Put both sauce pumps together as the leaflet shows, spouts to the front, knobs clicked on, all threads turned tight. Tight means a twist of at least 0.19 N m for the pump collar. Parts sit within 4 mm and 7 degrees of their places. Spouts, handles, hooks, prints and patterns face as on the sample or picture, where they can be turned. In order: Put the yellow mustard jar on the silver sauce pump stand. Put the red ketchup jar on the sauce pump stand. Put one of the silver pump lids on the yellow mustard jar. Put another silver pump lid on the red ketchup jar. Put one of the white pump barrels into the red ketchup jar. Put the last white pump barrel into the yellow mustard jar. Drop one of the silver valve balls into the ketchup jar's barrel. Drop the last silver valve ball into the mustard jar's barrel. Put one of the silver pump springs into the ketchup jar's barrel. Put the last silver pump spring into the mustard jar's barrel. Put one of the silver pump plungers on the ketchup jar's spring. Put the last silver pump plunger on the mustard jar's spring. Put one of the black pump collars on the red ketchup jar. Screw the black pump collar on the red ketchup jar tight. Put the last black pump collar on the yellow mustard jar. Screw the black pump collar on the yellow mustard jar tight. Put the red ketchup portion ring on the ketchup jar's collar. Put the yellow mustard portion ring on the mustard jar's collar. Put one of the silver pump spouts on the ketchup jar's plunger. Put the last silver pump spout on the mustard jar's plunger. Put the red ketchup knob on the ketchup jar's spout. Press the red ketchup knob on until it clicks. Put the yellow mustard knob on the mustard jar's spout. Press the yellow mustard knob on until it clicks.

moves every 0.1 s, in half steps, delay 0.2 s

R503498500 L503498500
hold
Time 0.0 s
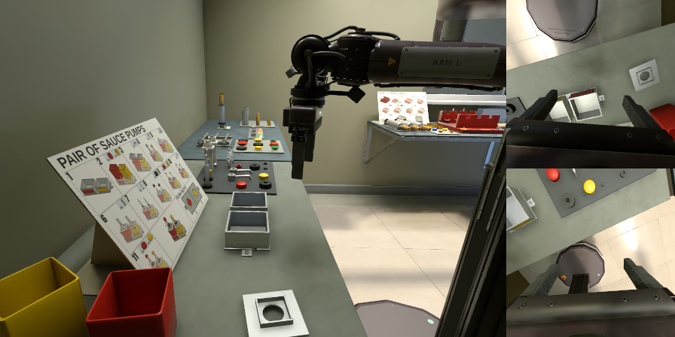C519 R548537481500600500535500594110e635496463 L525546387500600500465500406110e611495359

Le500500510
hold
Le498502516
R503502502 L503498502
R512506517 L520492510e511498506
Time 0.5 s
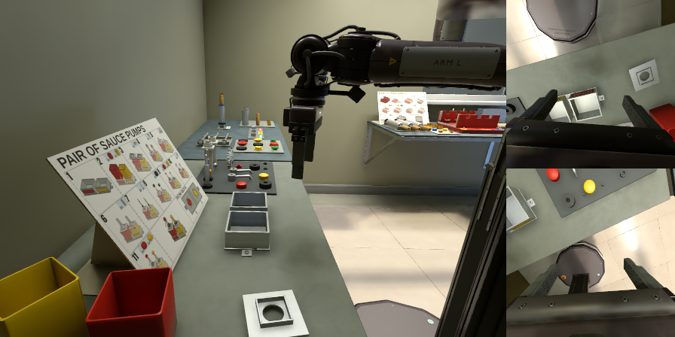C519 R548537481500600500535500594110e635496463 L525546387500600500465500406110e612495360

R526514535e507498491 L541486522e524494499
R539522554e510498485 L561478535
R549528567e511498489 L571474543
R554530573 L561476535
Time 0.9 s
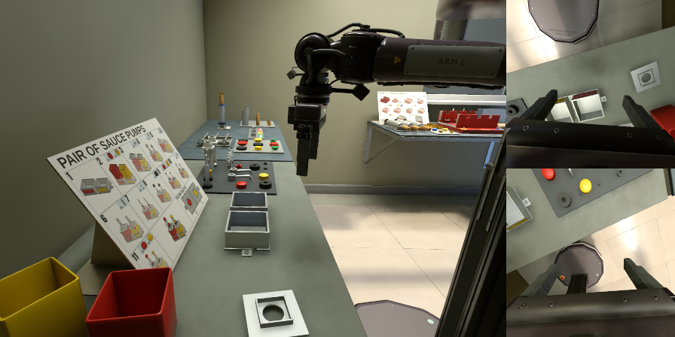C519 R551539485500600500535500594110e636496462 L529545390500600500465500406110e615494362

R553530575 L544484525
R552532576 L523492513
R550532575
R550530572
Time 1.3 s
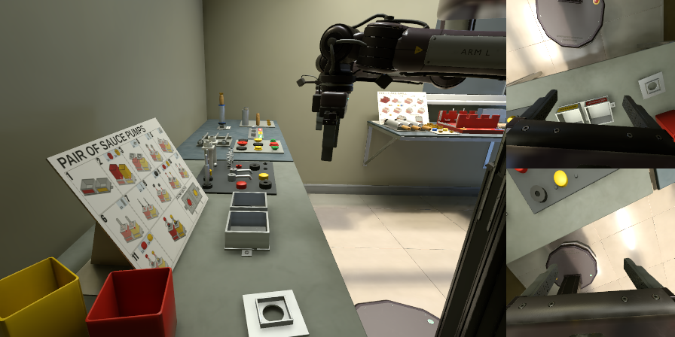C519 R562545501500600500535500594110e639496460 L542540398500600500465500406110e621492356

R548528568
R540520557
R529514538
R515506520
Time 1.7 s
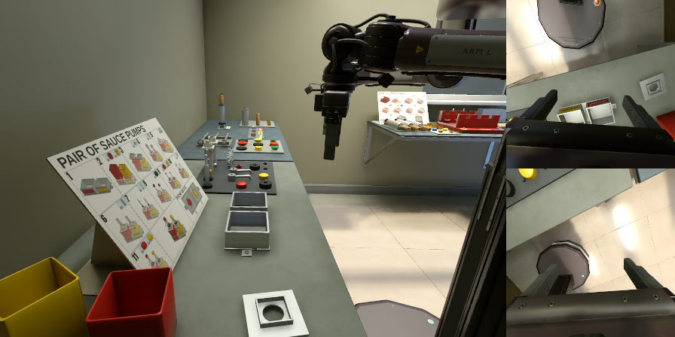C519 R572553517500600500535500594110e640496462 L542540398500600500465500406110e621492356

hold
R501498498
hold
hold
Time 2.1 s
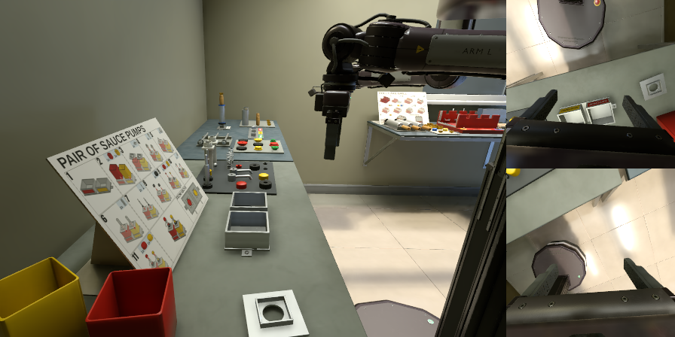C519 R576555523500600500535500594110e640496464 L543540398500600500465500406110e621492356

hold
R504498498 L503498500
hold
R502498497 L502498497
hold
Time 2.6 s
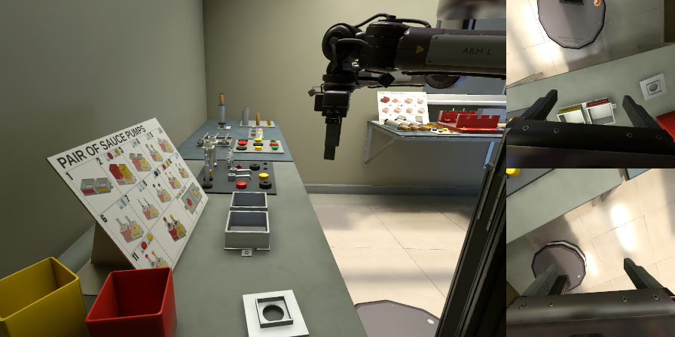C519 R576555523500600500535500594110e640496464 L543540398500600500465500406110e621492356

hold
hold
B502503499
B508510497
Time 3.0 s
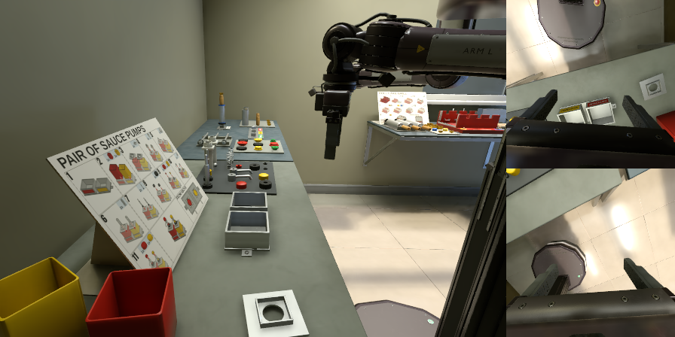C519 R576554523500600500535500594110e640496463 L543540398500600500465500406110e622492356

B518520495
B526530493
B533538491
B537543489
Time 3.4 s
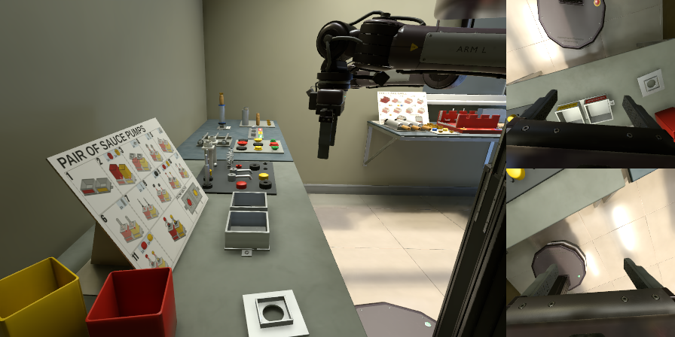C519 R572554520499600500536501593110e636496461 L537539396499600500464499407110e616492353

B539546488
B538545489
B535540490
B530534491
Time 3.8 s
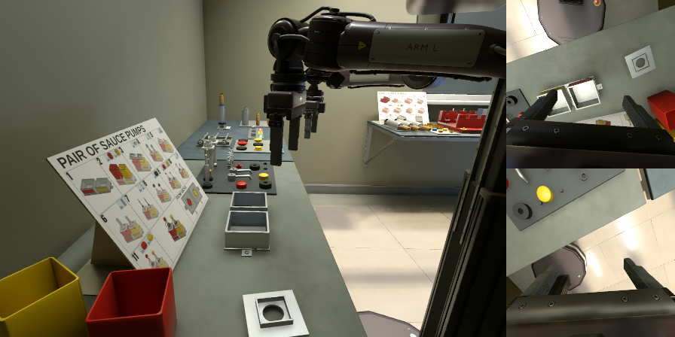C519 R551555509500600500539500592110e616496449 L512540386500600500461500408110e593492342

B523526493
B514517496
B505507498
hold
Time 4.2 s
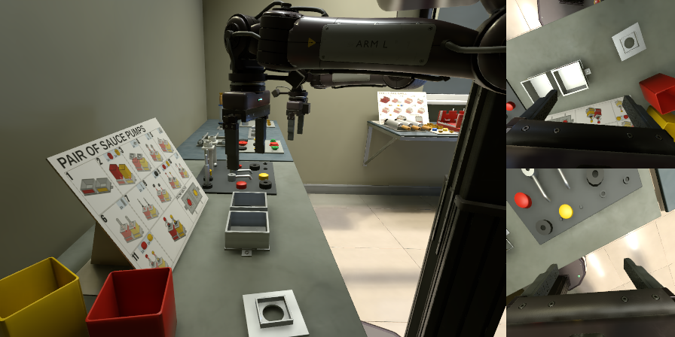C519 R537554502501600500541500591110e599496439 L495540380501600500458500409110e573492333

hold
hold
hold
hold
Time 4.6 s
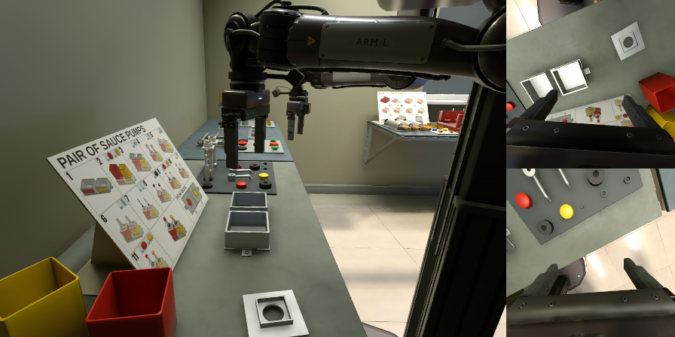C519 R538554502500600500542500591110e597496438 L496539380500600500458500409110e571492332

hold
hold
hold
hold
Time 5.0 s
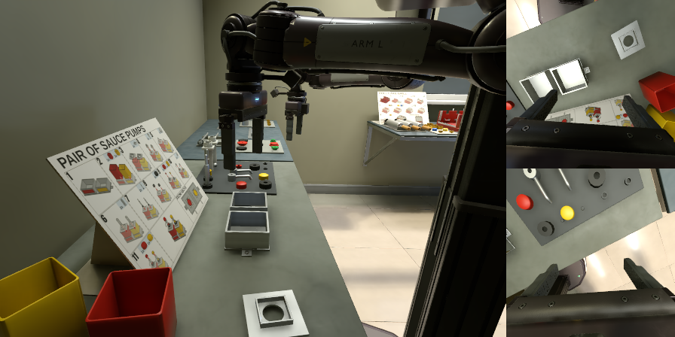C519 R537555502500600500542500591110e597496439 L495540380500600500458500409110e571492333

hold
R500506500e499508502 L500508500e498508503
R498518499e499520502 L498520499e499522502
R501532498e499534502 L500532497e499534502
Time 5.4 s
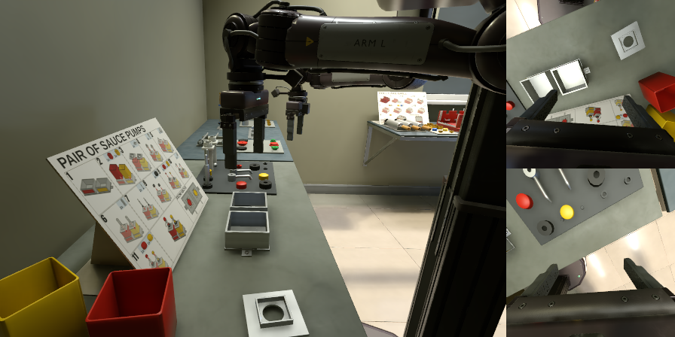C519 R537555502500600500542500591110e597496438 L495540380500600500458500409110e571492332

R501542498e502540504 L501542498e498540499
R501548498e505542507 L503548500e498542499
R501546498e503540505 L503546500e498542499
R501542498e500540503 L501542498e500540500
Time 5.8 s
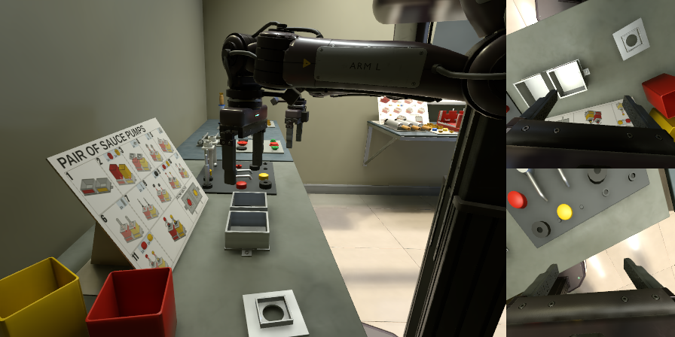C519 R537563502500600500542500591110e597502439 L495548380500600500458500409110e570498332

R501538498e499540502 L501540498e499540502
R501536498e499540502 L501538498e499540502
R501536498e499540502 L501538498e499540502
R501536498e497540500 L501536498e499540502
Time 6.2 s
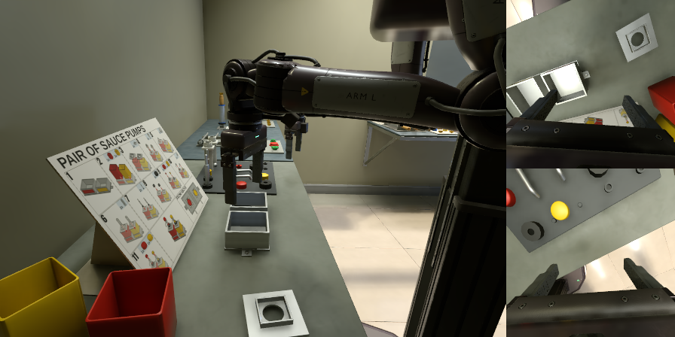C519 R537573502500600500542500591110e598511439 L495558380500600500458500409110e570507332

R501536498e497540500 L501536498e499540502
R501538498e499540502 L501538498e499540502
R501538498e499540502 L501538498e499540502
R501532498e498540499 L501534498e500540503
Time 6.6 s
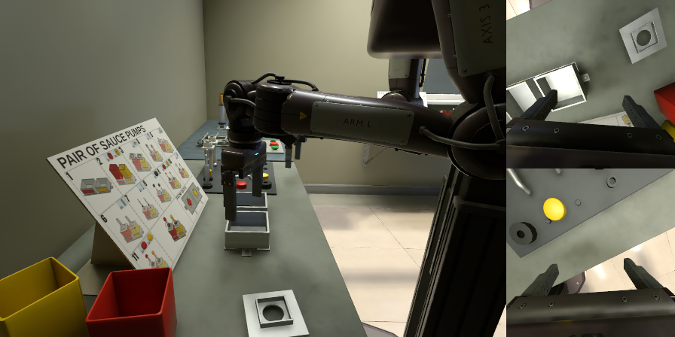C519 R537581502500600500542500591110e598520439 L495566380500600500458500409110e570516332

R500522500e494538495 L501522498e501538506
Re495522496 L501510498
R501500498
hold
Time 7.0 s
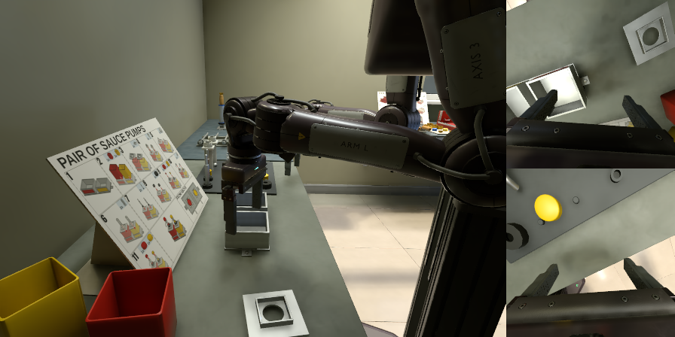C519 R537588502500600500542500591110e597529439 L495573380500600500458500409110e571525332

hold
hold
hold
L498498503500502503500
L487494513502508507500
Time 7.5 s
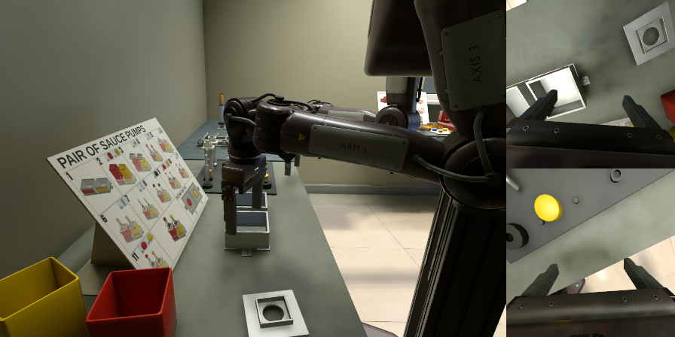C519 R537588502500600500542500591110e597529438 L495573380500600500458500409110e571525333

L469486529506516515500
L453478547507526523500
L443470562509534530500
L439462577511544534500
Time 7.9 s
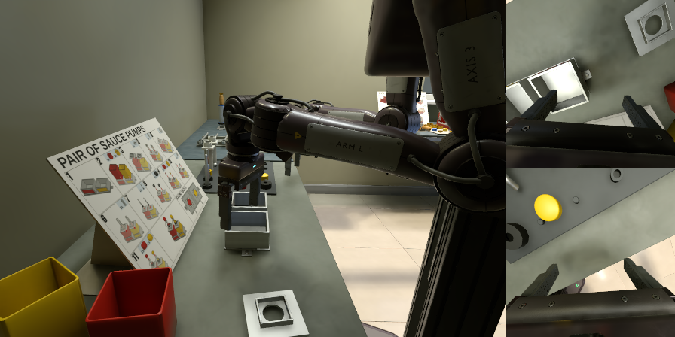C519 R537588502500600500542500591110e597529438 L491572384494600502453499412110e568526331

L442454587513552538500
L451452594512558540500e406500477
L464452594509564540500e393490474
L479460585507570536500e388480471
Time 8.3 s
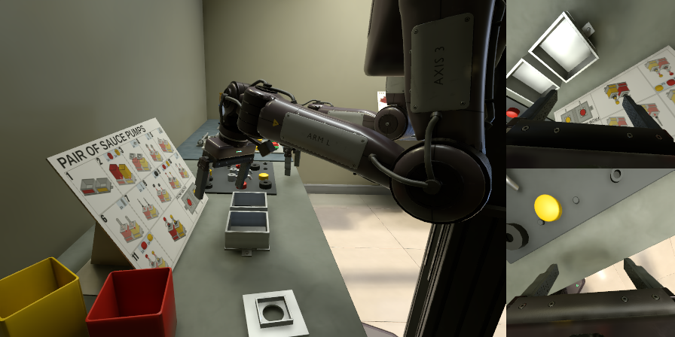C519 R537588502500600500542500591110e597529438 L478563400472595515428489431110e552528327

L494474569502574532500e388468468
L505490542495574526500e390456465
L511506511488570519500e396444464
L511522476480564510500e402432463
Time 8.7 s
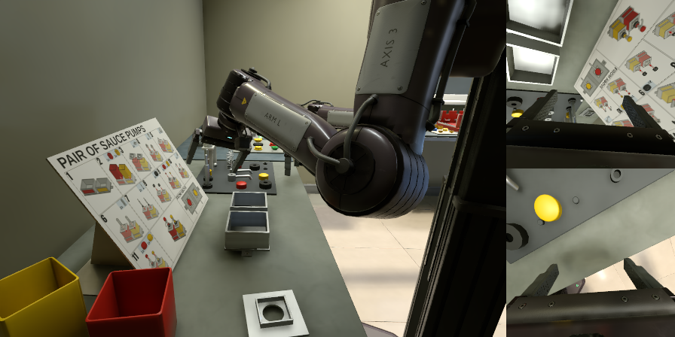C519 R537588502500600500542500591110e597529438 L472555419460584537409468474110e528524320

L506534441473556502500e411424461
L496538411468548495500e425420459
L492534387465538490500e440420460
L486524372463528489500e453422463
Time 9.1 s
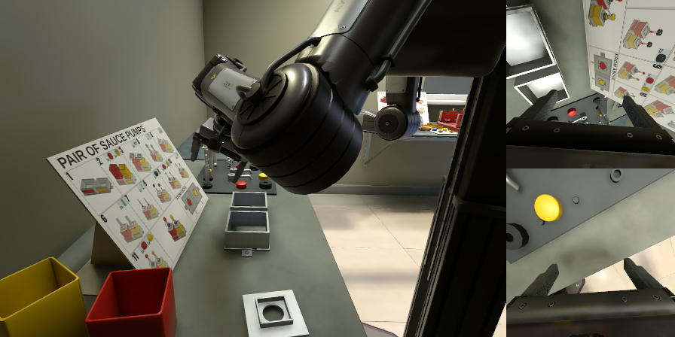C519 R537588502500600500542500591110e597529438 L474559415472587541412460525110e506509311

L485516366464518487500e464426464
L489506369467508484500e475432467
L491496379470502484500e485444473
L493492395476500486500e492454478
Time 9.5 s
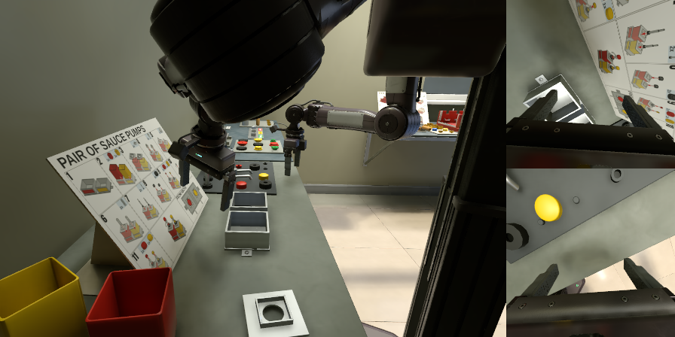C519 R537588502500600500542500591110e597529438 L471565389487597521418477553110e496492302

L497490419481498488500e495466483
L502490443486498492500e497480490
L502494468e498488496
L503498490497500498500
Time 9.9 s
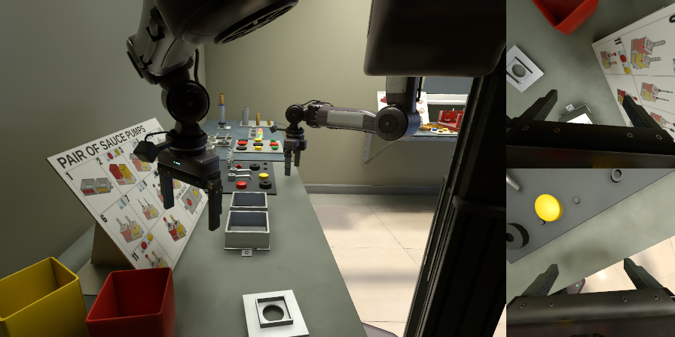C519 R537588502500600500542500591110e597529438 L469564366498600503417496555110e494481296

hold
hold
hold
hold
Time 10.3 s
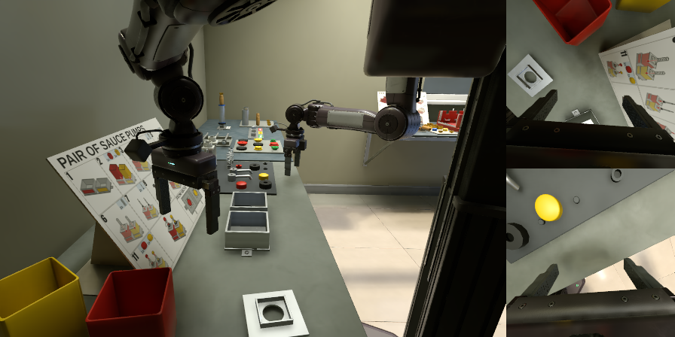C519 R537588502500600500542500591110e597529438 L469564362500600500416500555110e494479295

hold
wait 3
L501498476e505478484
L498498445e518462464
L490496419e532454449
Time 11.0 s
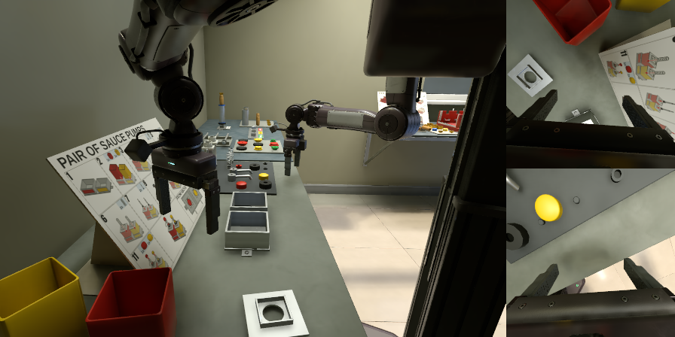C519 R537588502500600500542500591110e597529438 L469564361500600500417500555110e494479295

L484498401
L468498398
L453498405
L434496422
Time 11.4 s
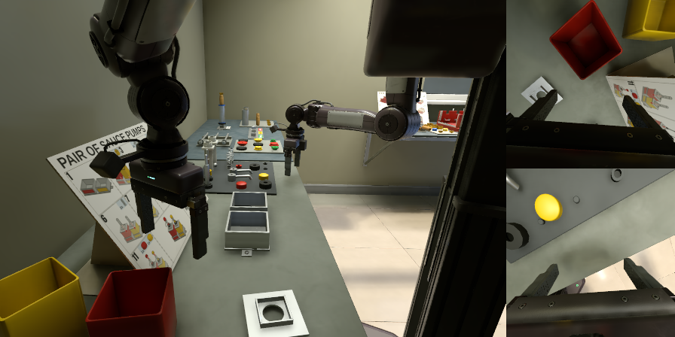C519 R537588502500600500542500591110e597530438 L466564342500600500416500555110e501469285

L417496440
L404496463
L398498484
L395502504
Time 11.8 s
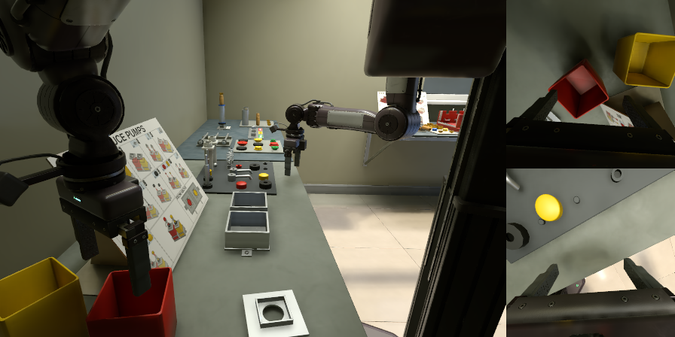C519 R537588502500600500542500591110e597530438 L450563326501600500417500555110e503466282

L401504516
L420504521
L444504520
L473502512
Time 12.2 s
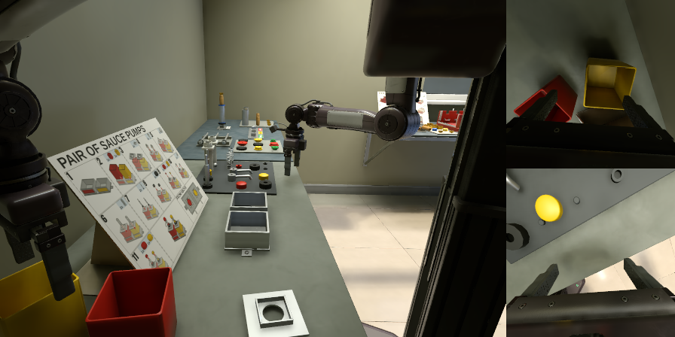C519 R537588502500600500542500591110e597530438 L427564327501600501416500555110e492474295

L495498503500500503500
hold
hold
R502500501 L503522502
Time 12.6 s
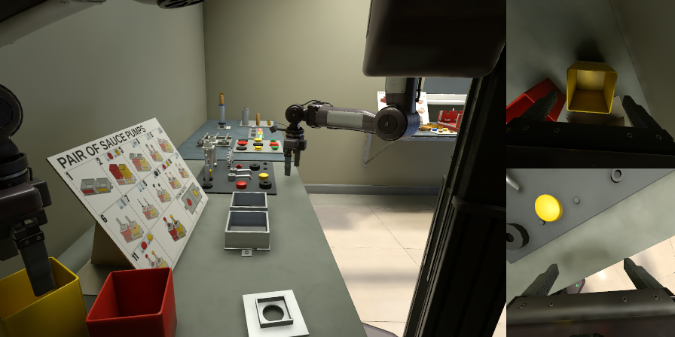C519 R537588502500600500542500591110e597529438 L421565328500600500417500555110e487476302

L503548502
L503554502
L502546501499500502476
L503528502
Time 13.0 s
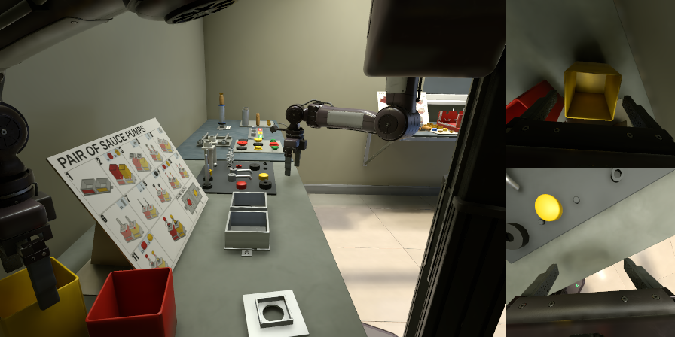C519 R537588502500600500542500591110e597530438 L421572328500600500417500555110e487478304

L504512501
hold
hold
L502498501
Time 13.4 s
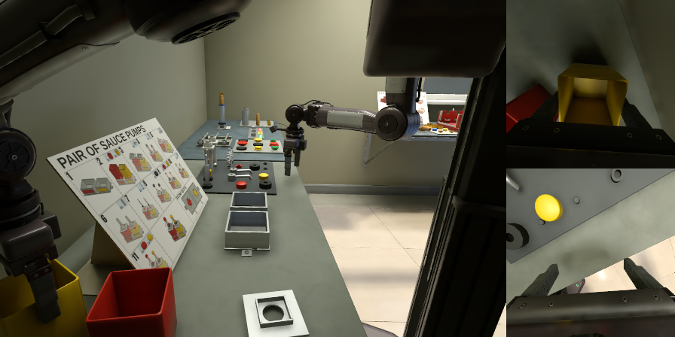C519 R537588502500600500542500591110e597529438 L421578328500600500417500555090e487481306

hold
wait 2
L504474501
L507444501
L513416500500502500500
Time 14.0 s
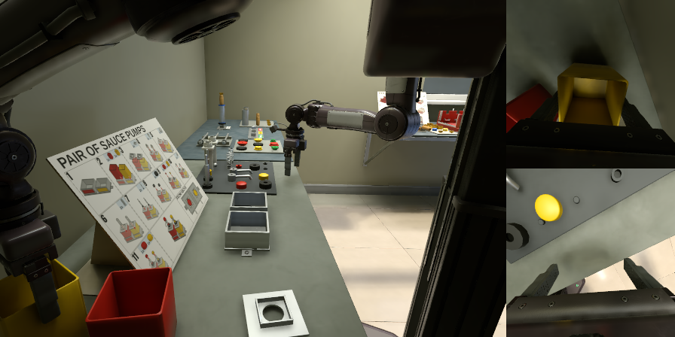C519 R537588502500600500542500591110e597529438 L422577329500600500417500555090e486481306

L519400502e508456468
L520392503500504500500e508444468
L523394503500506500500e508440471
L528406504500506500500e507438475
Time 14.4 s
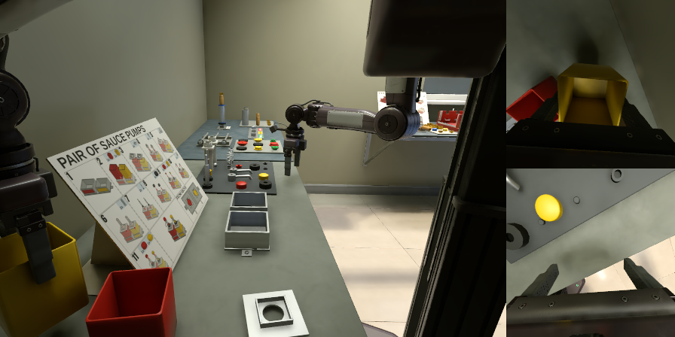C519 R537588502500600500542500591110e597529438 L424559329499600500417500556090e488474299

L532420505501506498500e506434479
Re500500503 L538428507501506498500e510436480
Re499500502 L547436511500508500500e516442480
Re499500502 L553442516500512500500e519448482
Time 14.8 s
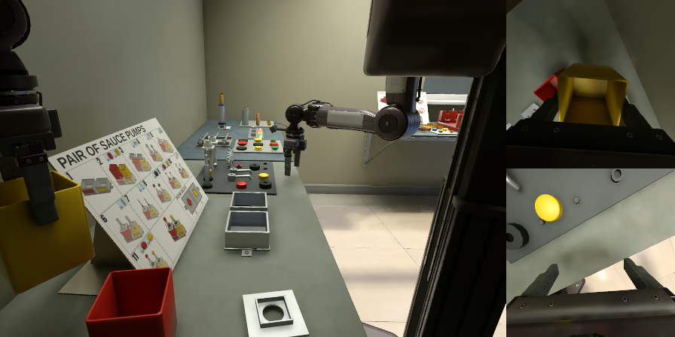C519 R537588502500600500542500591110e597529438 L430540329500600500420499560090e491460292

L566460526500516500500e521466483
L582486541500518500500e520486485
L588508554498520499500
L584520561500522500500
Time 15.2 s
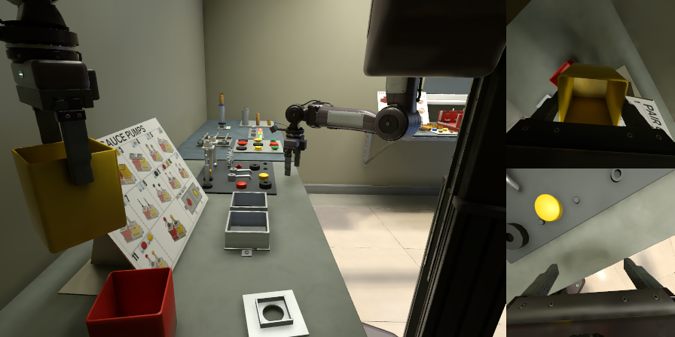C519 R537588502500600500542500591110e597529438 L443530334499600500426499568090e496449287

L576528568500522500500
L572530574500522500500
L567528580500522500500
L563526582501522498500
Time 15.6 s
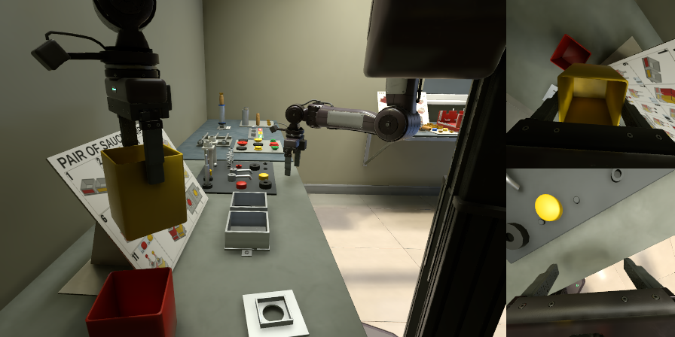C519 R537588502500600500542500591110e597530438 L460535348499600500439500579090e497450286

L557528586501522498500
L553528588500520500500e445498574
L550528588502520501500e446496588
L548528591502522501500
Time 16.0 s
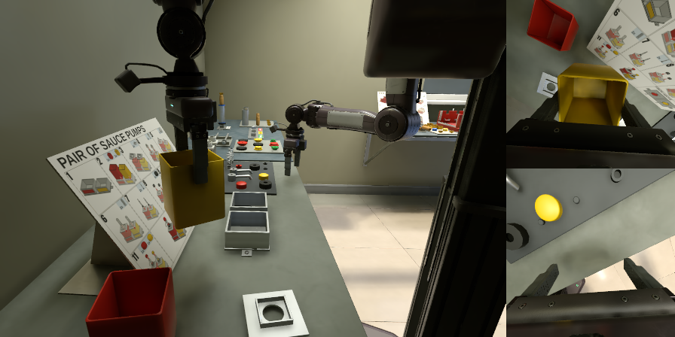C519 R537588502500600500542500591110e597530438 L473542367500600500453500588090e487449297

L544528593500522500500
L541528593500522500500
L538526594502522501500
L538526594502520501500e483516606
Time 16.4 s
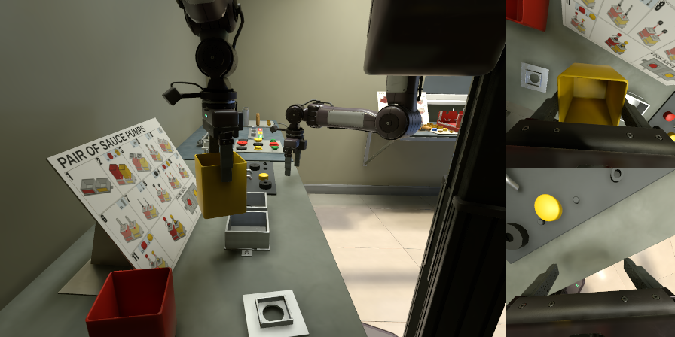C519 R537588502500600500542500591110e598529438 L483549387500600500468500595090e476450318

L537528595500520500500e491516612
L533528594500522500500e503522609
L530526595500522500500e509522601
L529526596502520501500e518522600
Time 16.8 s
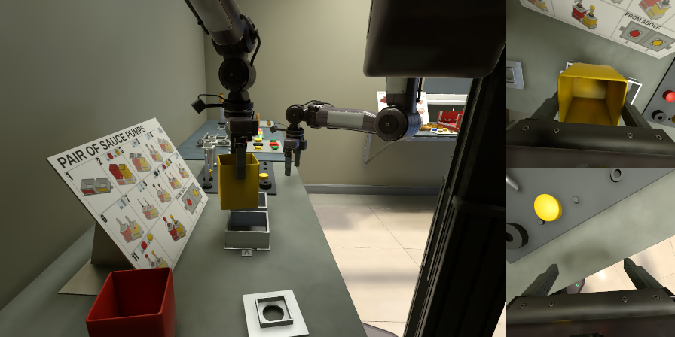C519 R537588502500600500542500591110e597530438 L491556409499600500484500599090e472454342

L524524583502518501500e522520586
L519516560503514500500e519512560
L511508534503508500500e513510535
L503502510e504504511
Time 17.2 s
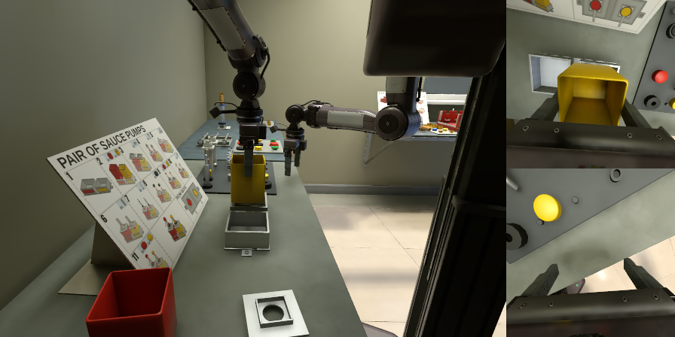C519 R537588502500600500542500591110e598529438 L496562428499600500498500600090e475459364

hold
L501498496500500500500
hold
hold
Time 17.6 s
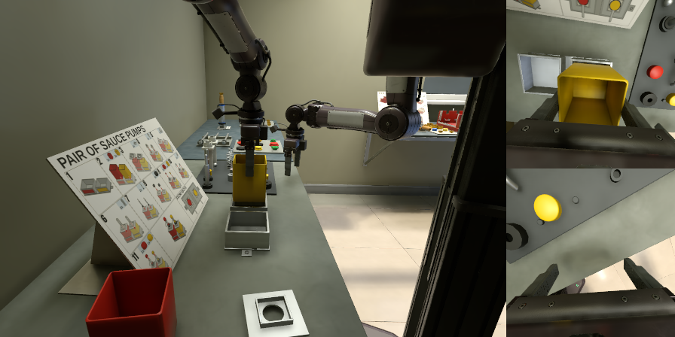C519 R537588502500600500542500591110e598529438 L497563431499600501501499600090e477460368

hold
L500498497
L497498495
hold
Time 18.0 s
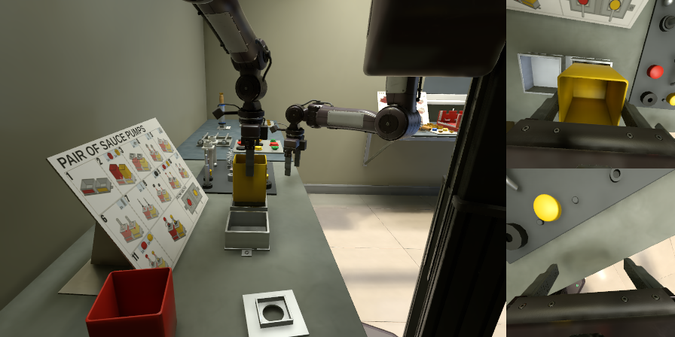C519 R537588502500600500542500591110e598529438 L497563431499600500501500600090e477460369

hold
L501498498498500499500
L500504500494500495500
L499508502492500491500
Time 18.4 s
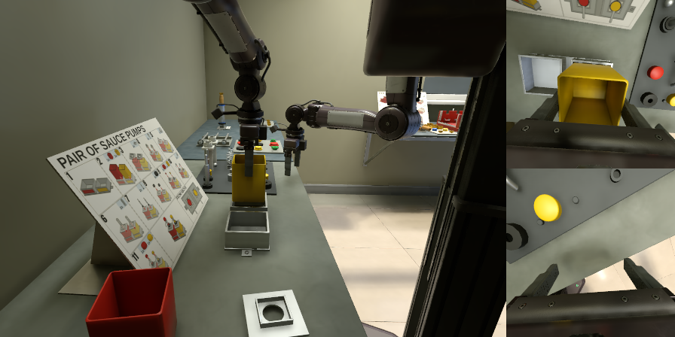C519 R537588502500600500542500591110e598529438 L496563431500600500501500600090e477460368

L500508500495500493500
L501508498
L500504500
L497502500502500501500
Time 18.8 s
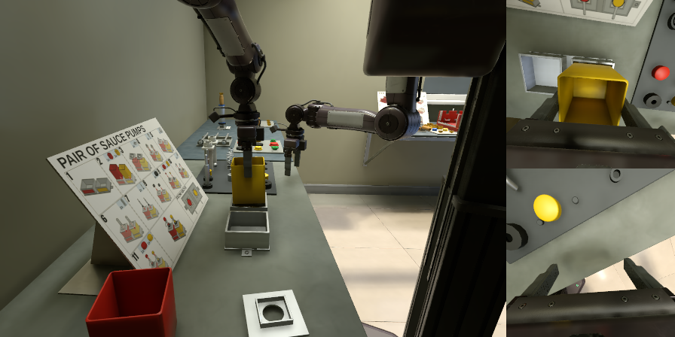C519 R537588502500600500542500591110e598529438 L496564432504600496501504600090e478461371

L500506497505500504500
L503512492507500508500
L505508494
L502500497502500501500
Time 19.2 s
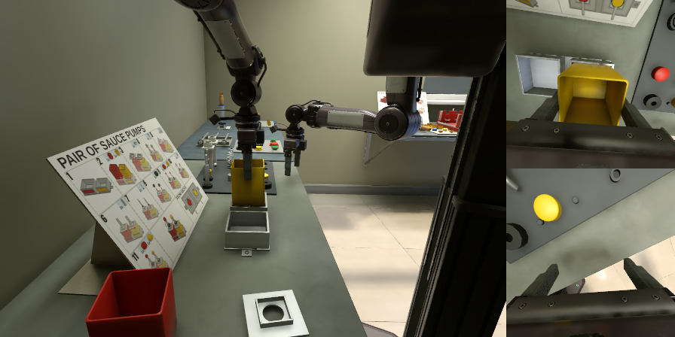C519 R537588502500600500542500591110e598529438 L496566432502600498501502600090e478462370

hold
L501498498
L502502497
L502522497502500501500
L504540495
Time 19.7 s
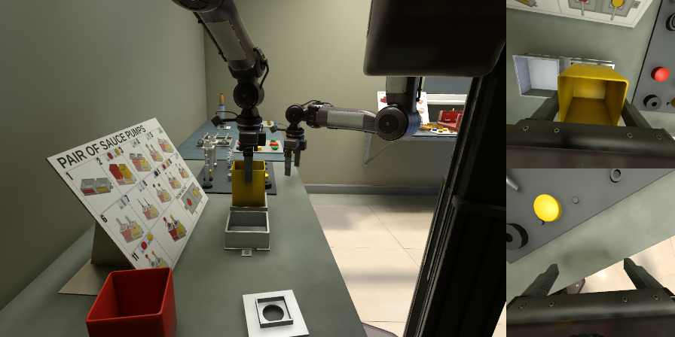C519 R537588502500600500542500591110e598529438 L496567431501600499501501600090e477463370

L504540495502500501500
L501532496502500501514
L501516498
hold
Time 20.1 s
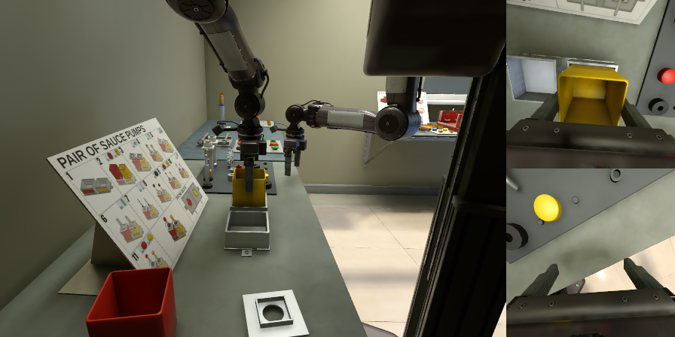C519 R537588502500600500542500591110e598529438 L497574431500600500501500600090e478467370

hold
hold
hold
hold
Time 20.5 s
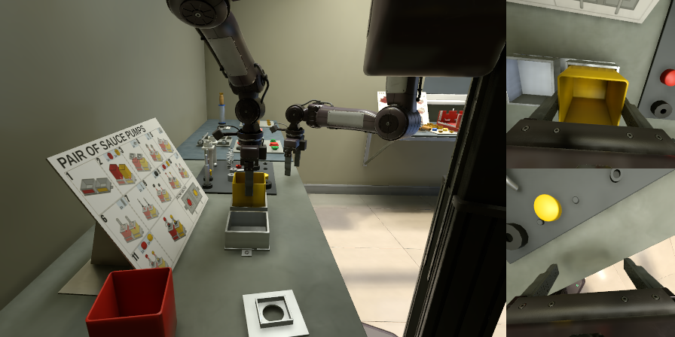C519 R537588502500600500542500591110e598529438 L497576431500600500501500600099e479468370

hold
L500472497
L499446494
L495430481500492500500
L488430463500484500506
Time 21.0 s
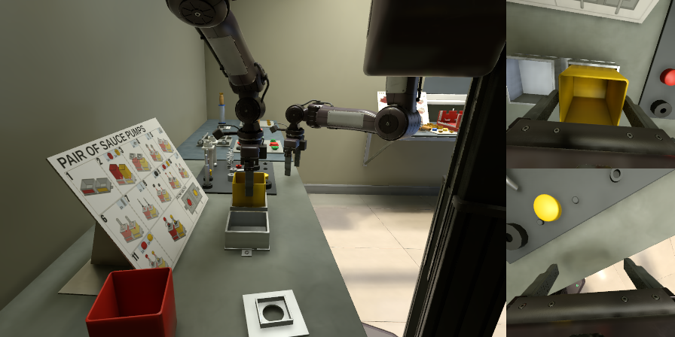C519 R537588502500600500542500591110e598529438 L497574431500600500501500600104e478467370

L479452443500474500500e480470444
L474480426500466500500
L473498418500464500500
L472502419500462500500
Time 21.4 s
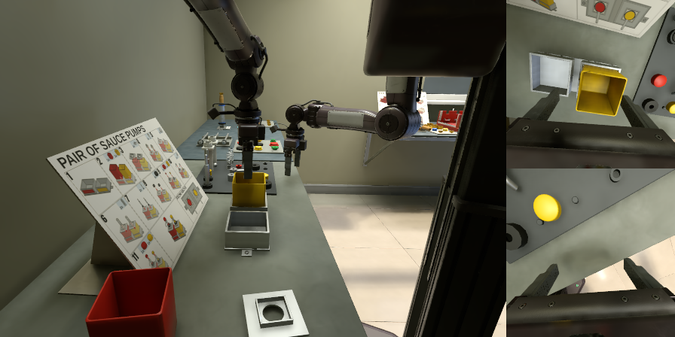C519 R537588502500600500542500591110e598529438 L494561424499600500489499599104e474459360

L472502419498462499500
L472502419498464499500
L472502419500464500500
L473502421500464500500e510494419
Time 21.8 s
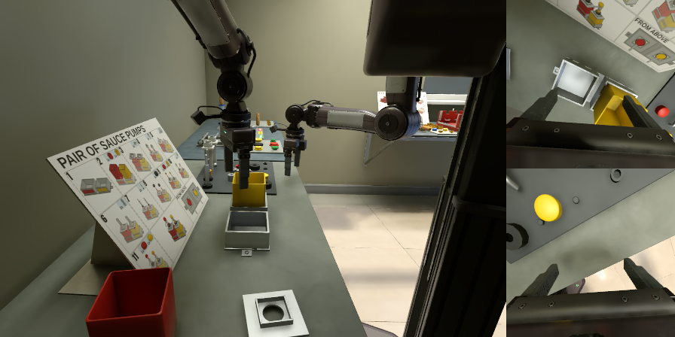C519 R537588502500600500542500591110e598529438 L487561406500600500461500592110e472459342

L475502419500464500500e515490423
L473502421500462500500
L472500422500462500500
L473500421500464500500
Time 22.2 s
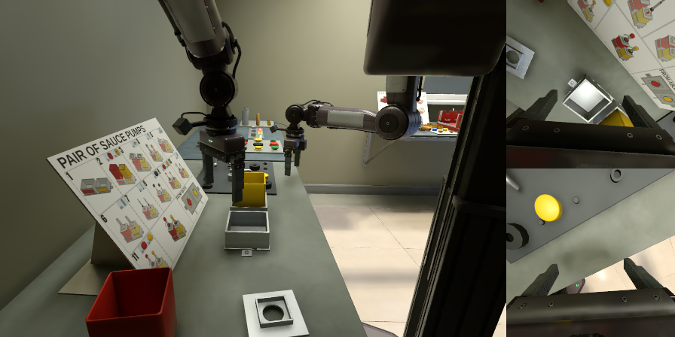C519 R537588502500600500542500591110e598529438 L481561388500600500437500578110e475458323

L472502419500464500500
L472502419498462499500
L472502422498462499500
L474502423499464502500
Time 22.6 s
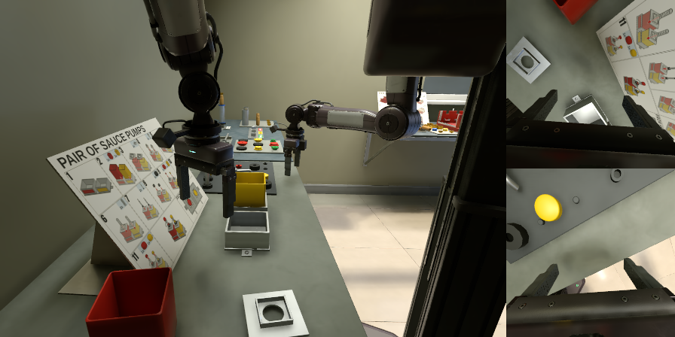C519 R537588502500600500542500591110e598529438 L475562371500600501417499556110e482458305

L472500422499464502500
L473500421500464500500
L473502421500464500500
L474504423500462500500
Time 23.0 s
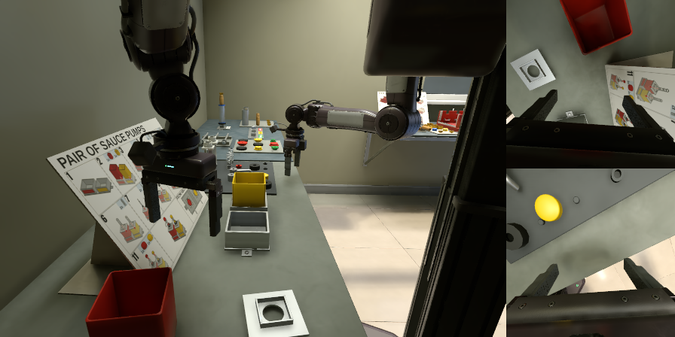C519 R537588502500600500542500591110e598529438 L468563353500600500405500531110e491458292

L474506423500462500500
L474506426499466502500
L480506441499472502500
L487504459500480500500
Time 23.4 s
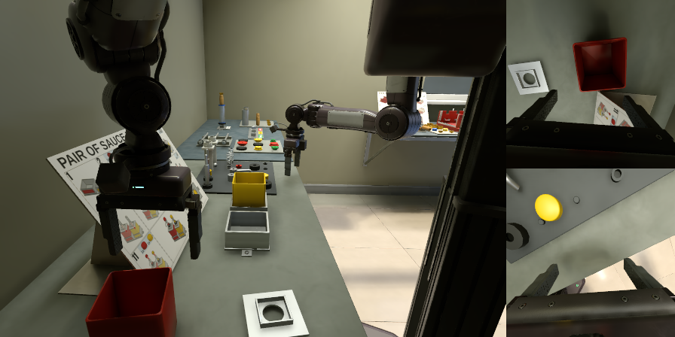C519 R537588502500600500542500591110e598529438 L462564335500600501400500502110e500458284

L494502478500490500500
hold
hold
hold
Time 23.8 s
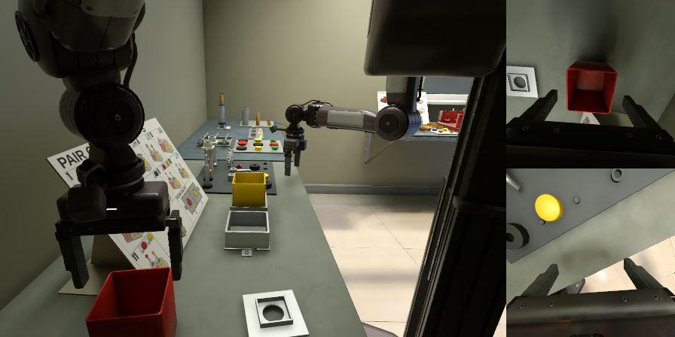C519 R537588502500600500542500591110e597529438 L458565325500600501401500486110e504458281

hold
hold
L502496504
L503496505
hold
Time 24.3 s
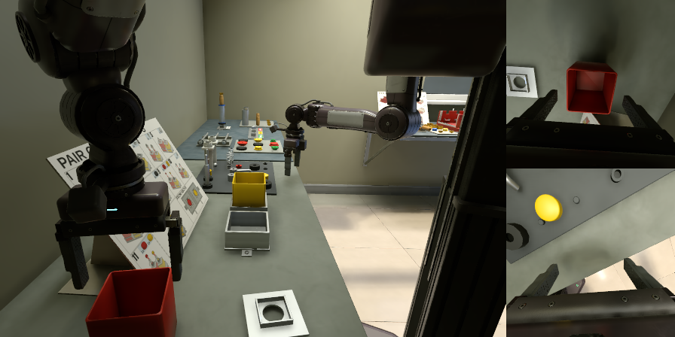C519 R537588502500600500542500591110e598529438 L458565325500600500401500486110e504458281

hold
hold
L503524500
L503548500e472504519
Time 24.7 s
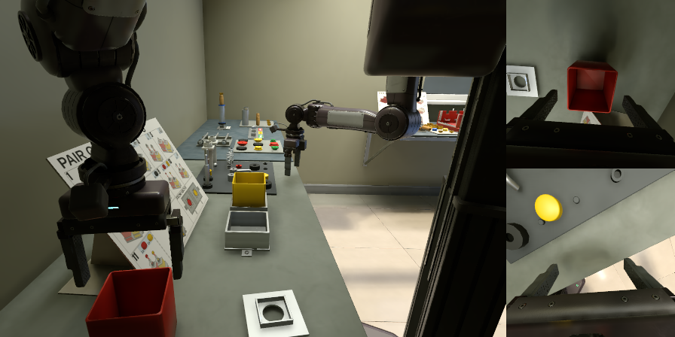C519 R537588502500600500542500591110e598529438 L459565326500600500401500487110e504458281

L502554501
L499546502499498502476
L506532499
L503512500
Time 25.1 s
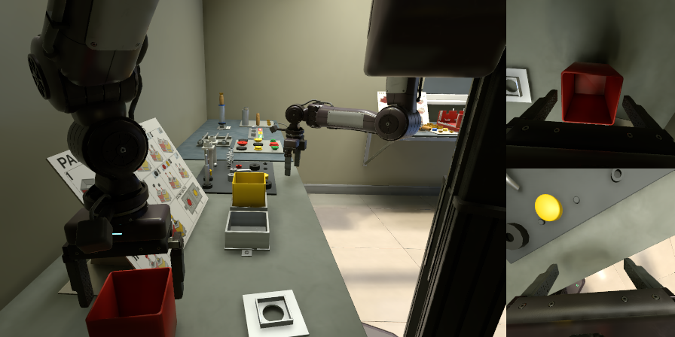C519 R537588502500600500542500591110e597529438 L458575326500600500401500486110e500458284

hold
hold
hold
hold
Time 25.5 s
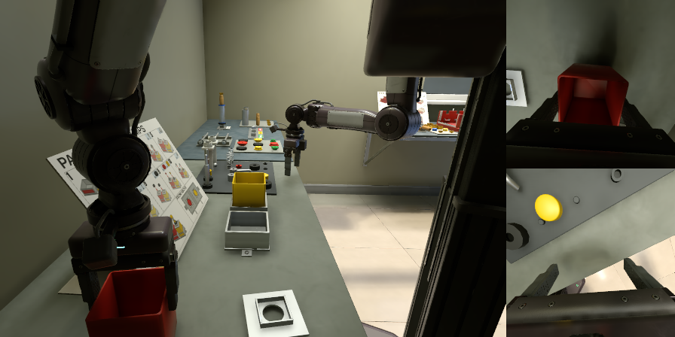C519 R537588502500600500542500591110e597529438 L459578326500600500401500486090e498460286

L505474507
L509446512500502500500
L516424528
L527414547500502500500
L535424566500504500500
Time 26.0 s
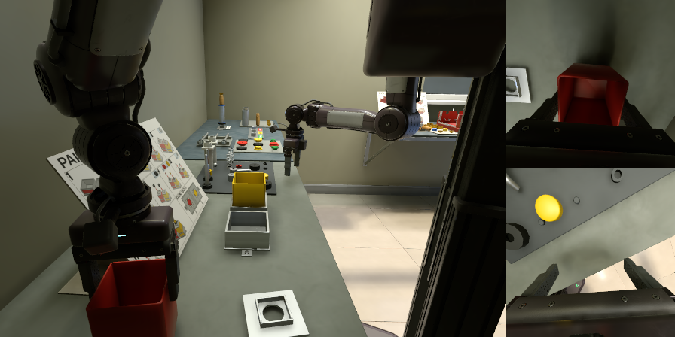C519 R537588502500600500542500591110e597529438 L459573327500600500401500486090e500458284

L542444579500506500500
L548470588500506500500
L550494595500504500500e444498552
L551506596500506497500e437502565
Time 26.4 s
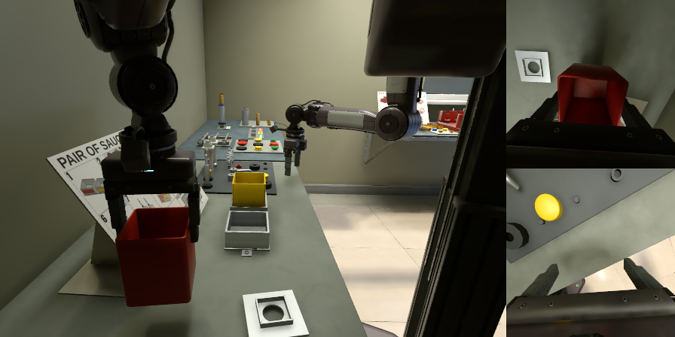C519 R537588502500600500542500591110e597529438 L466557340499600500401499489090e501456283

L550508595500506500500e438506569
L553510595500506500500e440508580
L553510595500506500500e443512592
L553510595502506501500e450514596
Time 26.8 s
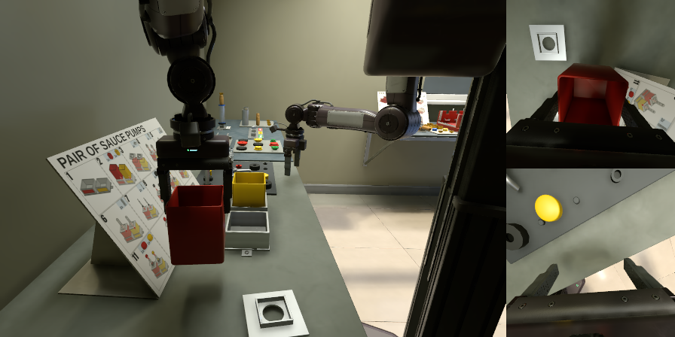C519 R537588502500600500542500591110e598529438 L476557361500600499400500493090e488457296

L551510596
L551510594501504498500
L549510590500506500500
L540506572500506500500
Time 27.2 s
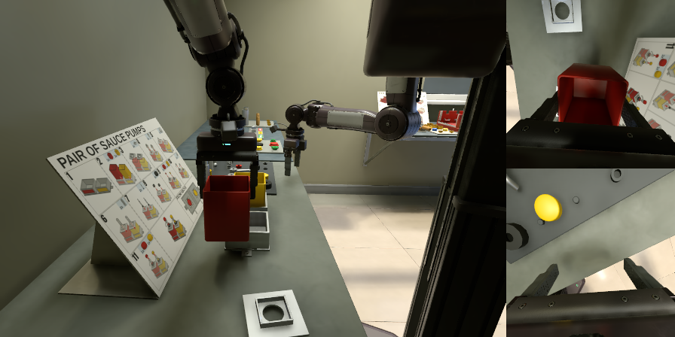C519 R537588502500600500542500591110e597529438 L487560383499600500400499497090e476460317

L529504551
L516502525
hold
hold
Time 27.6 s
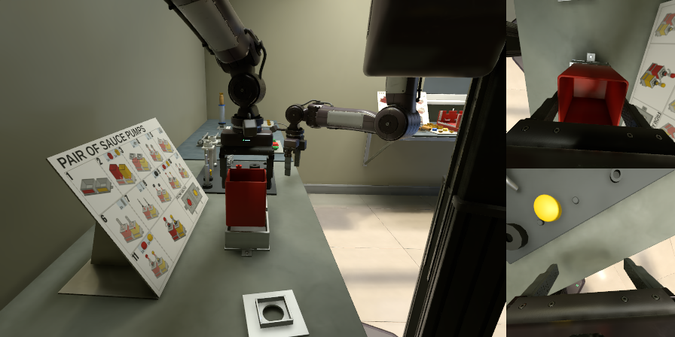C519 R537588502500600500542500591110e598529438 L496562399500600499400500500090e473465336

hold
hold
hold
hold
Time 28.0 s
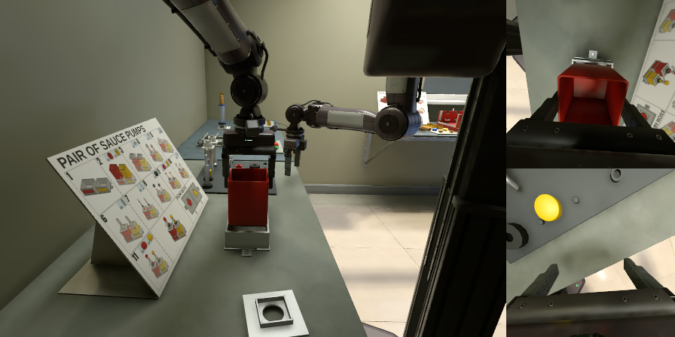C519 R537588502500600500542500591110e597529438 L496562400500600500400500501090e473465337

L500498497
hold
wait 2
L500504497507502495500
L498510496510502490500
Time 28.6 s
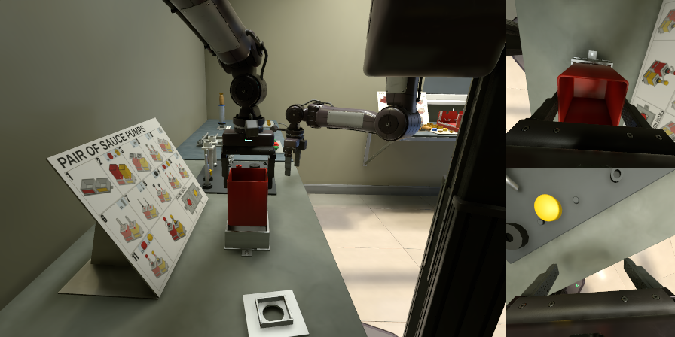C519 R537588502500600500542500591110e597529438 L496562400500600500400500501090e473465337

L499512494508500493500e503500477
L500508497
L500504497
L498502496499500502500
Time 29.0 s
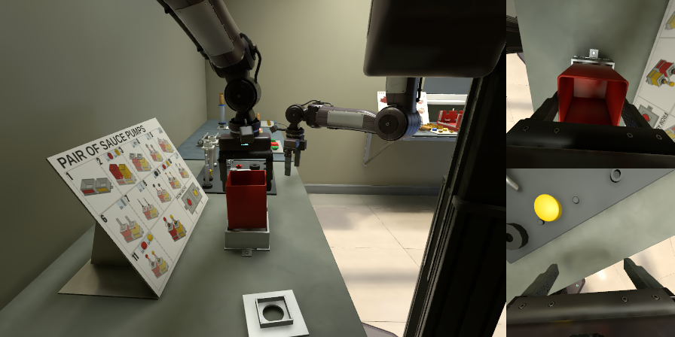C519 R537588502500600500542500591110e597529438 L496564399504600504400504501090e473465332

L501506498495500506500
L506512502492500507500
L503510502495500506500
L503502500498500503500
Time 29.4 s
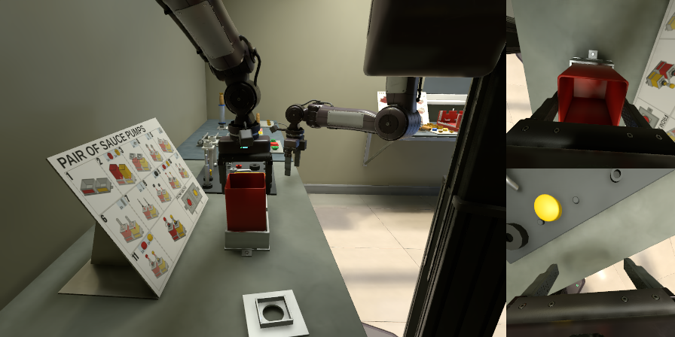C519 R537588502500600500542500591110e598529438 L495566399503600503400503501090e473466333

hold
hold
L501522498
L503544500499500502500
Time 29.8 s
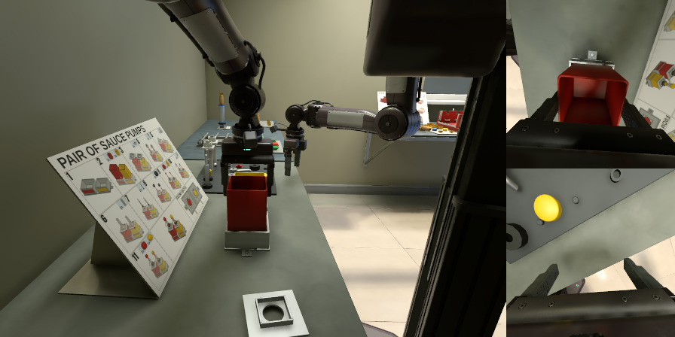C519 R537588502500600500542500591110e598529438 L496567399500600501400500501090e473467336

L503544502
L502530501499500502514
L503516500
hold
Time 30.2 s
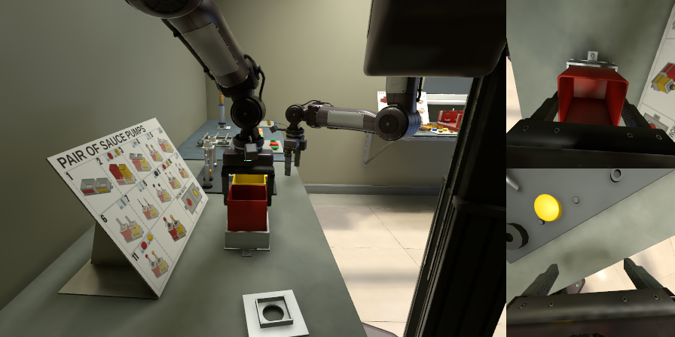C519 R537588502500600500542500591110e598529438 L496575400500600500400500501090e474471338

hold
hold
hold
hold
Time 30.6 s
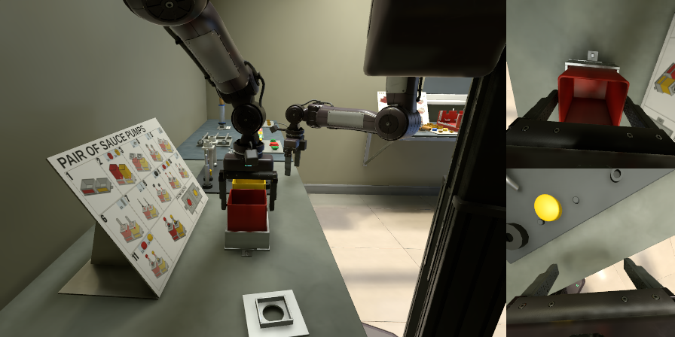C519 R537588502500600500542500591110e598529438 L496577400499600500400499501104e474472339

hold
L501472498
L501446496
L498434483e494460478
L494436465
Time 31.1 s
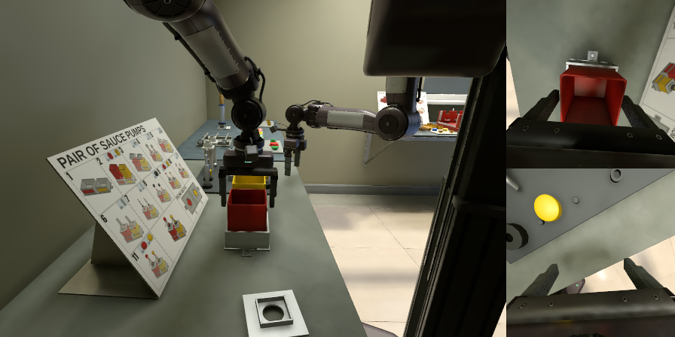C519 R537588502500600500542500591110e598529438 L496573400499600500400499501104e474471338

L487464436
L481498411
L478516399
L480520403501500498500
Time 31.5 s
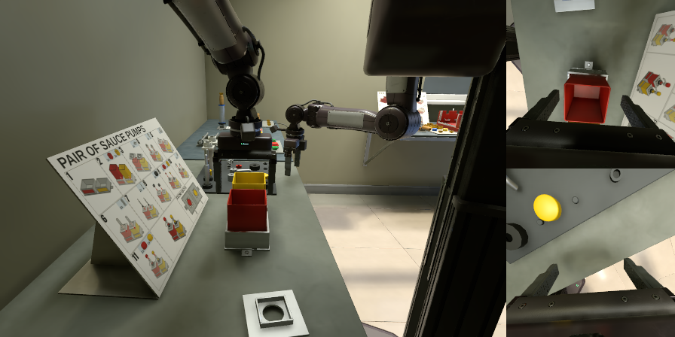C519 R537588502500600500542500591110e598529438 L494563390499600500400499501104e474463328

L483518421e532488424
L488512445e524490453
L494506472
hold
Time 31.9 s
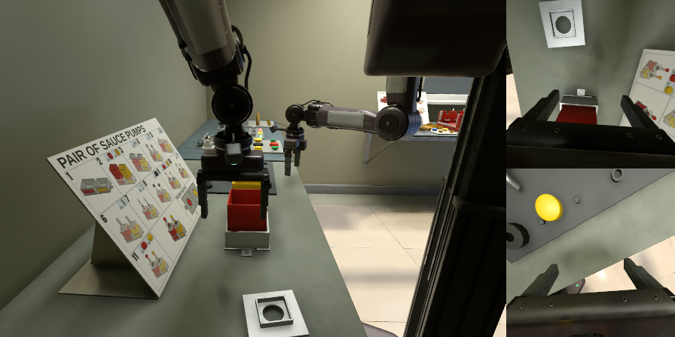C519 R537588502500600500542500591110e597529438 L489567370500600501400500501104e481462307

hold
hold
L503498500
hold
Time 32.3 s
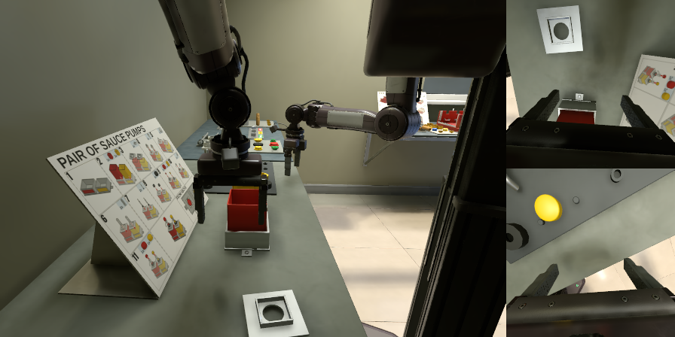C519 R537588502500600500542500591110e597529438 L489567368500600500400500501104e483461304

hold
L503498500
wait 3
R499496504502498501500
R492490514506494502500
R483482525512488504500
R473474535516482505500
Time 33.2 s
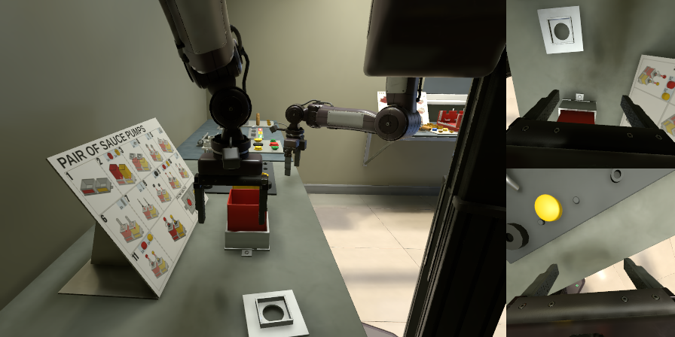C519 R537588502500600500541500591110e597529438 L489567368500600500400500501104e483461304

R464466543521476506500e508498557
R457458545525470507500e513496571
R455456541526464505500e518492575
R454454535526460505500e518486580
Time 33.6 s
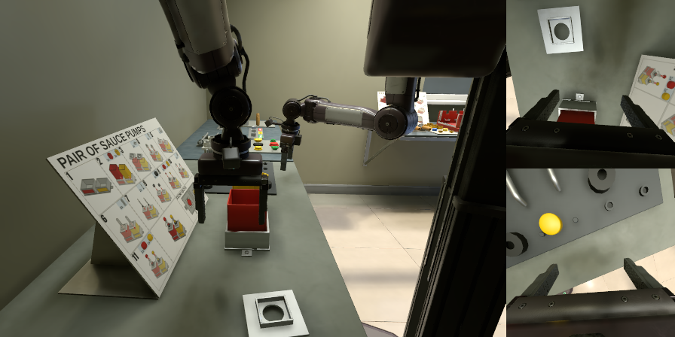C519 R531582509496599512529489595110e600529447 L489567368500600500400500501104e483461304

R458456528526458503500e519478586
R468462518524454499500e520472587
R479472511519452495500e520464587
R493480505517454491500e519458583
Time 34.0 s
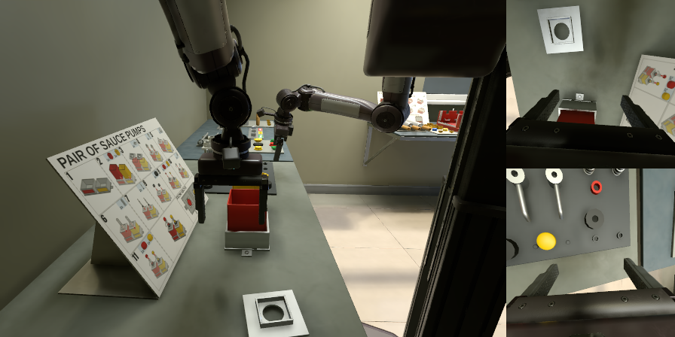C519 R520573517486595529501470596110e604526464 L489567368500600500400500501104e483461304

R509490502514458486500e518454580
R524498501511462483500e516450574
R535502504508466481500e515450565
R543504506506472479500e511454554
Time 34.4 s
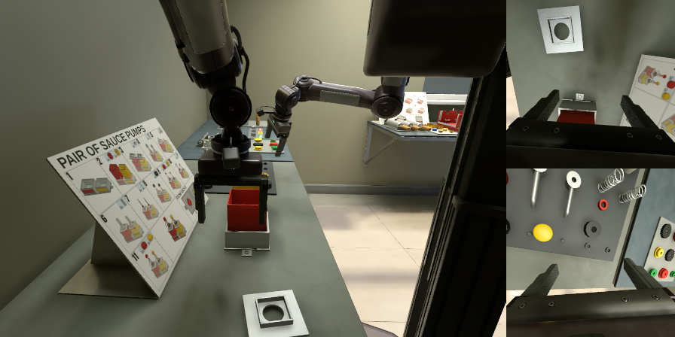C519 R518568519482591537466459585110e609517483 L489567368500600500400500501104e483461304

R548504507503478480500e508458545
R546504506502482481500e506462535
R538502507502488484500e502472527
R528502507503492490500e499482514
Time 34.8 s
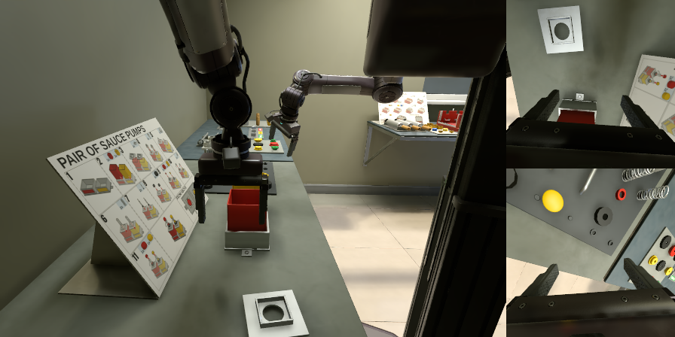C519 R527569520487592538442462572110e613506495 L489567368500600500400500501104e483461304

R516500502502496494500e499492507
hold
R501498498
hold
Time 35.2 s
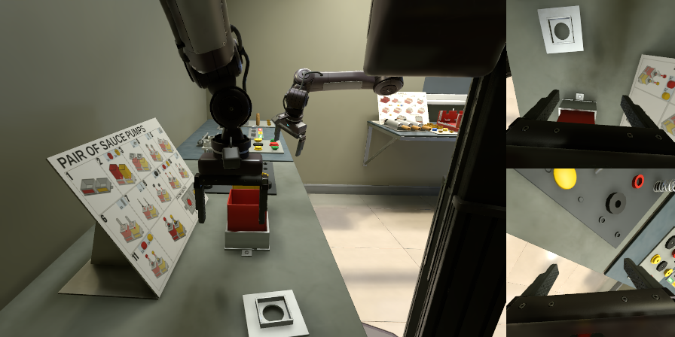C519 R533570522493592539434466567110e614501500 L489567368500600500400500501104e483461304

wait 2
R498498499497500500500
R492500497496500502500e488496509
R487500494493500502500e482490516
R479500494490500503500e475486519
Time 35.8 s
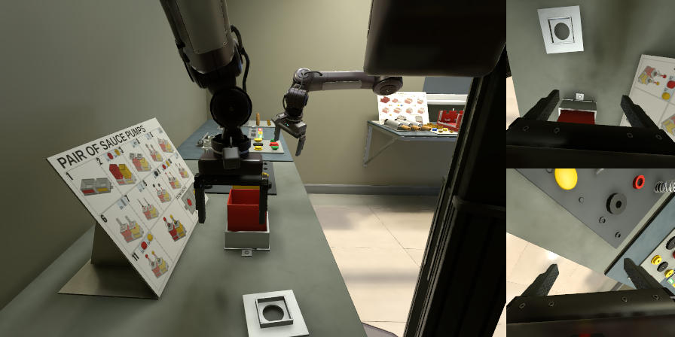C519 R533570522493592538434467568110e614502500 L489567368500600500400500501104e483461304

R477500494488500503500e470480522
R477498497486502502500e467474525
R480494502484504500500e465470528
R484490508483508499500e464464530
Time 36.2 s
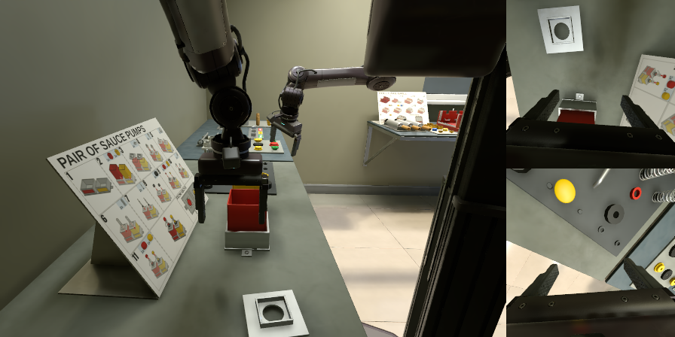C519 R528571521491595530435472570110e610498504 L489567368500600500400500501104e483461304

R492488514483510499500e468460528
R498484519483514499500e473456527
R506480525482518496500e475454526
R512474530485520496500e478456521
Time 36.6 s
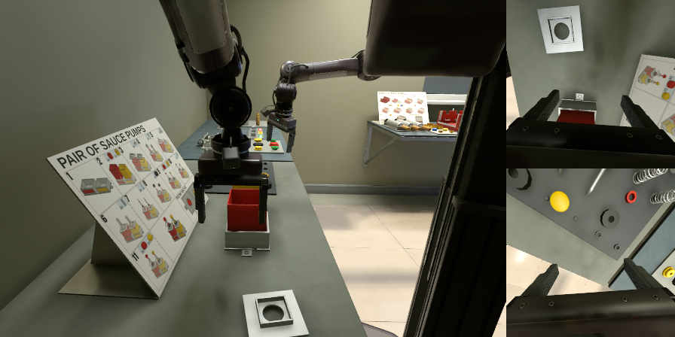C519 R525569523494598518439482577110e603490510 L489567368500600500400500501104e483461304

R515472532487522497500e486458517
R518472529487522497500e489462514
R517474526488520499500e493464512
R517476524491518498500e493472509
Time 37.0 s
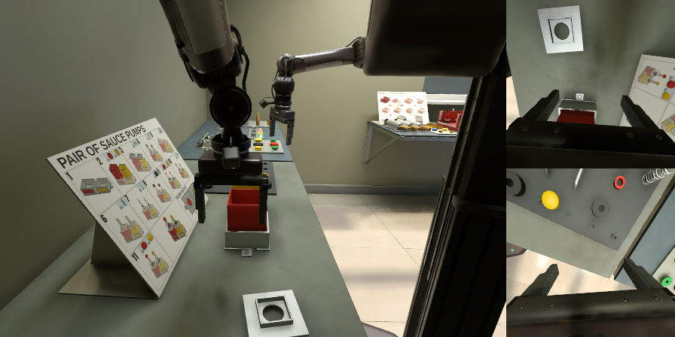C519 R527563530498600508452492588110e600480515 L489567368500600500400500501104e483461303

R514480518493516499500e492480507
R510484513494512501500e495488503
R506490505497506500500e493494502
R504496501e494500501
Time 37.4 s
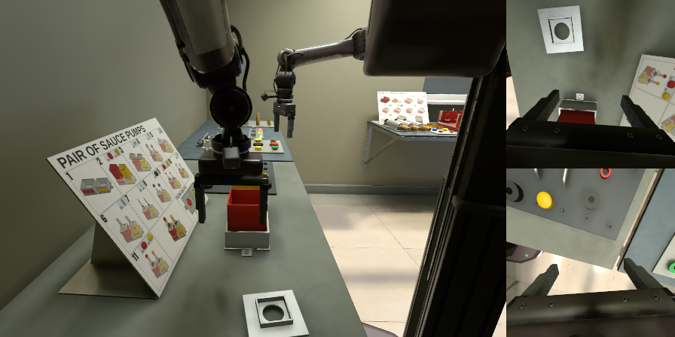C519 R530559535500600501465499594110e599473517 L489567368500600500400500501104e483461303

hold
hold
hold
B500498503
B499493510
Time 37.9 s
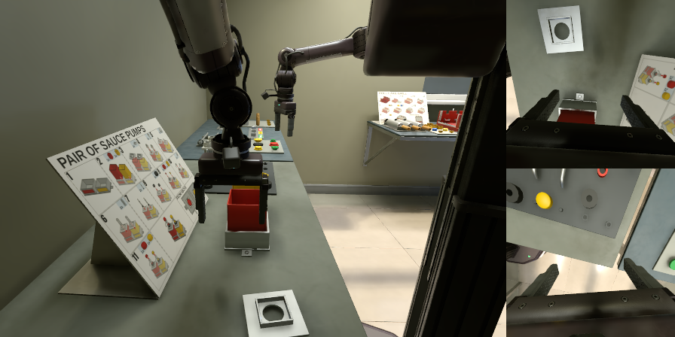C519 R531558536500600500466500594110e599472518 L489567368500600500400500501104e483461303

B499487520
B498480530
B498474539
L503498502 B498468548
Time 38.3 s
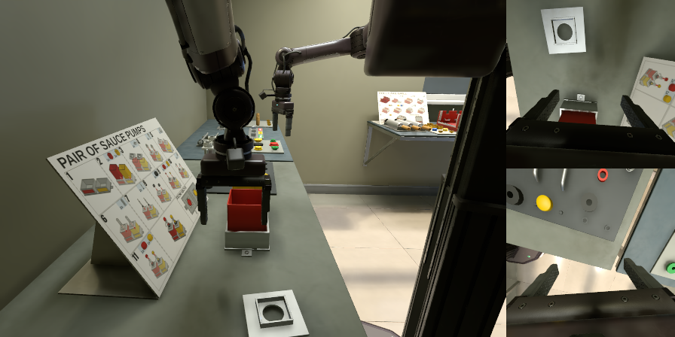C519 R527558536500600500463500593110e597472520 L491567367500600500400500498104e487461303

B498463556
B498459562
B498456568
B498453573
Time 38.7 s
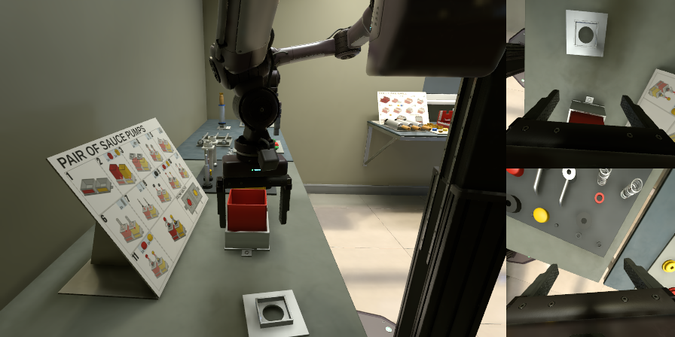C519 R513558539500600500450500587110e584472533 L501567366500600500401500483104e506461302

B498450576
B498448578
B498448578
B498449578
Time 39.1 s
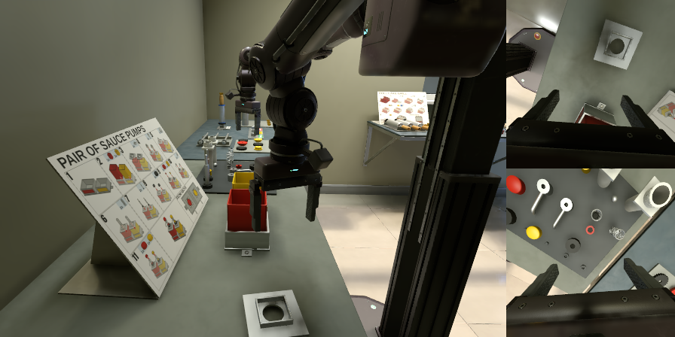C519 R489558537500600500432500573110e560472547 L516567367500600500408500462104e536461305

B498450577
B498452573
B498455569
B498458563
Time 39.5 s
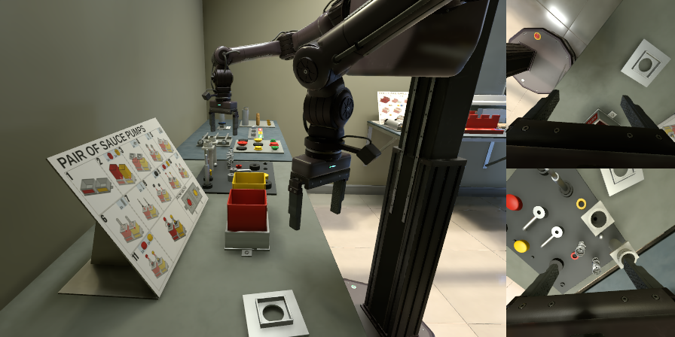C519 R465558531500600500416500555110e531472557 L532567372500600500419500441104e566461316

B498462557
B498468550
B498473542
B498479532
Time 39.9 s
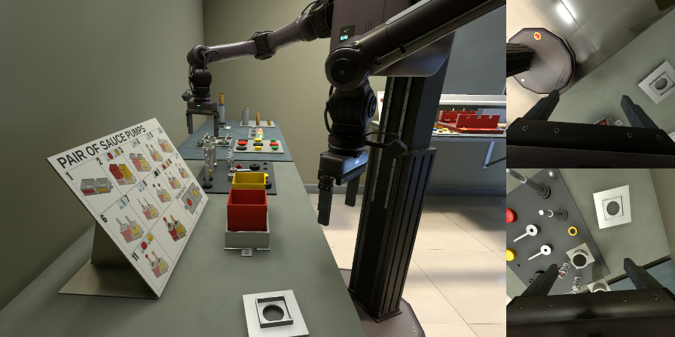C519 R447558521500600500407500537110e507472560 L544567378500600500433500426104e588461330

B499485522
B499492513
hold
hold
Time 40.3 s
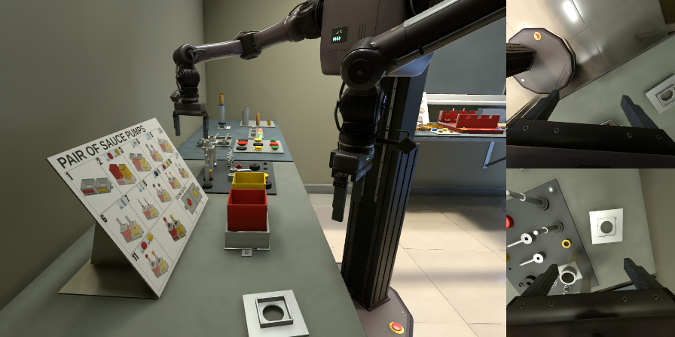C519 R438558515500600500404500528110e494472559 L549567383500600500441500419104e599461340

hold
R503498500
hold
hold
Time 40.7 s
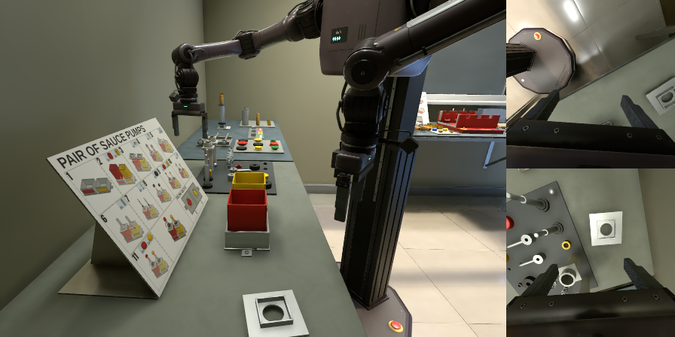C519 R438558514500600500404500527110e493472559 L550567382500600500441500419104e600461340

hold
hold
R494516495 L488506486500508500500
R482538491500500500465 L471512469500516500471
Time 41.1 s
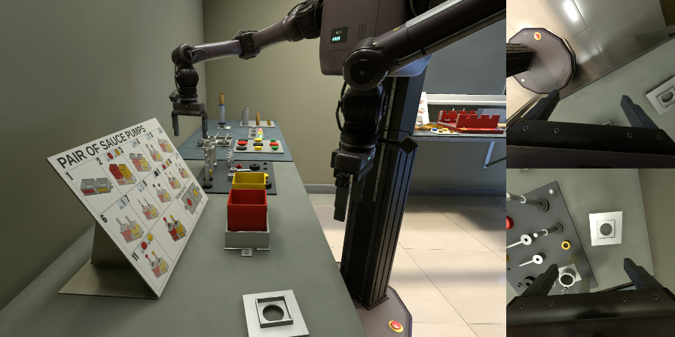C519 R438558514500600500404500527110e493472559 L550567383500600500441500419104e600461340

R468560485 L455520454500524500500
R459574481 L442526444500532500500
R458580479 L439528439500534500500
R461576482 L439526439500534500500e453500509
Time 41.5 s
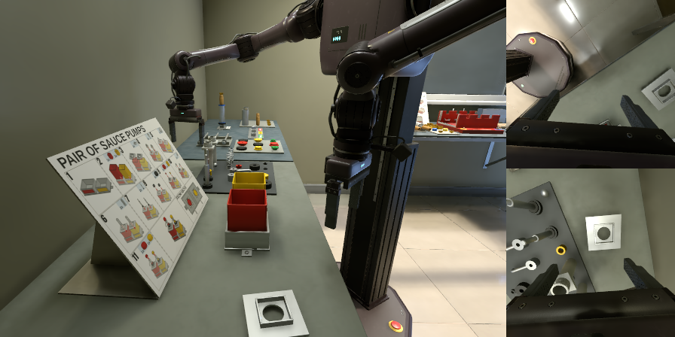C519 R434566512500600500404500527105e490476554 L544570377500600500433500426097e596462341

R470558487 L440526440500534503500e447498512
R479540491 L439526439499534502500e444506517
R491518495 L440526437499534502500
R498504499502502501500 L440526440500534500500
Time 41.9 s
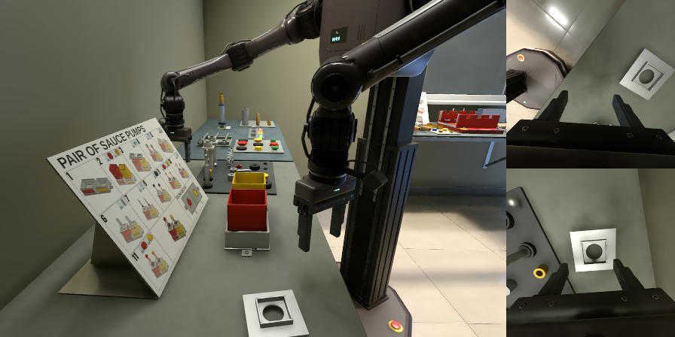C519 R425583508501600500404501527075e485484539 L530576363500600501416500446075e586462342

L440526440500534500500
L442524441499532502500
L455518454499526502500
L469512468499518502500
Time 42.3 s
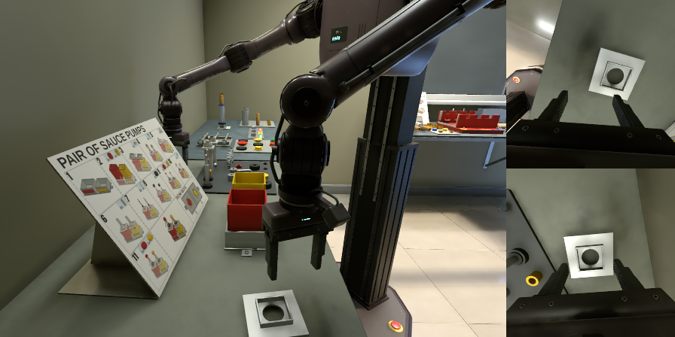C519 R423586508500600501404500528075e484485535 L516583349501600501405501470075e574466347

L485504483499510502500
R506496499
hold
hold
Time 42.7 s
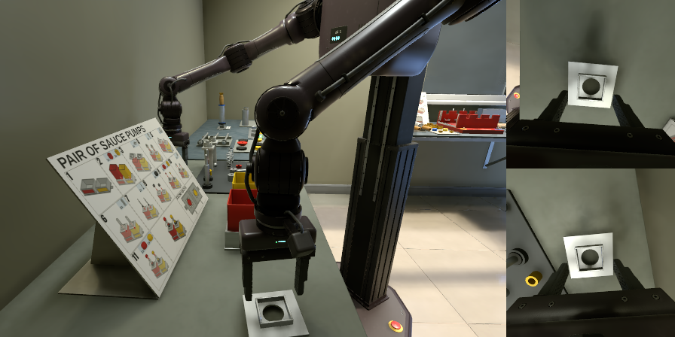C519 R423586508500600501404500528075e484485535 L508586342500600500401500485075e566469352

L503500500
hold
hold
R504498498 L503498500
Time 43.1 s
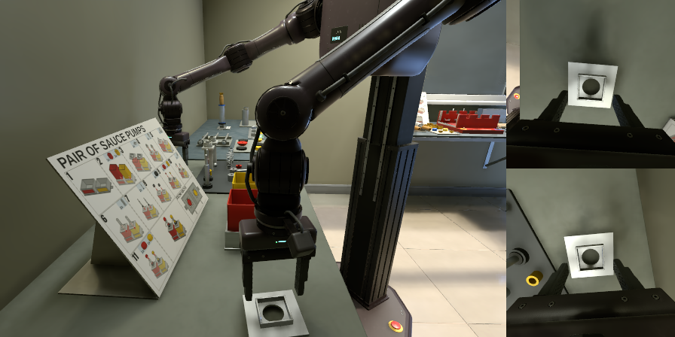C519 R423586508500600501404500528075e484485535 L508586342500600500401500485075e566469352

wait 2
R503496500
hold
R503506500
R503522500
R504532501
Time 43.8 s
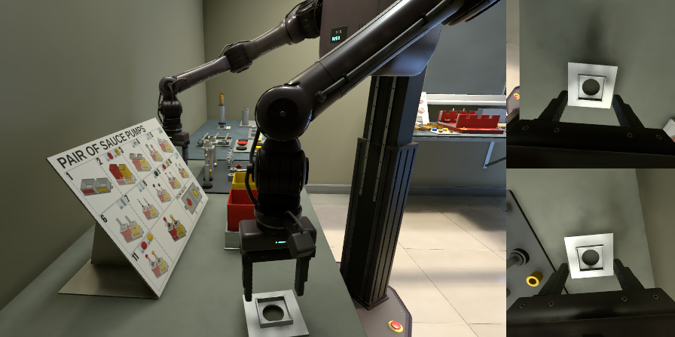C519 R423586507500600501404500528075e484485535 L508586342500600500401500485075e566469352

R504534501
R504526501499498502472
R504514501
R504504501500500500500
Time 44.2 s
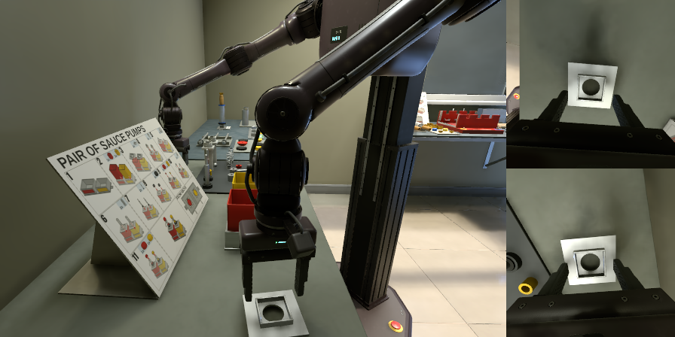C519 R423592507500600500404500527075e484488531 L508586342500600500401500485075e566469352

hold
hold
hold
hold
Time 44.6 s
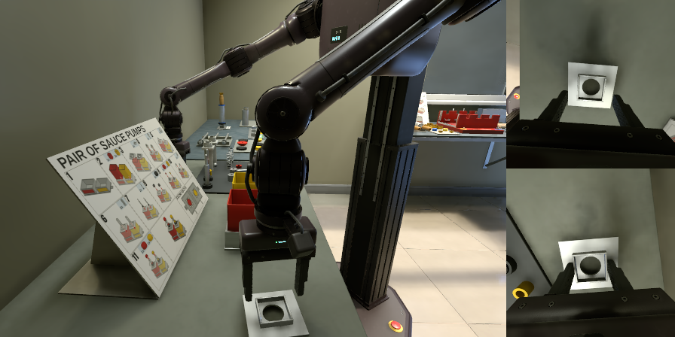C519 R423595507500600500404500527053e484489529 L508586342500600500401500485075e566469352

hold
R504494501
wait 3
R508472496
R513444490
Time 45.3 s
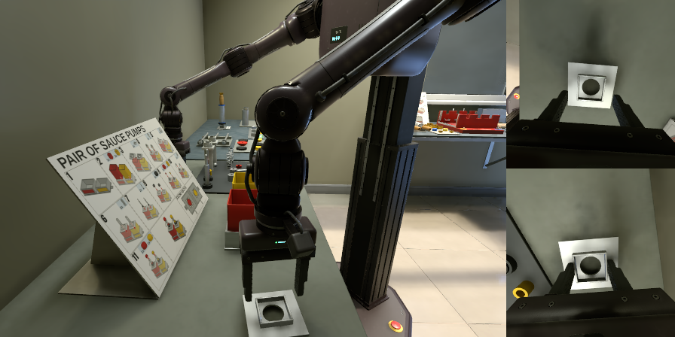C519 R423594507500600500404500527053e485489530 L508586342500600500401500485075e566469352

R526424477500498500500
R540414462500496500500
R546412455500496500500
R547412450500496500500e495470519
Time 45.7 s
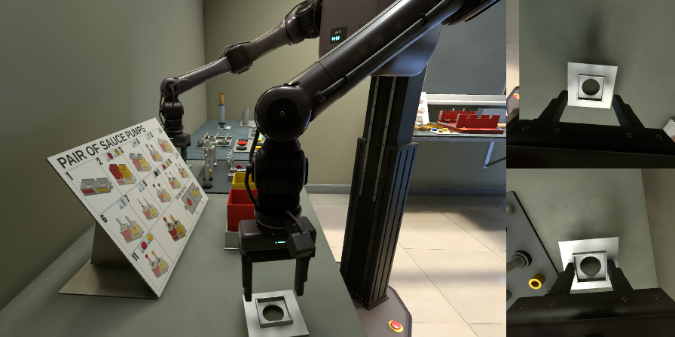C519 R425584505500600500404500526053e485485538 L508586342500600500401500485075e566469352

R548414446498494499500e487456510
R550420443498494499500e483452502
R557432438501494498500e482456491
R564444431501494498500e479460478
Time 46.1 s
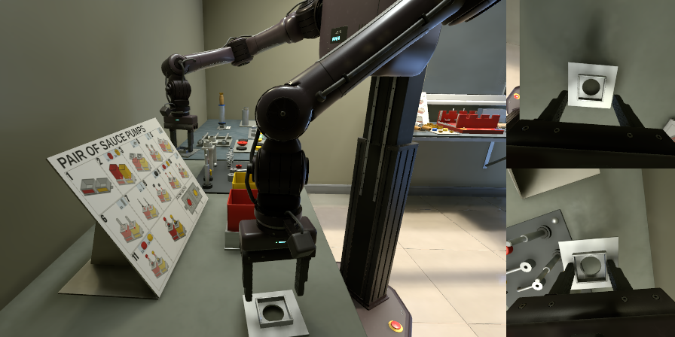C519 R435566494499600500403499523053e485477545 L508586342500600500401500485075e566469352

R569458425500494500500e478464470
R572472422498492499500e475464460
R573482420498492499500e474468449
R573488420500492500500e474470439
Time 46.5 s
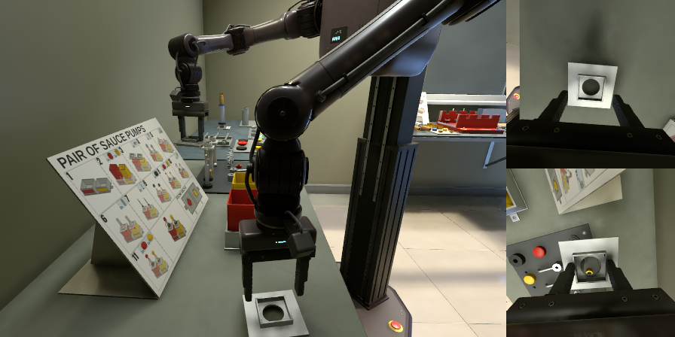C519 R448554480499600500402499519053e482468543 L508586342500600500401500485075e566469352

R575498421500492500500e474470426
R575506421500492500500e478470421 Le491500505
R572510422500492500500e483480415
R572512422498492499500e490500413
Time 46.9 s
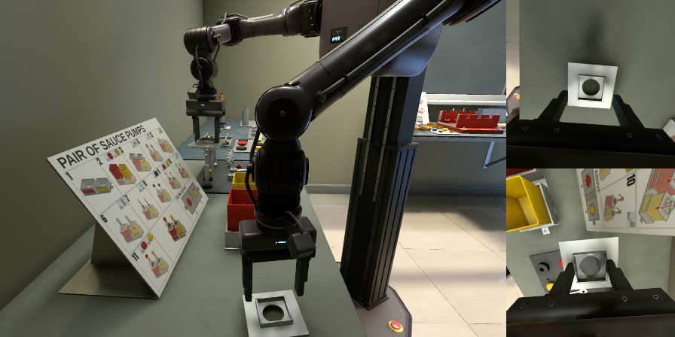C519 R464552462500600500401500512053e476461531 L508586342500600500401500485075e566469352

R572514424498494499500e496514418
R572514424500494500500
R572514424500492500500
R569510425498492499500e512506410
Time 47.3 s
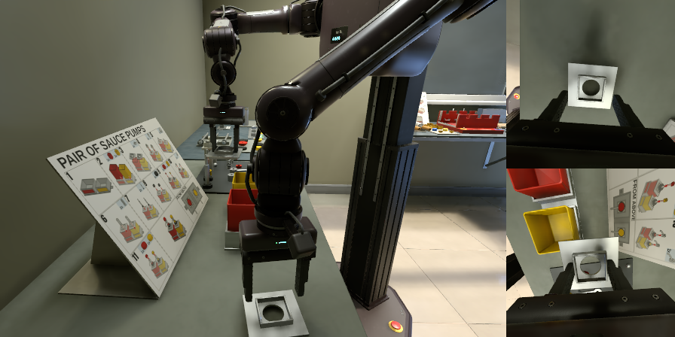C519 R480555444500600500400500507053e474459513 L508586341500600500401500485075e566468352

R557508440498494499500e515494420
R539504460499496502500e512492446
R520502480
hold
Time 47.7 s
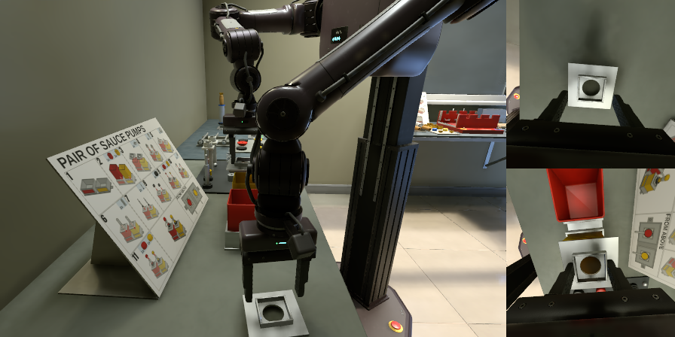C519 R494558429500600501400500502053e476461494 L508586341500600500401500485075e566468352

hold
hold
hold
hold
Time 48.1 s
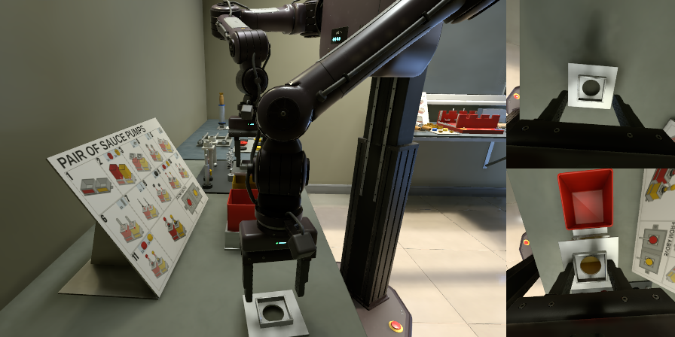C519 R497558426500600500400500501053e477461491 L508586341500600500401500485075e566468352

R500498503
R499500504
hold
hold
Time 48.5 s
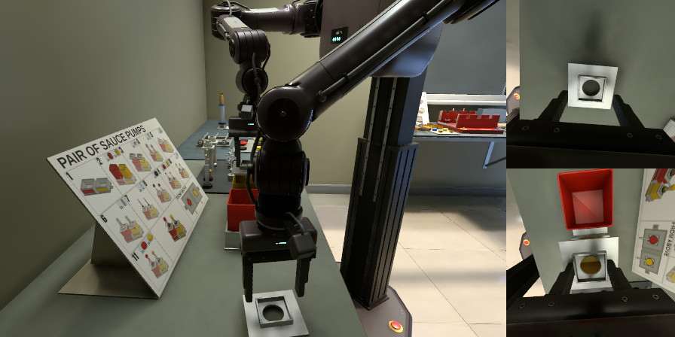C519 R497558426500600500400500501053e477461491 L508586341500600500401500485075e566468352

hold
R498508516499500502500
R496520528495500503500
R497522526492500507500
R501518518493498505500
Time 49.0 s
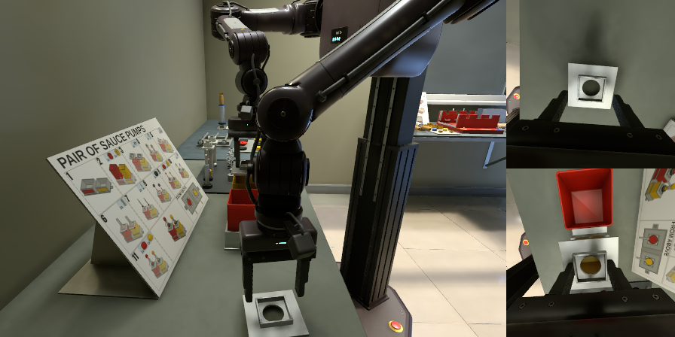C519 R496560427499600500400499501053e477461492 L508586341500600500401500485075e566468352

R503514510498498503500
R502510504499500502500
R505504504
R505500507501500498500
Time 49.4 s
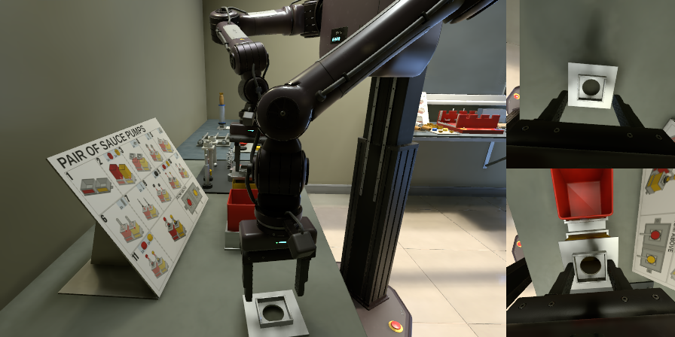C519 R496564431496600496400496500053e476464497 L508586342500600500401500485075e566468352

R505502507504500495500
R503506502505500494500
R500508500505500497500
R498508499505500497500
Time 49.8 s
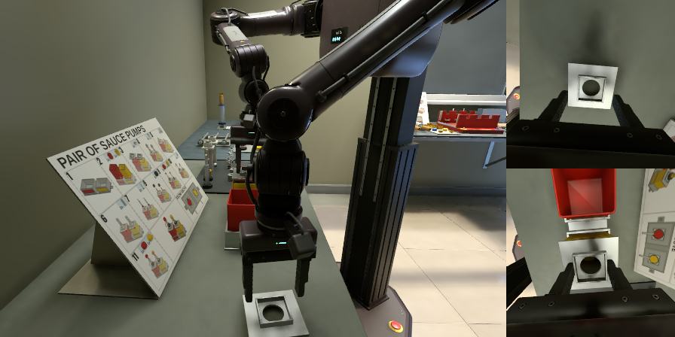C519 R497565432497600497400497500053e476464497 L508586341500600500401500485075e566468352

hold
R500500503
hold
hold
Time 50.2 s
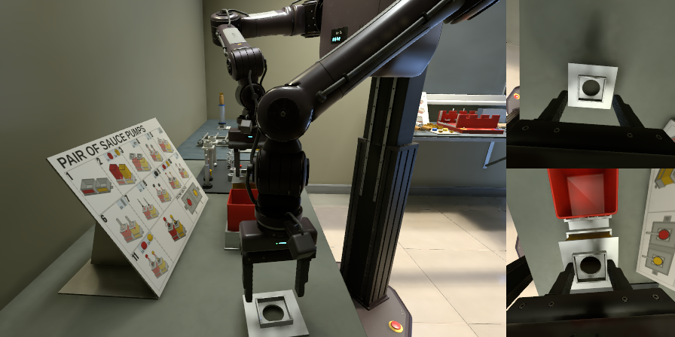C519 R496567431500600500400500500053e477466494 L508586341500600500401500485075e566468352

hold
L501514498
L501530496
L502534497
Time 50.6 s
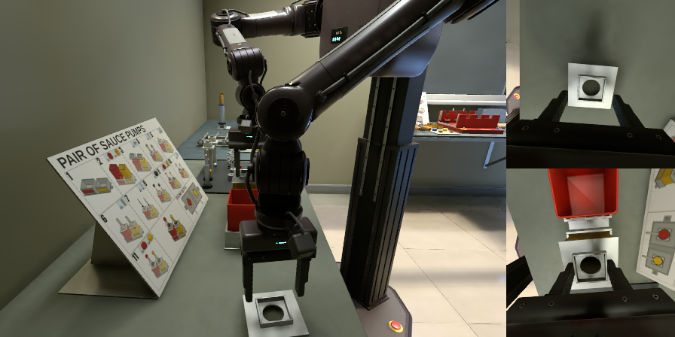C519 R496567431500600500400500500053e477466494 L508586341500600500401500485075e566468352

L503528500500498500472
L503518502
L502508501
hold
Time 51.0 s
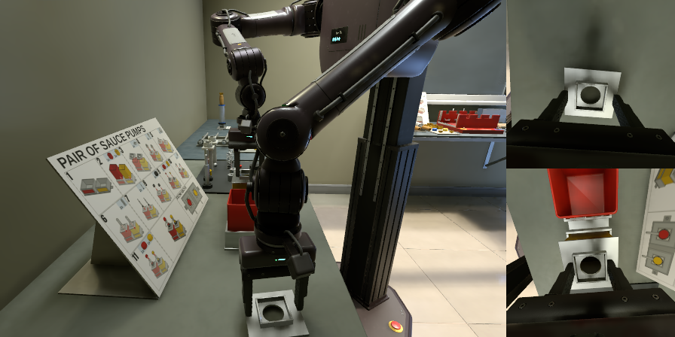C519 R496567431500600500400500500053e477466494 L508593340500600501401500484075e564474355

hold
hold
hold
hold
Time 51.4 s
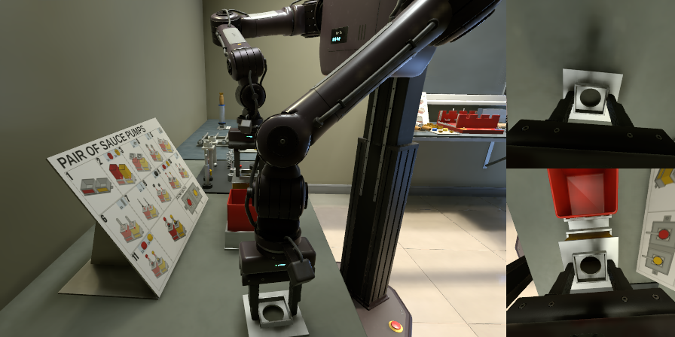C519 R496567431500600500400500500053e477466494 L508595340500600501401500484053e563475356

hold
R502500501500500500513 L501474508
R500496503 L501450518500502500500
R499476507 L495434542500504500500
R496452515500498500497 L489428565500504500500
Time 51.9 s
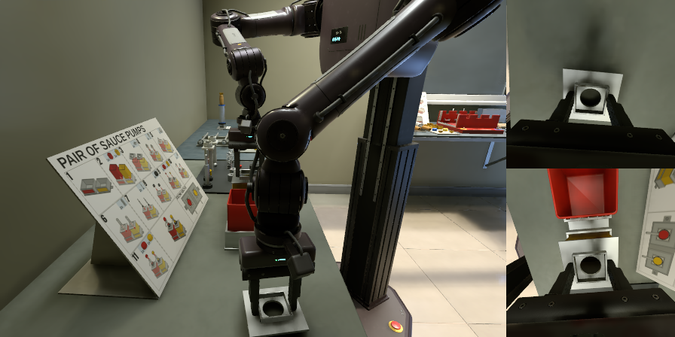C519 R496567431500600500400500500053e477466494 L508591341500600501401500484053e564473355

R482450542500496500486 L487428579500506500500
R468462569500494500500e487466569 L487432584500506500500
R459478587498490499500 L486436586498506499500
R457494596500490500500 L486438586500506500500
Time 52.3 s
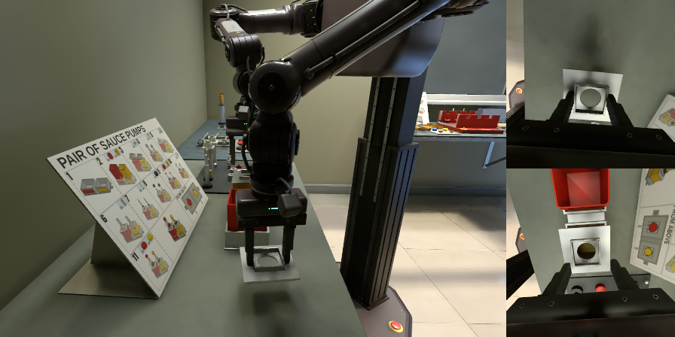C519 R493559437500600500400500498062e475461500 L506576355500600500401500488053e567464351

R456500598500490500500 L488442587501506498500
R456500598500488500500 L486448589501506498500
R456500598502488501500e516484589 L484460594500508500500
R455500597502490501500e521484583 L483470599500508500500
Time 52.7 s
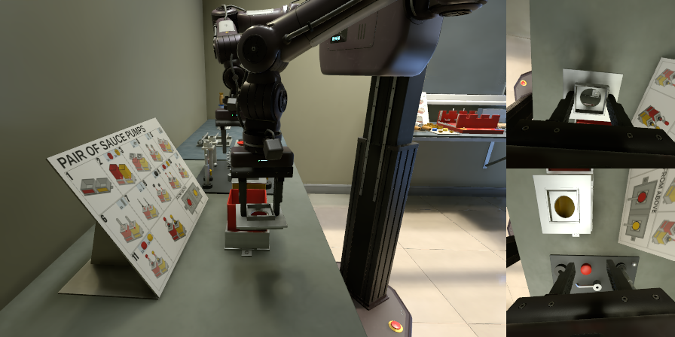C519 R483557458500600500400500490052e474457521 L502563374500600500400500493053e564458352

R455498597500490500500 L485482600500508500500
R457498596500490500500 L486492596502508501500
R457500596502490501500 L489500578
R457500596502488501500 L492504555500504500500e468506534
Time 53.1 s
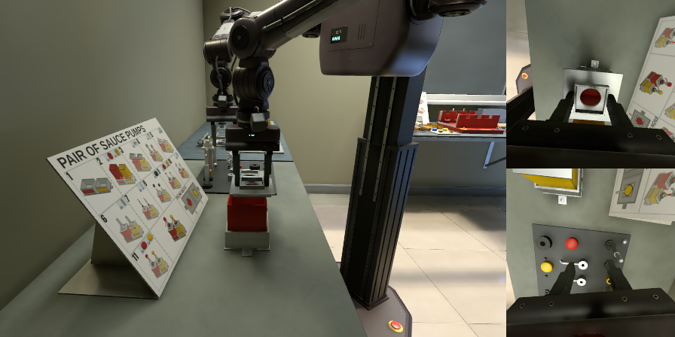C519 R473557479500600500402500482052e480454542 L498558396500600500400500499053e555456359

R457498593500488500500e540496557 L497504526e480498522
R457500593500490500500 Le494498508
R457502593502490501500
R461506589502490501500
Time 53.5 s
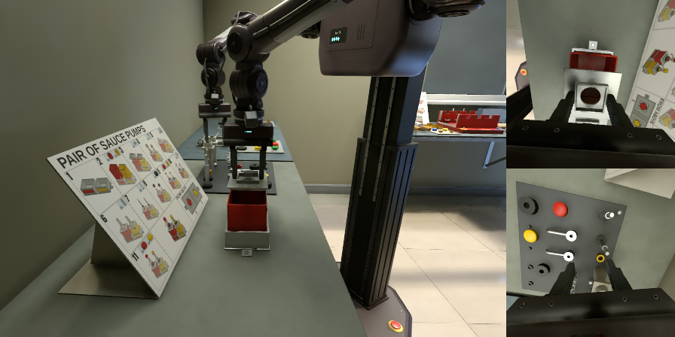C519 R463557501500600500404500474052e490454559 L496559406500600500400500501053e549457365

R469506572502492501500 L503498500
R478506554500494500500
R489502527
R498498506
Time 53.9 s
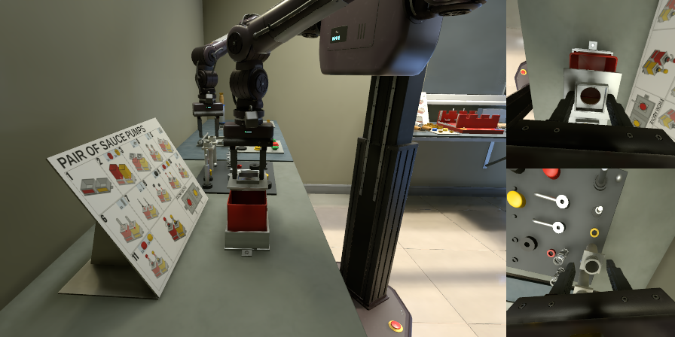C519 R454559518500600500406500467052e497455567 L496559406500600500400500501053e549457365

hold
hold
hold
hold
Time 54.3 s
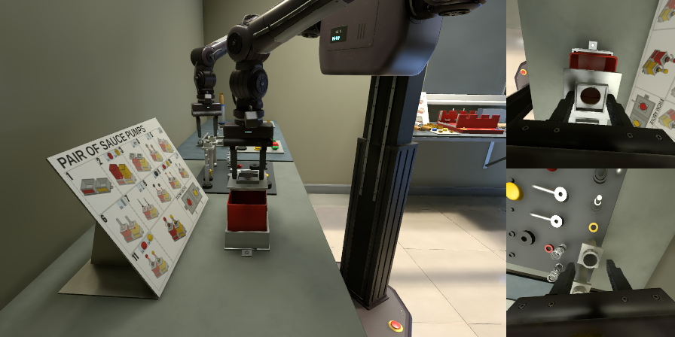C519 R453560520501600500406500467052e498455568 L496559406500600500400500501053e549457365

R504498498
L504498498
hold
R504496498
hold
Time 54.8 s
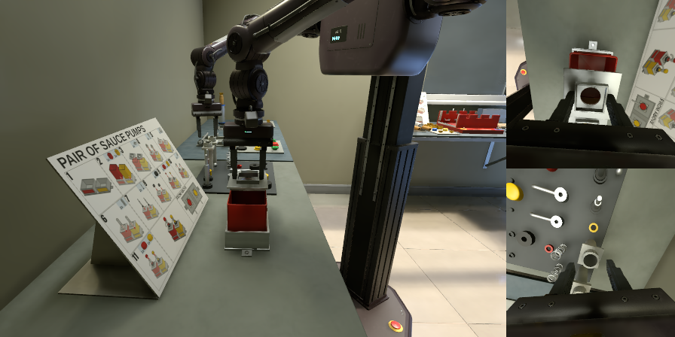C519 R453560520500600500406500467052e498455568 L496559406500600500400500501053e549457365

hold
L502502481505500497500
L503506464511500493500
L503512467509500495500
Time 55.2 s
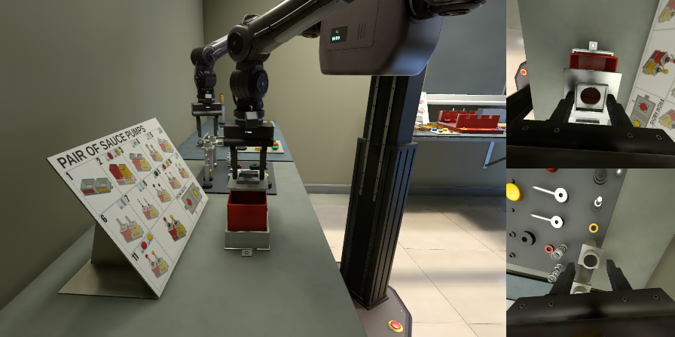C519 R454559520500600500406500467052e498455568 L496559406500600500400500501053e549457365

R502498497 L504516482508500496500
L502514494
L501508498
L500504497
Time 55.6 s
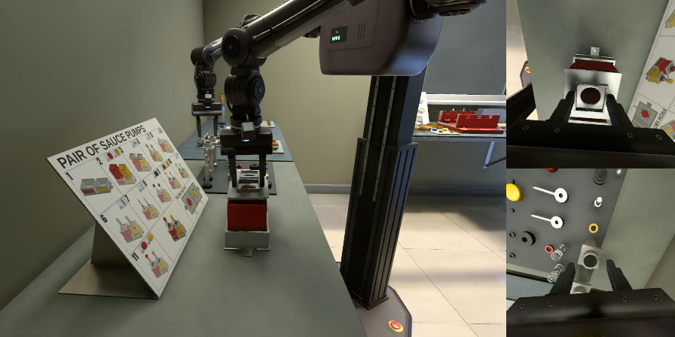C519 R453559520500600500406500467052e498455568 L496562400504600507400504501053e551459363

L498502496497500500500
L501504496495500503500
L504506498495500506500
L504508501495500506500
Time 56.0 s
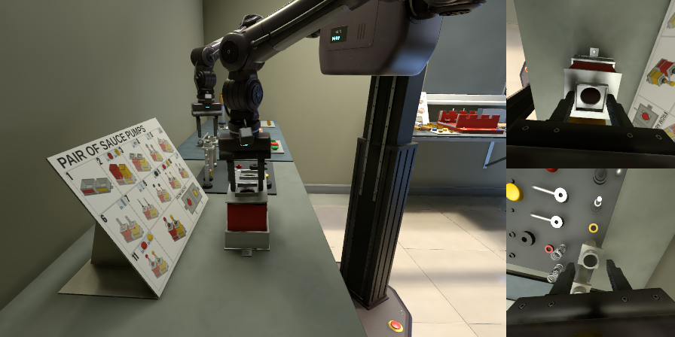C519 R453559520500600500406500467052e498455568 L495564399505600507400505502053e551460363

L506508502496500505500
L506504502
hold
L503500500
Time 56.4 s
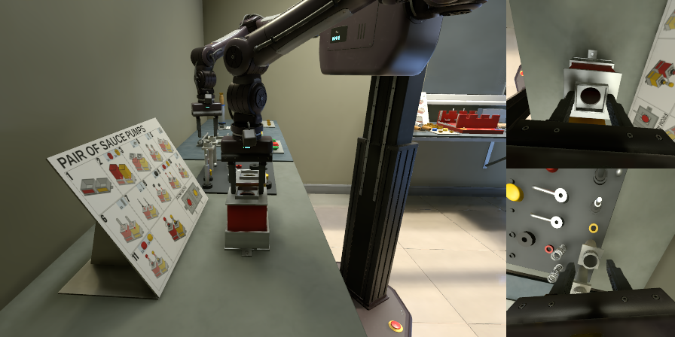C519 R453559520500600500406500467052e498455568 L496566399501600503400500501053e551461363

hold
R503500500
R503516500 L503500500500500500500
R502530501502498501500
R503536502
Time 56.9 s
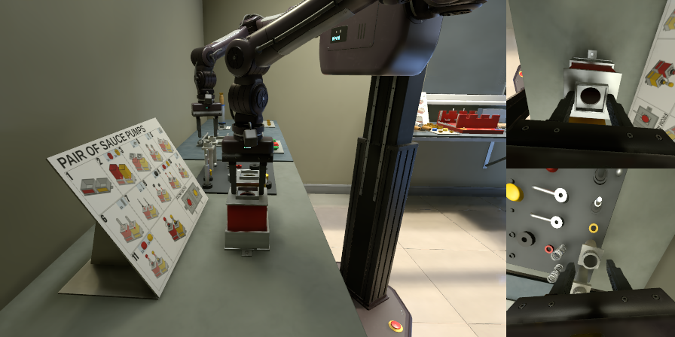C519 R453560520500600500406500467052e498455568 L496566399500600503400500501053e551461363

R503532500499500502475
R503520500
R503508500
R503502500
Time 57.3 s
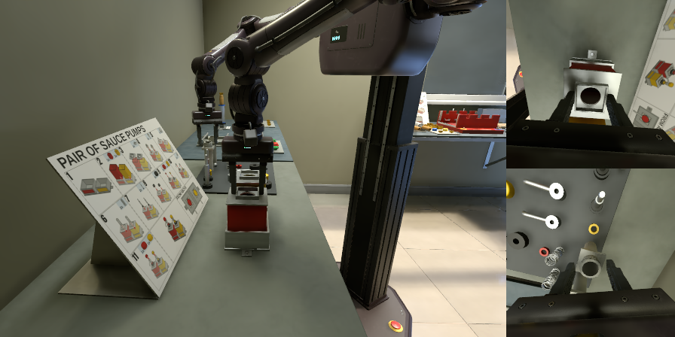C519 R453568520500600500406500466052e496456566 L496566399500600502400500501053e551461363

hold
hold
hold
hold
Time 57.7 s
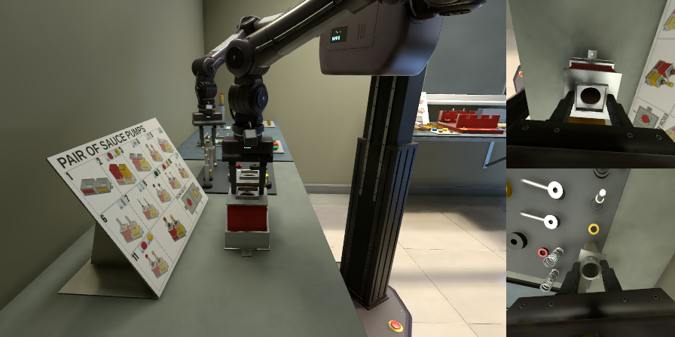C519 R453569520500600500406500466033e496456565 L496566399500600503400500501053e551461363

hold
R504472498 L503500500500500500513
R507444495 L504498498
R522428482 L509480495
R539424460 L518464486
R552440437 L539470470
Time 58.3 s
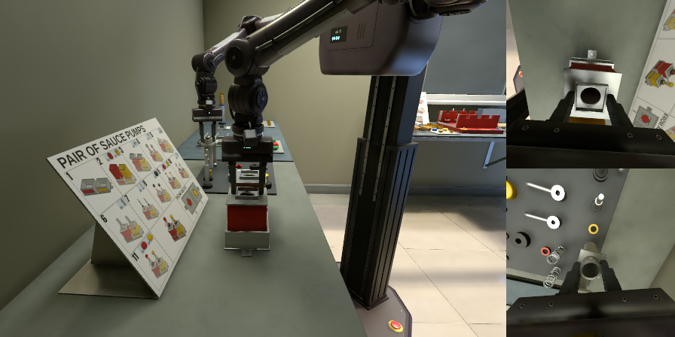C519 R454563520500600500406500466033e498456567 L496566399500600503400500501053e551461363

R560462420 L562488450
R558472410 L575502437e561486451
R551474406 L579508435
R547474405 L581508436
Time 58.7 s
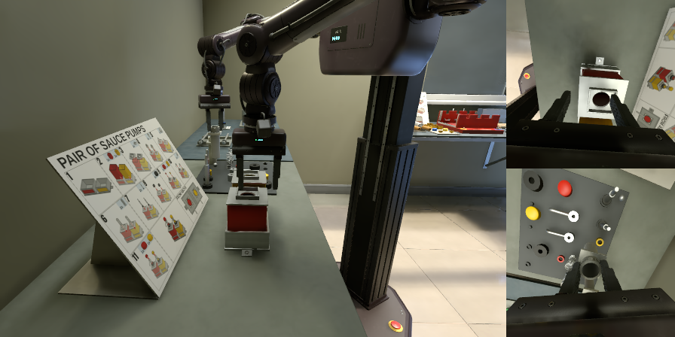C519 R464550507499600500406499466033e498454567 L504561393500600502400500501066e559457355

R545474403e444484423 L581510436497500500500
R543474404e446480414 L582512435
R538472403500498500500e449474409 L582510435
R535472400e455468399 L582510435
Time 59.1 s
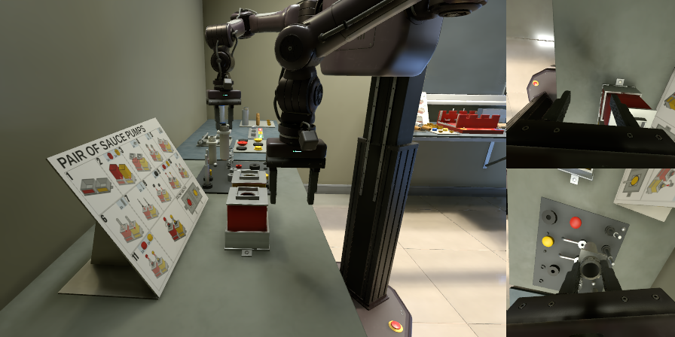C519 R474545486499600500406500466033e487452554 L521563379500600502400500501066e577456345

R533474399e464460390 L581510436
R531476399e475462389 L579512438e592514493
R528474400e487458388 L574510438497500500500
R528478400e495464389 L563508453
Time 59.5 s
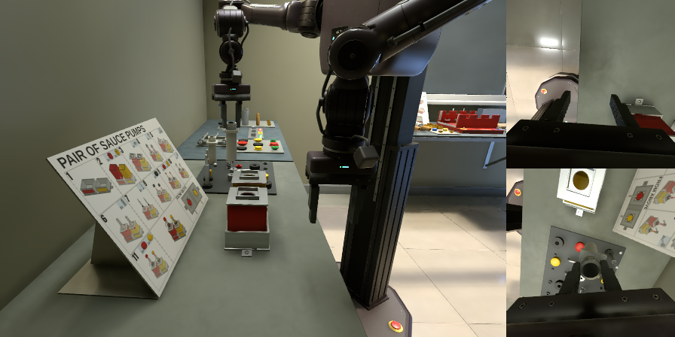C519 R482539464499600501406500465033e477445533 L539565364500600501400500501066e597455340

R526482399e501480392 L543504468
R523488399e507498394 L522500485
R521494399e513504399
R521496399e522508398 L500498503
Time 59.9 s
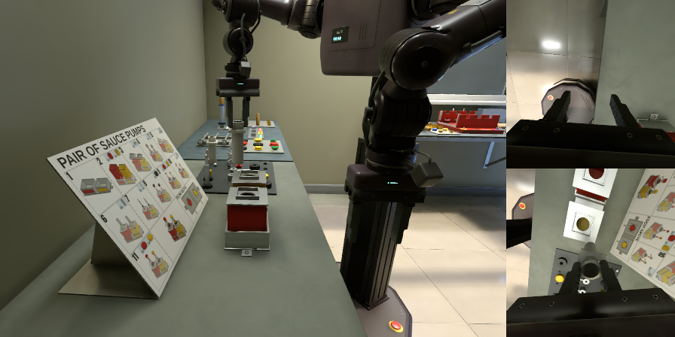C519 R488535441499600501406499465033e476438508 L552567353500600501400499501066e613456340

R521496399e529510398
R522500398e537510402
R518504402e543512407
R515506423
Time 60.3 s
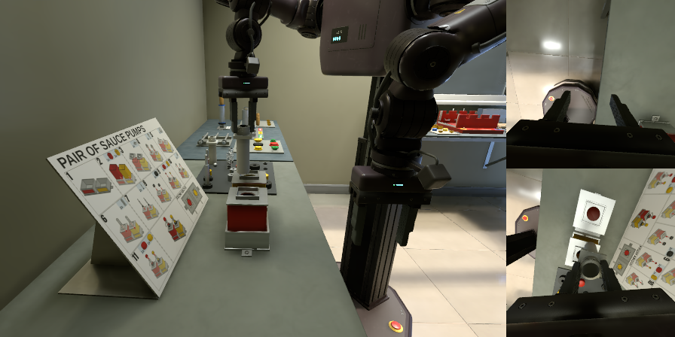C519 R493534418500600501406500465033e481439486 L553567352500600500400500501066e614456340

R511506447
R504502475
hold
R499498504
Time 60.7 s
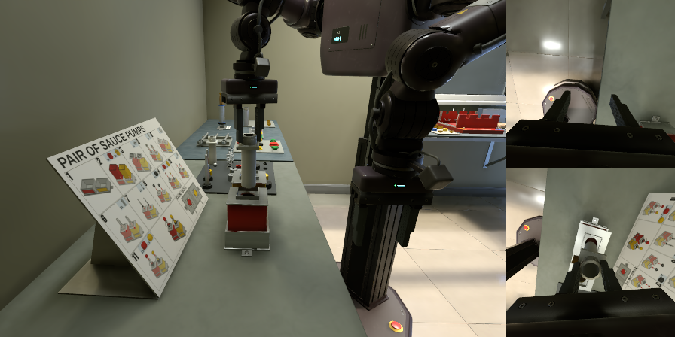C519 R496535400499600501406500465033e489441470 L553568352500600500400500501066e614456340

hold
hold
hold
hold
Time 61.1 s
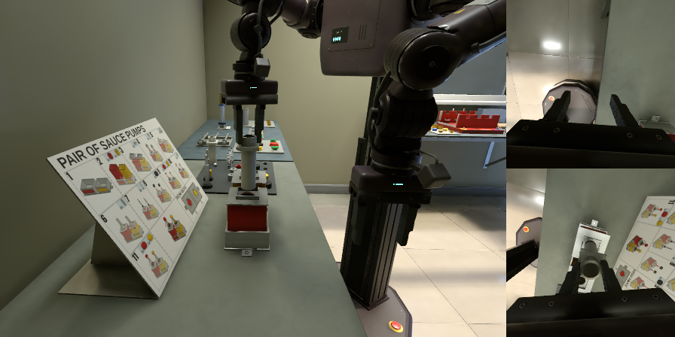C519 R496536399499600500406499465033e489441469 L553567353500600500400500501066e614456340

R499500507
hold
hold
hold
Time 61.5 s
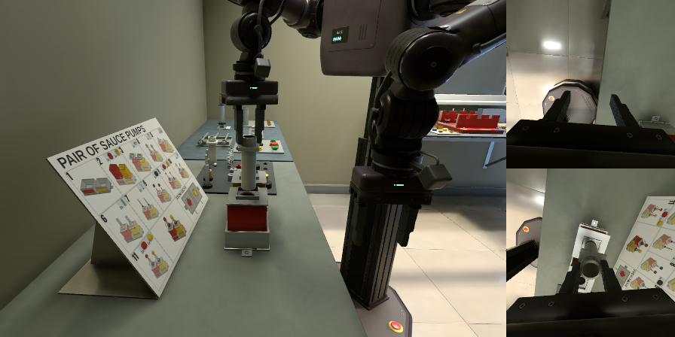C519 R496536399499600500406499465033e489442469 L553567352500600500400500501066e614456340

hold
R502506504
R501516506
R499520507
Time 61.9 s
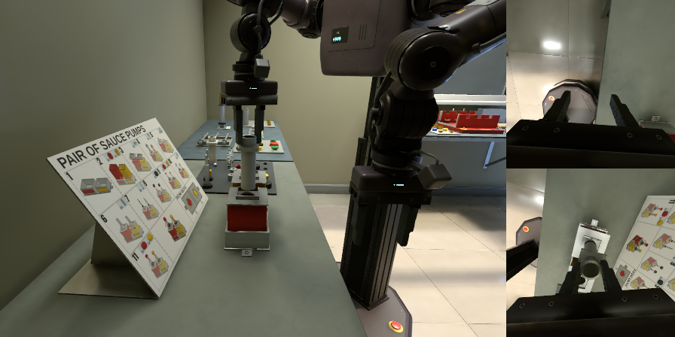C519 R496536399499600500406499465033e489442469 L553567352500600500400500501066e614456340

R501520506
R500518503
R500516503
R502510504
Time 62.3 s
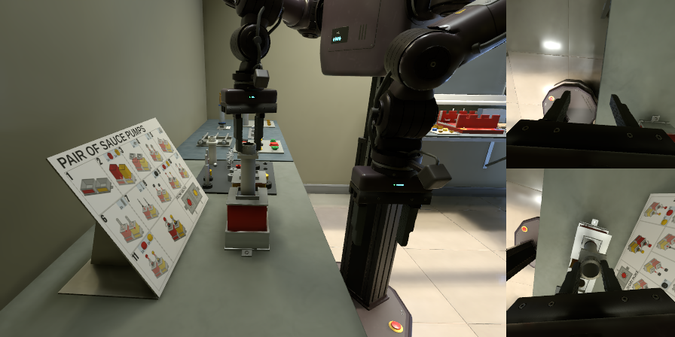C519 R496541400499600500406500465033e489444469 L553567352500600500400500501066e614456340

hold
hold
R500496503
hold
hold
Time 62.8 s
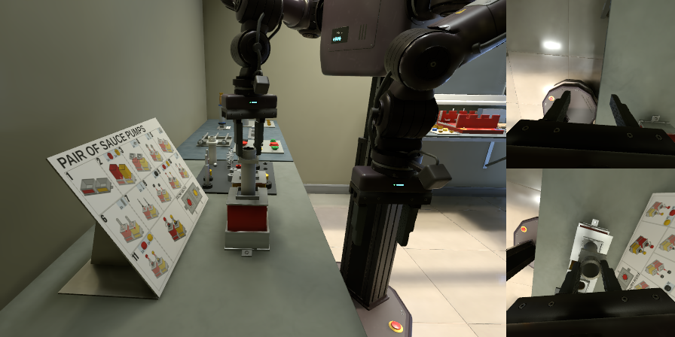C519 R496543400499600500406499465033e489446468 L553567352500600500400500501066e614456340

R500520503
R500546503
R502568504
R502576504
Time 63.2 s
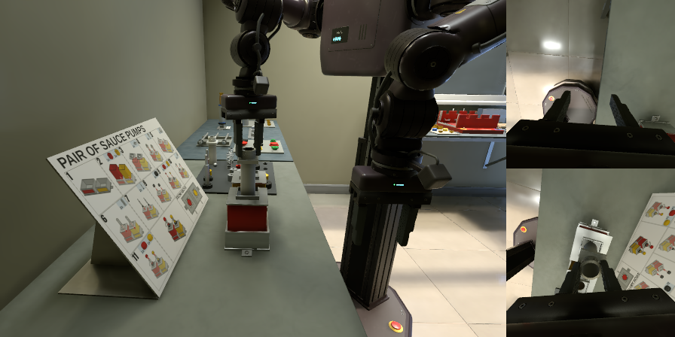C519 R496544400499600500406499465033e489447468 L553567352500600500400500501066e614456340

R502562504e513534487
R500542503
R500528503
R502522504
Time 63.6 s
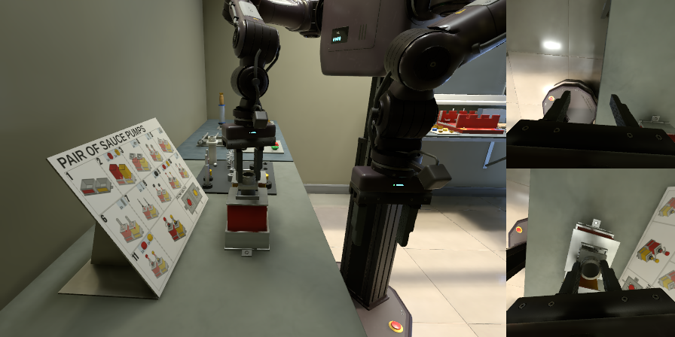C519 R496559400500600500406500465033e490455466 L553567352500600500400500501066e614456340

R502512504
hold
hold
R500500503498500499513
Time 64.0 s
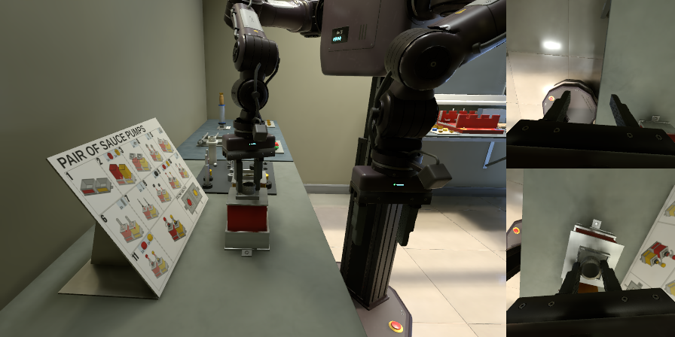C519 R496564400499600500406499465033e491458465 L553567353500600500400500501066e614456340

hold
hold
hold
hold
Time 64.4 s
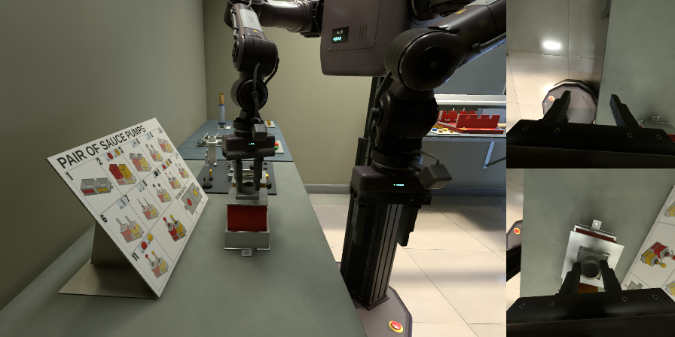C519 R496564400500600500406500465033e491458465 L553567352500600500400500501066e614456340

hold
R502484504
R502458507
R495444526
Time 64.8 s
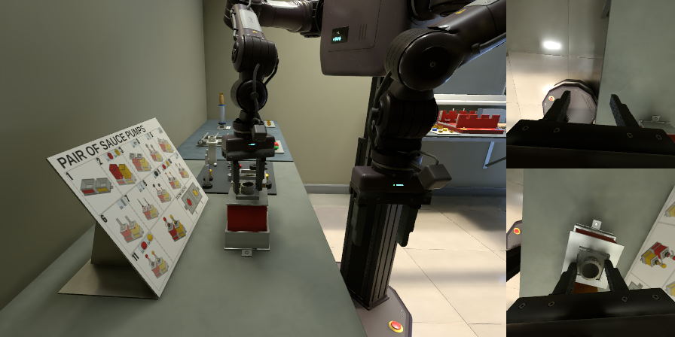C519 R496564400500600500406500465046e491458465 L553567352500600500400500501066e614456340

R487448556
R477464584500500500506e460464568
R472486600
R470500606
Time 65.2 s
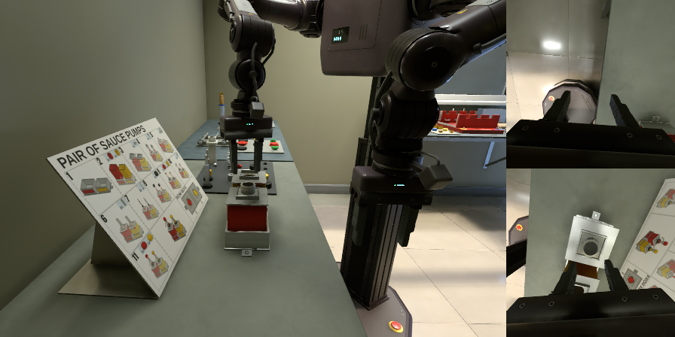C519 R494554408500600499406499465046e486452472 L553567352500600500400500501066e614456340

R470504609
R472502607
R473502609e485484590
R472504607
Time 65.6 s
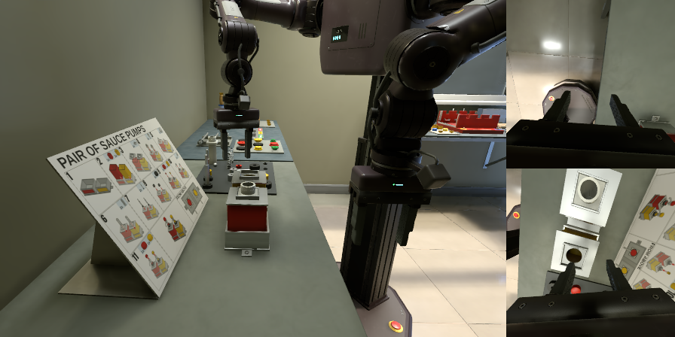C519 R487554431500600499406499465052e477448492 L553567353500600500400500501066e613456340

R470504609
R470502609e504506602
R470502609e512518611
R470504609e522530611
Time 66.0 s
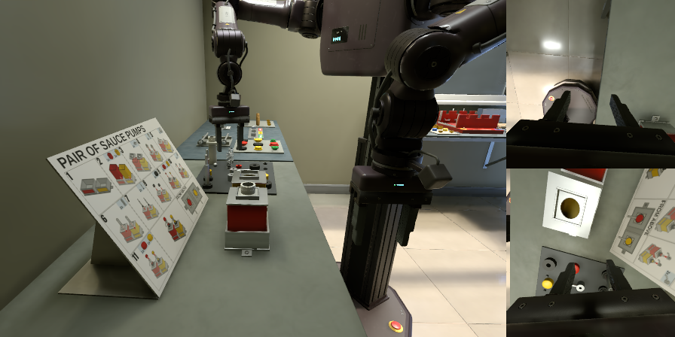C519 R480554454500600499406499465052e475445515 L553567352500600500400500501066e614456340

R470504609
R470502609e539516599
R472502607502500501500e545518594
R470504609
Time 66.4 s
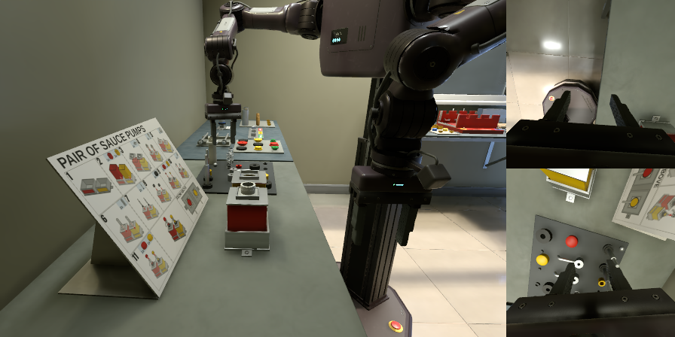C519 R473555478500600499406500465052e479450540 L553567353500600500400500501066e614457340

R470504609
R472502607
R473504606
R471504605
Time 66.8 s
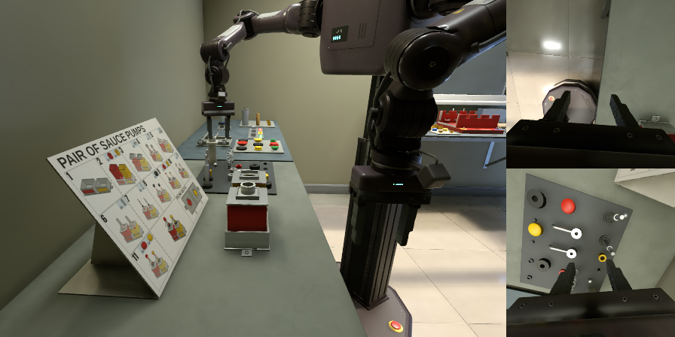C519 R466556502500600500406500465052e491453561 L553567353500600500400500501066e613456340

R470502606
R470504606
R473508606
R477508594
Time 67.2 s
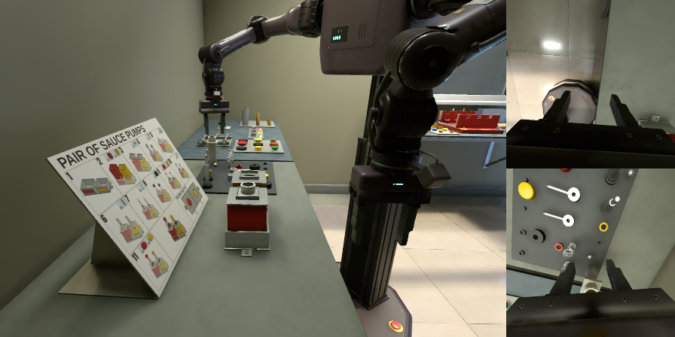C519 R459557525500600500406500465052e504455573 L553567353500600500400500501066e613456340

R482506572
R488504541
R496500518
hold
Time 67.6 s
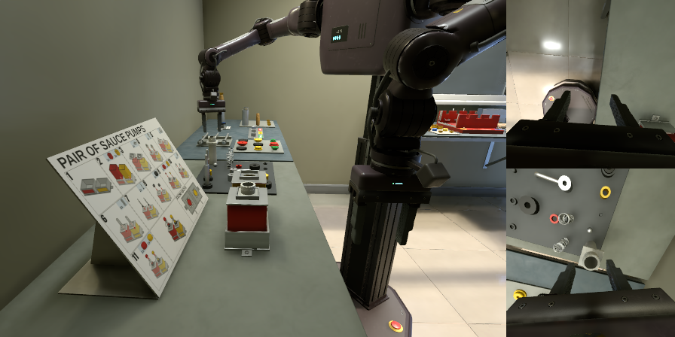C519 R454559544500600500406500465052e511456577 L553567353500600500400500501066e613456340

hold
hold
hold
hold
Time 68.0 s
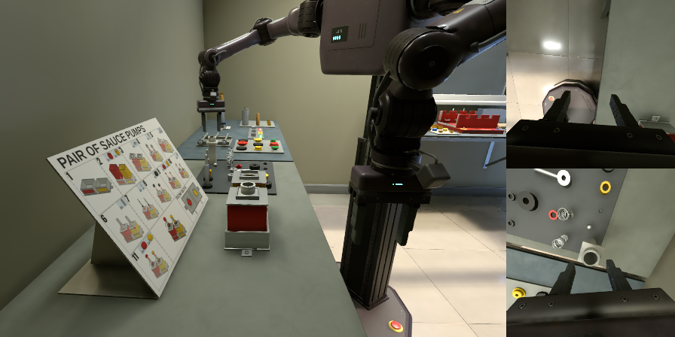C519 R454559545500600500406500465052e512456578 L553567353500600500400500501066e613456340

R502500497
hold
hold
hold
R504514498
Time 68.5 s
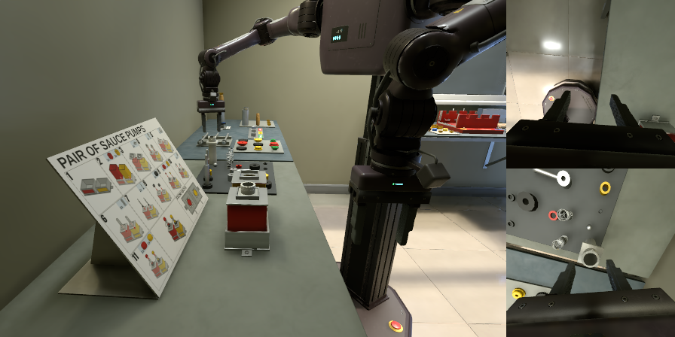C519 R454559544500600500406500465052e511456578 L553567353500600500400500501066e613456340

R502532497
R501536498
R501532498500500500475
R503522500
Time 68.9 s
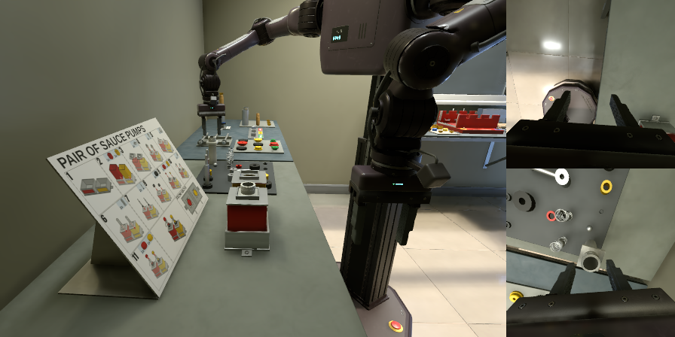C519 R454564544500600500406500465052e510456576 L553567353500600500400500501066e613456340

R503510500
hold
R503498500
hold
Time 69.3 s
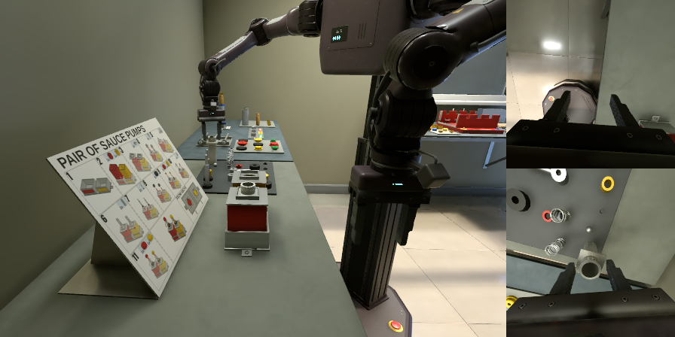C519 R454568544500600500406500465046e507457575 L553567353500600500400500501066e613456340

hold
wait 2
R503474500
R502448497
R503426480
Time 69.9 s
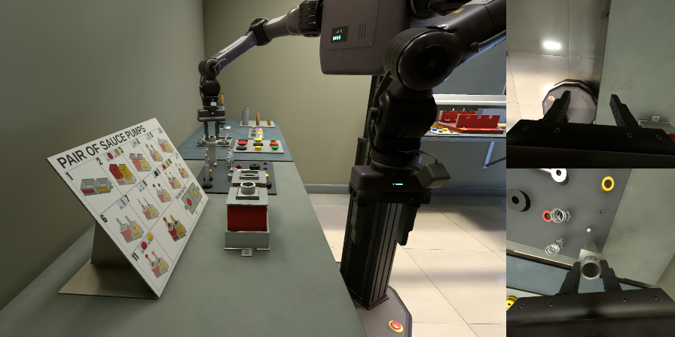C519 R454568544500600500406500465033e507457575 L553567353500600500400500501066e613456340

R507418459
R509426433
R511442415
R515450407501498498500
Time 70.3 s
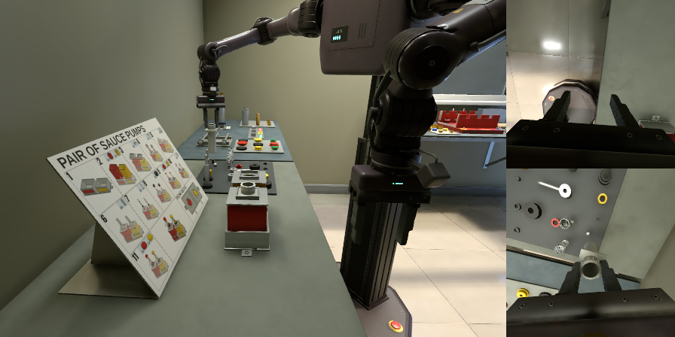C519 R455552538499600500406499465033e511456577 L553567353500600500400500501066e613456340

R517454407
R520454406
R522456408
R526462406
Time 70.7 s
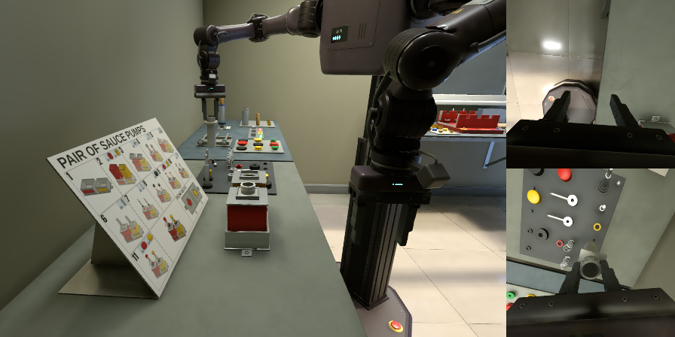C519 R458541517500600501407500465033e504454573 L553567353500600500400500501066e613456340

R530472404e448472444
R531482402e445458434
R531488402e447454425
R537496402e450456418
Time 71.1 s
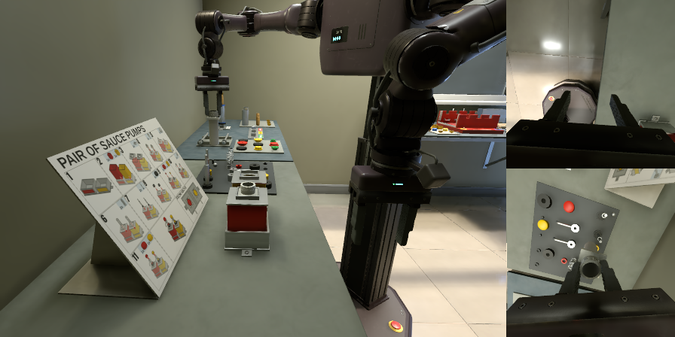C519 R463534496500600501406500465033e493451563 L553567353500600500400500501066e614456340

R539498406e457464415
R543498407
R544498408499498502500
R549498409e472490407
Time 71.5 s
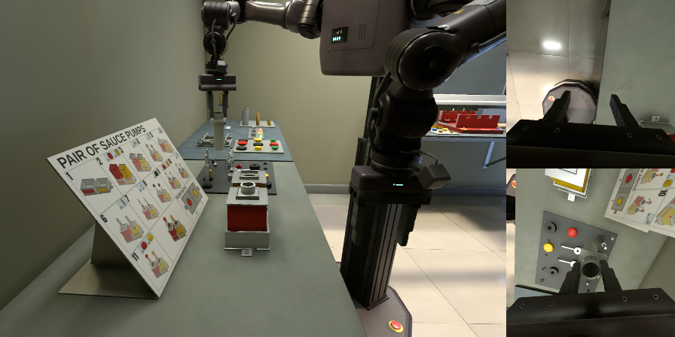C519 R471533474500600501406500465033e483441545 L553567353500600500400500501066e614456340

R550498410e482474397
R550500410498500499500e489476397
R552500411e494492401
R557502415e497504406
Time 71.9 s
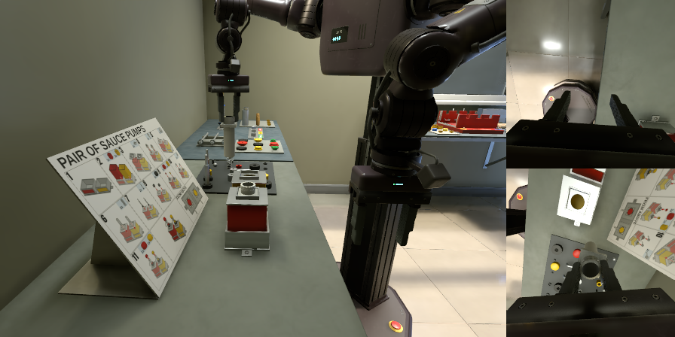C519 R482533454499600501407500464033e477437524 L553567353500600500400500501066e614456340

R555506421e503508408
R545508439
R533506458
R518502481
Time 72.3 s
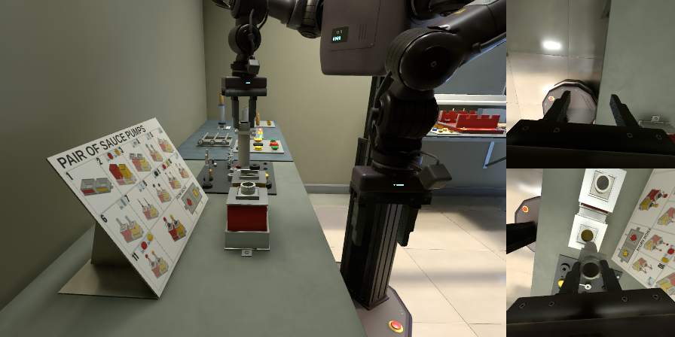C519 R493535435500600501407500464033e477437503 L553567352500600500400500501066e614456340

hold
hold
R500498503500498500500
hold
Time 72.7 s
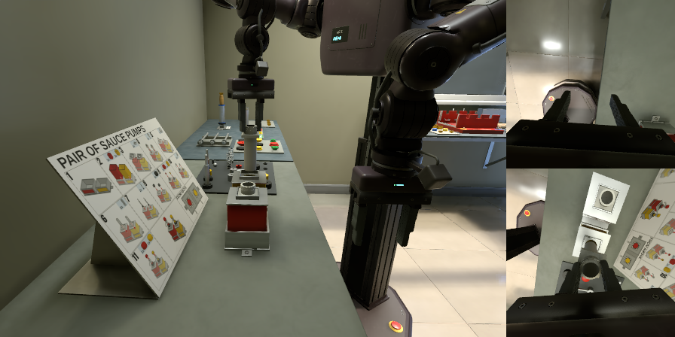C519 R497535431500600501407500464033e478438496 L553567352500600500400500501066e614456340

hold
hold
hold
R499498507
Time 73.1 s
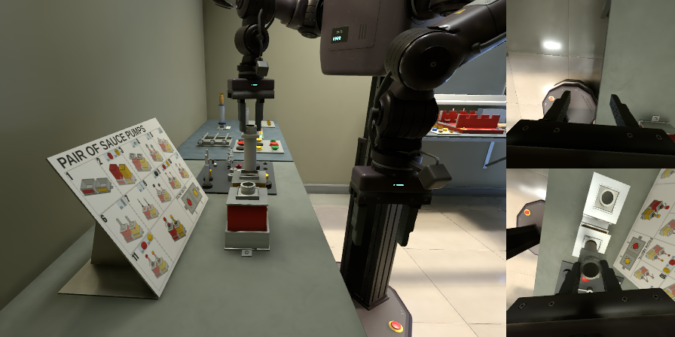C519 R497535431500600501407500463033e478438496 L553567352500600500400500501066e614456340

R498498509
hold
hold
hold
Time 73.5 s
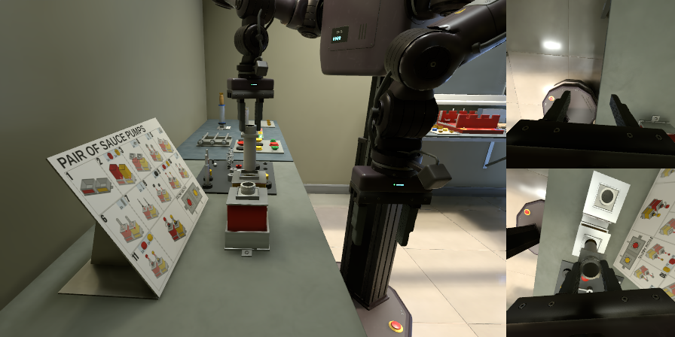C519 R496535431500600501407500463033e478438497 L553567352500600500400500501066e614456340

R502516501
R502534501
R500534503
R500522503499502502500
R502510504
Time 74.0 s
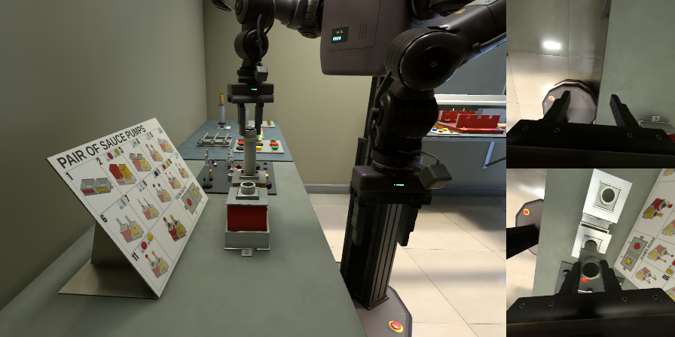C519 R496539431500600501407500463033e477440496 L553567352500600500400500501066e614456340

R502502504
hold
hold
R500522503
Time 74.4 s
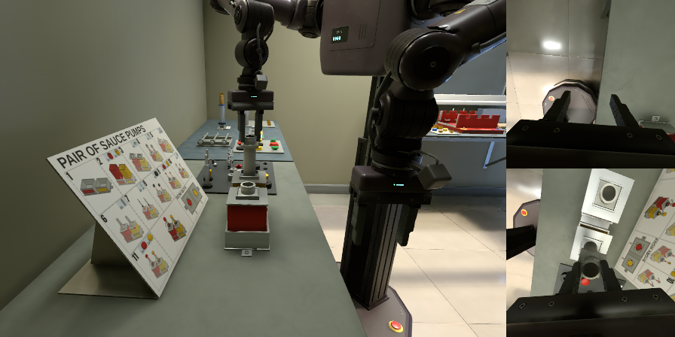C519 R496542431499600501407499464033e477442495 L553567352500600500400500501066e614456340

R500546503
R500566503e500532484
R500574503
R503562502
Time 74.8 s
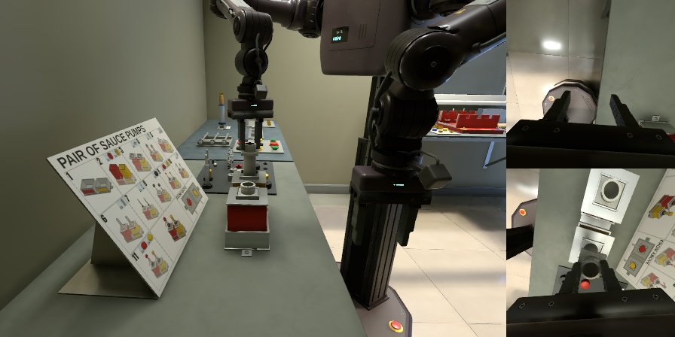C519 R496549431499600501407499464033e477445494 L553567352500600500400500501066e614456340

R502544501
R500530503
R502520504
R500510503
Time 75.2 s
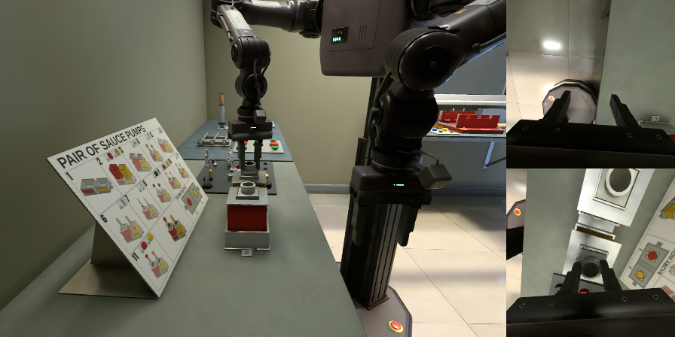C519 R496562431499600501407499464033e477453491 L553567352500600500400500501066e614456340

hold
hold
R500502503498500499513
hold
hold
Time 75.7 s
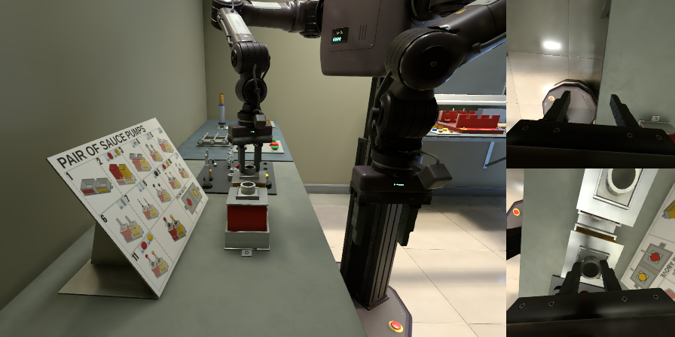C519 R496564431499600501407499464033e477454490 L553567352500600500400500501066e614456340

hold
hold
hold
R502484504
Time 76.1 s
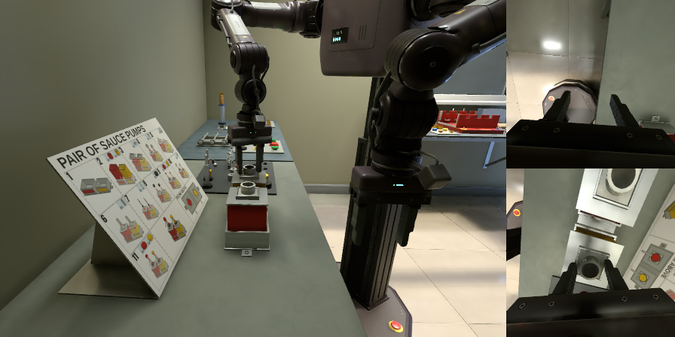C519 R496565431500600500407500464046e477455491 L553568352500600500400500501066e614456340

R499462504
R490456513500508500500
R473468527500520500500e494478531
R459488539500528500486
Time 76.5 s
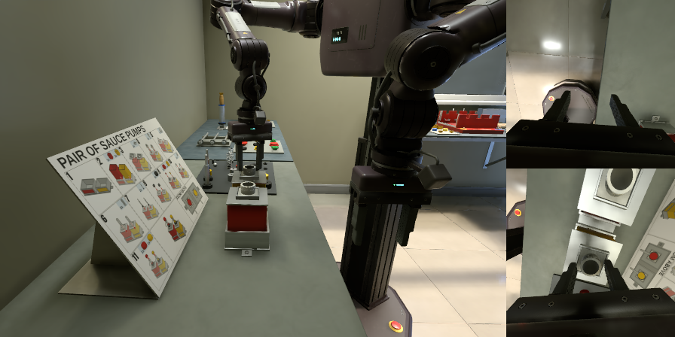C519 R496561432500600500407500464046e477453492 L553567352500600500400500501066e614456340

R449504546500534500500
R445514551500536500500
R445522551500536500500
R446526549500538500500
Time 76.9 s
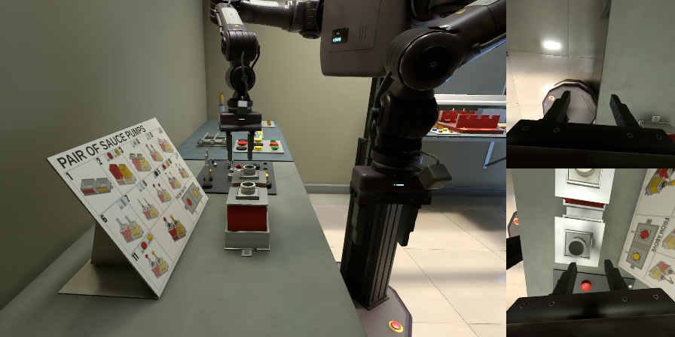C519 R488557439500600500401500483045e475450501 L553567353500600500400500501066e614457340

R445526551500538500500e499512537
R445526551500536500500
R446526549500536500500
R445528551500538500500
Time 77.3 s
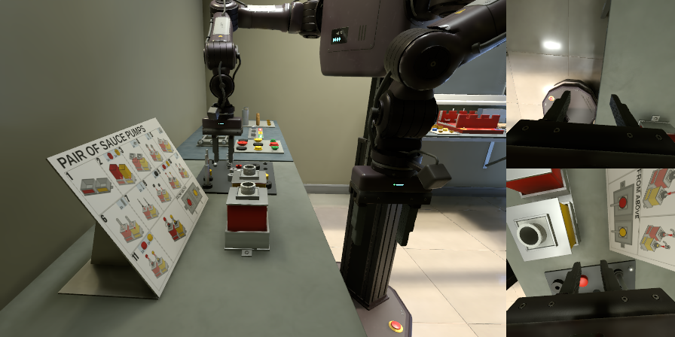C519 R475563449500600500401500512032e474454512 L553567352500600500400500501066e614456340

R445528551499538502500
R446526549499538502500
R448526550500538500500e502514514
R447532548500536500500
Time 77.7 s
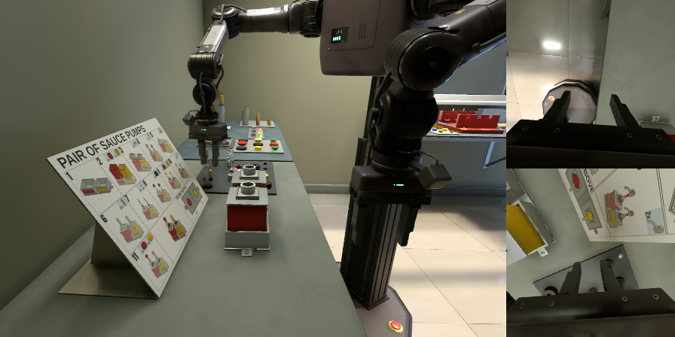C519 R463569460500600500408500540032e474457520 L553567352500600500400500501066e614456340

R453546544500532500500
R466554534500524500500
R482552519500512503500
R495538506500504503500
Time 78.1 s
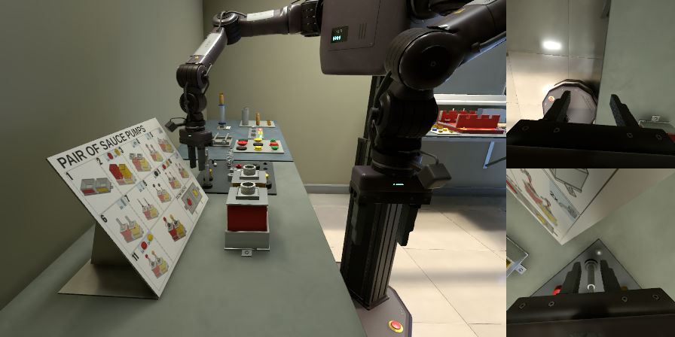C519 R451578470501600500422500563032e475462524 L553567353500600500400500501066e614456340

R499516502
hold
hold
hold
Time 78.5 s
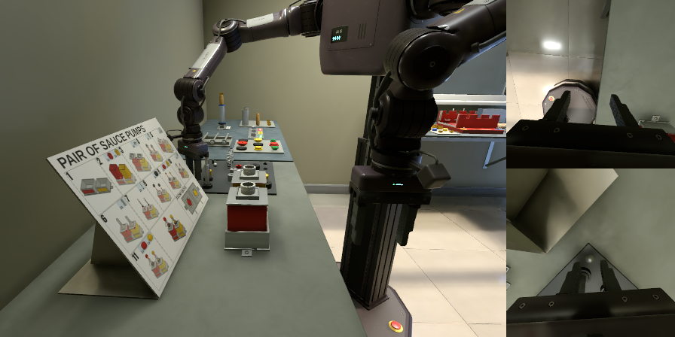C519 R448586473500600501426499568032e476467522 L553567353500600500400500501066e614456340

hold
R503498500
hold
hold
hold
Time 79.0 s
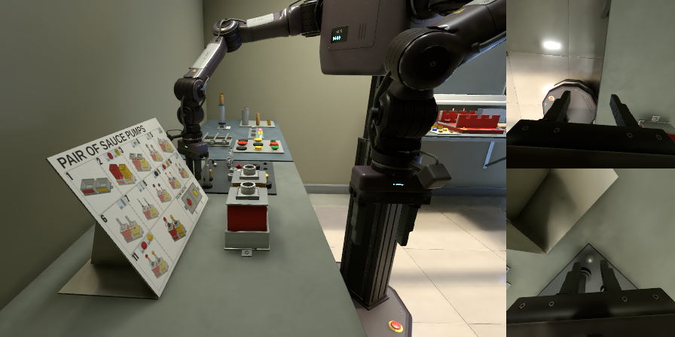C519 R448586472500600501426499567032e476467522 L553567353500600500400500501066e614456340

R502516501498500499500
R502532501
R502536501
R502532501500500500481
R503522502
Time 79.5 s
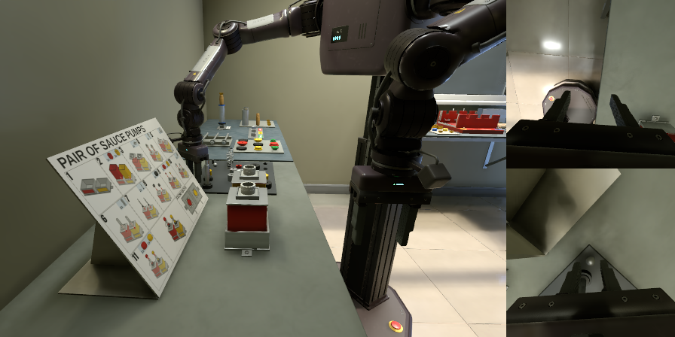C519 R448589472500600500426500567032e476469520 L553567353500600500400500501066e614456340

R502510501
hold
hold
hold
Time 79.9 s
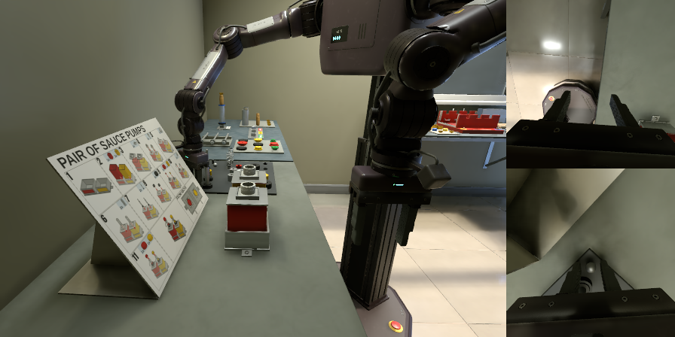C519 R448595472501600500426500567032e476473518 L553567353500600500400500501066e614456340

hold
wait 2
R502472501e494480501
R502442501
R504418498
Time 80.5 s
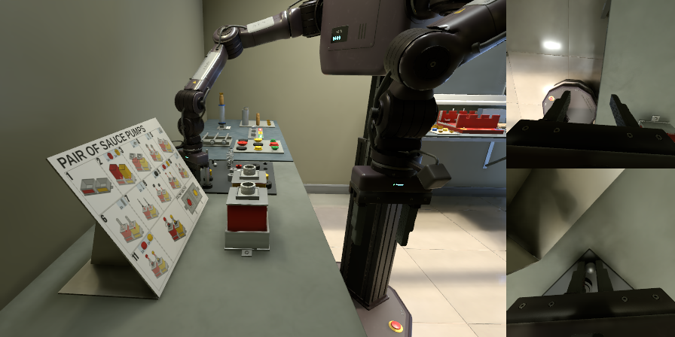C519 R448595472500600500426500567017e476473518 L553567353500600500400500501066e614456340

R510406490500496500500
R522414472500486500500
R535430449500478500500e493462477
R548448429501470498500
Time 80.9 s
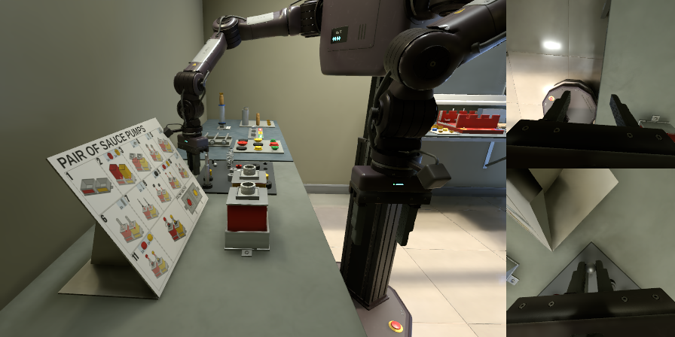C519 R449578471500600500425500567017e475463524 L553567353500600500400500501066e614456340

R556460416501466498500
R558468413500464500500
R559472412500462500500e499488423
R561476413500462500500e501490417
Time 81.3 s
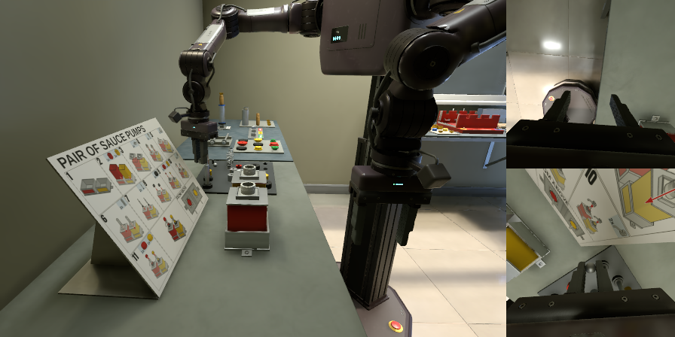C519 R459566456500600500413500549017e474457517 L553567353500600500400500501066e614456340

R561476413500464500500e507490417
R561478413498464499500e514492417
R559478412498462499500
R559478412500462500500
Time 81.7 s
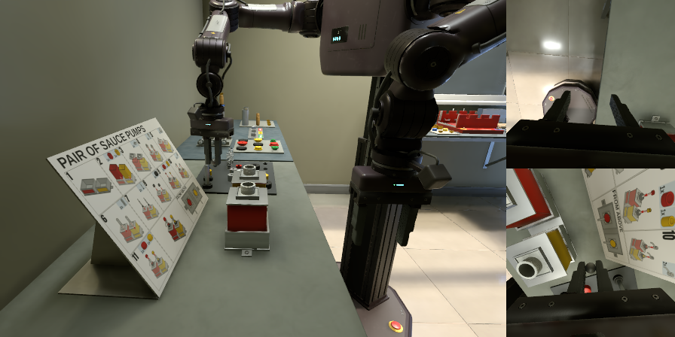C519 R472561436500600501403500523017e475454500 L553567352500600500400500501066e614456340

R558480413499464502500
R558486413497464500500
R557494418498464499500e548496413
R548500433500470500500e547500425 Le494504501
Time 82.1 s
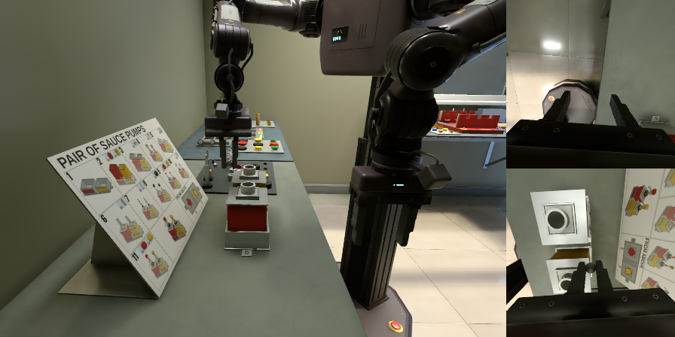C519 R485556416500600501400500494017e480453482 L553567352500600500400500501066e614456340

R533502452499478502500
R517504478
R505500497
hold
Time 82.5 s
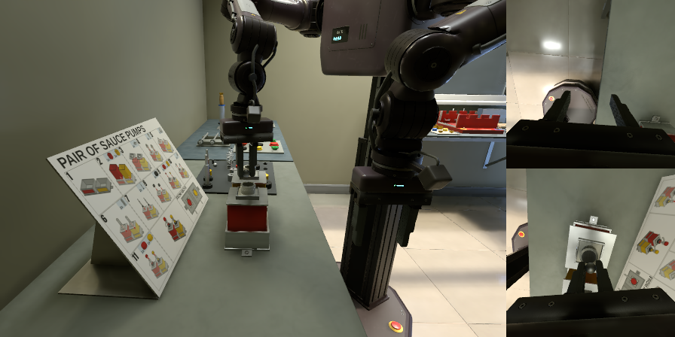C519 R495556401500600501404500471017e489453467 L553568352500600500400500501066e614457340

hold
hold
R502498501
R502502501
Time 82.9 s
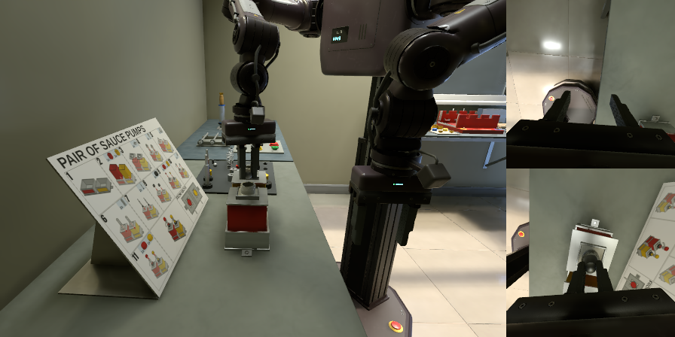C519 R496556400500600500404500471017e490453466 L553567353500600500400500501066e614456340

R500508503500498500500
R500512503
R500516503
R502514501500500500512
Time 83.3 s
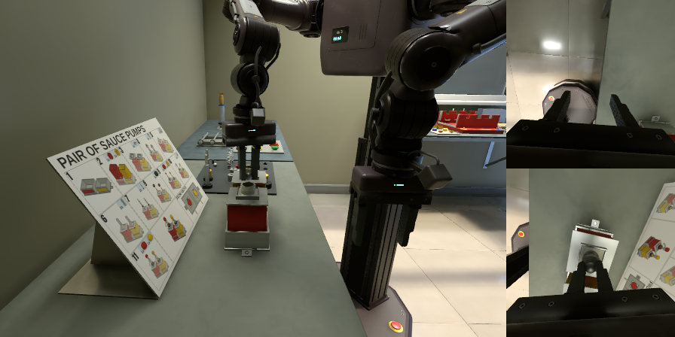C519 R496557399500600500405500470017e490454466 L553567352500600500400500501066e614456340

hold
hold
hold
hold
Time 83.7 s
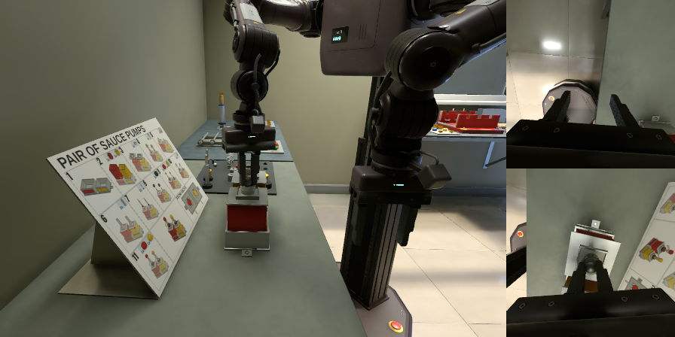C519 R496560399500600501405500470017e491456465 L553567352500600500400500501066e614456340

hold
hold
hold
hold
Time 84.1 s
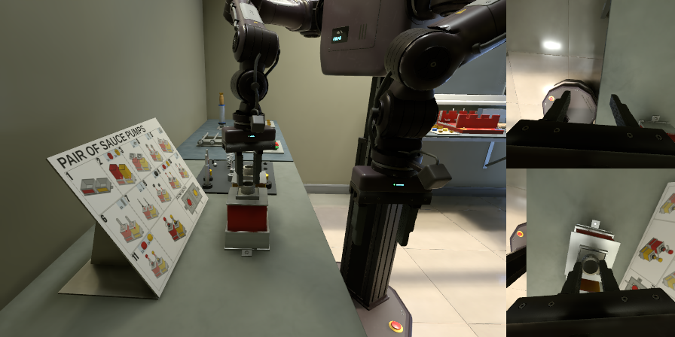C519 R496560399500600500405500470029e491456465 L553567352500600500400500501066e614456340

hold
R498486519
R492476537500500500504
R482482568
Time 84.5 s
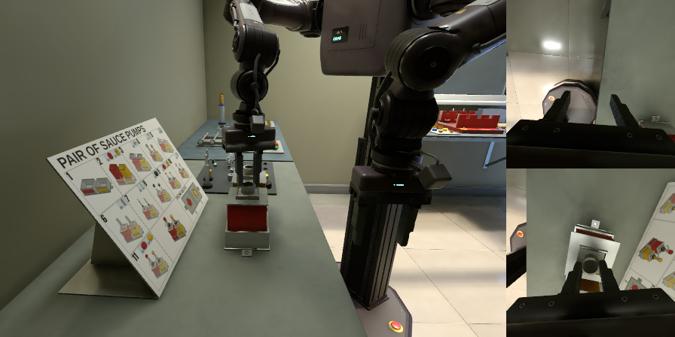C519 R496560399500600500405500470029e491456465 L553567352500600500400500501066e614456340

R474494594e453482575
R470498606e459482582
R473500609e462484590
R474500607e470488591
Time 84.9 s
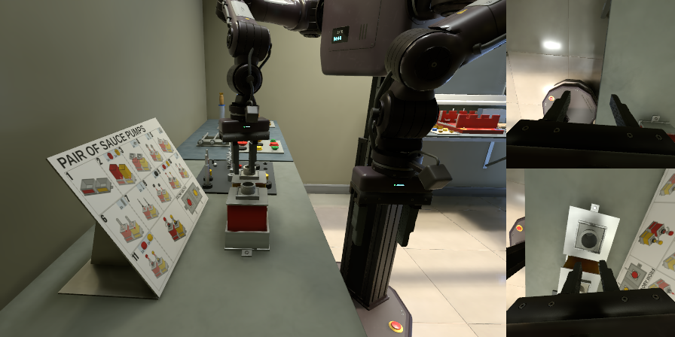C519 R492557412500600500405500470029e483452477 L553567352500600500400500501066e614456340

R472502607e477490591
R470506606e484490592
R472512607
R472514607e495516603
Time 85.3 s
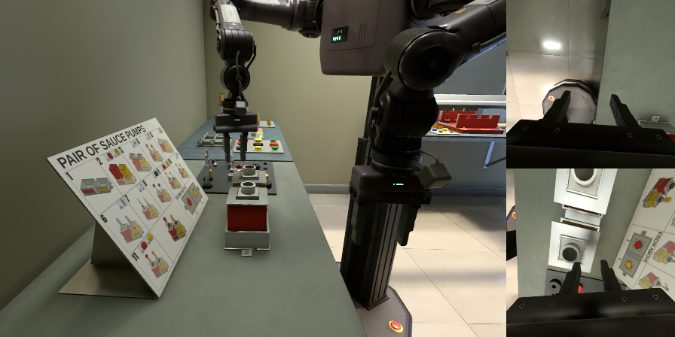C519 R485557436500600500405500470033e476448498 L553567352500600500400500501066e614456340

R472516607e502522604
R473518609e512526604
R473516606e521524606
R470516606e529524602
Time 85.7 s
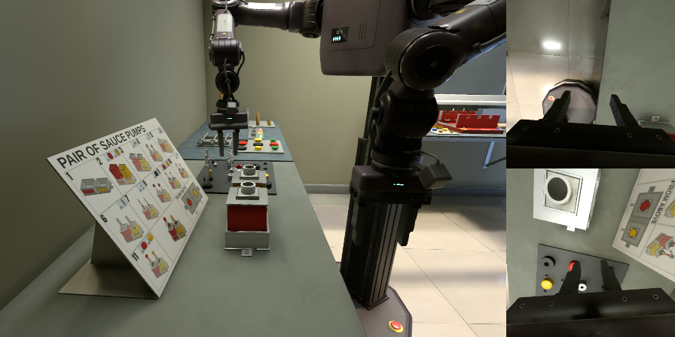C519 R479560459500600500405500470033e475450521 L553567352500600500400500501066e614456340

R472516607
R473518606
R471522605e546516577
R471528605
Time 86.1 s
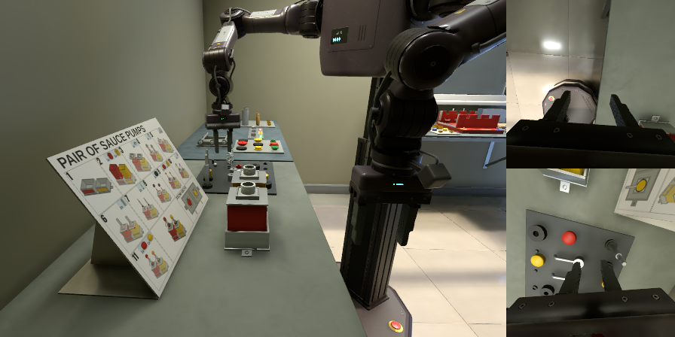C519 R472564483500600500405501470033e481455545 L553567353500600500400500501066e614457340

R474534601
R473538599
R475540597
R474544594
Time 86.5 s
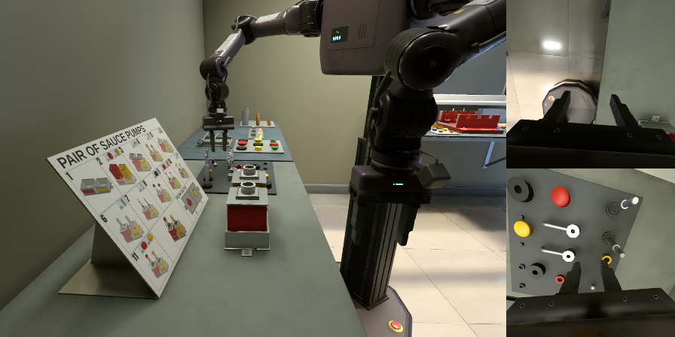C519 R466571505501600500405501470033e491458560 L553567353500600500400500501066e614456340

R476546588
R483542570
R489534547
R494518523e501514498
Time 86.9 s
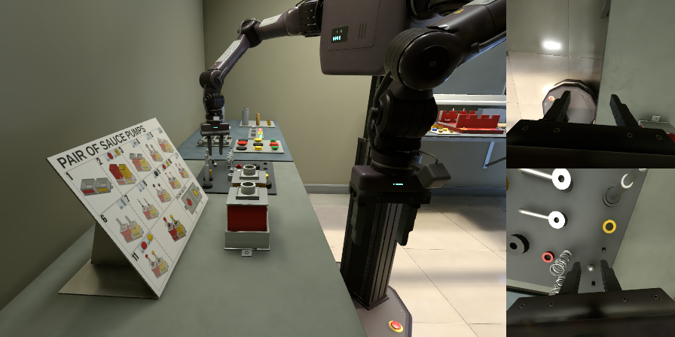C519 R460581526501600500405501470033e496459566 L553567353500600500400500501066e614456340

R501504506e502508501
hold
hold
R503516500
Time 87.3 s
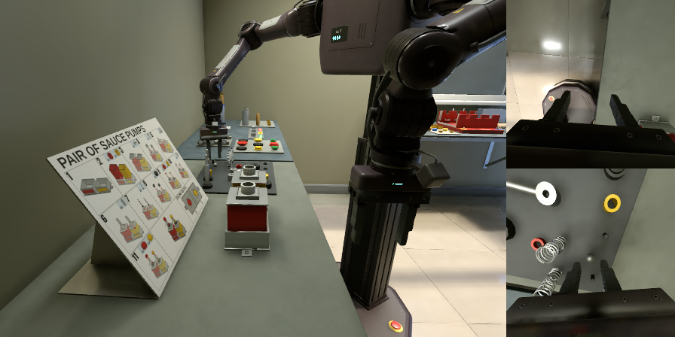C519 R458586533501600501405501470033e497461566 L553567353500600500400500501066e614456340

R501532498
R502536497
R501532498499500502480
R503522500
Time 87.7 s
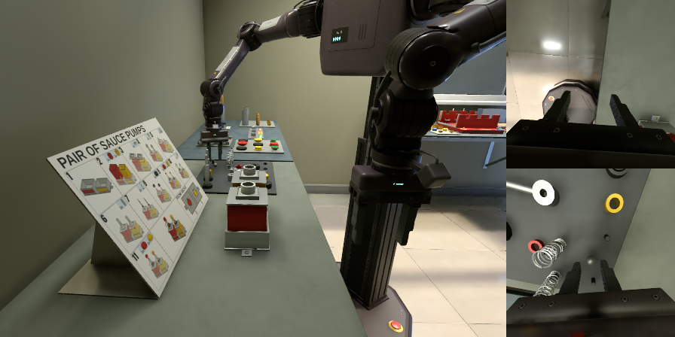C519 R458589533500600501405501470033e495463564 L553567353500600500400500501066e614457340

R503510500
hold
hold
hold
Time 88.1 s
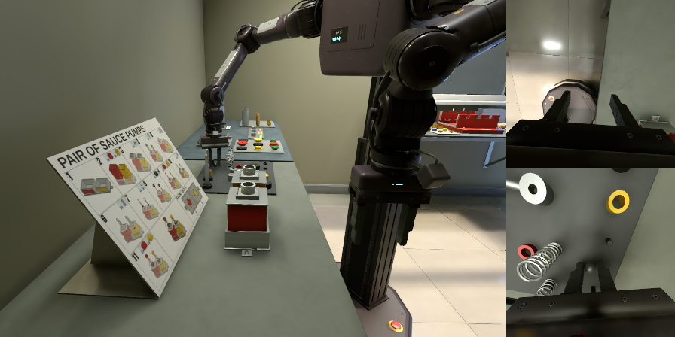C519 R458595532500600500405500470017e493465562 L553567353500600500400500501066e614457340

R505478494
R510456480
R519446454
R528446428
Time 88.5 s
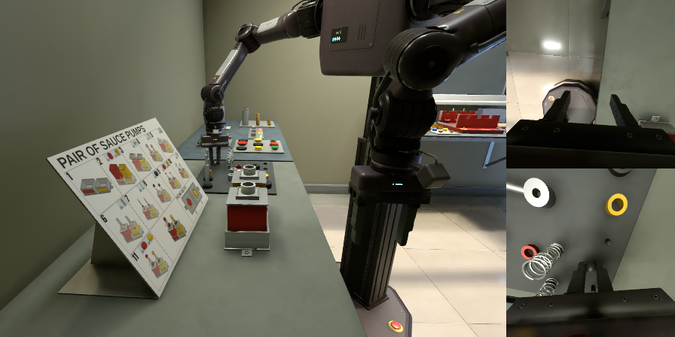C519 R458591531500600500405500470017e494464563 L553567353500600500400500501066e614457340

R534452412
R536460406e474496472
R539462406e469496465
R537462407e468502460
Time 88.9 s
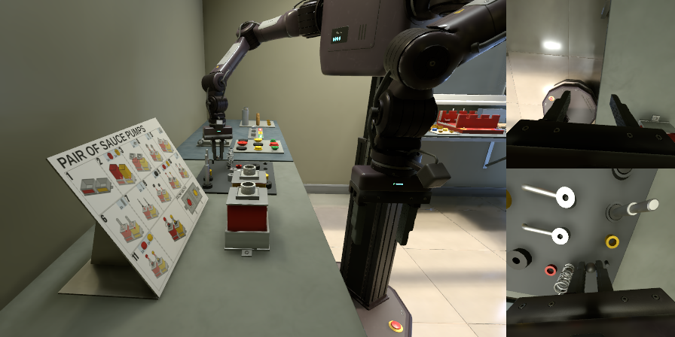C519 R465581515500600500405500470017e495462564 L553567353500600500400500501066e614457340

R537464407e462502448
R537466407
R536464406
R537464407
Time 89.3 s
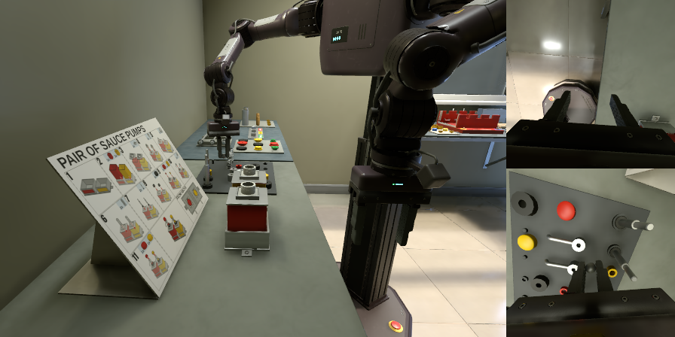C519 R473573494500600500405500470017e488461555 L553567353500600500400500501066e614456340

R537464407
R537464407
R537464407e470496408
R536464406e475490406
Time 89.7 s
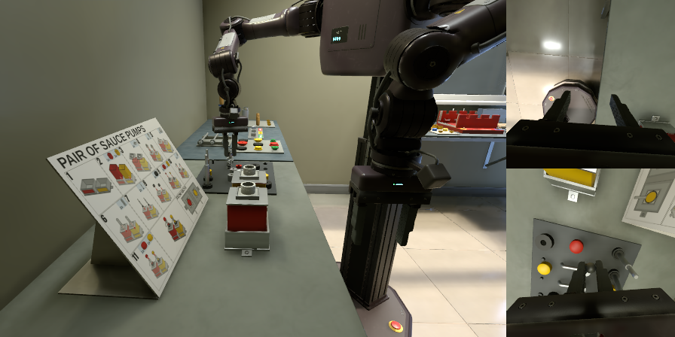C519 R480565473500600500405500470017e480462541 L553567353500600500400500501066e614456340

R536464406
R539470406
R539480406e496492395
R536488409e503480393
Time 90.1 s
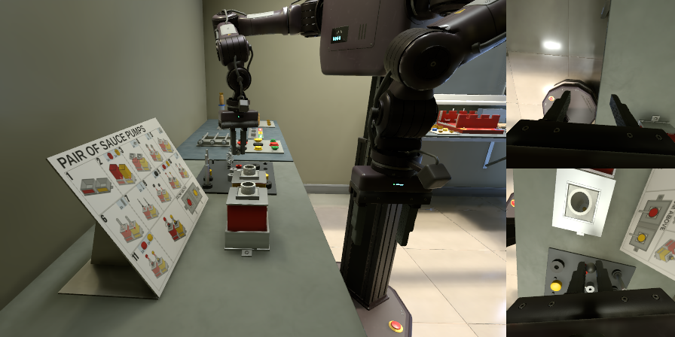C519 R488557452500600500405500470017e475461521 L553567352500600500400500501066e614456340

R528496425e508492415
R521502448e510506442
R511502476e506504469
hold
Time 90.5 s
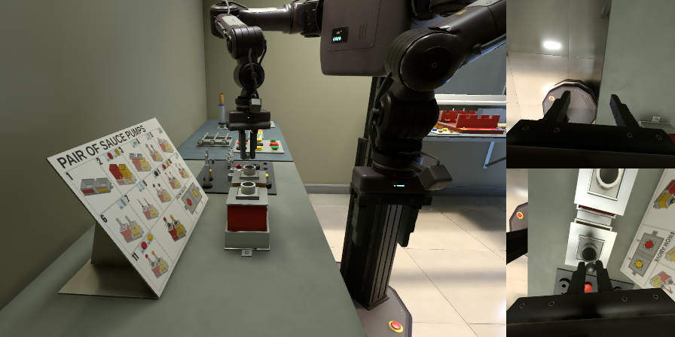C519 R496556433500600501405500470017e475459499 L553568352500600500400500501066e614457340

hold
hold
R502508501
R502516501
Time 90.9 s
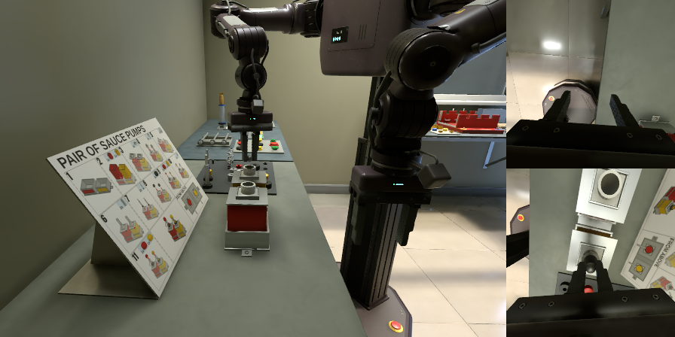C519 R496556431500600500405500470017e476459496 L553567353500600500400500501066e614456340

R500518503
R500514503500502500512
hold
R500500503
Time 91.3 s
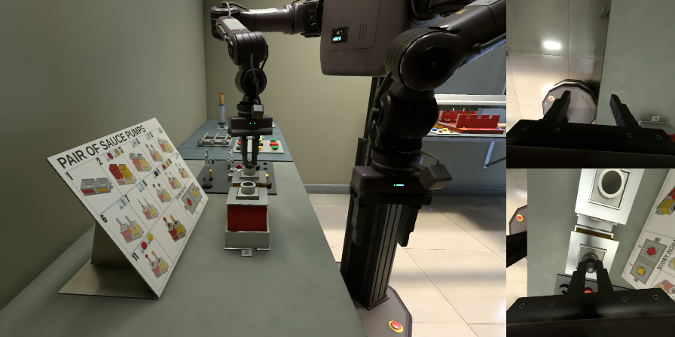C519 R496559431500600500405500470017e476461496 L553567352500600500400500501066e614456340

hold
hold
hold
hold
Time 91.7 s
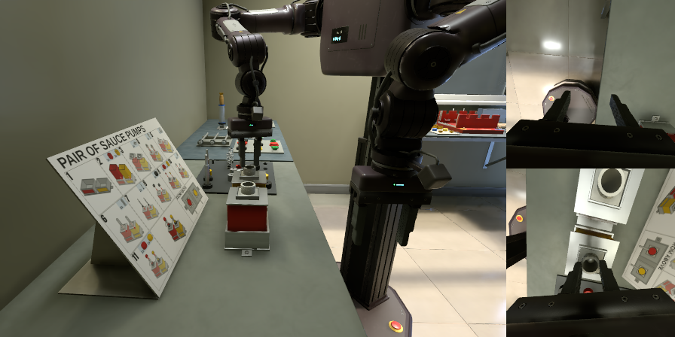C519 R496560431500600500404500471029e476462495 L553567352500600500400500501066e614456340

hold
hold
hold
hold
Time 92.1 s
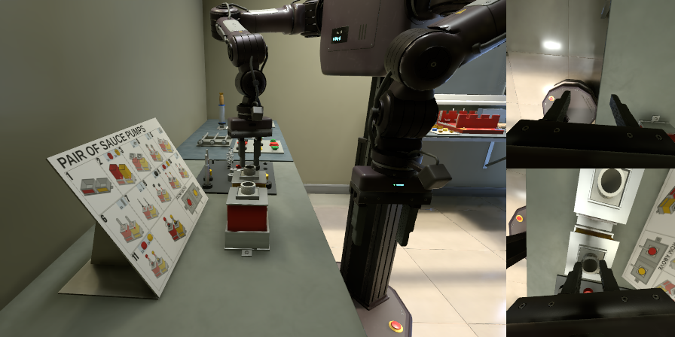C519 R496560431500600500404500471029e476461495 L553567352500600500400500501066e614456340

hold
hold
hold
R499492514
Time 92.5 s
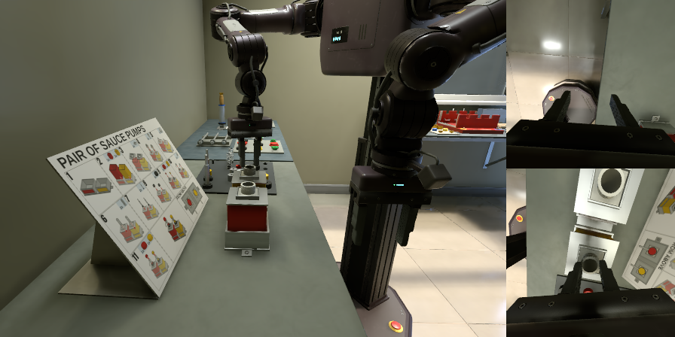C519 R496560431500600500404500471029e476461495 L553567352500600500400500501066e614456340

R495484529500500500512
R488490557
R483502583
R481510599
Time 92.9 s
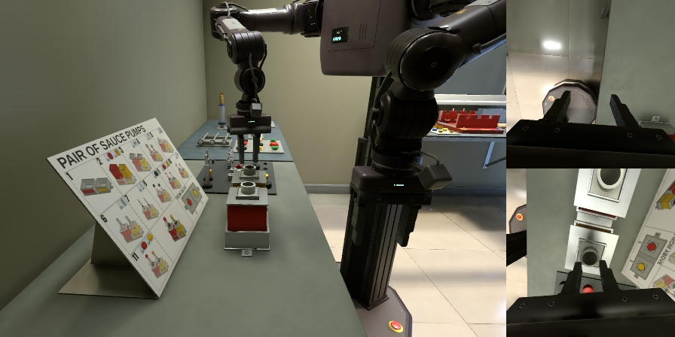C519 R495558435500600500404500471029e475460498 L553567352500600500400500501066e614456340

R480514604e501494592
R480516604e507492597
R478516602e516496596
R477516604e523496600
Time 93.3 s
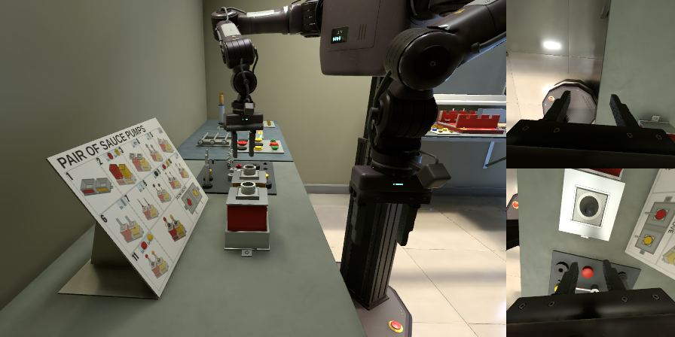C519 R490560456500600500404500471041e474460518 L553567353500600500400500501066e614456340

R477516604e532496599
R477516604e539496596
R480516604e545496591
R478516602e551498584
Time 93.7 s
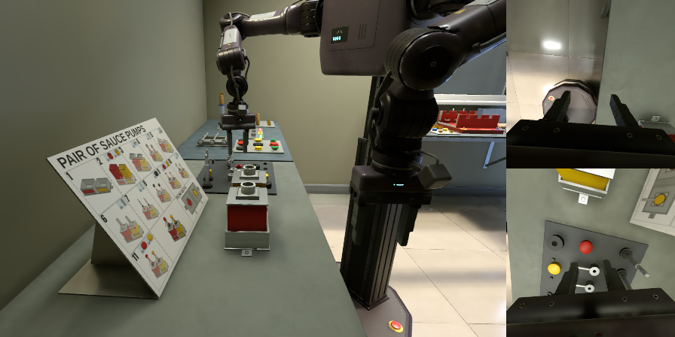C519 R485564479500600500404500471041e480459541 L553567353500600500400500501066e614456340

R478516602e556498577
R478516602e560500570
R478516602e560498563
R479516601e559498554
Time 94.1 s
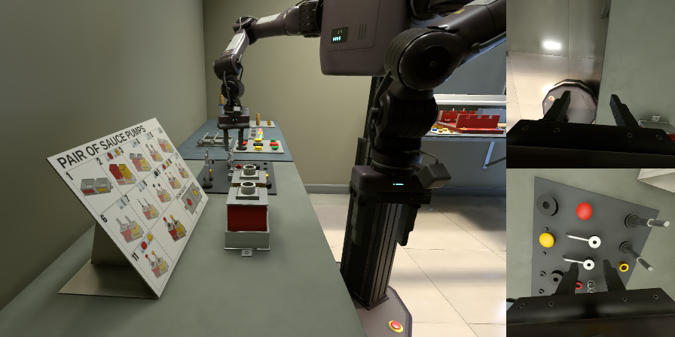C519 R480568502500600500404500471041e491458561 L553567353500600500400500501066e614456340

R479516598
R485512580
R487508556
R493504528
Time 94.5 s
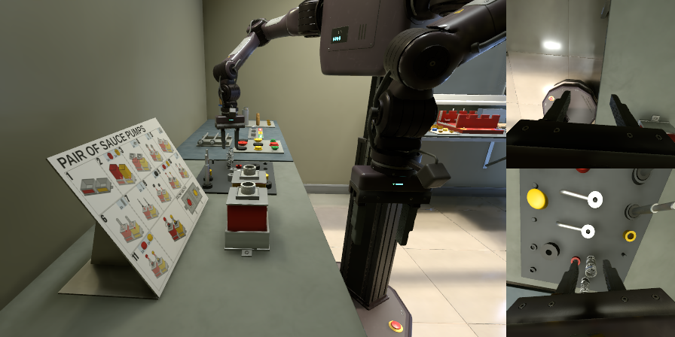C519 R475572523500600500404500471041e505458573 L553567353500600500400500501066e614456340

hold
hold
R503498500
hold
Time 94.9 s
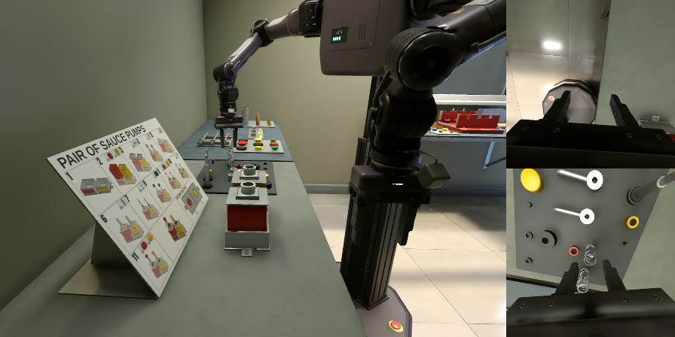C519 R474573529500600500404500471041e509457576 L553567353500600500400500501066e614456340

hold
R503498500
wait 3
R502516501
R502532501
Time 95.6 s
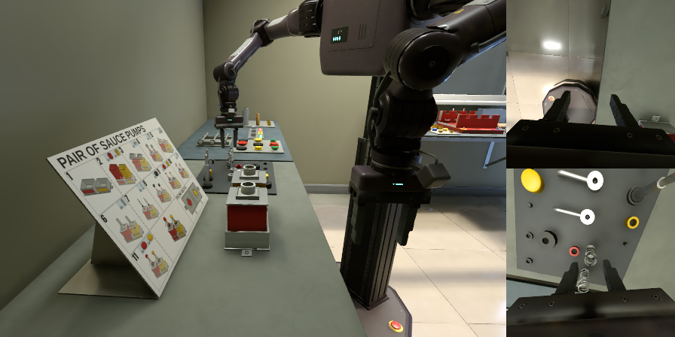C519 R474572528500600500404500471041e509457576 L553567353500600500400500501066e614456340

R502534501
R502530501500498500479
R501520498
R502510501
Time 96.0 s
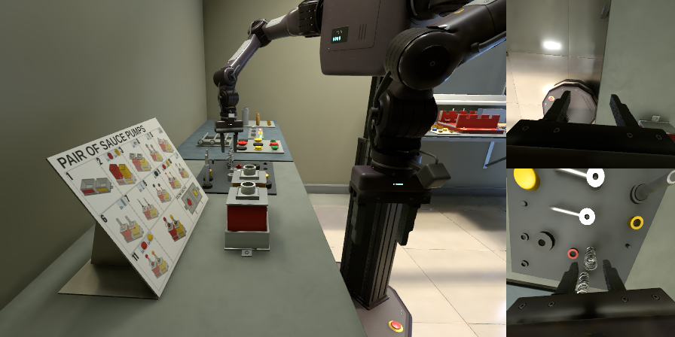C519 R474578529500600500404500471041e506458574 L553567353500600500400500501066e614456340

hold
hold
hold
hold
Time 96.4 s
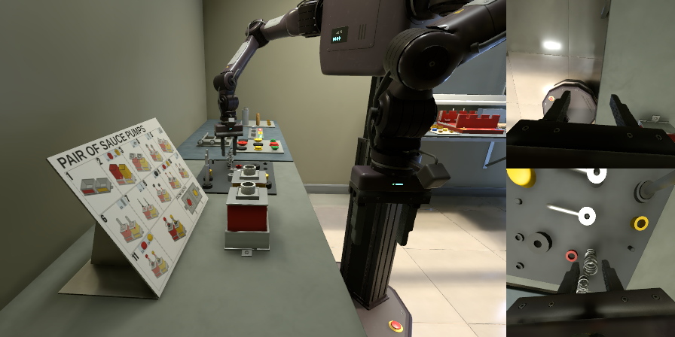C519 R474581529500600500405500470029e504459572 L553567353500600500400500501066e614456340

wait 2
R501472498
R503446492
R508432468
R513430441
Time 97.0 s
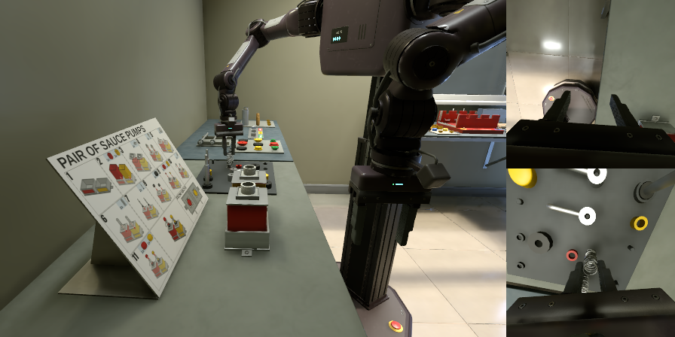C519 R474579528500600500405500470024e505458573 L553567353500600500400500501066e614456340

R516444418
R517462401
R518470397
R519470398
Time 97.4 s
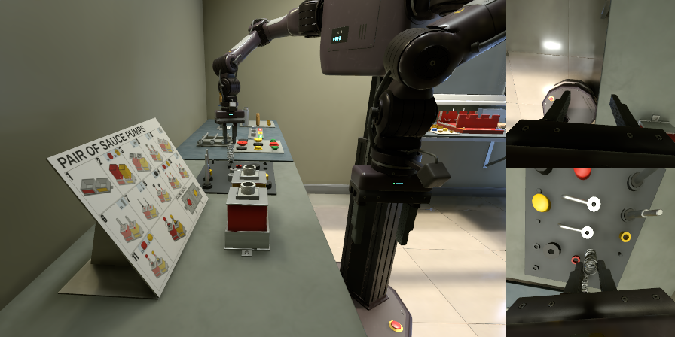C519 R476565517500600500405500470024e505457573 L553567353500600500400500501066e614456340

R522470398
R522470398
R519470398
R518470400e446494404
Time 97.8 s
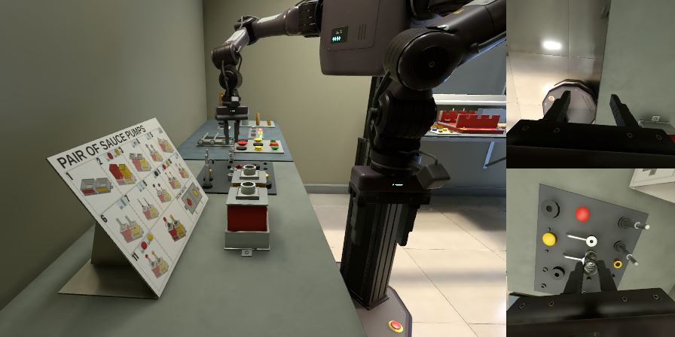C519 R480558494500600501405500470024e491458560 L553567353500600500400500501066e614456340

R518470400e453488402
R519470398e459480397
R519470398e470472390
R518470400e479464387
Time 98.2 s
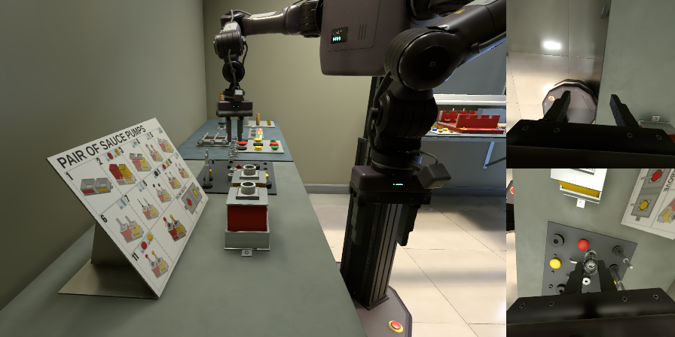C519 R484552471500600501405500470024e479457539 L553567353500600500400500501066e614456340

R518470400e490464390
R519474401498500499500e500462393
R519478398e510470391
R518482397
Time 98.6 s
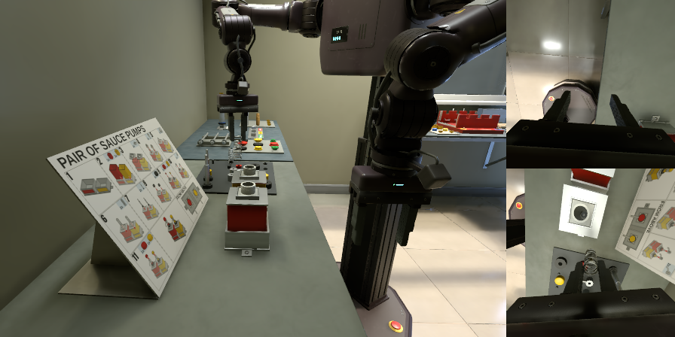C519 R488546448500600501405500470024e474449515 L553567352500600500400500501066e614456340

R519488398e526490393
R519494398e534484395
R518500397
R518504402
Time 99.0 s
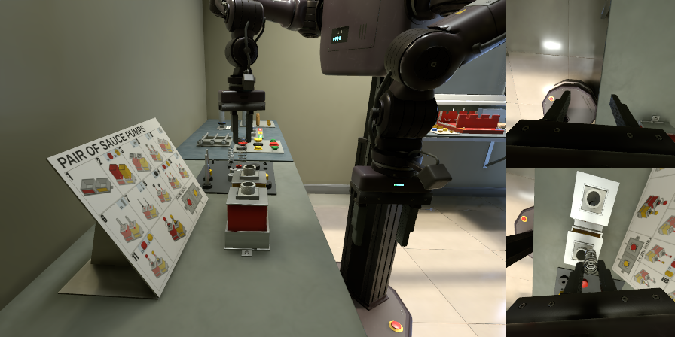C519 R492542425501600501405501470024e478444491 L553567352500600500400500501066e614456340

R516504421
R511504447
R504502475
hold
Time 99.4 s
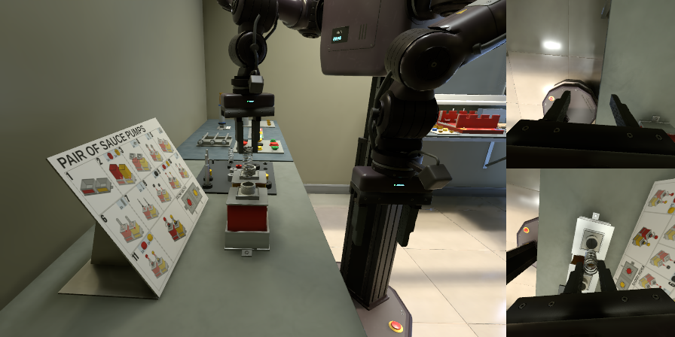C519 R496543403501600501405501470024e487446472 L553568352500600500400500501066e614456340

hold
hold
hold
hold
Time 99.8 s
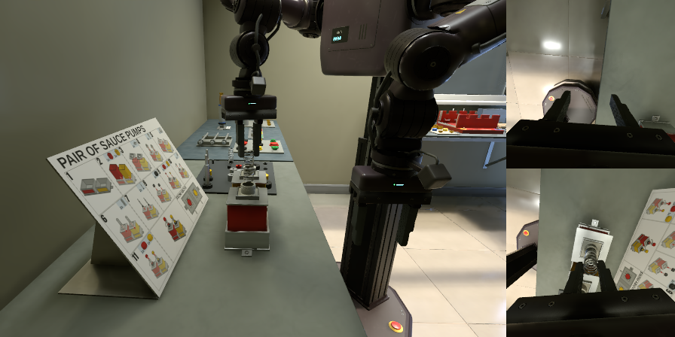C519 R496543400500600500405500470024e489447469 L553567353500600500400500501066e614456340

R502500504
R499500504
hold
hold
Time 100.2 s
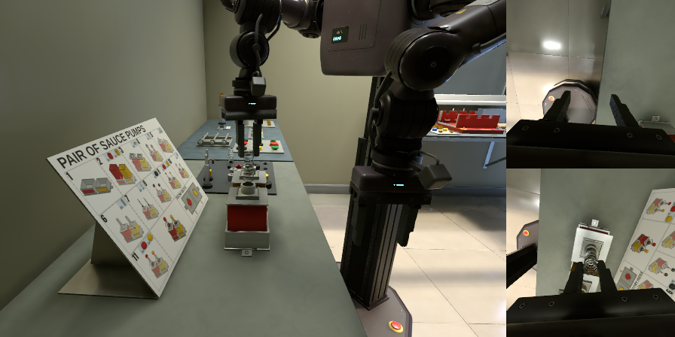C519 R496543399500600500405501470024e489447469 L553567352500600500400500501066e614456340

hold
R502508504502500501500
R502516504
R502518504502500501500
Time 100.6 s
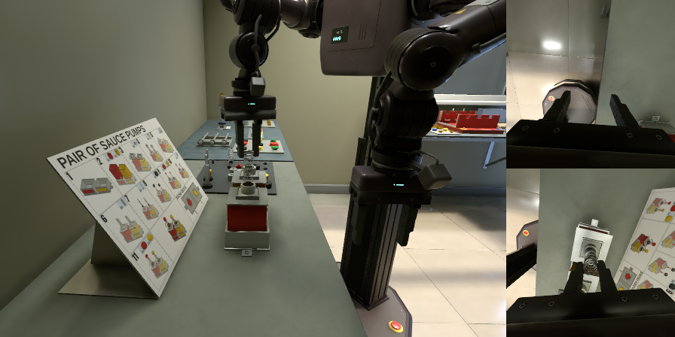C519 R496544400501600500405501470024e488447469 L553567352500600500400500501066e614456340

R502516504
hold
hold
R500498503
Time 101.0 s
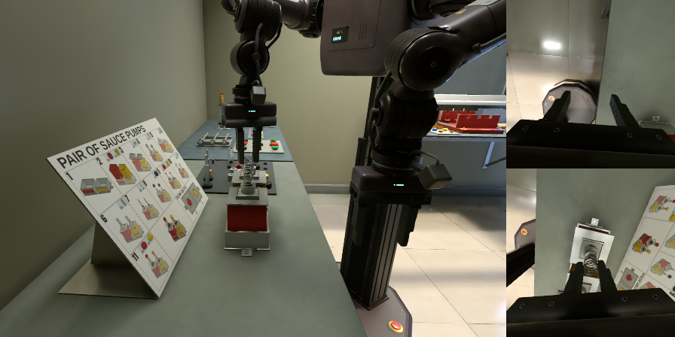C519 R496548400500600502405500470024e489449467 L553567352500600500400500501066e614456340

hold
R500502503
R502516504
R502532504
R500542503
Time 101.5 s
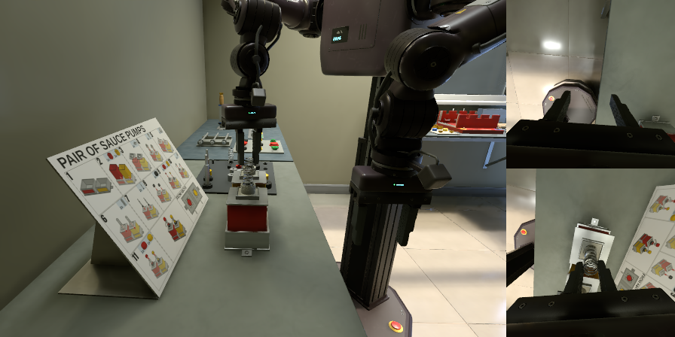C519 R496548400500600501405500470024e489449467 L553567352500600500400500501066e614456340

R500544503e510524487
R500534503e510516487
R502522501500500500511
R503510502
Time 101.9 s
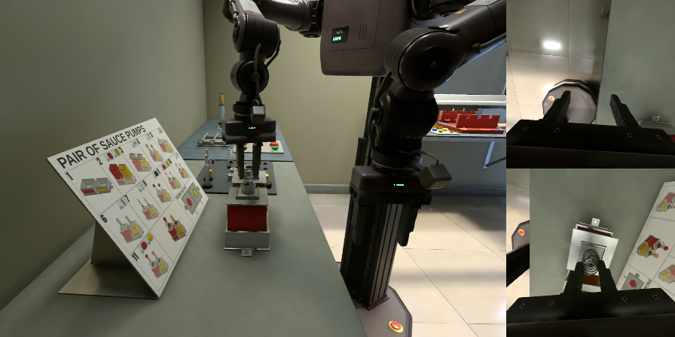C519 R496557400500600502405500470024e490454466 L553567352500600500400500501066e614456340

hold
hold
hold
hold
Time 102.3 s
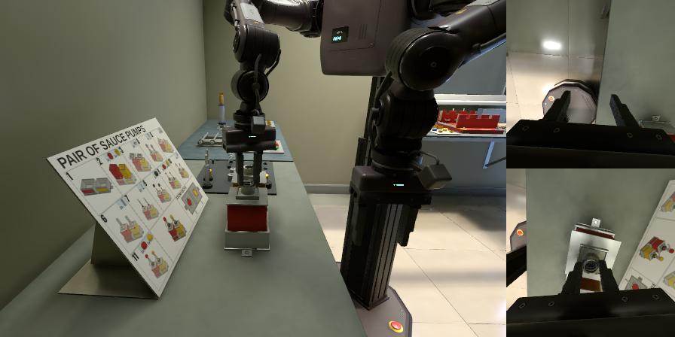C519 R496560400500600502405500470035e491456465 L553567352500600500400500501066e614456340

hold
hold
R499486517
R496478535500500500505
R491482564498498499500
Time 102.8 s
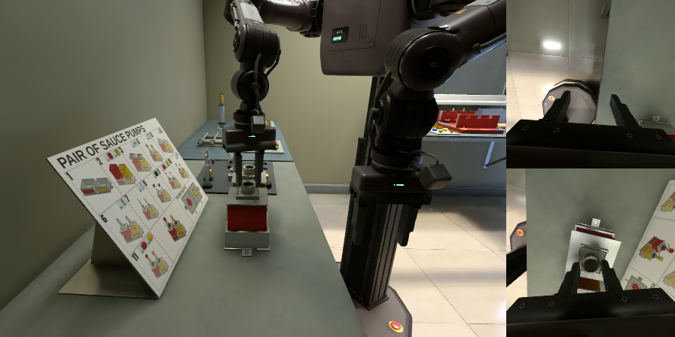C519 R496560400500600502405500470035e491456465 L553567352500600500400500501066e614456340

R487494591
R487498604500498500500
R487500607500496500500e467480578
R487502607500496500500e471480582
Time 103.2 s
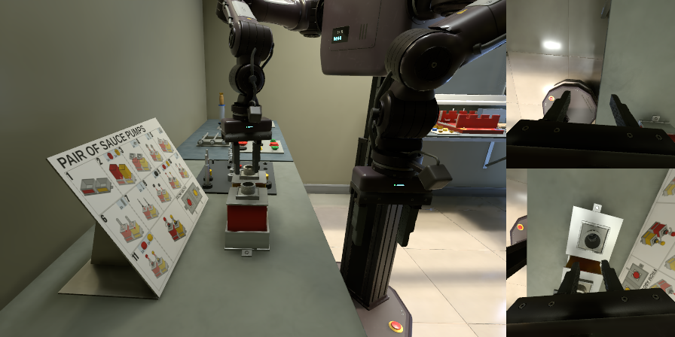C519 R494557412500600501405501469040e483452477 L553567352500600500400500501066e614456340

R487502604500496500500
R486506606500496500500
R484508607500496500500
R486510606500496500500
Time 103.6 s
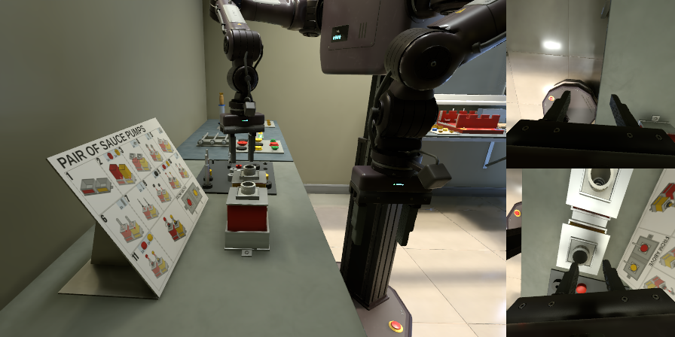C519 R491557436500600501406500467040e476449496 L553567352500600500400500501066e614456340

R486512606e502514598
R487514604500496500500e510528607
R487514607e519530612
R484514607500496500500e529520609
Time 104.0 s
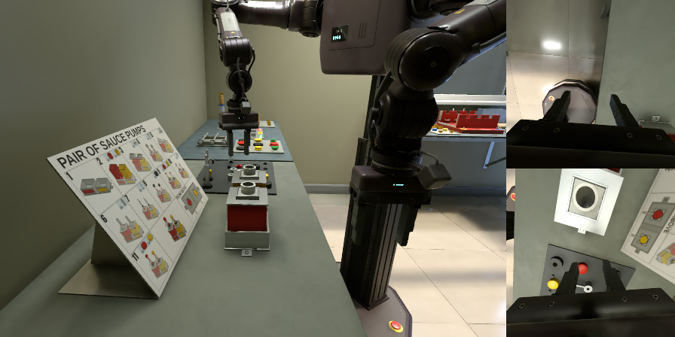C519 R487560458500600501407500464040e474449519 L553567353500600500400500501066e614456340

R486516606e540520608
R487516604500498500500e550520605
R487512604500496500500e560516598
R486514606e565510589
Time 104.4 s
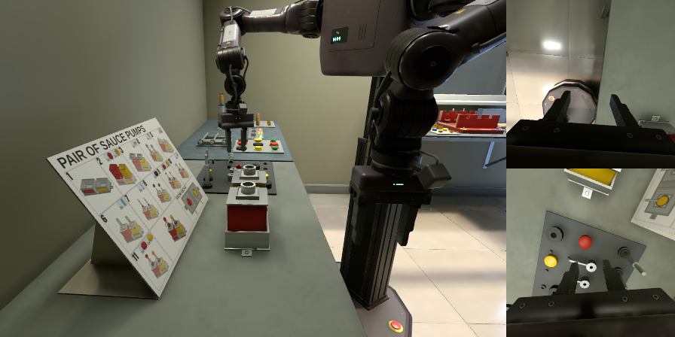C519 R484563482500600500408500461040e481455544 L553567353500600500400500501066e614457340

R486516606502496501500
R487514604502496501500
R487512604500496500500
R485514603500496500500
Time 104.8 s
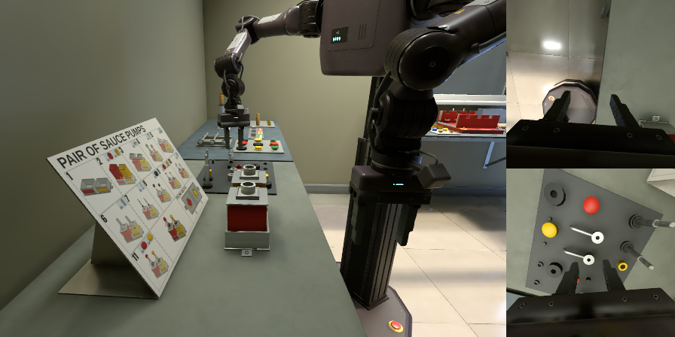C519 R480567505500600500409500459040e496457565 L553567353500600500400500501066e614457340

R487514604500496500500
R488514603500496500500
R487512597
R489510578500498500500
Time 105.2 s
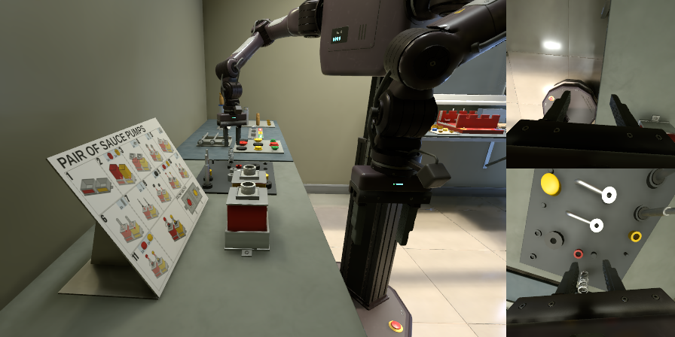C519 R477570528500600500410500456040e512457578 L553567353500600500400500501066e614457340

R492506555
R498502529502498501500
R501500508
hold
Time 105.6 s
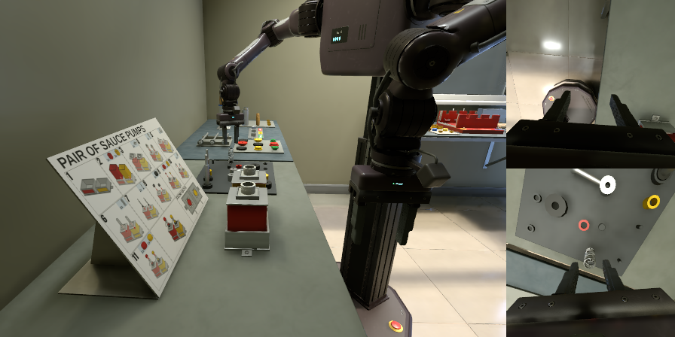C519 R474572545501600500411500455040e520457582 L553567353500600500400500501066e614457340

hold
hold
hold
hold
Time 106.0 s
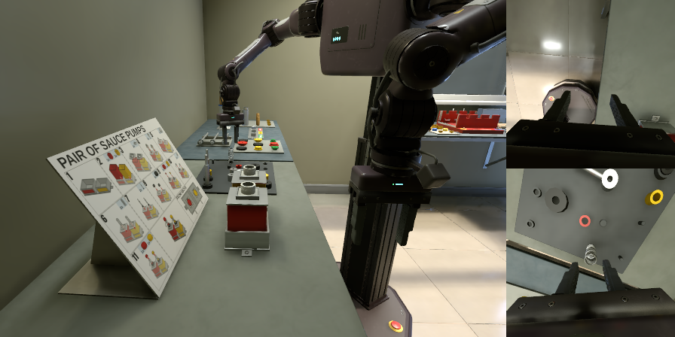C519 R474573546500600500411500454040e520457582 L553567353500600500400500501066e614457340

R501498498
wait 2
R503498500
hold
R503508500
R502524501
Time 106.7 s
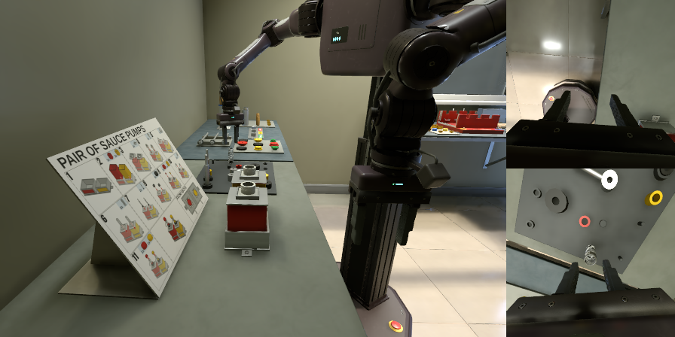C519 R474572546500600500411500454040e520457582 L553567353500600500400500501066e614457340

R502532501
R500532500
R502526501499500502480
R503514500
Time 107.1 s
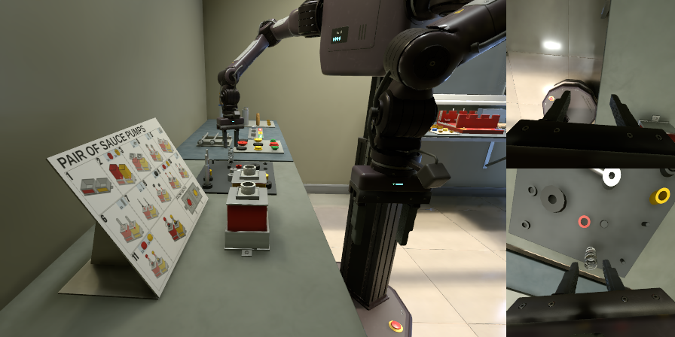C519 R474578546500600501411501454040e517457580 L553567353500600500400500501066e614457340

R503504500
R503500500500500500500
hold
hold
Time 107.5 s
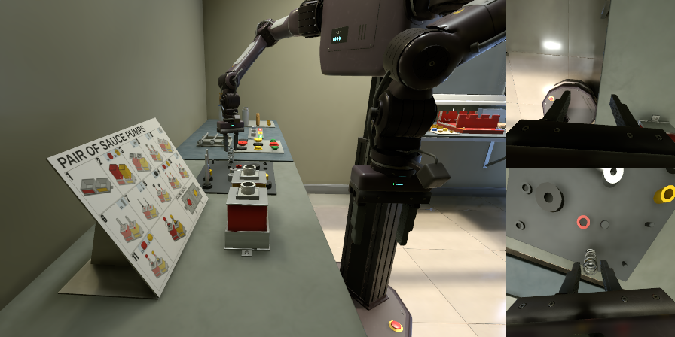C519 R474581546500600500411500454026e515457579 L553567353500600500400500501066e614457340

hold
hold
R501474498
R501446493
R499432469
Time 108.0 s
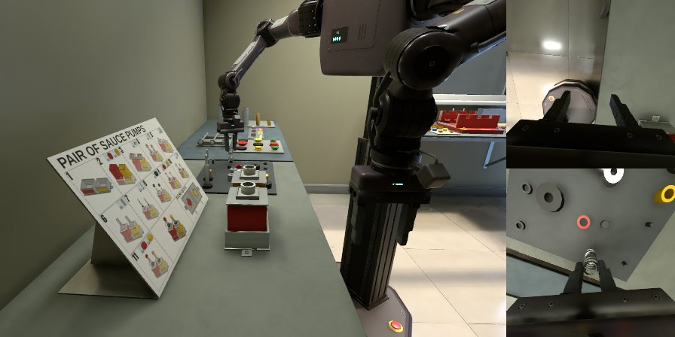C519 R474580546500600500411500454024e514457579 L553567353500600500400500501066e614457340

R499430440
R497444416
R497464401
R499472395
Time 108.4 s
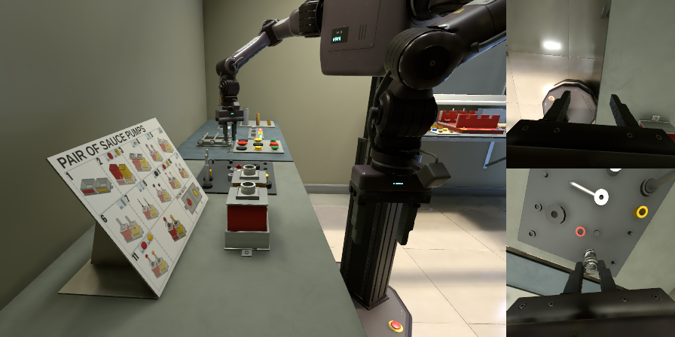C519 R474566537499600500411500454024e519456581 L553567353500600500400500501066e614457340

R502474394
R508472397
R509472398
R512472397
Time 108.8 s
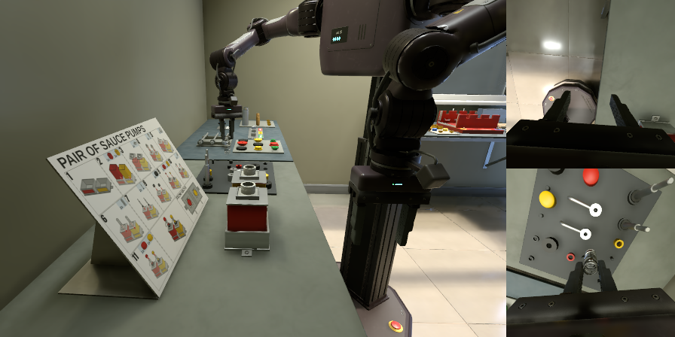C519 R473560513500600500411500454024e505457574 L553567353500600500400500501066e614457340

R516472396
R518472397
R521472399
R525472400e446490407
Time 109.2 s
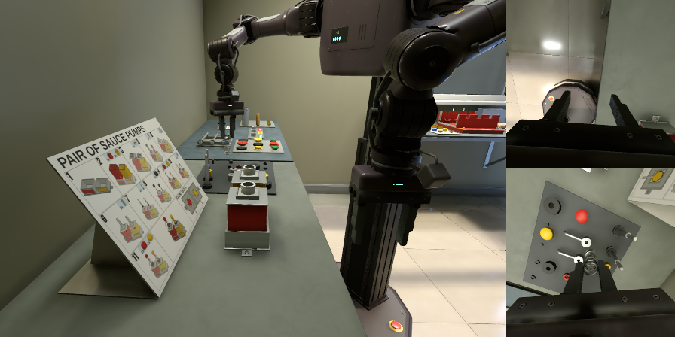C519 R476554490500600500411500454024e491458560 L553567353500600500400500501066e614457340

R528472400e451480400
R531472399498500499500e459466394 Le496502499
R533472404e470460392
R535474403e480462390
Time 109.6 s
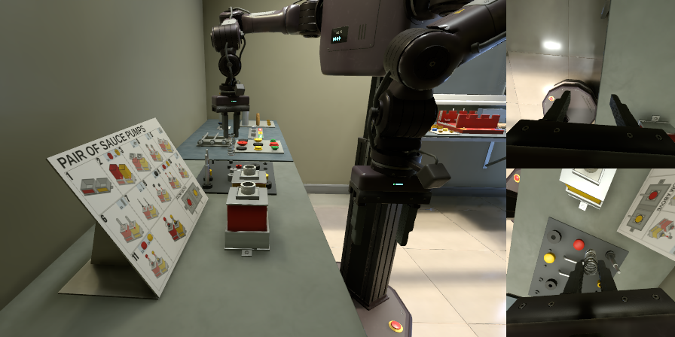C519 R482548468500600500411500454024e479455540 L553567353500600500400500501066e614456340

R540478404e491468386
R541486405e499474388
R540492410e508474392
R536498429
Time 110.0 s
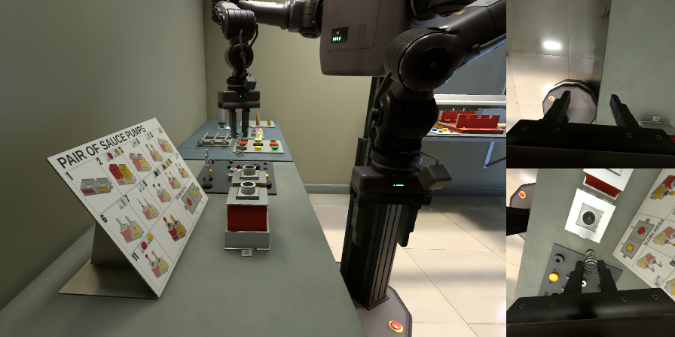C519 R489543446500600500411500454024e474447515 L553568352500600500400500501066e614457340

R528502451
R516502477
hold
hold
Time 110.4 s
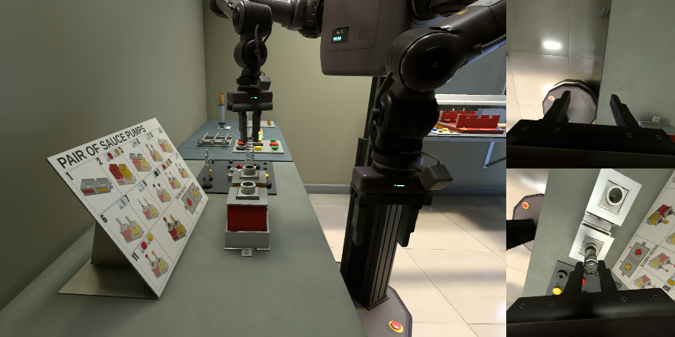C519 R497543431500600500411500454024e476444497 L553568352500600500400500501066e614457340

hold
hold
hold
hold
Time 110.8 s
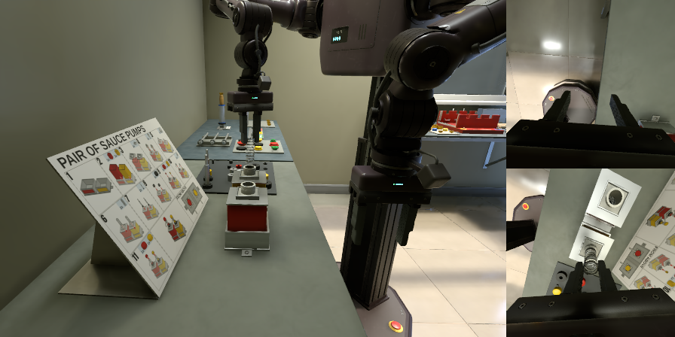C519 R496543431500600500411500454024e476445496 L553567353500600500400500501066e614457340

R499500504
hold
hold
hold
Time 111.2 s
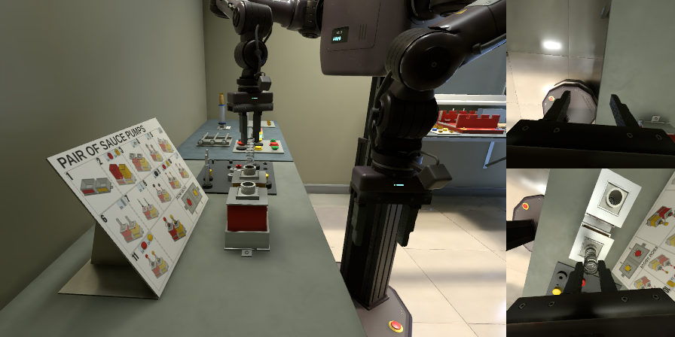C519 R496543431500600500411500454024e476445496 L553567352500600500400500501066e614457340

R502504504502500501500
R502508504503500502500
R500512503
R502512501
R502512501
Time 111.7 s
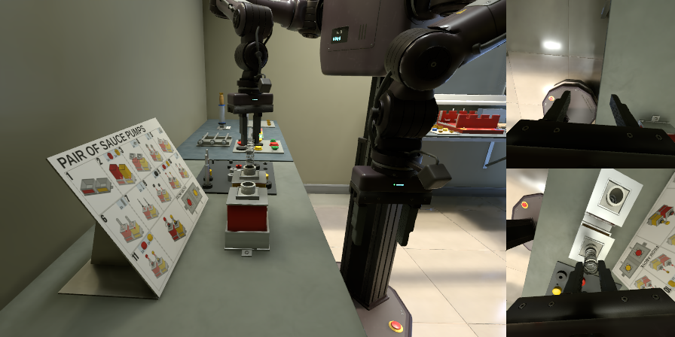C519 R496544431499600501411500454024e477445495 L553567352500600500400500501066e614457340

R500510503
R500506503
hold
hold
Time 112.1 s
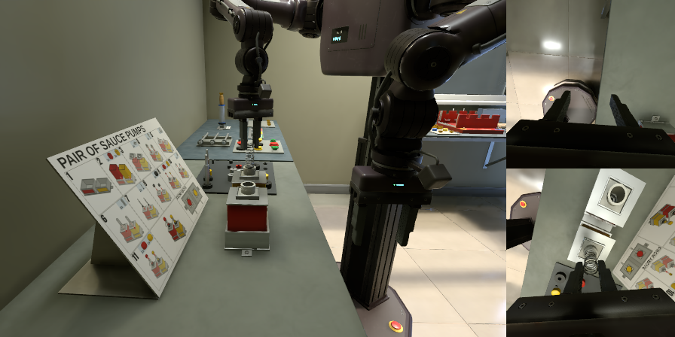C519 R496547431499600501411500454024e477447494 L553567352500600500400500501066e614457340

R502516504
R502534504
R500544503
R499544502
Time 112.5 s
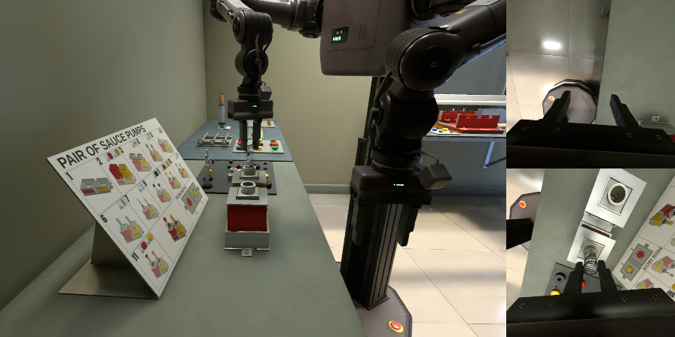C519 R496549431499600501411500454024e477448494 L553567352500600500400500501066e614457340

R500536503
R502522504500500500511
R500510503
R502502501
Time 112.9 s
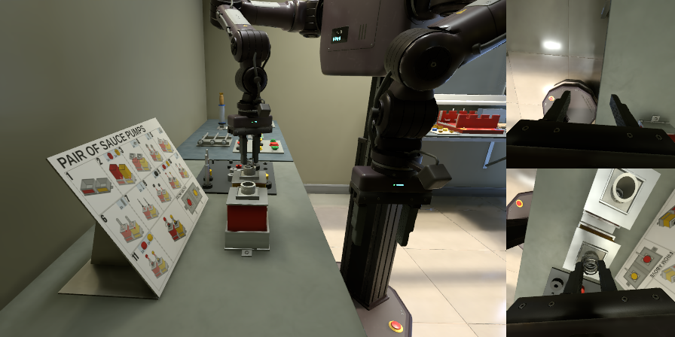C519 R496559431499600501411500454024e477454492 L553567352500600500400500501066e614457340

hold
hold
hold
hold
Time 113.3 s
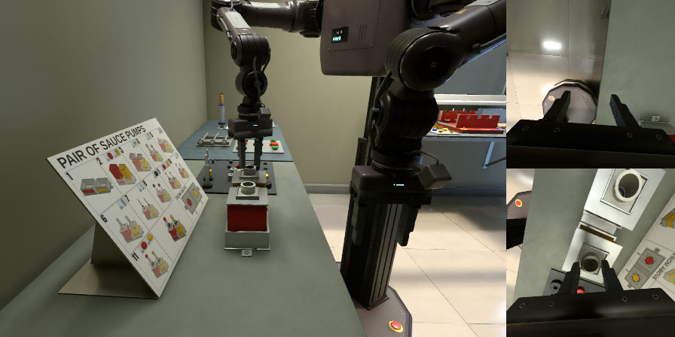C519 R496560431499600502411500454035e477455492 L553567352500600500400500501066e614457340

hold
R499496504
R494488511
R486480522500498500497e495480519
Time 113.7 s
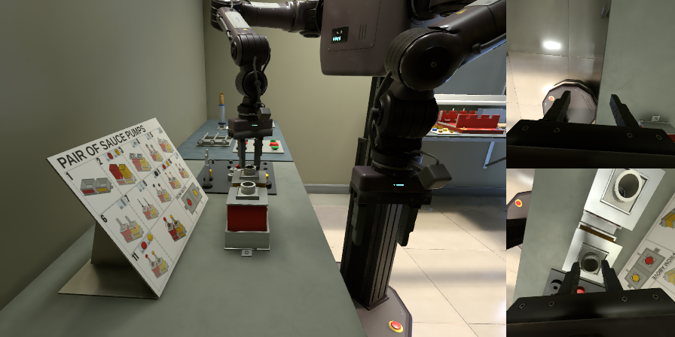C519 R496560431499600501411500454035e477455492 L553567352500600500400500501066e614457340

R468486544500496500500e491478541
R452496561498494499500e489486563
R443500572498492499500e491488569
R441500575500492500500
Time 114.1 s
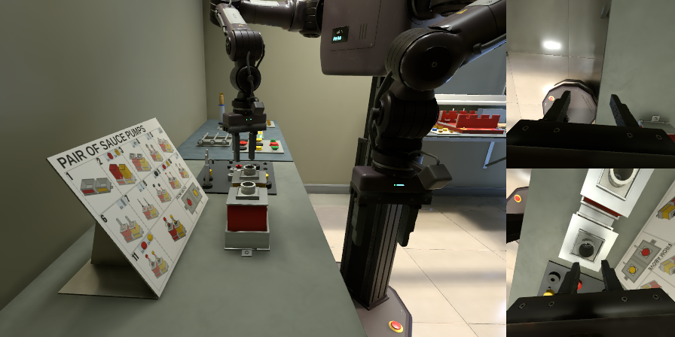C519 R491557438499600501412500452032e476451497 L553567352500600500400500501066e614457340

R441502575500492500500
R441502575500492500500
R442502574500492500500
R441504575500492500500e509512573
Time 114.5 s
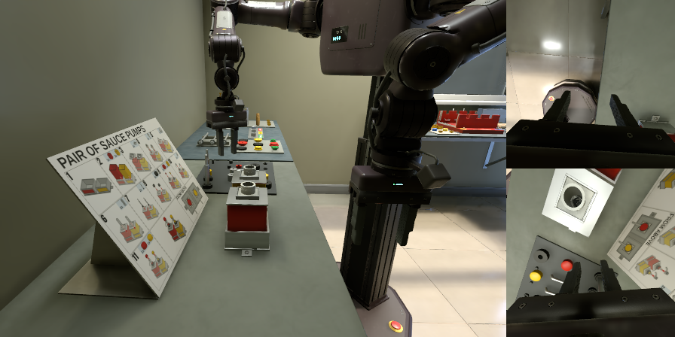C519 R478558454500600501415500447032e474449514 L553567353500600500400500501066e614457340

R441506575499492502500
R444508571500492500500e513518558
R457506555500494500500e511514541
R472506539500496500500e507508523
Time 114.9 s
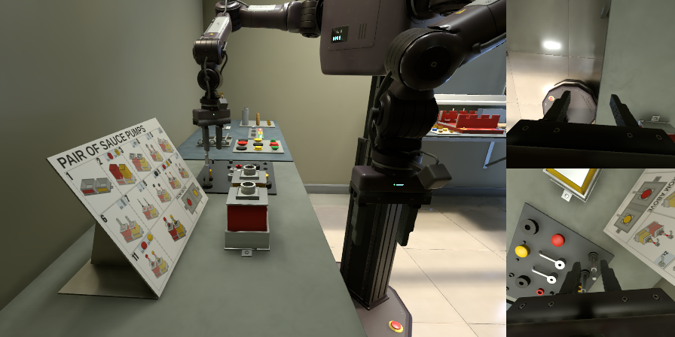C519 R464559470500600500419500442032e476450530 L553567353500600500400500501066e614457340

R485502519
hold
hold
hold
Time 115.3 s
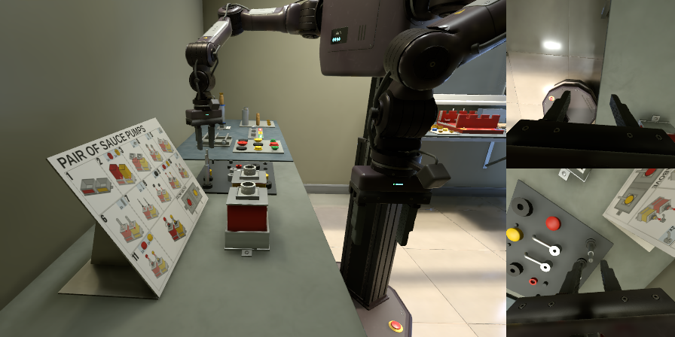C519 R458560477500600500420500440032e478452537 L553567353500600500400500501066e614457340

hold
hold
R502522504
R502546504
R502564501
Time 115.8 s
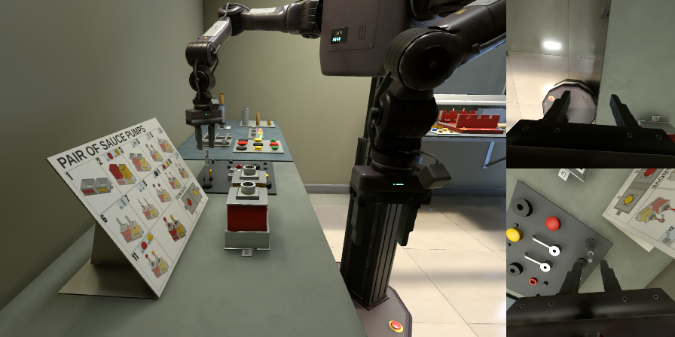C519 R459560476500600500420500440032e478452537 L553567353500600500400500501066e614457340

R500568500
R502562501
R502548501499500502468
R503528502
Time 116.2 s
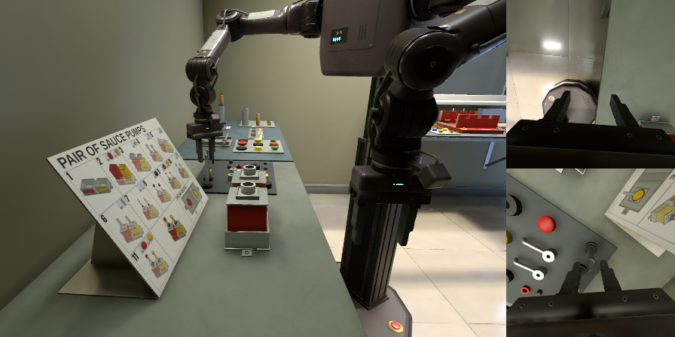C519 R459573477500600501420501440032e477458533 L553567353500600500400500501066e614457340

R503512502
hold
hold
hold
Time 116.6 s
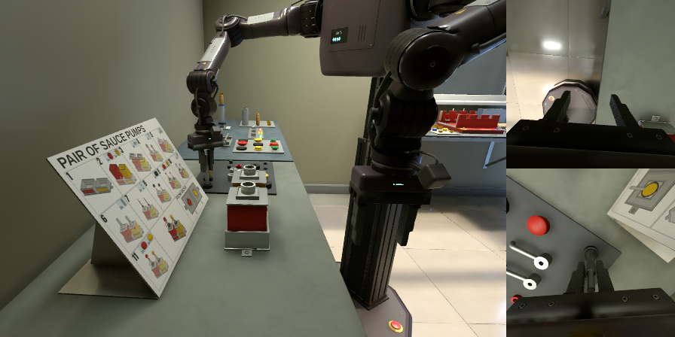C519 R459580477500600500420500440014e477462531 L553567353500600500400500501066e614457340

R502476501
R502452497
R510432480
R524424460
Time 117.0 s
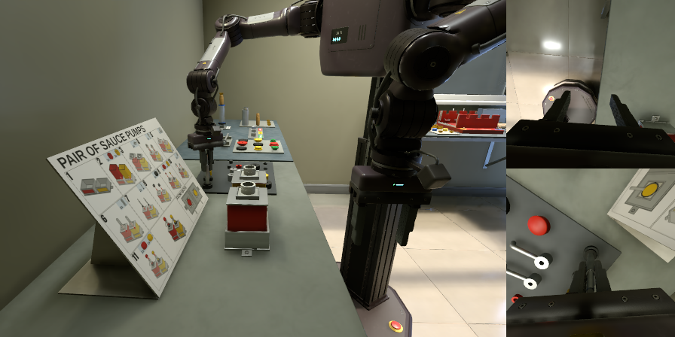C519 R459579477500600500420500440013e477462532 L553567353500600500400500501066e614457340

R533434439
R538452423
R540460417
R543460417e489486430
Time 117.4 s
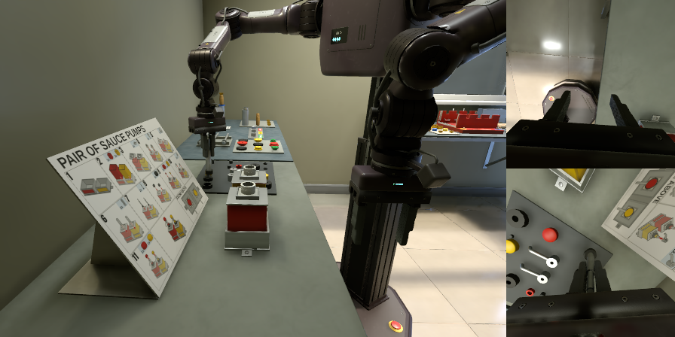C519 R463564468500600500420500440013e476456530 L553567353500600500400500501066e614457340

R543460417e495486422
R541460418e498488422
R541462418
R543464417
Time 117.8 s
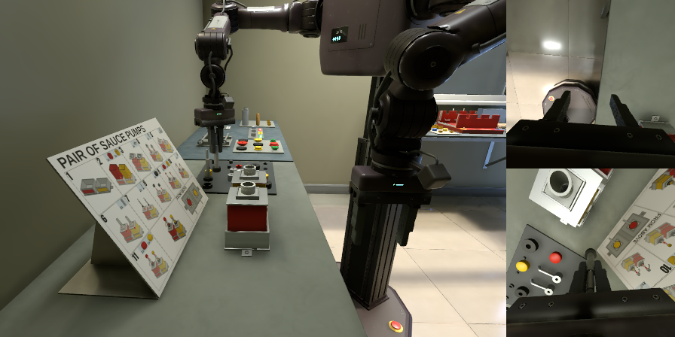C519 R472555449500600500420500440013e474453516 L553567352500600500400500501066e614457340

R544466418e514472411
R541466418e520466409
R541468415e525480413
R544474415e534482408
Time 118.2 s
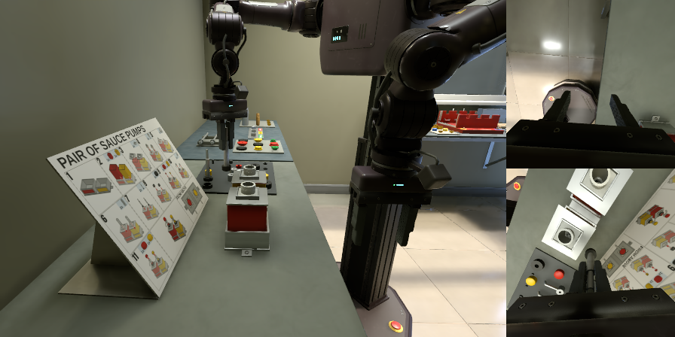C519 R481547430500600500420500440013e475450498 L553567352500600500400500501066e614457340

R543484417e539484411
R540494420e543498417
R532500436e539508431
R523502457e529510454
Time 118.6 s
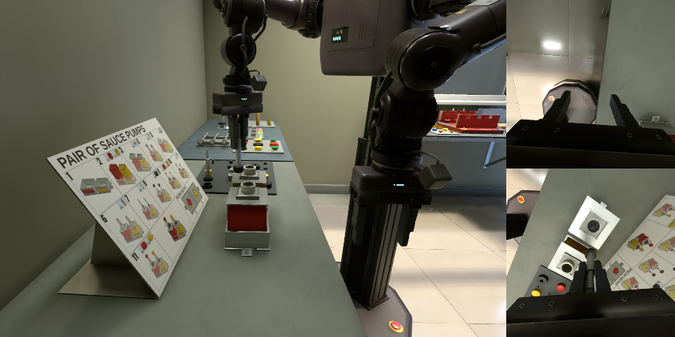C519 R491542411500600501420500440013e483445479 L553567352500600500400500501066e614457340

R513500480e517512472
Re507508488
hold
hold
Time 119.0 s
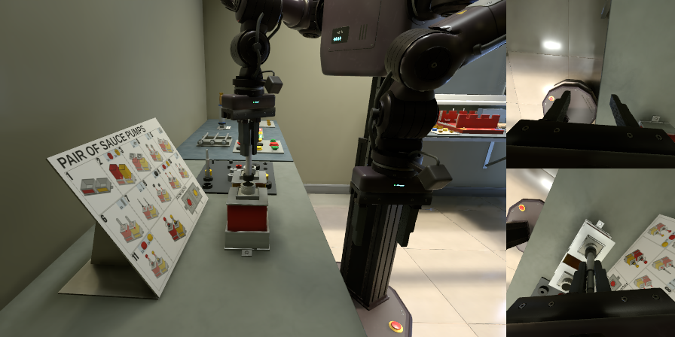C519 R496543400500600501420500440013e488446469 L553567352500600500400500501066e614456340

hold
hold
R500510503
R500520503500500500500
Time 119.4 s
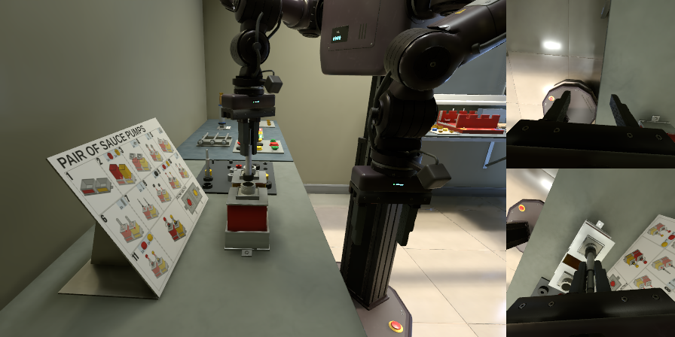C519 R496543400500600500420500440013e488446469 L553567353500600500400500501066e614456340

R500524503
R500518503
R500510503
hold
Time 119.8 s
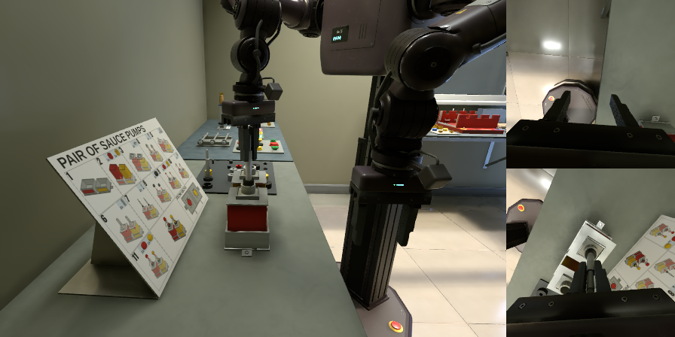C519 R496546400500600500420500440013e489449468 L553567352500600500400500501066e614456340

hold
R500522503
R500540503
R500546503
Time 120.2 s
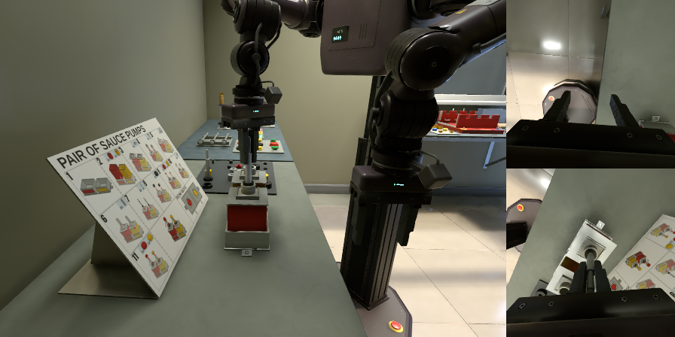C519 R496547400500600501420500440013e489449468 L553567353500600500400500501066e614456340

R502544504
R502536504
R500528503
R500518503
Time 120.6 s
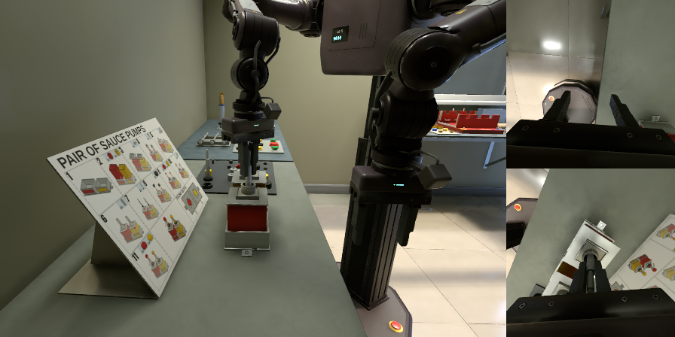C519 R496556400500600501420500440013e490454466 L553567352500600500400500501066e614457340

hold
hold
R502510504500500500513
R502502504
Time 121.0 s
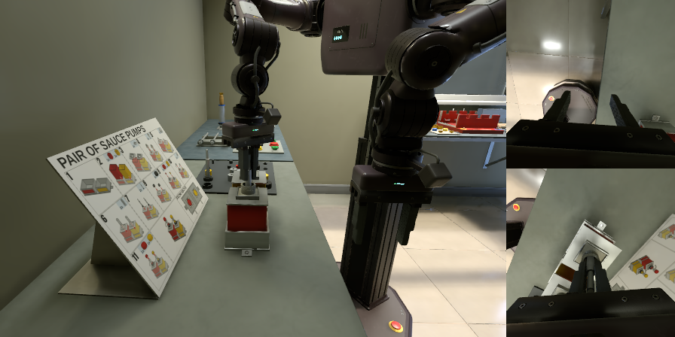C519 R496557400500600500420500440013e490456466 L553567353500600500400500501066e614456340

hold
R502496504
R502474504
R502446504500500500500e498468503
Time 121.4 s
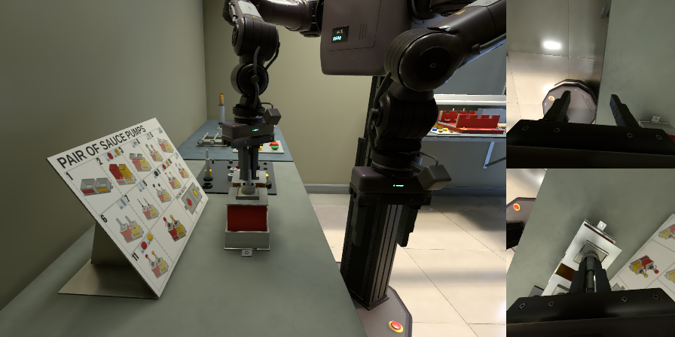C519 R496557400500600501420500440018e490455466 L553568352500600500400500501066e614457340

R502424504e499452504
R501416508
R503438528
R505472552500500500507
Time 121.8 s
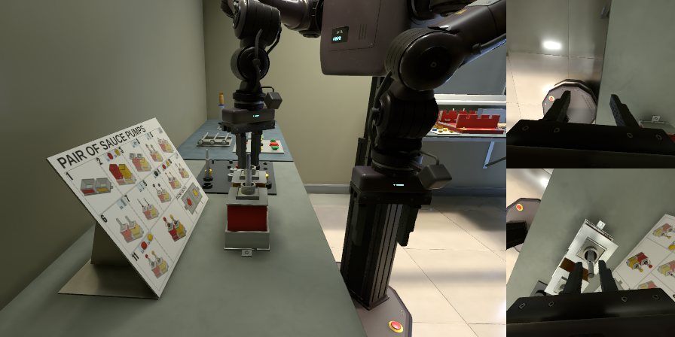C519 R496547400500600501420500440026e489449468 L553567352500600500400500501066e614457340

R499498578e470480558
R493514599e468478569
R486520606e469490575
R480522604e470500583
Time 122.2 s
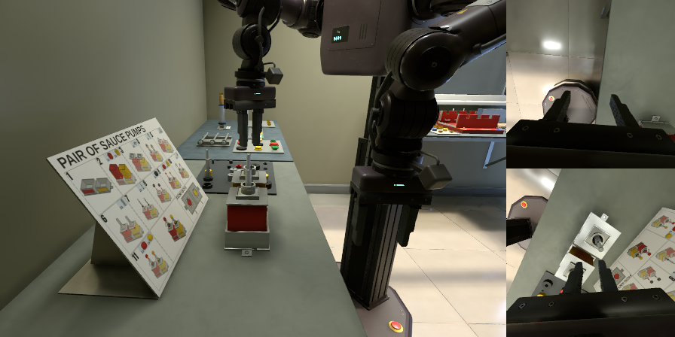C519 R496539410499600501420500440026e484442478 L553568352500600500400500501066e614457340

R471522602e474508589
R465522600e478514592
R461524599
R459524597
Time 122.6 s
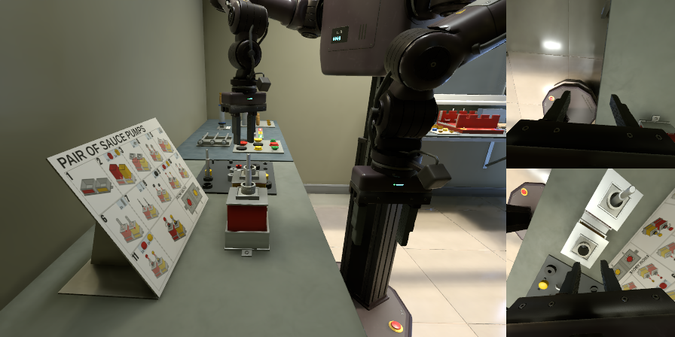C519 R491544433499600500420500440033e477441497 L553567353500600500400500501066e614457340

R456522595
R454522594
R450522593
R448522592e516524586
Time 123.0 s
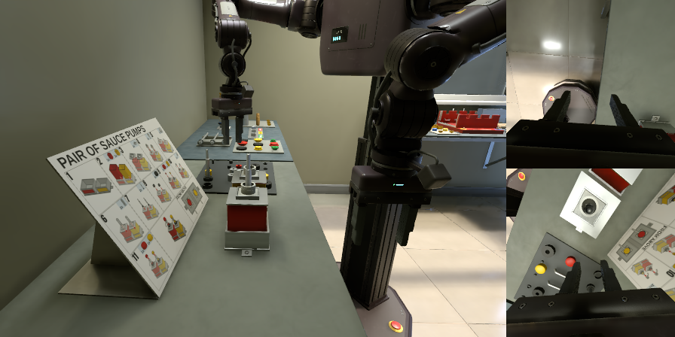C519 R482549454500600500420500440033e475444518 L553567353500600500400500501066e614457340

R445522589e520528582
R445522589500500500500e525530578
R444522588e527528569
R446522585e525518555
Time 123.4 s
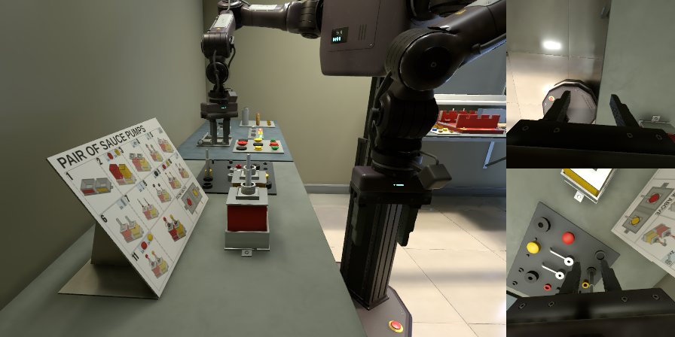C519 R470555473500600500420500440033e478449537 L553567353500600500400500501066e614457340

R457516568e517506534
R470510548
R484504523
hold
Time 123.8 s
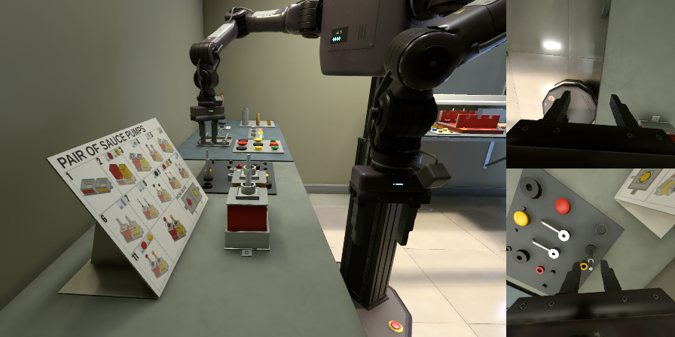C519 R458559491500600500420500440033e484453550 L553567353500600500400500501066e614457340

hold
R502498501
R502502501
R503522502
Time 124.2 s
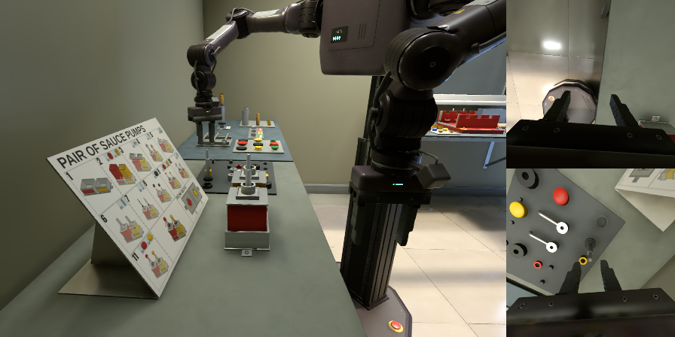C519 R456560494500600500420500440033e485453551 L553567353500600500400500501066e614457340

R504544501
R504562501e489534479
R503568500
R502562501
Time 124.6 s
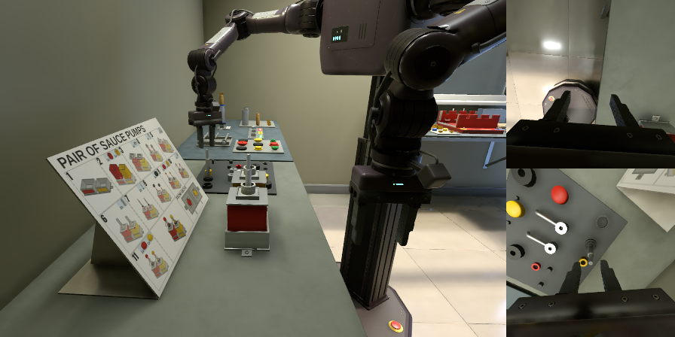C519 R456565494500600501420500440033e484455550 L553567353500600500400500501066e614457340

R500548500499498502468
R502528501
R504510501
R502502501
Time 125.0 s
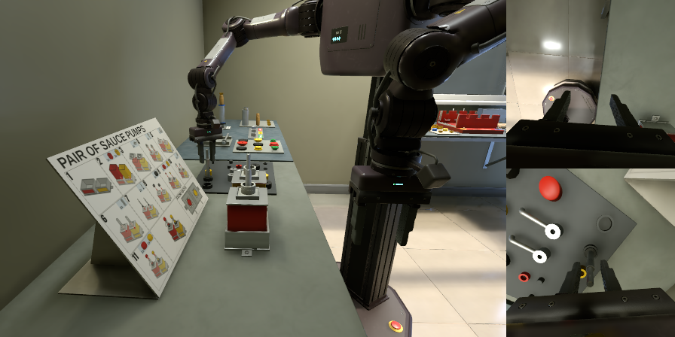C519 R456579494500600500421500439033e482461546 L553567353500600500400500501066e614457340

hold
hold
hold
R502476501
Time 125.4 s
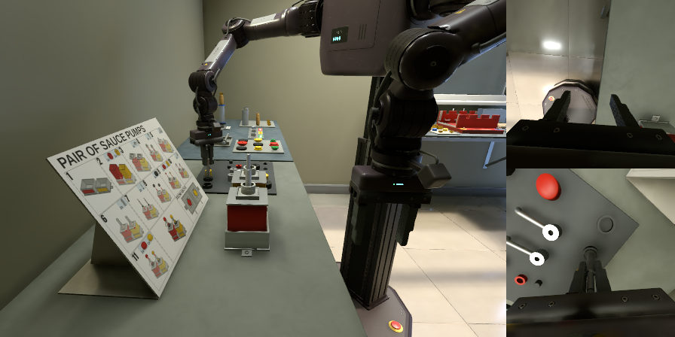C519 R457580494500600500421500439013e482462545 L553567353500600500400500501066e614457340

R504450498
R514430478
R528424461
R540434442
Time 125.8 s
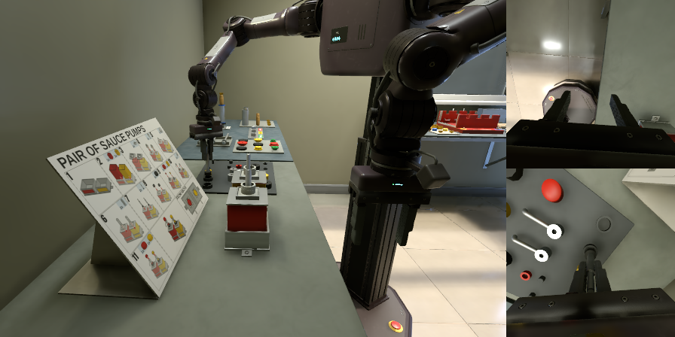C519 R457573493499600500421500439013e483460547 L553567353500600500400500501066e614457340

R547448427e478480460
R549456421
R551458423
R552458424
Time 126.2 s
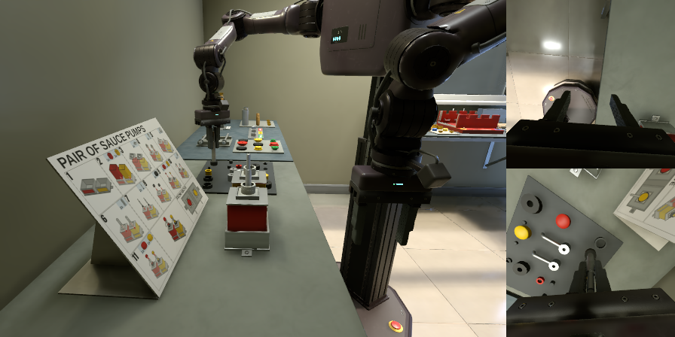C519 R466560479499600500421499439013e481456544 L553567353500600500400500501066e614457340

R552456421
R552458421
R552458421e485478419
R552462421e490464409
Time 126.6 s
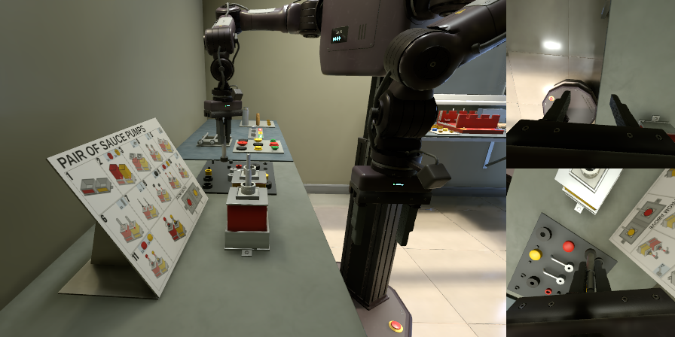C519 R477551462499600500421500439013e476454532 L553567353500600500400500501066e614457340

R552466421e498454402
R553476420e504462404
R551486423
R543496439
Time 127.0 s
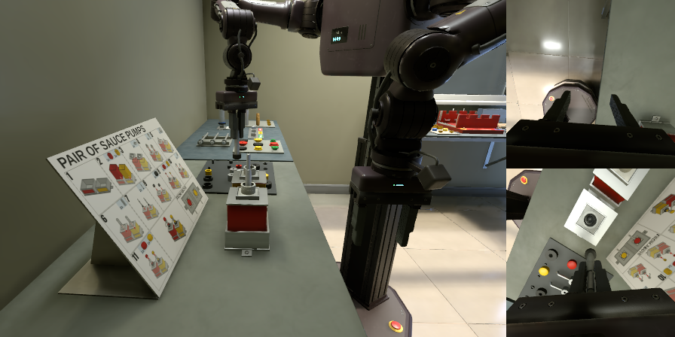C519 R488543444499600501421500439013e474446513 L553567352500600500400500501066e614457340

R531502458
R515502481
hold
R500498503
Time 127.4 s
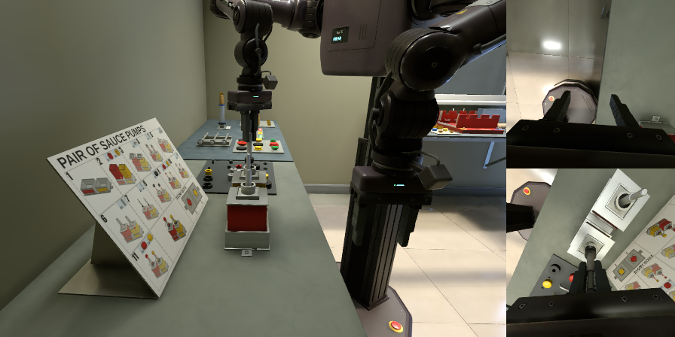C519 R496543431499600501421500439013e476445497 L553568352500600500400500501066e614457340

hold
R500500503
R500510503
R500520503502502501500
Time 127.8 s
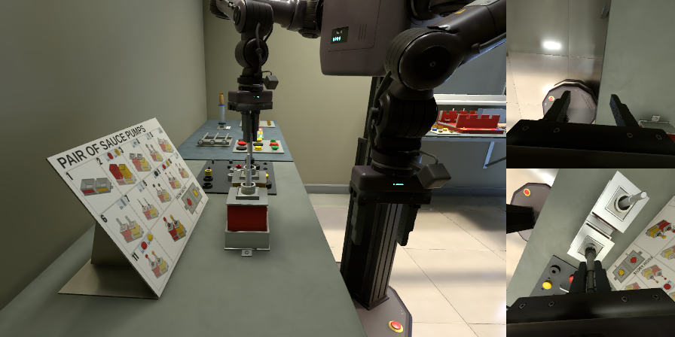C519 R496542431499600500421500439013e476445496 L553567353500600500400500501066e614457340

R500522503
R502520501500500500500
R502512504
hold
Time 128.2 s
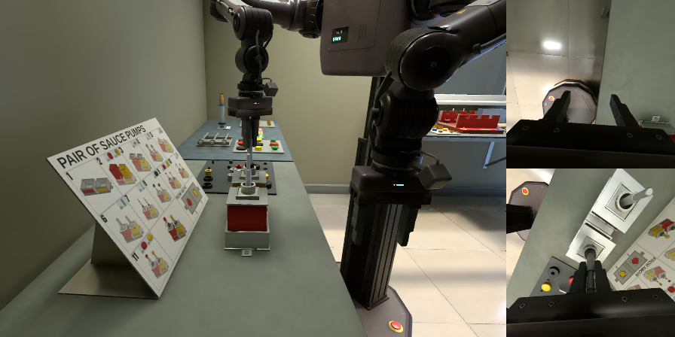C519 R496547431499600501420500440013e476447495 L553567352500600500400500501066e614457340

hold
R500522503
R500540503
R500546503
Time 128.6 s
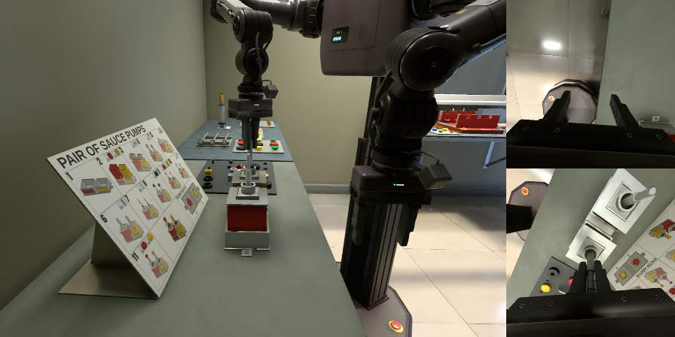C519 R496548431499600501420500440013e476448495 L553567352500600500400500501066e614457340

R500544503e501518488
R502538504
R502530504
R500520503
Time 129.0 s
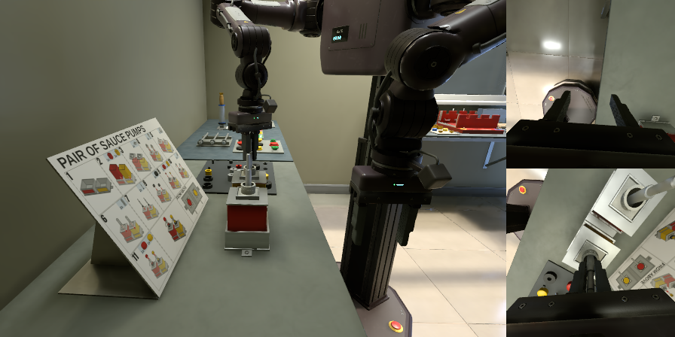C519 R496556431499600501420500440013e477452493 L553567352500600500400500501066e614456340

hold
hold
hold
R502510504500500500513
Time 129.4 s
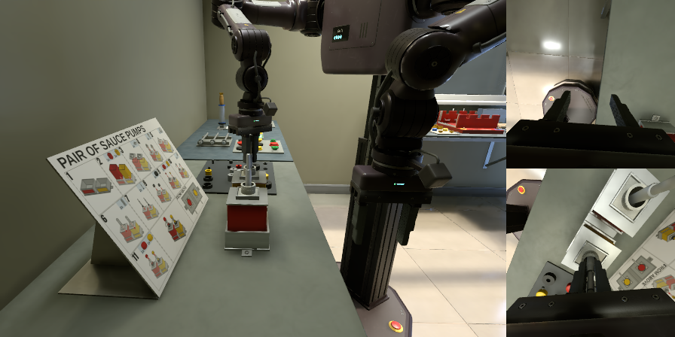C519 R496557431499600501420500440013e477453492 L553567353500600500400500501066e613456340

R502502504
R502500504
R502496504
R502474504
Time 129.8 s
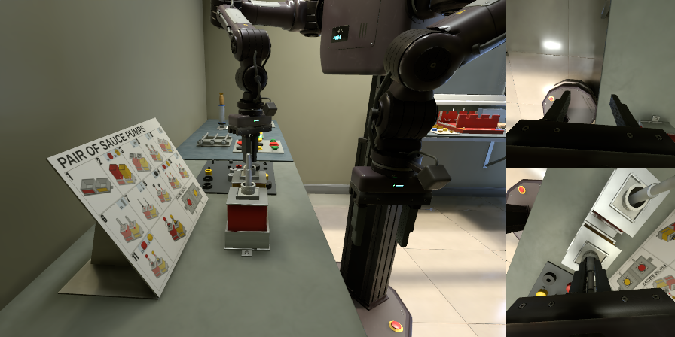C519 R496557431499600501420500440013e477453492 L553568352500600500400500501066e613456340

R500446503
R500424503
R499418507500498500500e504442511
R496444525500492500500e503438525
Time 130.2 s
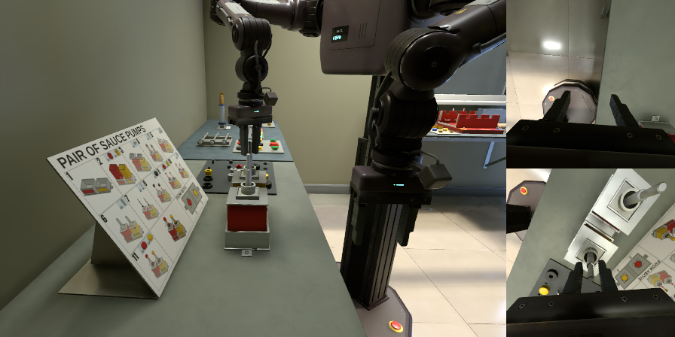C519 R496549431499600501420500440026e476450494 L553567352500600500400500501066e614456340

R490480545500484500534e498464542
R488522564500476500500e492500549
R489556575498472499500e490520551
R497572582501470498500
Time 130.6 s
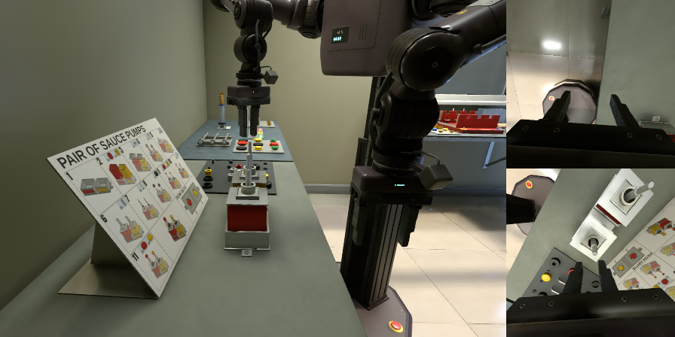C519 R495540437499600501426499433026e477439500 L553567352500600500400500501066e614457340

R505574581500470500500
R515576578500472500500e494550553
R522576576500472500500e497564556
R532576573500470500500e502570555
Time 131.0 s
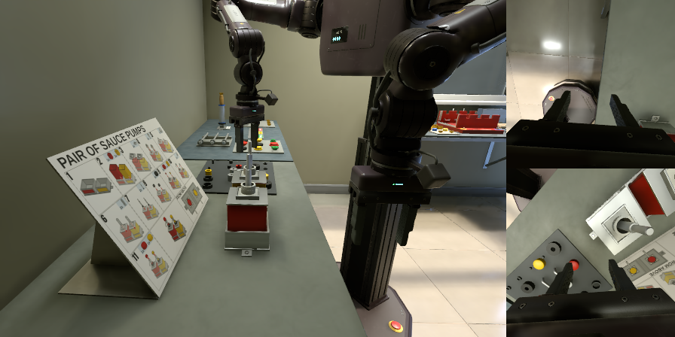C519 R494556455499600500443500418060e475445511 L553567353500600500400500501066e614457340

R540574569498470499500e511572554
R546574564500472500500e510568551
R548570558500472500500e518568545
R544558545500476500500
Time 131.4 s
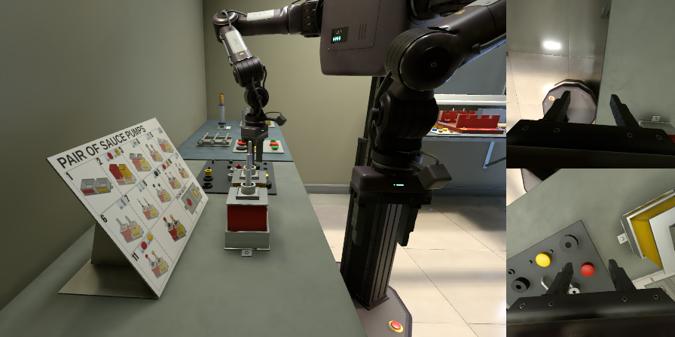C519 R502573470500600500463500407060e475460524 L553567353500600500400500501066e614457340

R532540530499484502500e512534520
R516520515
R505506507500498500500
R502500501
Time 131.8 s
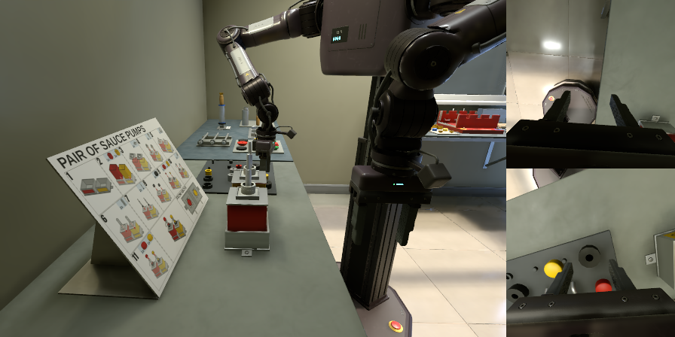C519 R510584479500600501478500403060e478471531 L553567353500600500400500501066e614457340

hold
R502502501
R502514501
R502528501498500499500
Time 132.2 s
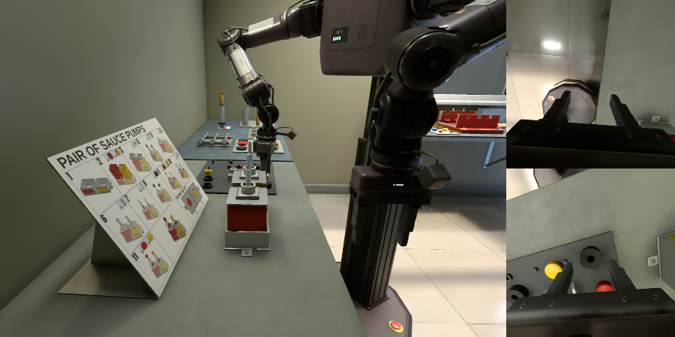C519 R510585479500600501478500402060e479472532 L553567352500600500400500501066e614457340

R502534501
R502532501500500500472e505524497
R502520501
R500510500
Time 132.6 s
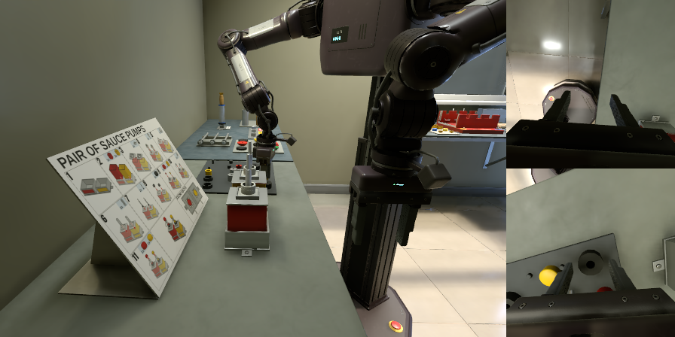C519 R510591479500600500478500402060e479475531 L553567353500600500400500501066e614457340

hold
hold
hold
hold
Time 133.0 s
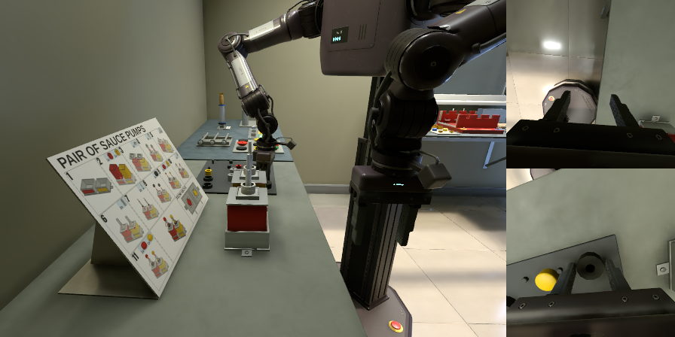C519 R510593478500600500478500402044e480477530 L553567353500600500400500501066e614457340

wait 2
R502474497500498500500
R506448487500492500500
R510436462500480500500
R513432439500470500500
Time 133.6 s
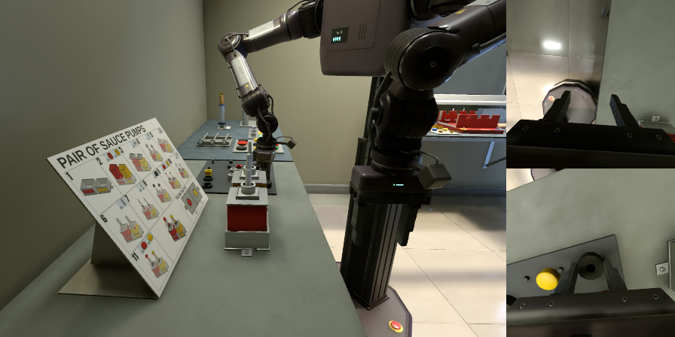C519 R510591478500600500479500402043e479476531 L553567353500600500400500501066e614457340

R511432427500464500500
R508436425500462500500
R507438424500462500500e490468419
R505438425500462500500e493462421
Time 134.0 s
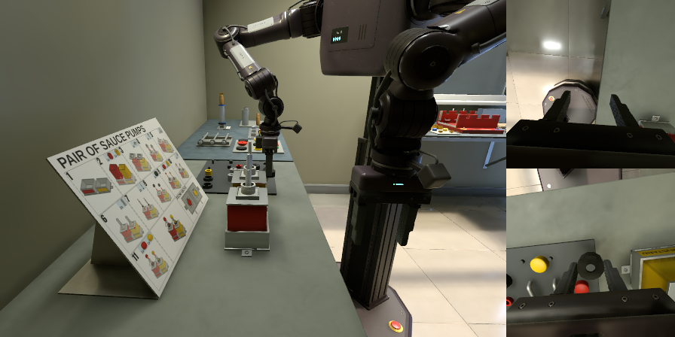C519 R512576466500600500499500400043e476472521 L553567353500600500400500501066e614457340

R500436426500462500500
R497438426500464500500
R492438425500464500500
R488438427500462500500e509438436
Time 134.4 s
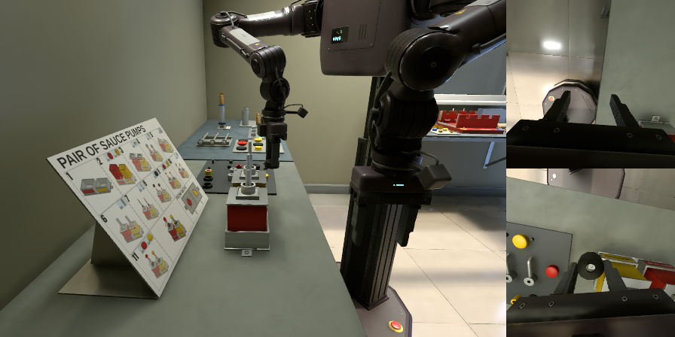C519 R513563449500600500528500404043e475464504 L553568352500600500400500501066e614457340

R484438426500462500500e513432441
R481438427498462499500e520430445
R479440430500464500500e524430450
R473440431499464502500e527444453
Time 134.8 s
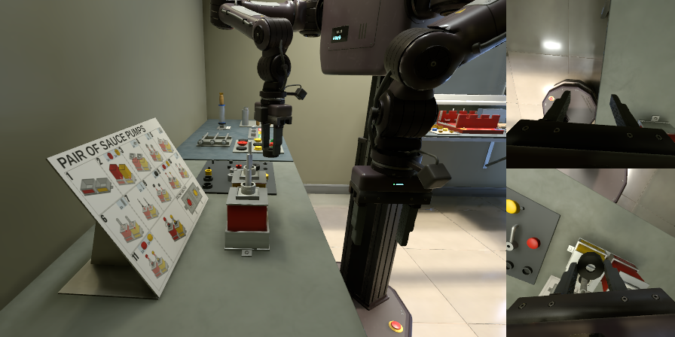C519 R510549432500600500554500416043e477452491 L553567352500600500400500501066e614457340

R472450432500462500500
R468460434498462499500
R465474434497464500500
R464486439499464502500
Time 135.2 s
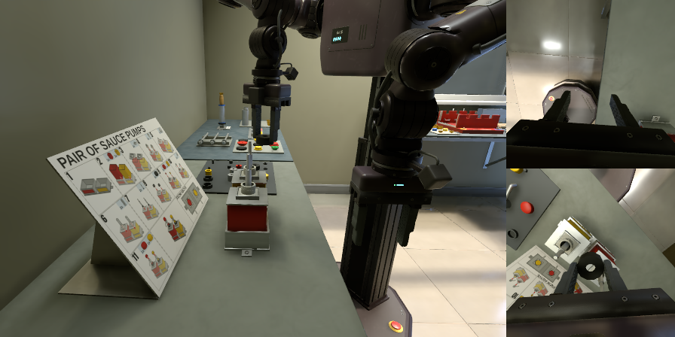C519 R505537416500600501576501435043e483439480 L553567352500600500400500501066e614457340

R471496452500470500500
R479500468500480500500
R488500486499490502500
hold
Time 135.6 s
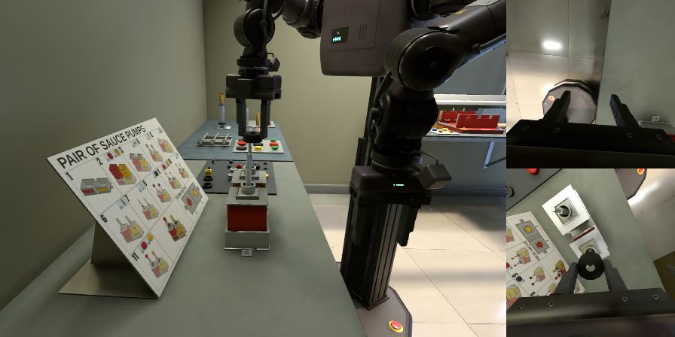C519 R498533402500600501590500457043e489437471 L553567352500600500400500501066e614457340

hold
hold
hold
hold
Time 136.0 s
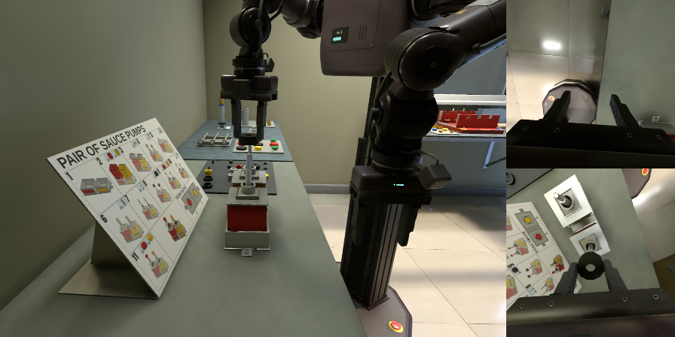C519 R496533400500600500592500461043e490437469 L553567353500600500400500501066e614457340

R500518503
R500540503
R500554503
R502558504
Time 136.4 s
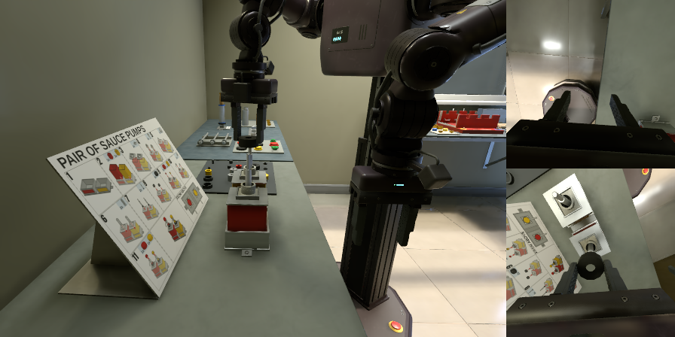C519 R496536399500600500592500461043e490438469 L553567352500600500400500501066e614457340

R503556502
R502550504
R502538504
R500524503
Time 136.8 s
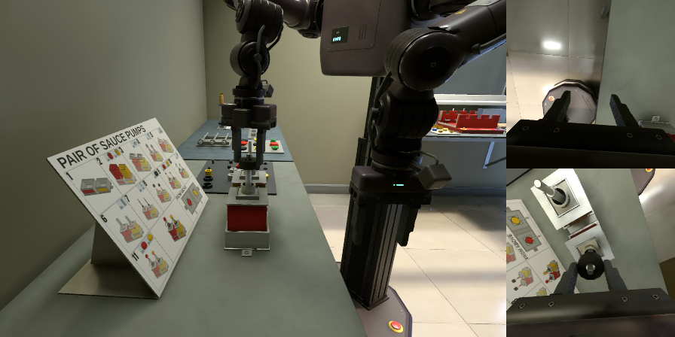C519 R496549399500600500592500461043e490446467 L553567352500600500400500501066e614457340

R500522503
R500524503
R502514504
R500502503
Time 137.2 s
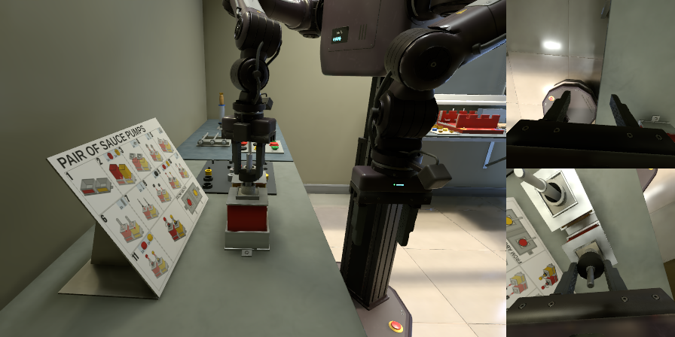C519 R496556399500600500592500461043e491450465 L553567352500600500400500501066e614457340

R500498503
hold
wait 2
R502502504
R502504504
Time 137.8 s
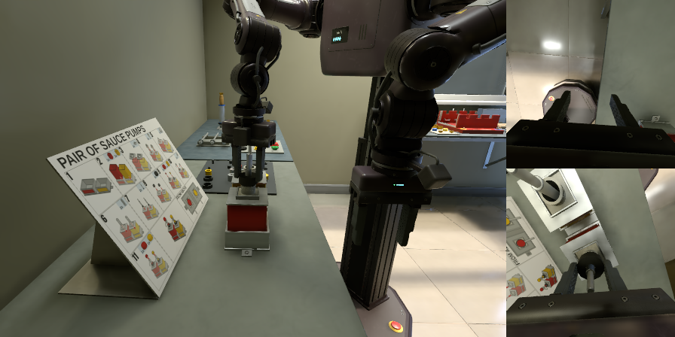C519 R496557399500600500592500461043e491451465 L553567352500600500400500501066e614457340

R500506503
R500508503
R502508504
R502510504
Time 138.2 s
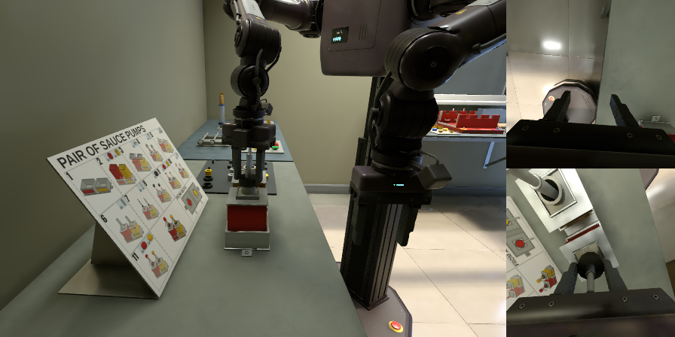C519 R496558399500600500592500461043e491452465 L553567352500600500400500501066e614457340

hold
R500502503
hold
hold
R500502503500540500500
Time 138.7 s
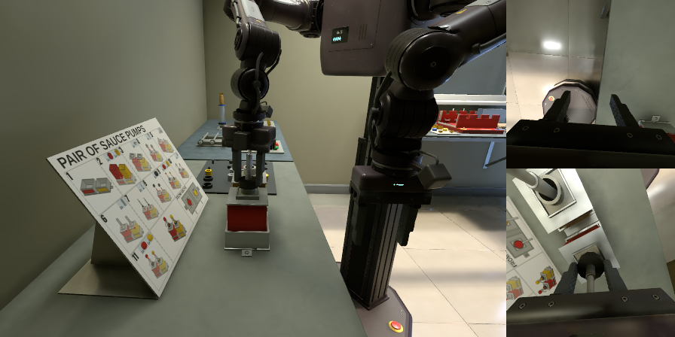C519 R496559400500600500592500461043e491453465 L553567353500600500400500501066e614457340

R500502503500582500500
R500502503500598500500e498530506
R500502503500600500500
R500502503500602500500
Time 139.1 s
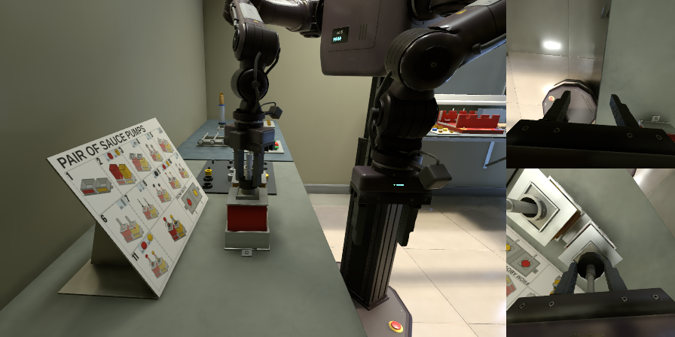C519 R496559400500600501570501429043e490456465 L553567352500600500400500501066e614457340

R500502503500602500500
R500502503500600500500e503522500
R500502503500600500500e504508498
R500504503500600500500e505502494
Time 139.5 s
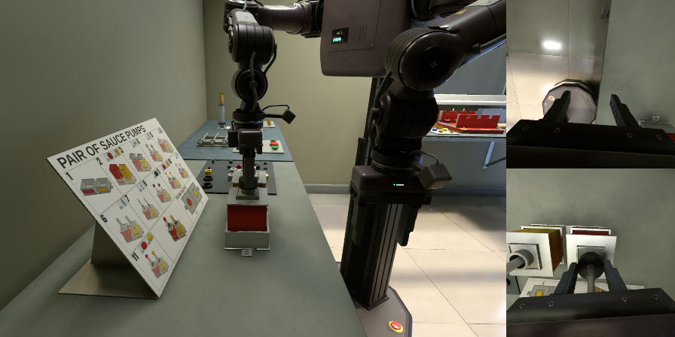C519 R496560400500600501502501400043e489462467 L553567352500600500400500501066e614457340

R500504503500600500500e504506495
R500504503500600500500e504504495
R500504503500600500500e503506500
R500504503500600500500e504504495
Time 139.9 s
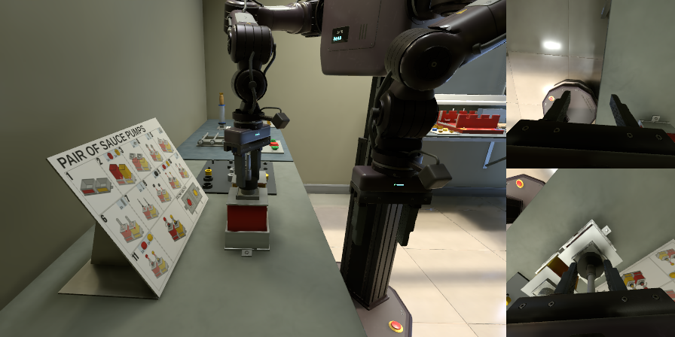C519 R496560400500600500433501426043e489463468 L553567353500600500400500501066e614457340

R500504503500600500500e504502495
R500504503500600500500e503506492
R500504503500600500500e503504492
R500504503500600500500e504506495
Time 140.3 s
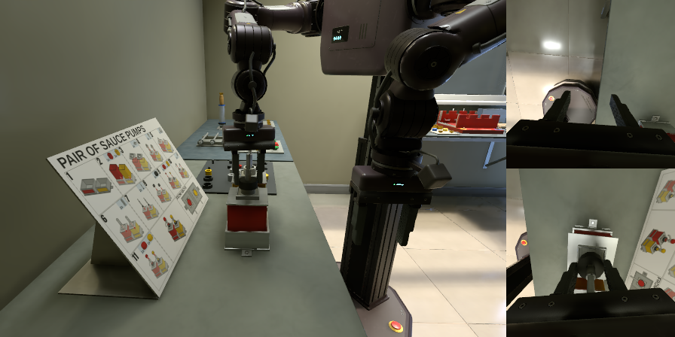C519 R496560400500600500400500492043e489463468 L553567353500600500400500501066e614456340

R500504503500600500500e504506495
R500504503500600500500
R500504503500594500500
R500504503500558500500
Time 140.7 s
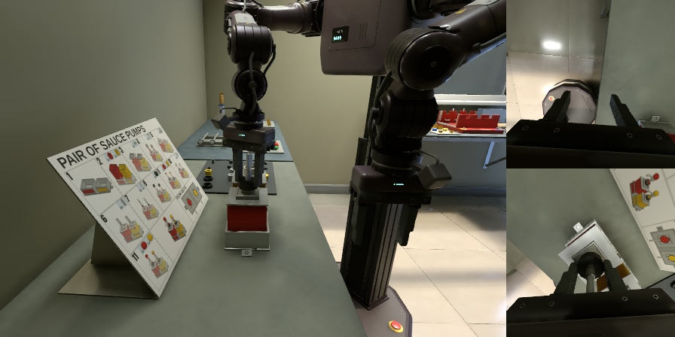C519 R496560400500600500422500562043e489463468 L553567353500600500400500501066e614456340

R500502503500520500500
hold
hold
R500502503500502500510
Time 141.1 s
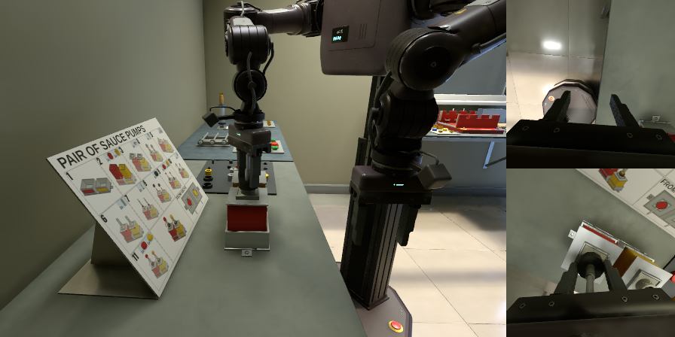C519 R496560400500600500447500585043e489466469 L553567352500600500400500501066e614457340

hold
hold
hold
R500500503
hold
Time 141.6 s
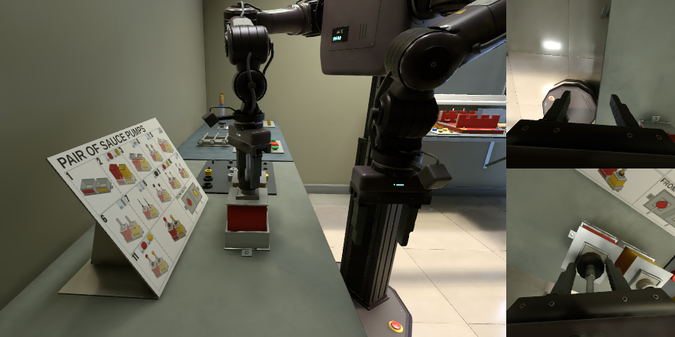C519 R496560400500600500448500586053e489467469 L553567352500600500400500501066e614457340

R502498504500476500500
R502498504500432500500e504478488
R500498503500404500500
R500496503499396502500
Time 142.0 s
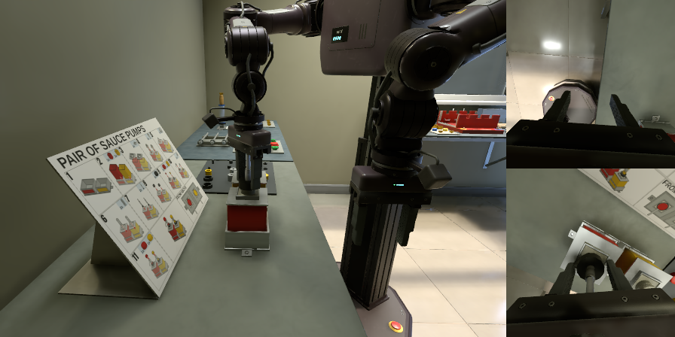C519 R496561400500600500442500582053e489466469 L553567352500600500400500501066e614457340

R502498504500394500500e508468486
R500498503500394500500
R500498503500396500500
R502498504500394500500
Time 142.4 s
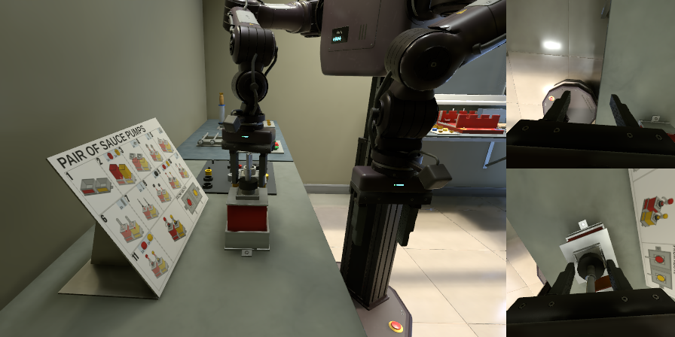C519 R496561400500600501402500518053e490459466 L553567352500600500400500501066e614457340

R500498503500394500500e511470483
R500498503498396499500
R502498504498396499500e509488492
R500498503500394500500e505500494
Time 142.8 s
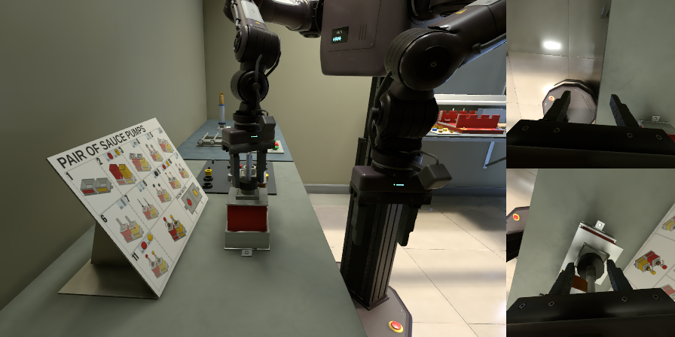C519 R496560400500600501419500442053e492453464 L553567352500600500400500501066e614457340

R500498503500394500500e505502494
R500500503500394500500e500510497
R502500504500396500500e500506497
R500498503500394500500e505500494
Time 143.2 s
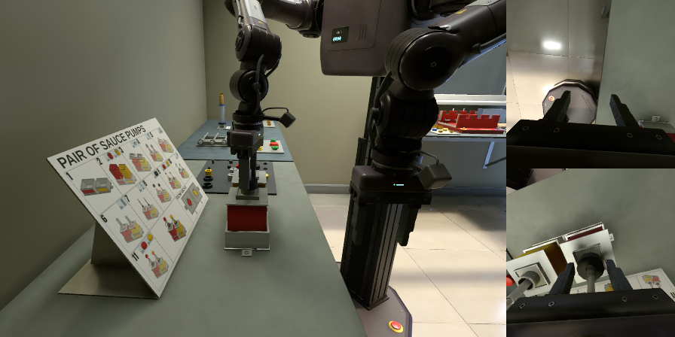C519 R496560399500600501486501401053e493450463 L553567352500600500400500501066e614457340

R500498503497394500500e505502497
R500498503498394499500e502500497
R500498503500396500500e504502495
R500498503500396500500e502508497
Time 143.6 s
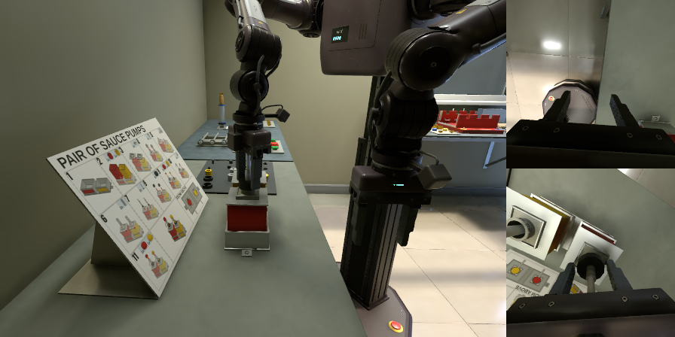C519 R496560400500600500562500421053e492451463 L553567352500600500400500501066e614456340

R502498504500394500500e502504497
R502500504500394500500e501500496
R502498501498394499500e502504497
R500498503498394499500e501504498
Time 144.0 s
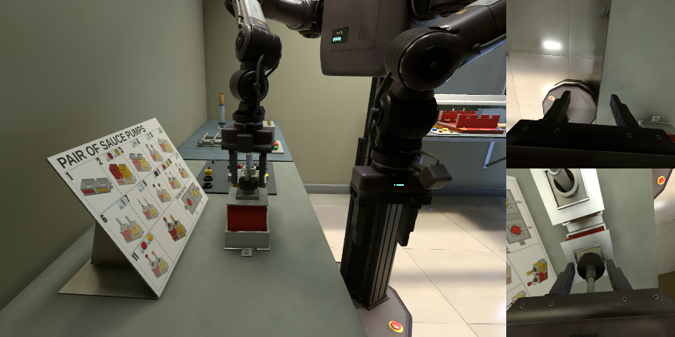C519 R496560400500600501600500490053e492451463 L553567352500600500400500501066e614457340

R502500504500394500500e504504495
R500498503500396500500e505500494
R500498503500420500500e504502495
R500498503500460500500
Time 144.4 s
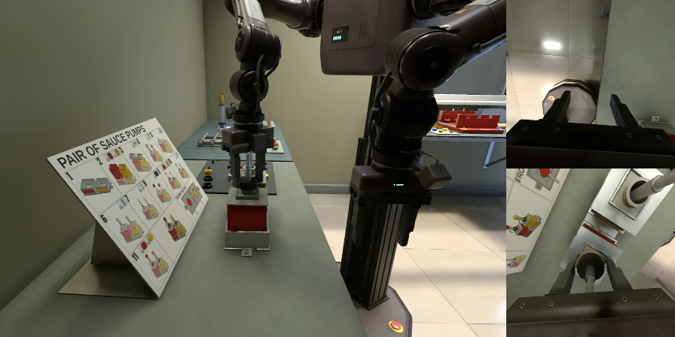C519 R496560400500600500576500565053e492451463 L553567352500600500400500501066e614456340

hold
L500498503
R502498504500502500479
hold
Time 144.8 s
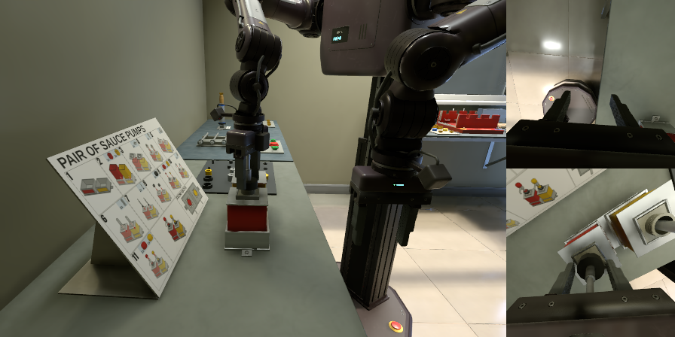C519 R496560399500600501547500589053e493450463 L553567352500600500400500501066e614457340

hold
hold
hold
hold
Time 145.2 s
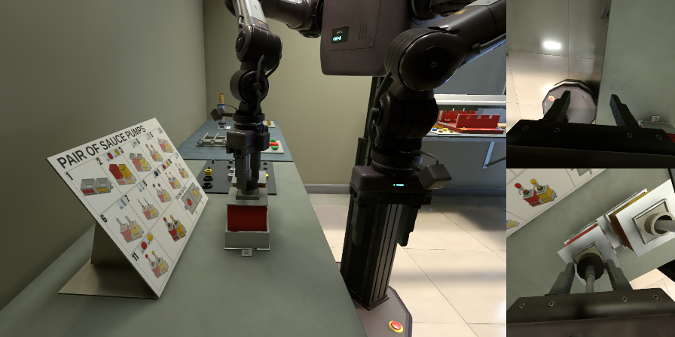C519 R496560400500600501547499588053e493450463 L553567352500600500400500501066e614457340

hold
hold
R500498503500524500500
R500500503500566500500
R500500503499596502500
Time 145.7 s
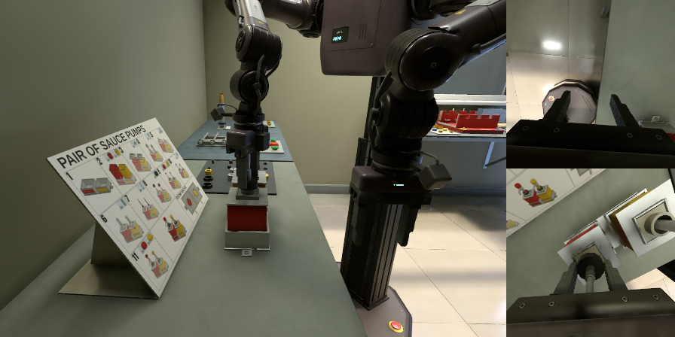C519 R496560400500600501547499588044e493450463 L553567352500600500400500501066e614457340

R500500503499604502500
R500500503500606500500
R500500503500606500500
R500500503499606502500
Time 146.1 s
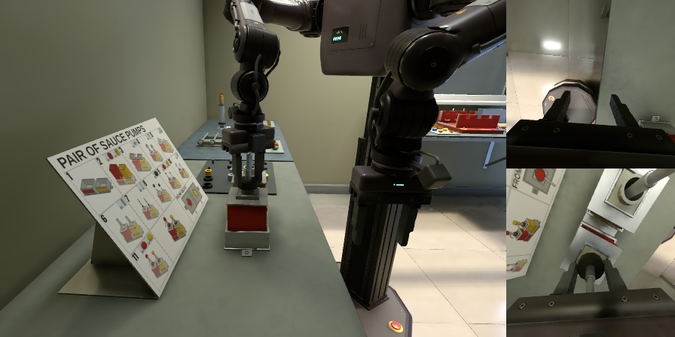C519 R496560400500600501590500543044e491456465 L553567353500600500400500501066e614457340

R500500503499606502500
R500500503500606500500e502518504
R500500503500604500500e504510495
R500500503500604500500e504504495
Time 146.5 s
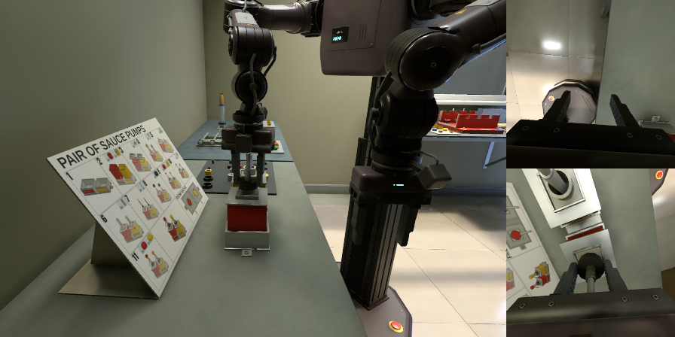C519 R496561400500600500593500464044e489463468 L553567352500600500400500501066e614457340

R500500503500606500500e504496495
R500500503502606501500
R500500503502606501500e505504497
R502500504500606500500e502498497
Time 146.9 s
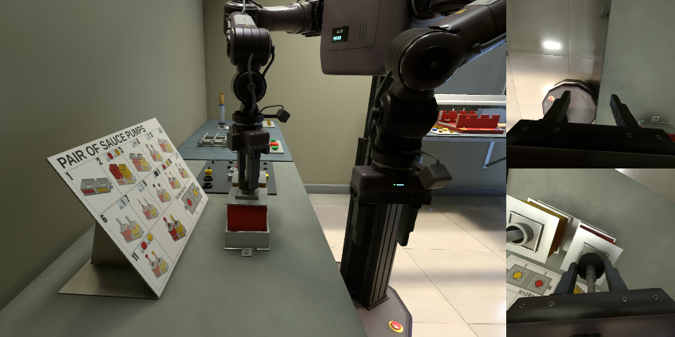C519 R496561400500600500539500408044e489463468 L553567352500600500400500501066e614456340

R502500504500606500500e503500492
R502500504500606500500e504498495
R502500504500606500500e504502495
R502500504500606500500e504506495
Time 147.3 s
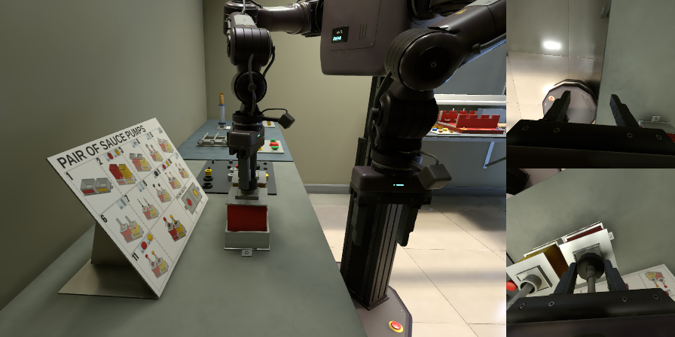C519 R496561400500600500461500408044e489464468 L553567352500600500400500501066e614457340

R500500503500606500500e505504494
R500500503501606498500
R500500503501606498500e505518497
R502500504500606500500
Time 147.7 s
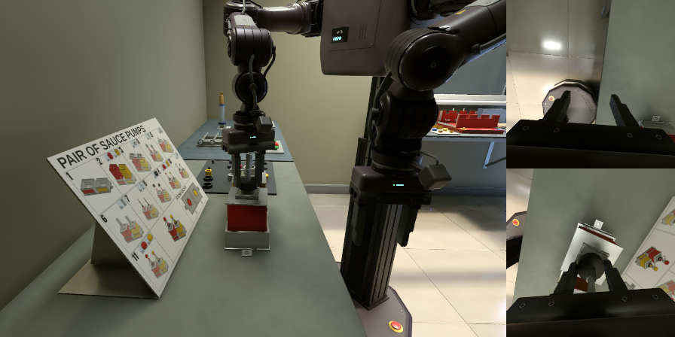C519 R496561400500600500406500465044e489464468 L553567352500600500400500501066e614457340

R502500504500606500500e503514500
R500500503498606499500
R500500503500606500500e506518499
R500500503500582500500
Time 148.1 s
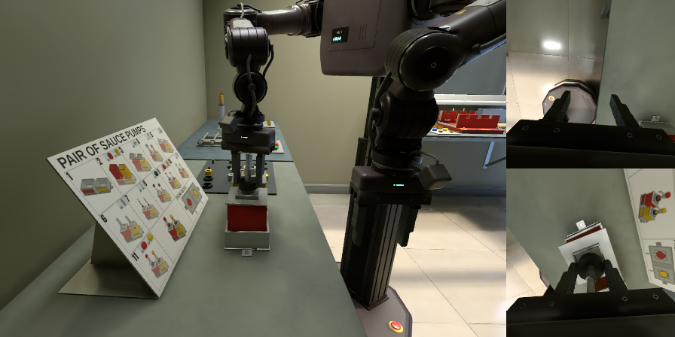C519 R496561400500600501410499544044e489467469 L553568352500600500400500501066e614457340

R500500503500538500500
hold
hold
R500500503500500500510
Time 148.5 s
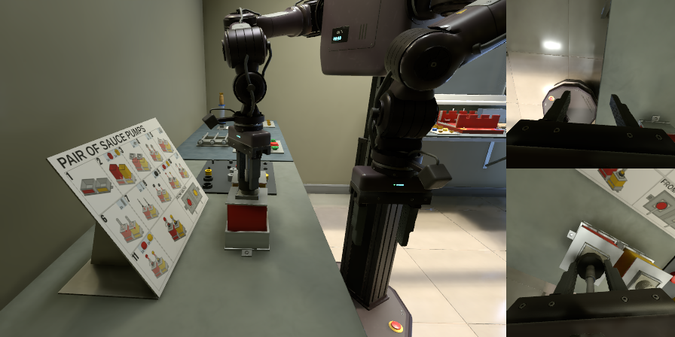C519 R496561400500600501448499585044e489470470 L553567352500600500400500501066e614457340

hold
hold
hold
R503498502498492499500
R503496502498456499500
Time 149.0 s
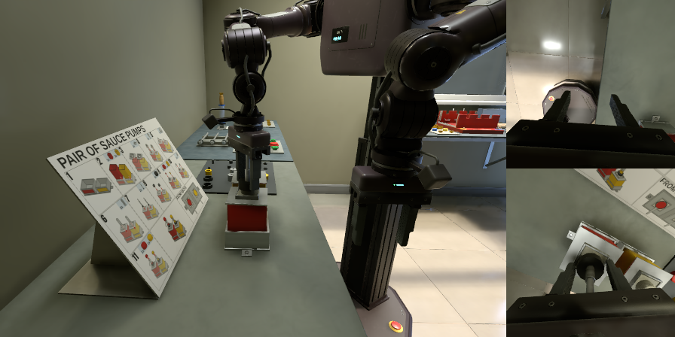C519 R496561400500600501448499586054e490471469 L553568352500600500400500501066e614457340

R502496504500416500500
R502498504500396500500e504474485
R503500502500394500500e505458484
R500498503499396502500e505452484
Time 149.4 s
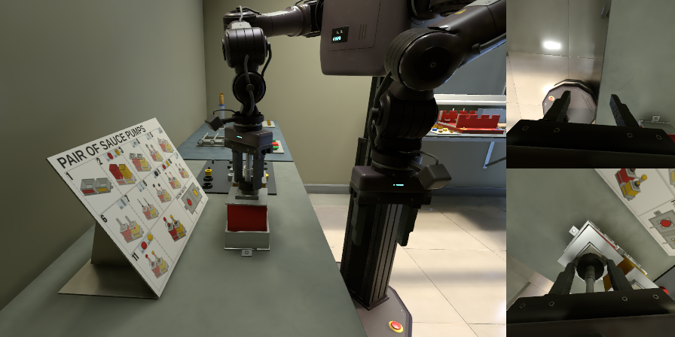C519 R496561400500600501423500564054e489469469 L553567353500600500400500501066e614457340

R500498503500394500500
R500498503500394500500
R500498503498396499500
R502498504500396500500
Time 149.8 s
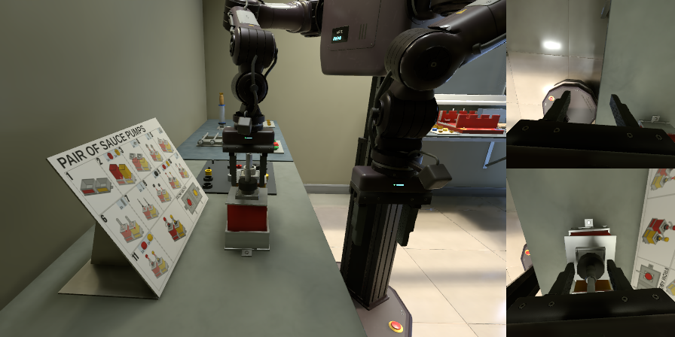C519 R496561400500600501401500488054e490460466 L553567352500600500400500501066e614457340

R502498504500394500500
R502498504500394500500
R500498503500396500500
R500498503500396500500e503492492
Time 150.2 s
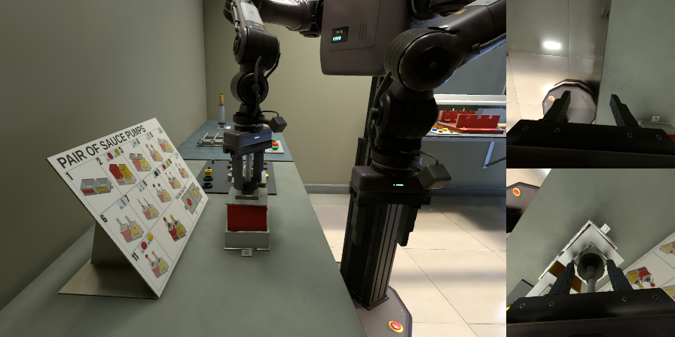C519 R496561400500600501440500420054e491454464 L553567352500600500400500501066e614457340

R500498503498394499500e501502498
R500498503498394499500e500508500
R500498503500394500500e500508497
R502500504500394500500e505502494
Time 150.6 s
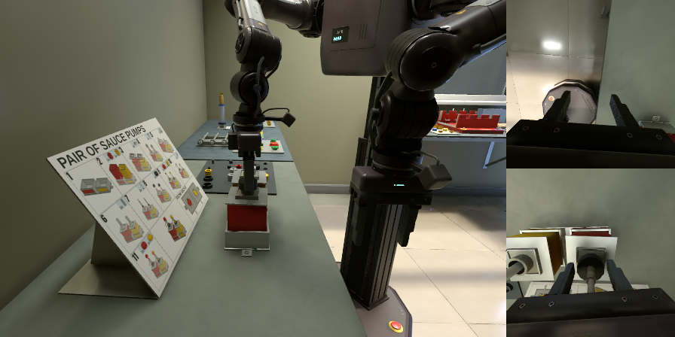C519 R496561400500600500516500401054e492451463 L553568352500600500400500501066e614457340

R500500503500394500500e502500494
R500496503499396502500e502500497
R502498504500396500500e500504497
R500498503500394500500e500504497
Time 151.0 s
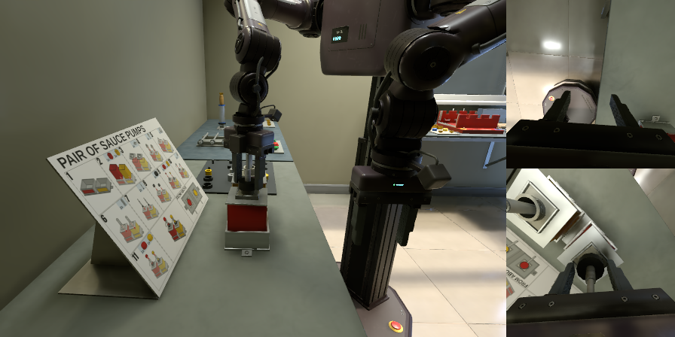C519 R496561400500600501583500444054e492451463 L553567352500600500400500501066e614457340

R500500503498394499500e501504498
R500498503498394499500e502498497
R500498503500394500500e505500494
R502498501500394500500e501508496
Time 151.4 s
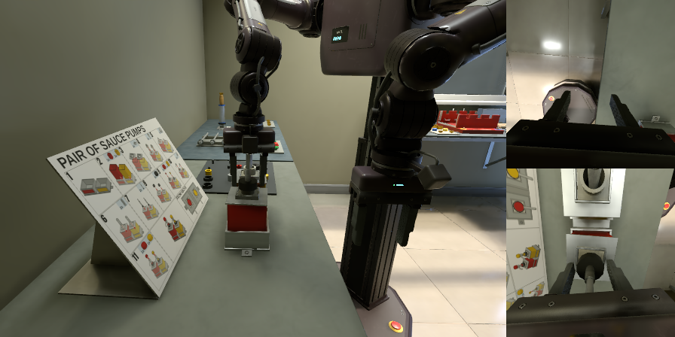C519 R496561400500600500598500520054e492451464 L553568352500600500400500501066e614457340

R502500504500402500500e502506497
R500498503500440500500
R500498503500480500500
R502498504
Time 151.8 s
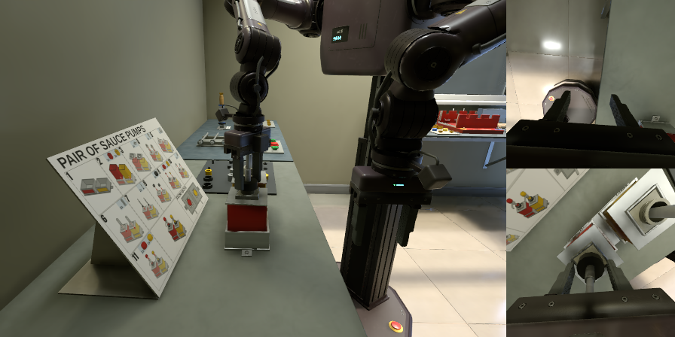C519 R496561400500600500555500584054e492451463 L553568352500600500400500501066e614457340

R502498504500500500478
hold
hold
hold
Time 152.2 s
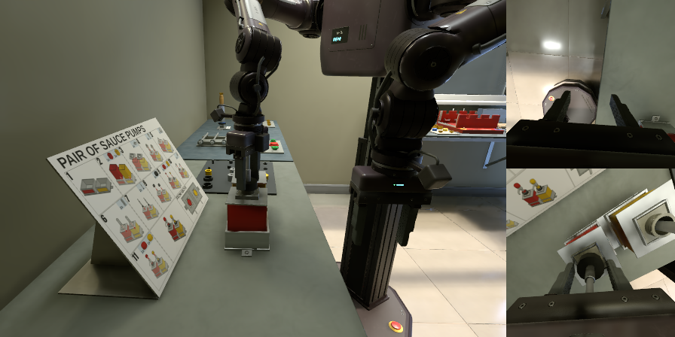C519 R496561400500600500547500588054e493450463 L553567352500600500400500501066e614457340

hold
hold
R500500503500508500500
R500500503500546500500
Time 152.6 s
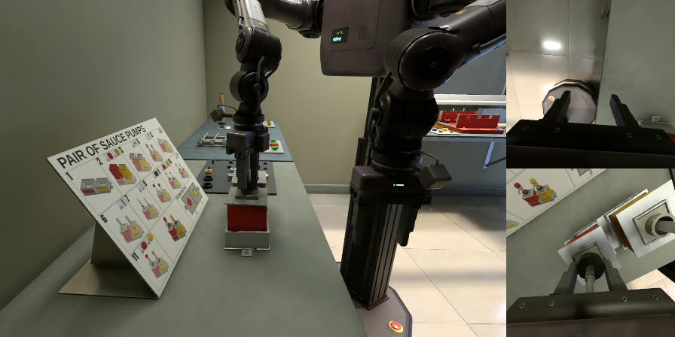C519 R496561400500600500547500588044e493450463 L553567352500600500400500501066e614457340

R500500503500586500500
R500500503500602500500
R500500503499604502500
R500500503499606502500
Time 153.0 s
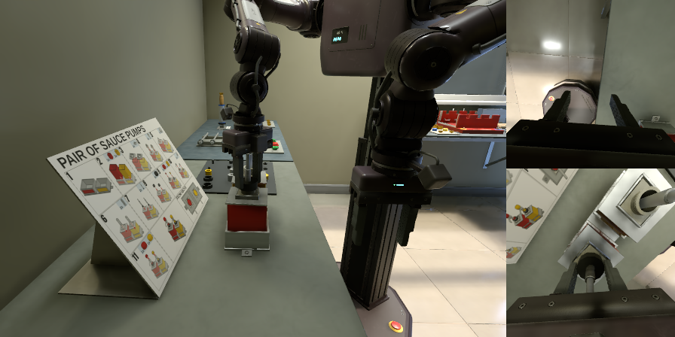C519 R496561400500600501580499560044e491453464 L553567352500600500400500501066e614457340

R500500503500606500500
R500500503500606500500
R500500503500606500500
R500500503500606500500e503518500
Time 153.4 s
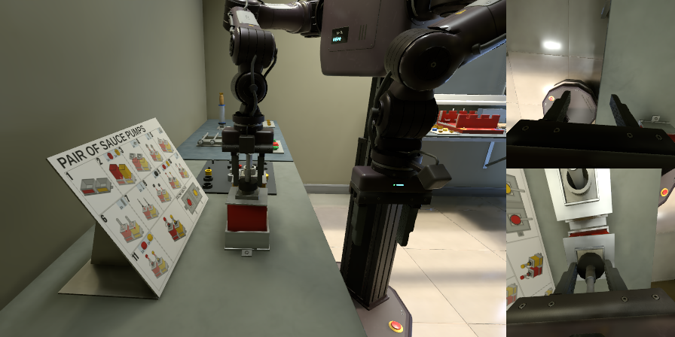C519 R496561400500600500599500484044e490461467 L553567352500600500400500501066e614457340

R502500504500606500500
R502500504500604500500
R502500504500606500500
R500500503500606500500e505506494
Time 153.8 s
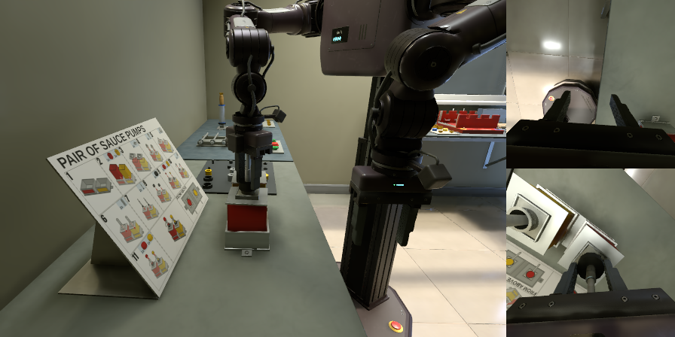C519 R496561400500600500556500417044e489465468 L553567352500600500400500501066e614457340

R500500503500606500500
R500500503502604501500e507502491
R500500503500604500500e505496491
R500500503500606500500e504500495
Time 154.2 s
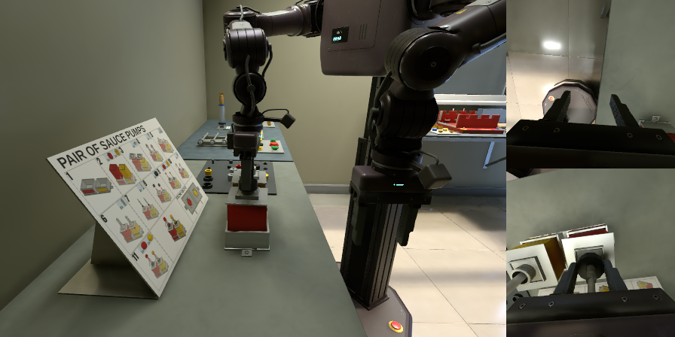C519 R496561400500600500479500402044e489469470 L553567353500600500400500501066e614457340

R500500503500606500500e504502495
R500500503500606500500e504502495
R502500501500606500500e505502494
R502500501500606500500e505500494
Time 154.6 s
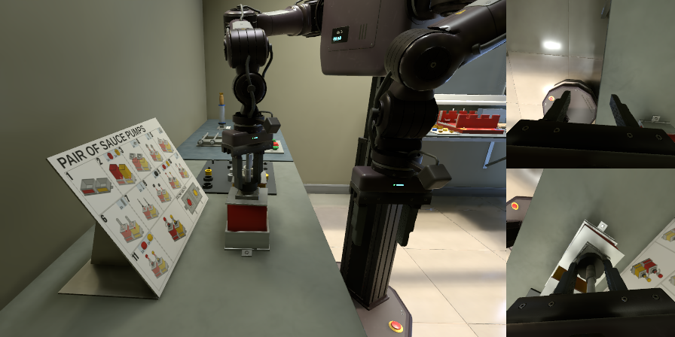C519 R496561400500600500415500447044e489468469 L553568353500600500400500501066e614457340

R500500503500606500500e504502495
R500500503500606500500e504500495
R500500503500606500500
R500500503500606500500e504518501
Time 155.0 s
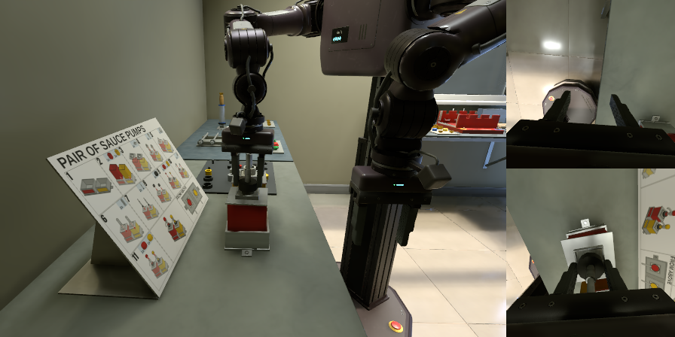C519 R496561400500600501403500525044e489468469 L553567353500600500400500501066e614457340

R500500503498598499500
R500500503498560499500
R500500503500522500500
hold
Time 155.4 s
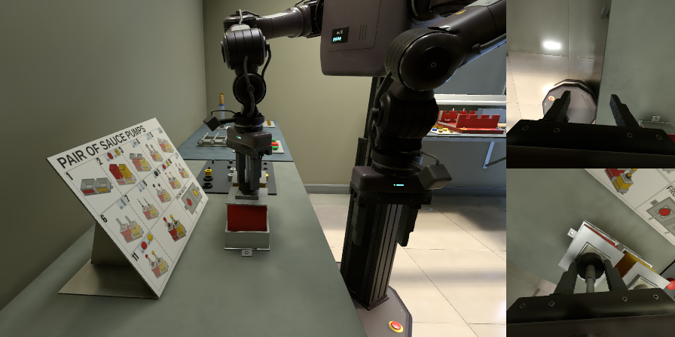C519 R496562400500600500445500583044e489471470 L553567352500600500400500501066e614457340

hold
R500500503500500500510
hold
hold
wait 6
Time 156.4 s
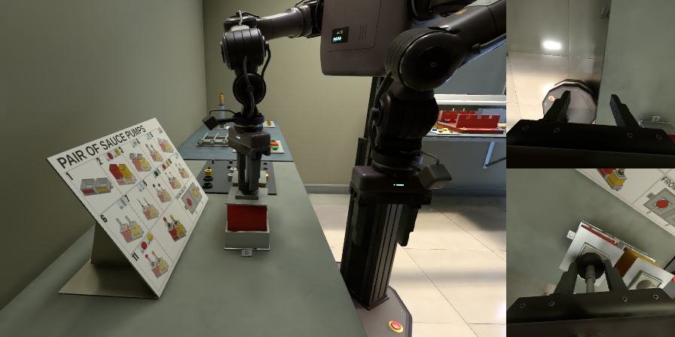C519 R496562400500600501448500586044e490472470 L553567352500600500400500501066e614457340

hold
R503498502499492502500
R503498502499454502500
R500498503500416500500
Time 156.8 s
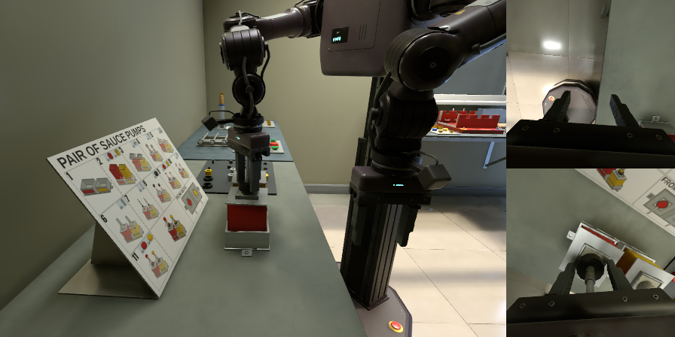C519 R496562400500600501448500586054e490472470 L553568352500600500400500501066e614457340

R500498503500398500500e501472488
R500498503500394500500
R500498503500394500500
R502498504500394500500
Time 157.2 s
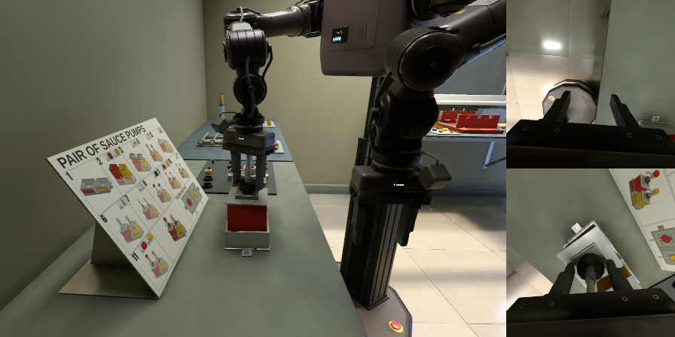C519 R496562400499600500412499547054e489468469 L553567352500600500400500501066e614457340

R502498504500394500500e506470487
R502498504501394498500
R500498503500396500500
R500498503498396499500
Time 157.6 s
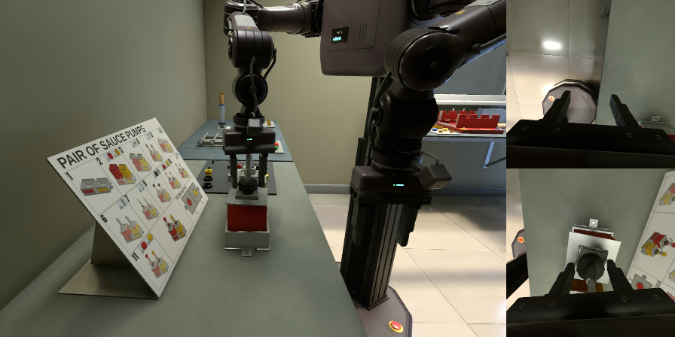C519 R496562400500600500405500468054e489462467 L553567352500600500400500501066e614457340

R500498503498394499500e510468485
R502498501500394500500
R503498502500396500500
R502498504500396500500e507488491
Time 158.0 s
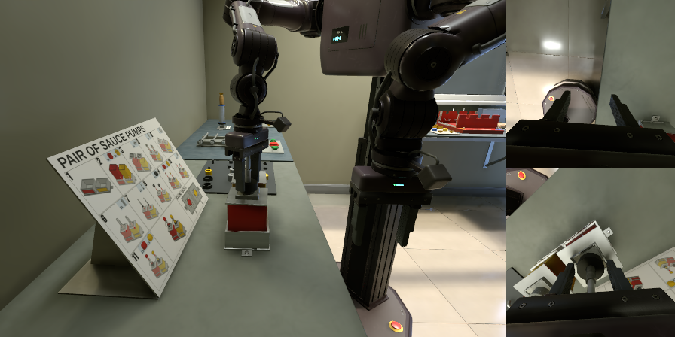C519 R496562400500600500457500410054e491456465 L553567352500600500400500501066e614456340

R500498503500394500500e502500494
R500498503500394500500e500508497
R500498503498396499500e498504499
R499500504498396499500e502498497
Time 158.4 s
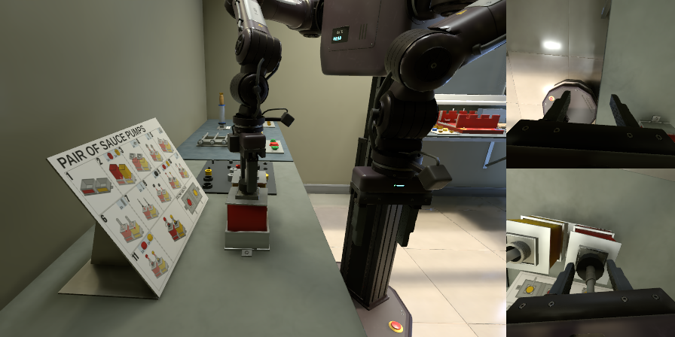C519 R496562400500600501536501407054e492452463 L553568352500600500400500501066e614457340

R500498503500394500500e502500494
R503498502500394500500e502502494
R500498503500394500500e500508497
R500498503500394500500e500508497
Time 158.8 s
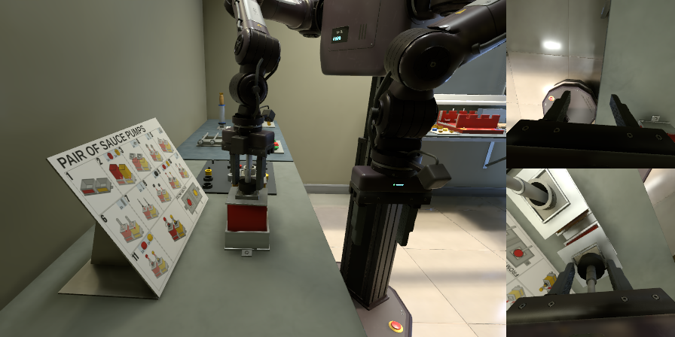C519 R496562400500600501592500461054e492452463 L553567353500600500400500501066e614457340

R500500503498394499500e502502497
R502498504498394499500e502496497
R502498504500394500500e502498494
R500498503500402500500e502510497
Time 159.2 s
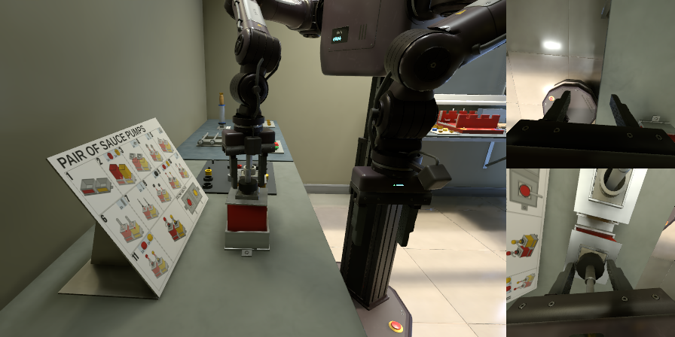C519 R496562400500600500592500540054e492452463 L553568352500600500400500501066e614457340

R500498503500440500500
R500500503500480500500
hold
R502498504500500500478
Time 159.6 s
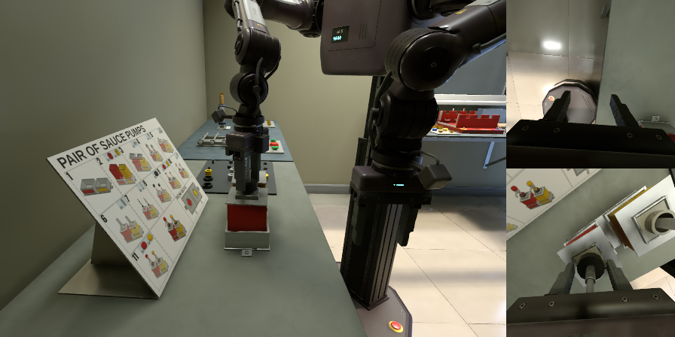C519 R496562400500600501548500588054e492452463 L553567352500600500400500501066e614456340

hold
R500498503
hold
hold
hold
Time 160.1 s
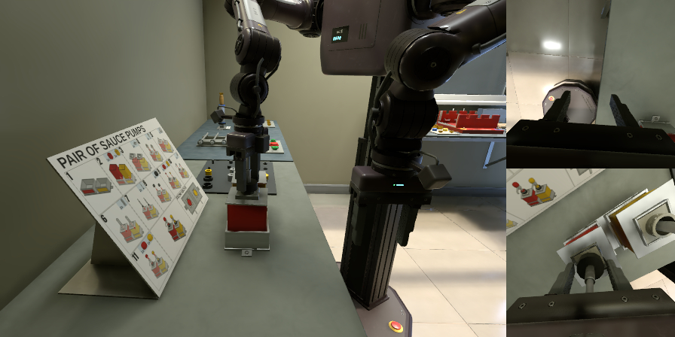C519 R496562400500600501547499588048e492452463 L553567352500600500400500501066e614456340

R500498503500508500500
R500498503499546502500
R500500503499584502500
R500500503500602500500
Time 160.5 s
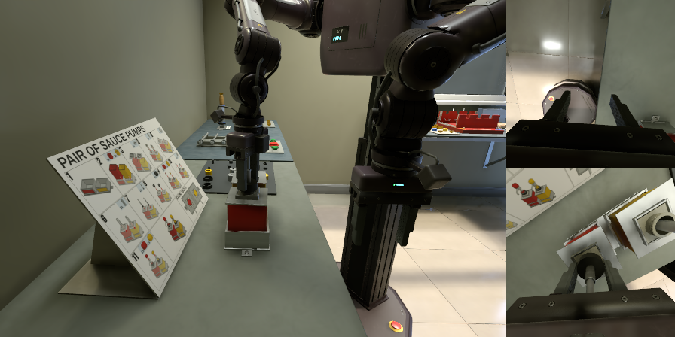C519 R496562400500600501549499587043e492452463 L553567352500600500400500501066e614456340

R500500503500606500500
R500500503499606502500
R500500503499606502500
R500500503500606500500
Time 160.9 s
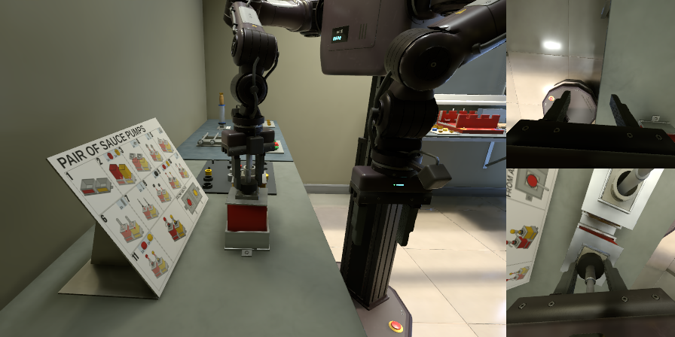C519 R496562400500600501594500534043e490459466 L553567352500600500400500501066e614456340

R500500503500604500500
R500500503499604502500
R500500503499606502500
R500500503500606500500e504514498
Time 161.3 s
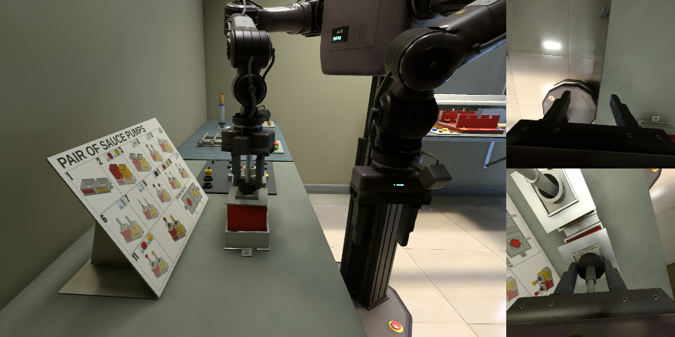C519 R496562400500600501590500455043e489465468 L553567352500600500400500501066e614456340

R500500503500606500500e505504494
R500500503502606501500e506498492
R500500503500606500500
R500500503500606500500e504506495
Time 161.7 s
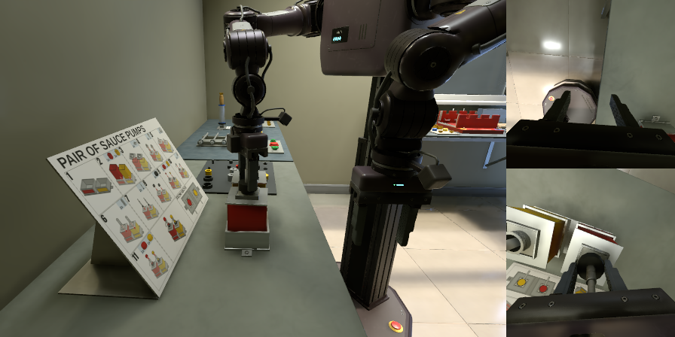C519 R496562400500600500530500404043e489469469 L553567353500600500400500501066e614457340

R500500503500606500500e504498495
R500500503500604500500e504500495
R500500503500604500500e505500491
R500500503500606500500e504502495
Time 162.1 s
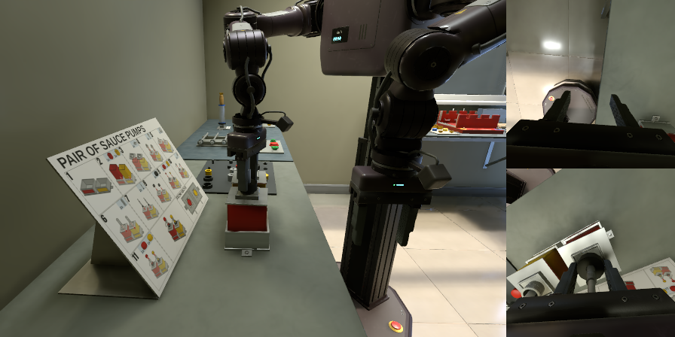C519 R496562400500600500451500413043e489469469 L553567353500600500400500501066e614457340

R500500503500606500500e504502495
R500500503500606500500e504500495
R500500503500606500500e505502494
R500500503500606500500e504498495
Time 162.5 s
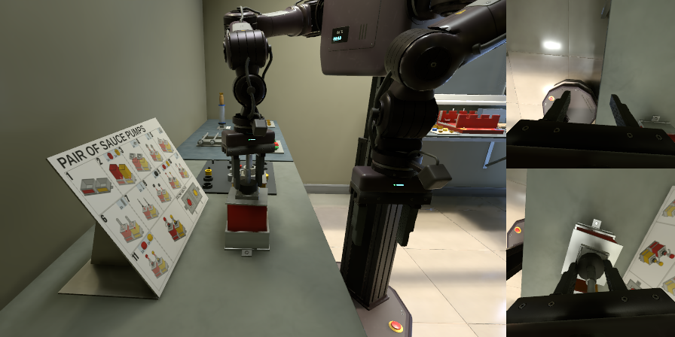C519 R496562400500600500403500474043e489469469 L553568352500600500400500501066e614457340

R500500503500608500500
R500500503500608500500
R500500503500600500500e506522502
R502500504500568500500
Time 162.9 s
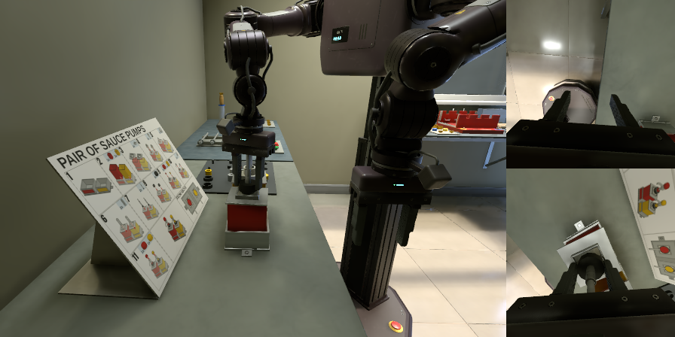C519 R496562400500600500414500552043e490470469 L553568353500600500400500501066e614457340

hold
hold
hold
R500498503500492500500
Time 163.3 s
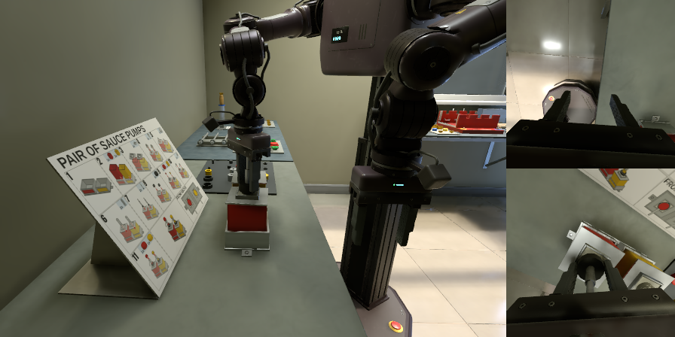C519 R496562400500600500447500585044e490473470 L553567352500600500400500501066e614457340

R500498503500484500510
R502498501500486500500
hold
hold
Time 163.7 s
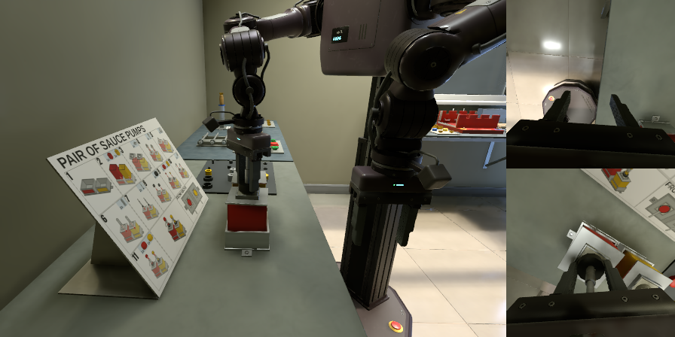C519 R496562400500600501442500582044e490473470 L553567352500600500400500501066e614457340

hold
hold
R502494504
R502474504e497480498
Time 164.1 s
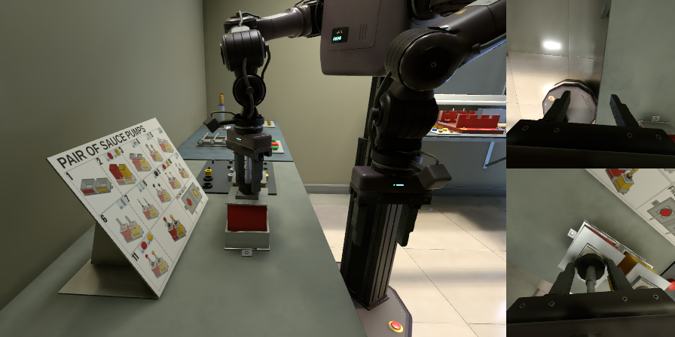C519 R496562400500600501440500580054e490472470 L553567352500600500400500501066e614457340

R500448503e491452498
R500422503e490428497
R499406504e493410499
R493412512500496500500e493414505 Le493498499
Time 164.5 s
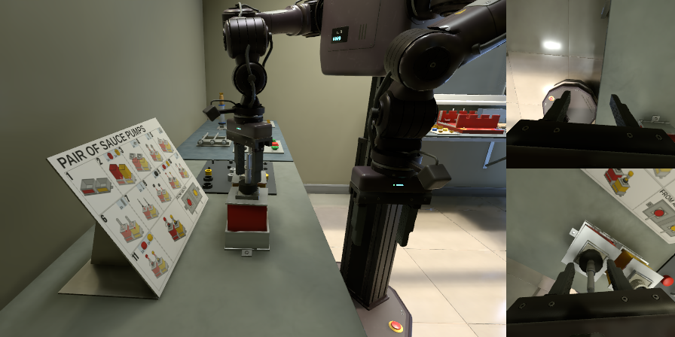C519 R496555400500600500440500580054e489467470 L553568352500600500400500501066e614457340

R483434522500490500506e492424517
R468468541500480500500e488440529
R453498560500470500500e481464541
R452516571501466498500e474488553
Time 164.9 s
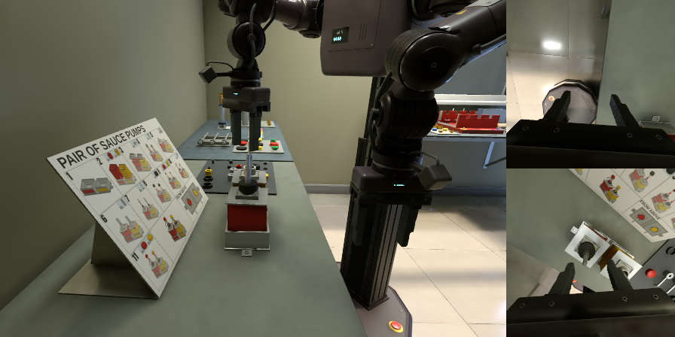C519 R493538403499600500436500576054e486449472 L553568352500600500400500501066e614457340

R455526579501464498500e473496560
R464530584500464500500e475498564
R472532587499464502500e477504568
R481532589500464500500e479512572
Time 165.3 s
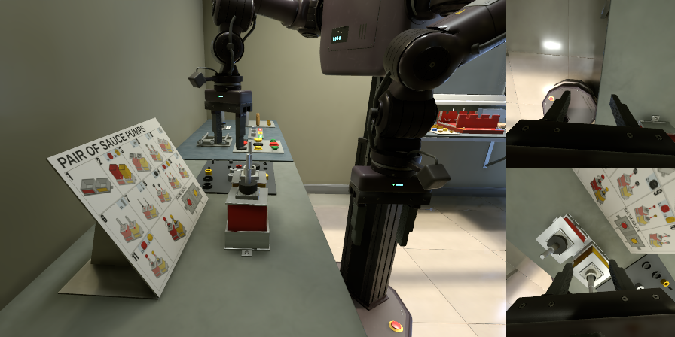C519 R482542418500600501418500557060e480443484 L553568353500600500400500501066e614457340

R485532590500464500500e484514569
R491534592500464500500e488508570
R497532592500464500500e494502566
R501532592500464500500e498502564
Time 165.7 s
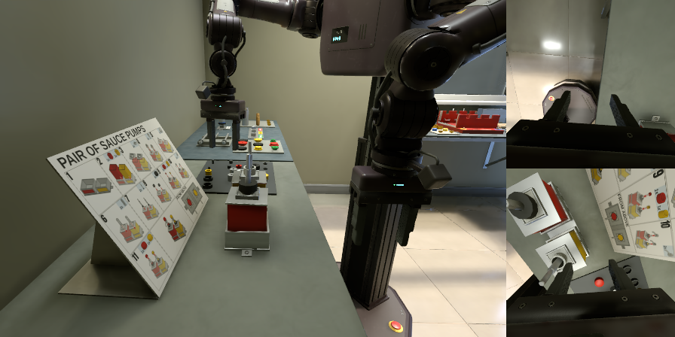C519 R478550438500600500405500532060e475445501 L553567353500600500400500501066e614457340

R507532592500464500500e500516571
R512532591500464500500e503536584
R515534591500464500500e509540589
R515534591500464500500e516538584
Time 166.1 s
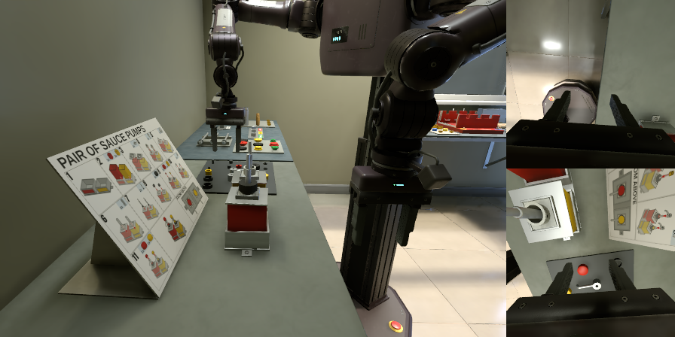C519 R479557458500600500400500505060e475446517 L553567352500600500400500501066e614457340

R518534590500462500500e525538588
R522532589500462500500e530528582
R525532588500464500500e536522574
R528532588500464500500e543524577
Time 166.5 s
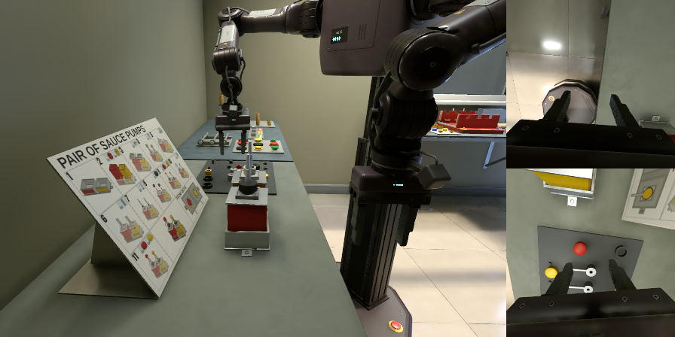C519 R482565477500600500403500476060e478455538 L553568353500600500400500501066e614457340

R530534588500464500500e551524578
R530532585500464500500e552516569
R530532585500464500500e556510564
R533532584500462500500e559504561
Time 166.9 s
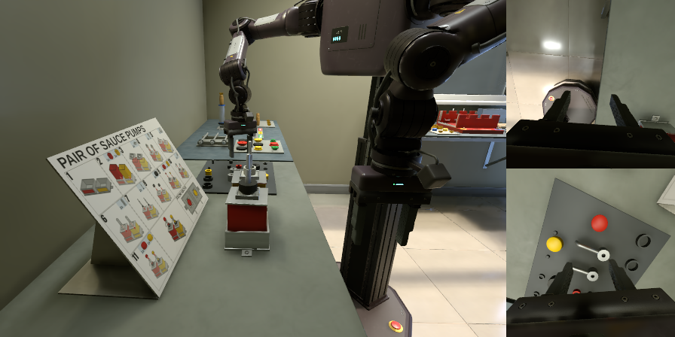C519 R488572497500600500413500451060e488460556 L553567353500600500400500501066e614457340

R536532584500462500500e558498553
R537532582500464500500
R535532578499466502500
R529526563500472503500
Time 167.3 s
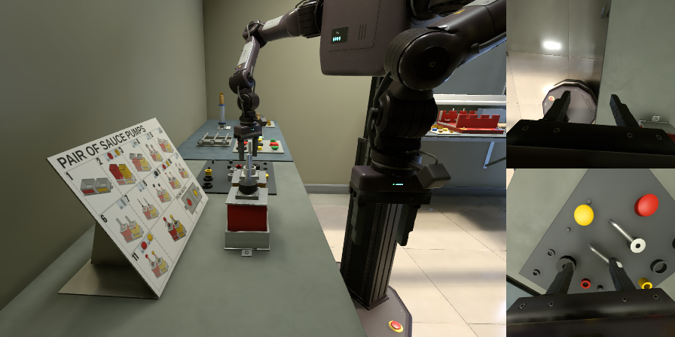C519 R495580515501600500430501429060e501461570 L553567353500600500400500501066e614457340

R523516546502478501500
R513508523
hold
hold
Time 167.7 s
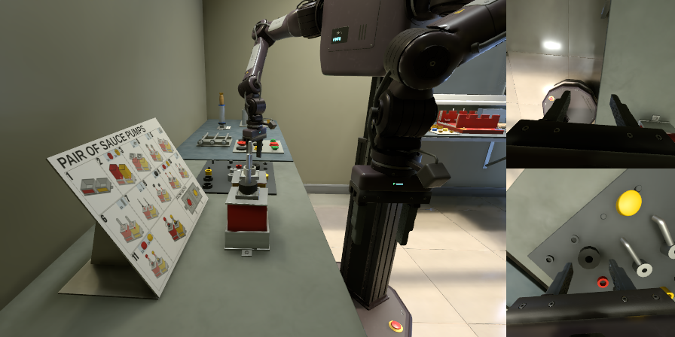C519 R501585528500600501445500417060e510459577 L553567353500600500400500501066e614457340

R500498500
hold
hold
R503516500
R503530500
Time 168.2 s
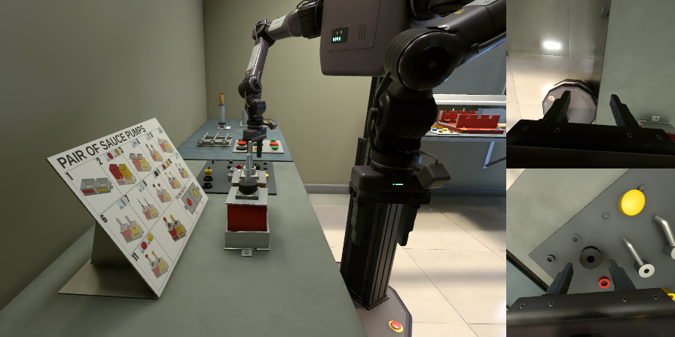C519 R501585528500600501445500417060e511458577 L553567353500600500400500501066e614457340

R502534501498498499500
R500530500498498499472
R503520500500500500500
R503510500
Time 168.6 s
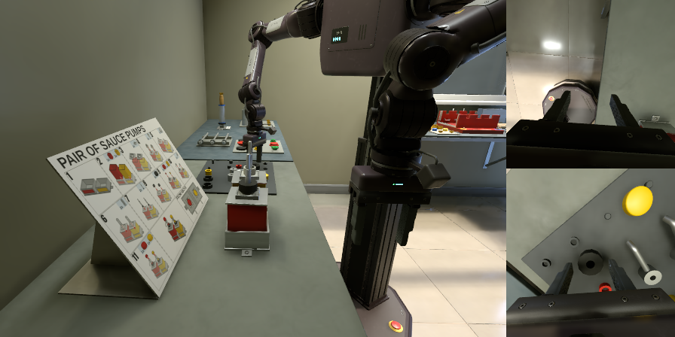C519 R501591528501600500446500416060e507461574 L553567353500600500400500501066e614457340

hold
hold
hold
hold
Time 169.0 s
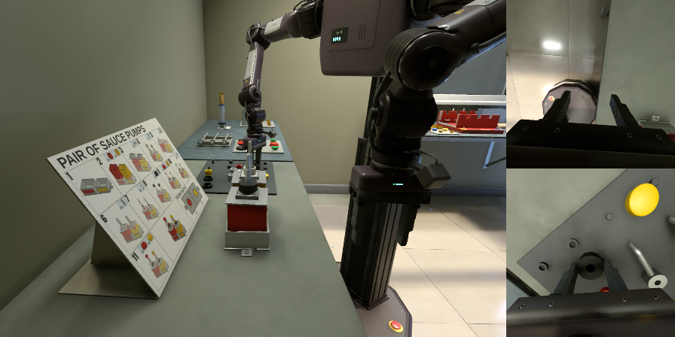C519 R501593528500600500445500416044e504462572 L553567353500600500400500501066e614457340

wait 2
R498476496500498500500
R491454488500492500500
R477444471500482500500
R463444453500472500500
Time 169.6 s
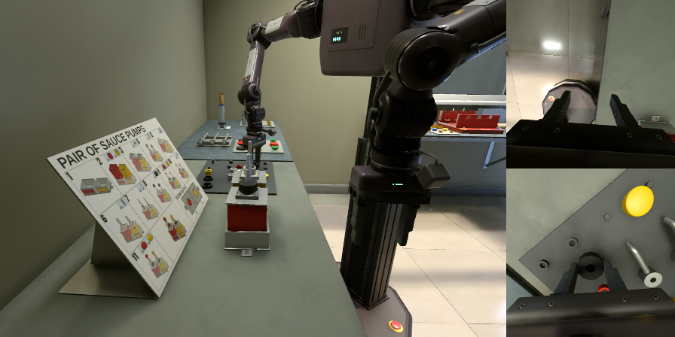C519 R500590527501600500447500415043e506461573 L553567353500600500400500501066e614457340

R455448441500466500500
R455452437500464500500
R459454435500464500500
R465454434500464500500
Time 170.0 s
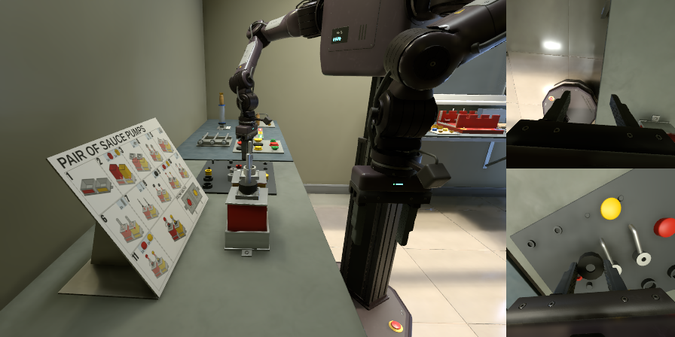C519 R492578516500600500466500406043e505460573 L553567353500600500400500501066e614457340

R468454434500464500500
R472454432500464500500
R476456430500464500500
R478456427500464500500
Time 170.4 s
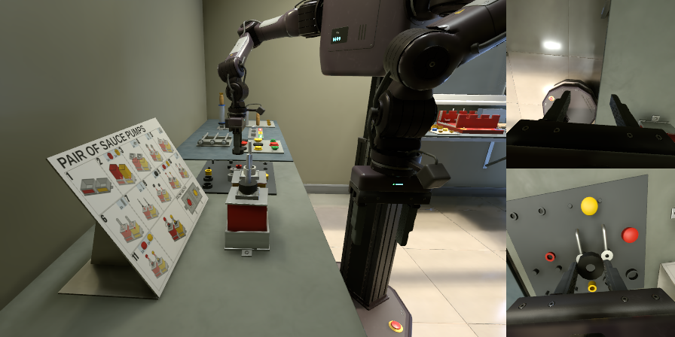C519 R484568501500600500494500400043e496460565 L553567353500600500400500501066e614457340

R484454426500464500500
R490454426500464500500
R495454425500466500500e459480432
R501454424500466500500
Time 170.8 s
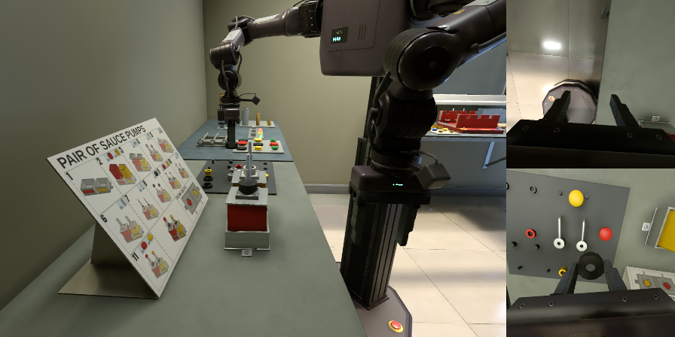C519 R479558485501600500522500402043e486460554 L553567353500600500400500501066e614457340

R507454427500464500500
R512454426500464500500e472462425
R517454427500464500500e477446416
R520454429499464502500e486444418
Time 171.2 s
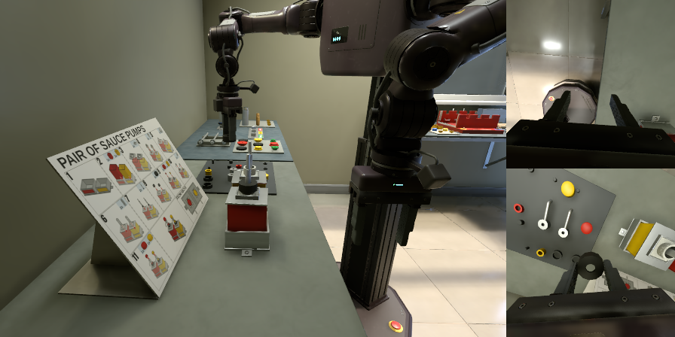C519 R480548468501600501547500412043e479456539 L553567353500600500400500501066e614457340

R526454429497464500500e495442419
R530456432498466499500e501444422
R533464435500466500500e502462426
R535472436500464500500e505478425
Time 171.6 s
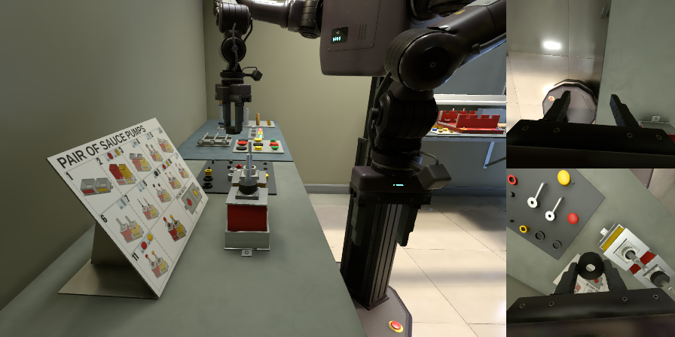C519 R484538451500600500570500428043e475443521 L553568352500600500400500501066e614457340

R538484438498464499500
R539492441498466499500
R533498455500474500500
R525500469500482500500
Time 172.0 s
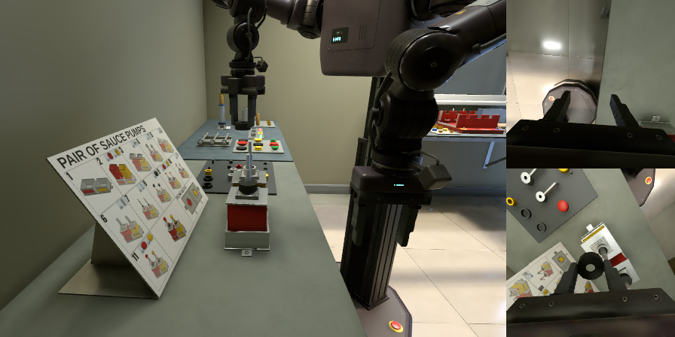C519 R492533437500600501586500450043e477436505 L553568352500600500400500501066e614457340

R513502487498490499500
hold
hold
hold
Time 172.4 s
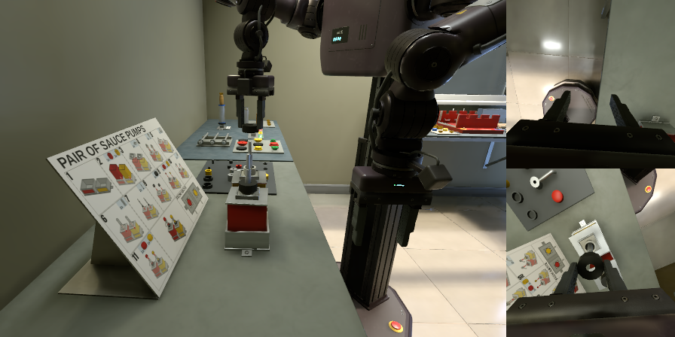C519 R497533430501600501592500461043e478436496 L553568352500600500400500501066e614457340

R502518501500500503500
R502538501
R500552503
R499560504
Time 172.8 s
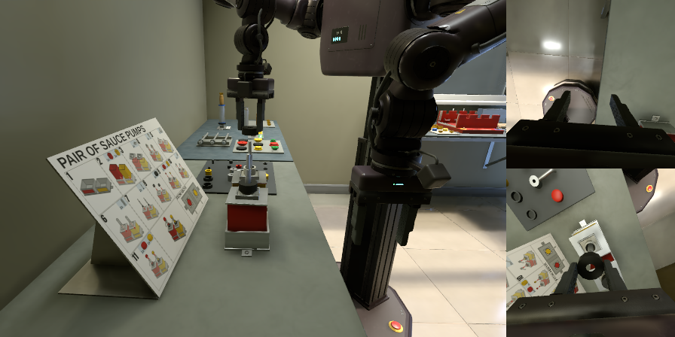C519 R497536431500600501592501461043e478437496 L553567353500600500400500501066e614457340

R499558504
R500548503
R503536502
R503526502
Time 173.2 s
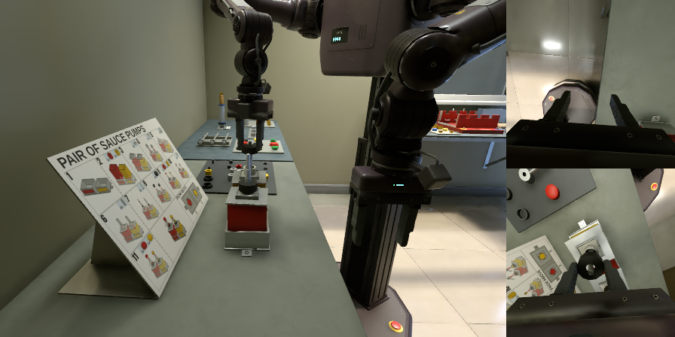C519 R496549431500600501592501461043e477444493 L553567352500600500400500501066e614457340

R500522503
R500524503
R500514503e503504490
R500504503
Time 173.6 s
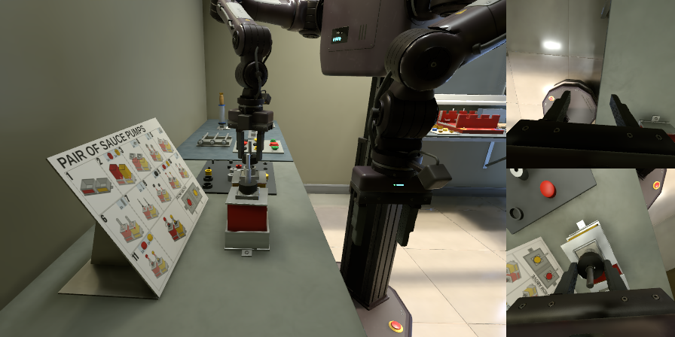C519 R497555431500600501592501461043e477449492 L553567352500600500400500501066e614457340

hold
hold
hold
hold
R500502503
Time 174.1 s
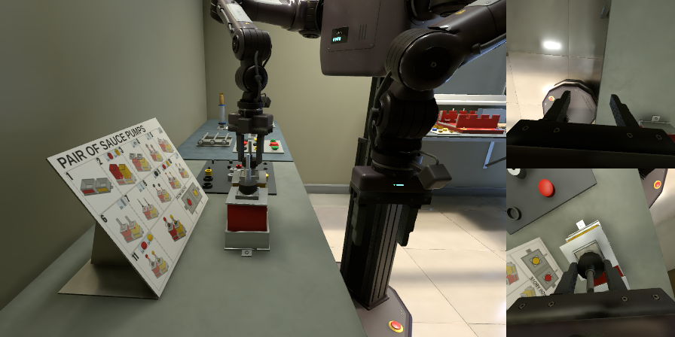C519 R497557431500600501592501461043e477449491 L553567352500600500400500501066e614457340

R500504503
R502506504
R502508504
R500510503
R502508501
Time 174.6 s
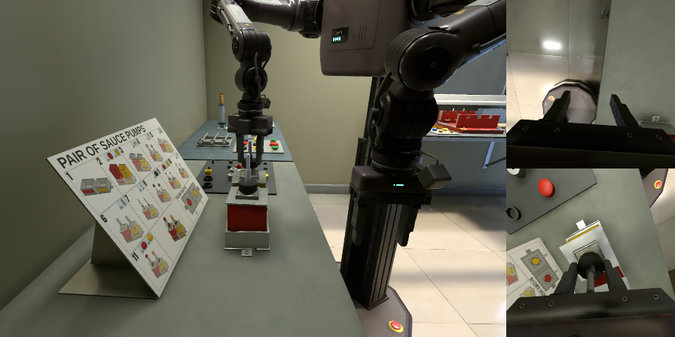C519 R496558431499600501592501461043e477450491 L553567352500600500400500501066e614457340

R502504501
hold
hold
R502502501500542500500
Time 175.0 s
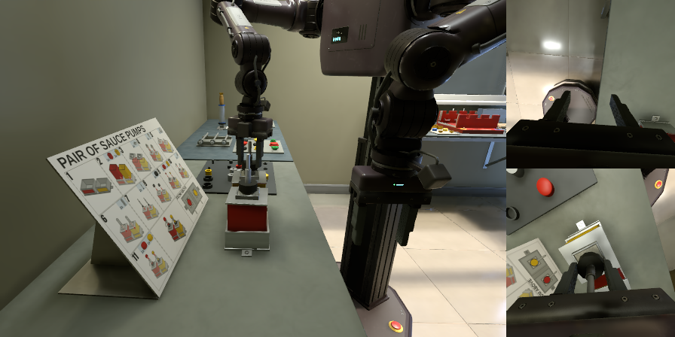C519 R496559431500600501592501461043e477451490 L553567353500600500400500501066e614457340

R502502501500584500500
R500502503500598500500
R500502503500600500500
R500502503499600502500e498522509
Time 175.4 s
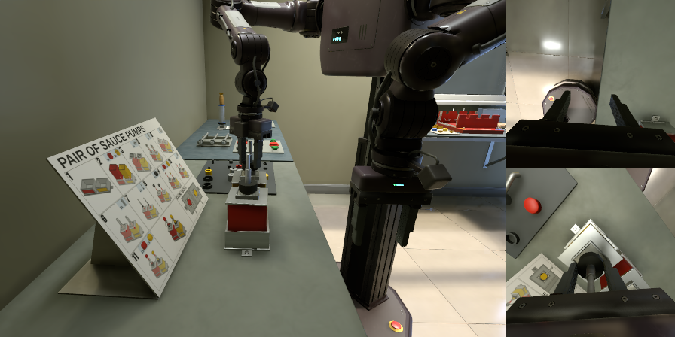C519 R496560431500600501570501428043e477454492 L553568352500600500400500501066e614457340

R500502503499600502500
R500502503500600500500
R500502503500600500500
R500502503500600500500
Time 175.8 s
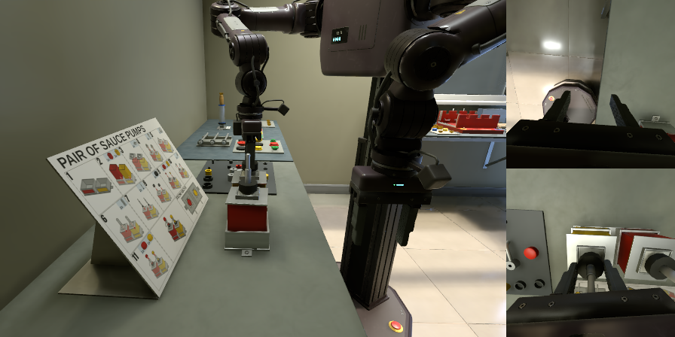C519 R496560431500600501501501400043e476459494 L553567353500600500400500501066e614457340

R500502503500600500500e502516501
R500502503500602500500e501498496
R500502503500600500500
R500502503500600500500e501500496
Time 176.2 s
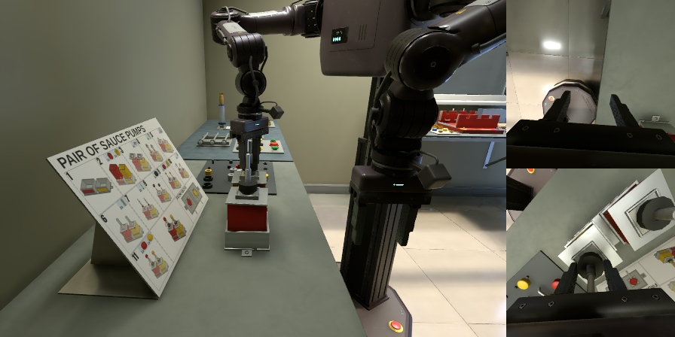C519 R496560431500600501433501426043e476464496 L553567353500600500400500501066e614457340

R500502503500600500500
R500502503500600500500e501498496
R499502502500600500500e502496491
R499502502502600501500
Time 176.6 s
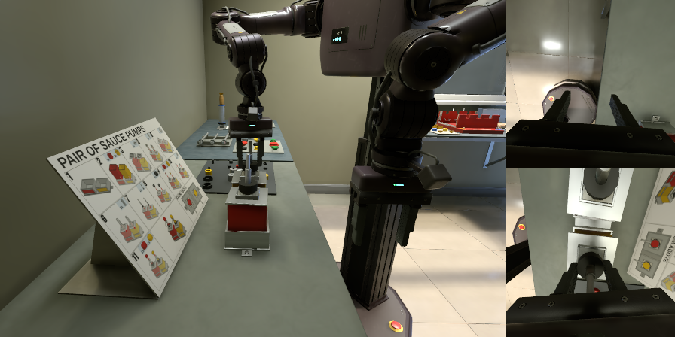C519 R497560431500600501400500492043e476464496 L553567353500600500400500501066e614457340

R499502502500600503500
R500502503499600502500
R500502503499594502500e502518504
R500502503500558500500
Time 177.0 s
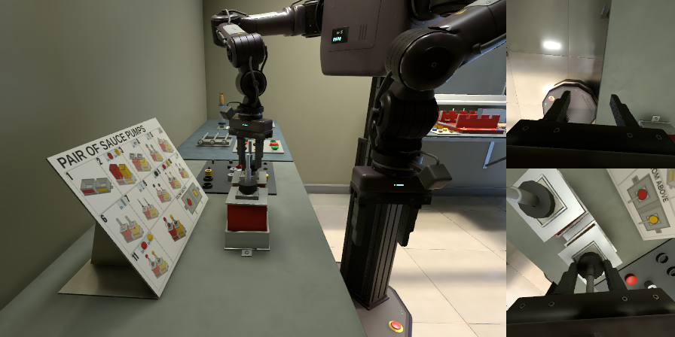C519 R497560431500600501422499563043e477466496 L553568352500600500400500501066e614457340

R500502503500520500500
hold
hold
R500502503500500500510
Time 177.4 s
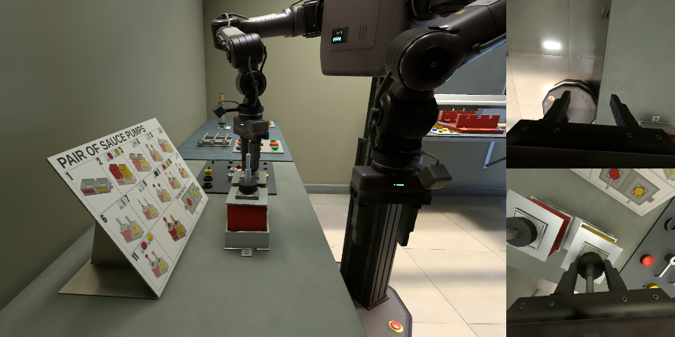C519 R497560431500600500449500586043e477468498 L553567353500600500400500501066e614457340

hold
hold
hold
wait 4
R500498503500492500500
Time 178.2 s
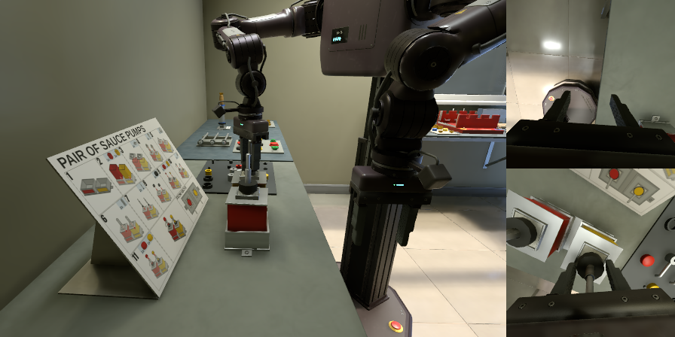C519 R497560431500600500449500586053e477469498 L553568352500600500400500501066e614457340

R500498503500454500500
R500498503500416500500
R502498501500398500500e499476489
R500498503500394500500
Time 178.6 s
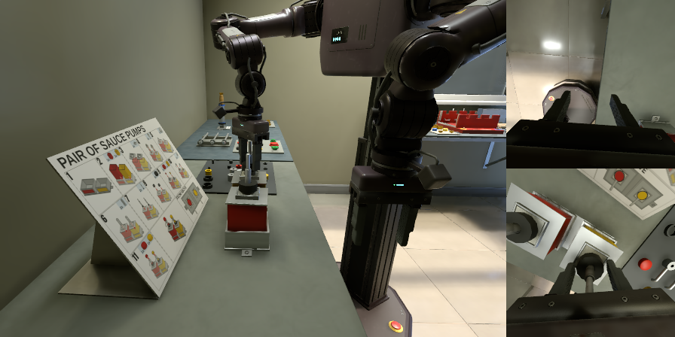C519 R496560431500600501437500577053e477468497 L553567353500600500400500501066e614457340

R500498503500394500500
R502500504500394500500e500472487
R500498503498394499500
R500498503498394499500
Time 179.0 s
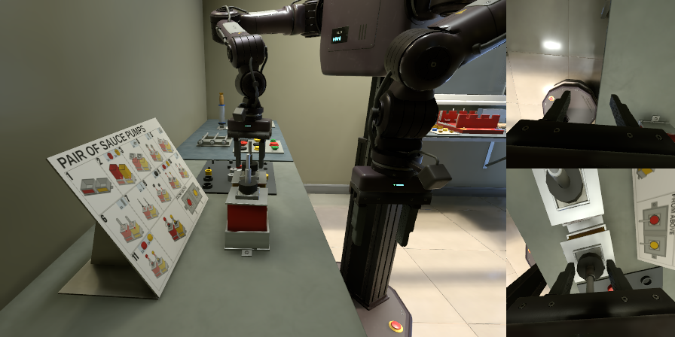C519 R496560431500600501400500509053e476463495 L553567352500600500400500501066e614457340

R502498501500394500500e504474482
R500500503500396500500
R500498503500396500500
R500498503500394500500e504468485
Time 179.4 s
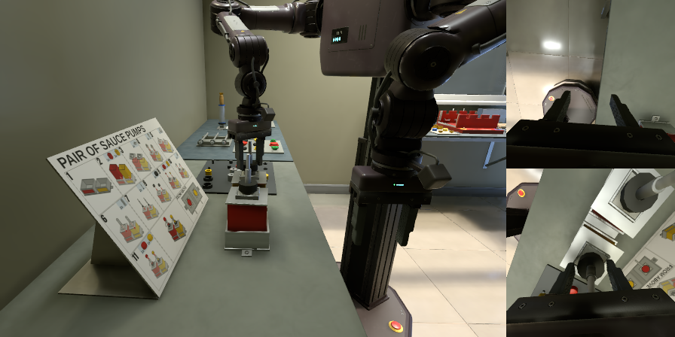C519 R496560431500600501425501434053e477457493 L553567353500600500400500501066e614457340

R502500504498394499500
R500500503498394499500
R500498503500394500500e511466476
R500498503500396500500
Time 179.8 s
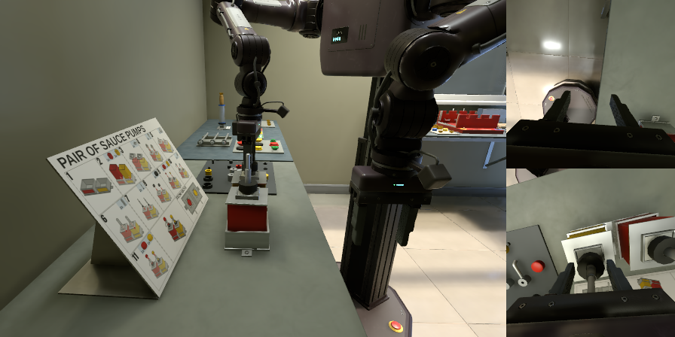C519 R496560431500600501495501400053e478450490 L553567352500600500400500501066e614457340

R503498502500396500500
R502498504498394499500
R500498503498394499500e506490489
R500500503500396500500e501502496
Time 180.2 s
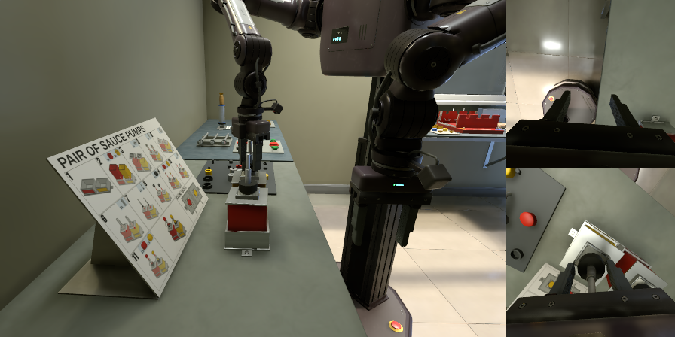C519 R497560431500600501569501427053e480443486 L553568352500600500400500501066e614457340

R500500503500394500500e502502494
R500500503500394500500e500500500
R502498501498396499500e501500498
R502498501498394499500e500500500
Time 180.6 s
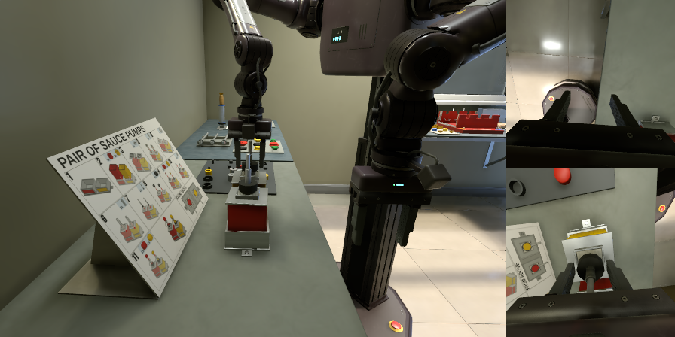C519 R496560431500600501600500500053e481441484 L553568353500600500400500501066e614457340

R500498503500394500500e498510499
R500500503500402500500
R500500503500440500500
R500498503500480500500
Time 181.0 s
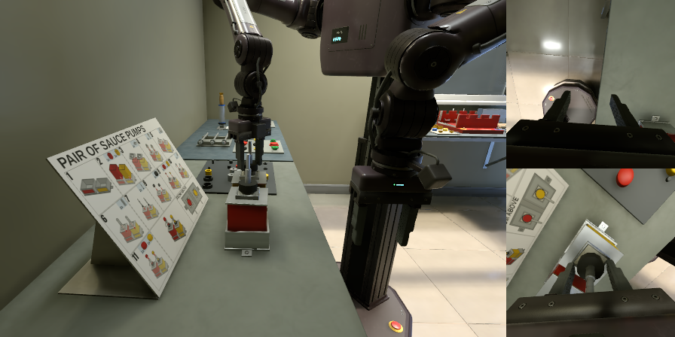C519 R496560431500600501569500572053e480442485 L553567352500600500400500501066e614457340

hold
R500498503500500500479
hold
hold
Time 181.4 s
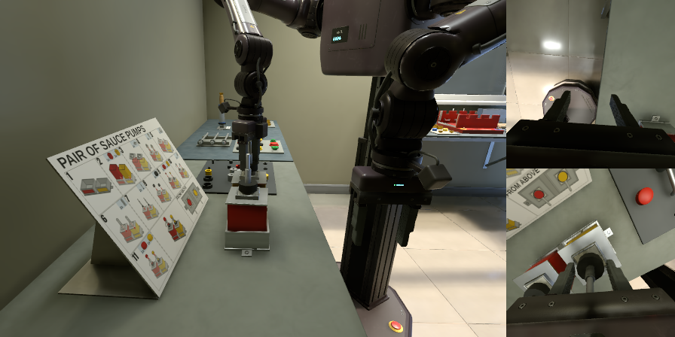C519 R496560431500600501547499588053e481440484 L553567352500600500400500501066e614457340

hold
hold
hold
R500500503500508500500
R500500503500546500500
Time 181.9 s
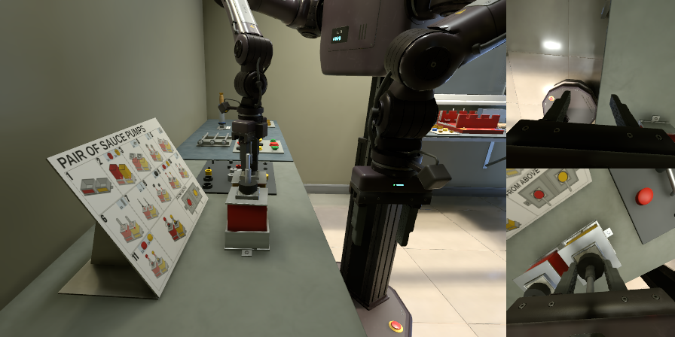C519 R496560431500600501547499588043e481440484 L553567352500600500400500501066e614457340

R500500503499584502500
R500500503499602502500
R500500503500606500500
R502500501500606500500
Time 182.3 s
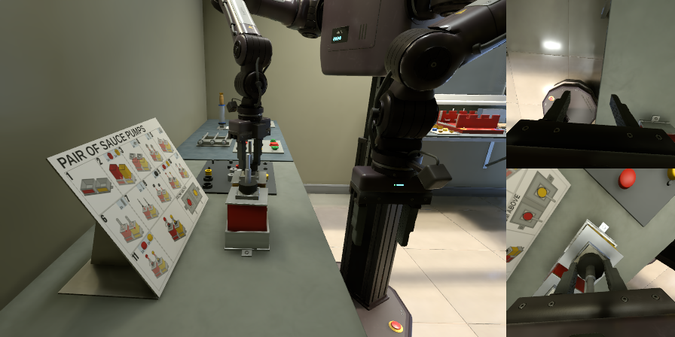C519 R496560431500600501580500560043e480443486 L553567352500600500400500501066e614457340

R502500501499606502500
R502500501499606502500
R502500501500606500500
R502500501500604500500e498526506
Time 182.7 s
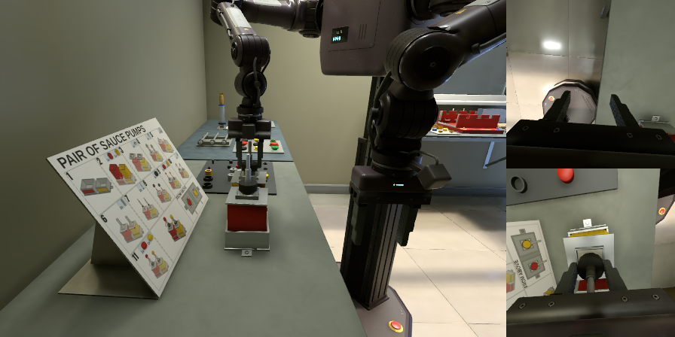C519 R496560431500600501599500483043e477451490 L553567353500600500400500501066e614457340

R502500501499604502500
R502500501499606502500
R500500503500606500500
R500500503500606500500
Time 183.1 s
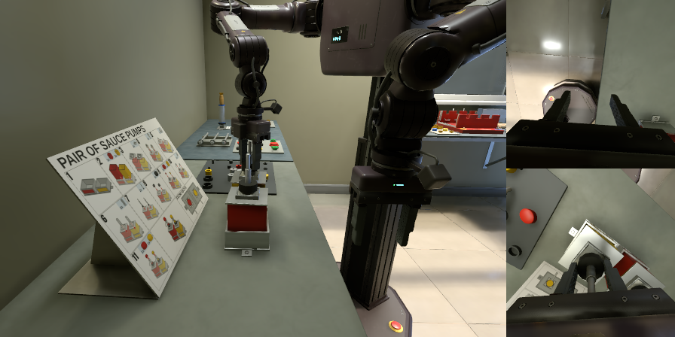C519 R496560431500600500556501417043e476457493 L553567352500600500400500501066e614457340

R500500503500606500500e501522506
R500500503500606500500
R502500501502606501500e501508498
R502500501500604500500e501500496
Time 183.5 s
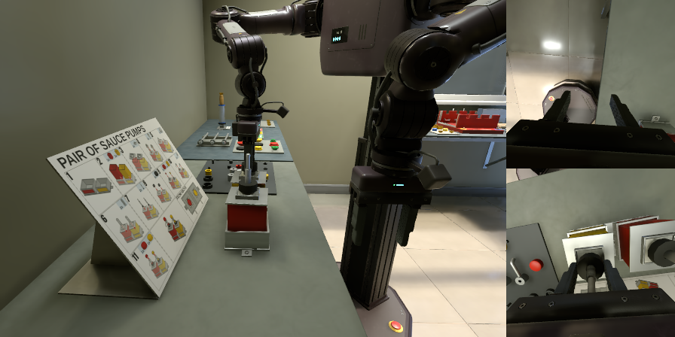C519 R496561431500600500479500402043e476463496 L553568352500600500400500501066e614457340

R500500503500604500500e501498496
R502500504500606500500e501500496
R502500504500606500500
R502500504500606500500e502504494
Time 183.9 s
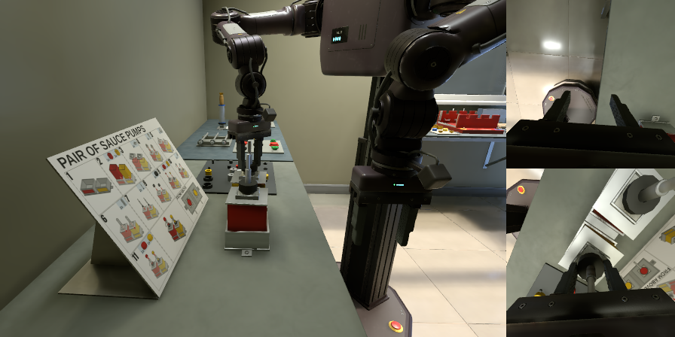C519 R496561431500600500415500447043e476464496 L553567352500600500400500501066e614457340

R502500501500606500500
R502500501500606500500e500494497
R502500501498606499500
R502500501500606500500e502514501
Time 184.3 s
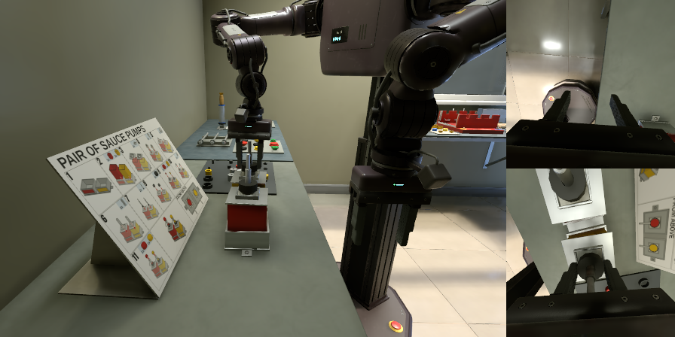C519 R496561431499600501403499525043e477466496 L553567353500600500400500501066e614457340

R502500501500600500500
R502500501498562499500
hold
hold
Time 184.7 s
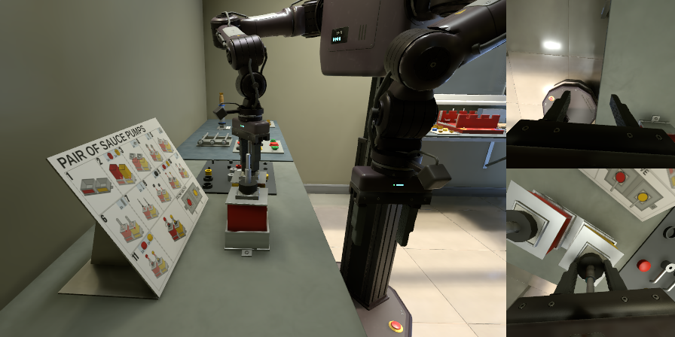C519 R496561431500600501446499584043e477467496 L553567352500600500400500501066e614457340

R502500501500500500500
hold
hold
R502500501498500499510
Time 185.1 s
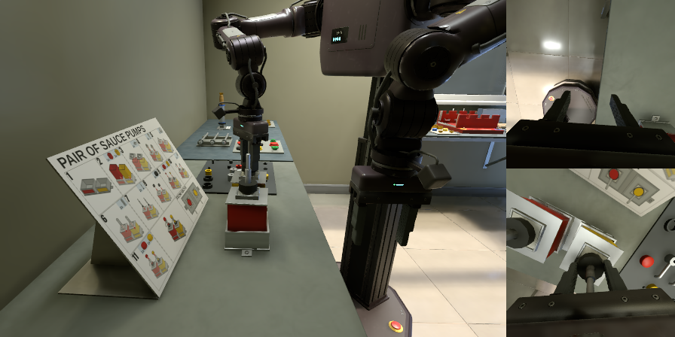C519 R496561431500600501449499586043e477468497 L553567353500600500400500501066e614457340

hold
hold
hold
R502498504500492500500
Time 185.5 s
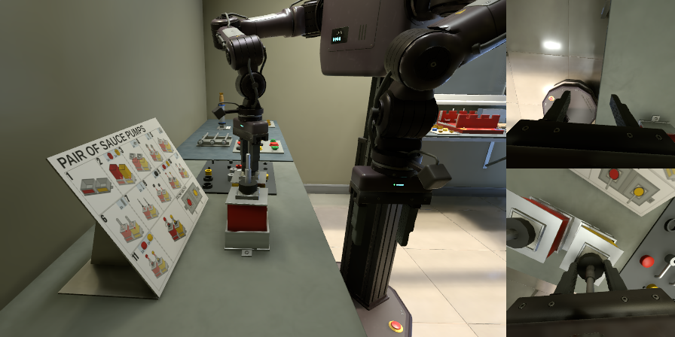C519 R496561431500600500449500586050e477468497 L553567353500600500400500501066e614457340

R501498506500456500500
R499498504500416500500e499476489
R500498503500398500500
R502498501500394500500
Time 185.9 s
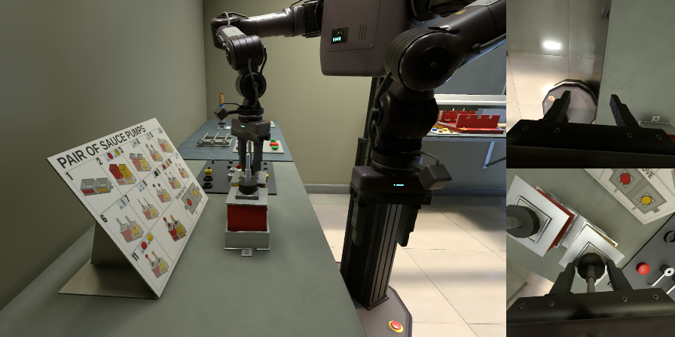C519 R496561431500600501430500572053e477468497 L553567352500600500400500501066e614457340

R502500504500394500500e501478486
R500498503500394500500
R500498503498394499500e501470486
R500500503498394499500
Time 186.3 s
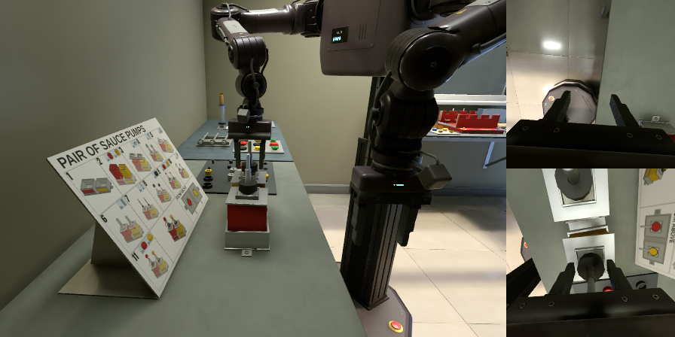C519 R497561431500600501400500499053e476462495 L553567352500600500400500501066e614457340

R500498503500396500500
R503498502500396500500
R502498501500394500500e507468478
R500500503500394500500
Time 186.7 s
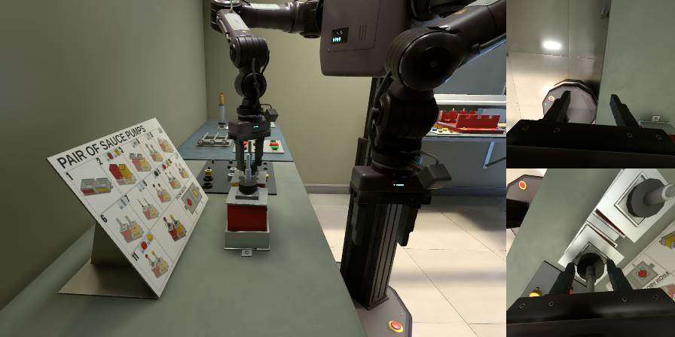C519 R496561431500600501431500427053e477456492 L553567353500600500400500501066e614457340

R500498503500394500500
R500498503500394500500
R500498503498394499500e510468480
R502500504498396499500
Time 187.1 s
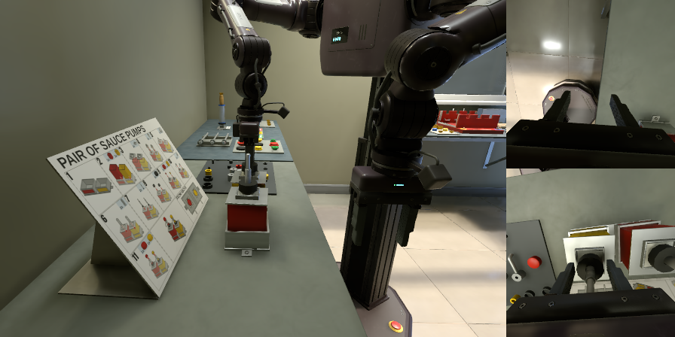C519 R496561431500600501506501400053e478449489 L553568352500600500400500501066e614457340

R500498503500396500500
R500498503500394500500e506490489
R500498503500394500500e498504503
R502500504498394499500e499506502
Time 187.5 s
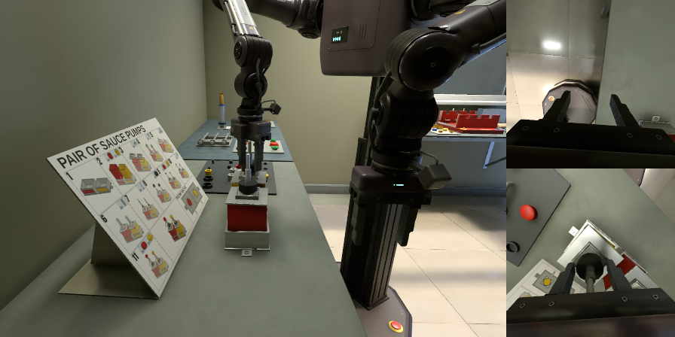C519 R496561431500600501576501435053e480442485 L553567352500600500400500501066e614457340

R500500503500394500500e501504496
R500498503500396500500e501504496
R502498501500396500500e502500494
R500500503500394500500e500500500
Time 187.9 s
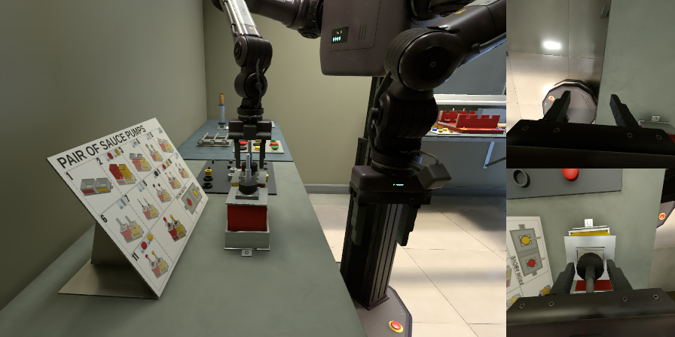C519 R496561431500600501600500510053e480442485 L553567353500600500400500501066e614457340

R500500503498394499500e501500498
R500498503498402499500e500502500
R500498503500440500500
R500500503500480500500
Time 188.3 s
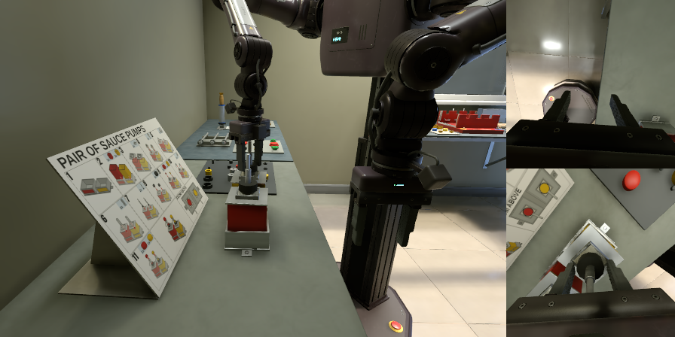C519 R496561431500600500562500578053e480442485 L553567352500600500400500501066e614457340

hold
R502498501500500500479
hold
hold
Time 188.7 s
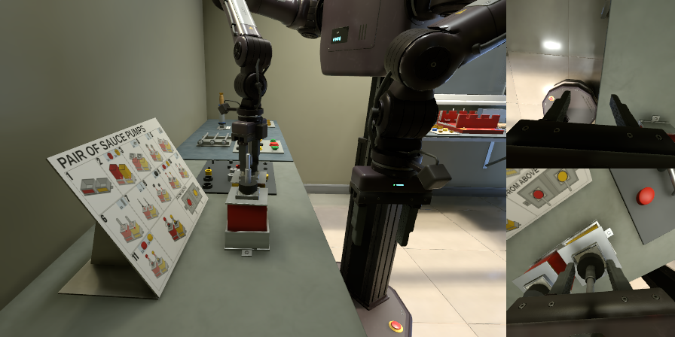C519 R496561431500600500548500588053e480442485 L553567352500600500400500501066e614457340

hold
hold
hold
R500498503500508500500
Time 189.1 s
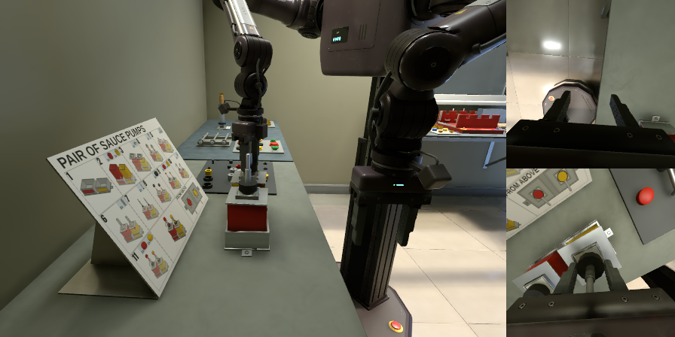C519 R496561431500600501548500588044e481442484 L553567352500600500400500501066e614457340

R500500503500544500500
R500500503500584500500
R500500503500604500500
R500500503500606500500
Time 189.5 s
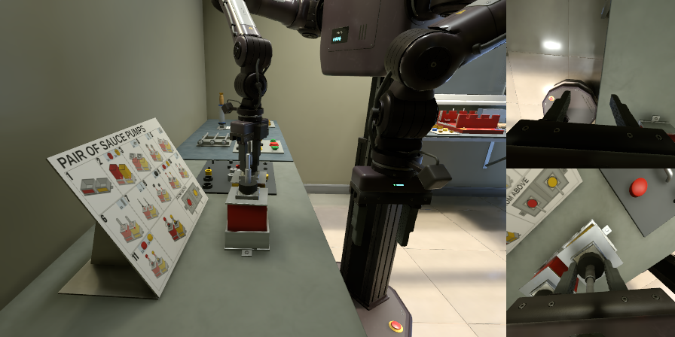C519 R496561431500600501567499575044e480443485 L553567352500600500400500501066e614457340

R500500503499606502500
R502500504499606502500
R502500504500606500500
R502500504500604500500
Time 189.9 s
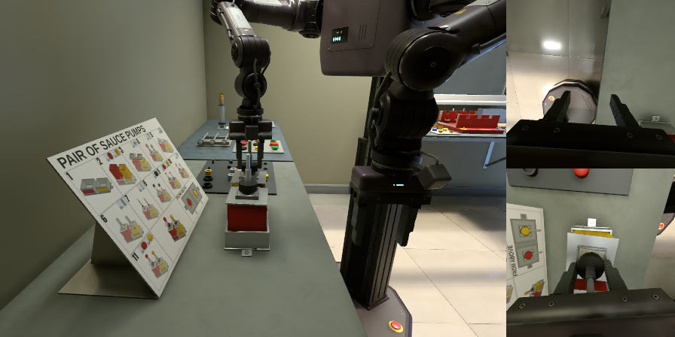C519 R496561431500600500600500503044e478451490 L553567352500600500400500501066e614457340

R502500504500606500500e498528509
R503500502500606500500
R503500502500606500500
R503500502500606500500
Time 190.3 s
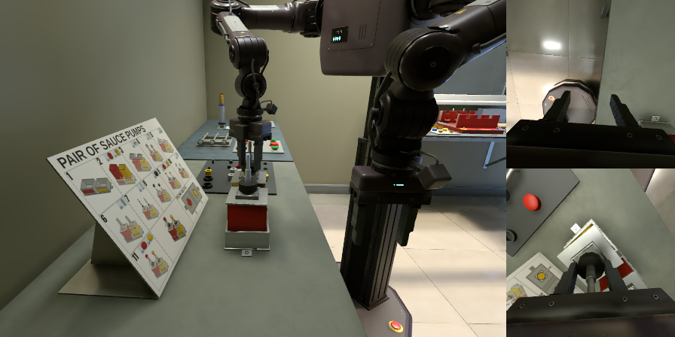C519 R496561431500600500571500430044e476457493 L553567352500600500400500501066e614457340

R502500501500606500500e501524506
R502500501500604500500
R502500501500604500500e503520500
R503500502500606500500e500500500
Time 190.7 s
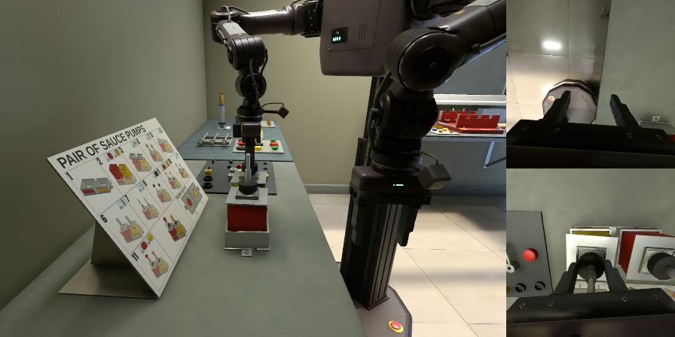C519 R496561431500600500499500400044e476463496 L553568353500600500400500501066e614457340

R503500502500606500500
R502500501500606500500e501500496
R502500501500606500500e501500496
R502500501500606500500e500494497
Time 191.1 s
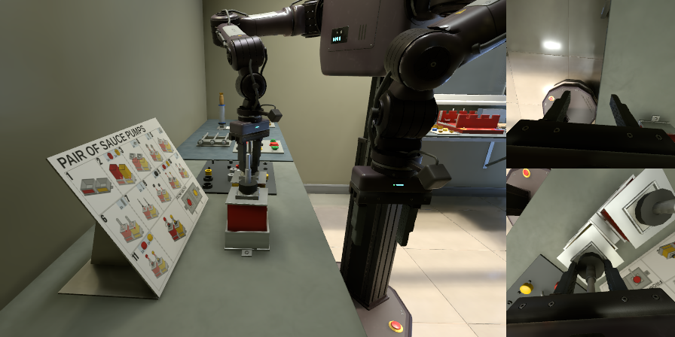C519 R496561431500600501427500431044e477466496 L553567352500600500400500501066e614457340

R502500501500606500500
R502500501500606500500e500500500
R502500501499606502500e500494497
R502500501499606502500
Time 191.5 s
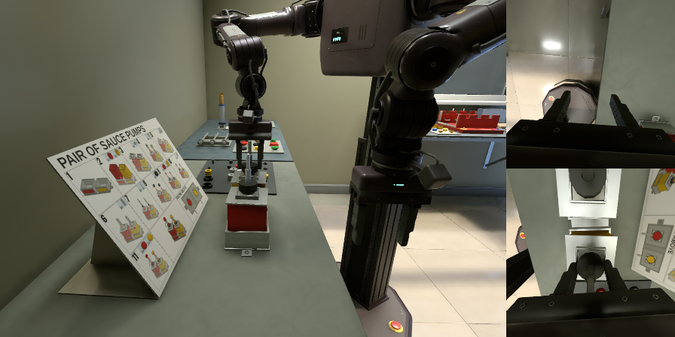C519 R496561431500600501400500505044e477466496 L553567353500600500400500501066e614457340

R502500501500606500500
R500500500498598499500
R499500502498560499500e501510506
R500500503500522500500
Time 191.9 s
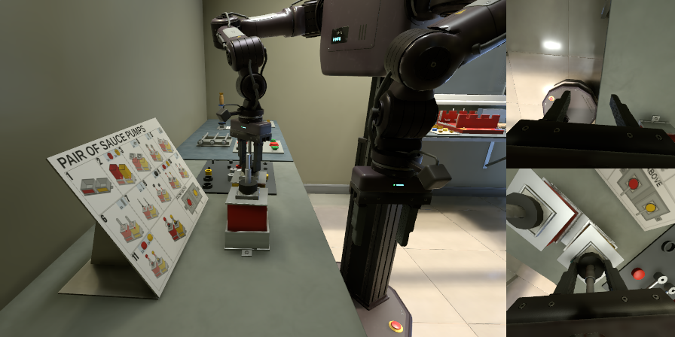C519 R497562431500600501434499575044e477468496 L553567353500600500400500501066e614457340

hold
hold
R502500501498500499510
hold
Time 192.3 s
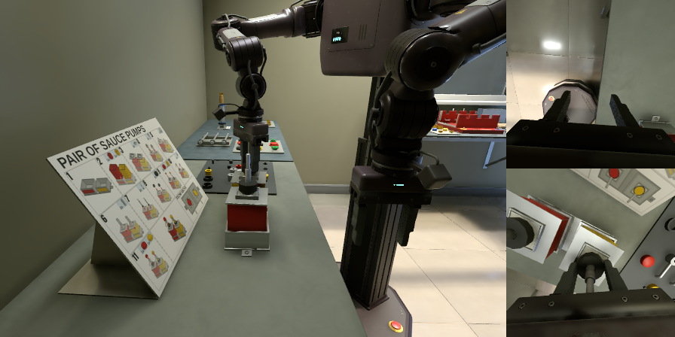C519 R496562431500600501449499586044e477469497 L553567352500600500400500501066e614457340

hold
hold
hold
R500498503
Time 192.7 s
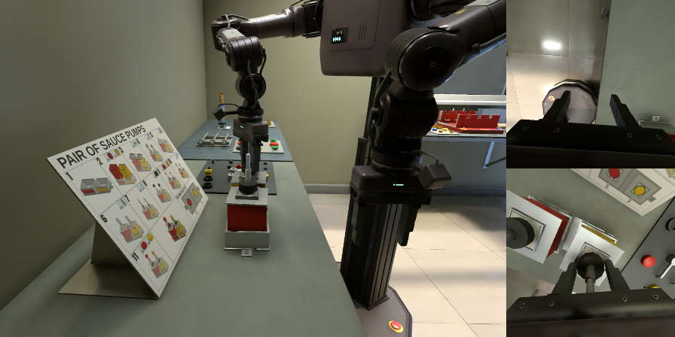C519 R497562431500600500449500586054e477469497 L553567353500600500400500501066e614457340

R499498504500492500500
R499498504500454500500
R500498503500416500500
R503498502500398500500e499478489
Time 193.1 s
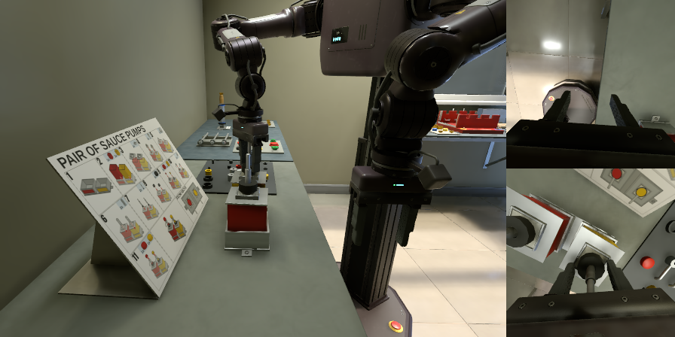C519 R496562431500600501443500582054e477469497 L553567352500600500400500501066e614457340

R502498501500394500500
R500500503500394500500e499470489
R500500503498394499500
R500498503498394499500
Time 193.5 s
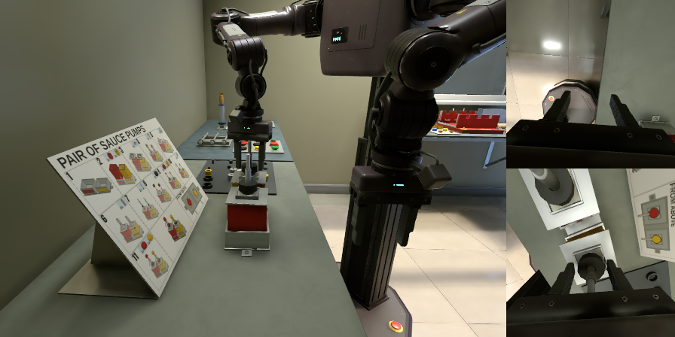C519 R496562431500600501402500519054e477465495 L553567352500600500400500501066e614457340

R502498504500396500500
R502498504500396500500e503470480
R500498503500394500500
R500498503500394500500
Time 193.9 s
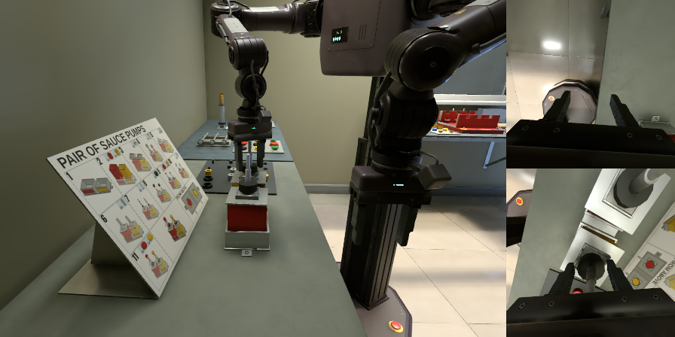C519 R497562431500600501418501443054e477459493 L553567353500600500400500501066e614457340

R500498503498394499500e506470482
R502500501498394499500
R502498501498396499500
R500498503500396500500
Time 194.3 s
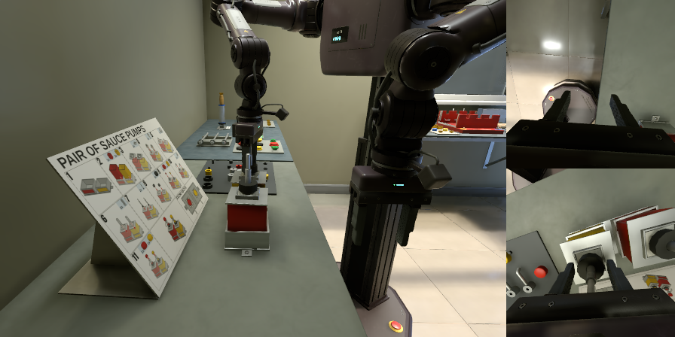C519 R496562431500600501485501401054e477452490 L553567352500600500400500501066e614457340

R500498503500394500500e510466480
R502500504500394500500
R502498501498394499500e507488488
R502498501498394499500e501494498
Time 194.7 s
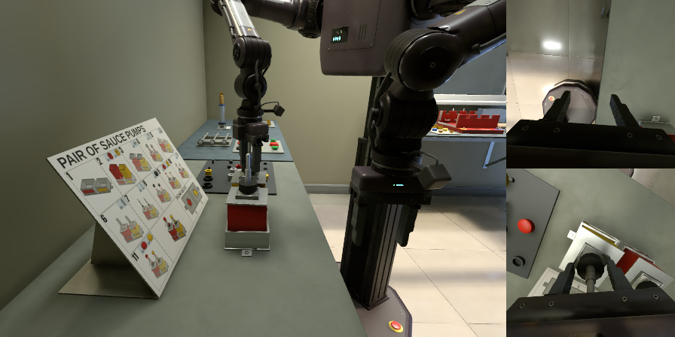C519 R496562431500600501561501421054e479445486 L553568352500600500400500501066e614457340

R499500504500396500500e500498500
R500500503500396500500e501504496
R502498501498394499500e502500494
R500498503500394500500e500498500
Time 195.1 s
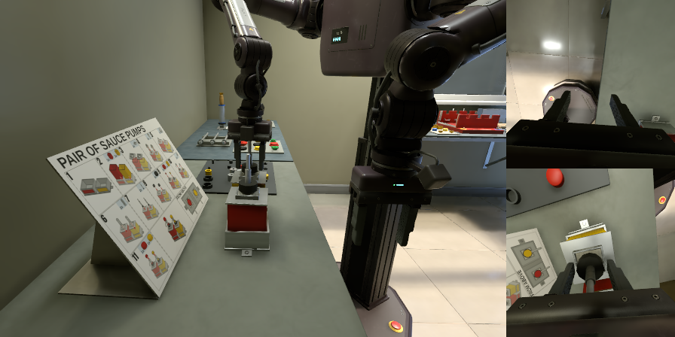C519 R496562431500600501599500489054e480443485 L553567353500600500400500501066e614457340

R500498503500394500500e501500498
R502498501500394500500e500500500
R500498503500402500500e496508505
R500500503500440500500
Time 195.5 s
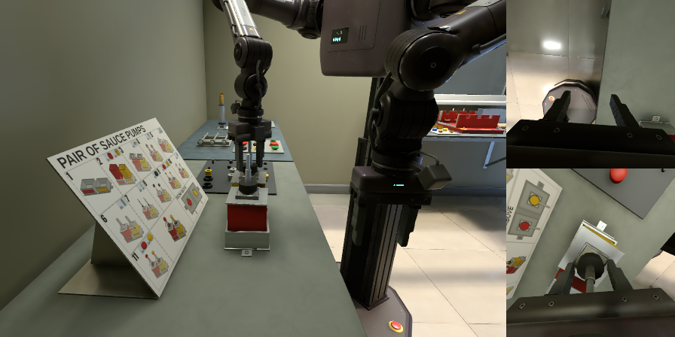C519 R496562431500600501576500565054e480443484 L553568352500600500400500501066e614457340

R500500503500480500500
hold
R500498503500500500478
hold
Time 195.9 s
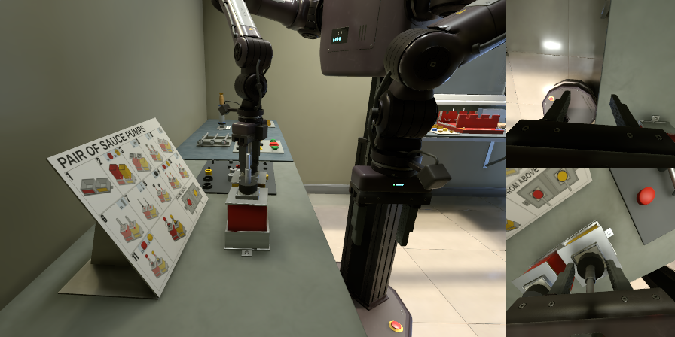C519 R496562431500600501548500588054e480443485 L553567352500600500400500501066e614457340

hold
hold
hold
hold
R502500501500508500500
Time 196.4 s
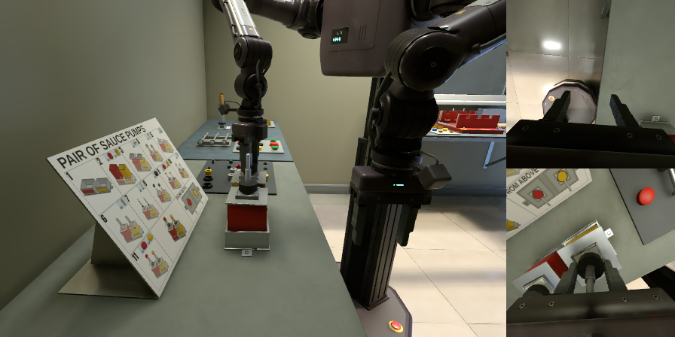C519 R496562431500600501548499588043e480443485 L553567352500600500400500501066e614457340

R502500501500544500500
R500500503500584500500
R500500503498604499500
R500500503499606502500
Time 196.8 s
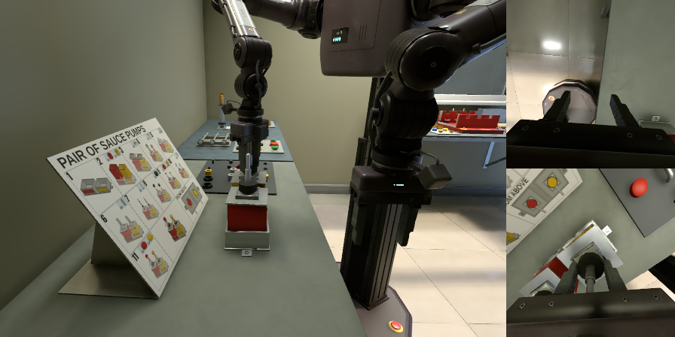C519 R496562431500600501567499575043e480444485 L553567352500600500400500501066e614457340

R502500501499606502500
R502500501500606500500
R500500503500606500500
R500500503499606502500
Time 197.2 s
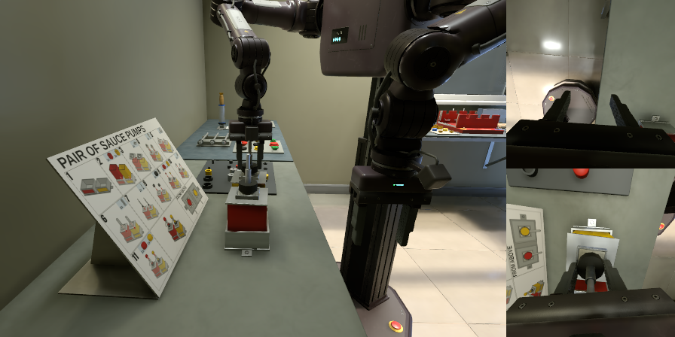C519 R496562431500600501600500503043e477452490 L553567353500600500400500501066e614457340

R502500501499604502500
R502500501500606500500e499524507
R502500501500606500500
R503500502500606500500
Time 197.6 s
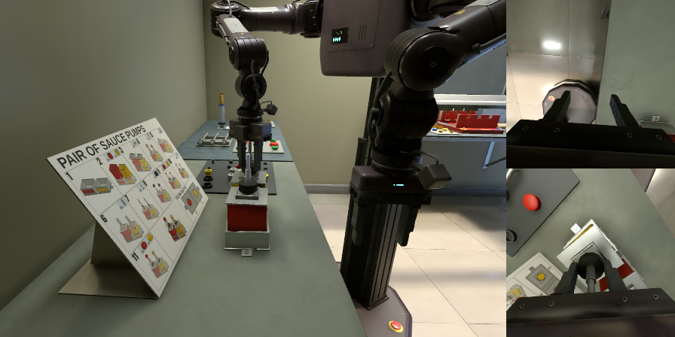C519 R496562431500600501572501430043e476459494 L553567353500600500400500501066e614457340

R503500502500606500500
R502500501500604500500
R502500501500604500500e501504498
R502500501500606500500
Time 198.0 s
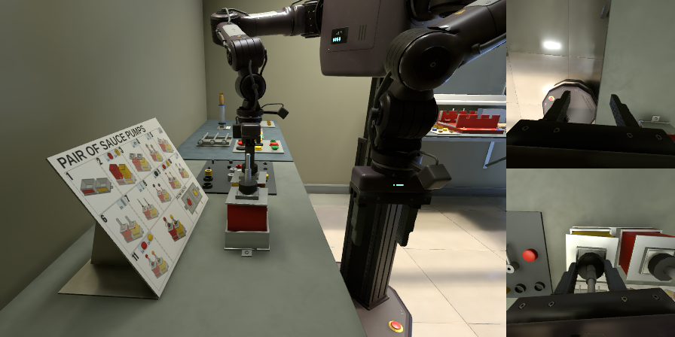C519 R496562431500600501499501400043e476465496 L553567352500600500400500501066e614457340

R502500501500606500500e501498496
R502500501500606500500e500496497
R502500501500606500500e501506498
R502500501500606500500e502504494
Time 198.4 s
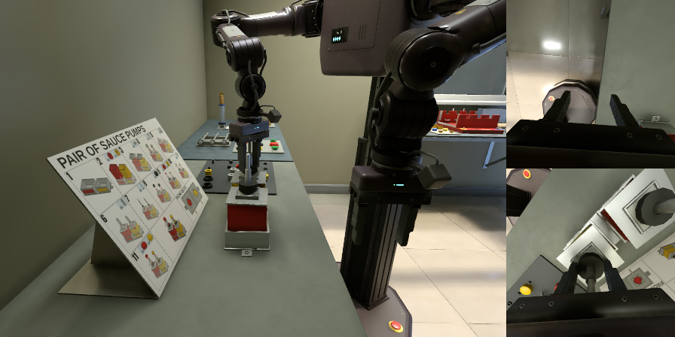C519 R496562431500600501427500431043e477466496 L553567353500600500400500501066e614457340

R502500501500606500500e501504498
R502500501500606500500e501500496
R502500501500606500500e500502500
R502500501500606500500
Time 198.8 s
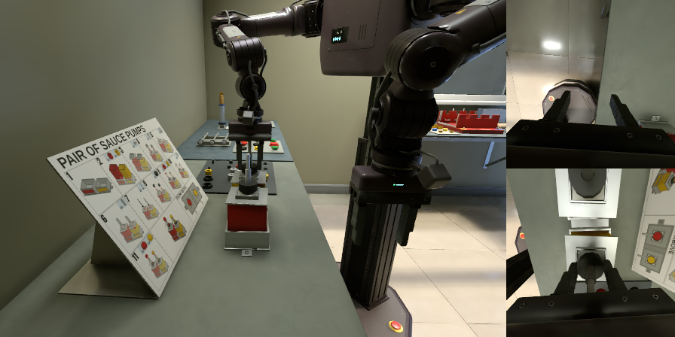C519 R496562431500600501400500505043e477466496 L553567353500600500400500501066e614457340

R502500501500608500500
R500500503498602499500e502518507
R503500502497566500500
R503500502500528500500
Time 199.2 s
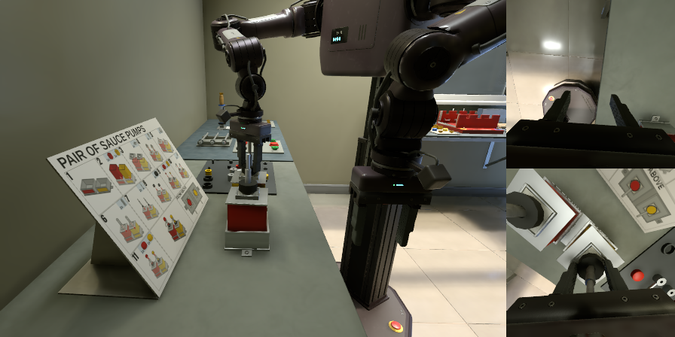C519 R496562431500600501433499574045e477469497 L553568352500600500400500501066e614457340

hold
hold
R502500501500492500500
R502500501500484500510
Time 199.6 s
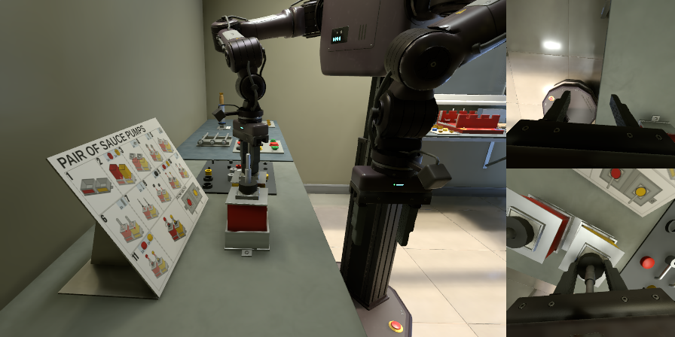C519 R496562431500600501447499585044e477470497 L553567353500600500400500501066e614457340

R503500502500486500500
R502500504
hold
hold
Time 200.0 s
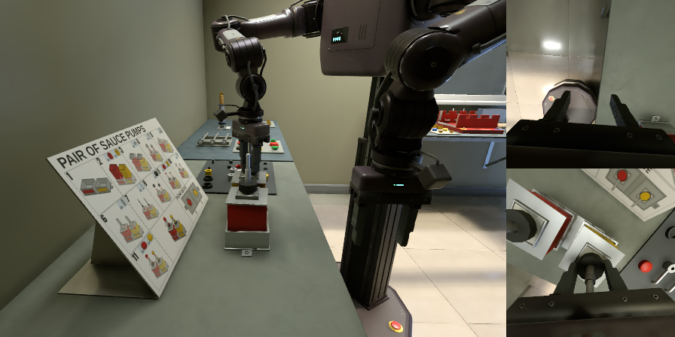C519 R497562431500600501441499580044e477470497 L553568352500600500400500501066e614457340

hold
R500494503
R500474503e495470496
R499446502e492448497
R502420501e492422497
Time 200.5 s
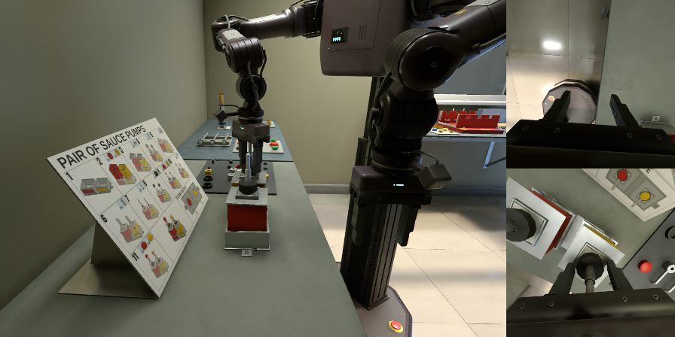C519 R497562431500600501441499580054e477470497 L553567352500600500400500501066e614457340

R502406504e496404499 Le497504500
R496412515e500404510
R489432530500498500486e501422528
R477472558e498458552
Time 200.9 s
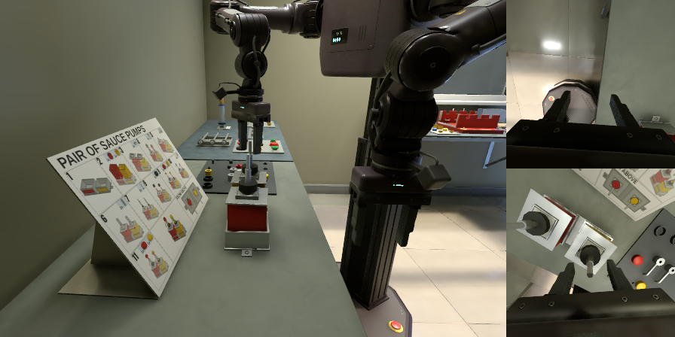C519 R496546431500600501441499580054e476453497 L553568353500600500400500501066e614457340

R466506582500496500500e493490576
R464530594498494499500e496510586
R467542594
R473548593500496500500
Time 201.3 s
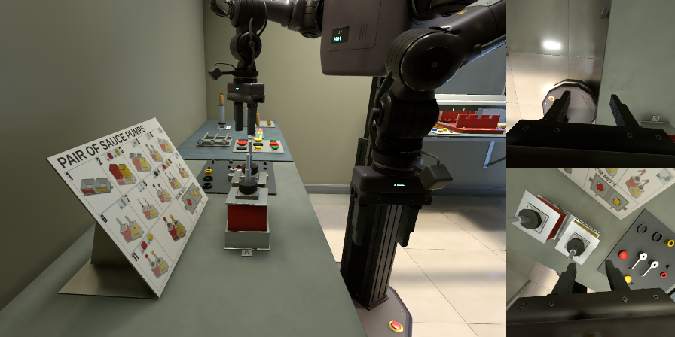C519 R491539442500600501439499579041e475443509 L553567352500600500400500501066e614457340

R478548592502494501500
R480550594
R480550594500496500500
R484550594500494500500
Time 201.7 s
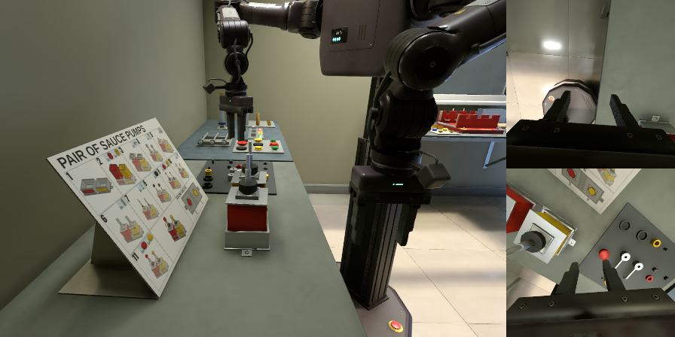C519 R485549463500600500436500577040e476448528 L553567353500600500400500501066e614457340

R489548595
R493550596500496500500e544534583
R496550596500496500500e550536582
R500550597500496500500
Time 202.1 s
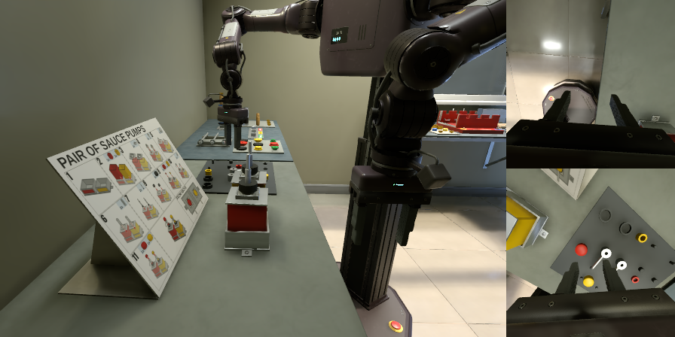C519 R481560483500600500434500575040e482453547 L553567353500600500400500501066e614457340

R501548595499496502500
R505548593499494502500
R508548593502494501500
R511548593502496501500
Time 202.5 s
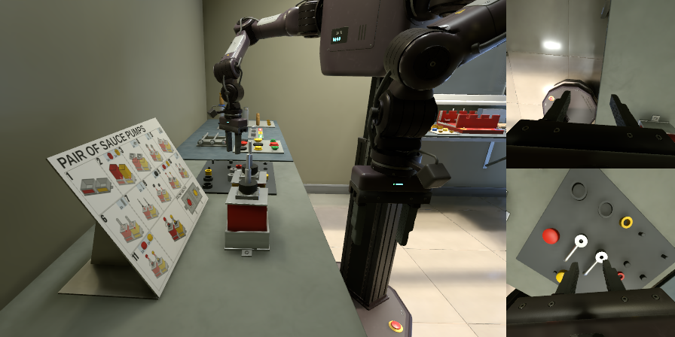C519 R480572504500600500431500573040e494459563 L553567353500600500400500501066e614457340

R514546590500496500500
R513538571
R510526551500498500500
R506512525
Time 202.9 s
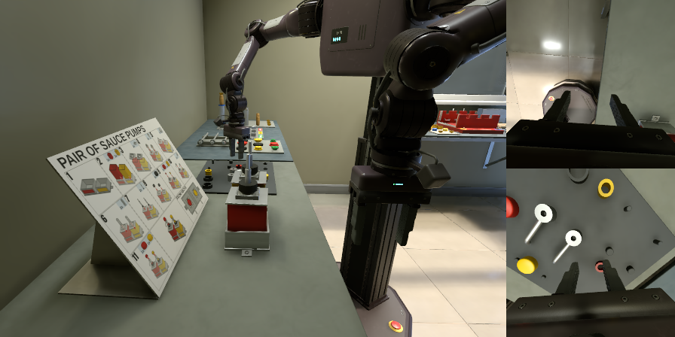C519 R482583525500600500428500570040e504459573 L553567353500600500400500501066e614457340

R504502508
hold
hold
hold
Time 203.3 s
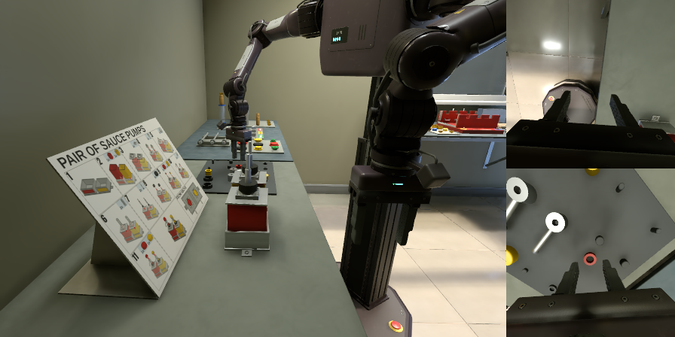C519 R484586532500600500428500569040e507459574 L553567353500600500400500501066e614457340

hold
R501500498
R502500497
hold
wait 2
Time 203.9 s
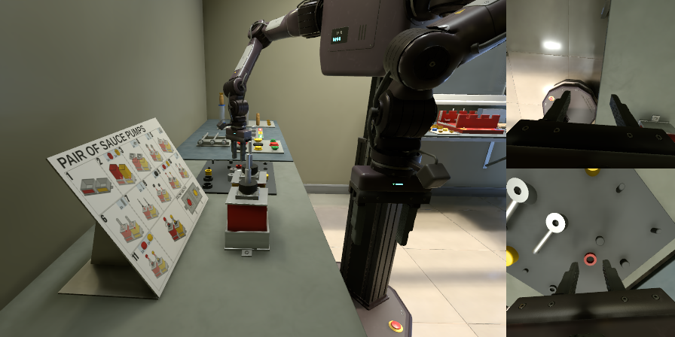C519 R484586531500600500428500569040e506459574 L553567353500600500400500501066e614457340

R502514501
R503530502e486512486
R503534502499498502500
R504530501499498502480
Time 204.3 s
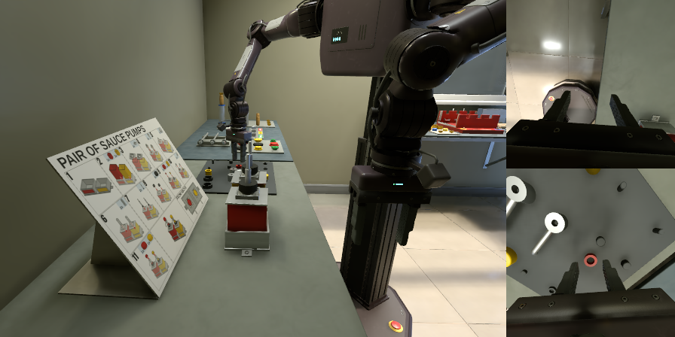C519 R484589531500600500428500569040e505460573 L553567353500600500400500501066e614457340

R501518498
R500510500
hold
hold
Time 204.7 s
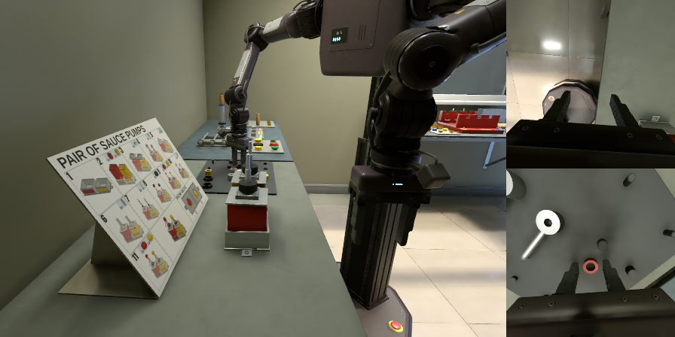C519 R484594531500600500427500569040e503463571 L553567353500600500400500501066e614457340

hold
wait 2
R502476494
R501452483500496500500
R497444455500490500500
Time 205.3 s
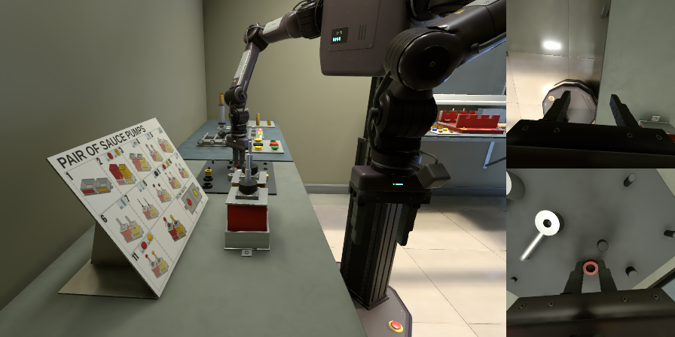C519 R484595531500600500427500569024e502463571 L553567353500600500400500501066e614457340

R497446426500484500500
R494450411500480500500
R493454405501478498500
R496456405501478498500
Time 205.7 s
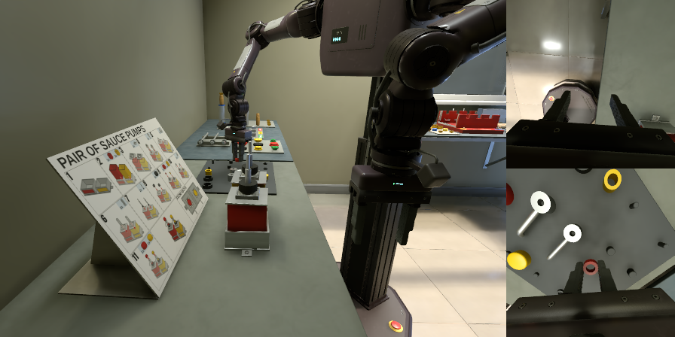C519 R483584522500600500423500563024e503461572 L553567353500600500400500501066e614457340

R497456406500480500500
R499456408499480502500
R499456405500478500500e445498431
R500456406500478500500e446496420
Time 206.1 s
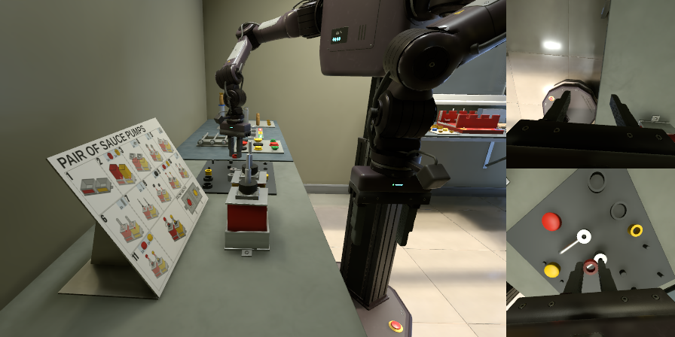C519 R482574501500600500413500550024e493463562 L553567353500600500400500501066e614457340

R500456406500480500500
R500456406500480500500
R502456407500478500500
R505456407500478500500
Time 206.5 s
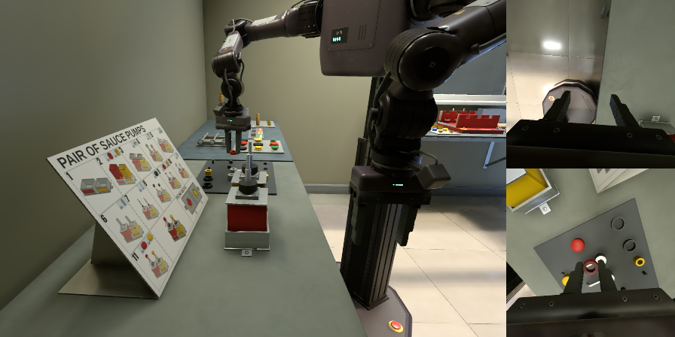C519 R482564480500600500406500535024e482463546 L553568353500600500400500501066e614457340

R507456407500478500500e473480408
R507456407500478500500e479460404
R507456407498480499500e487450400 Le496502499
R512456407498480499500e497446401
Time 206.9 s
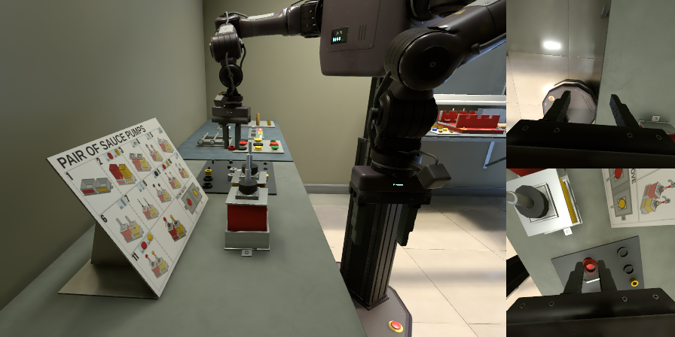C519 R482555458500600500402500519024e475460527 L553567353500600500400500501066e614457340

R513456409499478502500e505446402
R515456410499478502500e514452404
R516456411500480500500e523452406
R520456409498478499500e529460408
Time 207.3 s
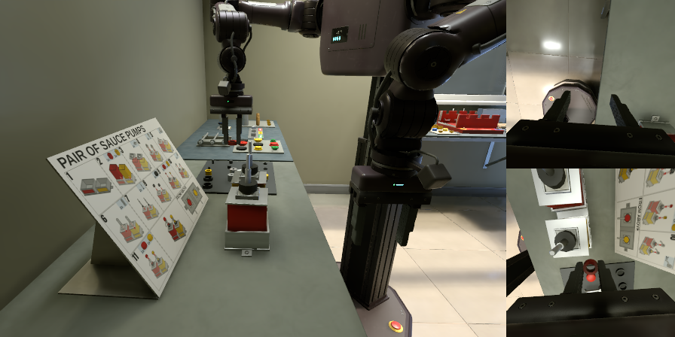C519 R484545437500600500400500502024e475448505 L553567352500600500400500501066e614457340

R525462410497478500500e532476414
R530474409499478502500
R535486413500478500500
R533496432498482499500
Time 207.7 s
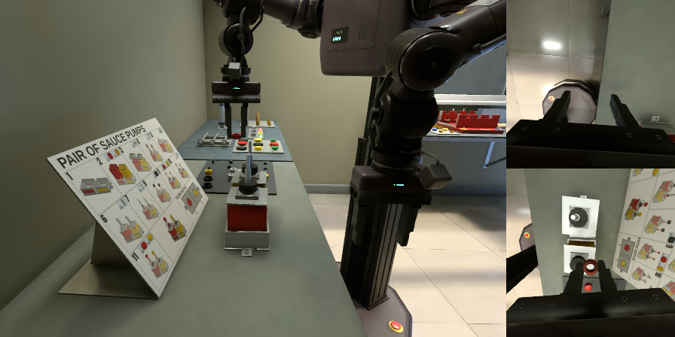C519 R489536416500600500401500486024e481440486 L553567352500600500400500501066e614457340

R527502455497488500500
R516502480499494502500
R505498497
hold
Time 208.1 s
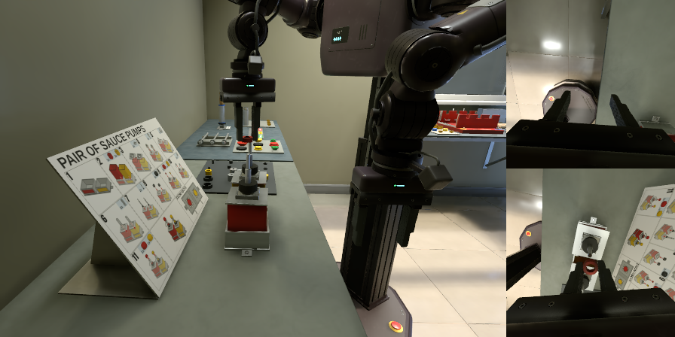C519 R496535400500600500404500472024e488440471 L553568352500600500400500501066e614457340

hold
hold
hold
hold
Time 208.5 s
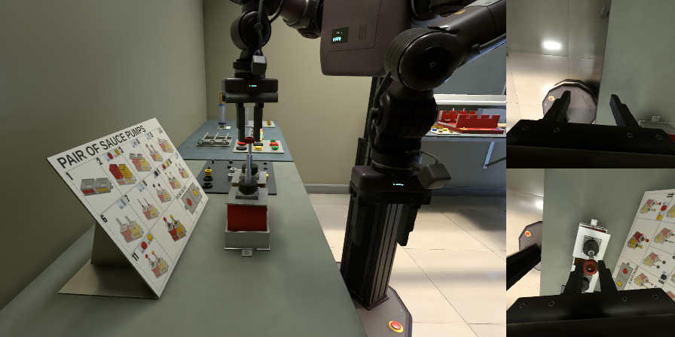C519 R496535400500600500404500472024e489440470 L553567353500600500400500501066e614457340

R499500507
hold
hold
hold
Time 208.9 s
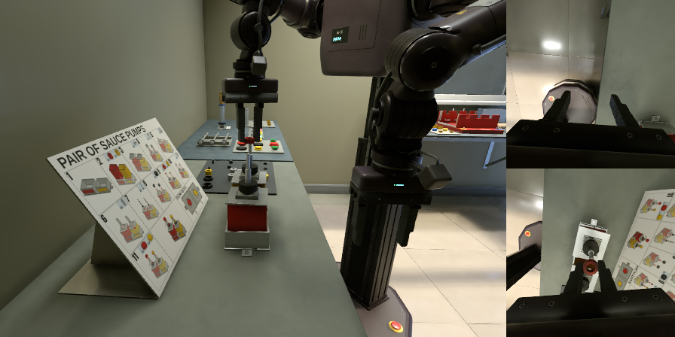C519 R496535400500600500404500472024e489440470 L553567352500600500400500501066e614457340

R502518501
R500540500
R500556500
R500560503
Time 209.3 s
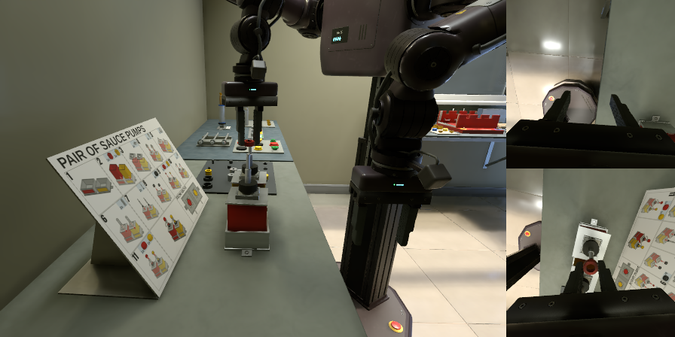C519 R496538400500600500404500472024e489441470 L553567353500600500400500501066e614457340

R500548503e506526487
R501534506e505516491
R502528504498500499500
R502530504
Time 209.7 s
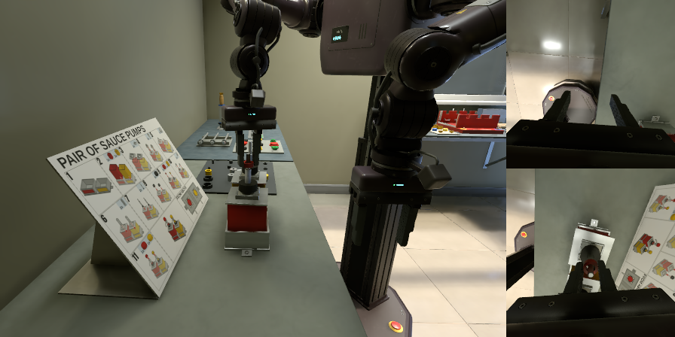C519 R496549399500600500404500472024e489448467 L553567352500600500400500501066e614457340

R500532503500500500500
R500534503
R500520503
hold
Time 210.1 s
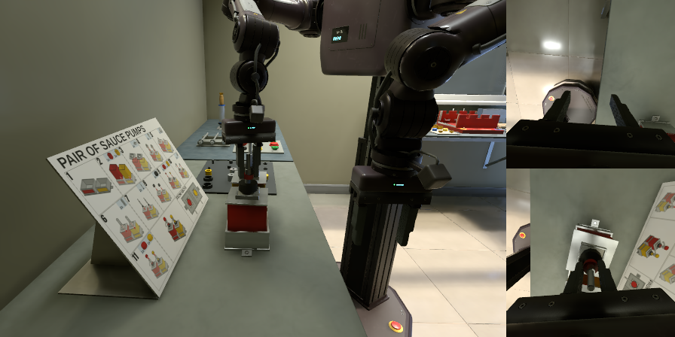C519 R496557400500600500404500472024e490452466 L553567352500600500400500501066e614457340

R502498504
hold
R500498503500500500512
hold
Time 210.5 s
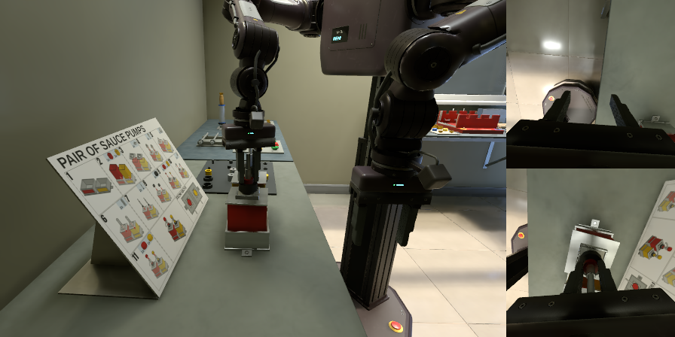C519 R496559400500600500404500472024e490454466 L553567352500600500400500501066e614457340

hold
hold
hold
hold
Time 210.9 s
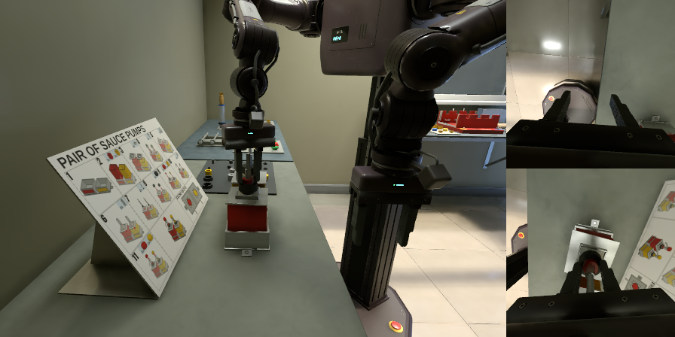C519 R496559400500600500404500472036e490454466 L553568352500600500400500501066e614457340

R503494502
R503474502
R500450503
R499424504
R498414506e497446513
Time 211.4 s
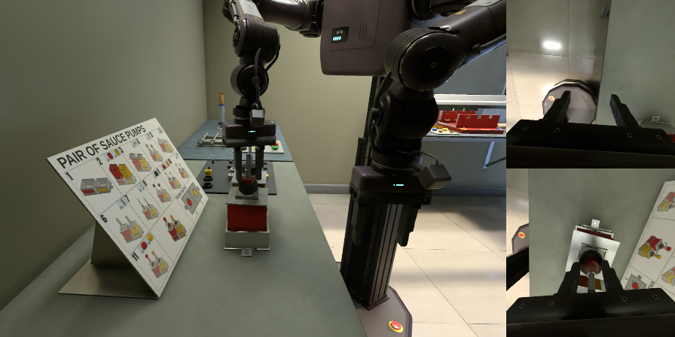C519 R496556400500600500404500472036e490453466 L553568352500600500400500501066e614457340

R492434517
R481464531500500500504
R465496551
R452522571
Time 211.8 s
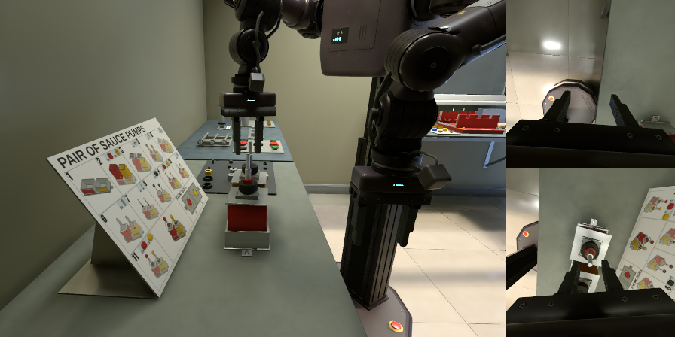C519 R495541401500600500404500472036e488443470 L553568353500600500400500501066e614457340

R447536583
R449538587
R452540587e475510564
R455540587e480510561
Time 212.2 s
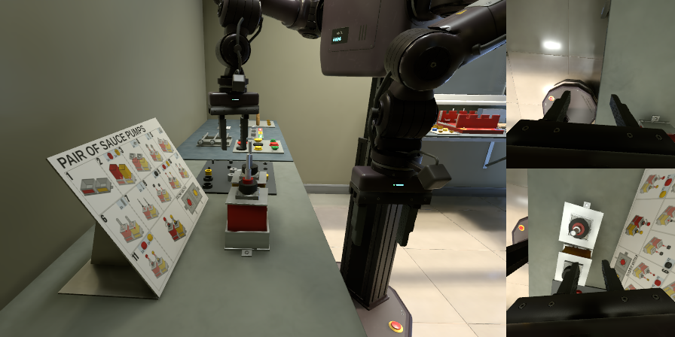C519 R485544414500600500404500472040e481443483 L553567352500600500400500501066e614457340

R456538588e483510563
R458538589
R460540590
R464540594
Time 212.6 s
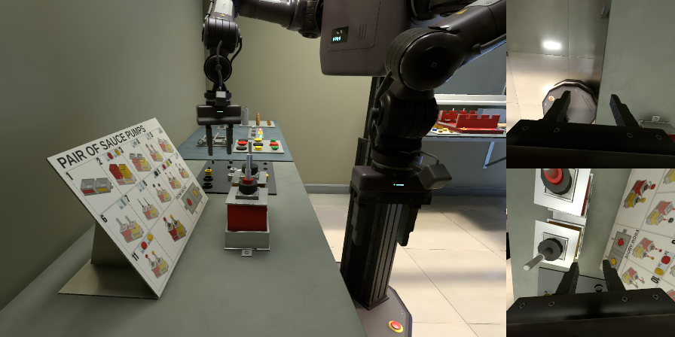C519 R475553433500600500404500472040e476445498 L553568352500600500400500501066e614457340

R467540594
R468538592e501528567
R471538595e505536575
R473540596e513546581
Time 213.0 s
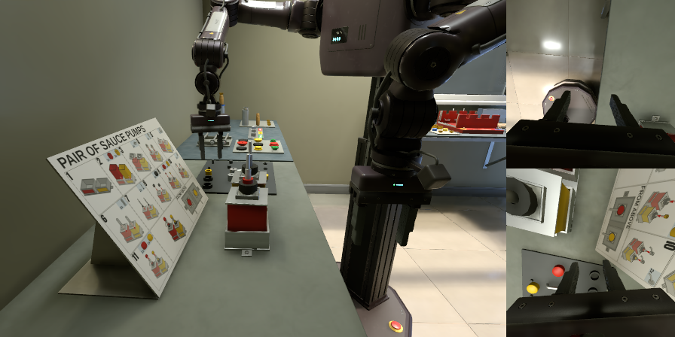C519 R466562453500600499404500472040e474449514 L553567353500600500400500501066e615457340

R475540597e518540578
R479540598e519530566
R481538595e523526561
R485540597
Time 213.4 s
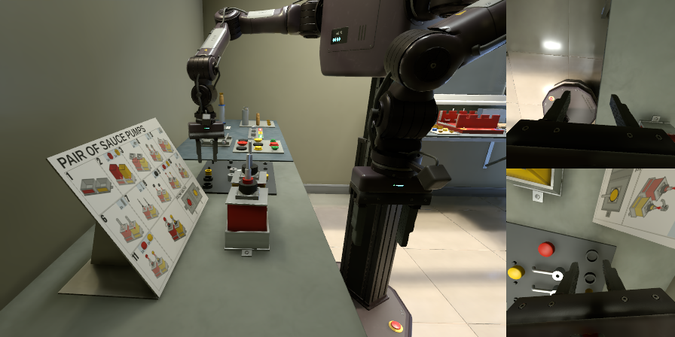C519 R460571474501600500404500472040e477458532 L553568353500600500400500501066e615457340

R487538597502500501500
R490536591e525520545
R492530575
R498520554
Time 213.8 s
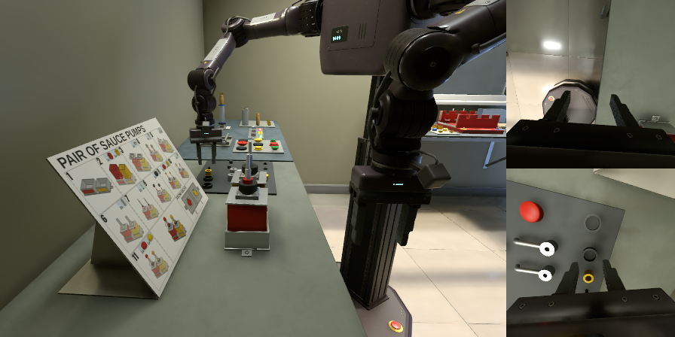C519 R456580495500600500404500472040e482462546 L553567353500600500400500501066e614457340

R499508527
hold
hold
hold
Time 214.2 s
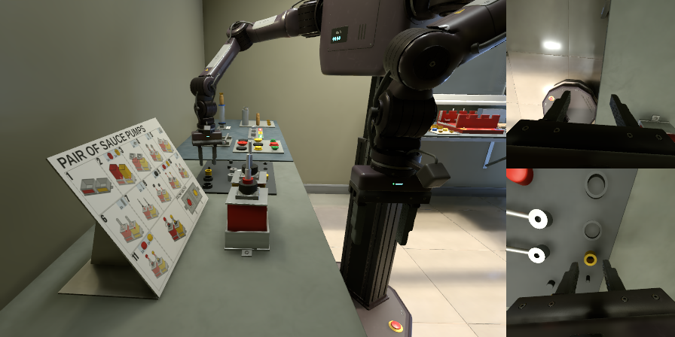C519 R455585508500600500404500472040e486464552 L553567353500600500400500501066e614457340

hold
hold
R503498500
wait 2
R501516498
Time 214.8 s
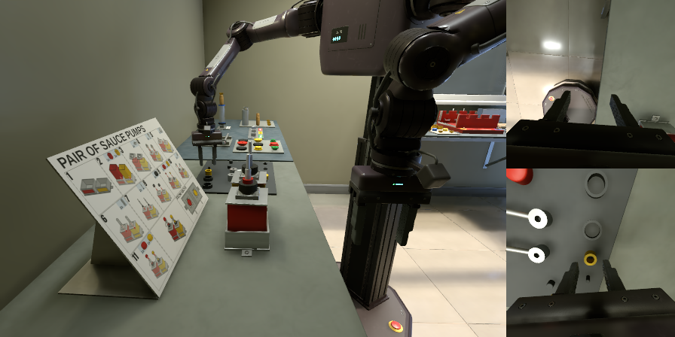C519 R455585508500600500404500472040e486464552 L553567353500600500400500501066e614457340

R501532498
R503536500
R503530500500500500480
R502520501
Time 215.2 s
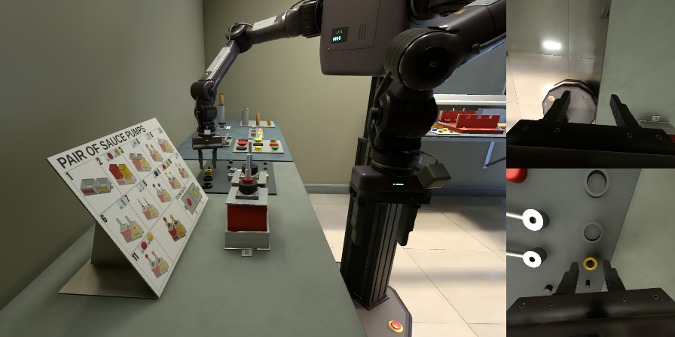C519 R455590507500600500404500472040e485466550 L553567353500600500400500501066e614457340

R502508501
hold
hold
R502500501
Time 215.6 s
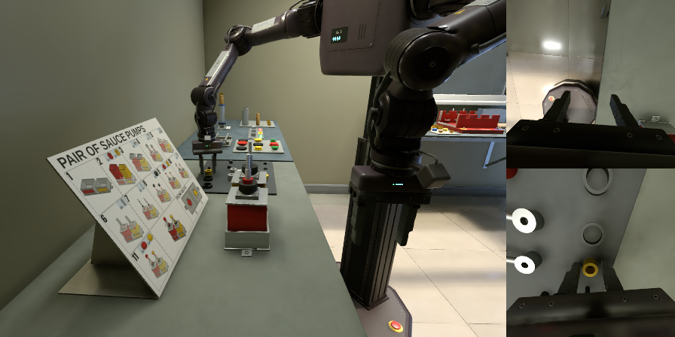C519 R455593507500600500404500472029e484468548 L553567353500600500400500501066e614457340

hold
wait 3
R505474494
R510448485
R521434463
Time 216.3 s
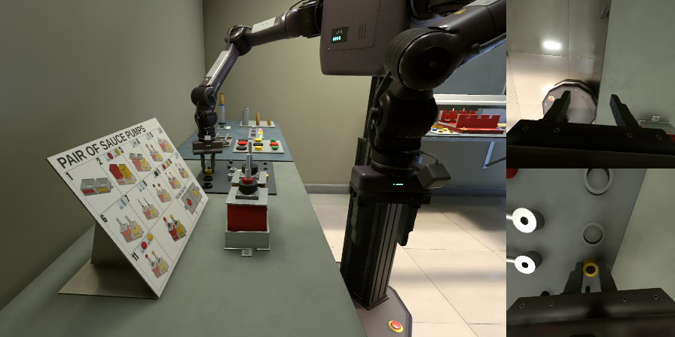C519 R455593507500600501404501472024e484468548 L553567353500600500400500501066e614457340

R534428440
R541428428e488478486
R543432422e483482474
R543434422e480486467
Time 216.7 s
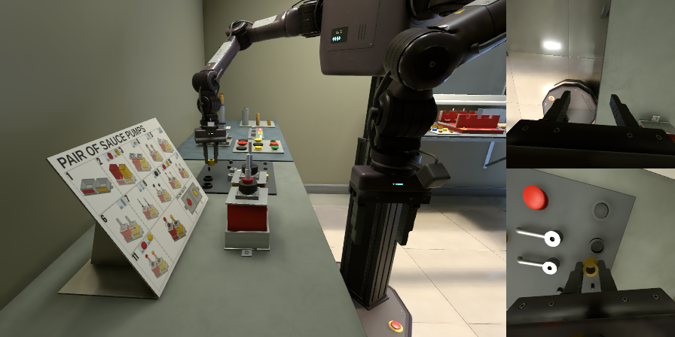C519 R460578497500600500404500472024e485463551 L553567353500600500400500501066e614457340

R542436424e478484463
R542434424e476480453
R544432425
R544434425
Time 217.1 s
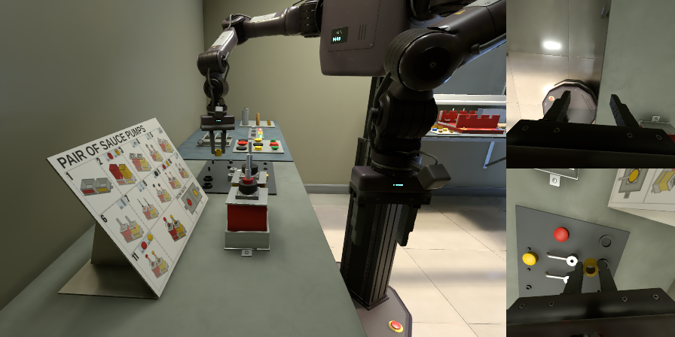C519 R469564480500600500404500472024e481459545 L553567353500600500400500501066e614457340

R544434425
R545434423e480464428
R543434422e484444416
R543436422e492424413
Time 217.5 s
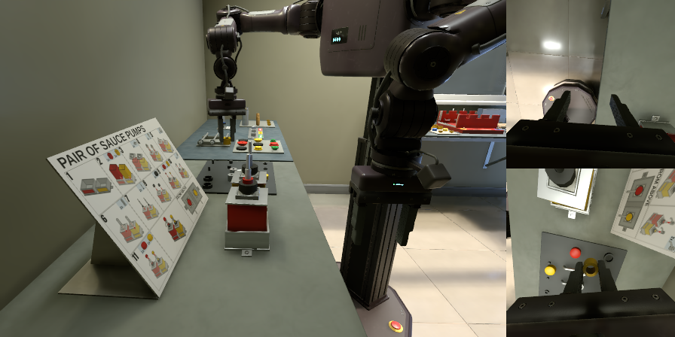C519 R479549463500600500404500472024e477455533 L553567353500600500400500501066e615457340

R545440423e502428410
R546454419e510440403
R548472416e513464403
R540486430e511488422
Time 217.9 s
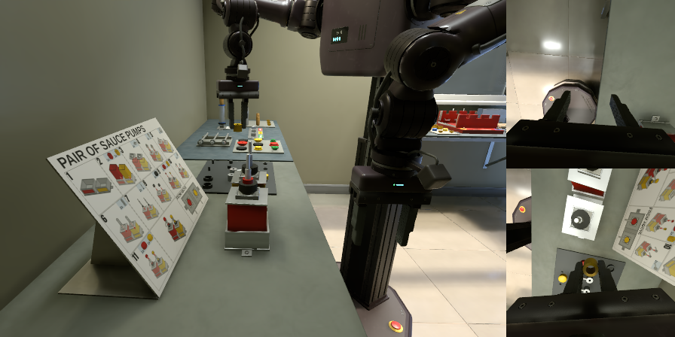C519 R489535445500600501404500472024e475440515 L553567352500600500400500501066e614457340

R530498449e508504445
R514502476e504506472
R504500495
hold
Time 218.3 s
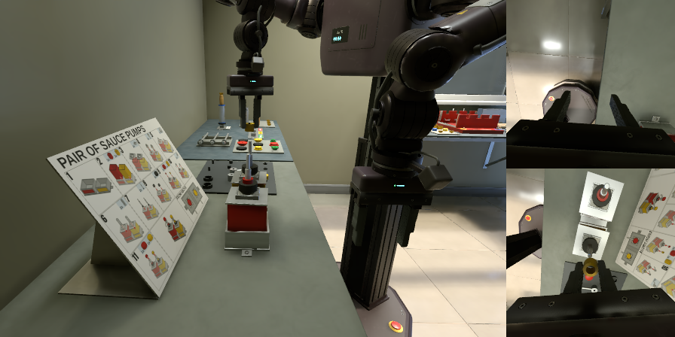C519 R497533431500600501404500472024e478436497 L553568352500600500400500501066e614457340

hold
hold
hold
hold
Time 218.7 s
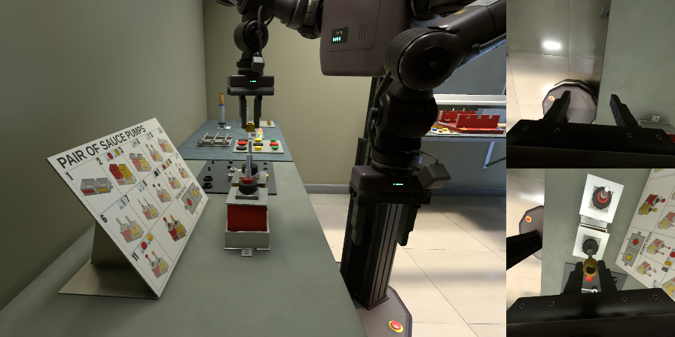C519 R496533431500600500404500472024e478436496 L553567353500600500400500501066e614457340

R501500506
hold
R499500504
hold
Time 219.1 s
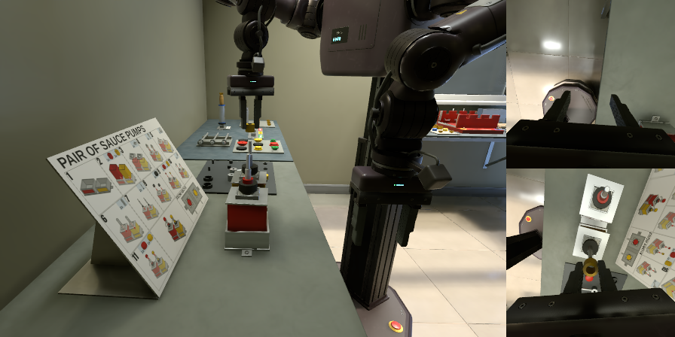C519 R496533431500600500404500472024e478436496 L553568352500600500400500501066e614457340

hold
R503520502
R503542502
R502554501
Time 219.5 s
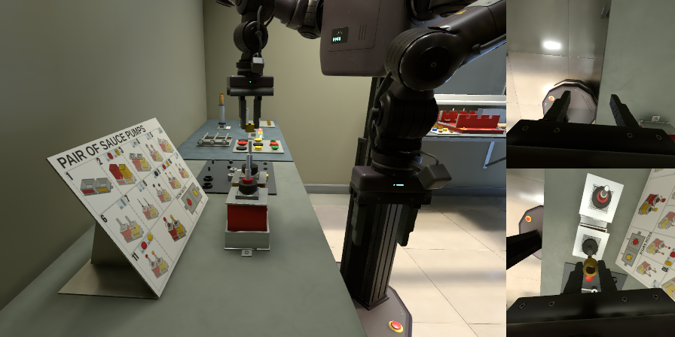C519 R496534431500600500404500472024e478436497 L553567352500600500400500501066e614457340

R502558501
R502548504
R500534503
R500528503e501512488
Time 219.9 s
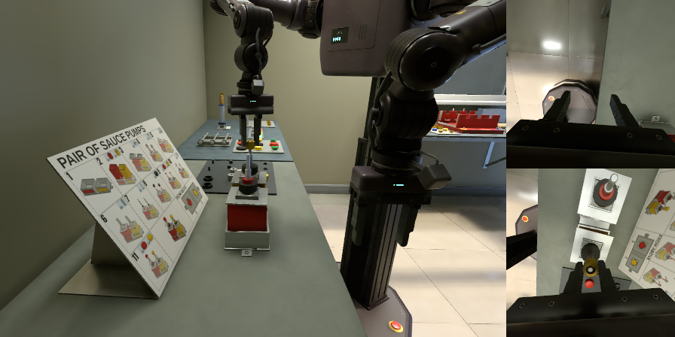C519 R497546431500600501404500472024e477443494 L553568352500600500400500501066e614457340

R502530504
R502534501
R500534503
R500522503
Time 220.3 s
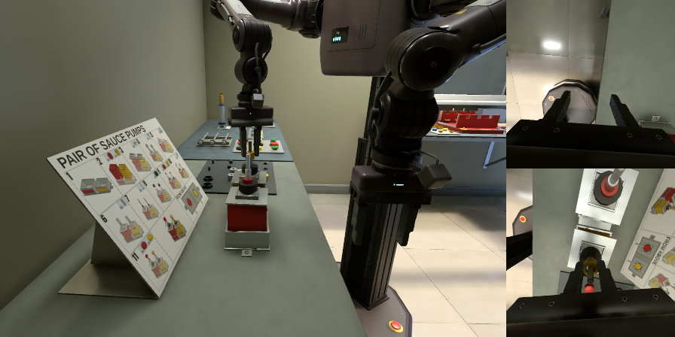C519 R497554431500600501404500472024e477447492 L553567352500600500400500501066e614457340

hold
hold
hold
hold
R502500504500500500512
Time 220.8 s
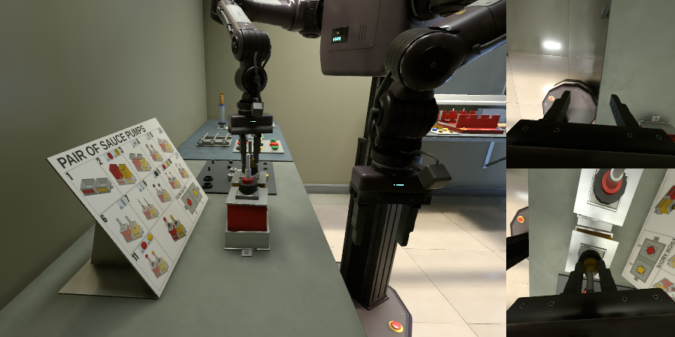C519 R496557430500600500404500472024e477450491 L553567352500600500400500501066e614457340

hold
hold
hold
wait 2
R502484501
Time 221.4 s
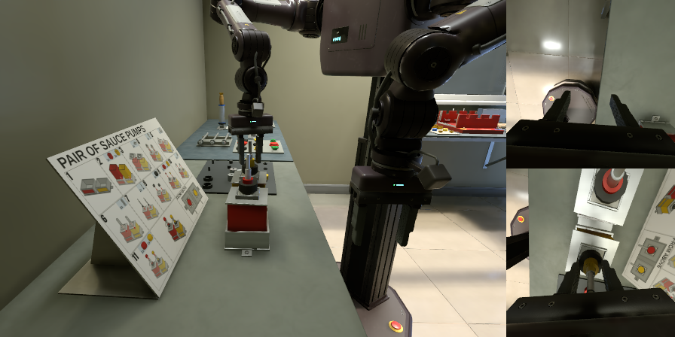C519 R497558431500600500404500472036e477450491 L553567352500600500400500501066e614457340

R502460501
R500436503
R500420503e502450517
R498426509500496500500
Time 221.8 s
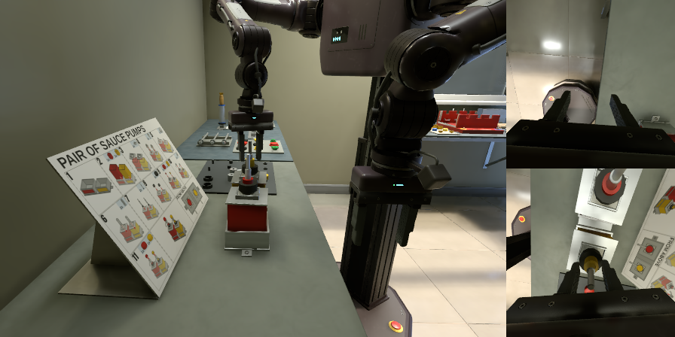C519 R497554431500600501404500472036e477448492 L553568352500600500400500501066e614457340

R496452522500488500500
R490486538500480500510
R485516554501472498500
R483534563500466500500
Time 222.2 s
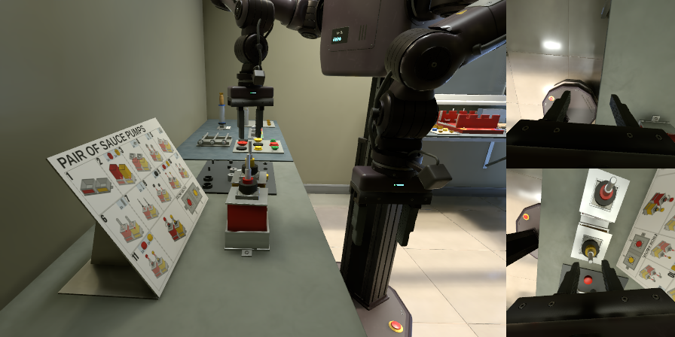C519 R496539432500600500405500468036e477439497 L553567352500600500400500501066e614457340

R484544566498464499500
R484548566500464500500
R485550564500462500500
R485550564500462500500e496530550
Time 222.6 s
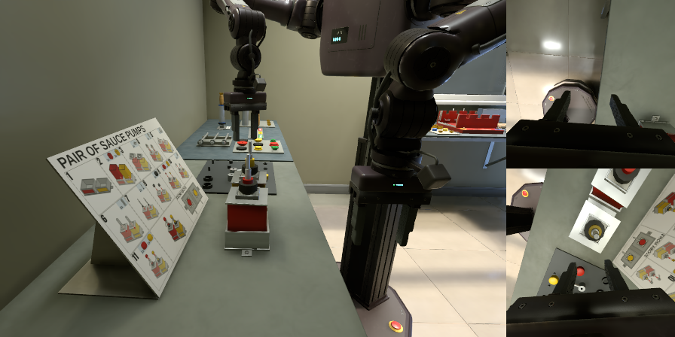C519 R492546445500600500416500446046e475440508 L553567353500600500400500501066e614457340

R484550566500464500500e497546562
R484550566499464502500e502554565
R484550566499464502500e508548565 Le493498499
R484550566500464500500e511540560
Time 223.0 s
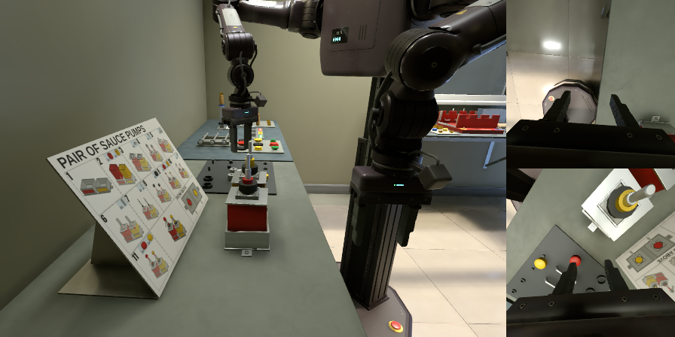C519 R489557459501600500435501424046e475448520 L553567352500600500400500501066e614457340

R484548566500464500500e517536556
R485548564500462500500e518534555
R482550565499462502500e522532550
R483550563499464502500e523530549
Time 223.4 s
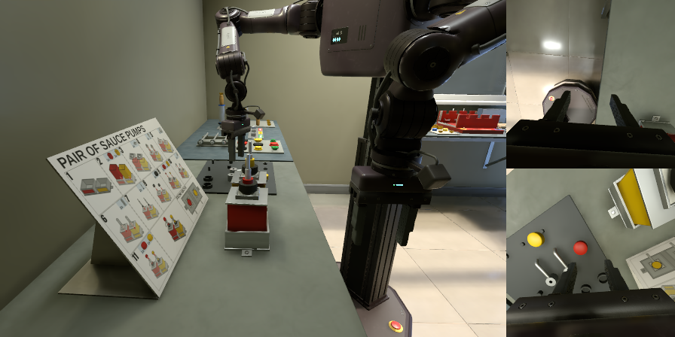C519 R485568473501600500458500409046e477457534 L553568353500600500400500501066e614457340

R483548563500464500500e523526546
R487542556500468500500
R489532543500476500500
R495520526499484502500e509508515
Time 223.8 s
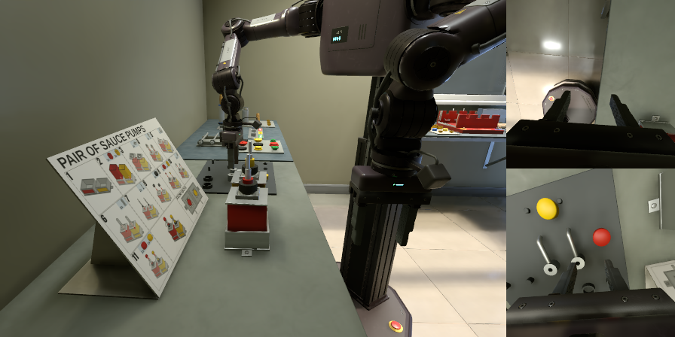C519 R481579487500600500485500401046e482463545 L553567353500600500400500501066e614457340

R499506512e507508511
hold
R500498500500500500500
hold
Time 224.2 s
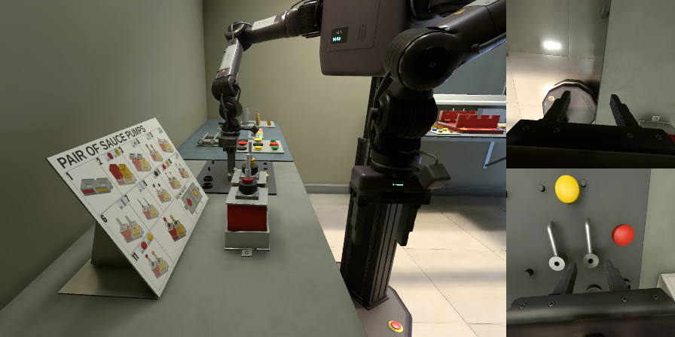C519 R479585493500600500497500400046e484465550 L553567353500600500400500501066e614457340

hold
hold
hold
R503498500
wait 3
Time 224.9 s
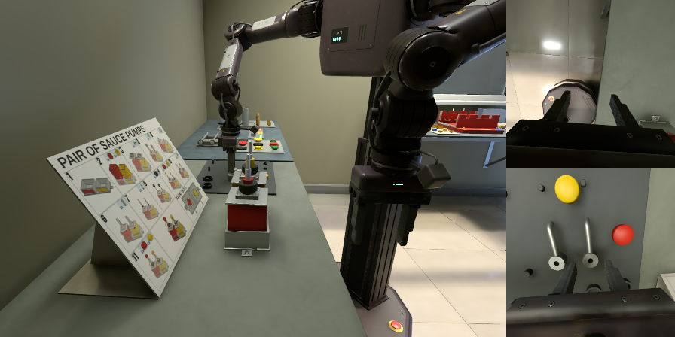C519 R479584493500600500497500400046e484465549 L553567353500600500400500501066e614457340

R502516501
R502532501
R503536502
R502532501500500500472
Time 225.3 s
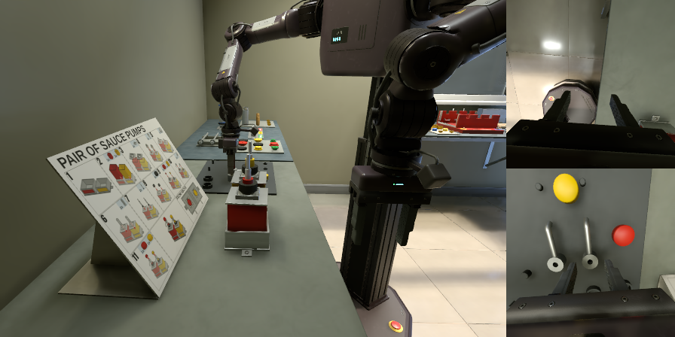C519 R479587493500600500497500400046e484466549 L553567353500600500400500501066e614457340

R502522501
R502510501
hold
R502500501
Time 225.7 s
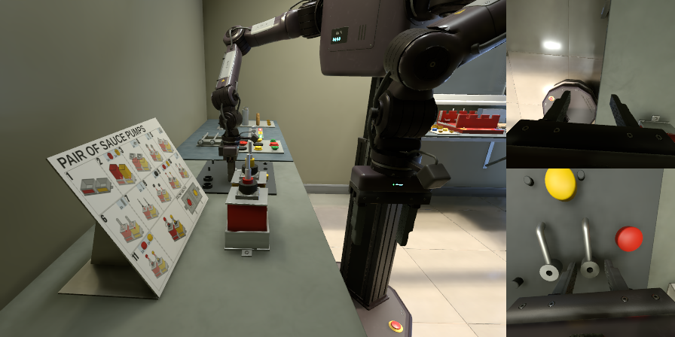C519 R479593493500600500497500400044e483469546 L553567353500600500400500501066e614457340

hold
hold
R502472501
R502444497
R504420482
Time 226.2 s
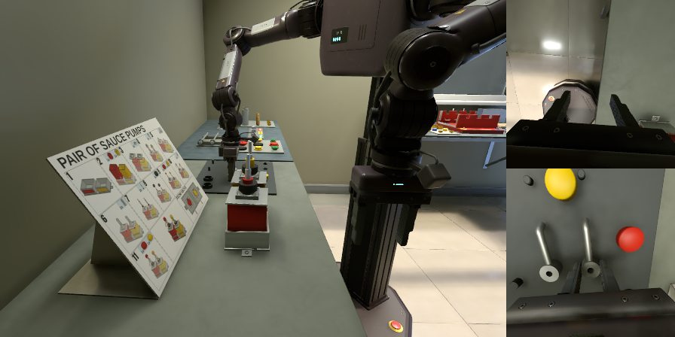C519 R479593493500600500497500400029e483470546 L553567353500600500400500501066e614457340

R508408463e492464497
R513414439
R515426423
R517432414
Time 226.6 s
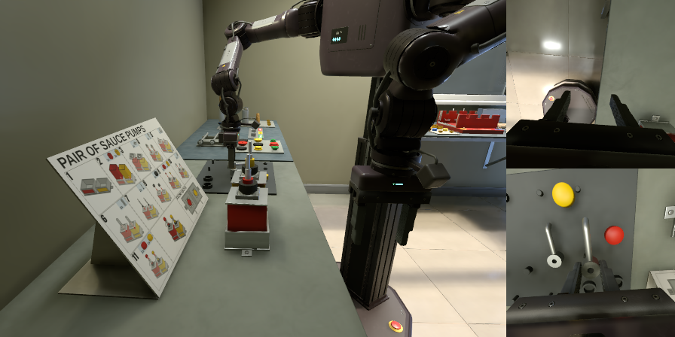C519 R480577489500600500497500400029e484463549 L553567353500600500400500501066e614457340

R518434412
R517434414
R518434415
R518434415e481468417
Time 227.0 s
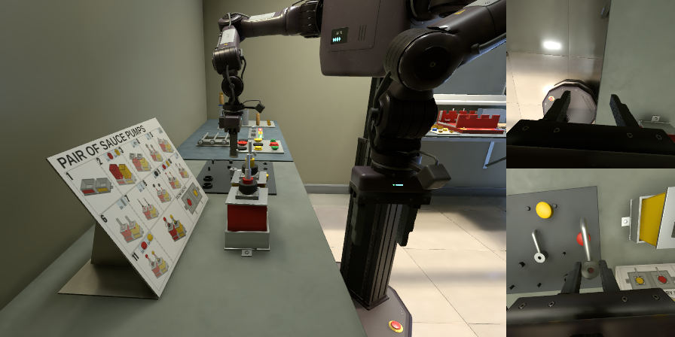C519 R483562471500600500497500400029e478459536 L553568352500600500400500501066e614457340

R517434414500498500500e488448409
R517434414e496440408
R517436414e507428407
R518442410e515434407
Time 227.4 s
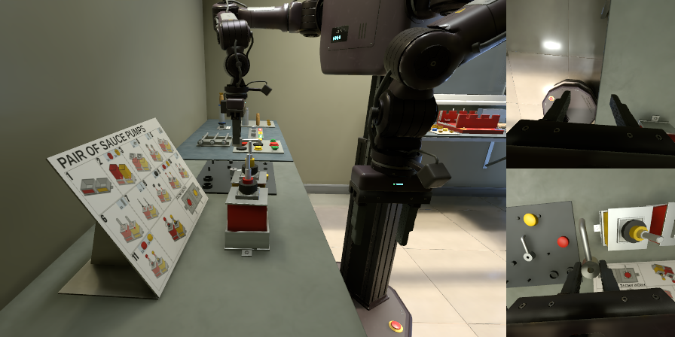C519 R487547451500600500498500400029e474451518 L553567353500600500400500501066e614456340

R519450405e522446408
R520460404e530460404
R518468400e534478405
R518480397e537498404
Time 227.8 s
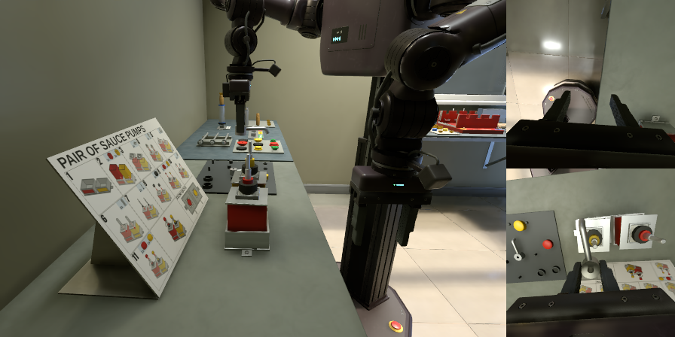C519 R491535431500600501498501400029e477438498 L553567352500600500400500501066e614457340

R518490400e541510405
R517500420e539514421
R513504444e530514445
R505502474e517508472
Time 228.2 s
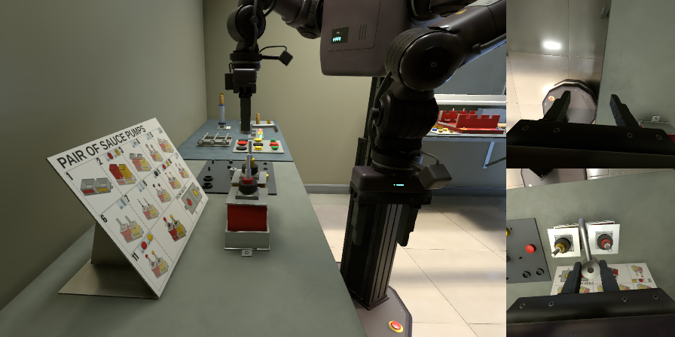C519 R495530407500600501498501400029e486435477 L553567352500600500400500501066e614457340

hold
hold
hold
hold
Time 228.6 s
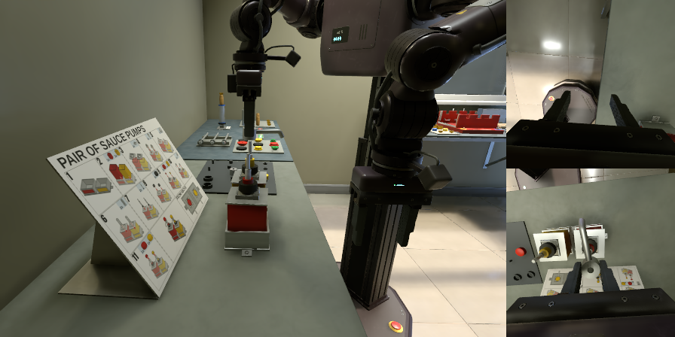C519 R496531399500600500498500400029e490437470 L553568352500600500400500501066e614457340

hold
R500498503500504500500
R499498504500510500500
R499498504500514500500
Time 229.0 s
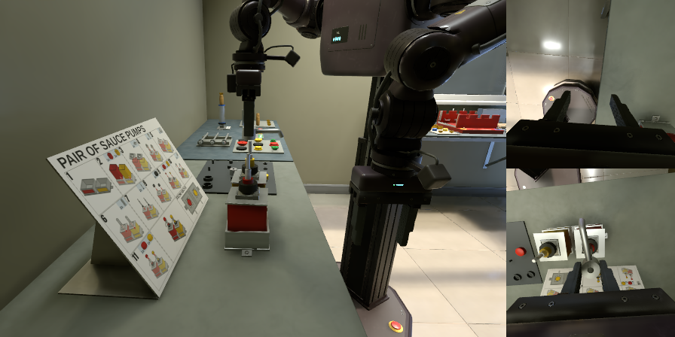C519 R496531399500600500498500400029e490437470 L553567352500600500400500501066e614457340

R499498504500512500500
R499500504500508500500
hold
hold
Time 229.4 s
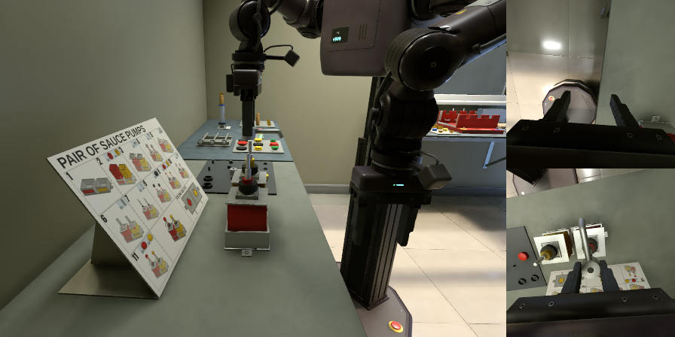C519 R496531399500600500490500401029e490437470 L553567352500600500400500501066e614457340

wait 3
R501496506
hold
R502498504
hold
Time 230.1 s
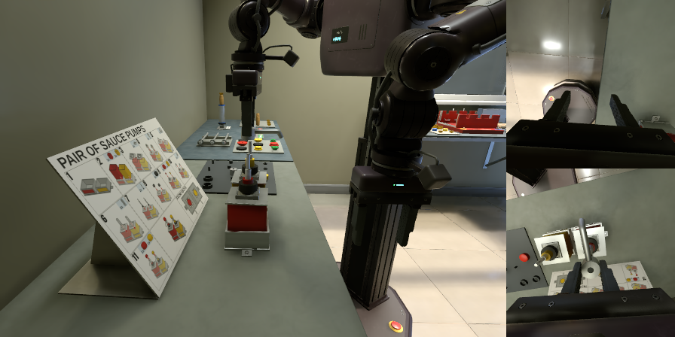C519 R496531400500600500488500401029e489438470 L553567352500600500400500501066e614457340

hold
R502520504498498499500
R502540504
R500542503
R500534503
R502526504
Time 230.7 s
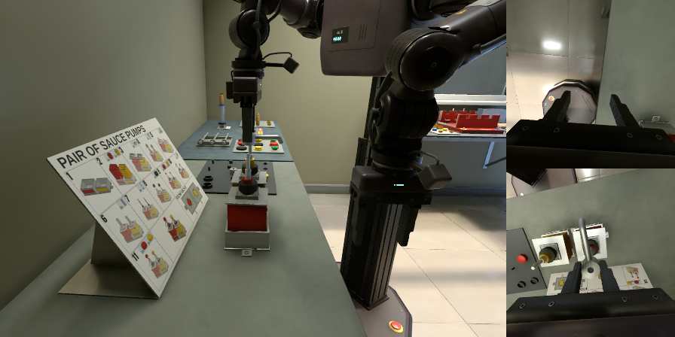C519 R496535400501600500489500401029e489440470 L553567352500600500400500501066e614457340

R502520504
R500512503
hold
hold
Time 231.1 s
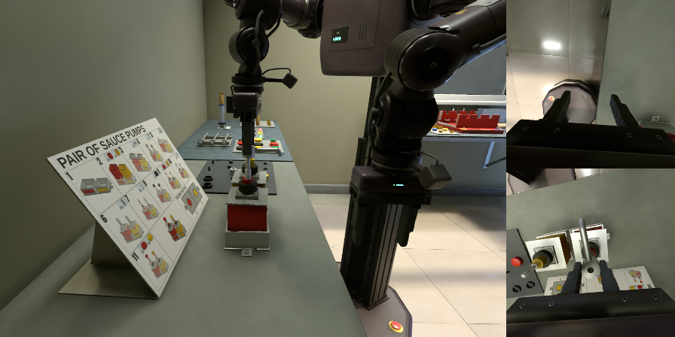C519 R496542400501600500489500401029e489444469 L553567352500600500400500501066e614457340

hold
R500520503
R502534504
R501536506
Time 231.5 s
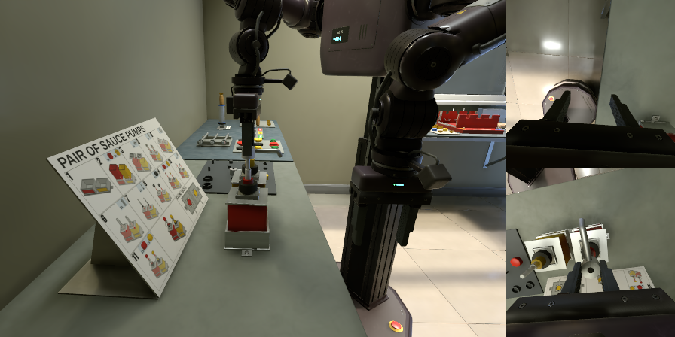C519 R496542400501600500489500401029e489444469 L553567353500600500400500501066e614457340

R501532506
R502530504
R502526504
R502520504
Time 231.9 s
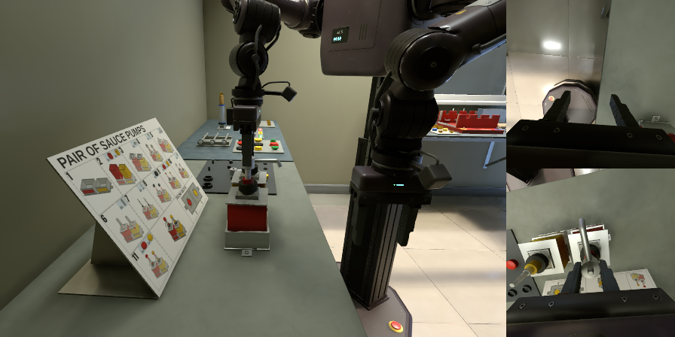C519 R496548400501600500489500401029e489448468 L553567353500600500400500501066e614457340

hold
hold
R501510506500498500512
R501502506
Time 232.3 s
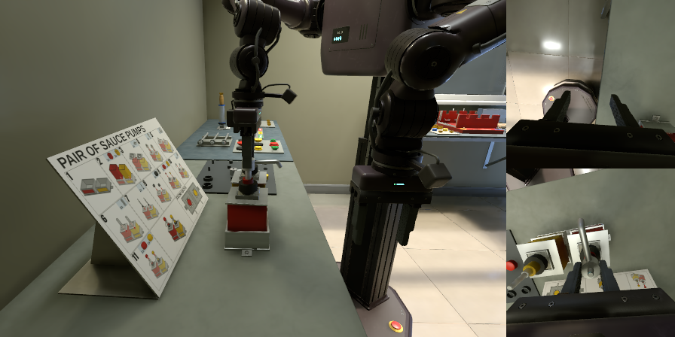C519 R496549400500600500489500401029e489449467 L553567353500600500400500501066e614457340

R502500504500500500500
R502496504
R502474504
R501452506e502466504
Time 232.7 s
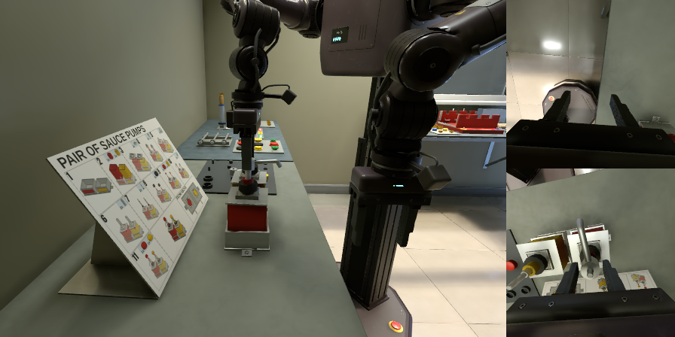C519 R496549400501600500489500401041e489449468 L553568352500600500400500501066e614457340

R494448513e499466507
R485458526500500500505
R470486548500498500500
R459514572
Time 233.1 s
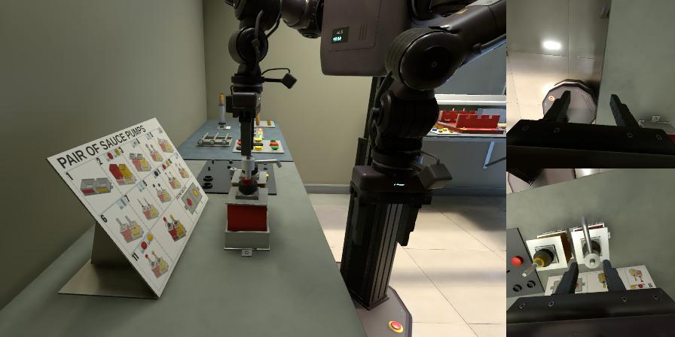C519 R495540401500600500489500401046e488443470 L553567352500600500400500501066e614457340

R460530586500498500500
R468538592
R474540594500498500500e473510570
R479540595e479510565
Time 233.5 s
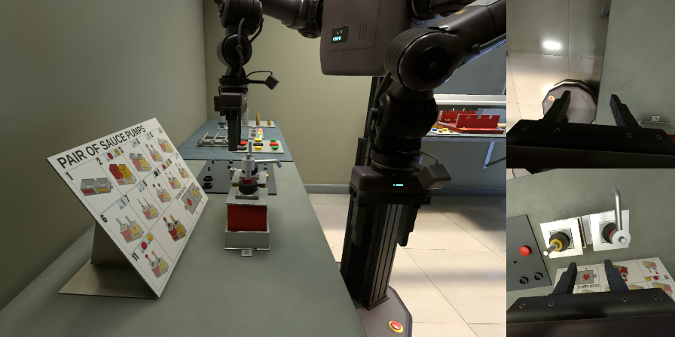C519 R487544417500600500491500400046e481442482 L553567353500600500400500501066e614457340

R481540595500498500500e482510568
R484540594
R487540597500498500500
R489540598e493526581
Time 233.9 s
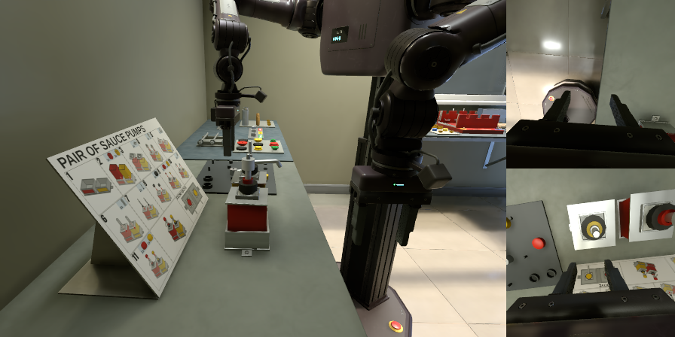C519 R482553437500600500492500400046e476444499 L553567352500600500400500501066e614457340

R493540596500498500500e497536584
R495540598e504546592
R497540597500498500500e510546594
R497542597e520538587
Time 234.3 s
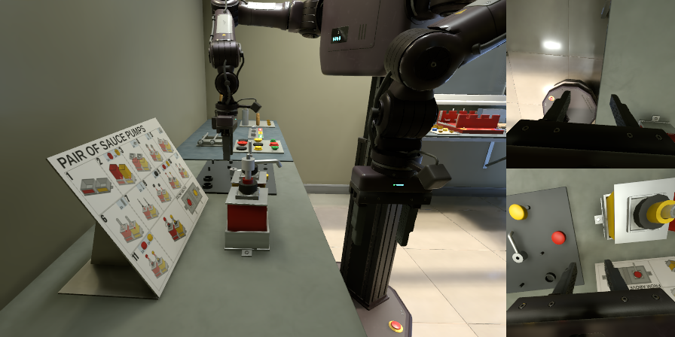C519 R479562458501600500494500400046e474449517 L553567353500600500400500501066e614457340

R500540597500498500500e525528581
R500540597500496500500e533528582
R503542596e536526574
R503540596e541522571
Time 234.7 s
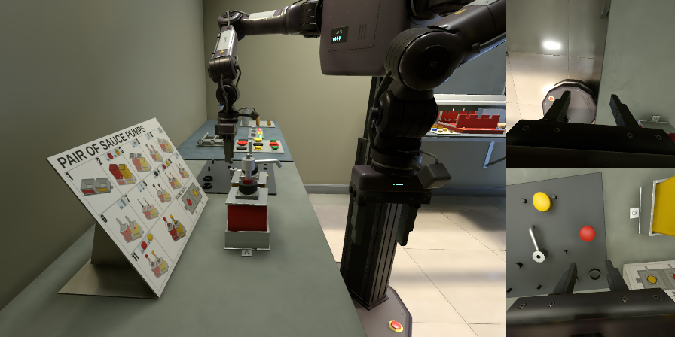C519 R479571479501600500495500400046e478457538 L553567353500600500400500501066e614457340

R504538595502498501500e544518570
R505536591e541510558
R504530572499498502500e533504542
R503522551e527504531
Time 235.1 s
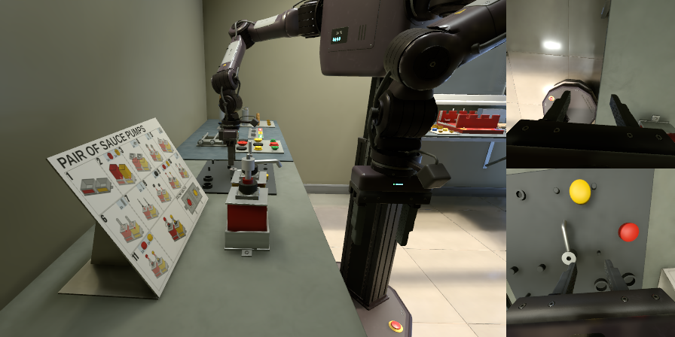C519 R479580501501600500497500400046e488462555 L553567353500600500400500501066e614457340

R502510527e514506514
hold
hold
hold
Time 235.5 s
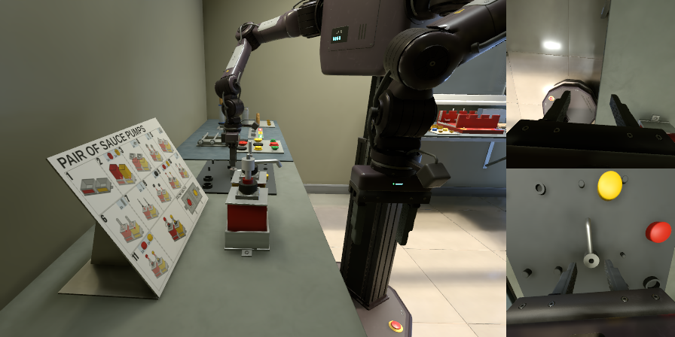C519 R479584510500600500498500400046e494463563 L553567353500600500400500501066e614457340

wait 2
R503500500
hold
R501500498
hold
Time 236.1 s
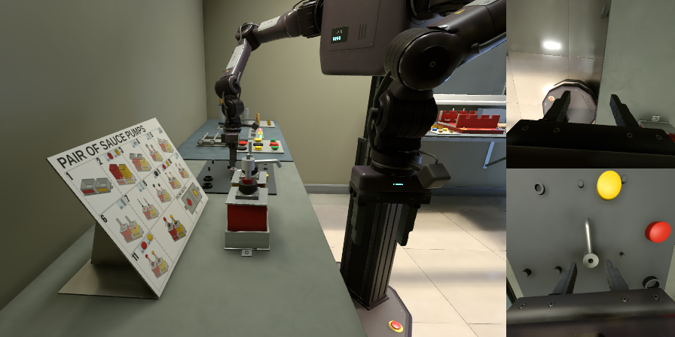C519 R480584510500600500498500400046e494463563 L553567353500600500400500501066e614457340

R503498500
hold
R502508501
R500524503
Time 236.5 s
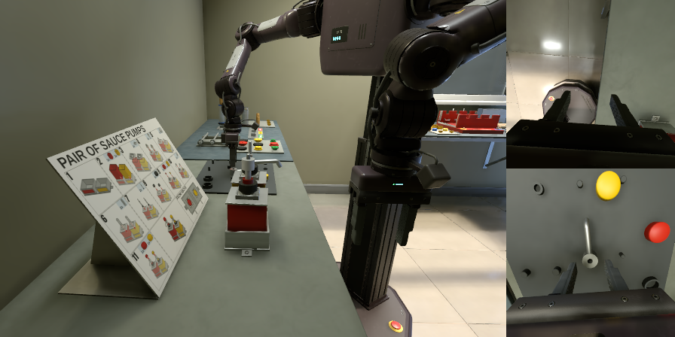C519 R480584509500600500498500400046e494463563 L553567353500600500400500501066e614457340

R503534502
R502534501
R502526501500500500472
R502514501
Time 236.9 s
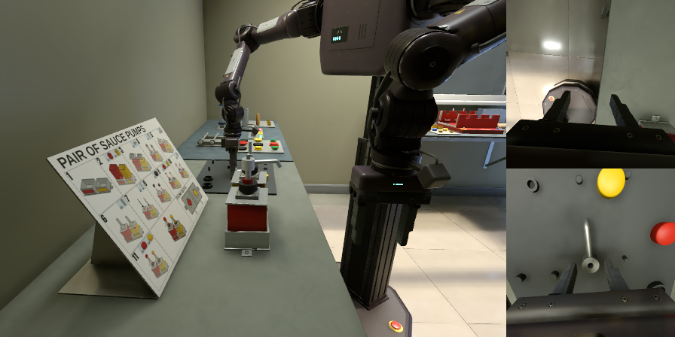C519 R480590510500600500498500400046e492465561 L553567353500600500400500501066e614457340

R503506500
hold
hold
hold
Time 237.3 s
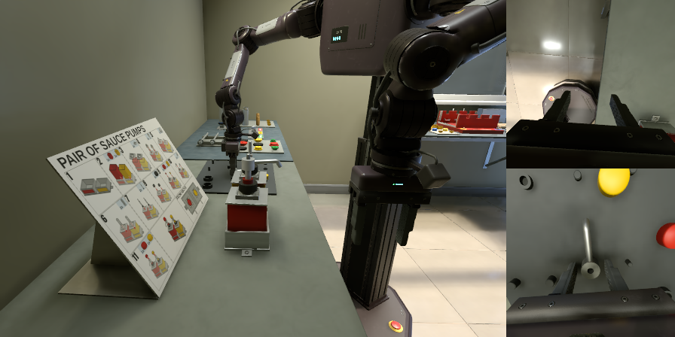C519 R480593510500600500498500400039e491467559 L553567353500600500400500501066e614457340

hold
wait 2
R502472501
R501442498
R499420482
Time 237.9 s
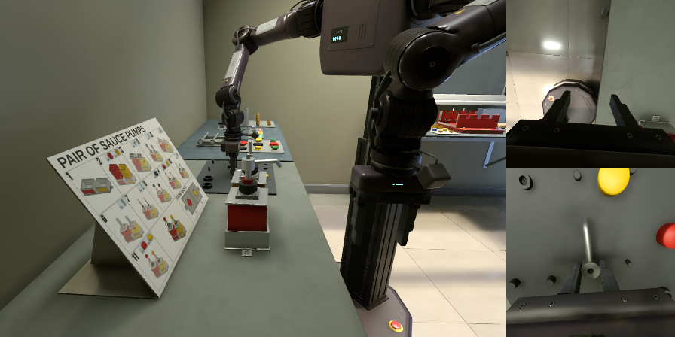C519 R480593510500600500497500400029e491467559 L553567353500600500400500501066e614457340

R495410461
R491416437
R492428420e460488453
R496434411e453490440
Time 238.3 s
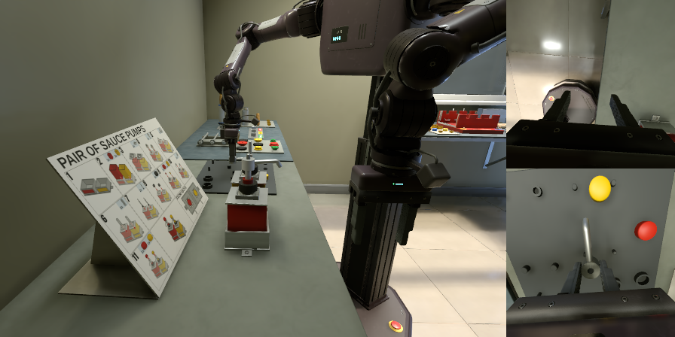C519 R479577505500600499497499400029e494462563 L553567353500600500400500501066e614457340

R499434410e454486433
R505434410e456484430
R508434412500498500500
R514436411
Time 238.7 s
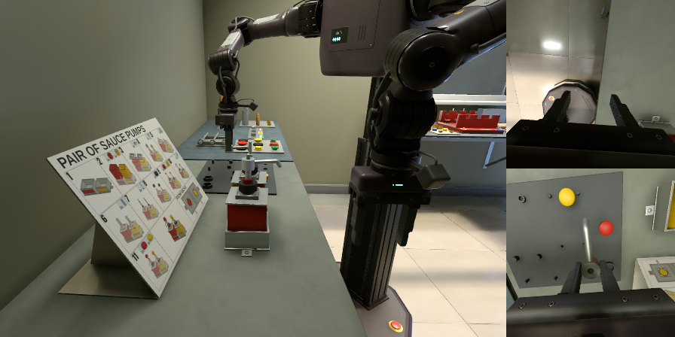C519 R477562486500600500497500400029e485459552 L553568353500600500400500501066e614457340

R518436412e466462414 Le494500498
R522434413e473436405
R527434414e483426405
R533436416e493430408
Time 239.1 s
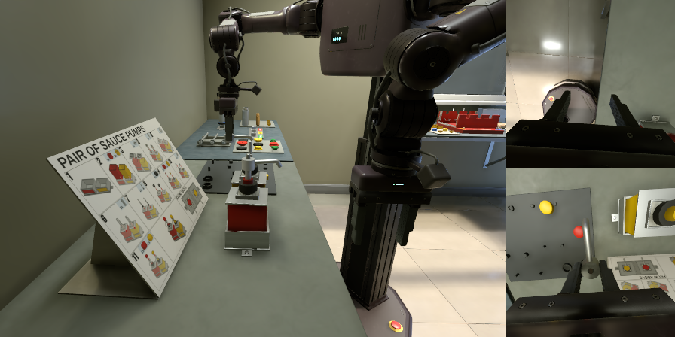C519 R480548466500600500498500400029e477454535 L553567353500600500400500501066e614457340

R539442418e502440410
R545456413e507450407
R548470416e513462406
R544486431e513482419
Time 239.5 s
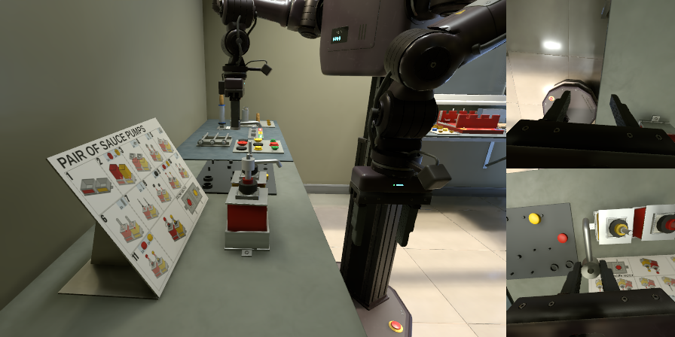C519 R487534447500600500498500400029e476438515 L553568352500600500400500501066e614457340

R534498450498498499500e509500443
R519502476e505504471
hold
hold
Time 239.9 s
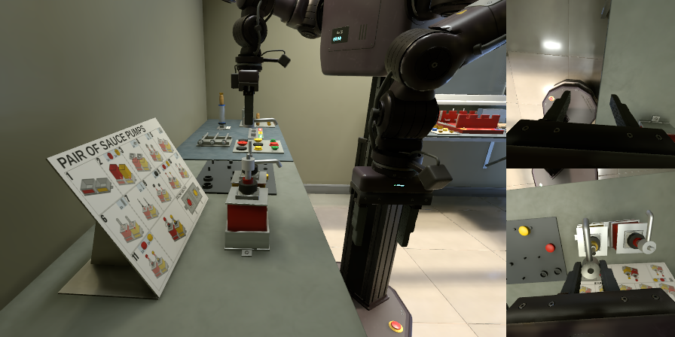C519 R496531431500600500499500400029e478433498 L553568352500600500400500501066e614457340

hold
hold
hold
hold
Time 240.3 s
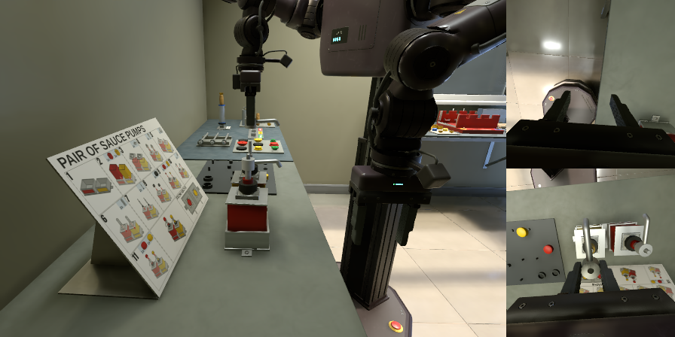C519 R497531431501600500499500400029e479433497 L553567353500600500400500501066e614457340

R498498503
hold
hold
hold
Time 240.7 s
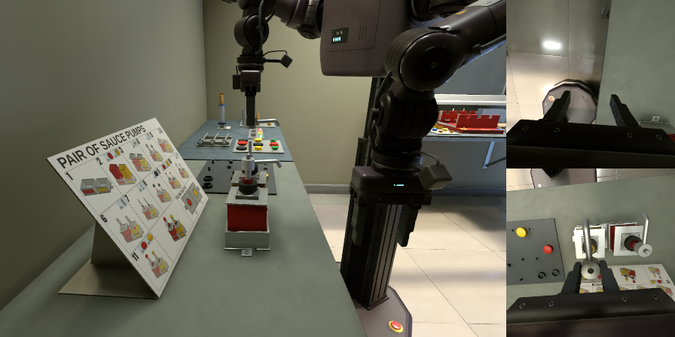C519 R497531430500600500499500400029e479434497 L553568352500600500400500501066e614457340

hold
R503520502500502500500
R505540504
R502542504
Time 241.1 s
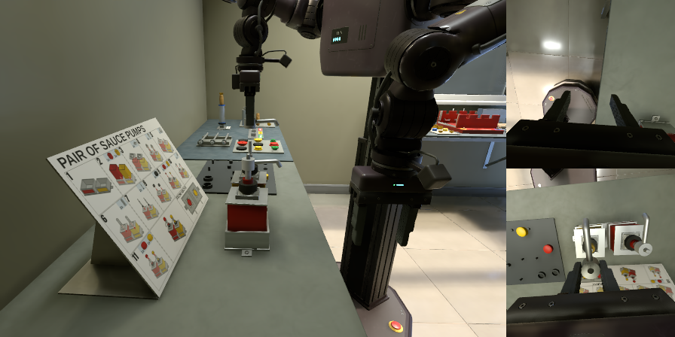C519 R496531430500600500499500400029e479433497 L553567352500600500400500501066e614457340

R500534503
R502528504
R503522502
R503512502
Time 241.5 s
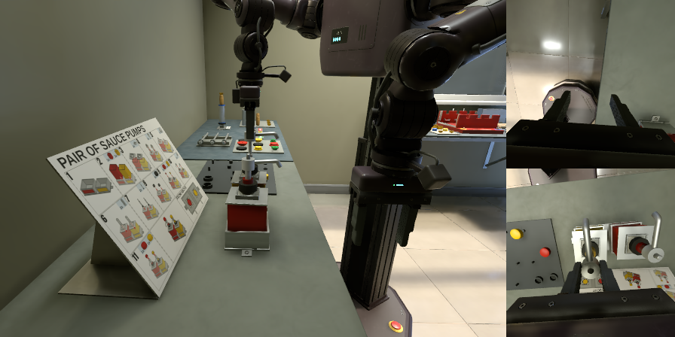C519 R497540431501600500498500400029e478438495 L553568352500600500400500501066e614457340

hold
hold
hold
R499520504
R500534503
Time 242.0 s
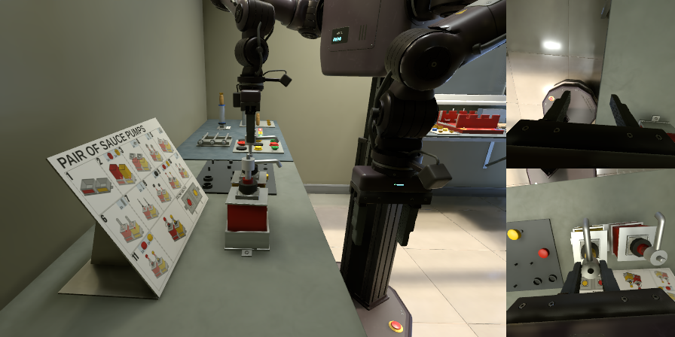C519 R497542430500600500498500400029e478440494 L553567353500600500400500501066e614457340

R502538504
R502536504
R502532504
R502526504
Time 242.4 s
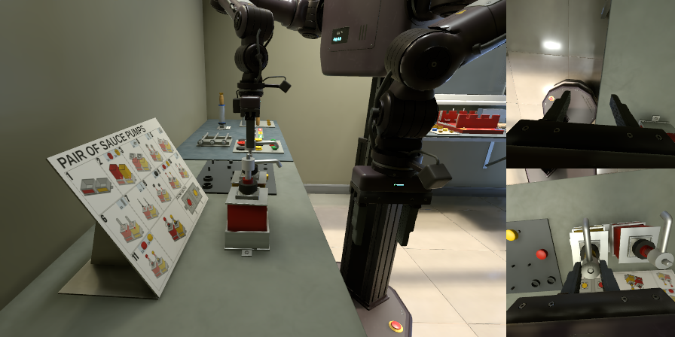C519 R497546430500600500498500400029e477443493 L553567353500600500400500501066e614457340

R502518504
hold
hold
R502510504500500500512
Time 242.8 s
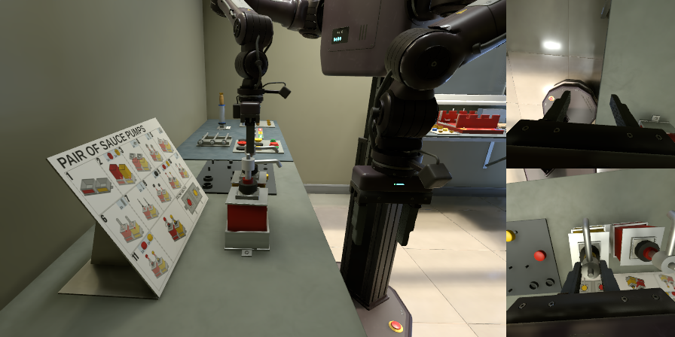C519 R497549430500600500498500400029e477444493 L553567353500600500400500501066e614457340

R501502506
R502500504
R502496504
R502476504e503482500
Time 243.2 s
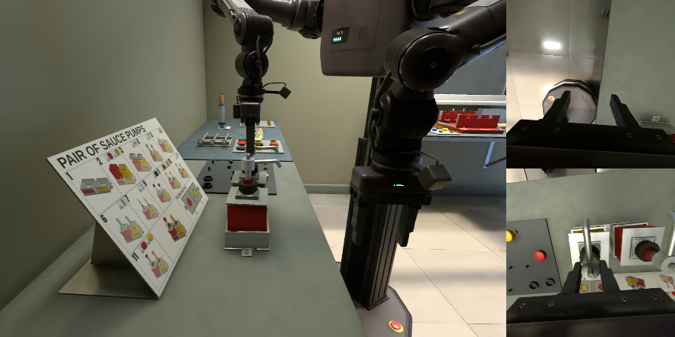C519 R497549430500600500498500400029e477444493 L553568352500600500400500501066e614457340

R499454504e503472505
R494450508e502472514
R483458515500500500513e500474523
R467484530
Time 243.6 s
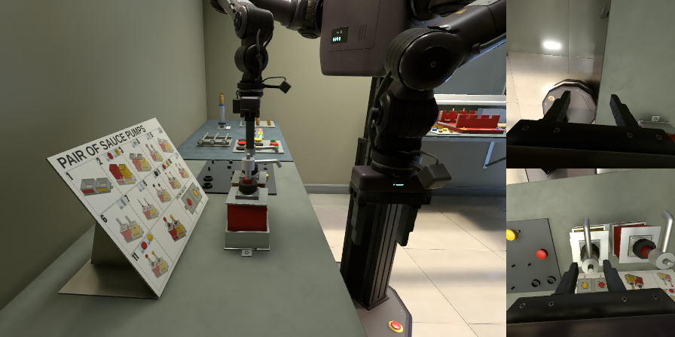C519 R497544431500600500498500400041e478441494 L553567352500600500400500501066e614457340

R458514543
R460544555
R468562564
R481570569
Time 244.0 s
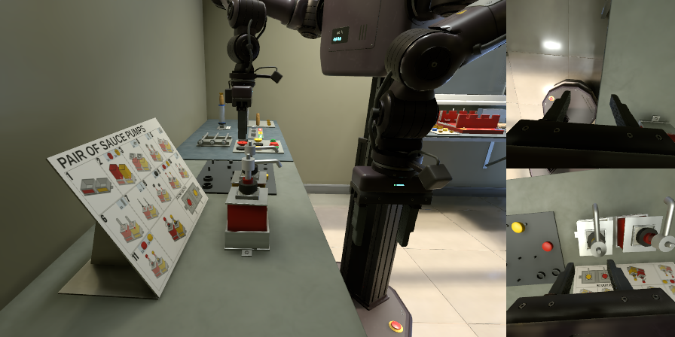C519 R490541436500600500498500400054e477438501 L553567352500600500400500501066e614457340

R491572569
R498574570e494552549
R501572570e498558554
R506574571e504560557
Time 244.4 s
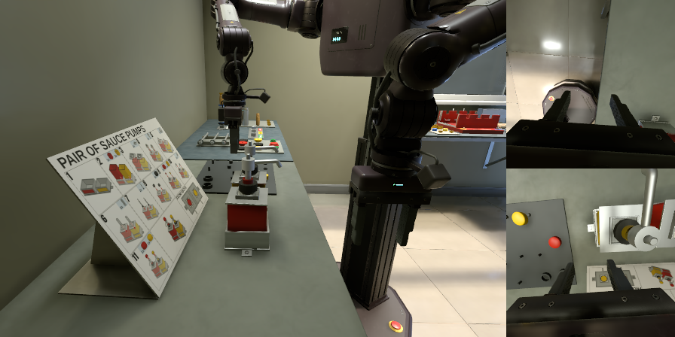C519 R485556450500600500498500400054e474446512 L553567353500600500400500501066e614457340

R510574571e508554552
R514572570e510548551
R516566564e514548547
R513554551e514540534
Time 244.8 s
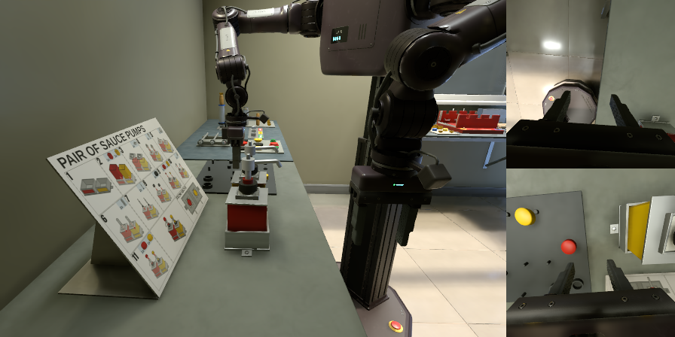C519 R486572465500600500498500400054e475458524 L553567353500600500400500501066e614457340

R510538536e511528524
R505518519e507516513
R502504507
hold
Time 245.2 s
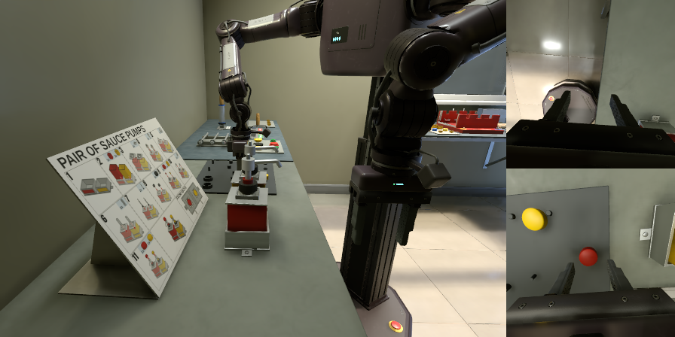C519 R489585477500600500498500400054e478467533 L553567353500600500400500501066e614457340

hold
R503516500
R503534500
R502538501
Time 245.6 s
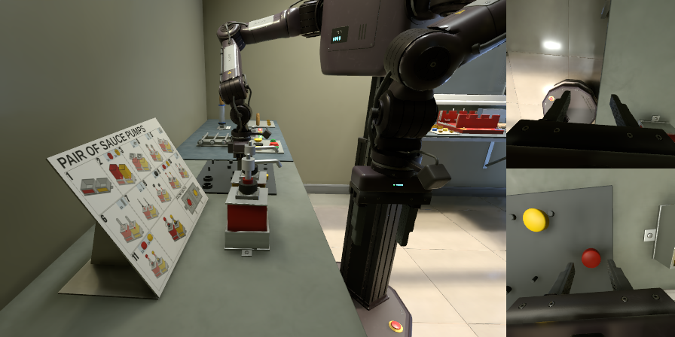C519 R489586477500600500498500400054e478467534 L553567353500600500400500501066e614457340

R500532500500502500472
R502522501
R502510501
hold
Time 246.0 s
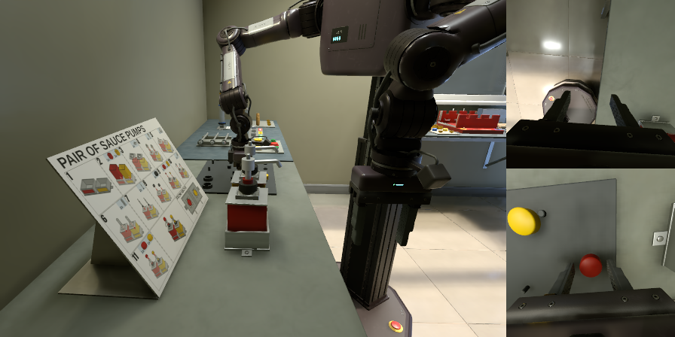C519 R489594477500600500497500400054e478472531 L553567353500600500400500501066e614457340

R502500501
hold
hold
hold
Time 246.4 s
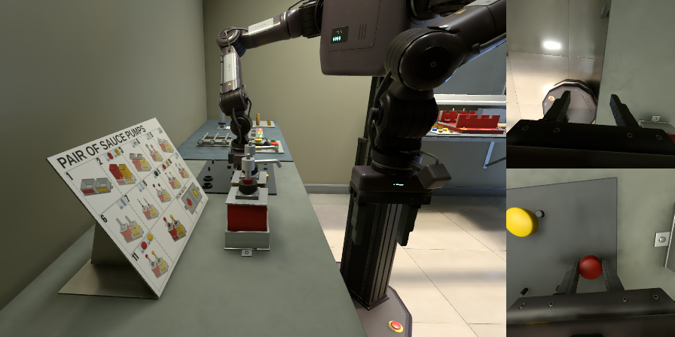C519 R489594477500600500497500400037e478473530 L553567353500600500400500501066e614457340

hold
R498476496
R496448489
R491428470
R487420449e487466472
R485416438e485464458
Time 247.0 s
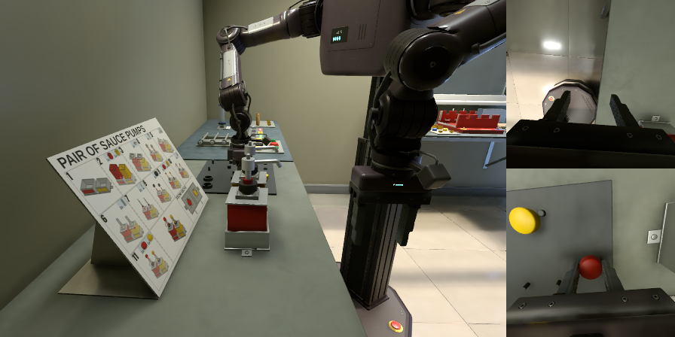C519 R488589476500600500497500400037e478470532 L553567353500600500400500501066e614457340

R485416435e486464456
R489418433e488464450
R492422430
R494426427
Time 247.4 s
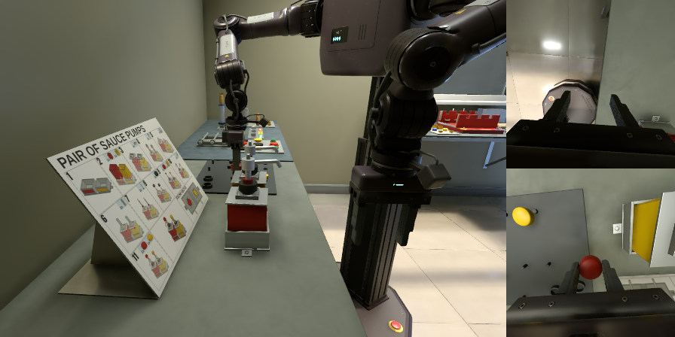C519 R485571463500600500497500400037e475462525 L553568352500600500400500501066e614457340

R498432422
R500436416
R504440414e506464418
R511442415e515440410
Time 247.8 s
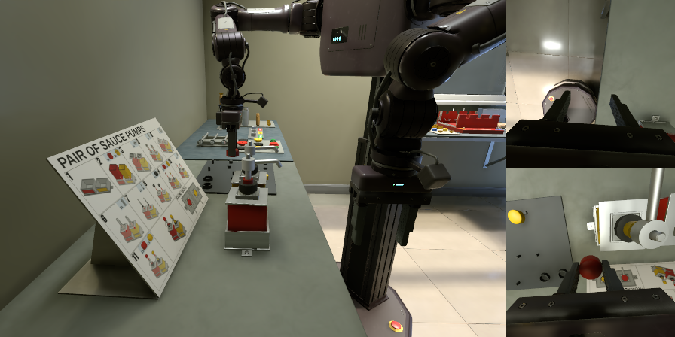C519 R484555446500600500497500400037e474455513 L553567353500600500400500501066e614457340

R517442414e523438409
R521444415e530448414
R527450414e537458414
R532462414e541480413
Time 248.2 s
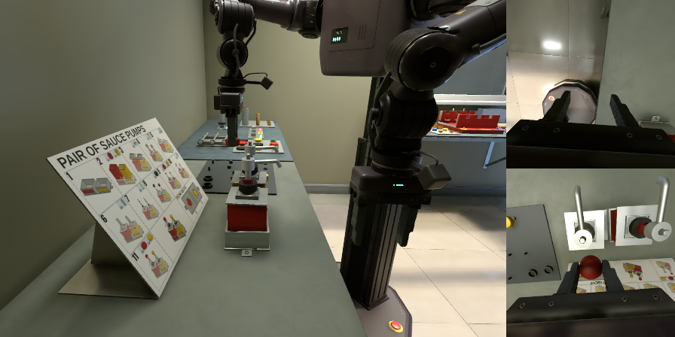C519 R486542426500600501497501400037e477444494 L553567352500600500400500501066e614457340

R537476414e543496417
R534490430
R527500453
R514502478
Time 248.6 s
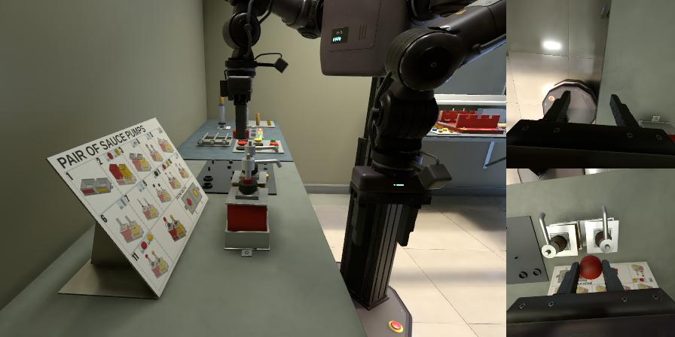C519 R493533406500600501497501400037e486438476 L553568352500600500400500501066e614457340

R505500497
hold
hold
hold
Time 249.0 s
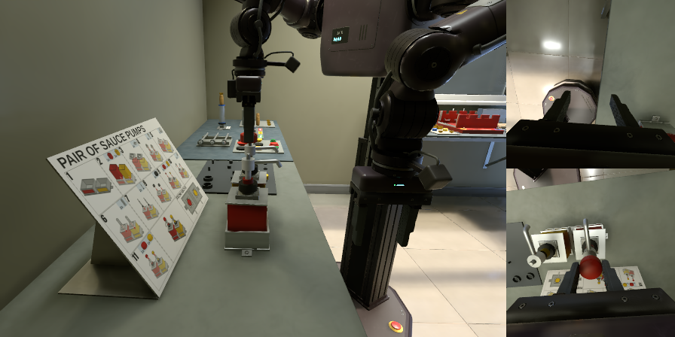C519 R496534399500600500497500400037e489439469 L553567352500600500400500501066e614457340

hold
R499518504
R498536506500498500500
R499536504
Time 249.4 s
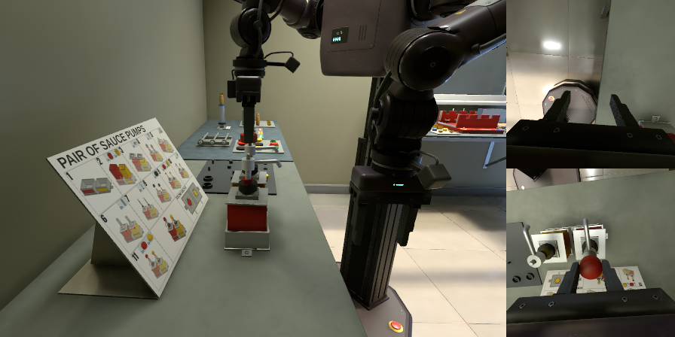C519 R496534399500600500497500400037e489440469 L553567352500600500400500501066e614457340

R500528503
R502524504
R502520504
R500512503
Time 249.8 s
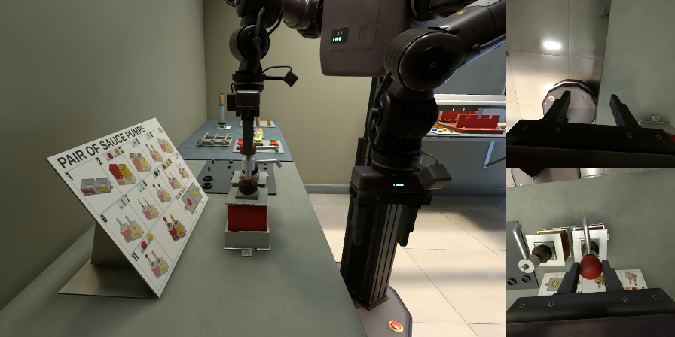C519 R496541400500600501498501400037e489444468 L553567352500600500400500501066e614457340

hold
hold
hold
R502504504500500500510
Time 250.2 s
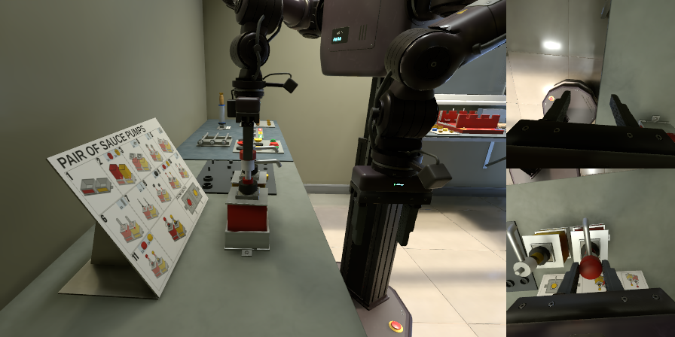C519 R496544400500600500498500400037e489445468 L553567353500600500400500501066e614457340

hold
hold
hold
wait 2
R503490502
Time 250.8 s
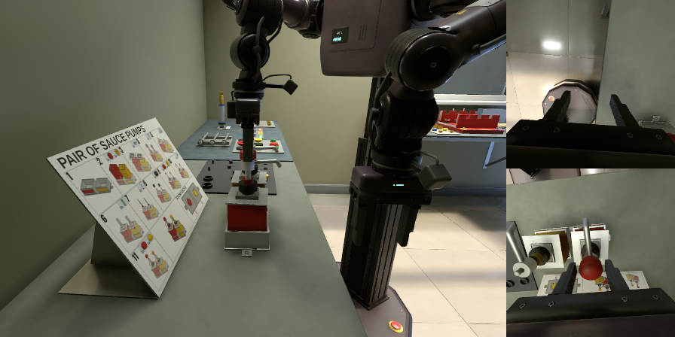C519 R496544400500600501498501400047e489446468 L553568352500600500400500501066e614457340

R502480504
R500476503
R500478503
R500482503500500500467
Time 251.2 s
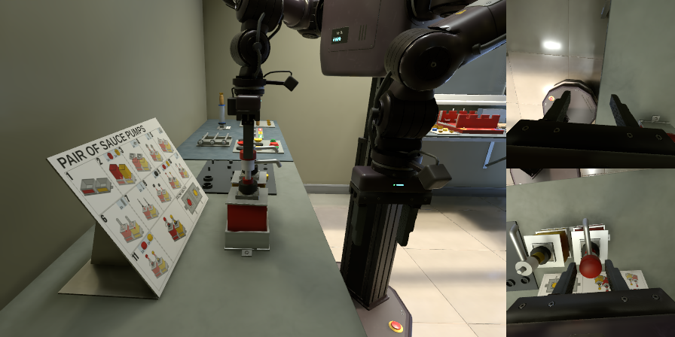C519 R496542400500600501498500400047e489445468 L553567352500600500400500501066e614457340

R500488503
R500492503
hold
R502504504
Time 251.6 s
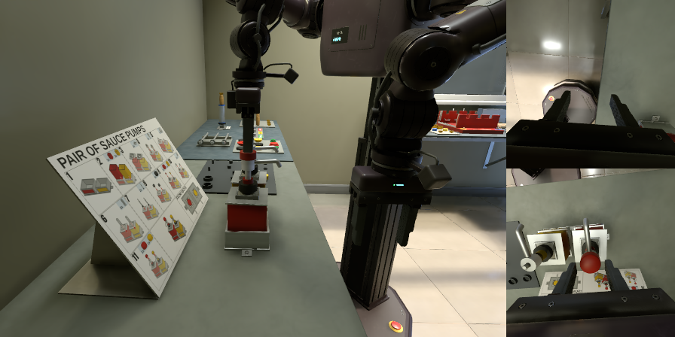C519 R496539400500600501498501400041e489443469 L553567352500600500400500501066e614457340

R502516504
R500524503
R499530504
R501536506
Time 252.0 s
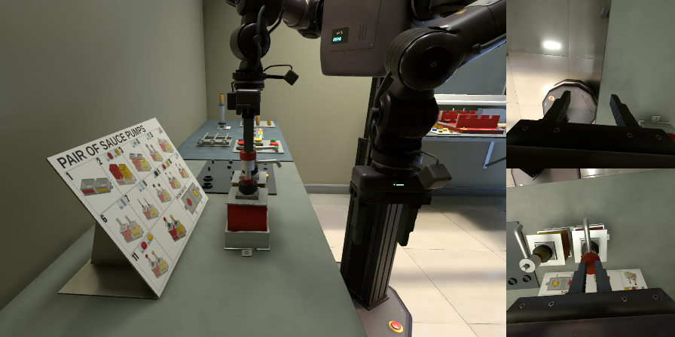C519 R496540399500600500498500400014e489443469 L553567353500600500400500501066e614457340

R501536506501500498500
hold
hold
hold
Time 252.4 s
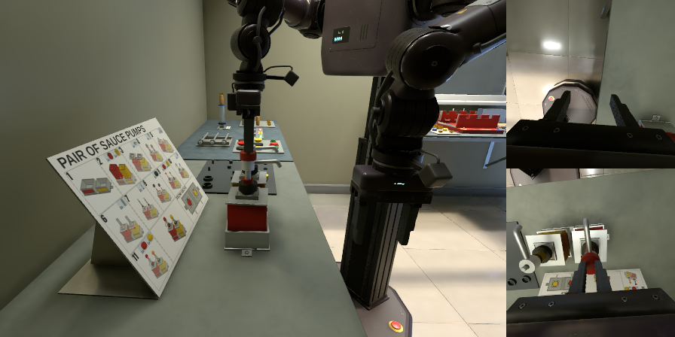C519 R496540400500600500498500400014e489444468 L554567353500600500400500501066e614457340

hold
R501516506
R501500506
R496484512500502500500
R489470527500506500540
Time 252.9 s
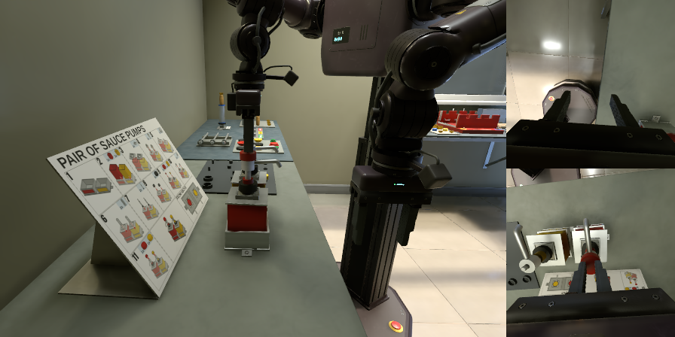C519 R496540400500600501498501400014e490444468 L553568353500600500400500501066e614457340

R477476555497514500500e473480547
R467494581499518502500
R461512592500522500500
R464528594501522498500
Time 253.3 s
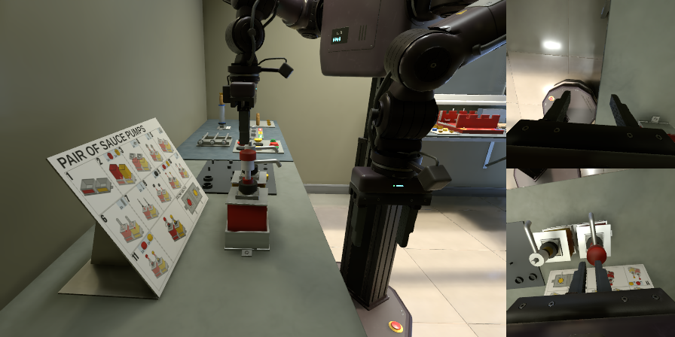C519 R493536405500600501492501400014e486441475 L553568352500600500400500501066e614457340

R471538592500522500500
R478544590500522500500
R485548593500520500500e483520570
R491548595500520500500
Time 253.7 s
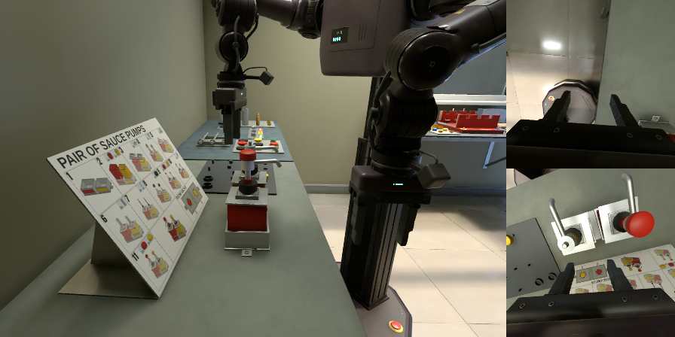C519 R485542425500600500476500403054e478443493 L553567353500600500400500501066e614457340

R500546594500520500500
R505548593500520500500
R510548591500520500500
R517548592500522500500
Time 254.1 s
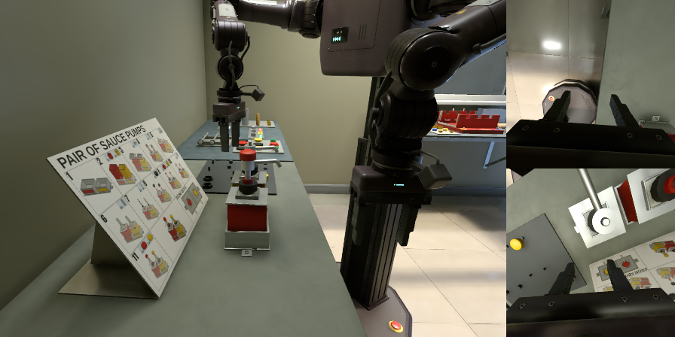C519 R483552445500600500461501408054e474448510 L553567353500600500400500501066e614457340

R525546588500522500500e509518566
R533548587500520500500e512524565
R539546584500520500500e520542574
R544548583500520500500e526544571
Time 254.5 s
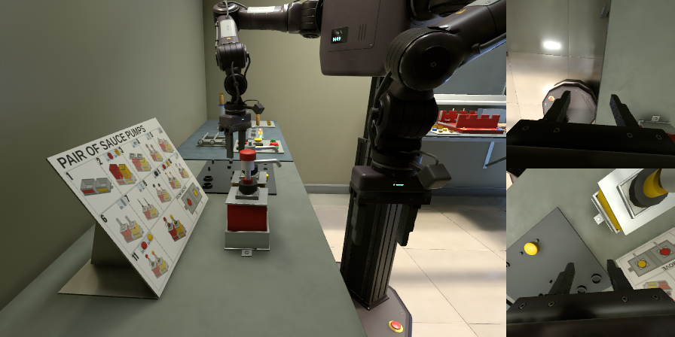C519 R486563465500600500446500416054e475453526 L553567353500600500400500501066e614457340

R549548580500520500500e533546572
R555546576500520500500e536540567
R557546573500522500500e539534561
R558546566500520500500e538530552
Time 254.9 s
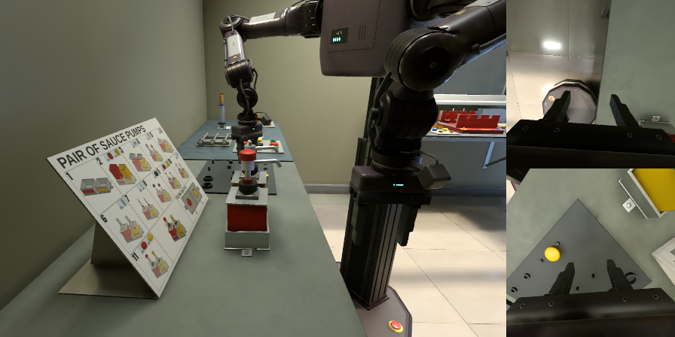C519 R495574483501600500434500425054e481462543 L553567353500600500400500501066e614457340

R548536553500516500500
R534524534500510500500
R519512518500506500500
R507504508500502500500
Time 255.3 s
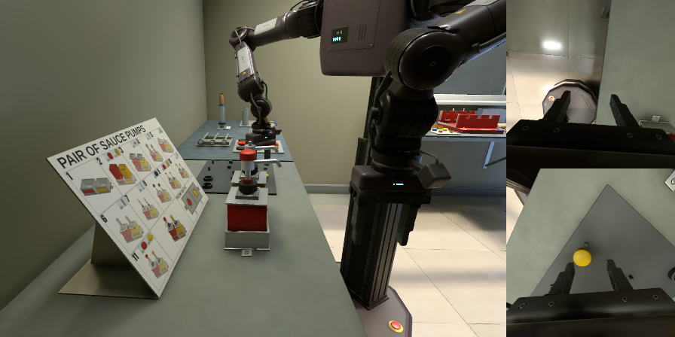C519 R507583497501600500423501436054e489468555 L553567353500600500400500501066e614457340

hold
hold
R501516498
R501534498
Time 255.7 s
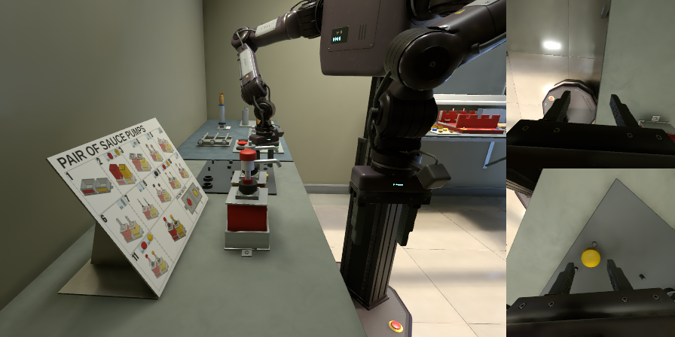C519 R509585500501600500422501438054e490469557 L553567353500600500400500501066e614457340

R503540500
R502534501499500502472
R502522501
R502510501
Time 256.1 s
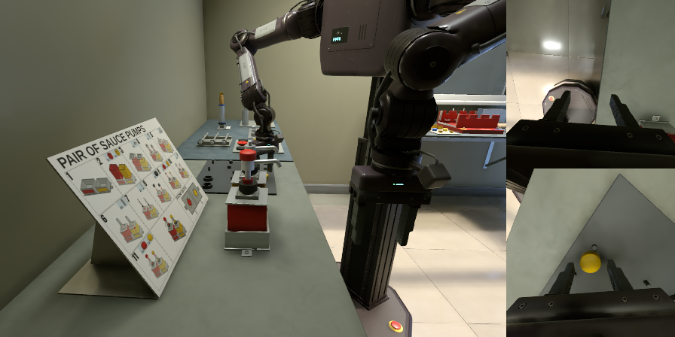C519 R509591499501600501422501437054e489472554 L553567353500600500400500501066e614457340

R502504501
hold
hold
R500478500
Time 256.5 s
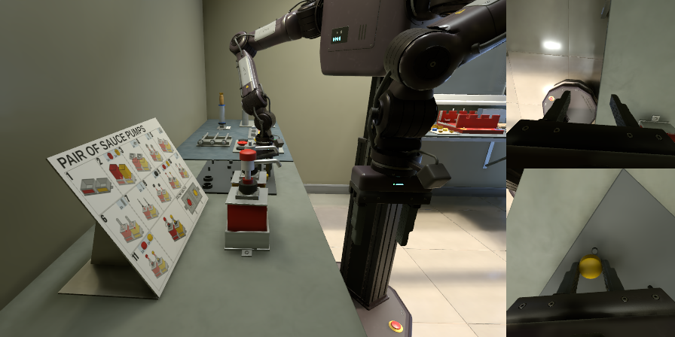C519 R509594499500600500422500437037e488474553 L553567353500600500400500501066e614457340

R497452498
R484430488
R471418475
R462422458
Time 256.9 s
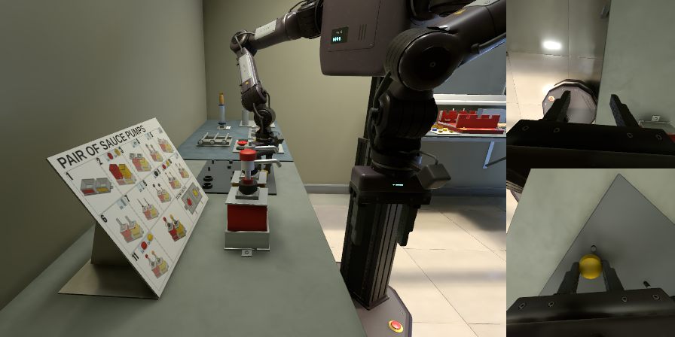C519 R509589499500600500422500437037e489471555 L553567353500600500400500501066e614457340

R460430443
R464432433
R470432431e463480438
R479432430
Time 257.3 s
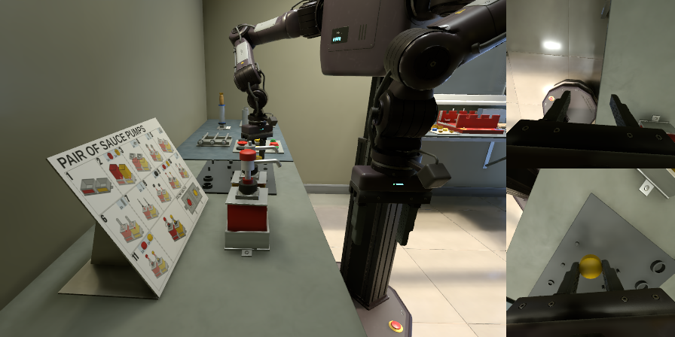C519 R501573490500600500422500438037e487466553 L553567353500600500400500501066e614457340

R484432426
R490434426e469468422
R492434425e470442415
R495434425e479434417
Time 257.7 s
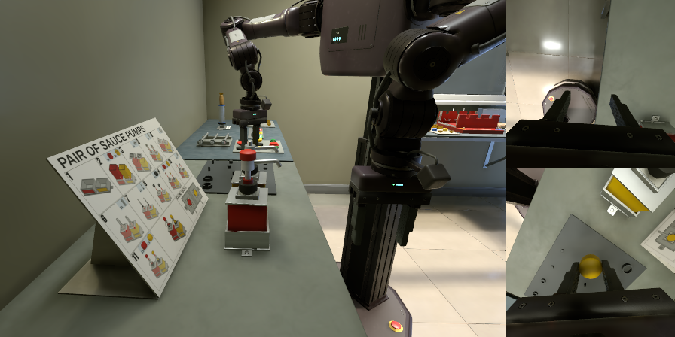C519 R496557474500600500422500438037e479461540 L553567353500600500400500501066e614457340

R498434425e489426417
R502436423e498422415
R503442421e506434415
R506456415e512448410
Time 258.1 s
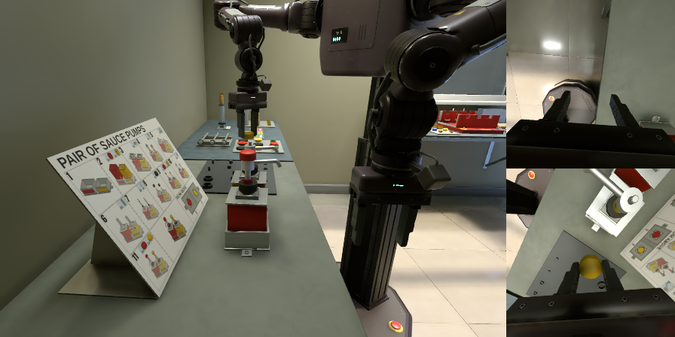C519 R494543456500600500422500438037e475447522 L553568353500600500400500501066e614457340

R508472415e515468410
R508490428e511492427
R507500449e508506448
R504502475e505504471
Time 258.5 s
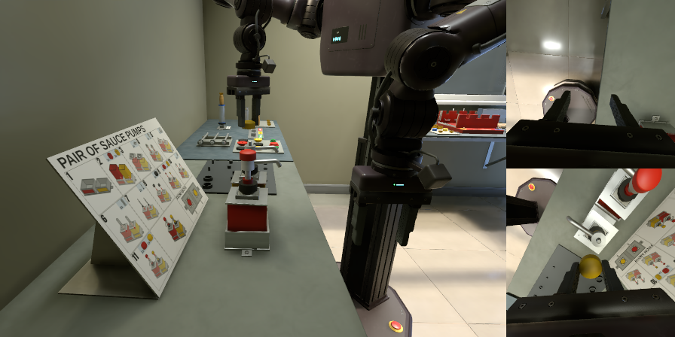C519 R495533438500600501422500438037e477435503 L553567352500600500400500501066e614457340

Re502502491
hold
hold
hold
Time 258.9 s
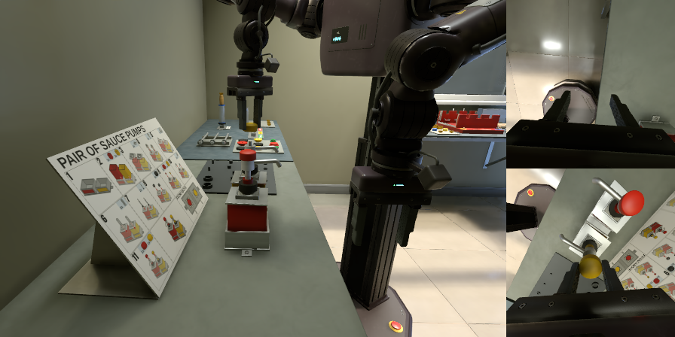C519 R496534430500600500422500438037e478435496 L553568352500600500400500501066e614457340

hold
R502518504
R501536506
R501538506
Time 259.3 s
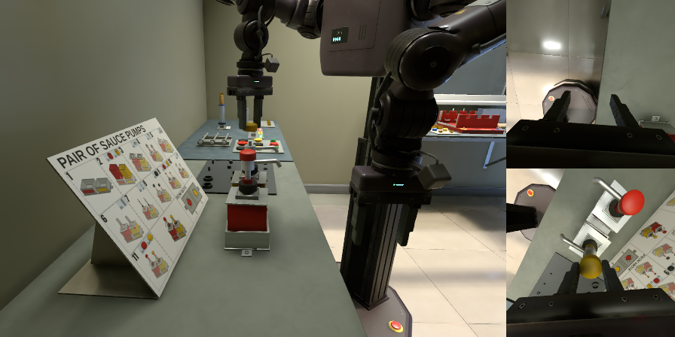C519 R496533430500600500422500438037e478435496 L553567352500600500400500501066e614457340

R502530504
R502524504
R500520503
R500512503
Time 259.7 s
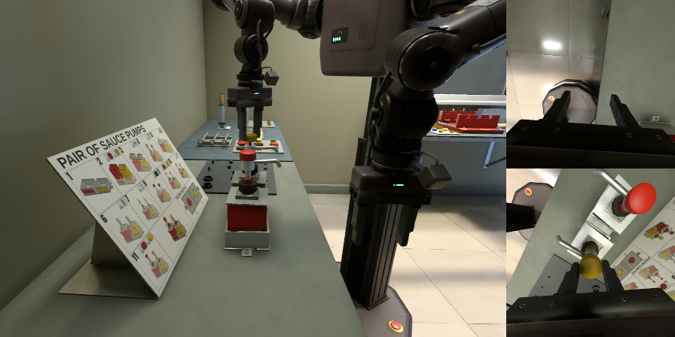C519 R496541431500600500422500438037e478440495 L553567352500600500400500501066e614457340

hold
hold
hold
R500504503500500500511
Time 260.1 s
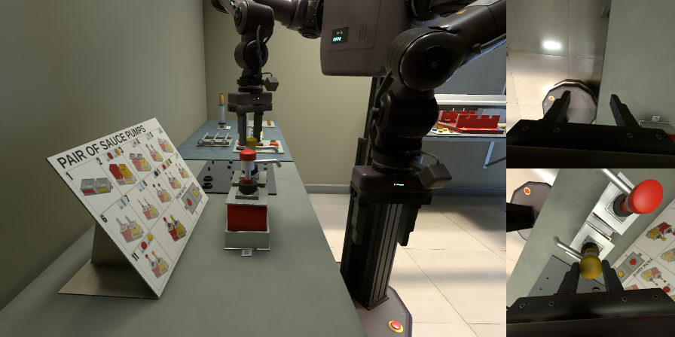C519 R496543431500600500422500437037e477441494 L553567353500600500400500501066e614457340

hold
hold
hold
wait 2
R502492504
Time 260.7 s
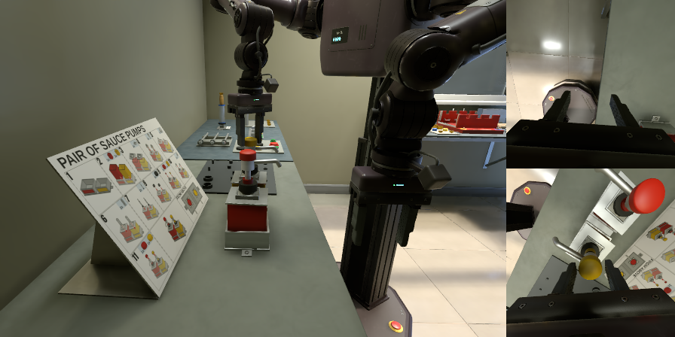C519 R496544431500600500422500437048e477442494 L553568352500600500400500501066e614457340

R502482504
R502478501
R502478501
R500482503500500500467
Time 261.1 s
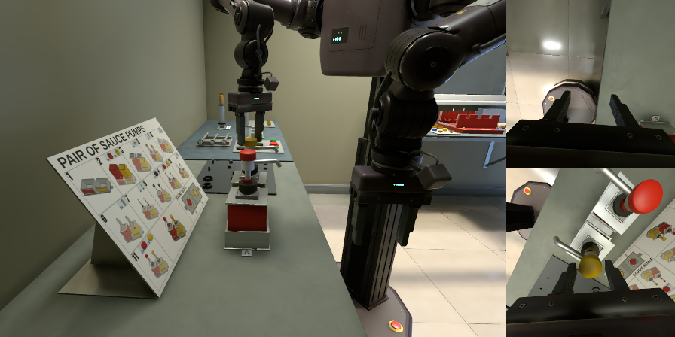C519 R496542431500600500422500437048e477441494 L553567353500600500400500501066e614457340

R500488503
R500494503
hold
R500506503
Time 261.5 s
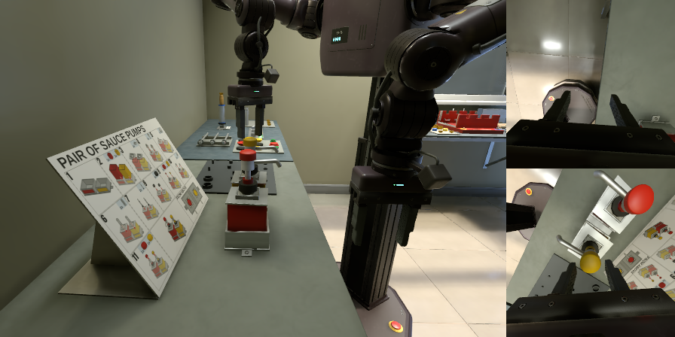C519 R496539430500600500422500438048e478439495 L553567352500600500400500501066e614457340

R500516503
R502524504
R502530504e499512492
R501534506
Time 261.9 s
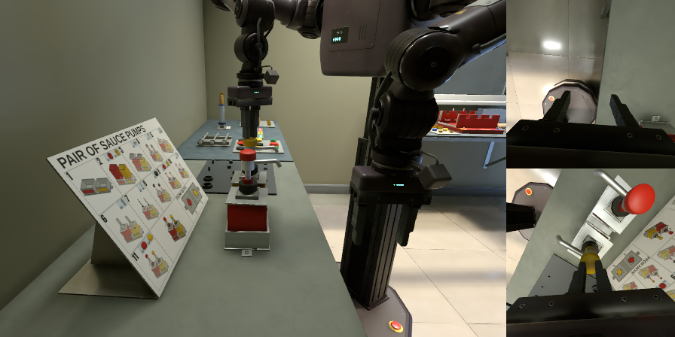C519 R496540430500600500422500438015e478440495 L553567353500600500400500501066e614457340

R499534504
hold
hold
hold
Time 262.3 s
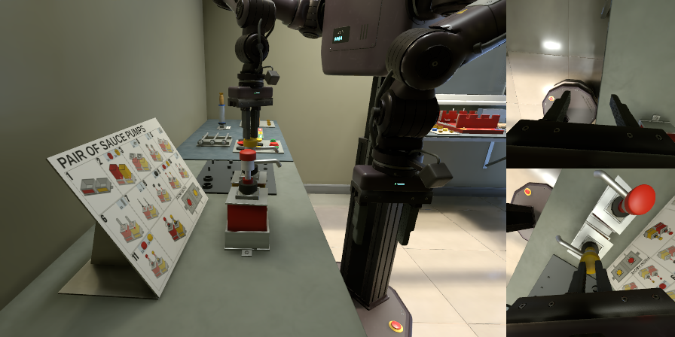C519 R497540430499600500422499438015e478439494 L554567353500600500400500501066e614457340

hold
R501518506
R499500507
R500484513
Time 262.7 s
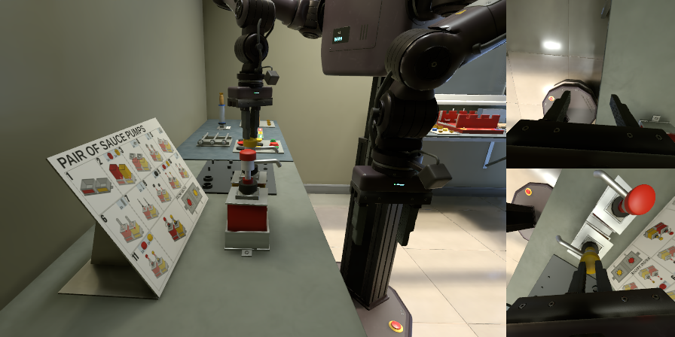C519 R496540430500600500422500437015e478439494 L553567353500600500400500501066e613457340

R503466525499500502540
R506456551499500502540
R506456573498500499540
R502460585498500499540e500476584
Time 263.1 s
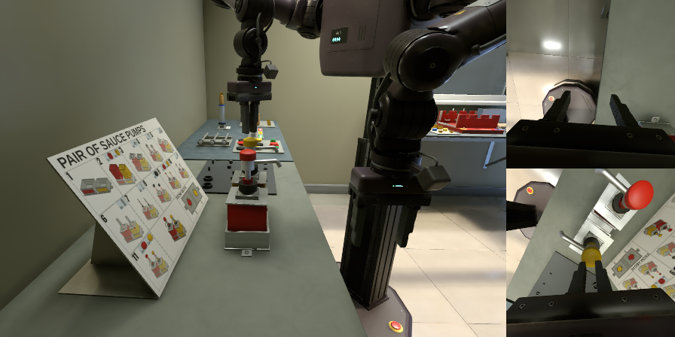C519 R496536434500600500422500437015e477438498 L553568352500600500400500501066e614457340

R499468588500500500540e506478583
R500478587503500500539
R503490584
R502498568500500500500
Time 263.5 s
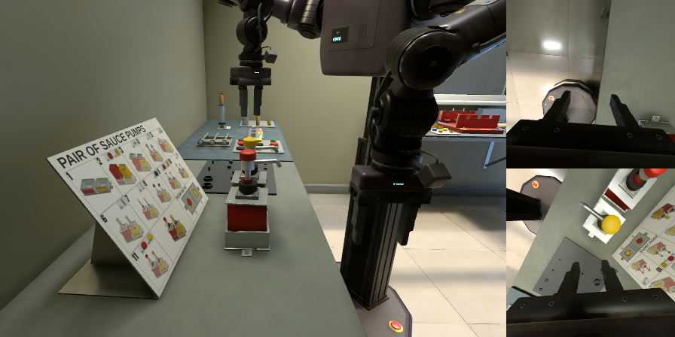C519 R496527452500600500422500438043e477432516 L553567353500600500400500501066e614457340

R502502550
R502502527
R501500508
hold
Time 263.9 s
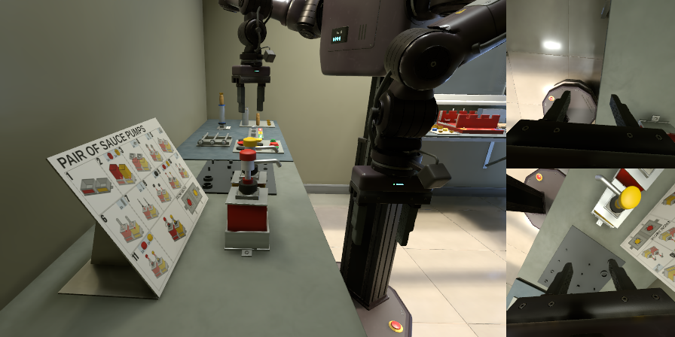C519 R497527465500600500422500438060e480434532 L553567353500600500400500501066e614457340

hold
hold
hold
hold
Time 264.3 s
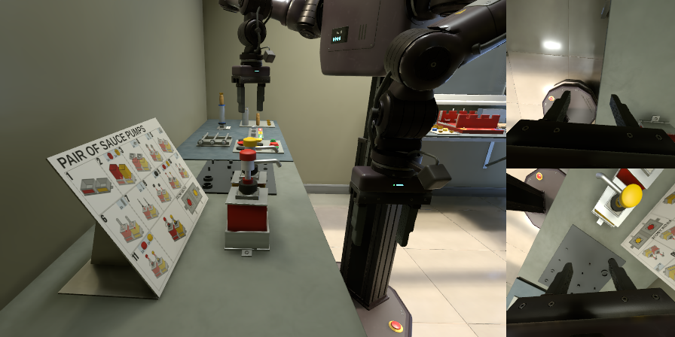C519 R497527465500600500422500438060e480434533 L553567352500600500400500501066e614457340

hold
hold
hold
hold
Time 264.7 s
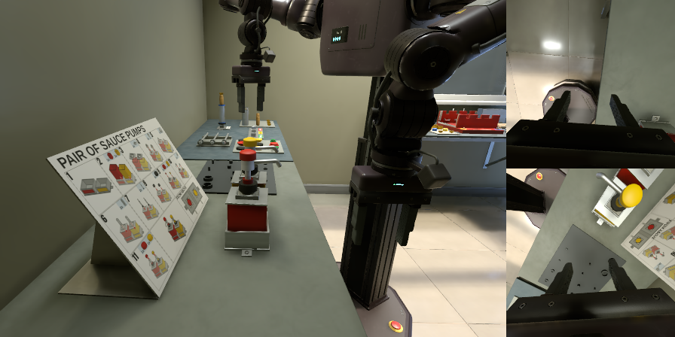C519 R497527465500600500422500438060e480434532 L553567353500600500400500501066e614457340

hold
hold
hold
hold
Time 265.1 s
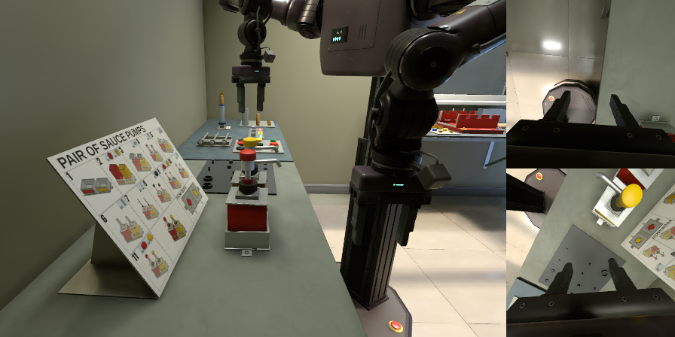C519 R497527465500600500422500438060e480434532 L553567353500600500400500501066e614457340

done
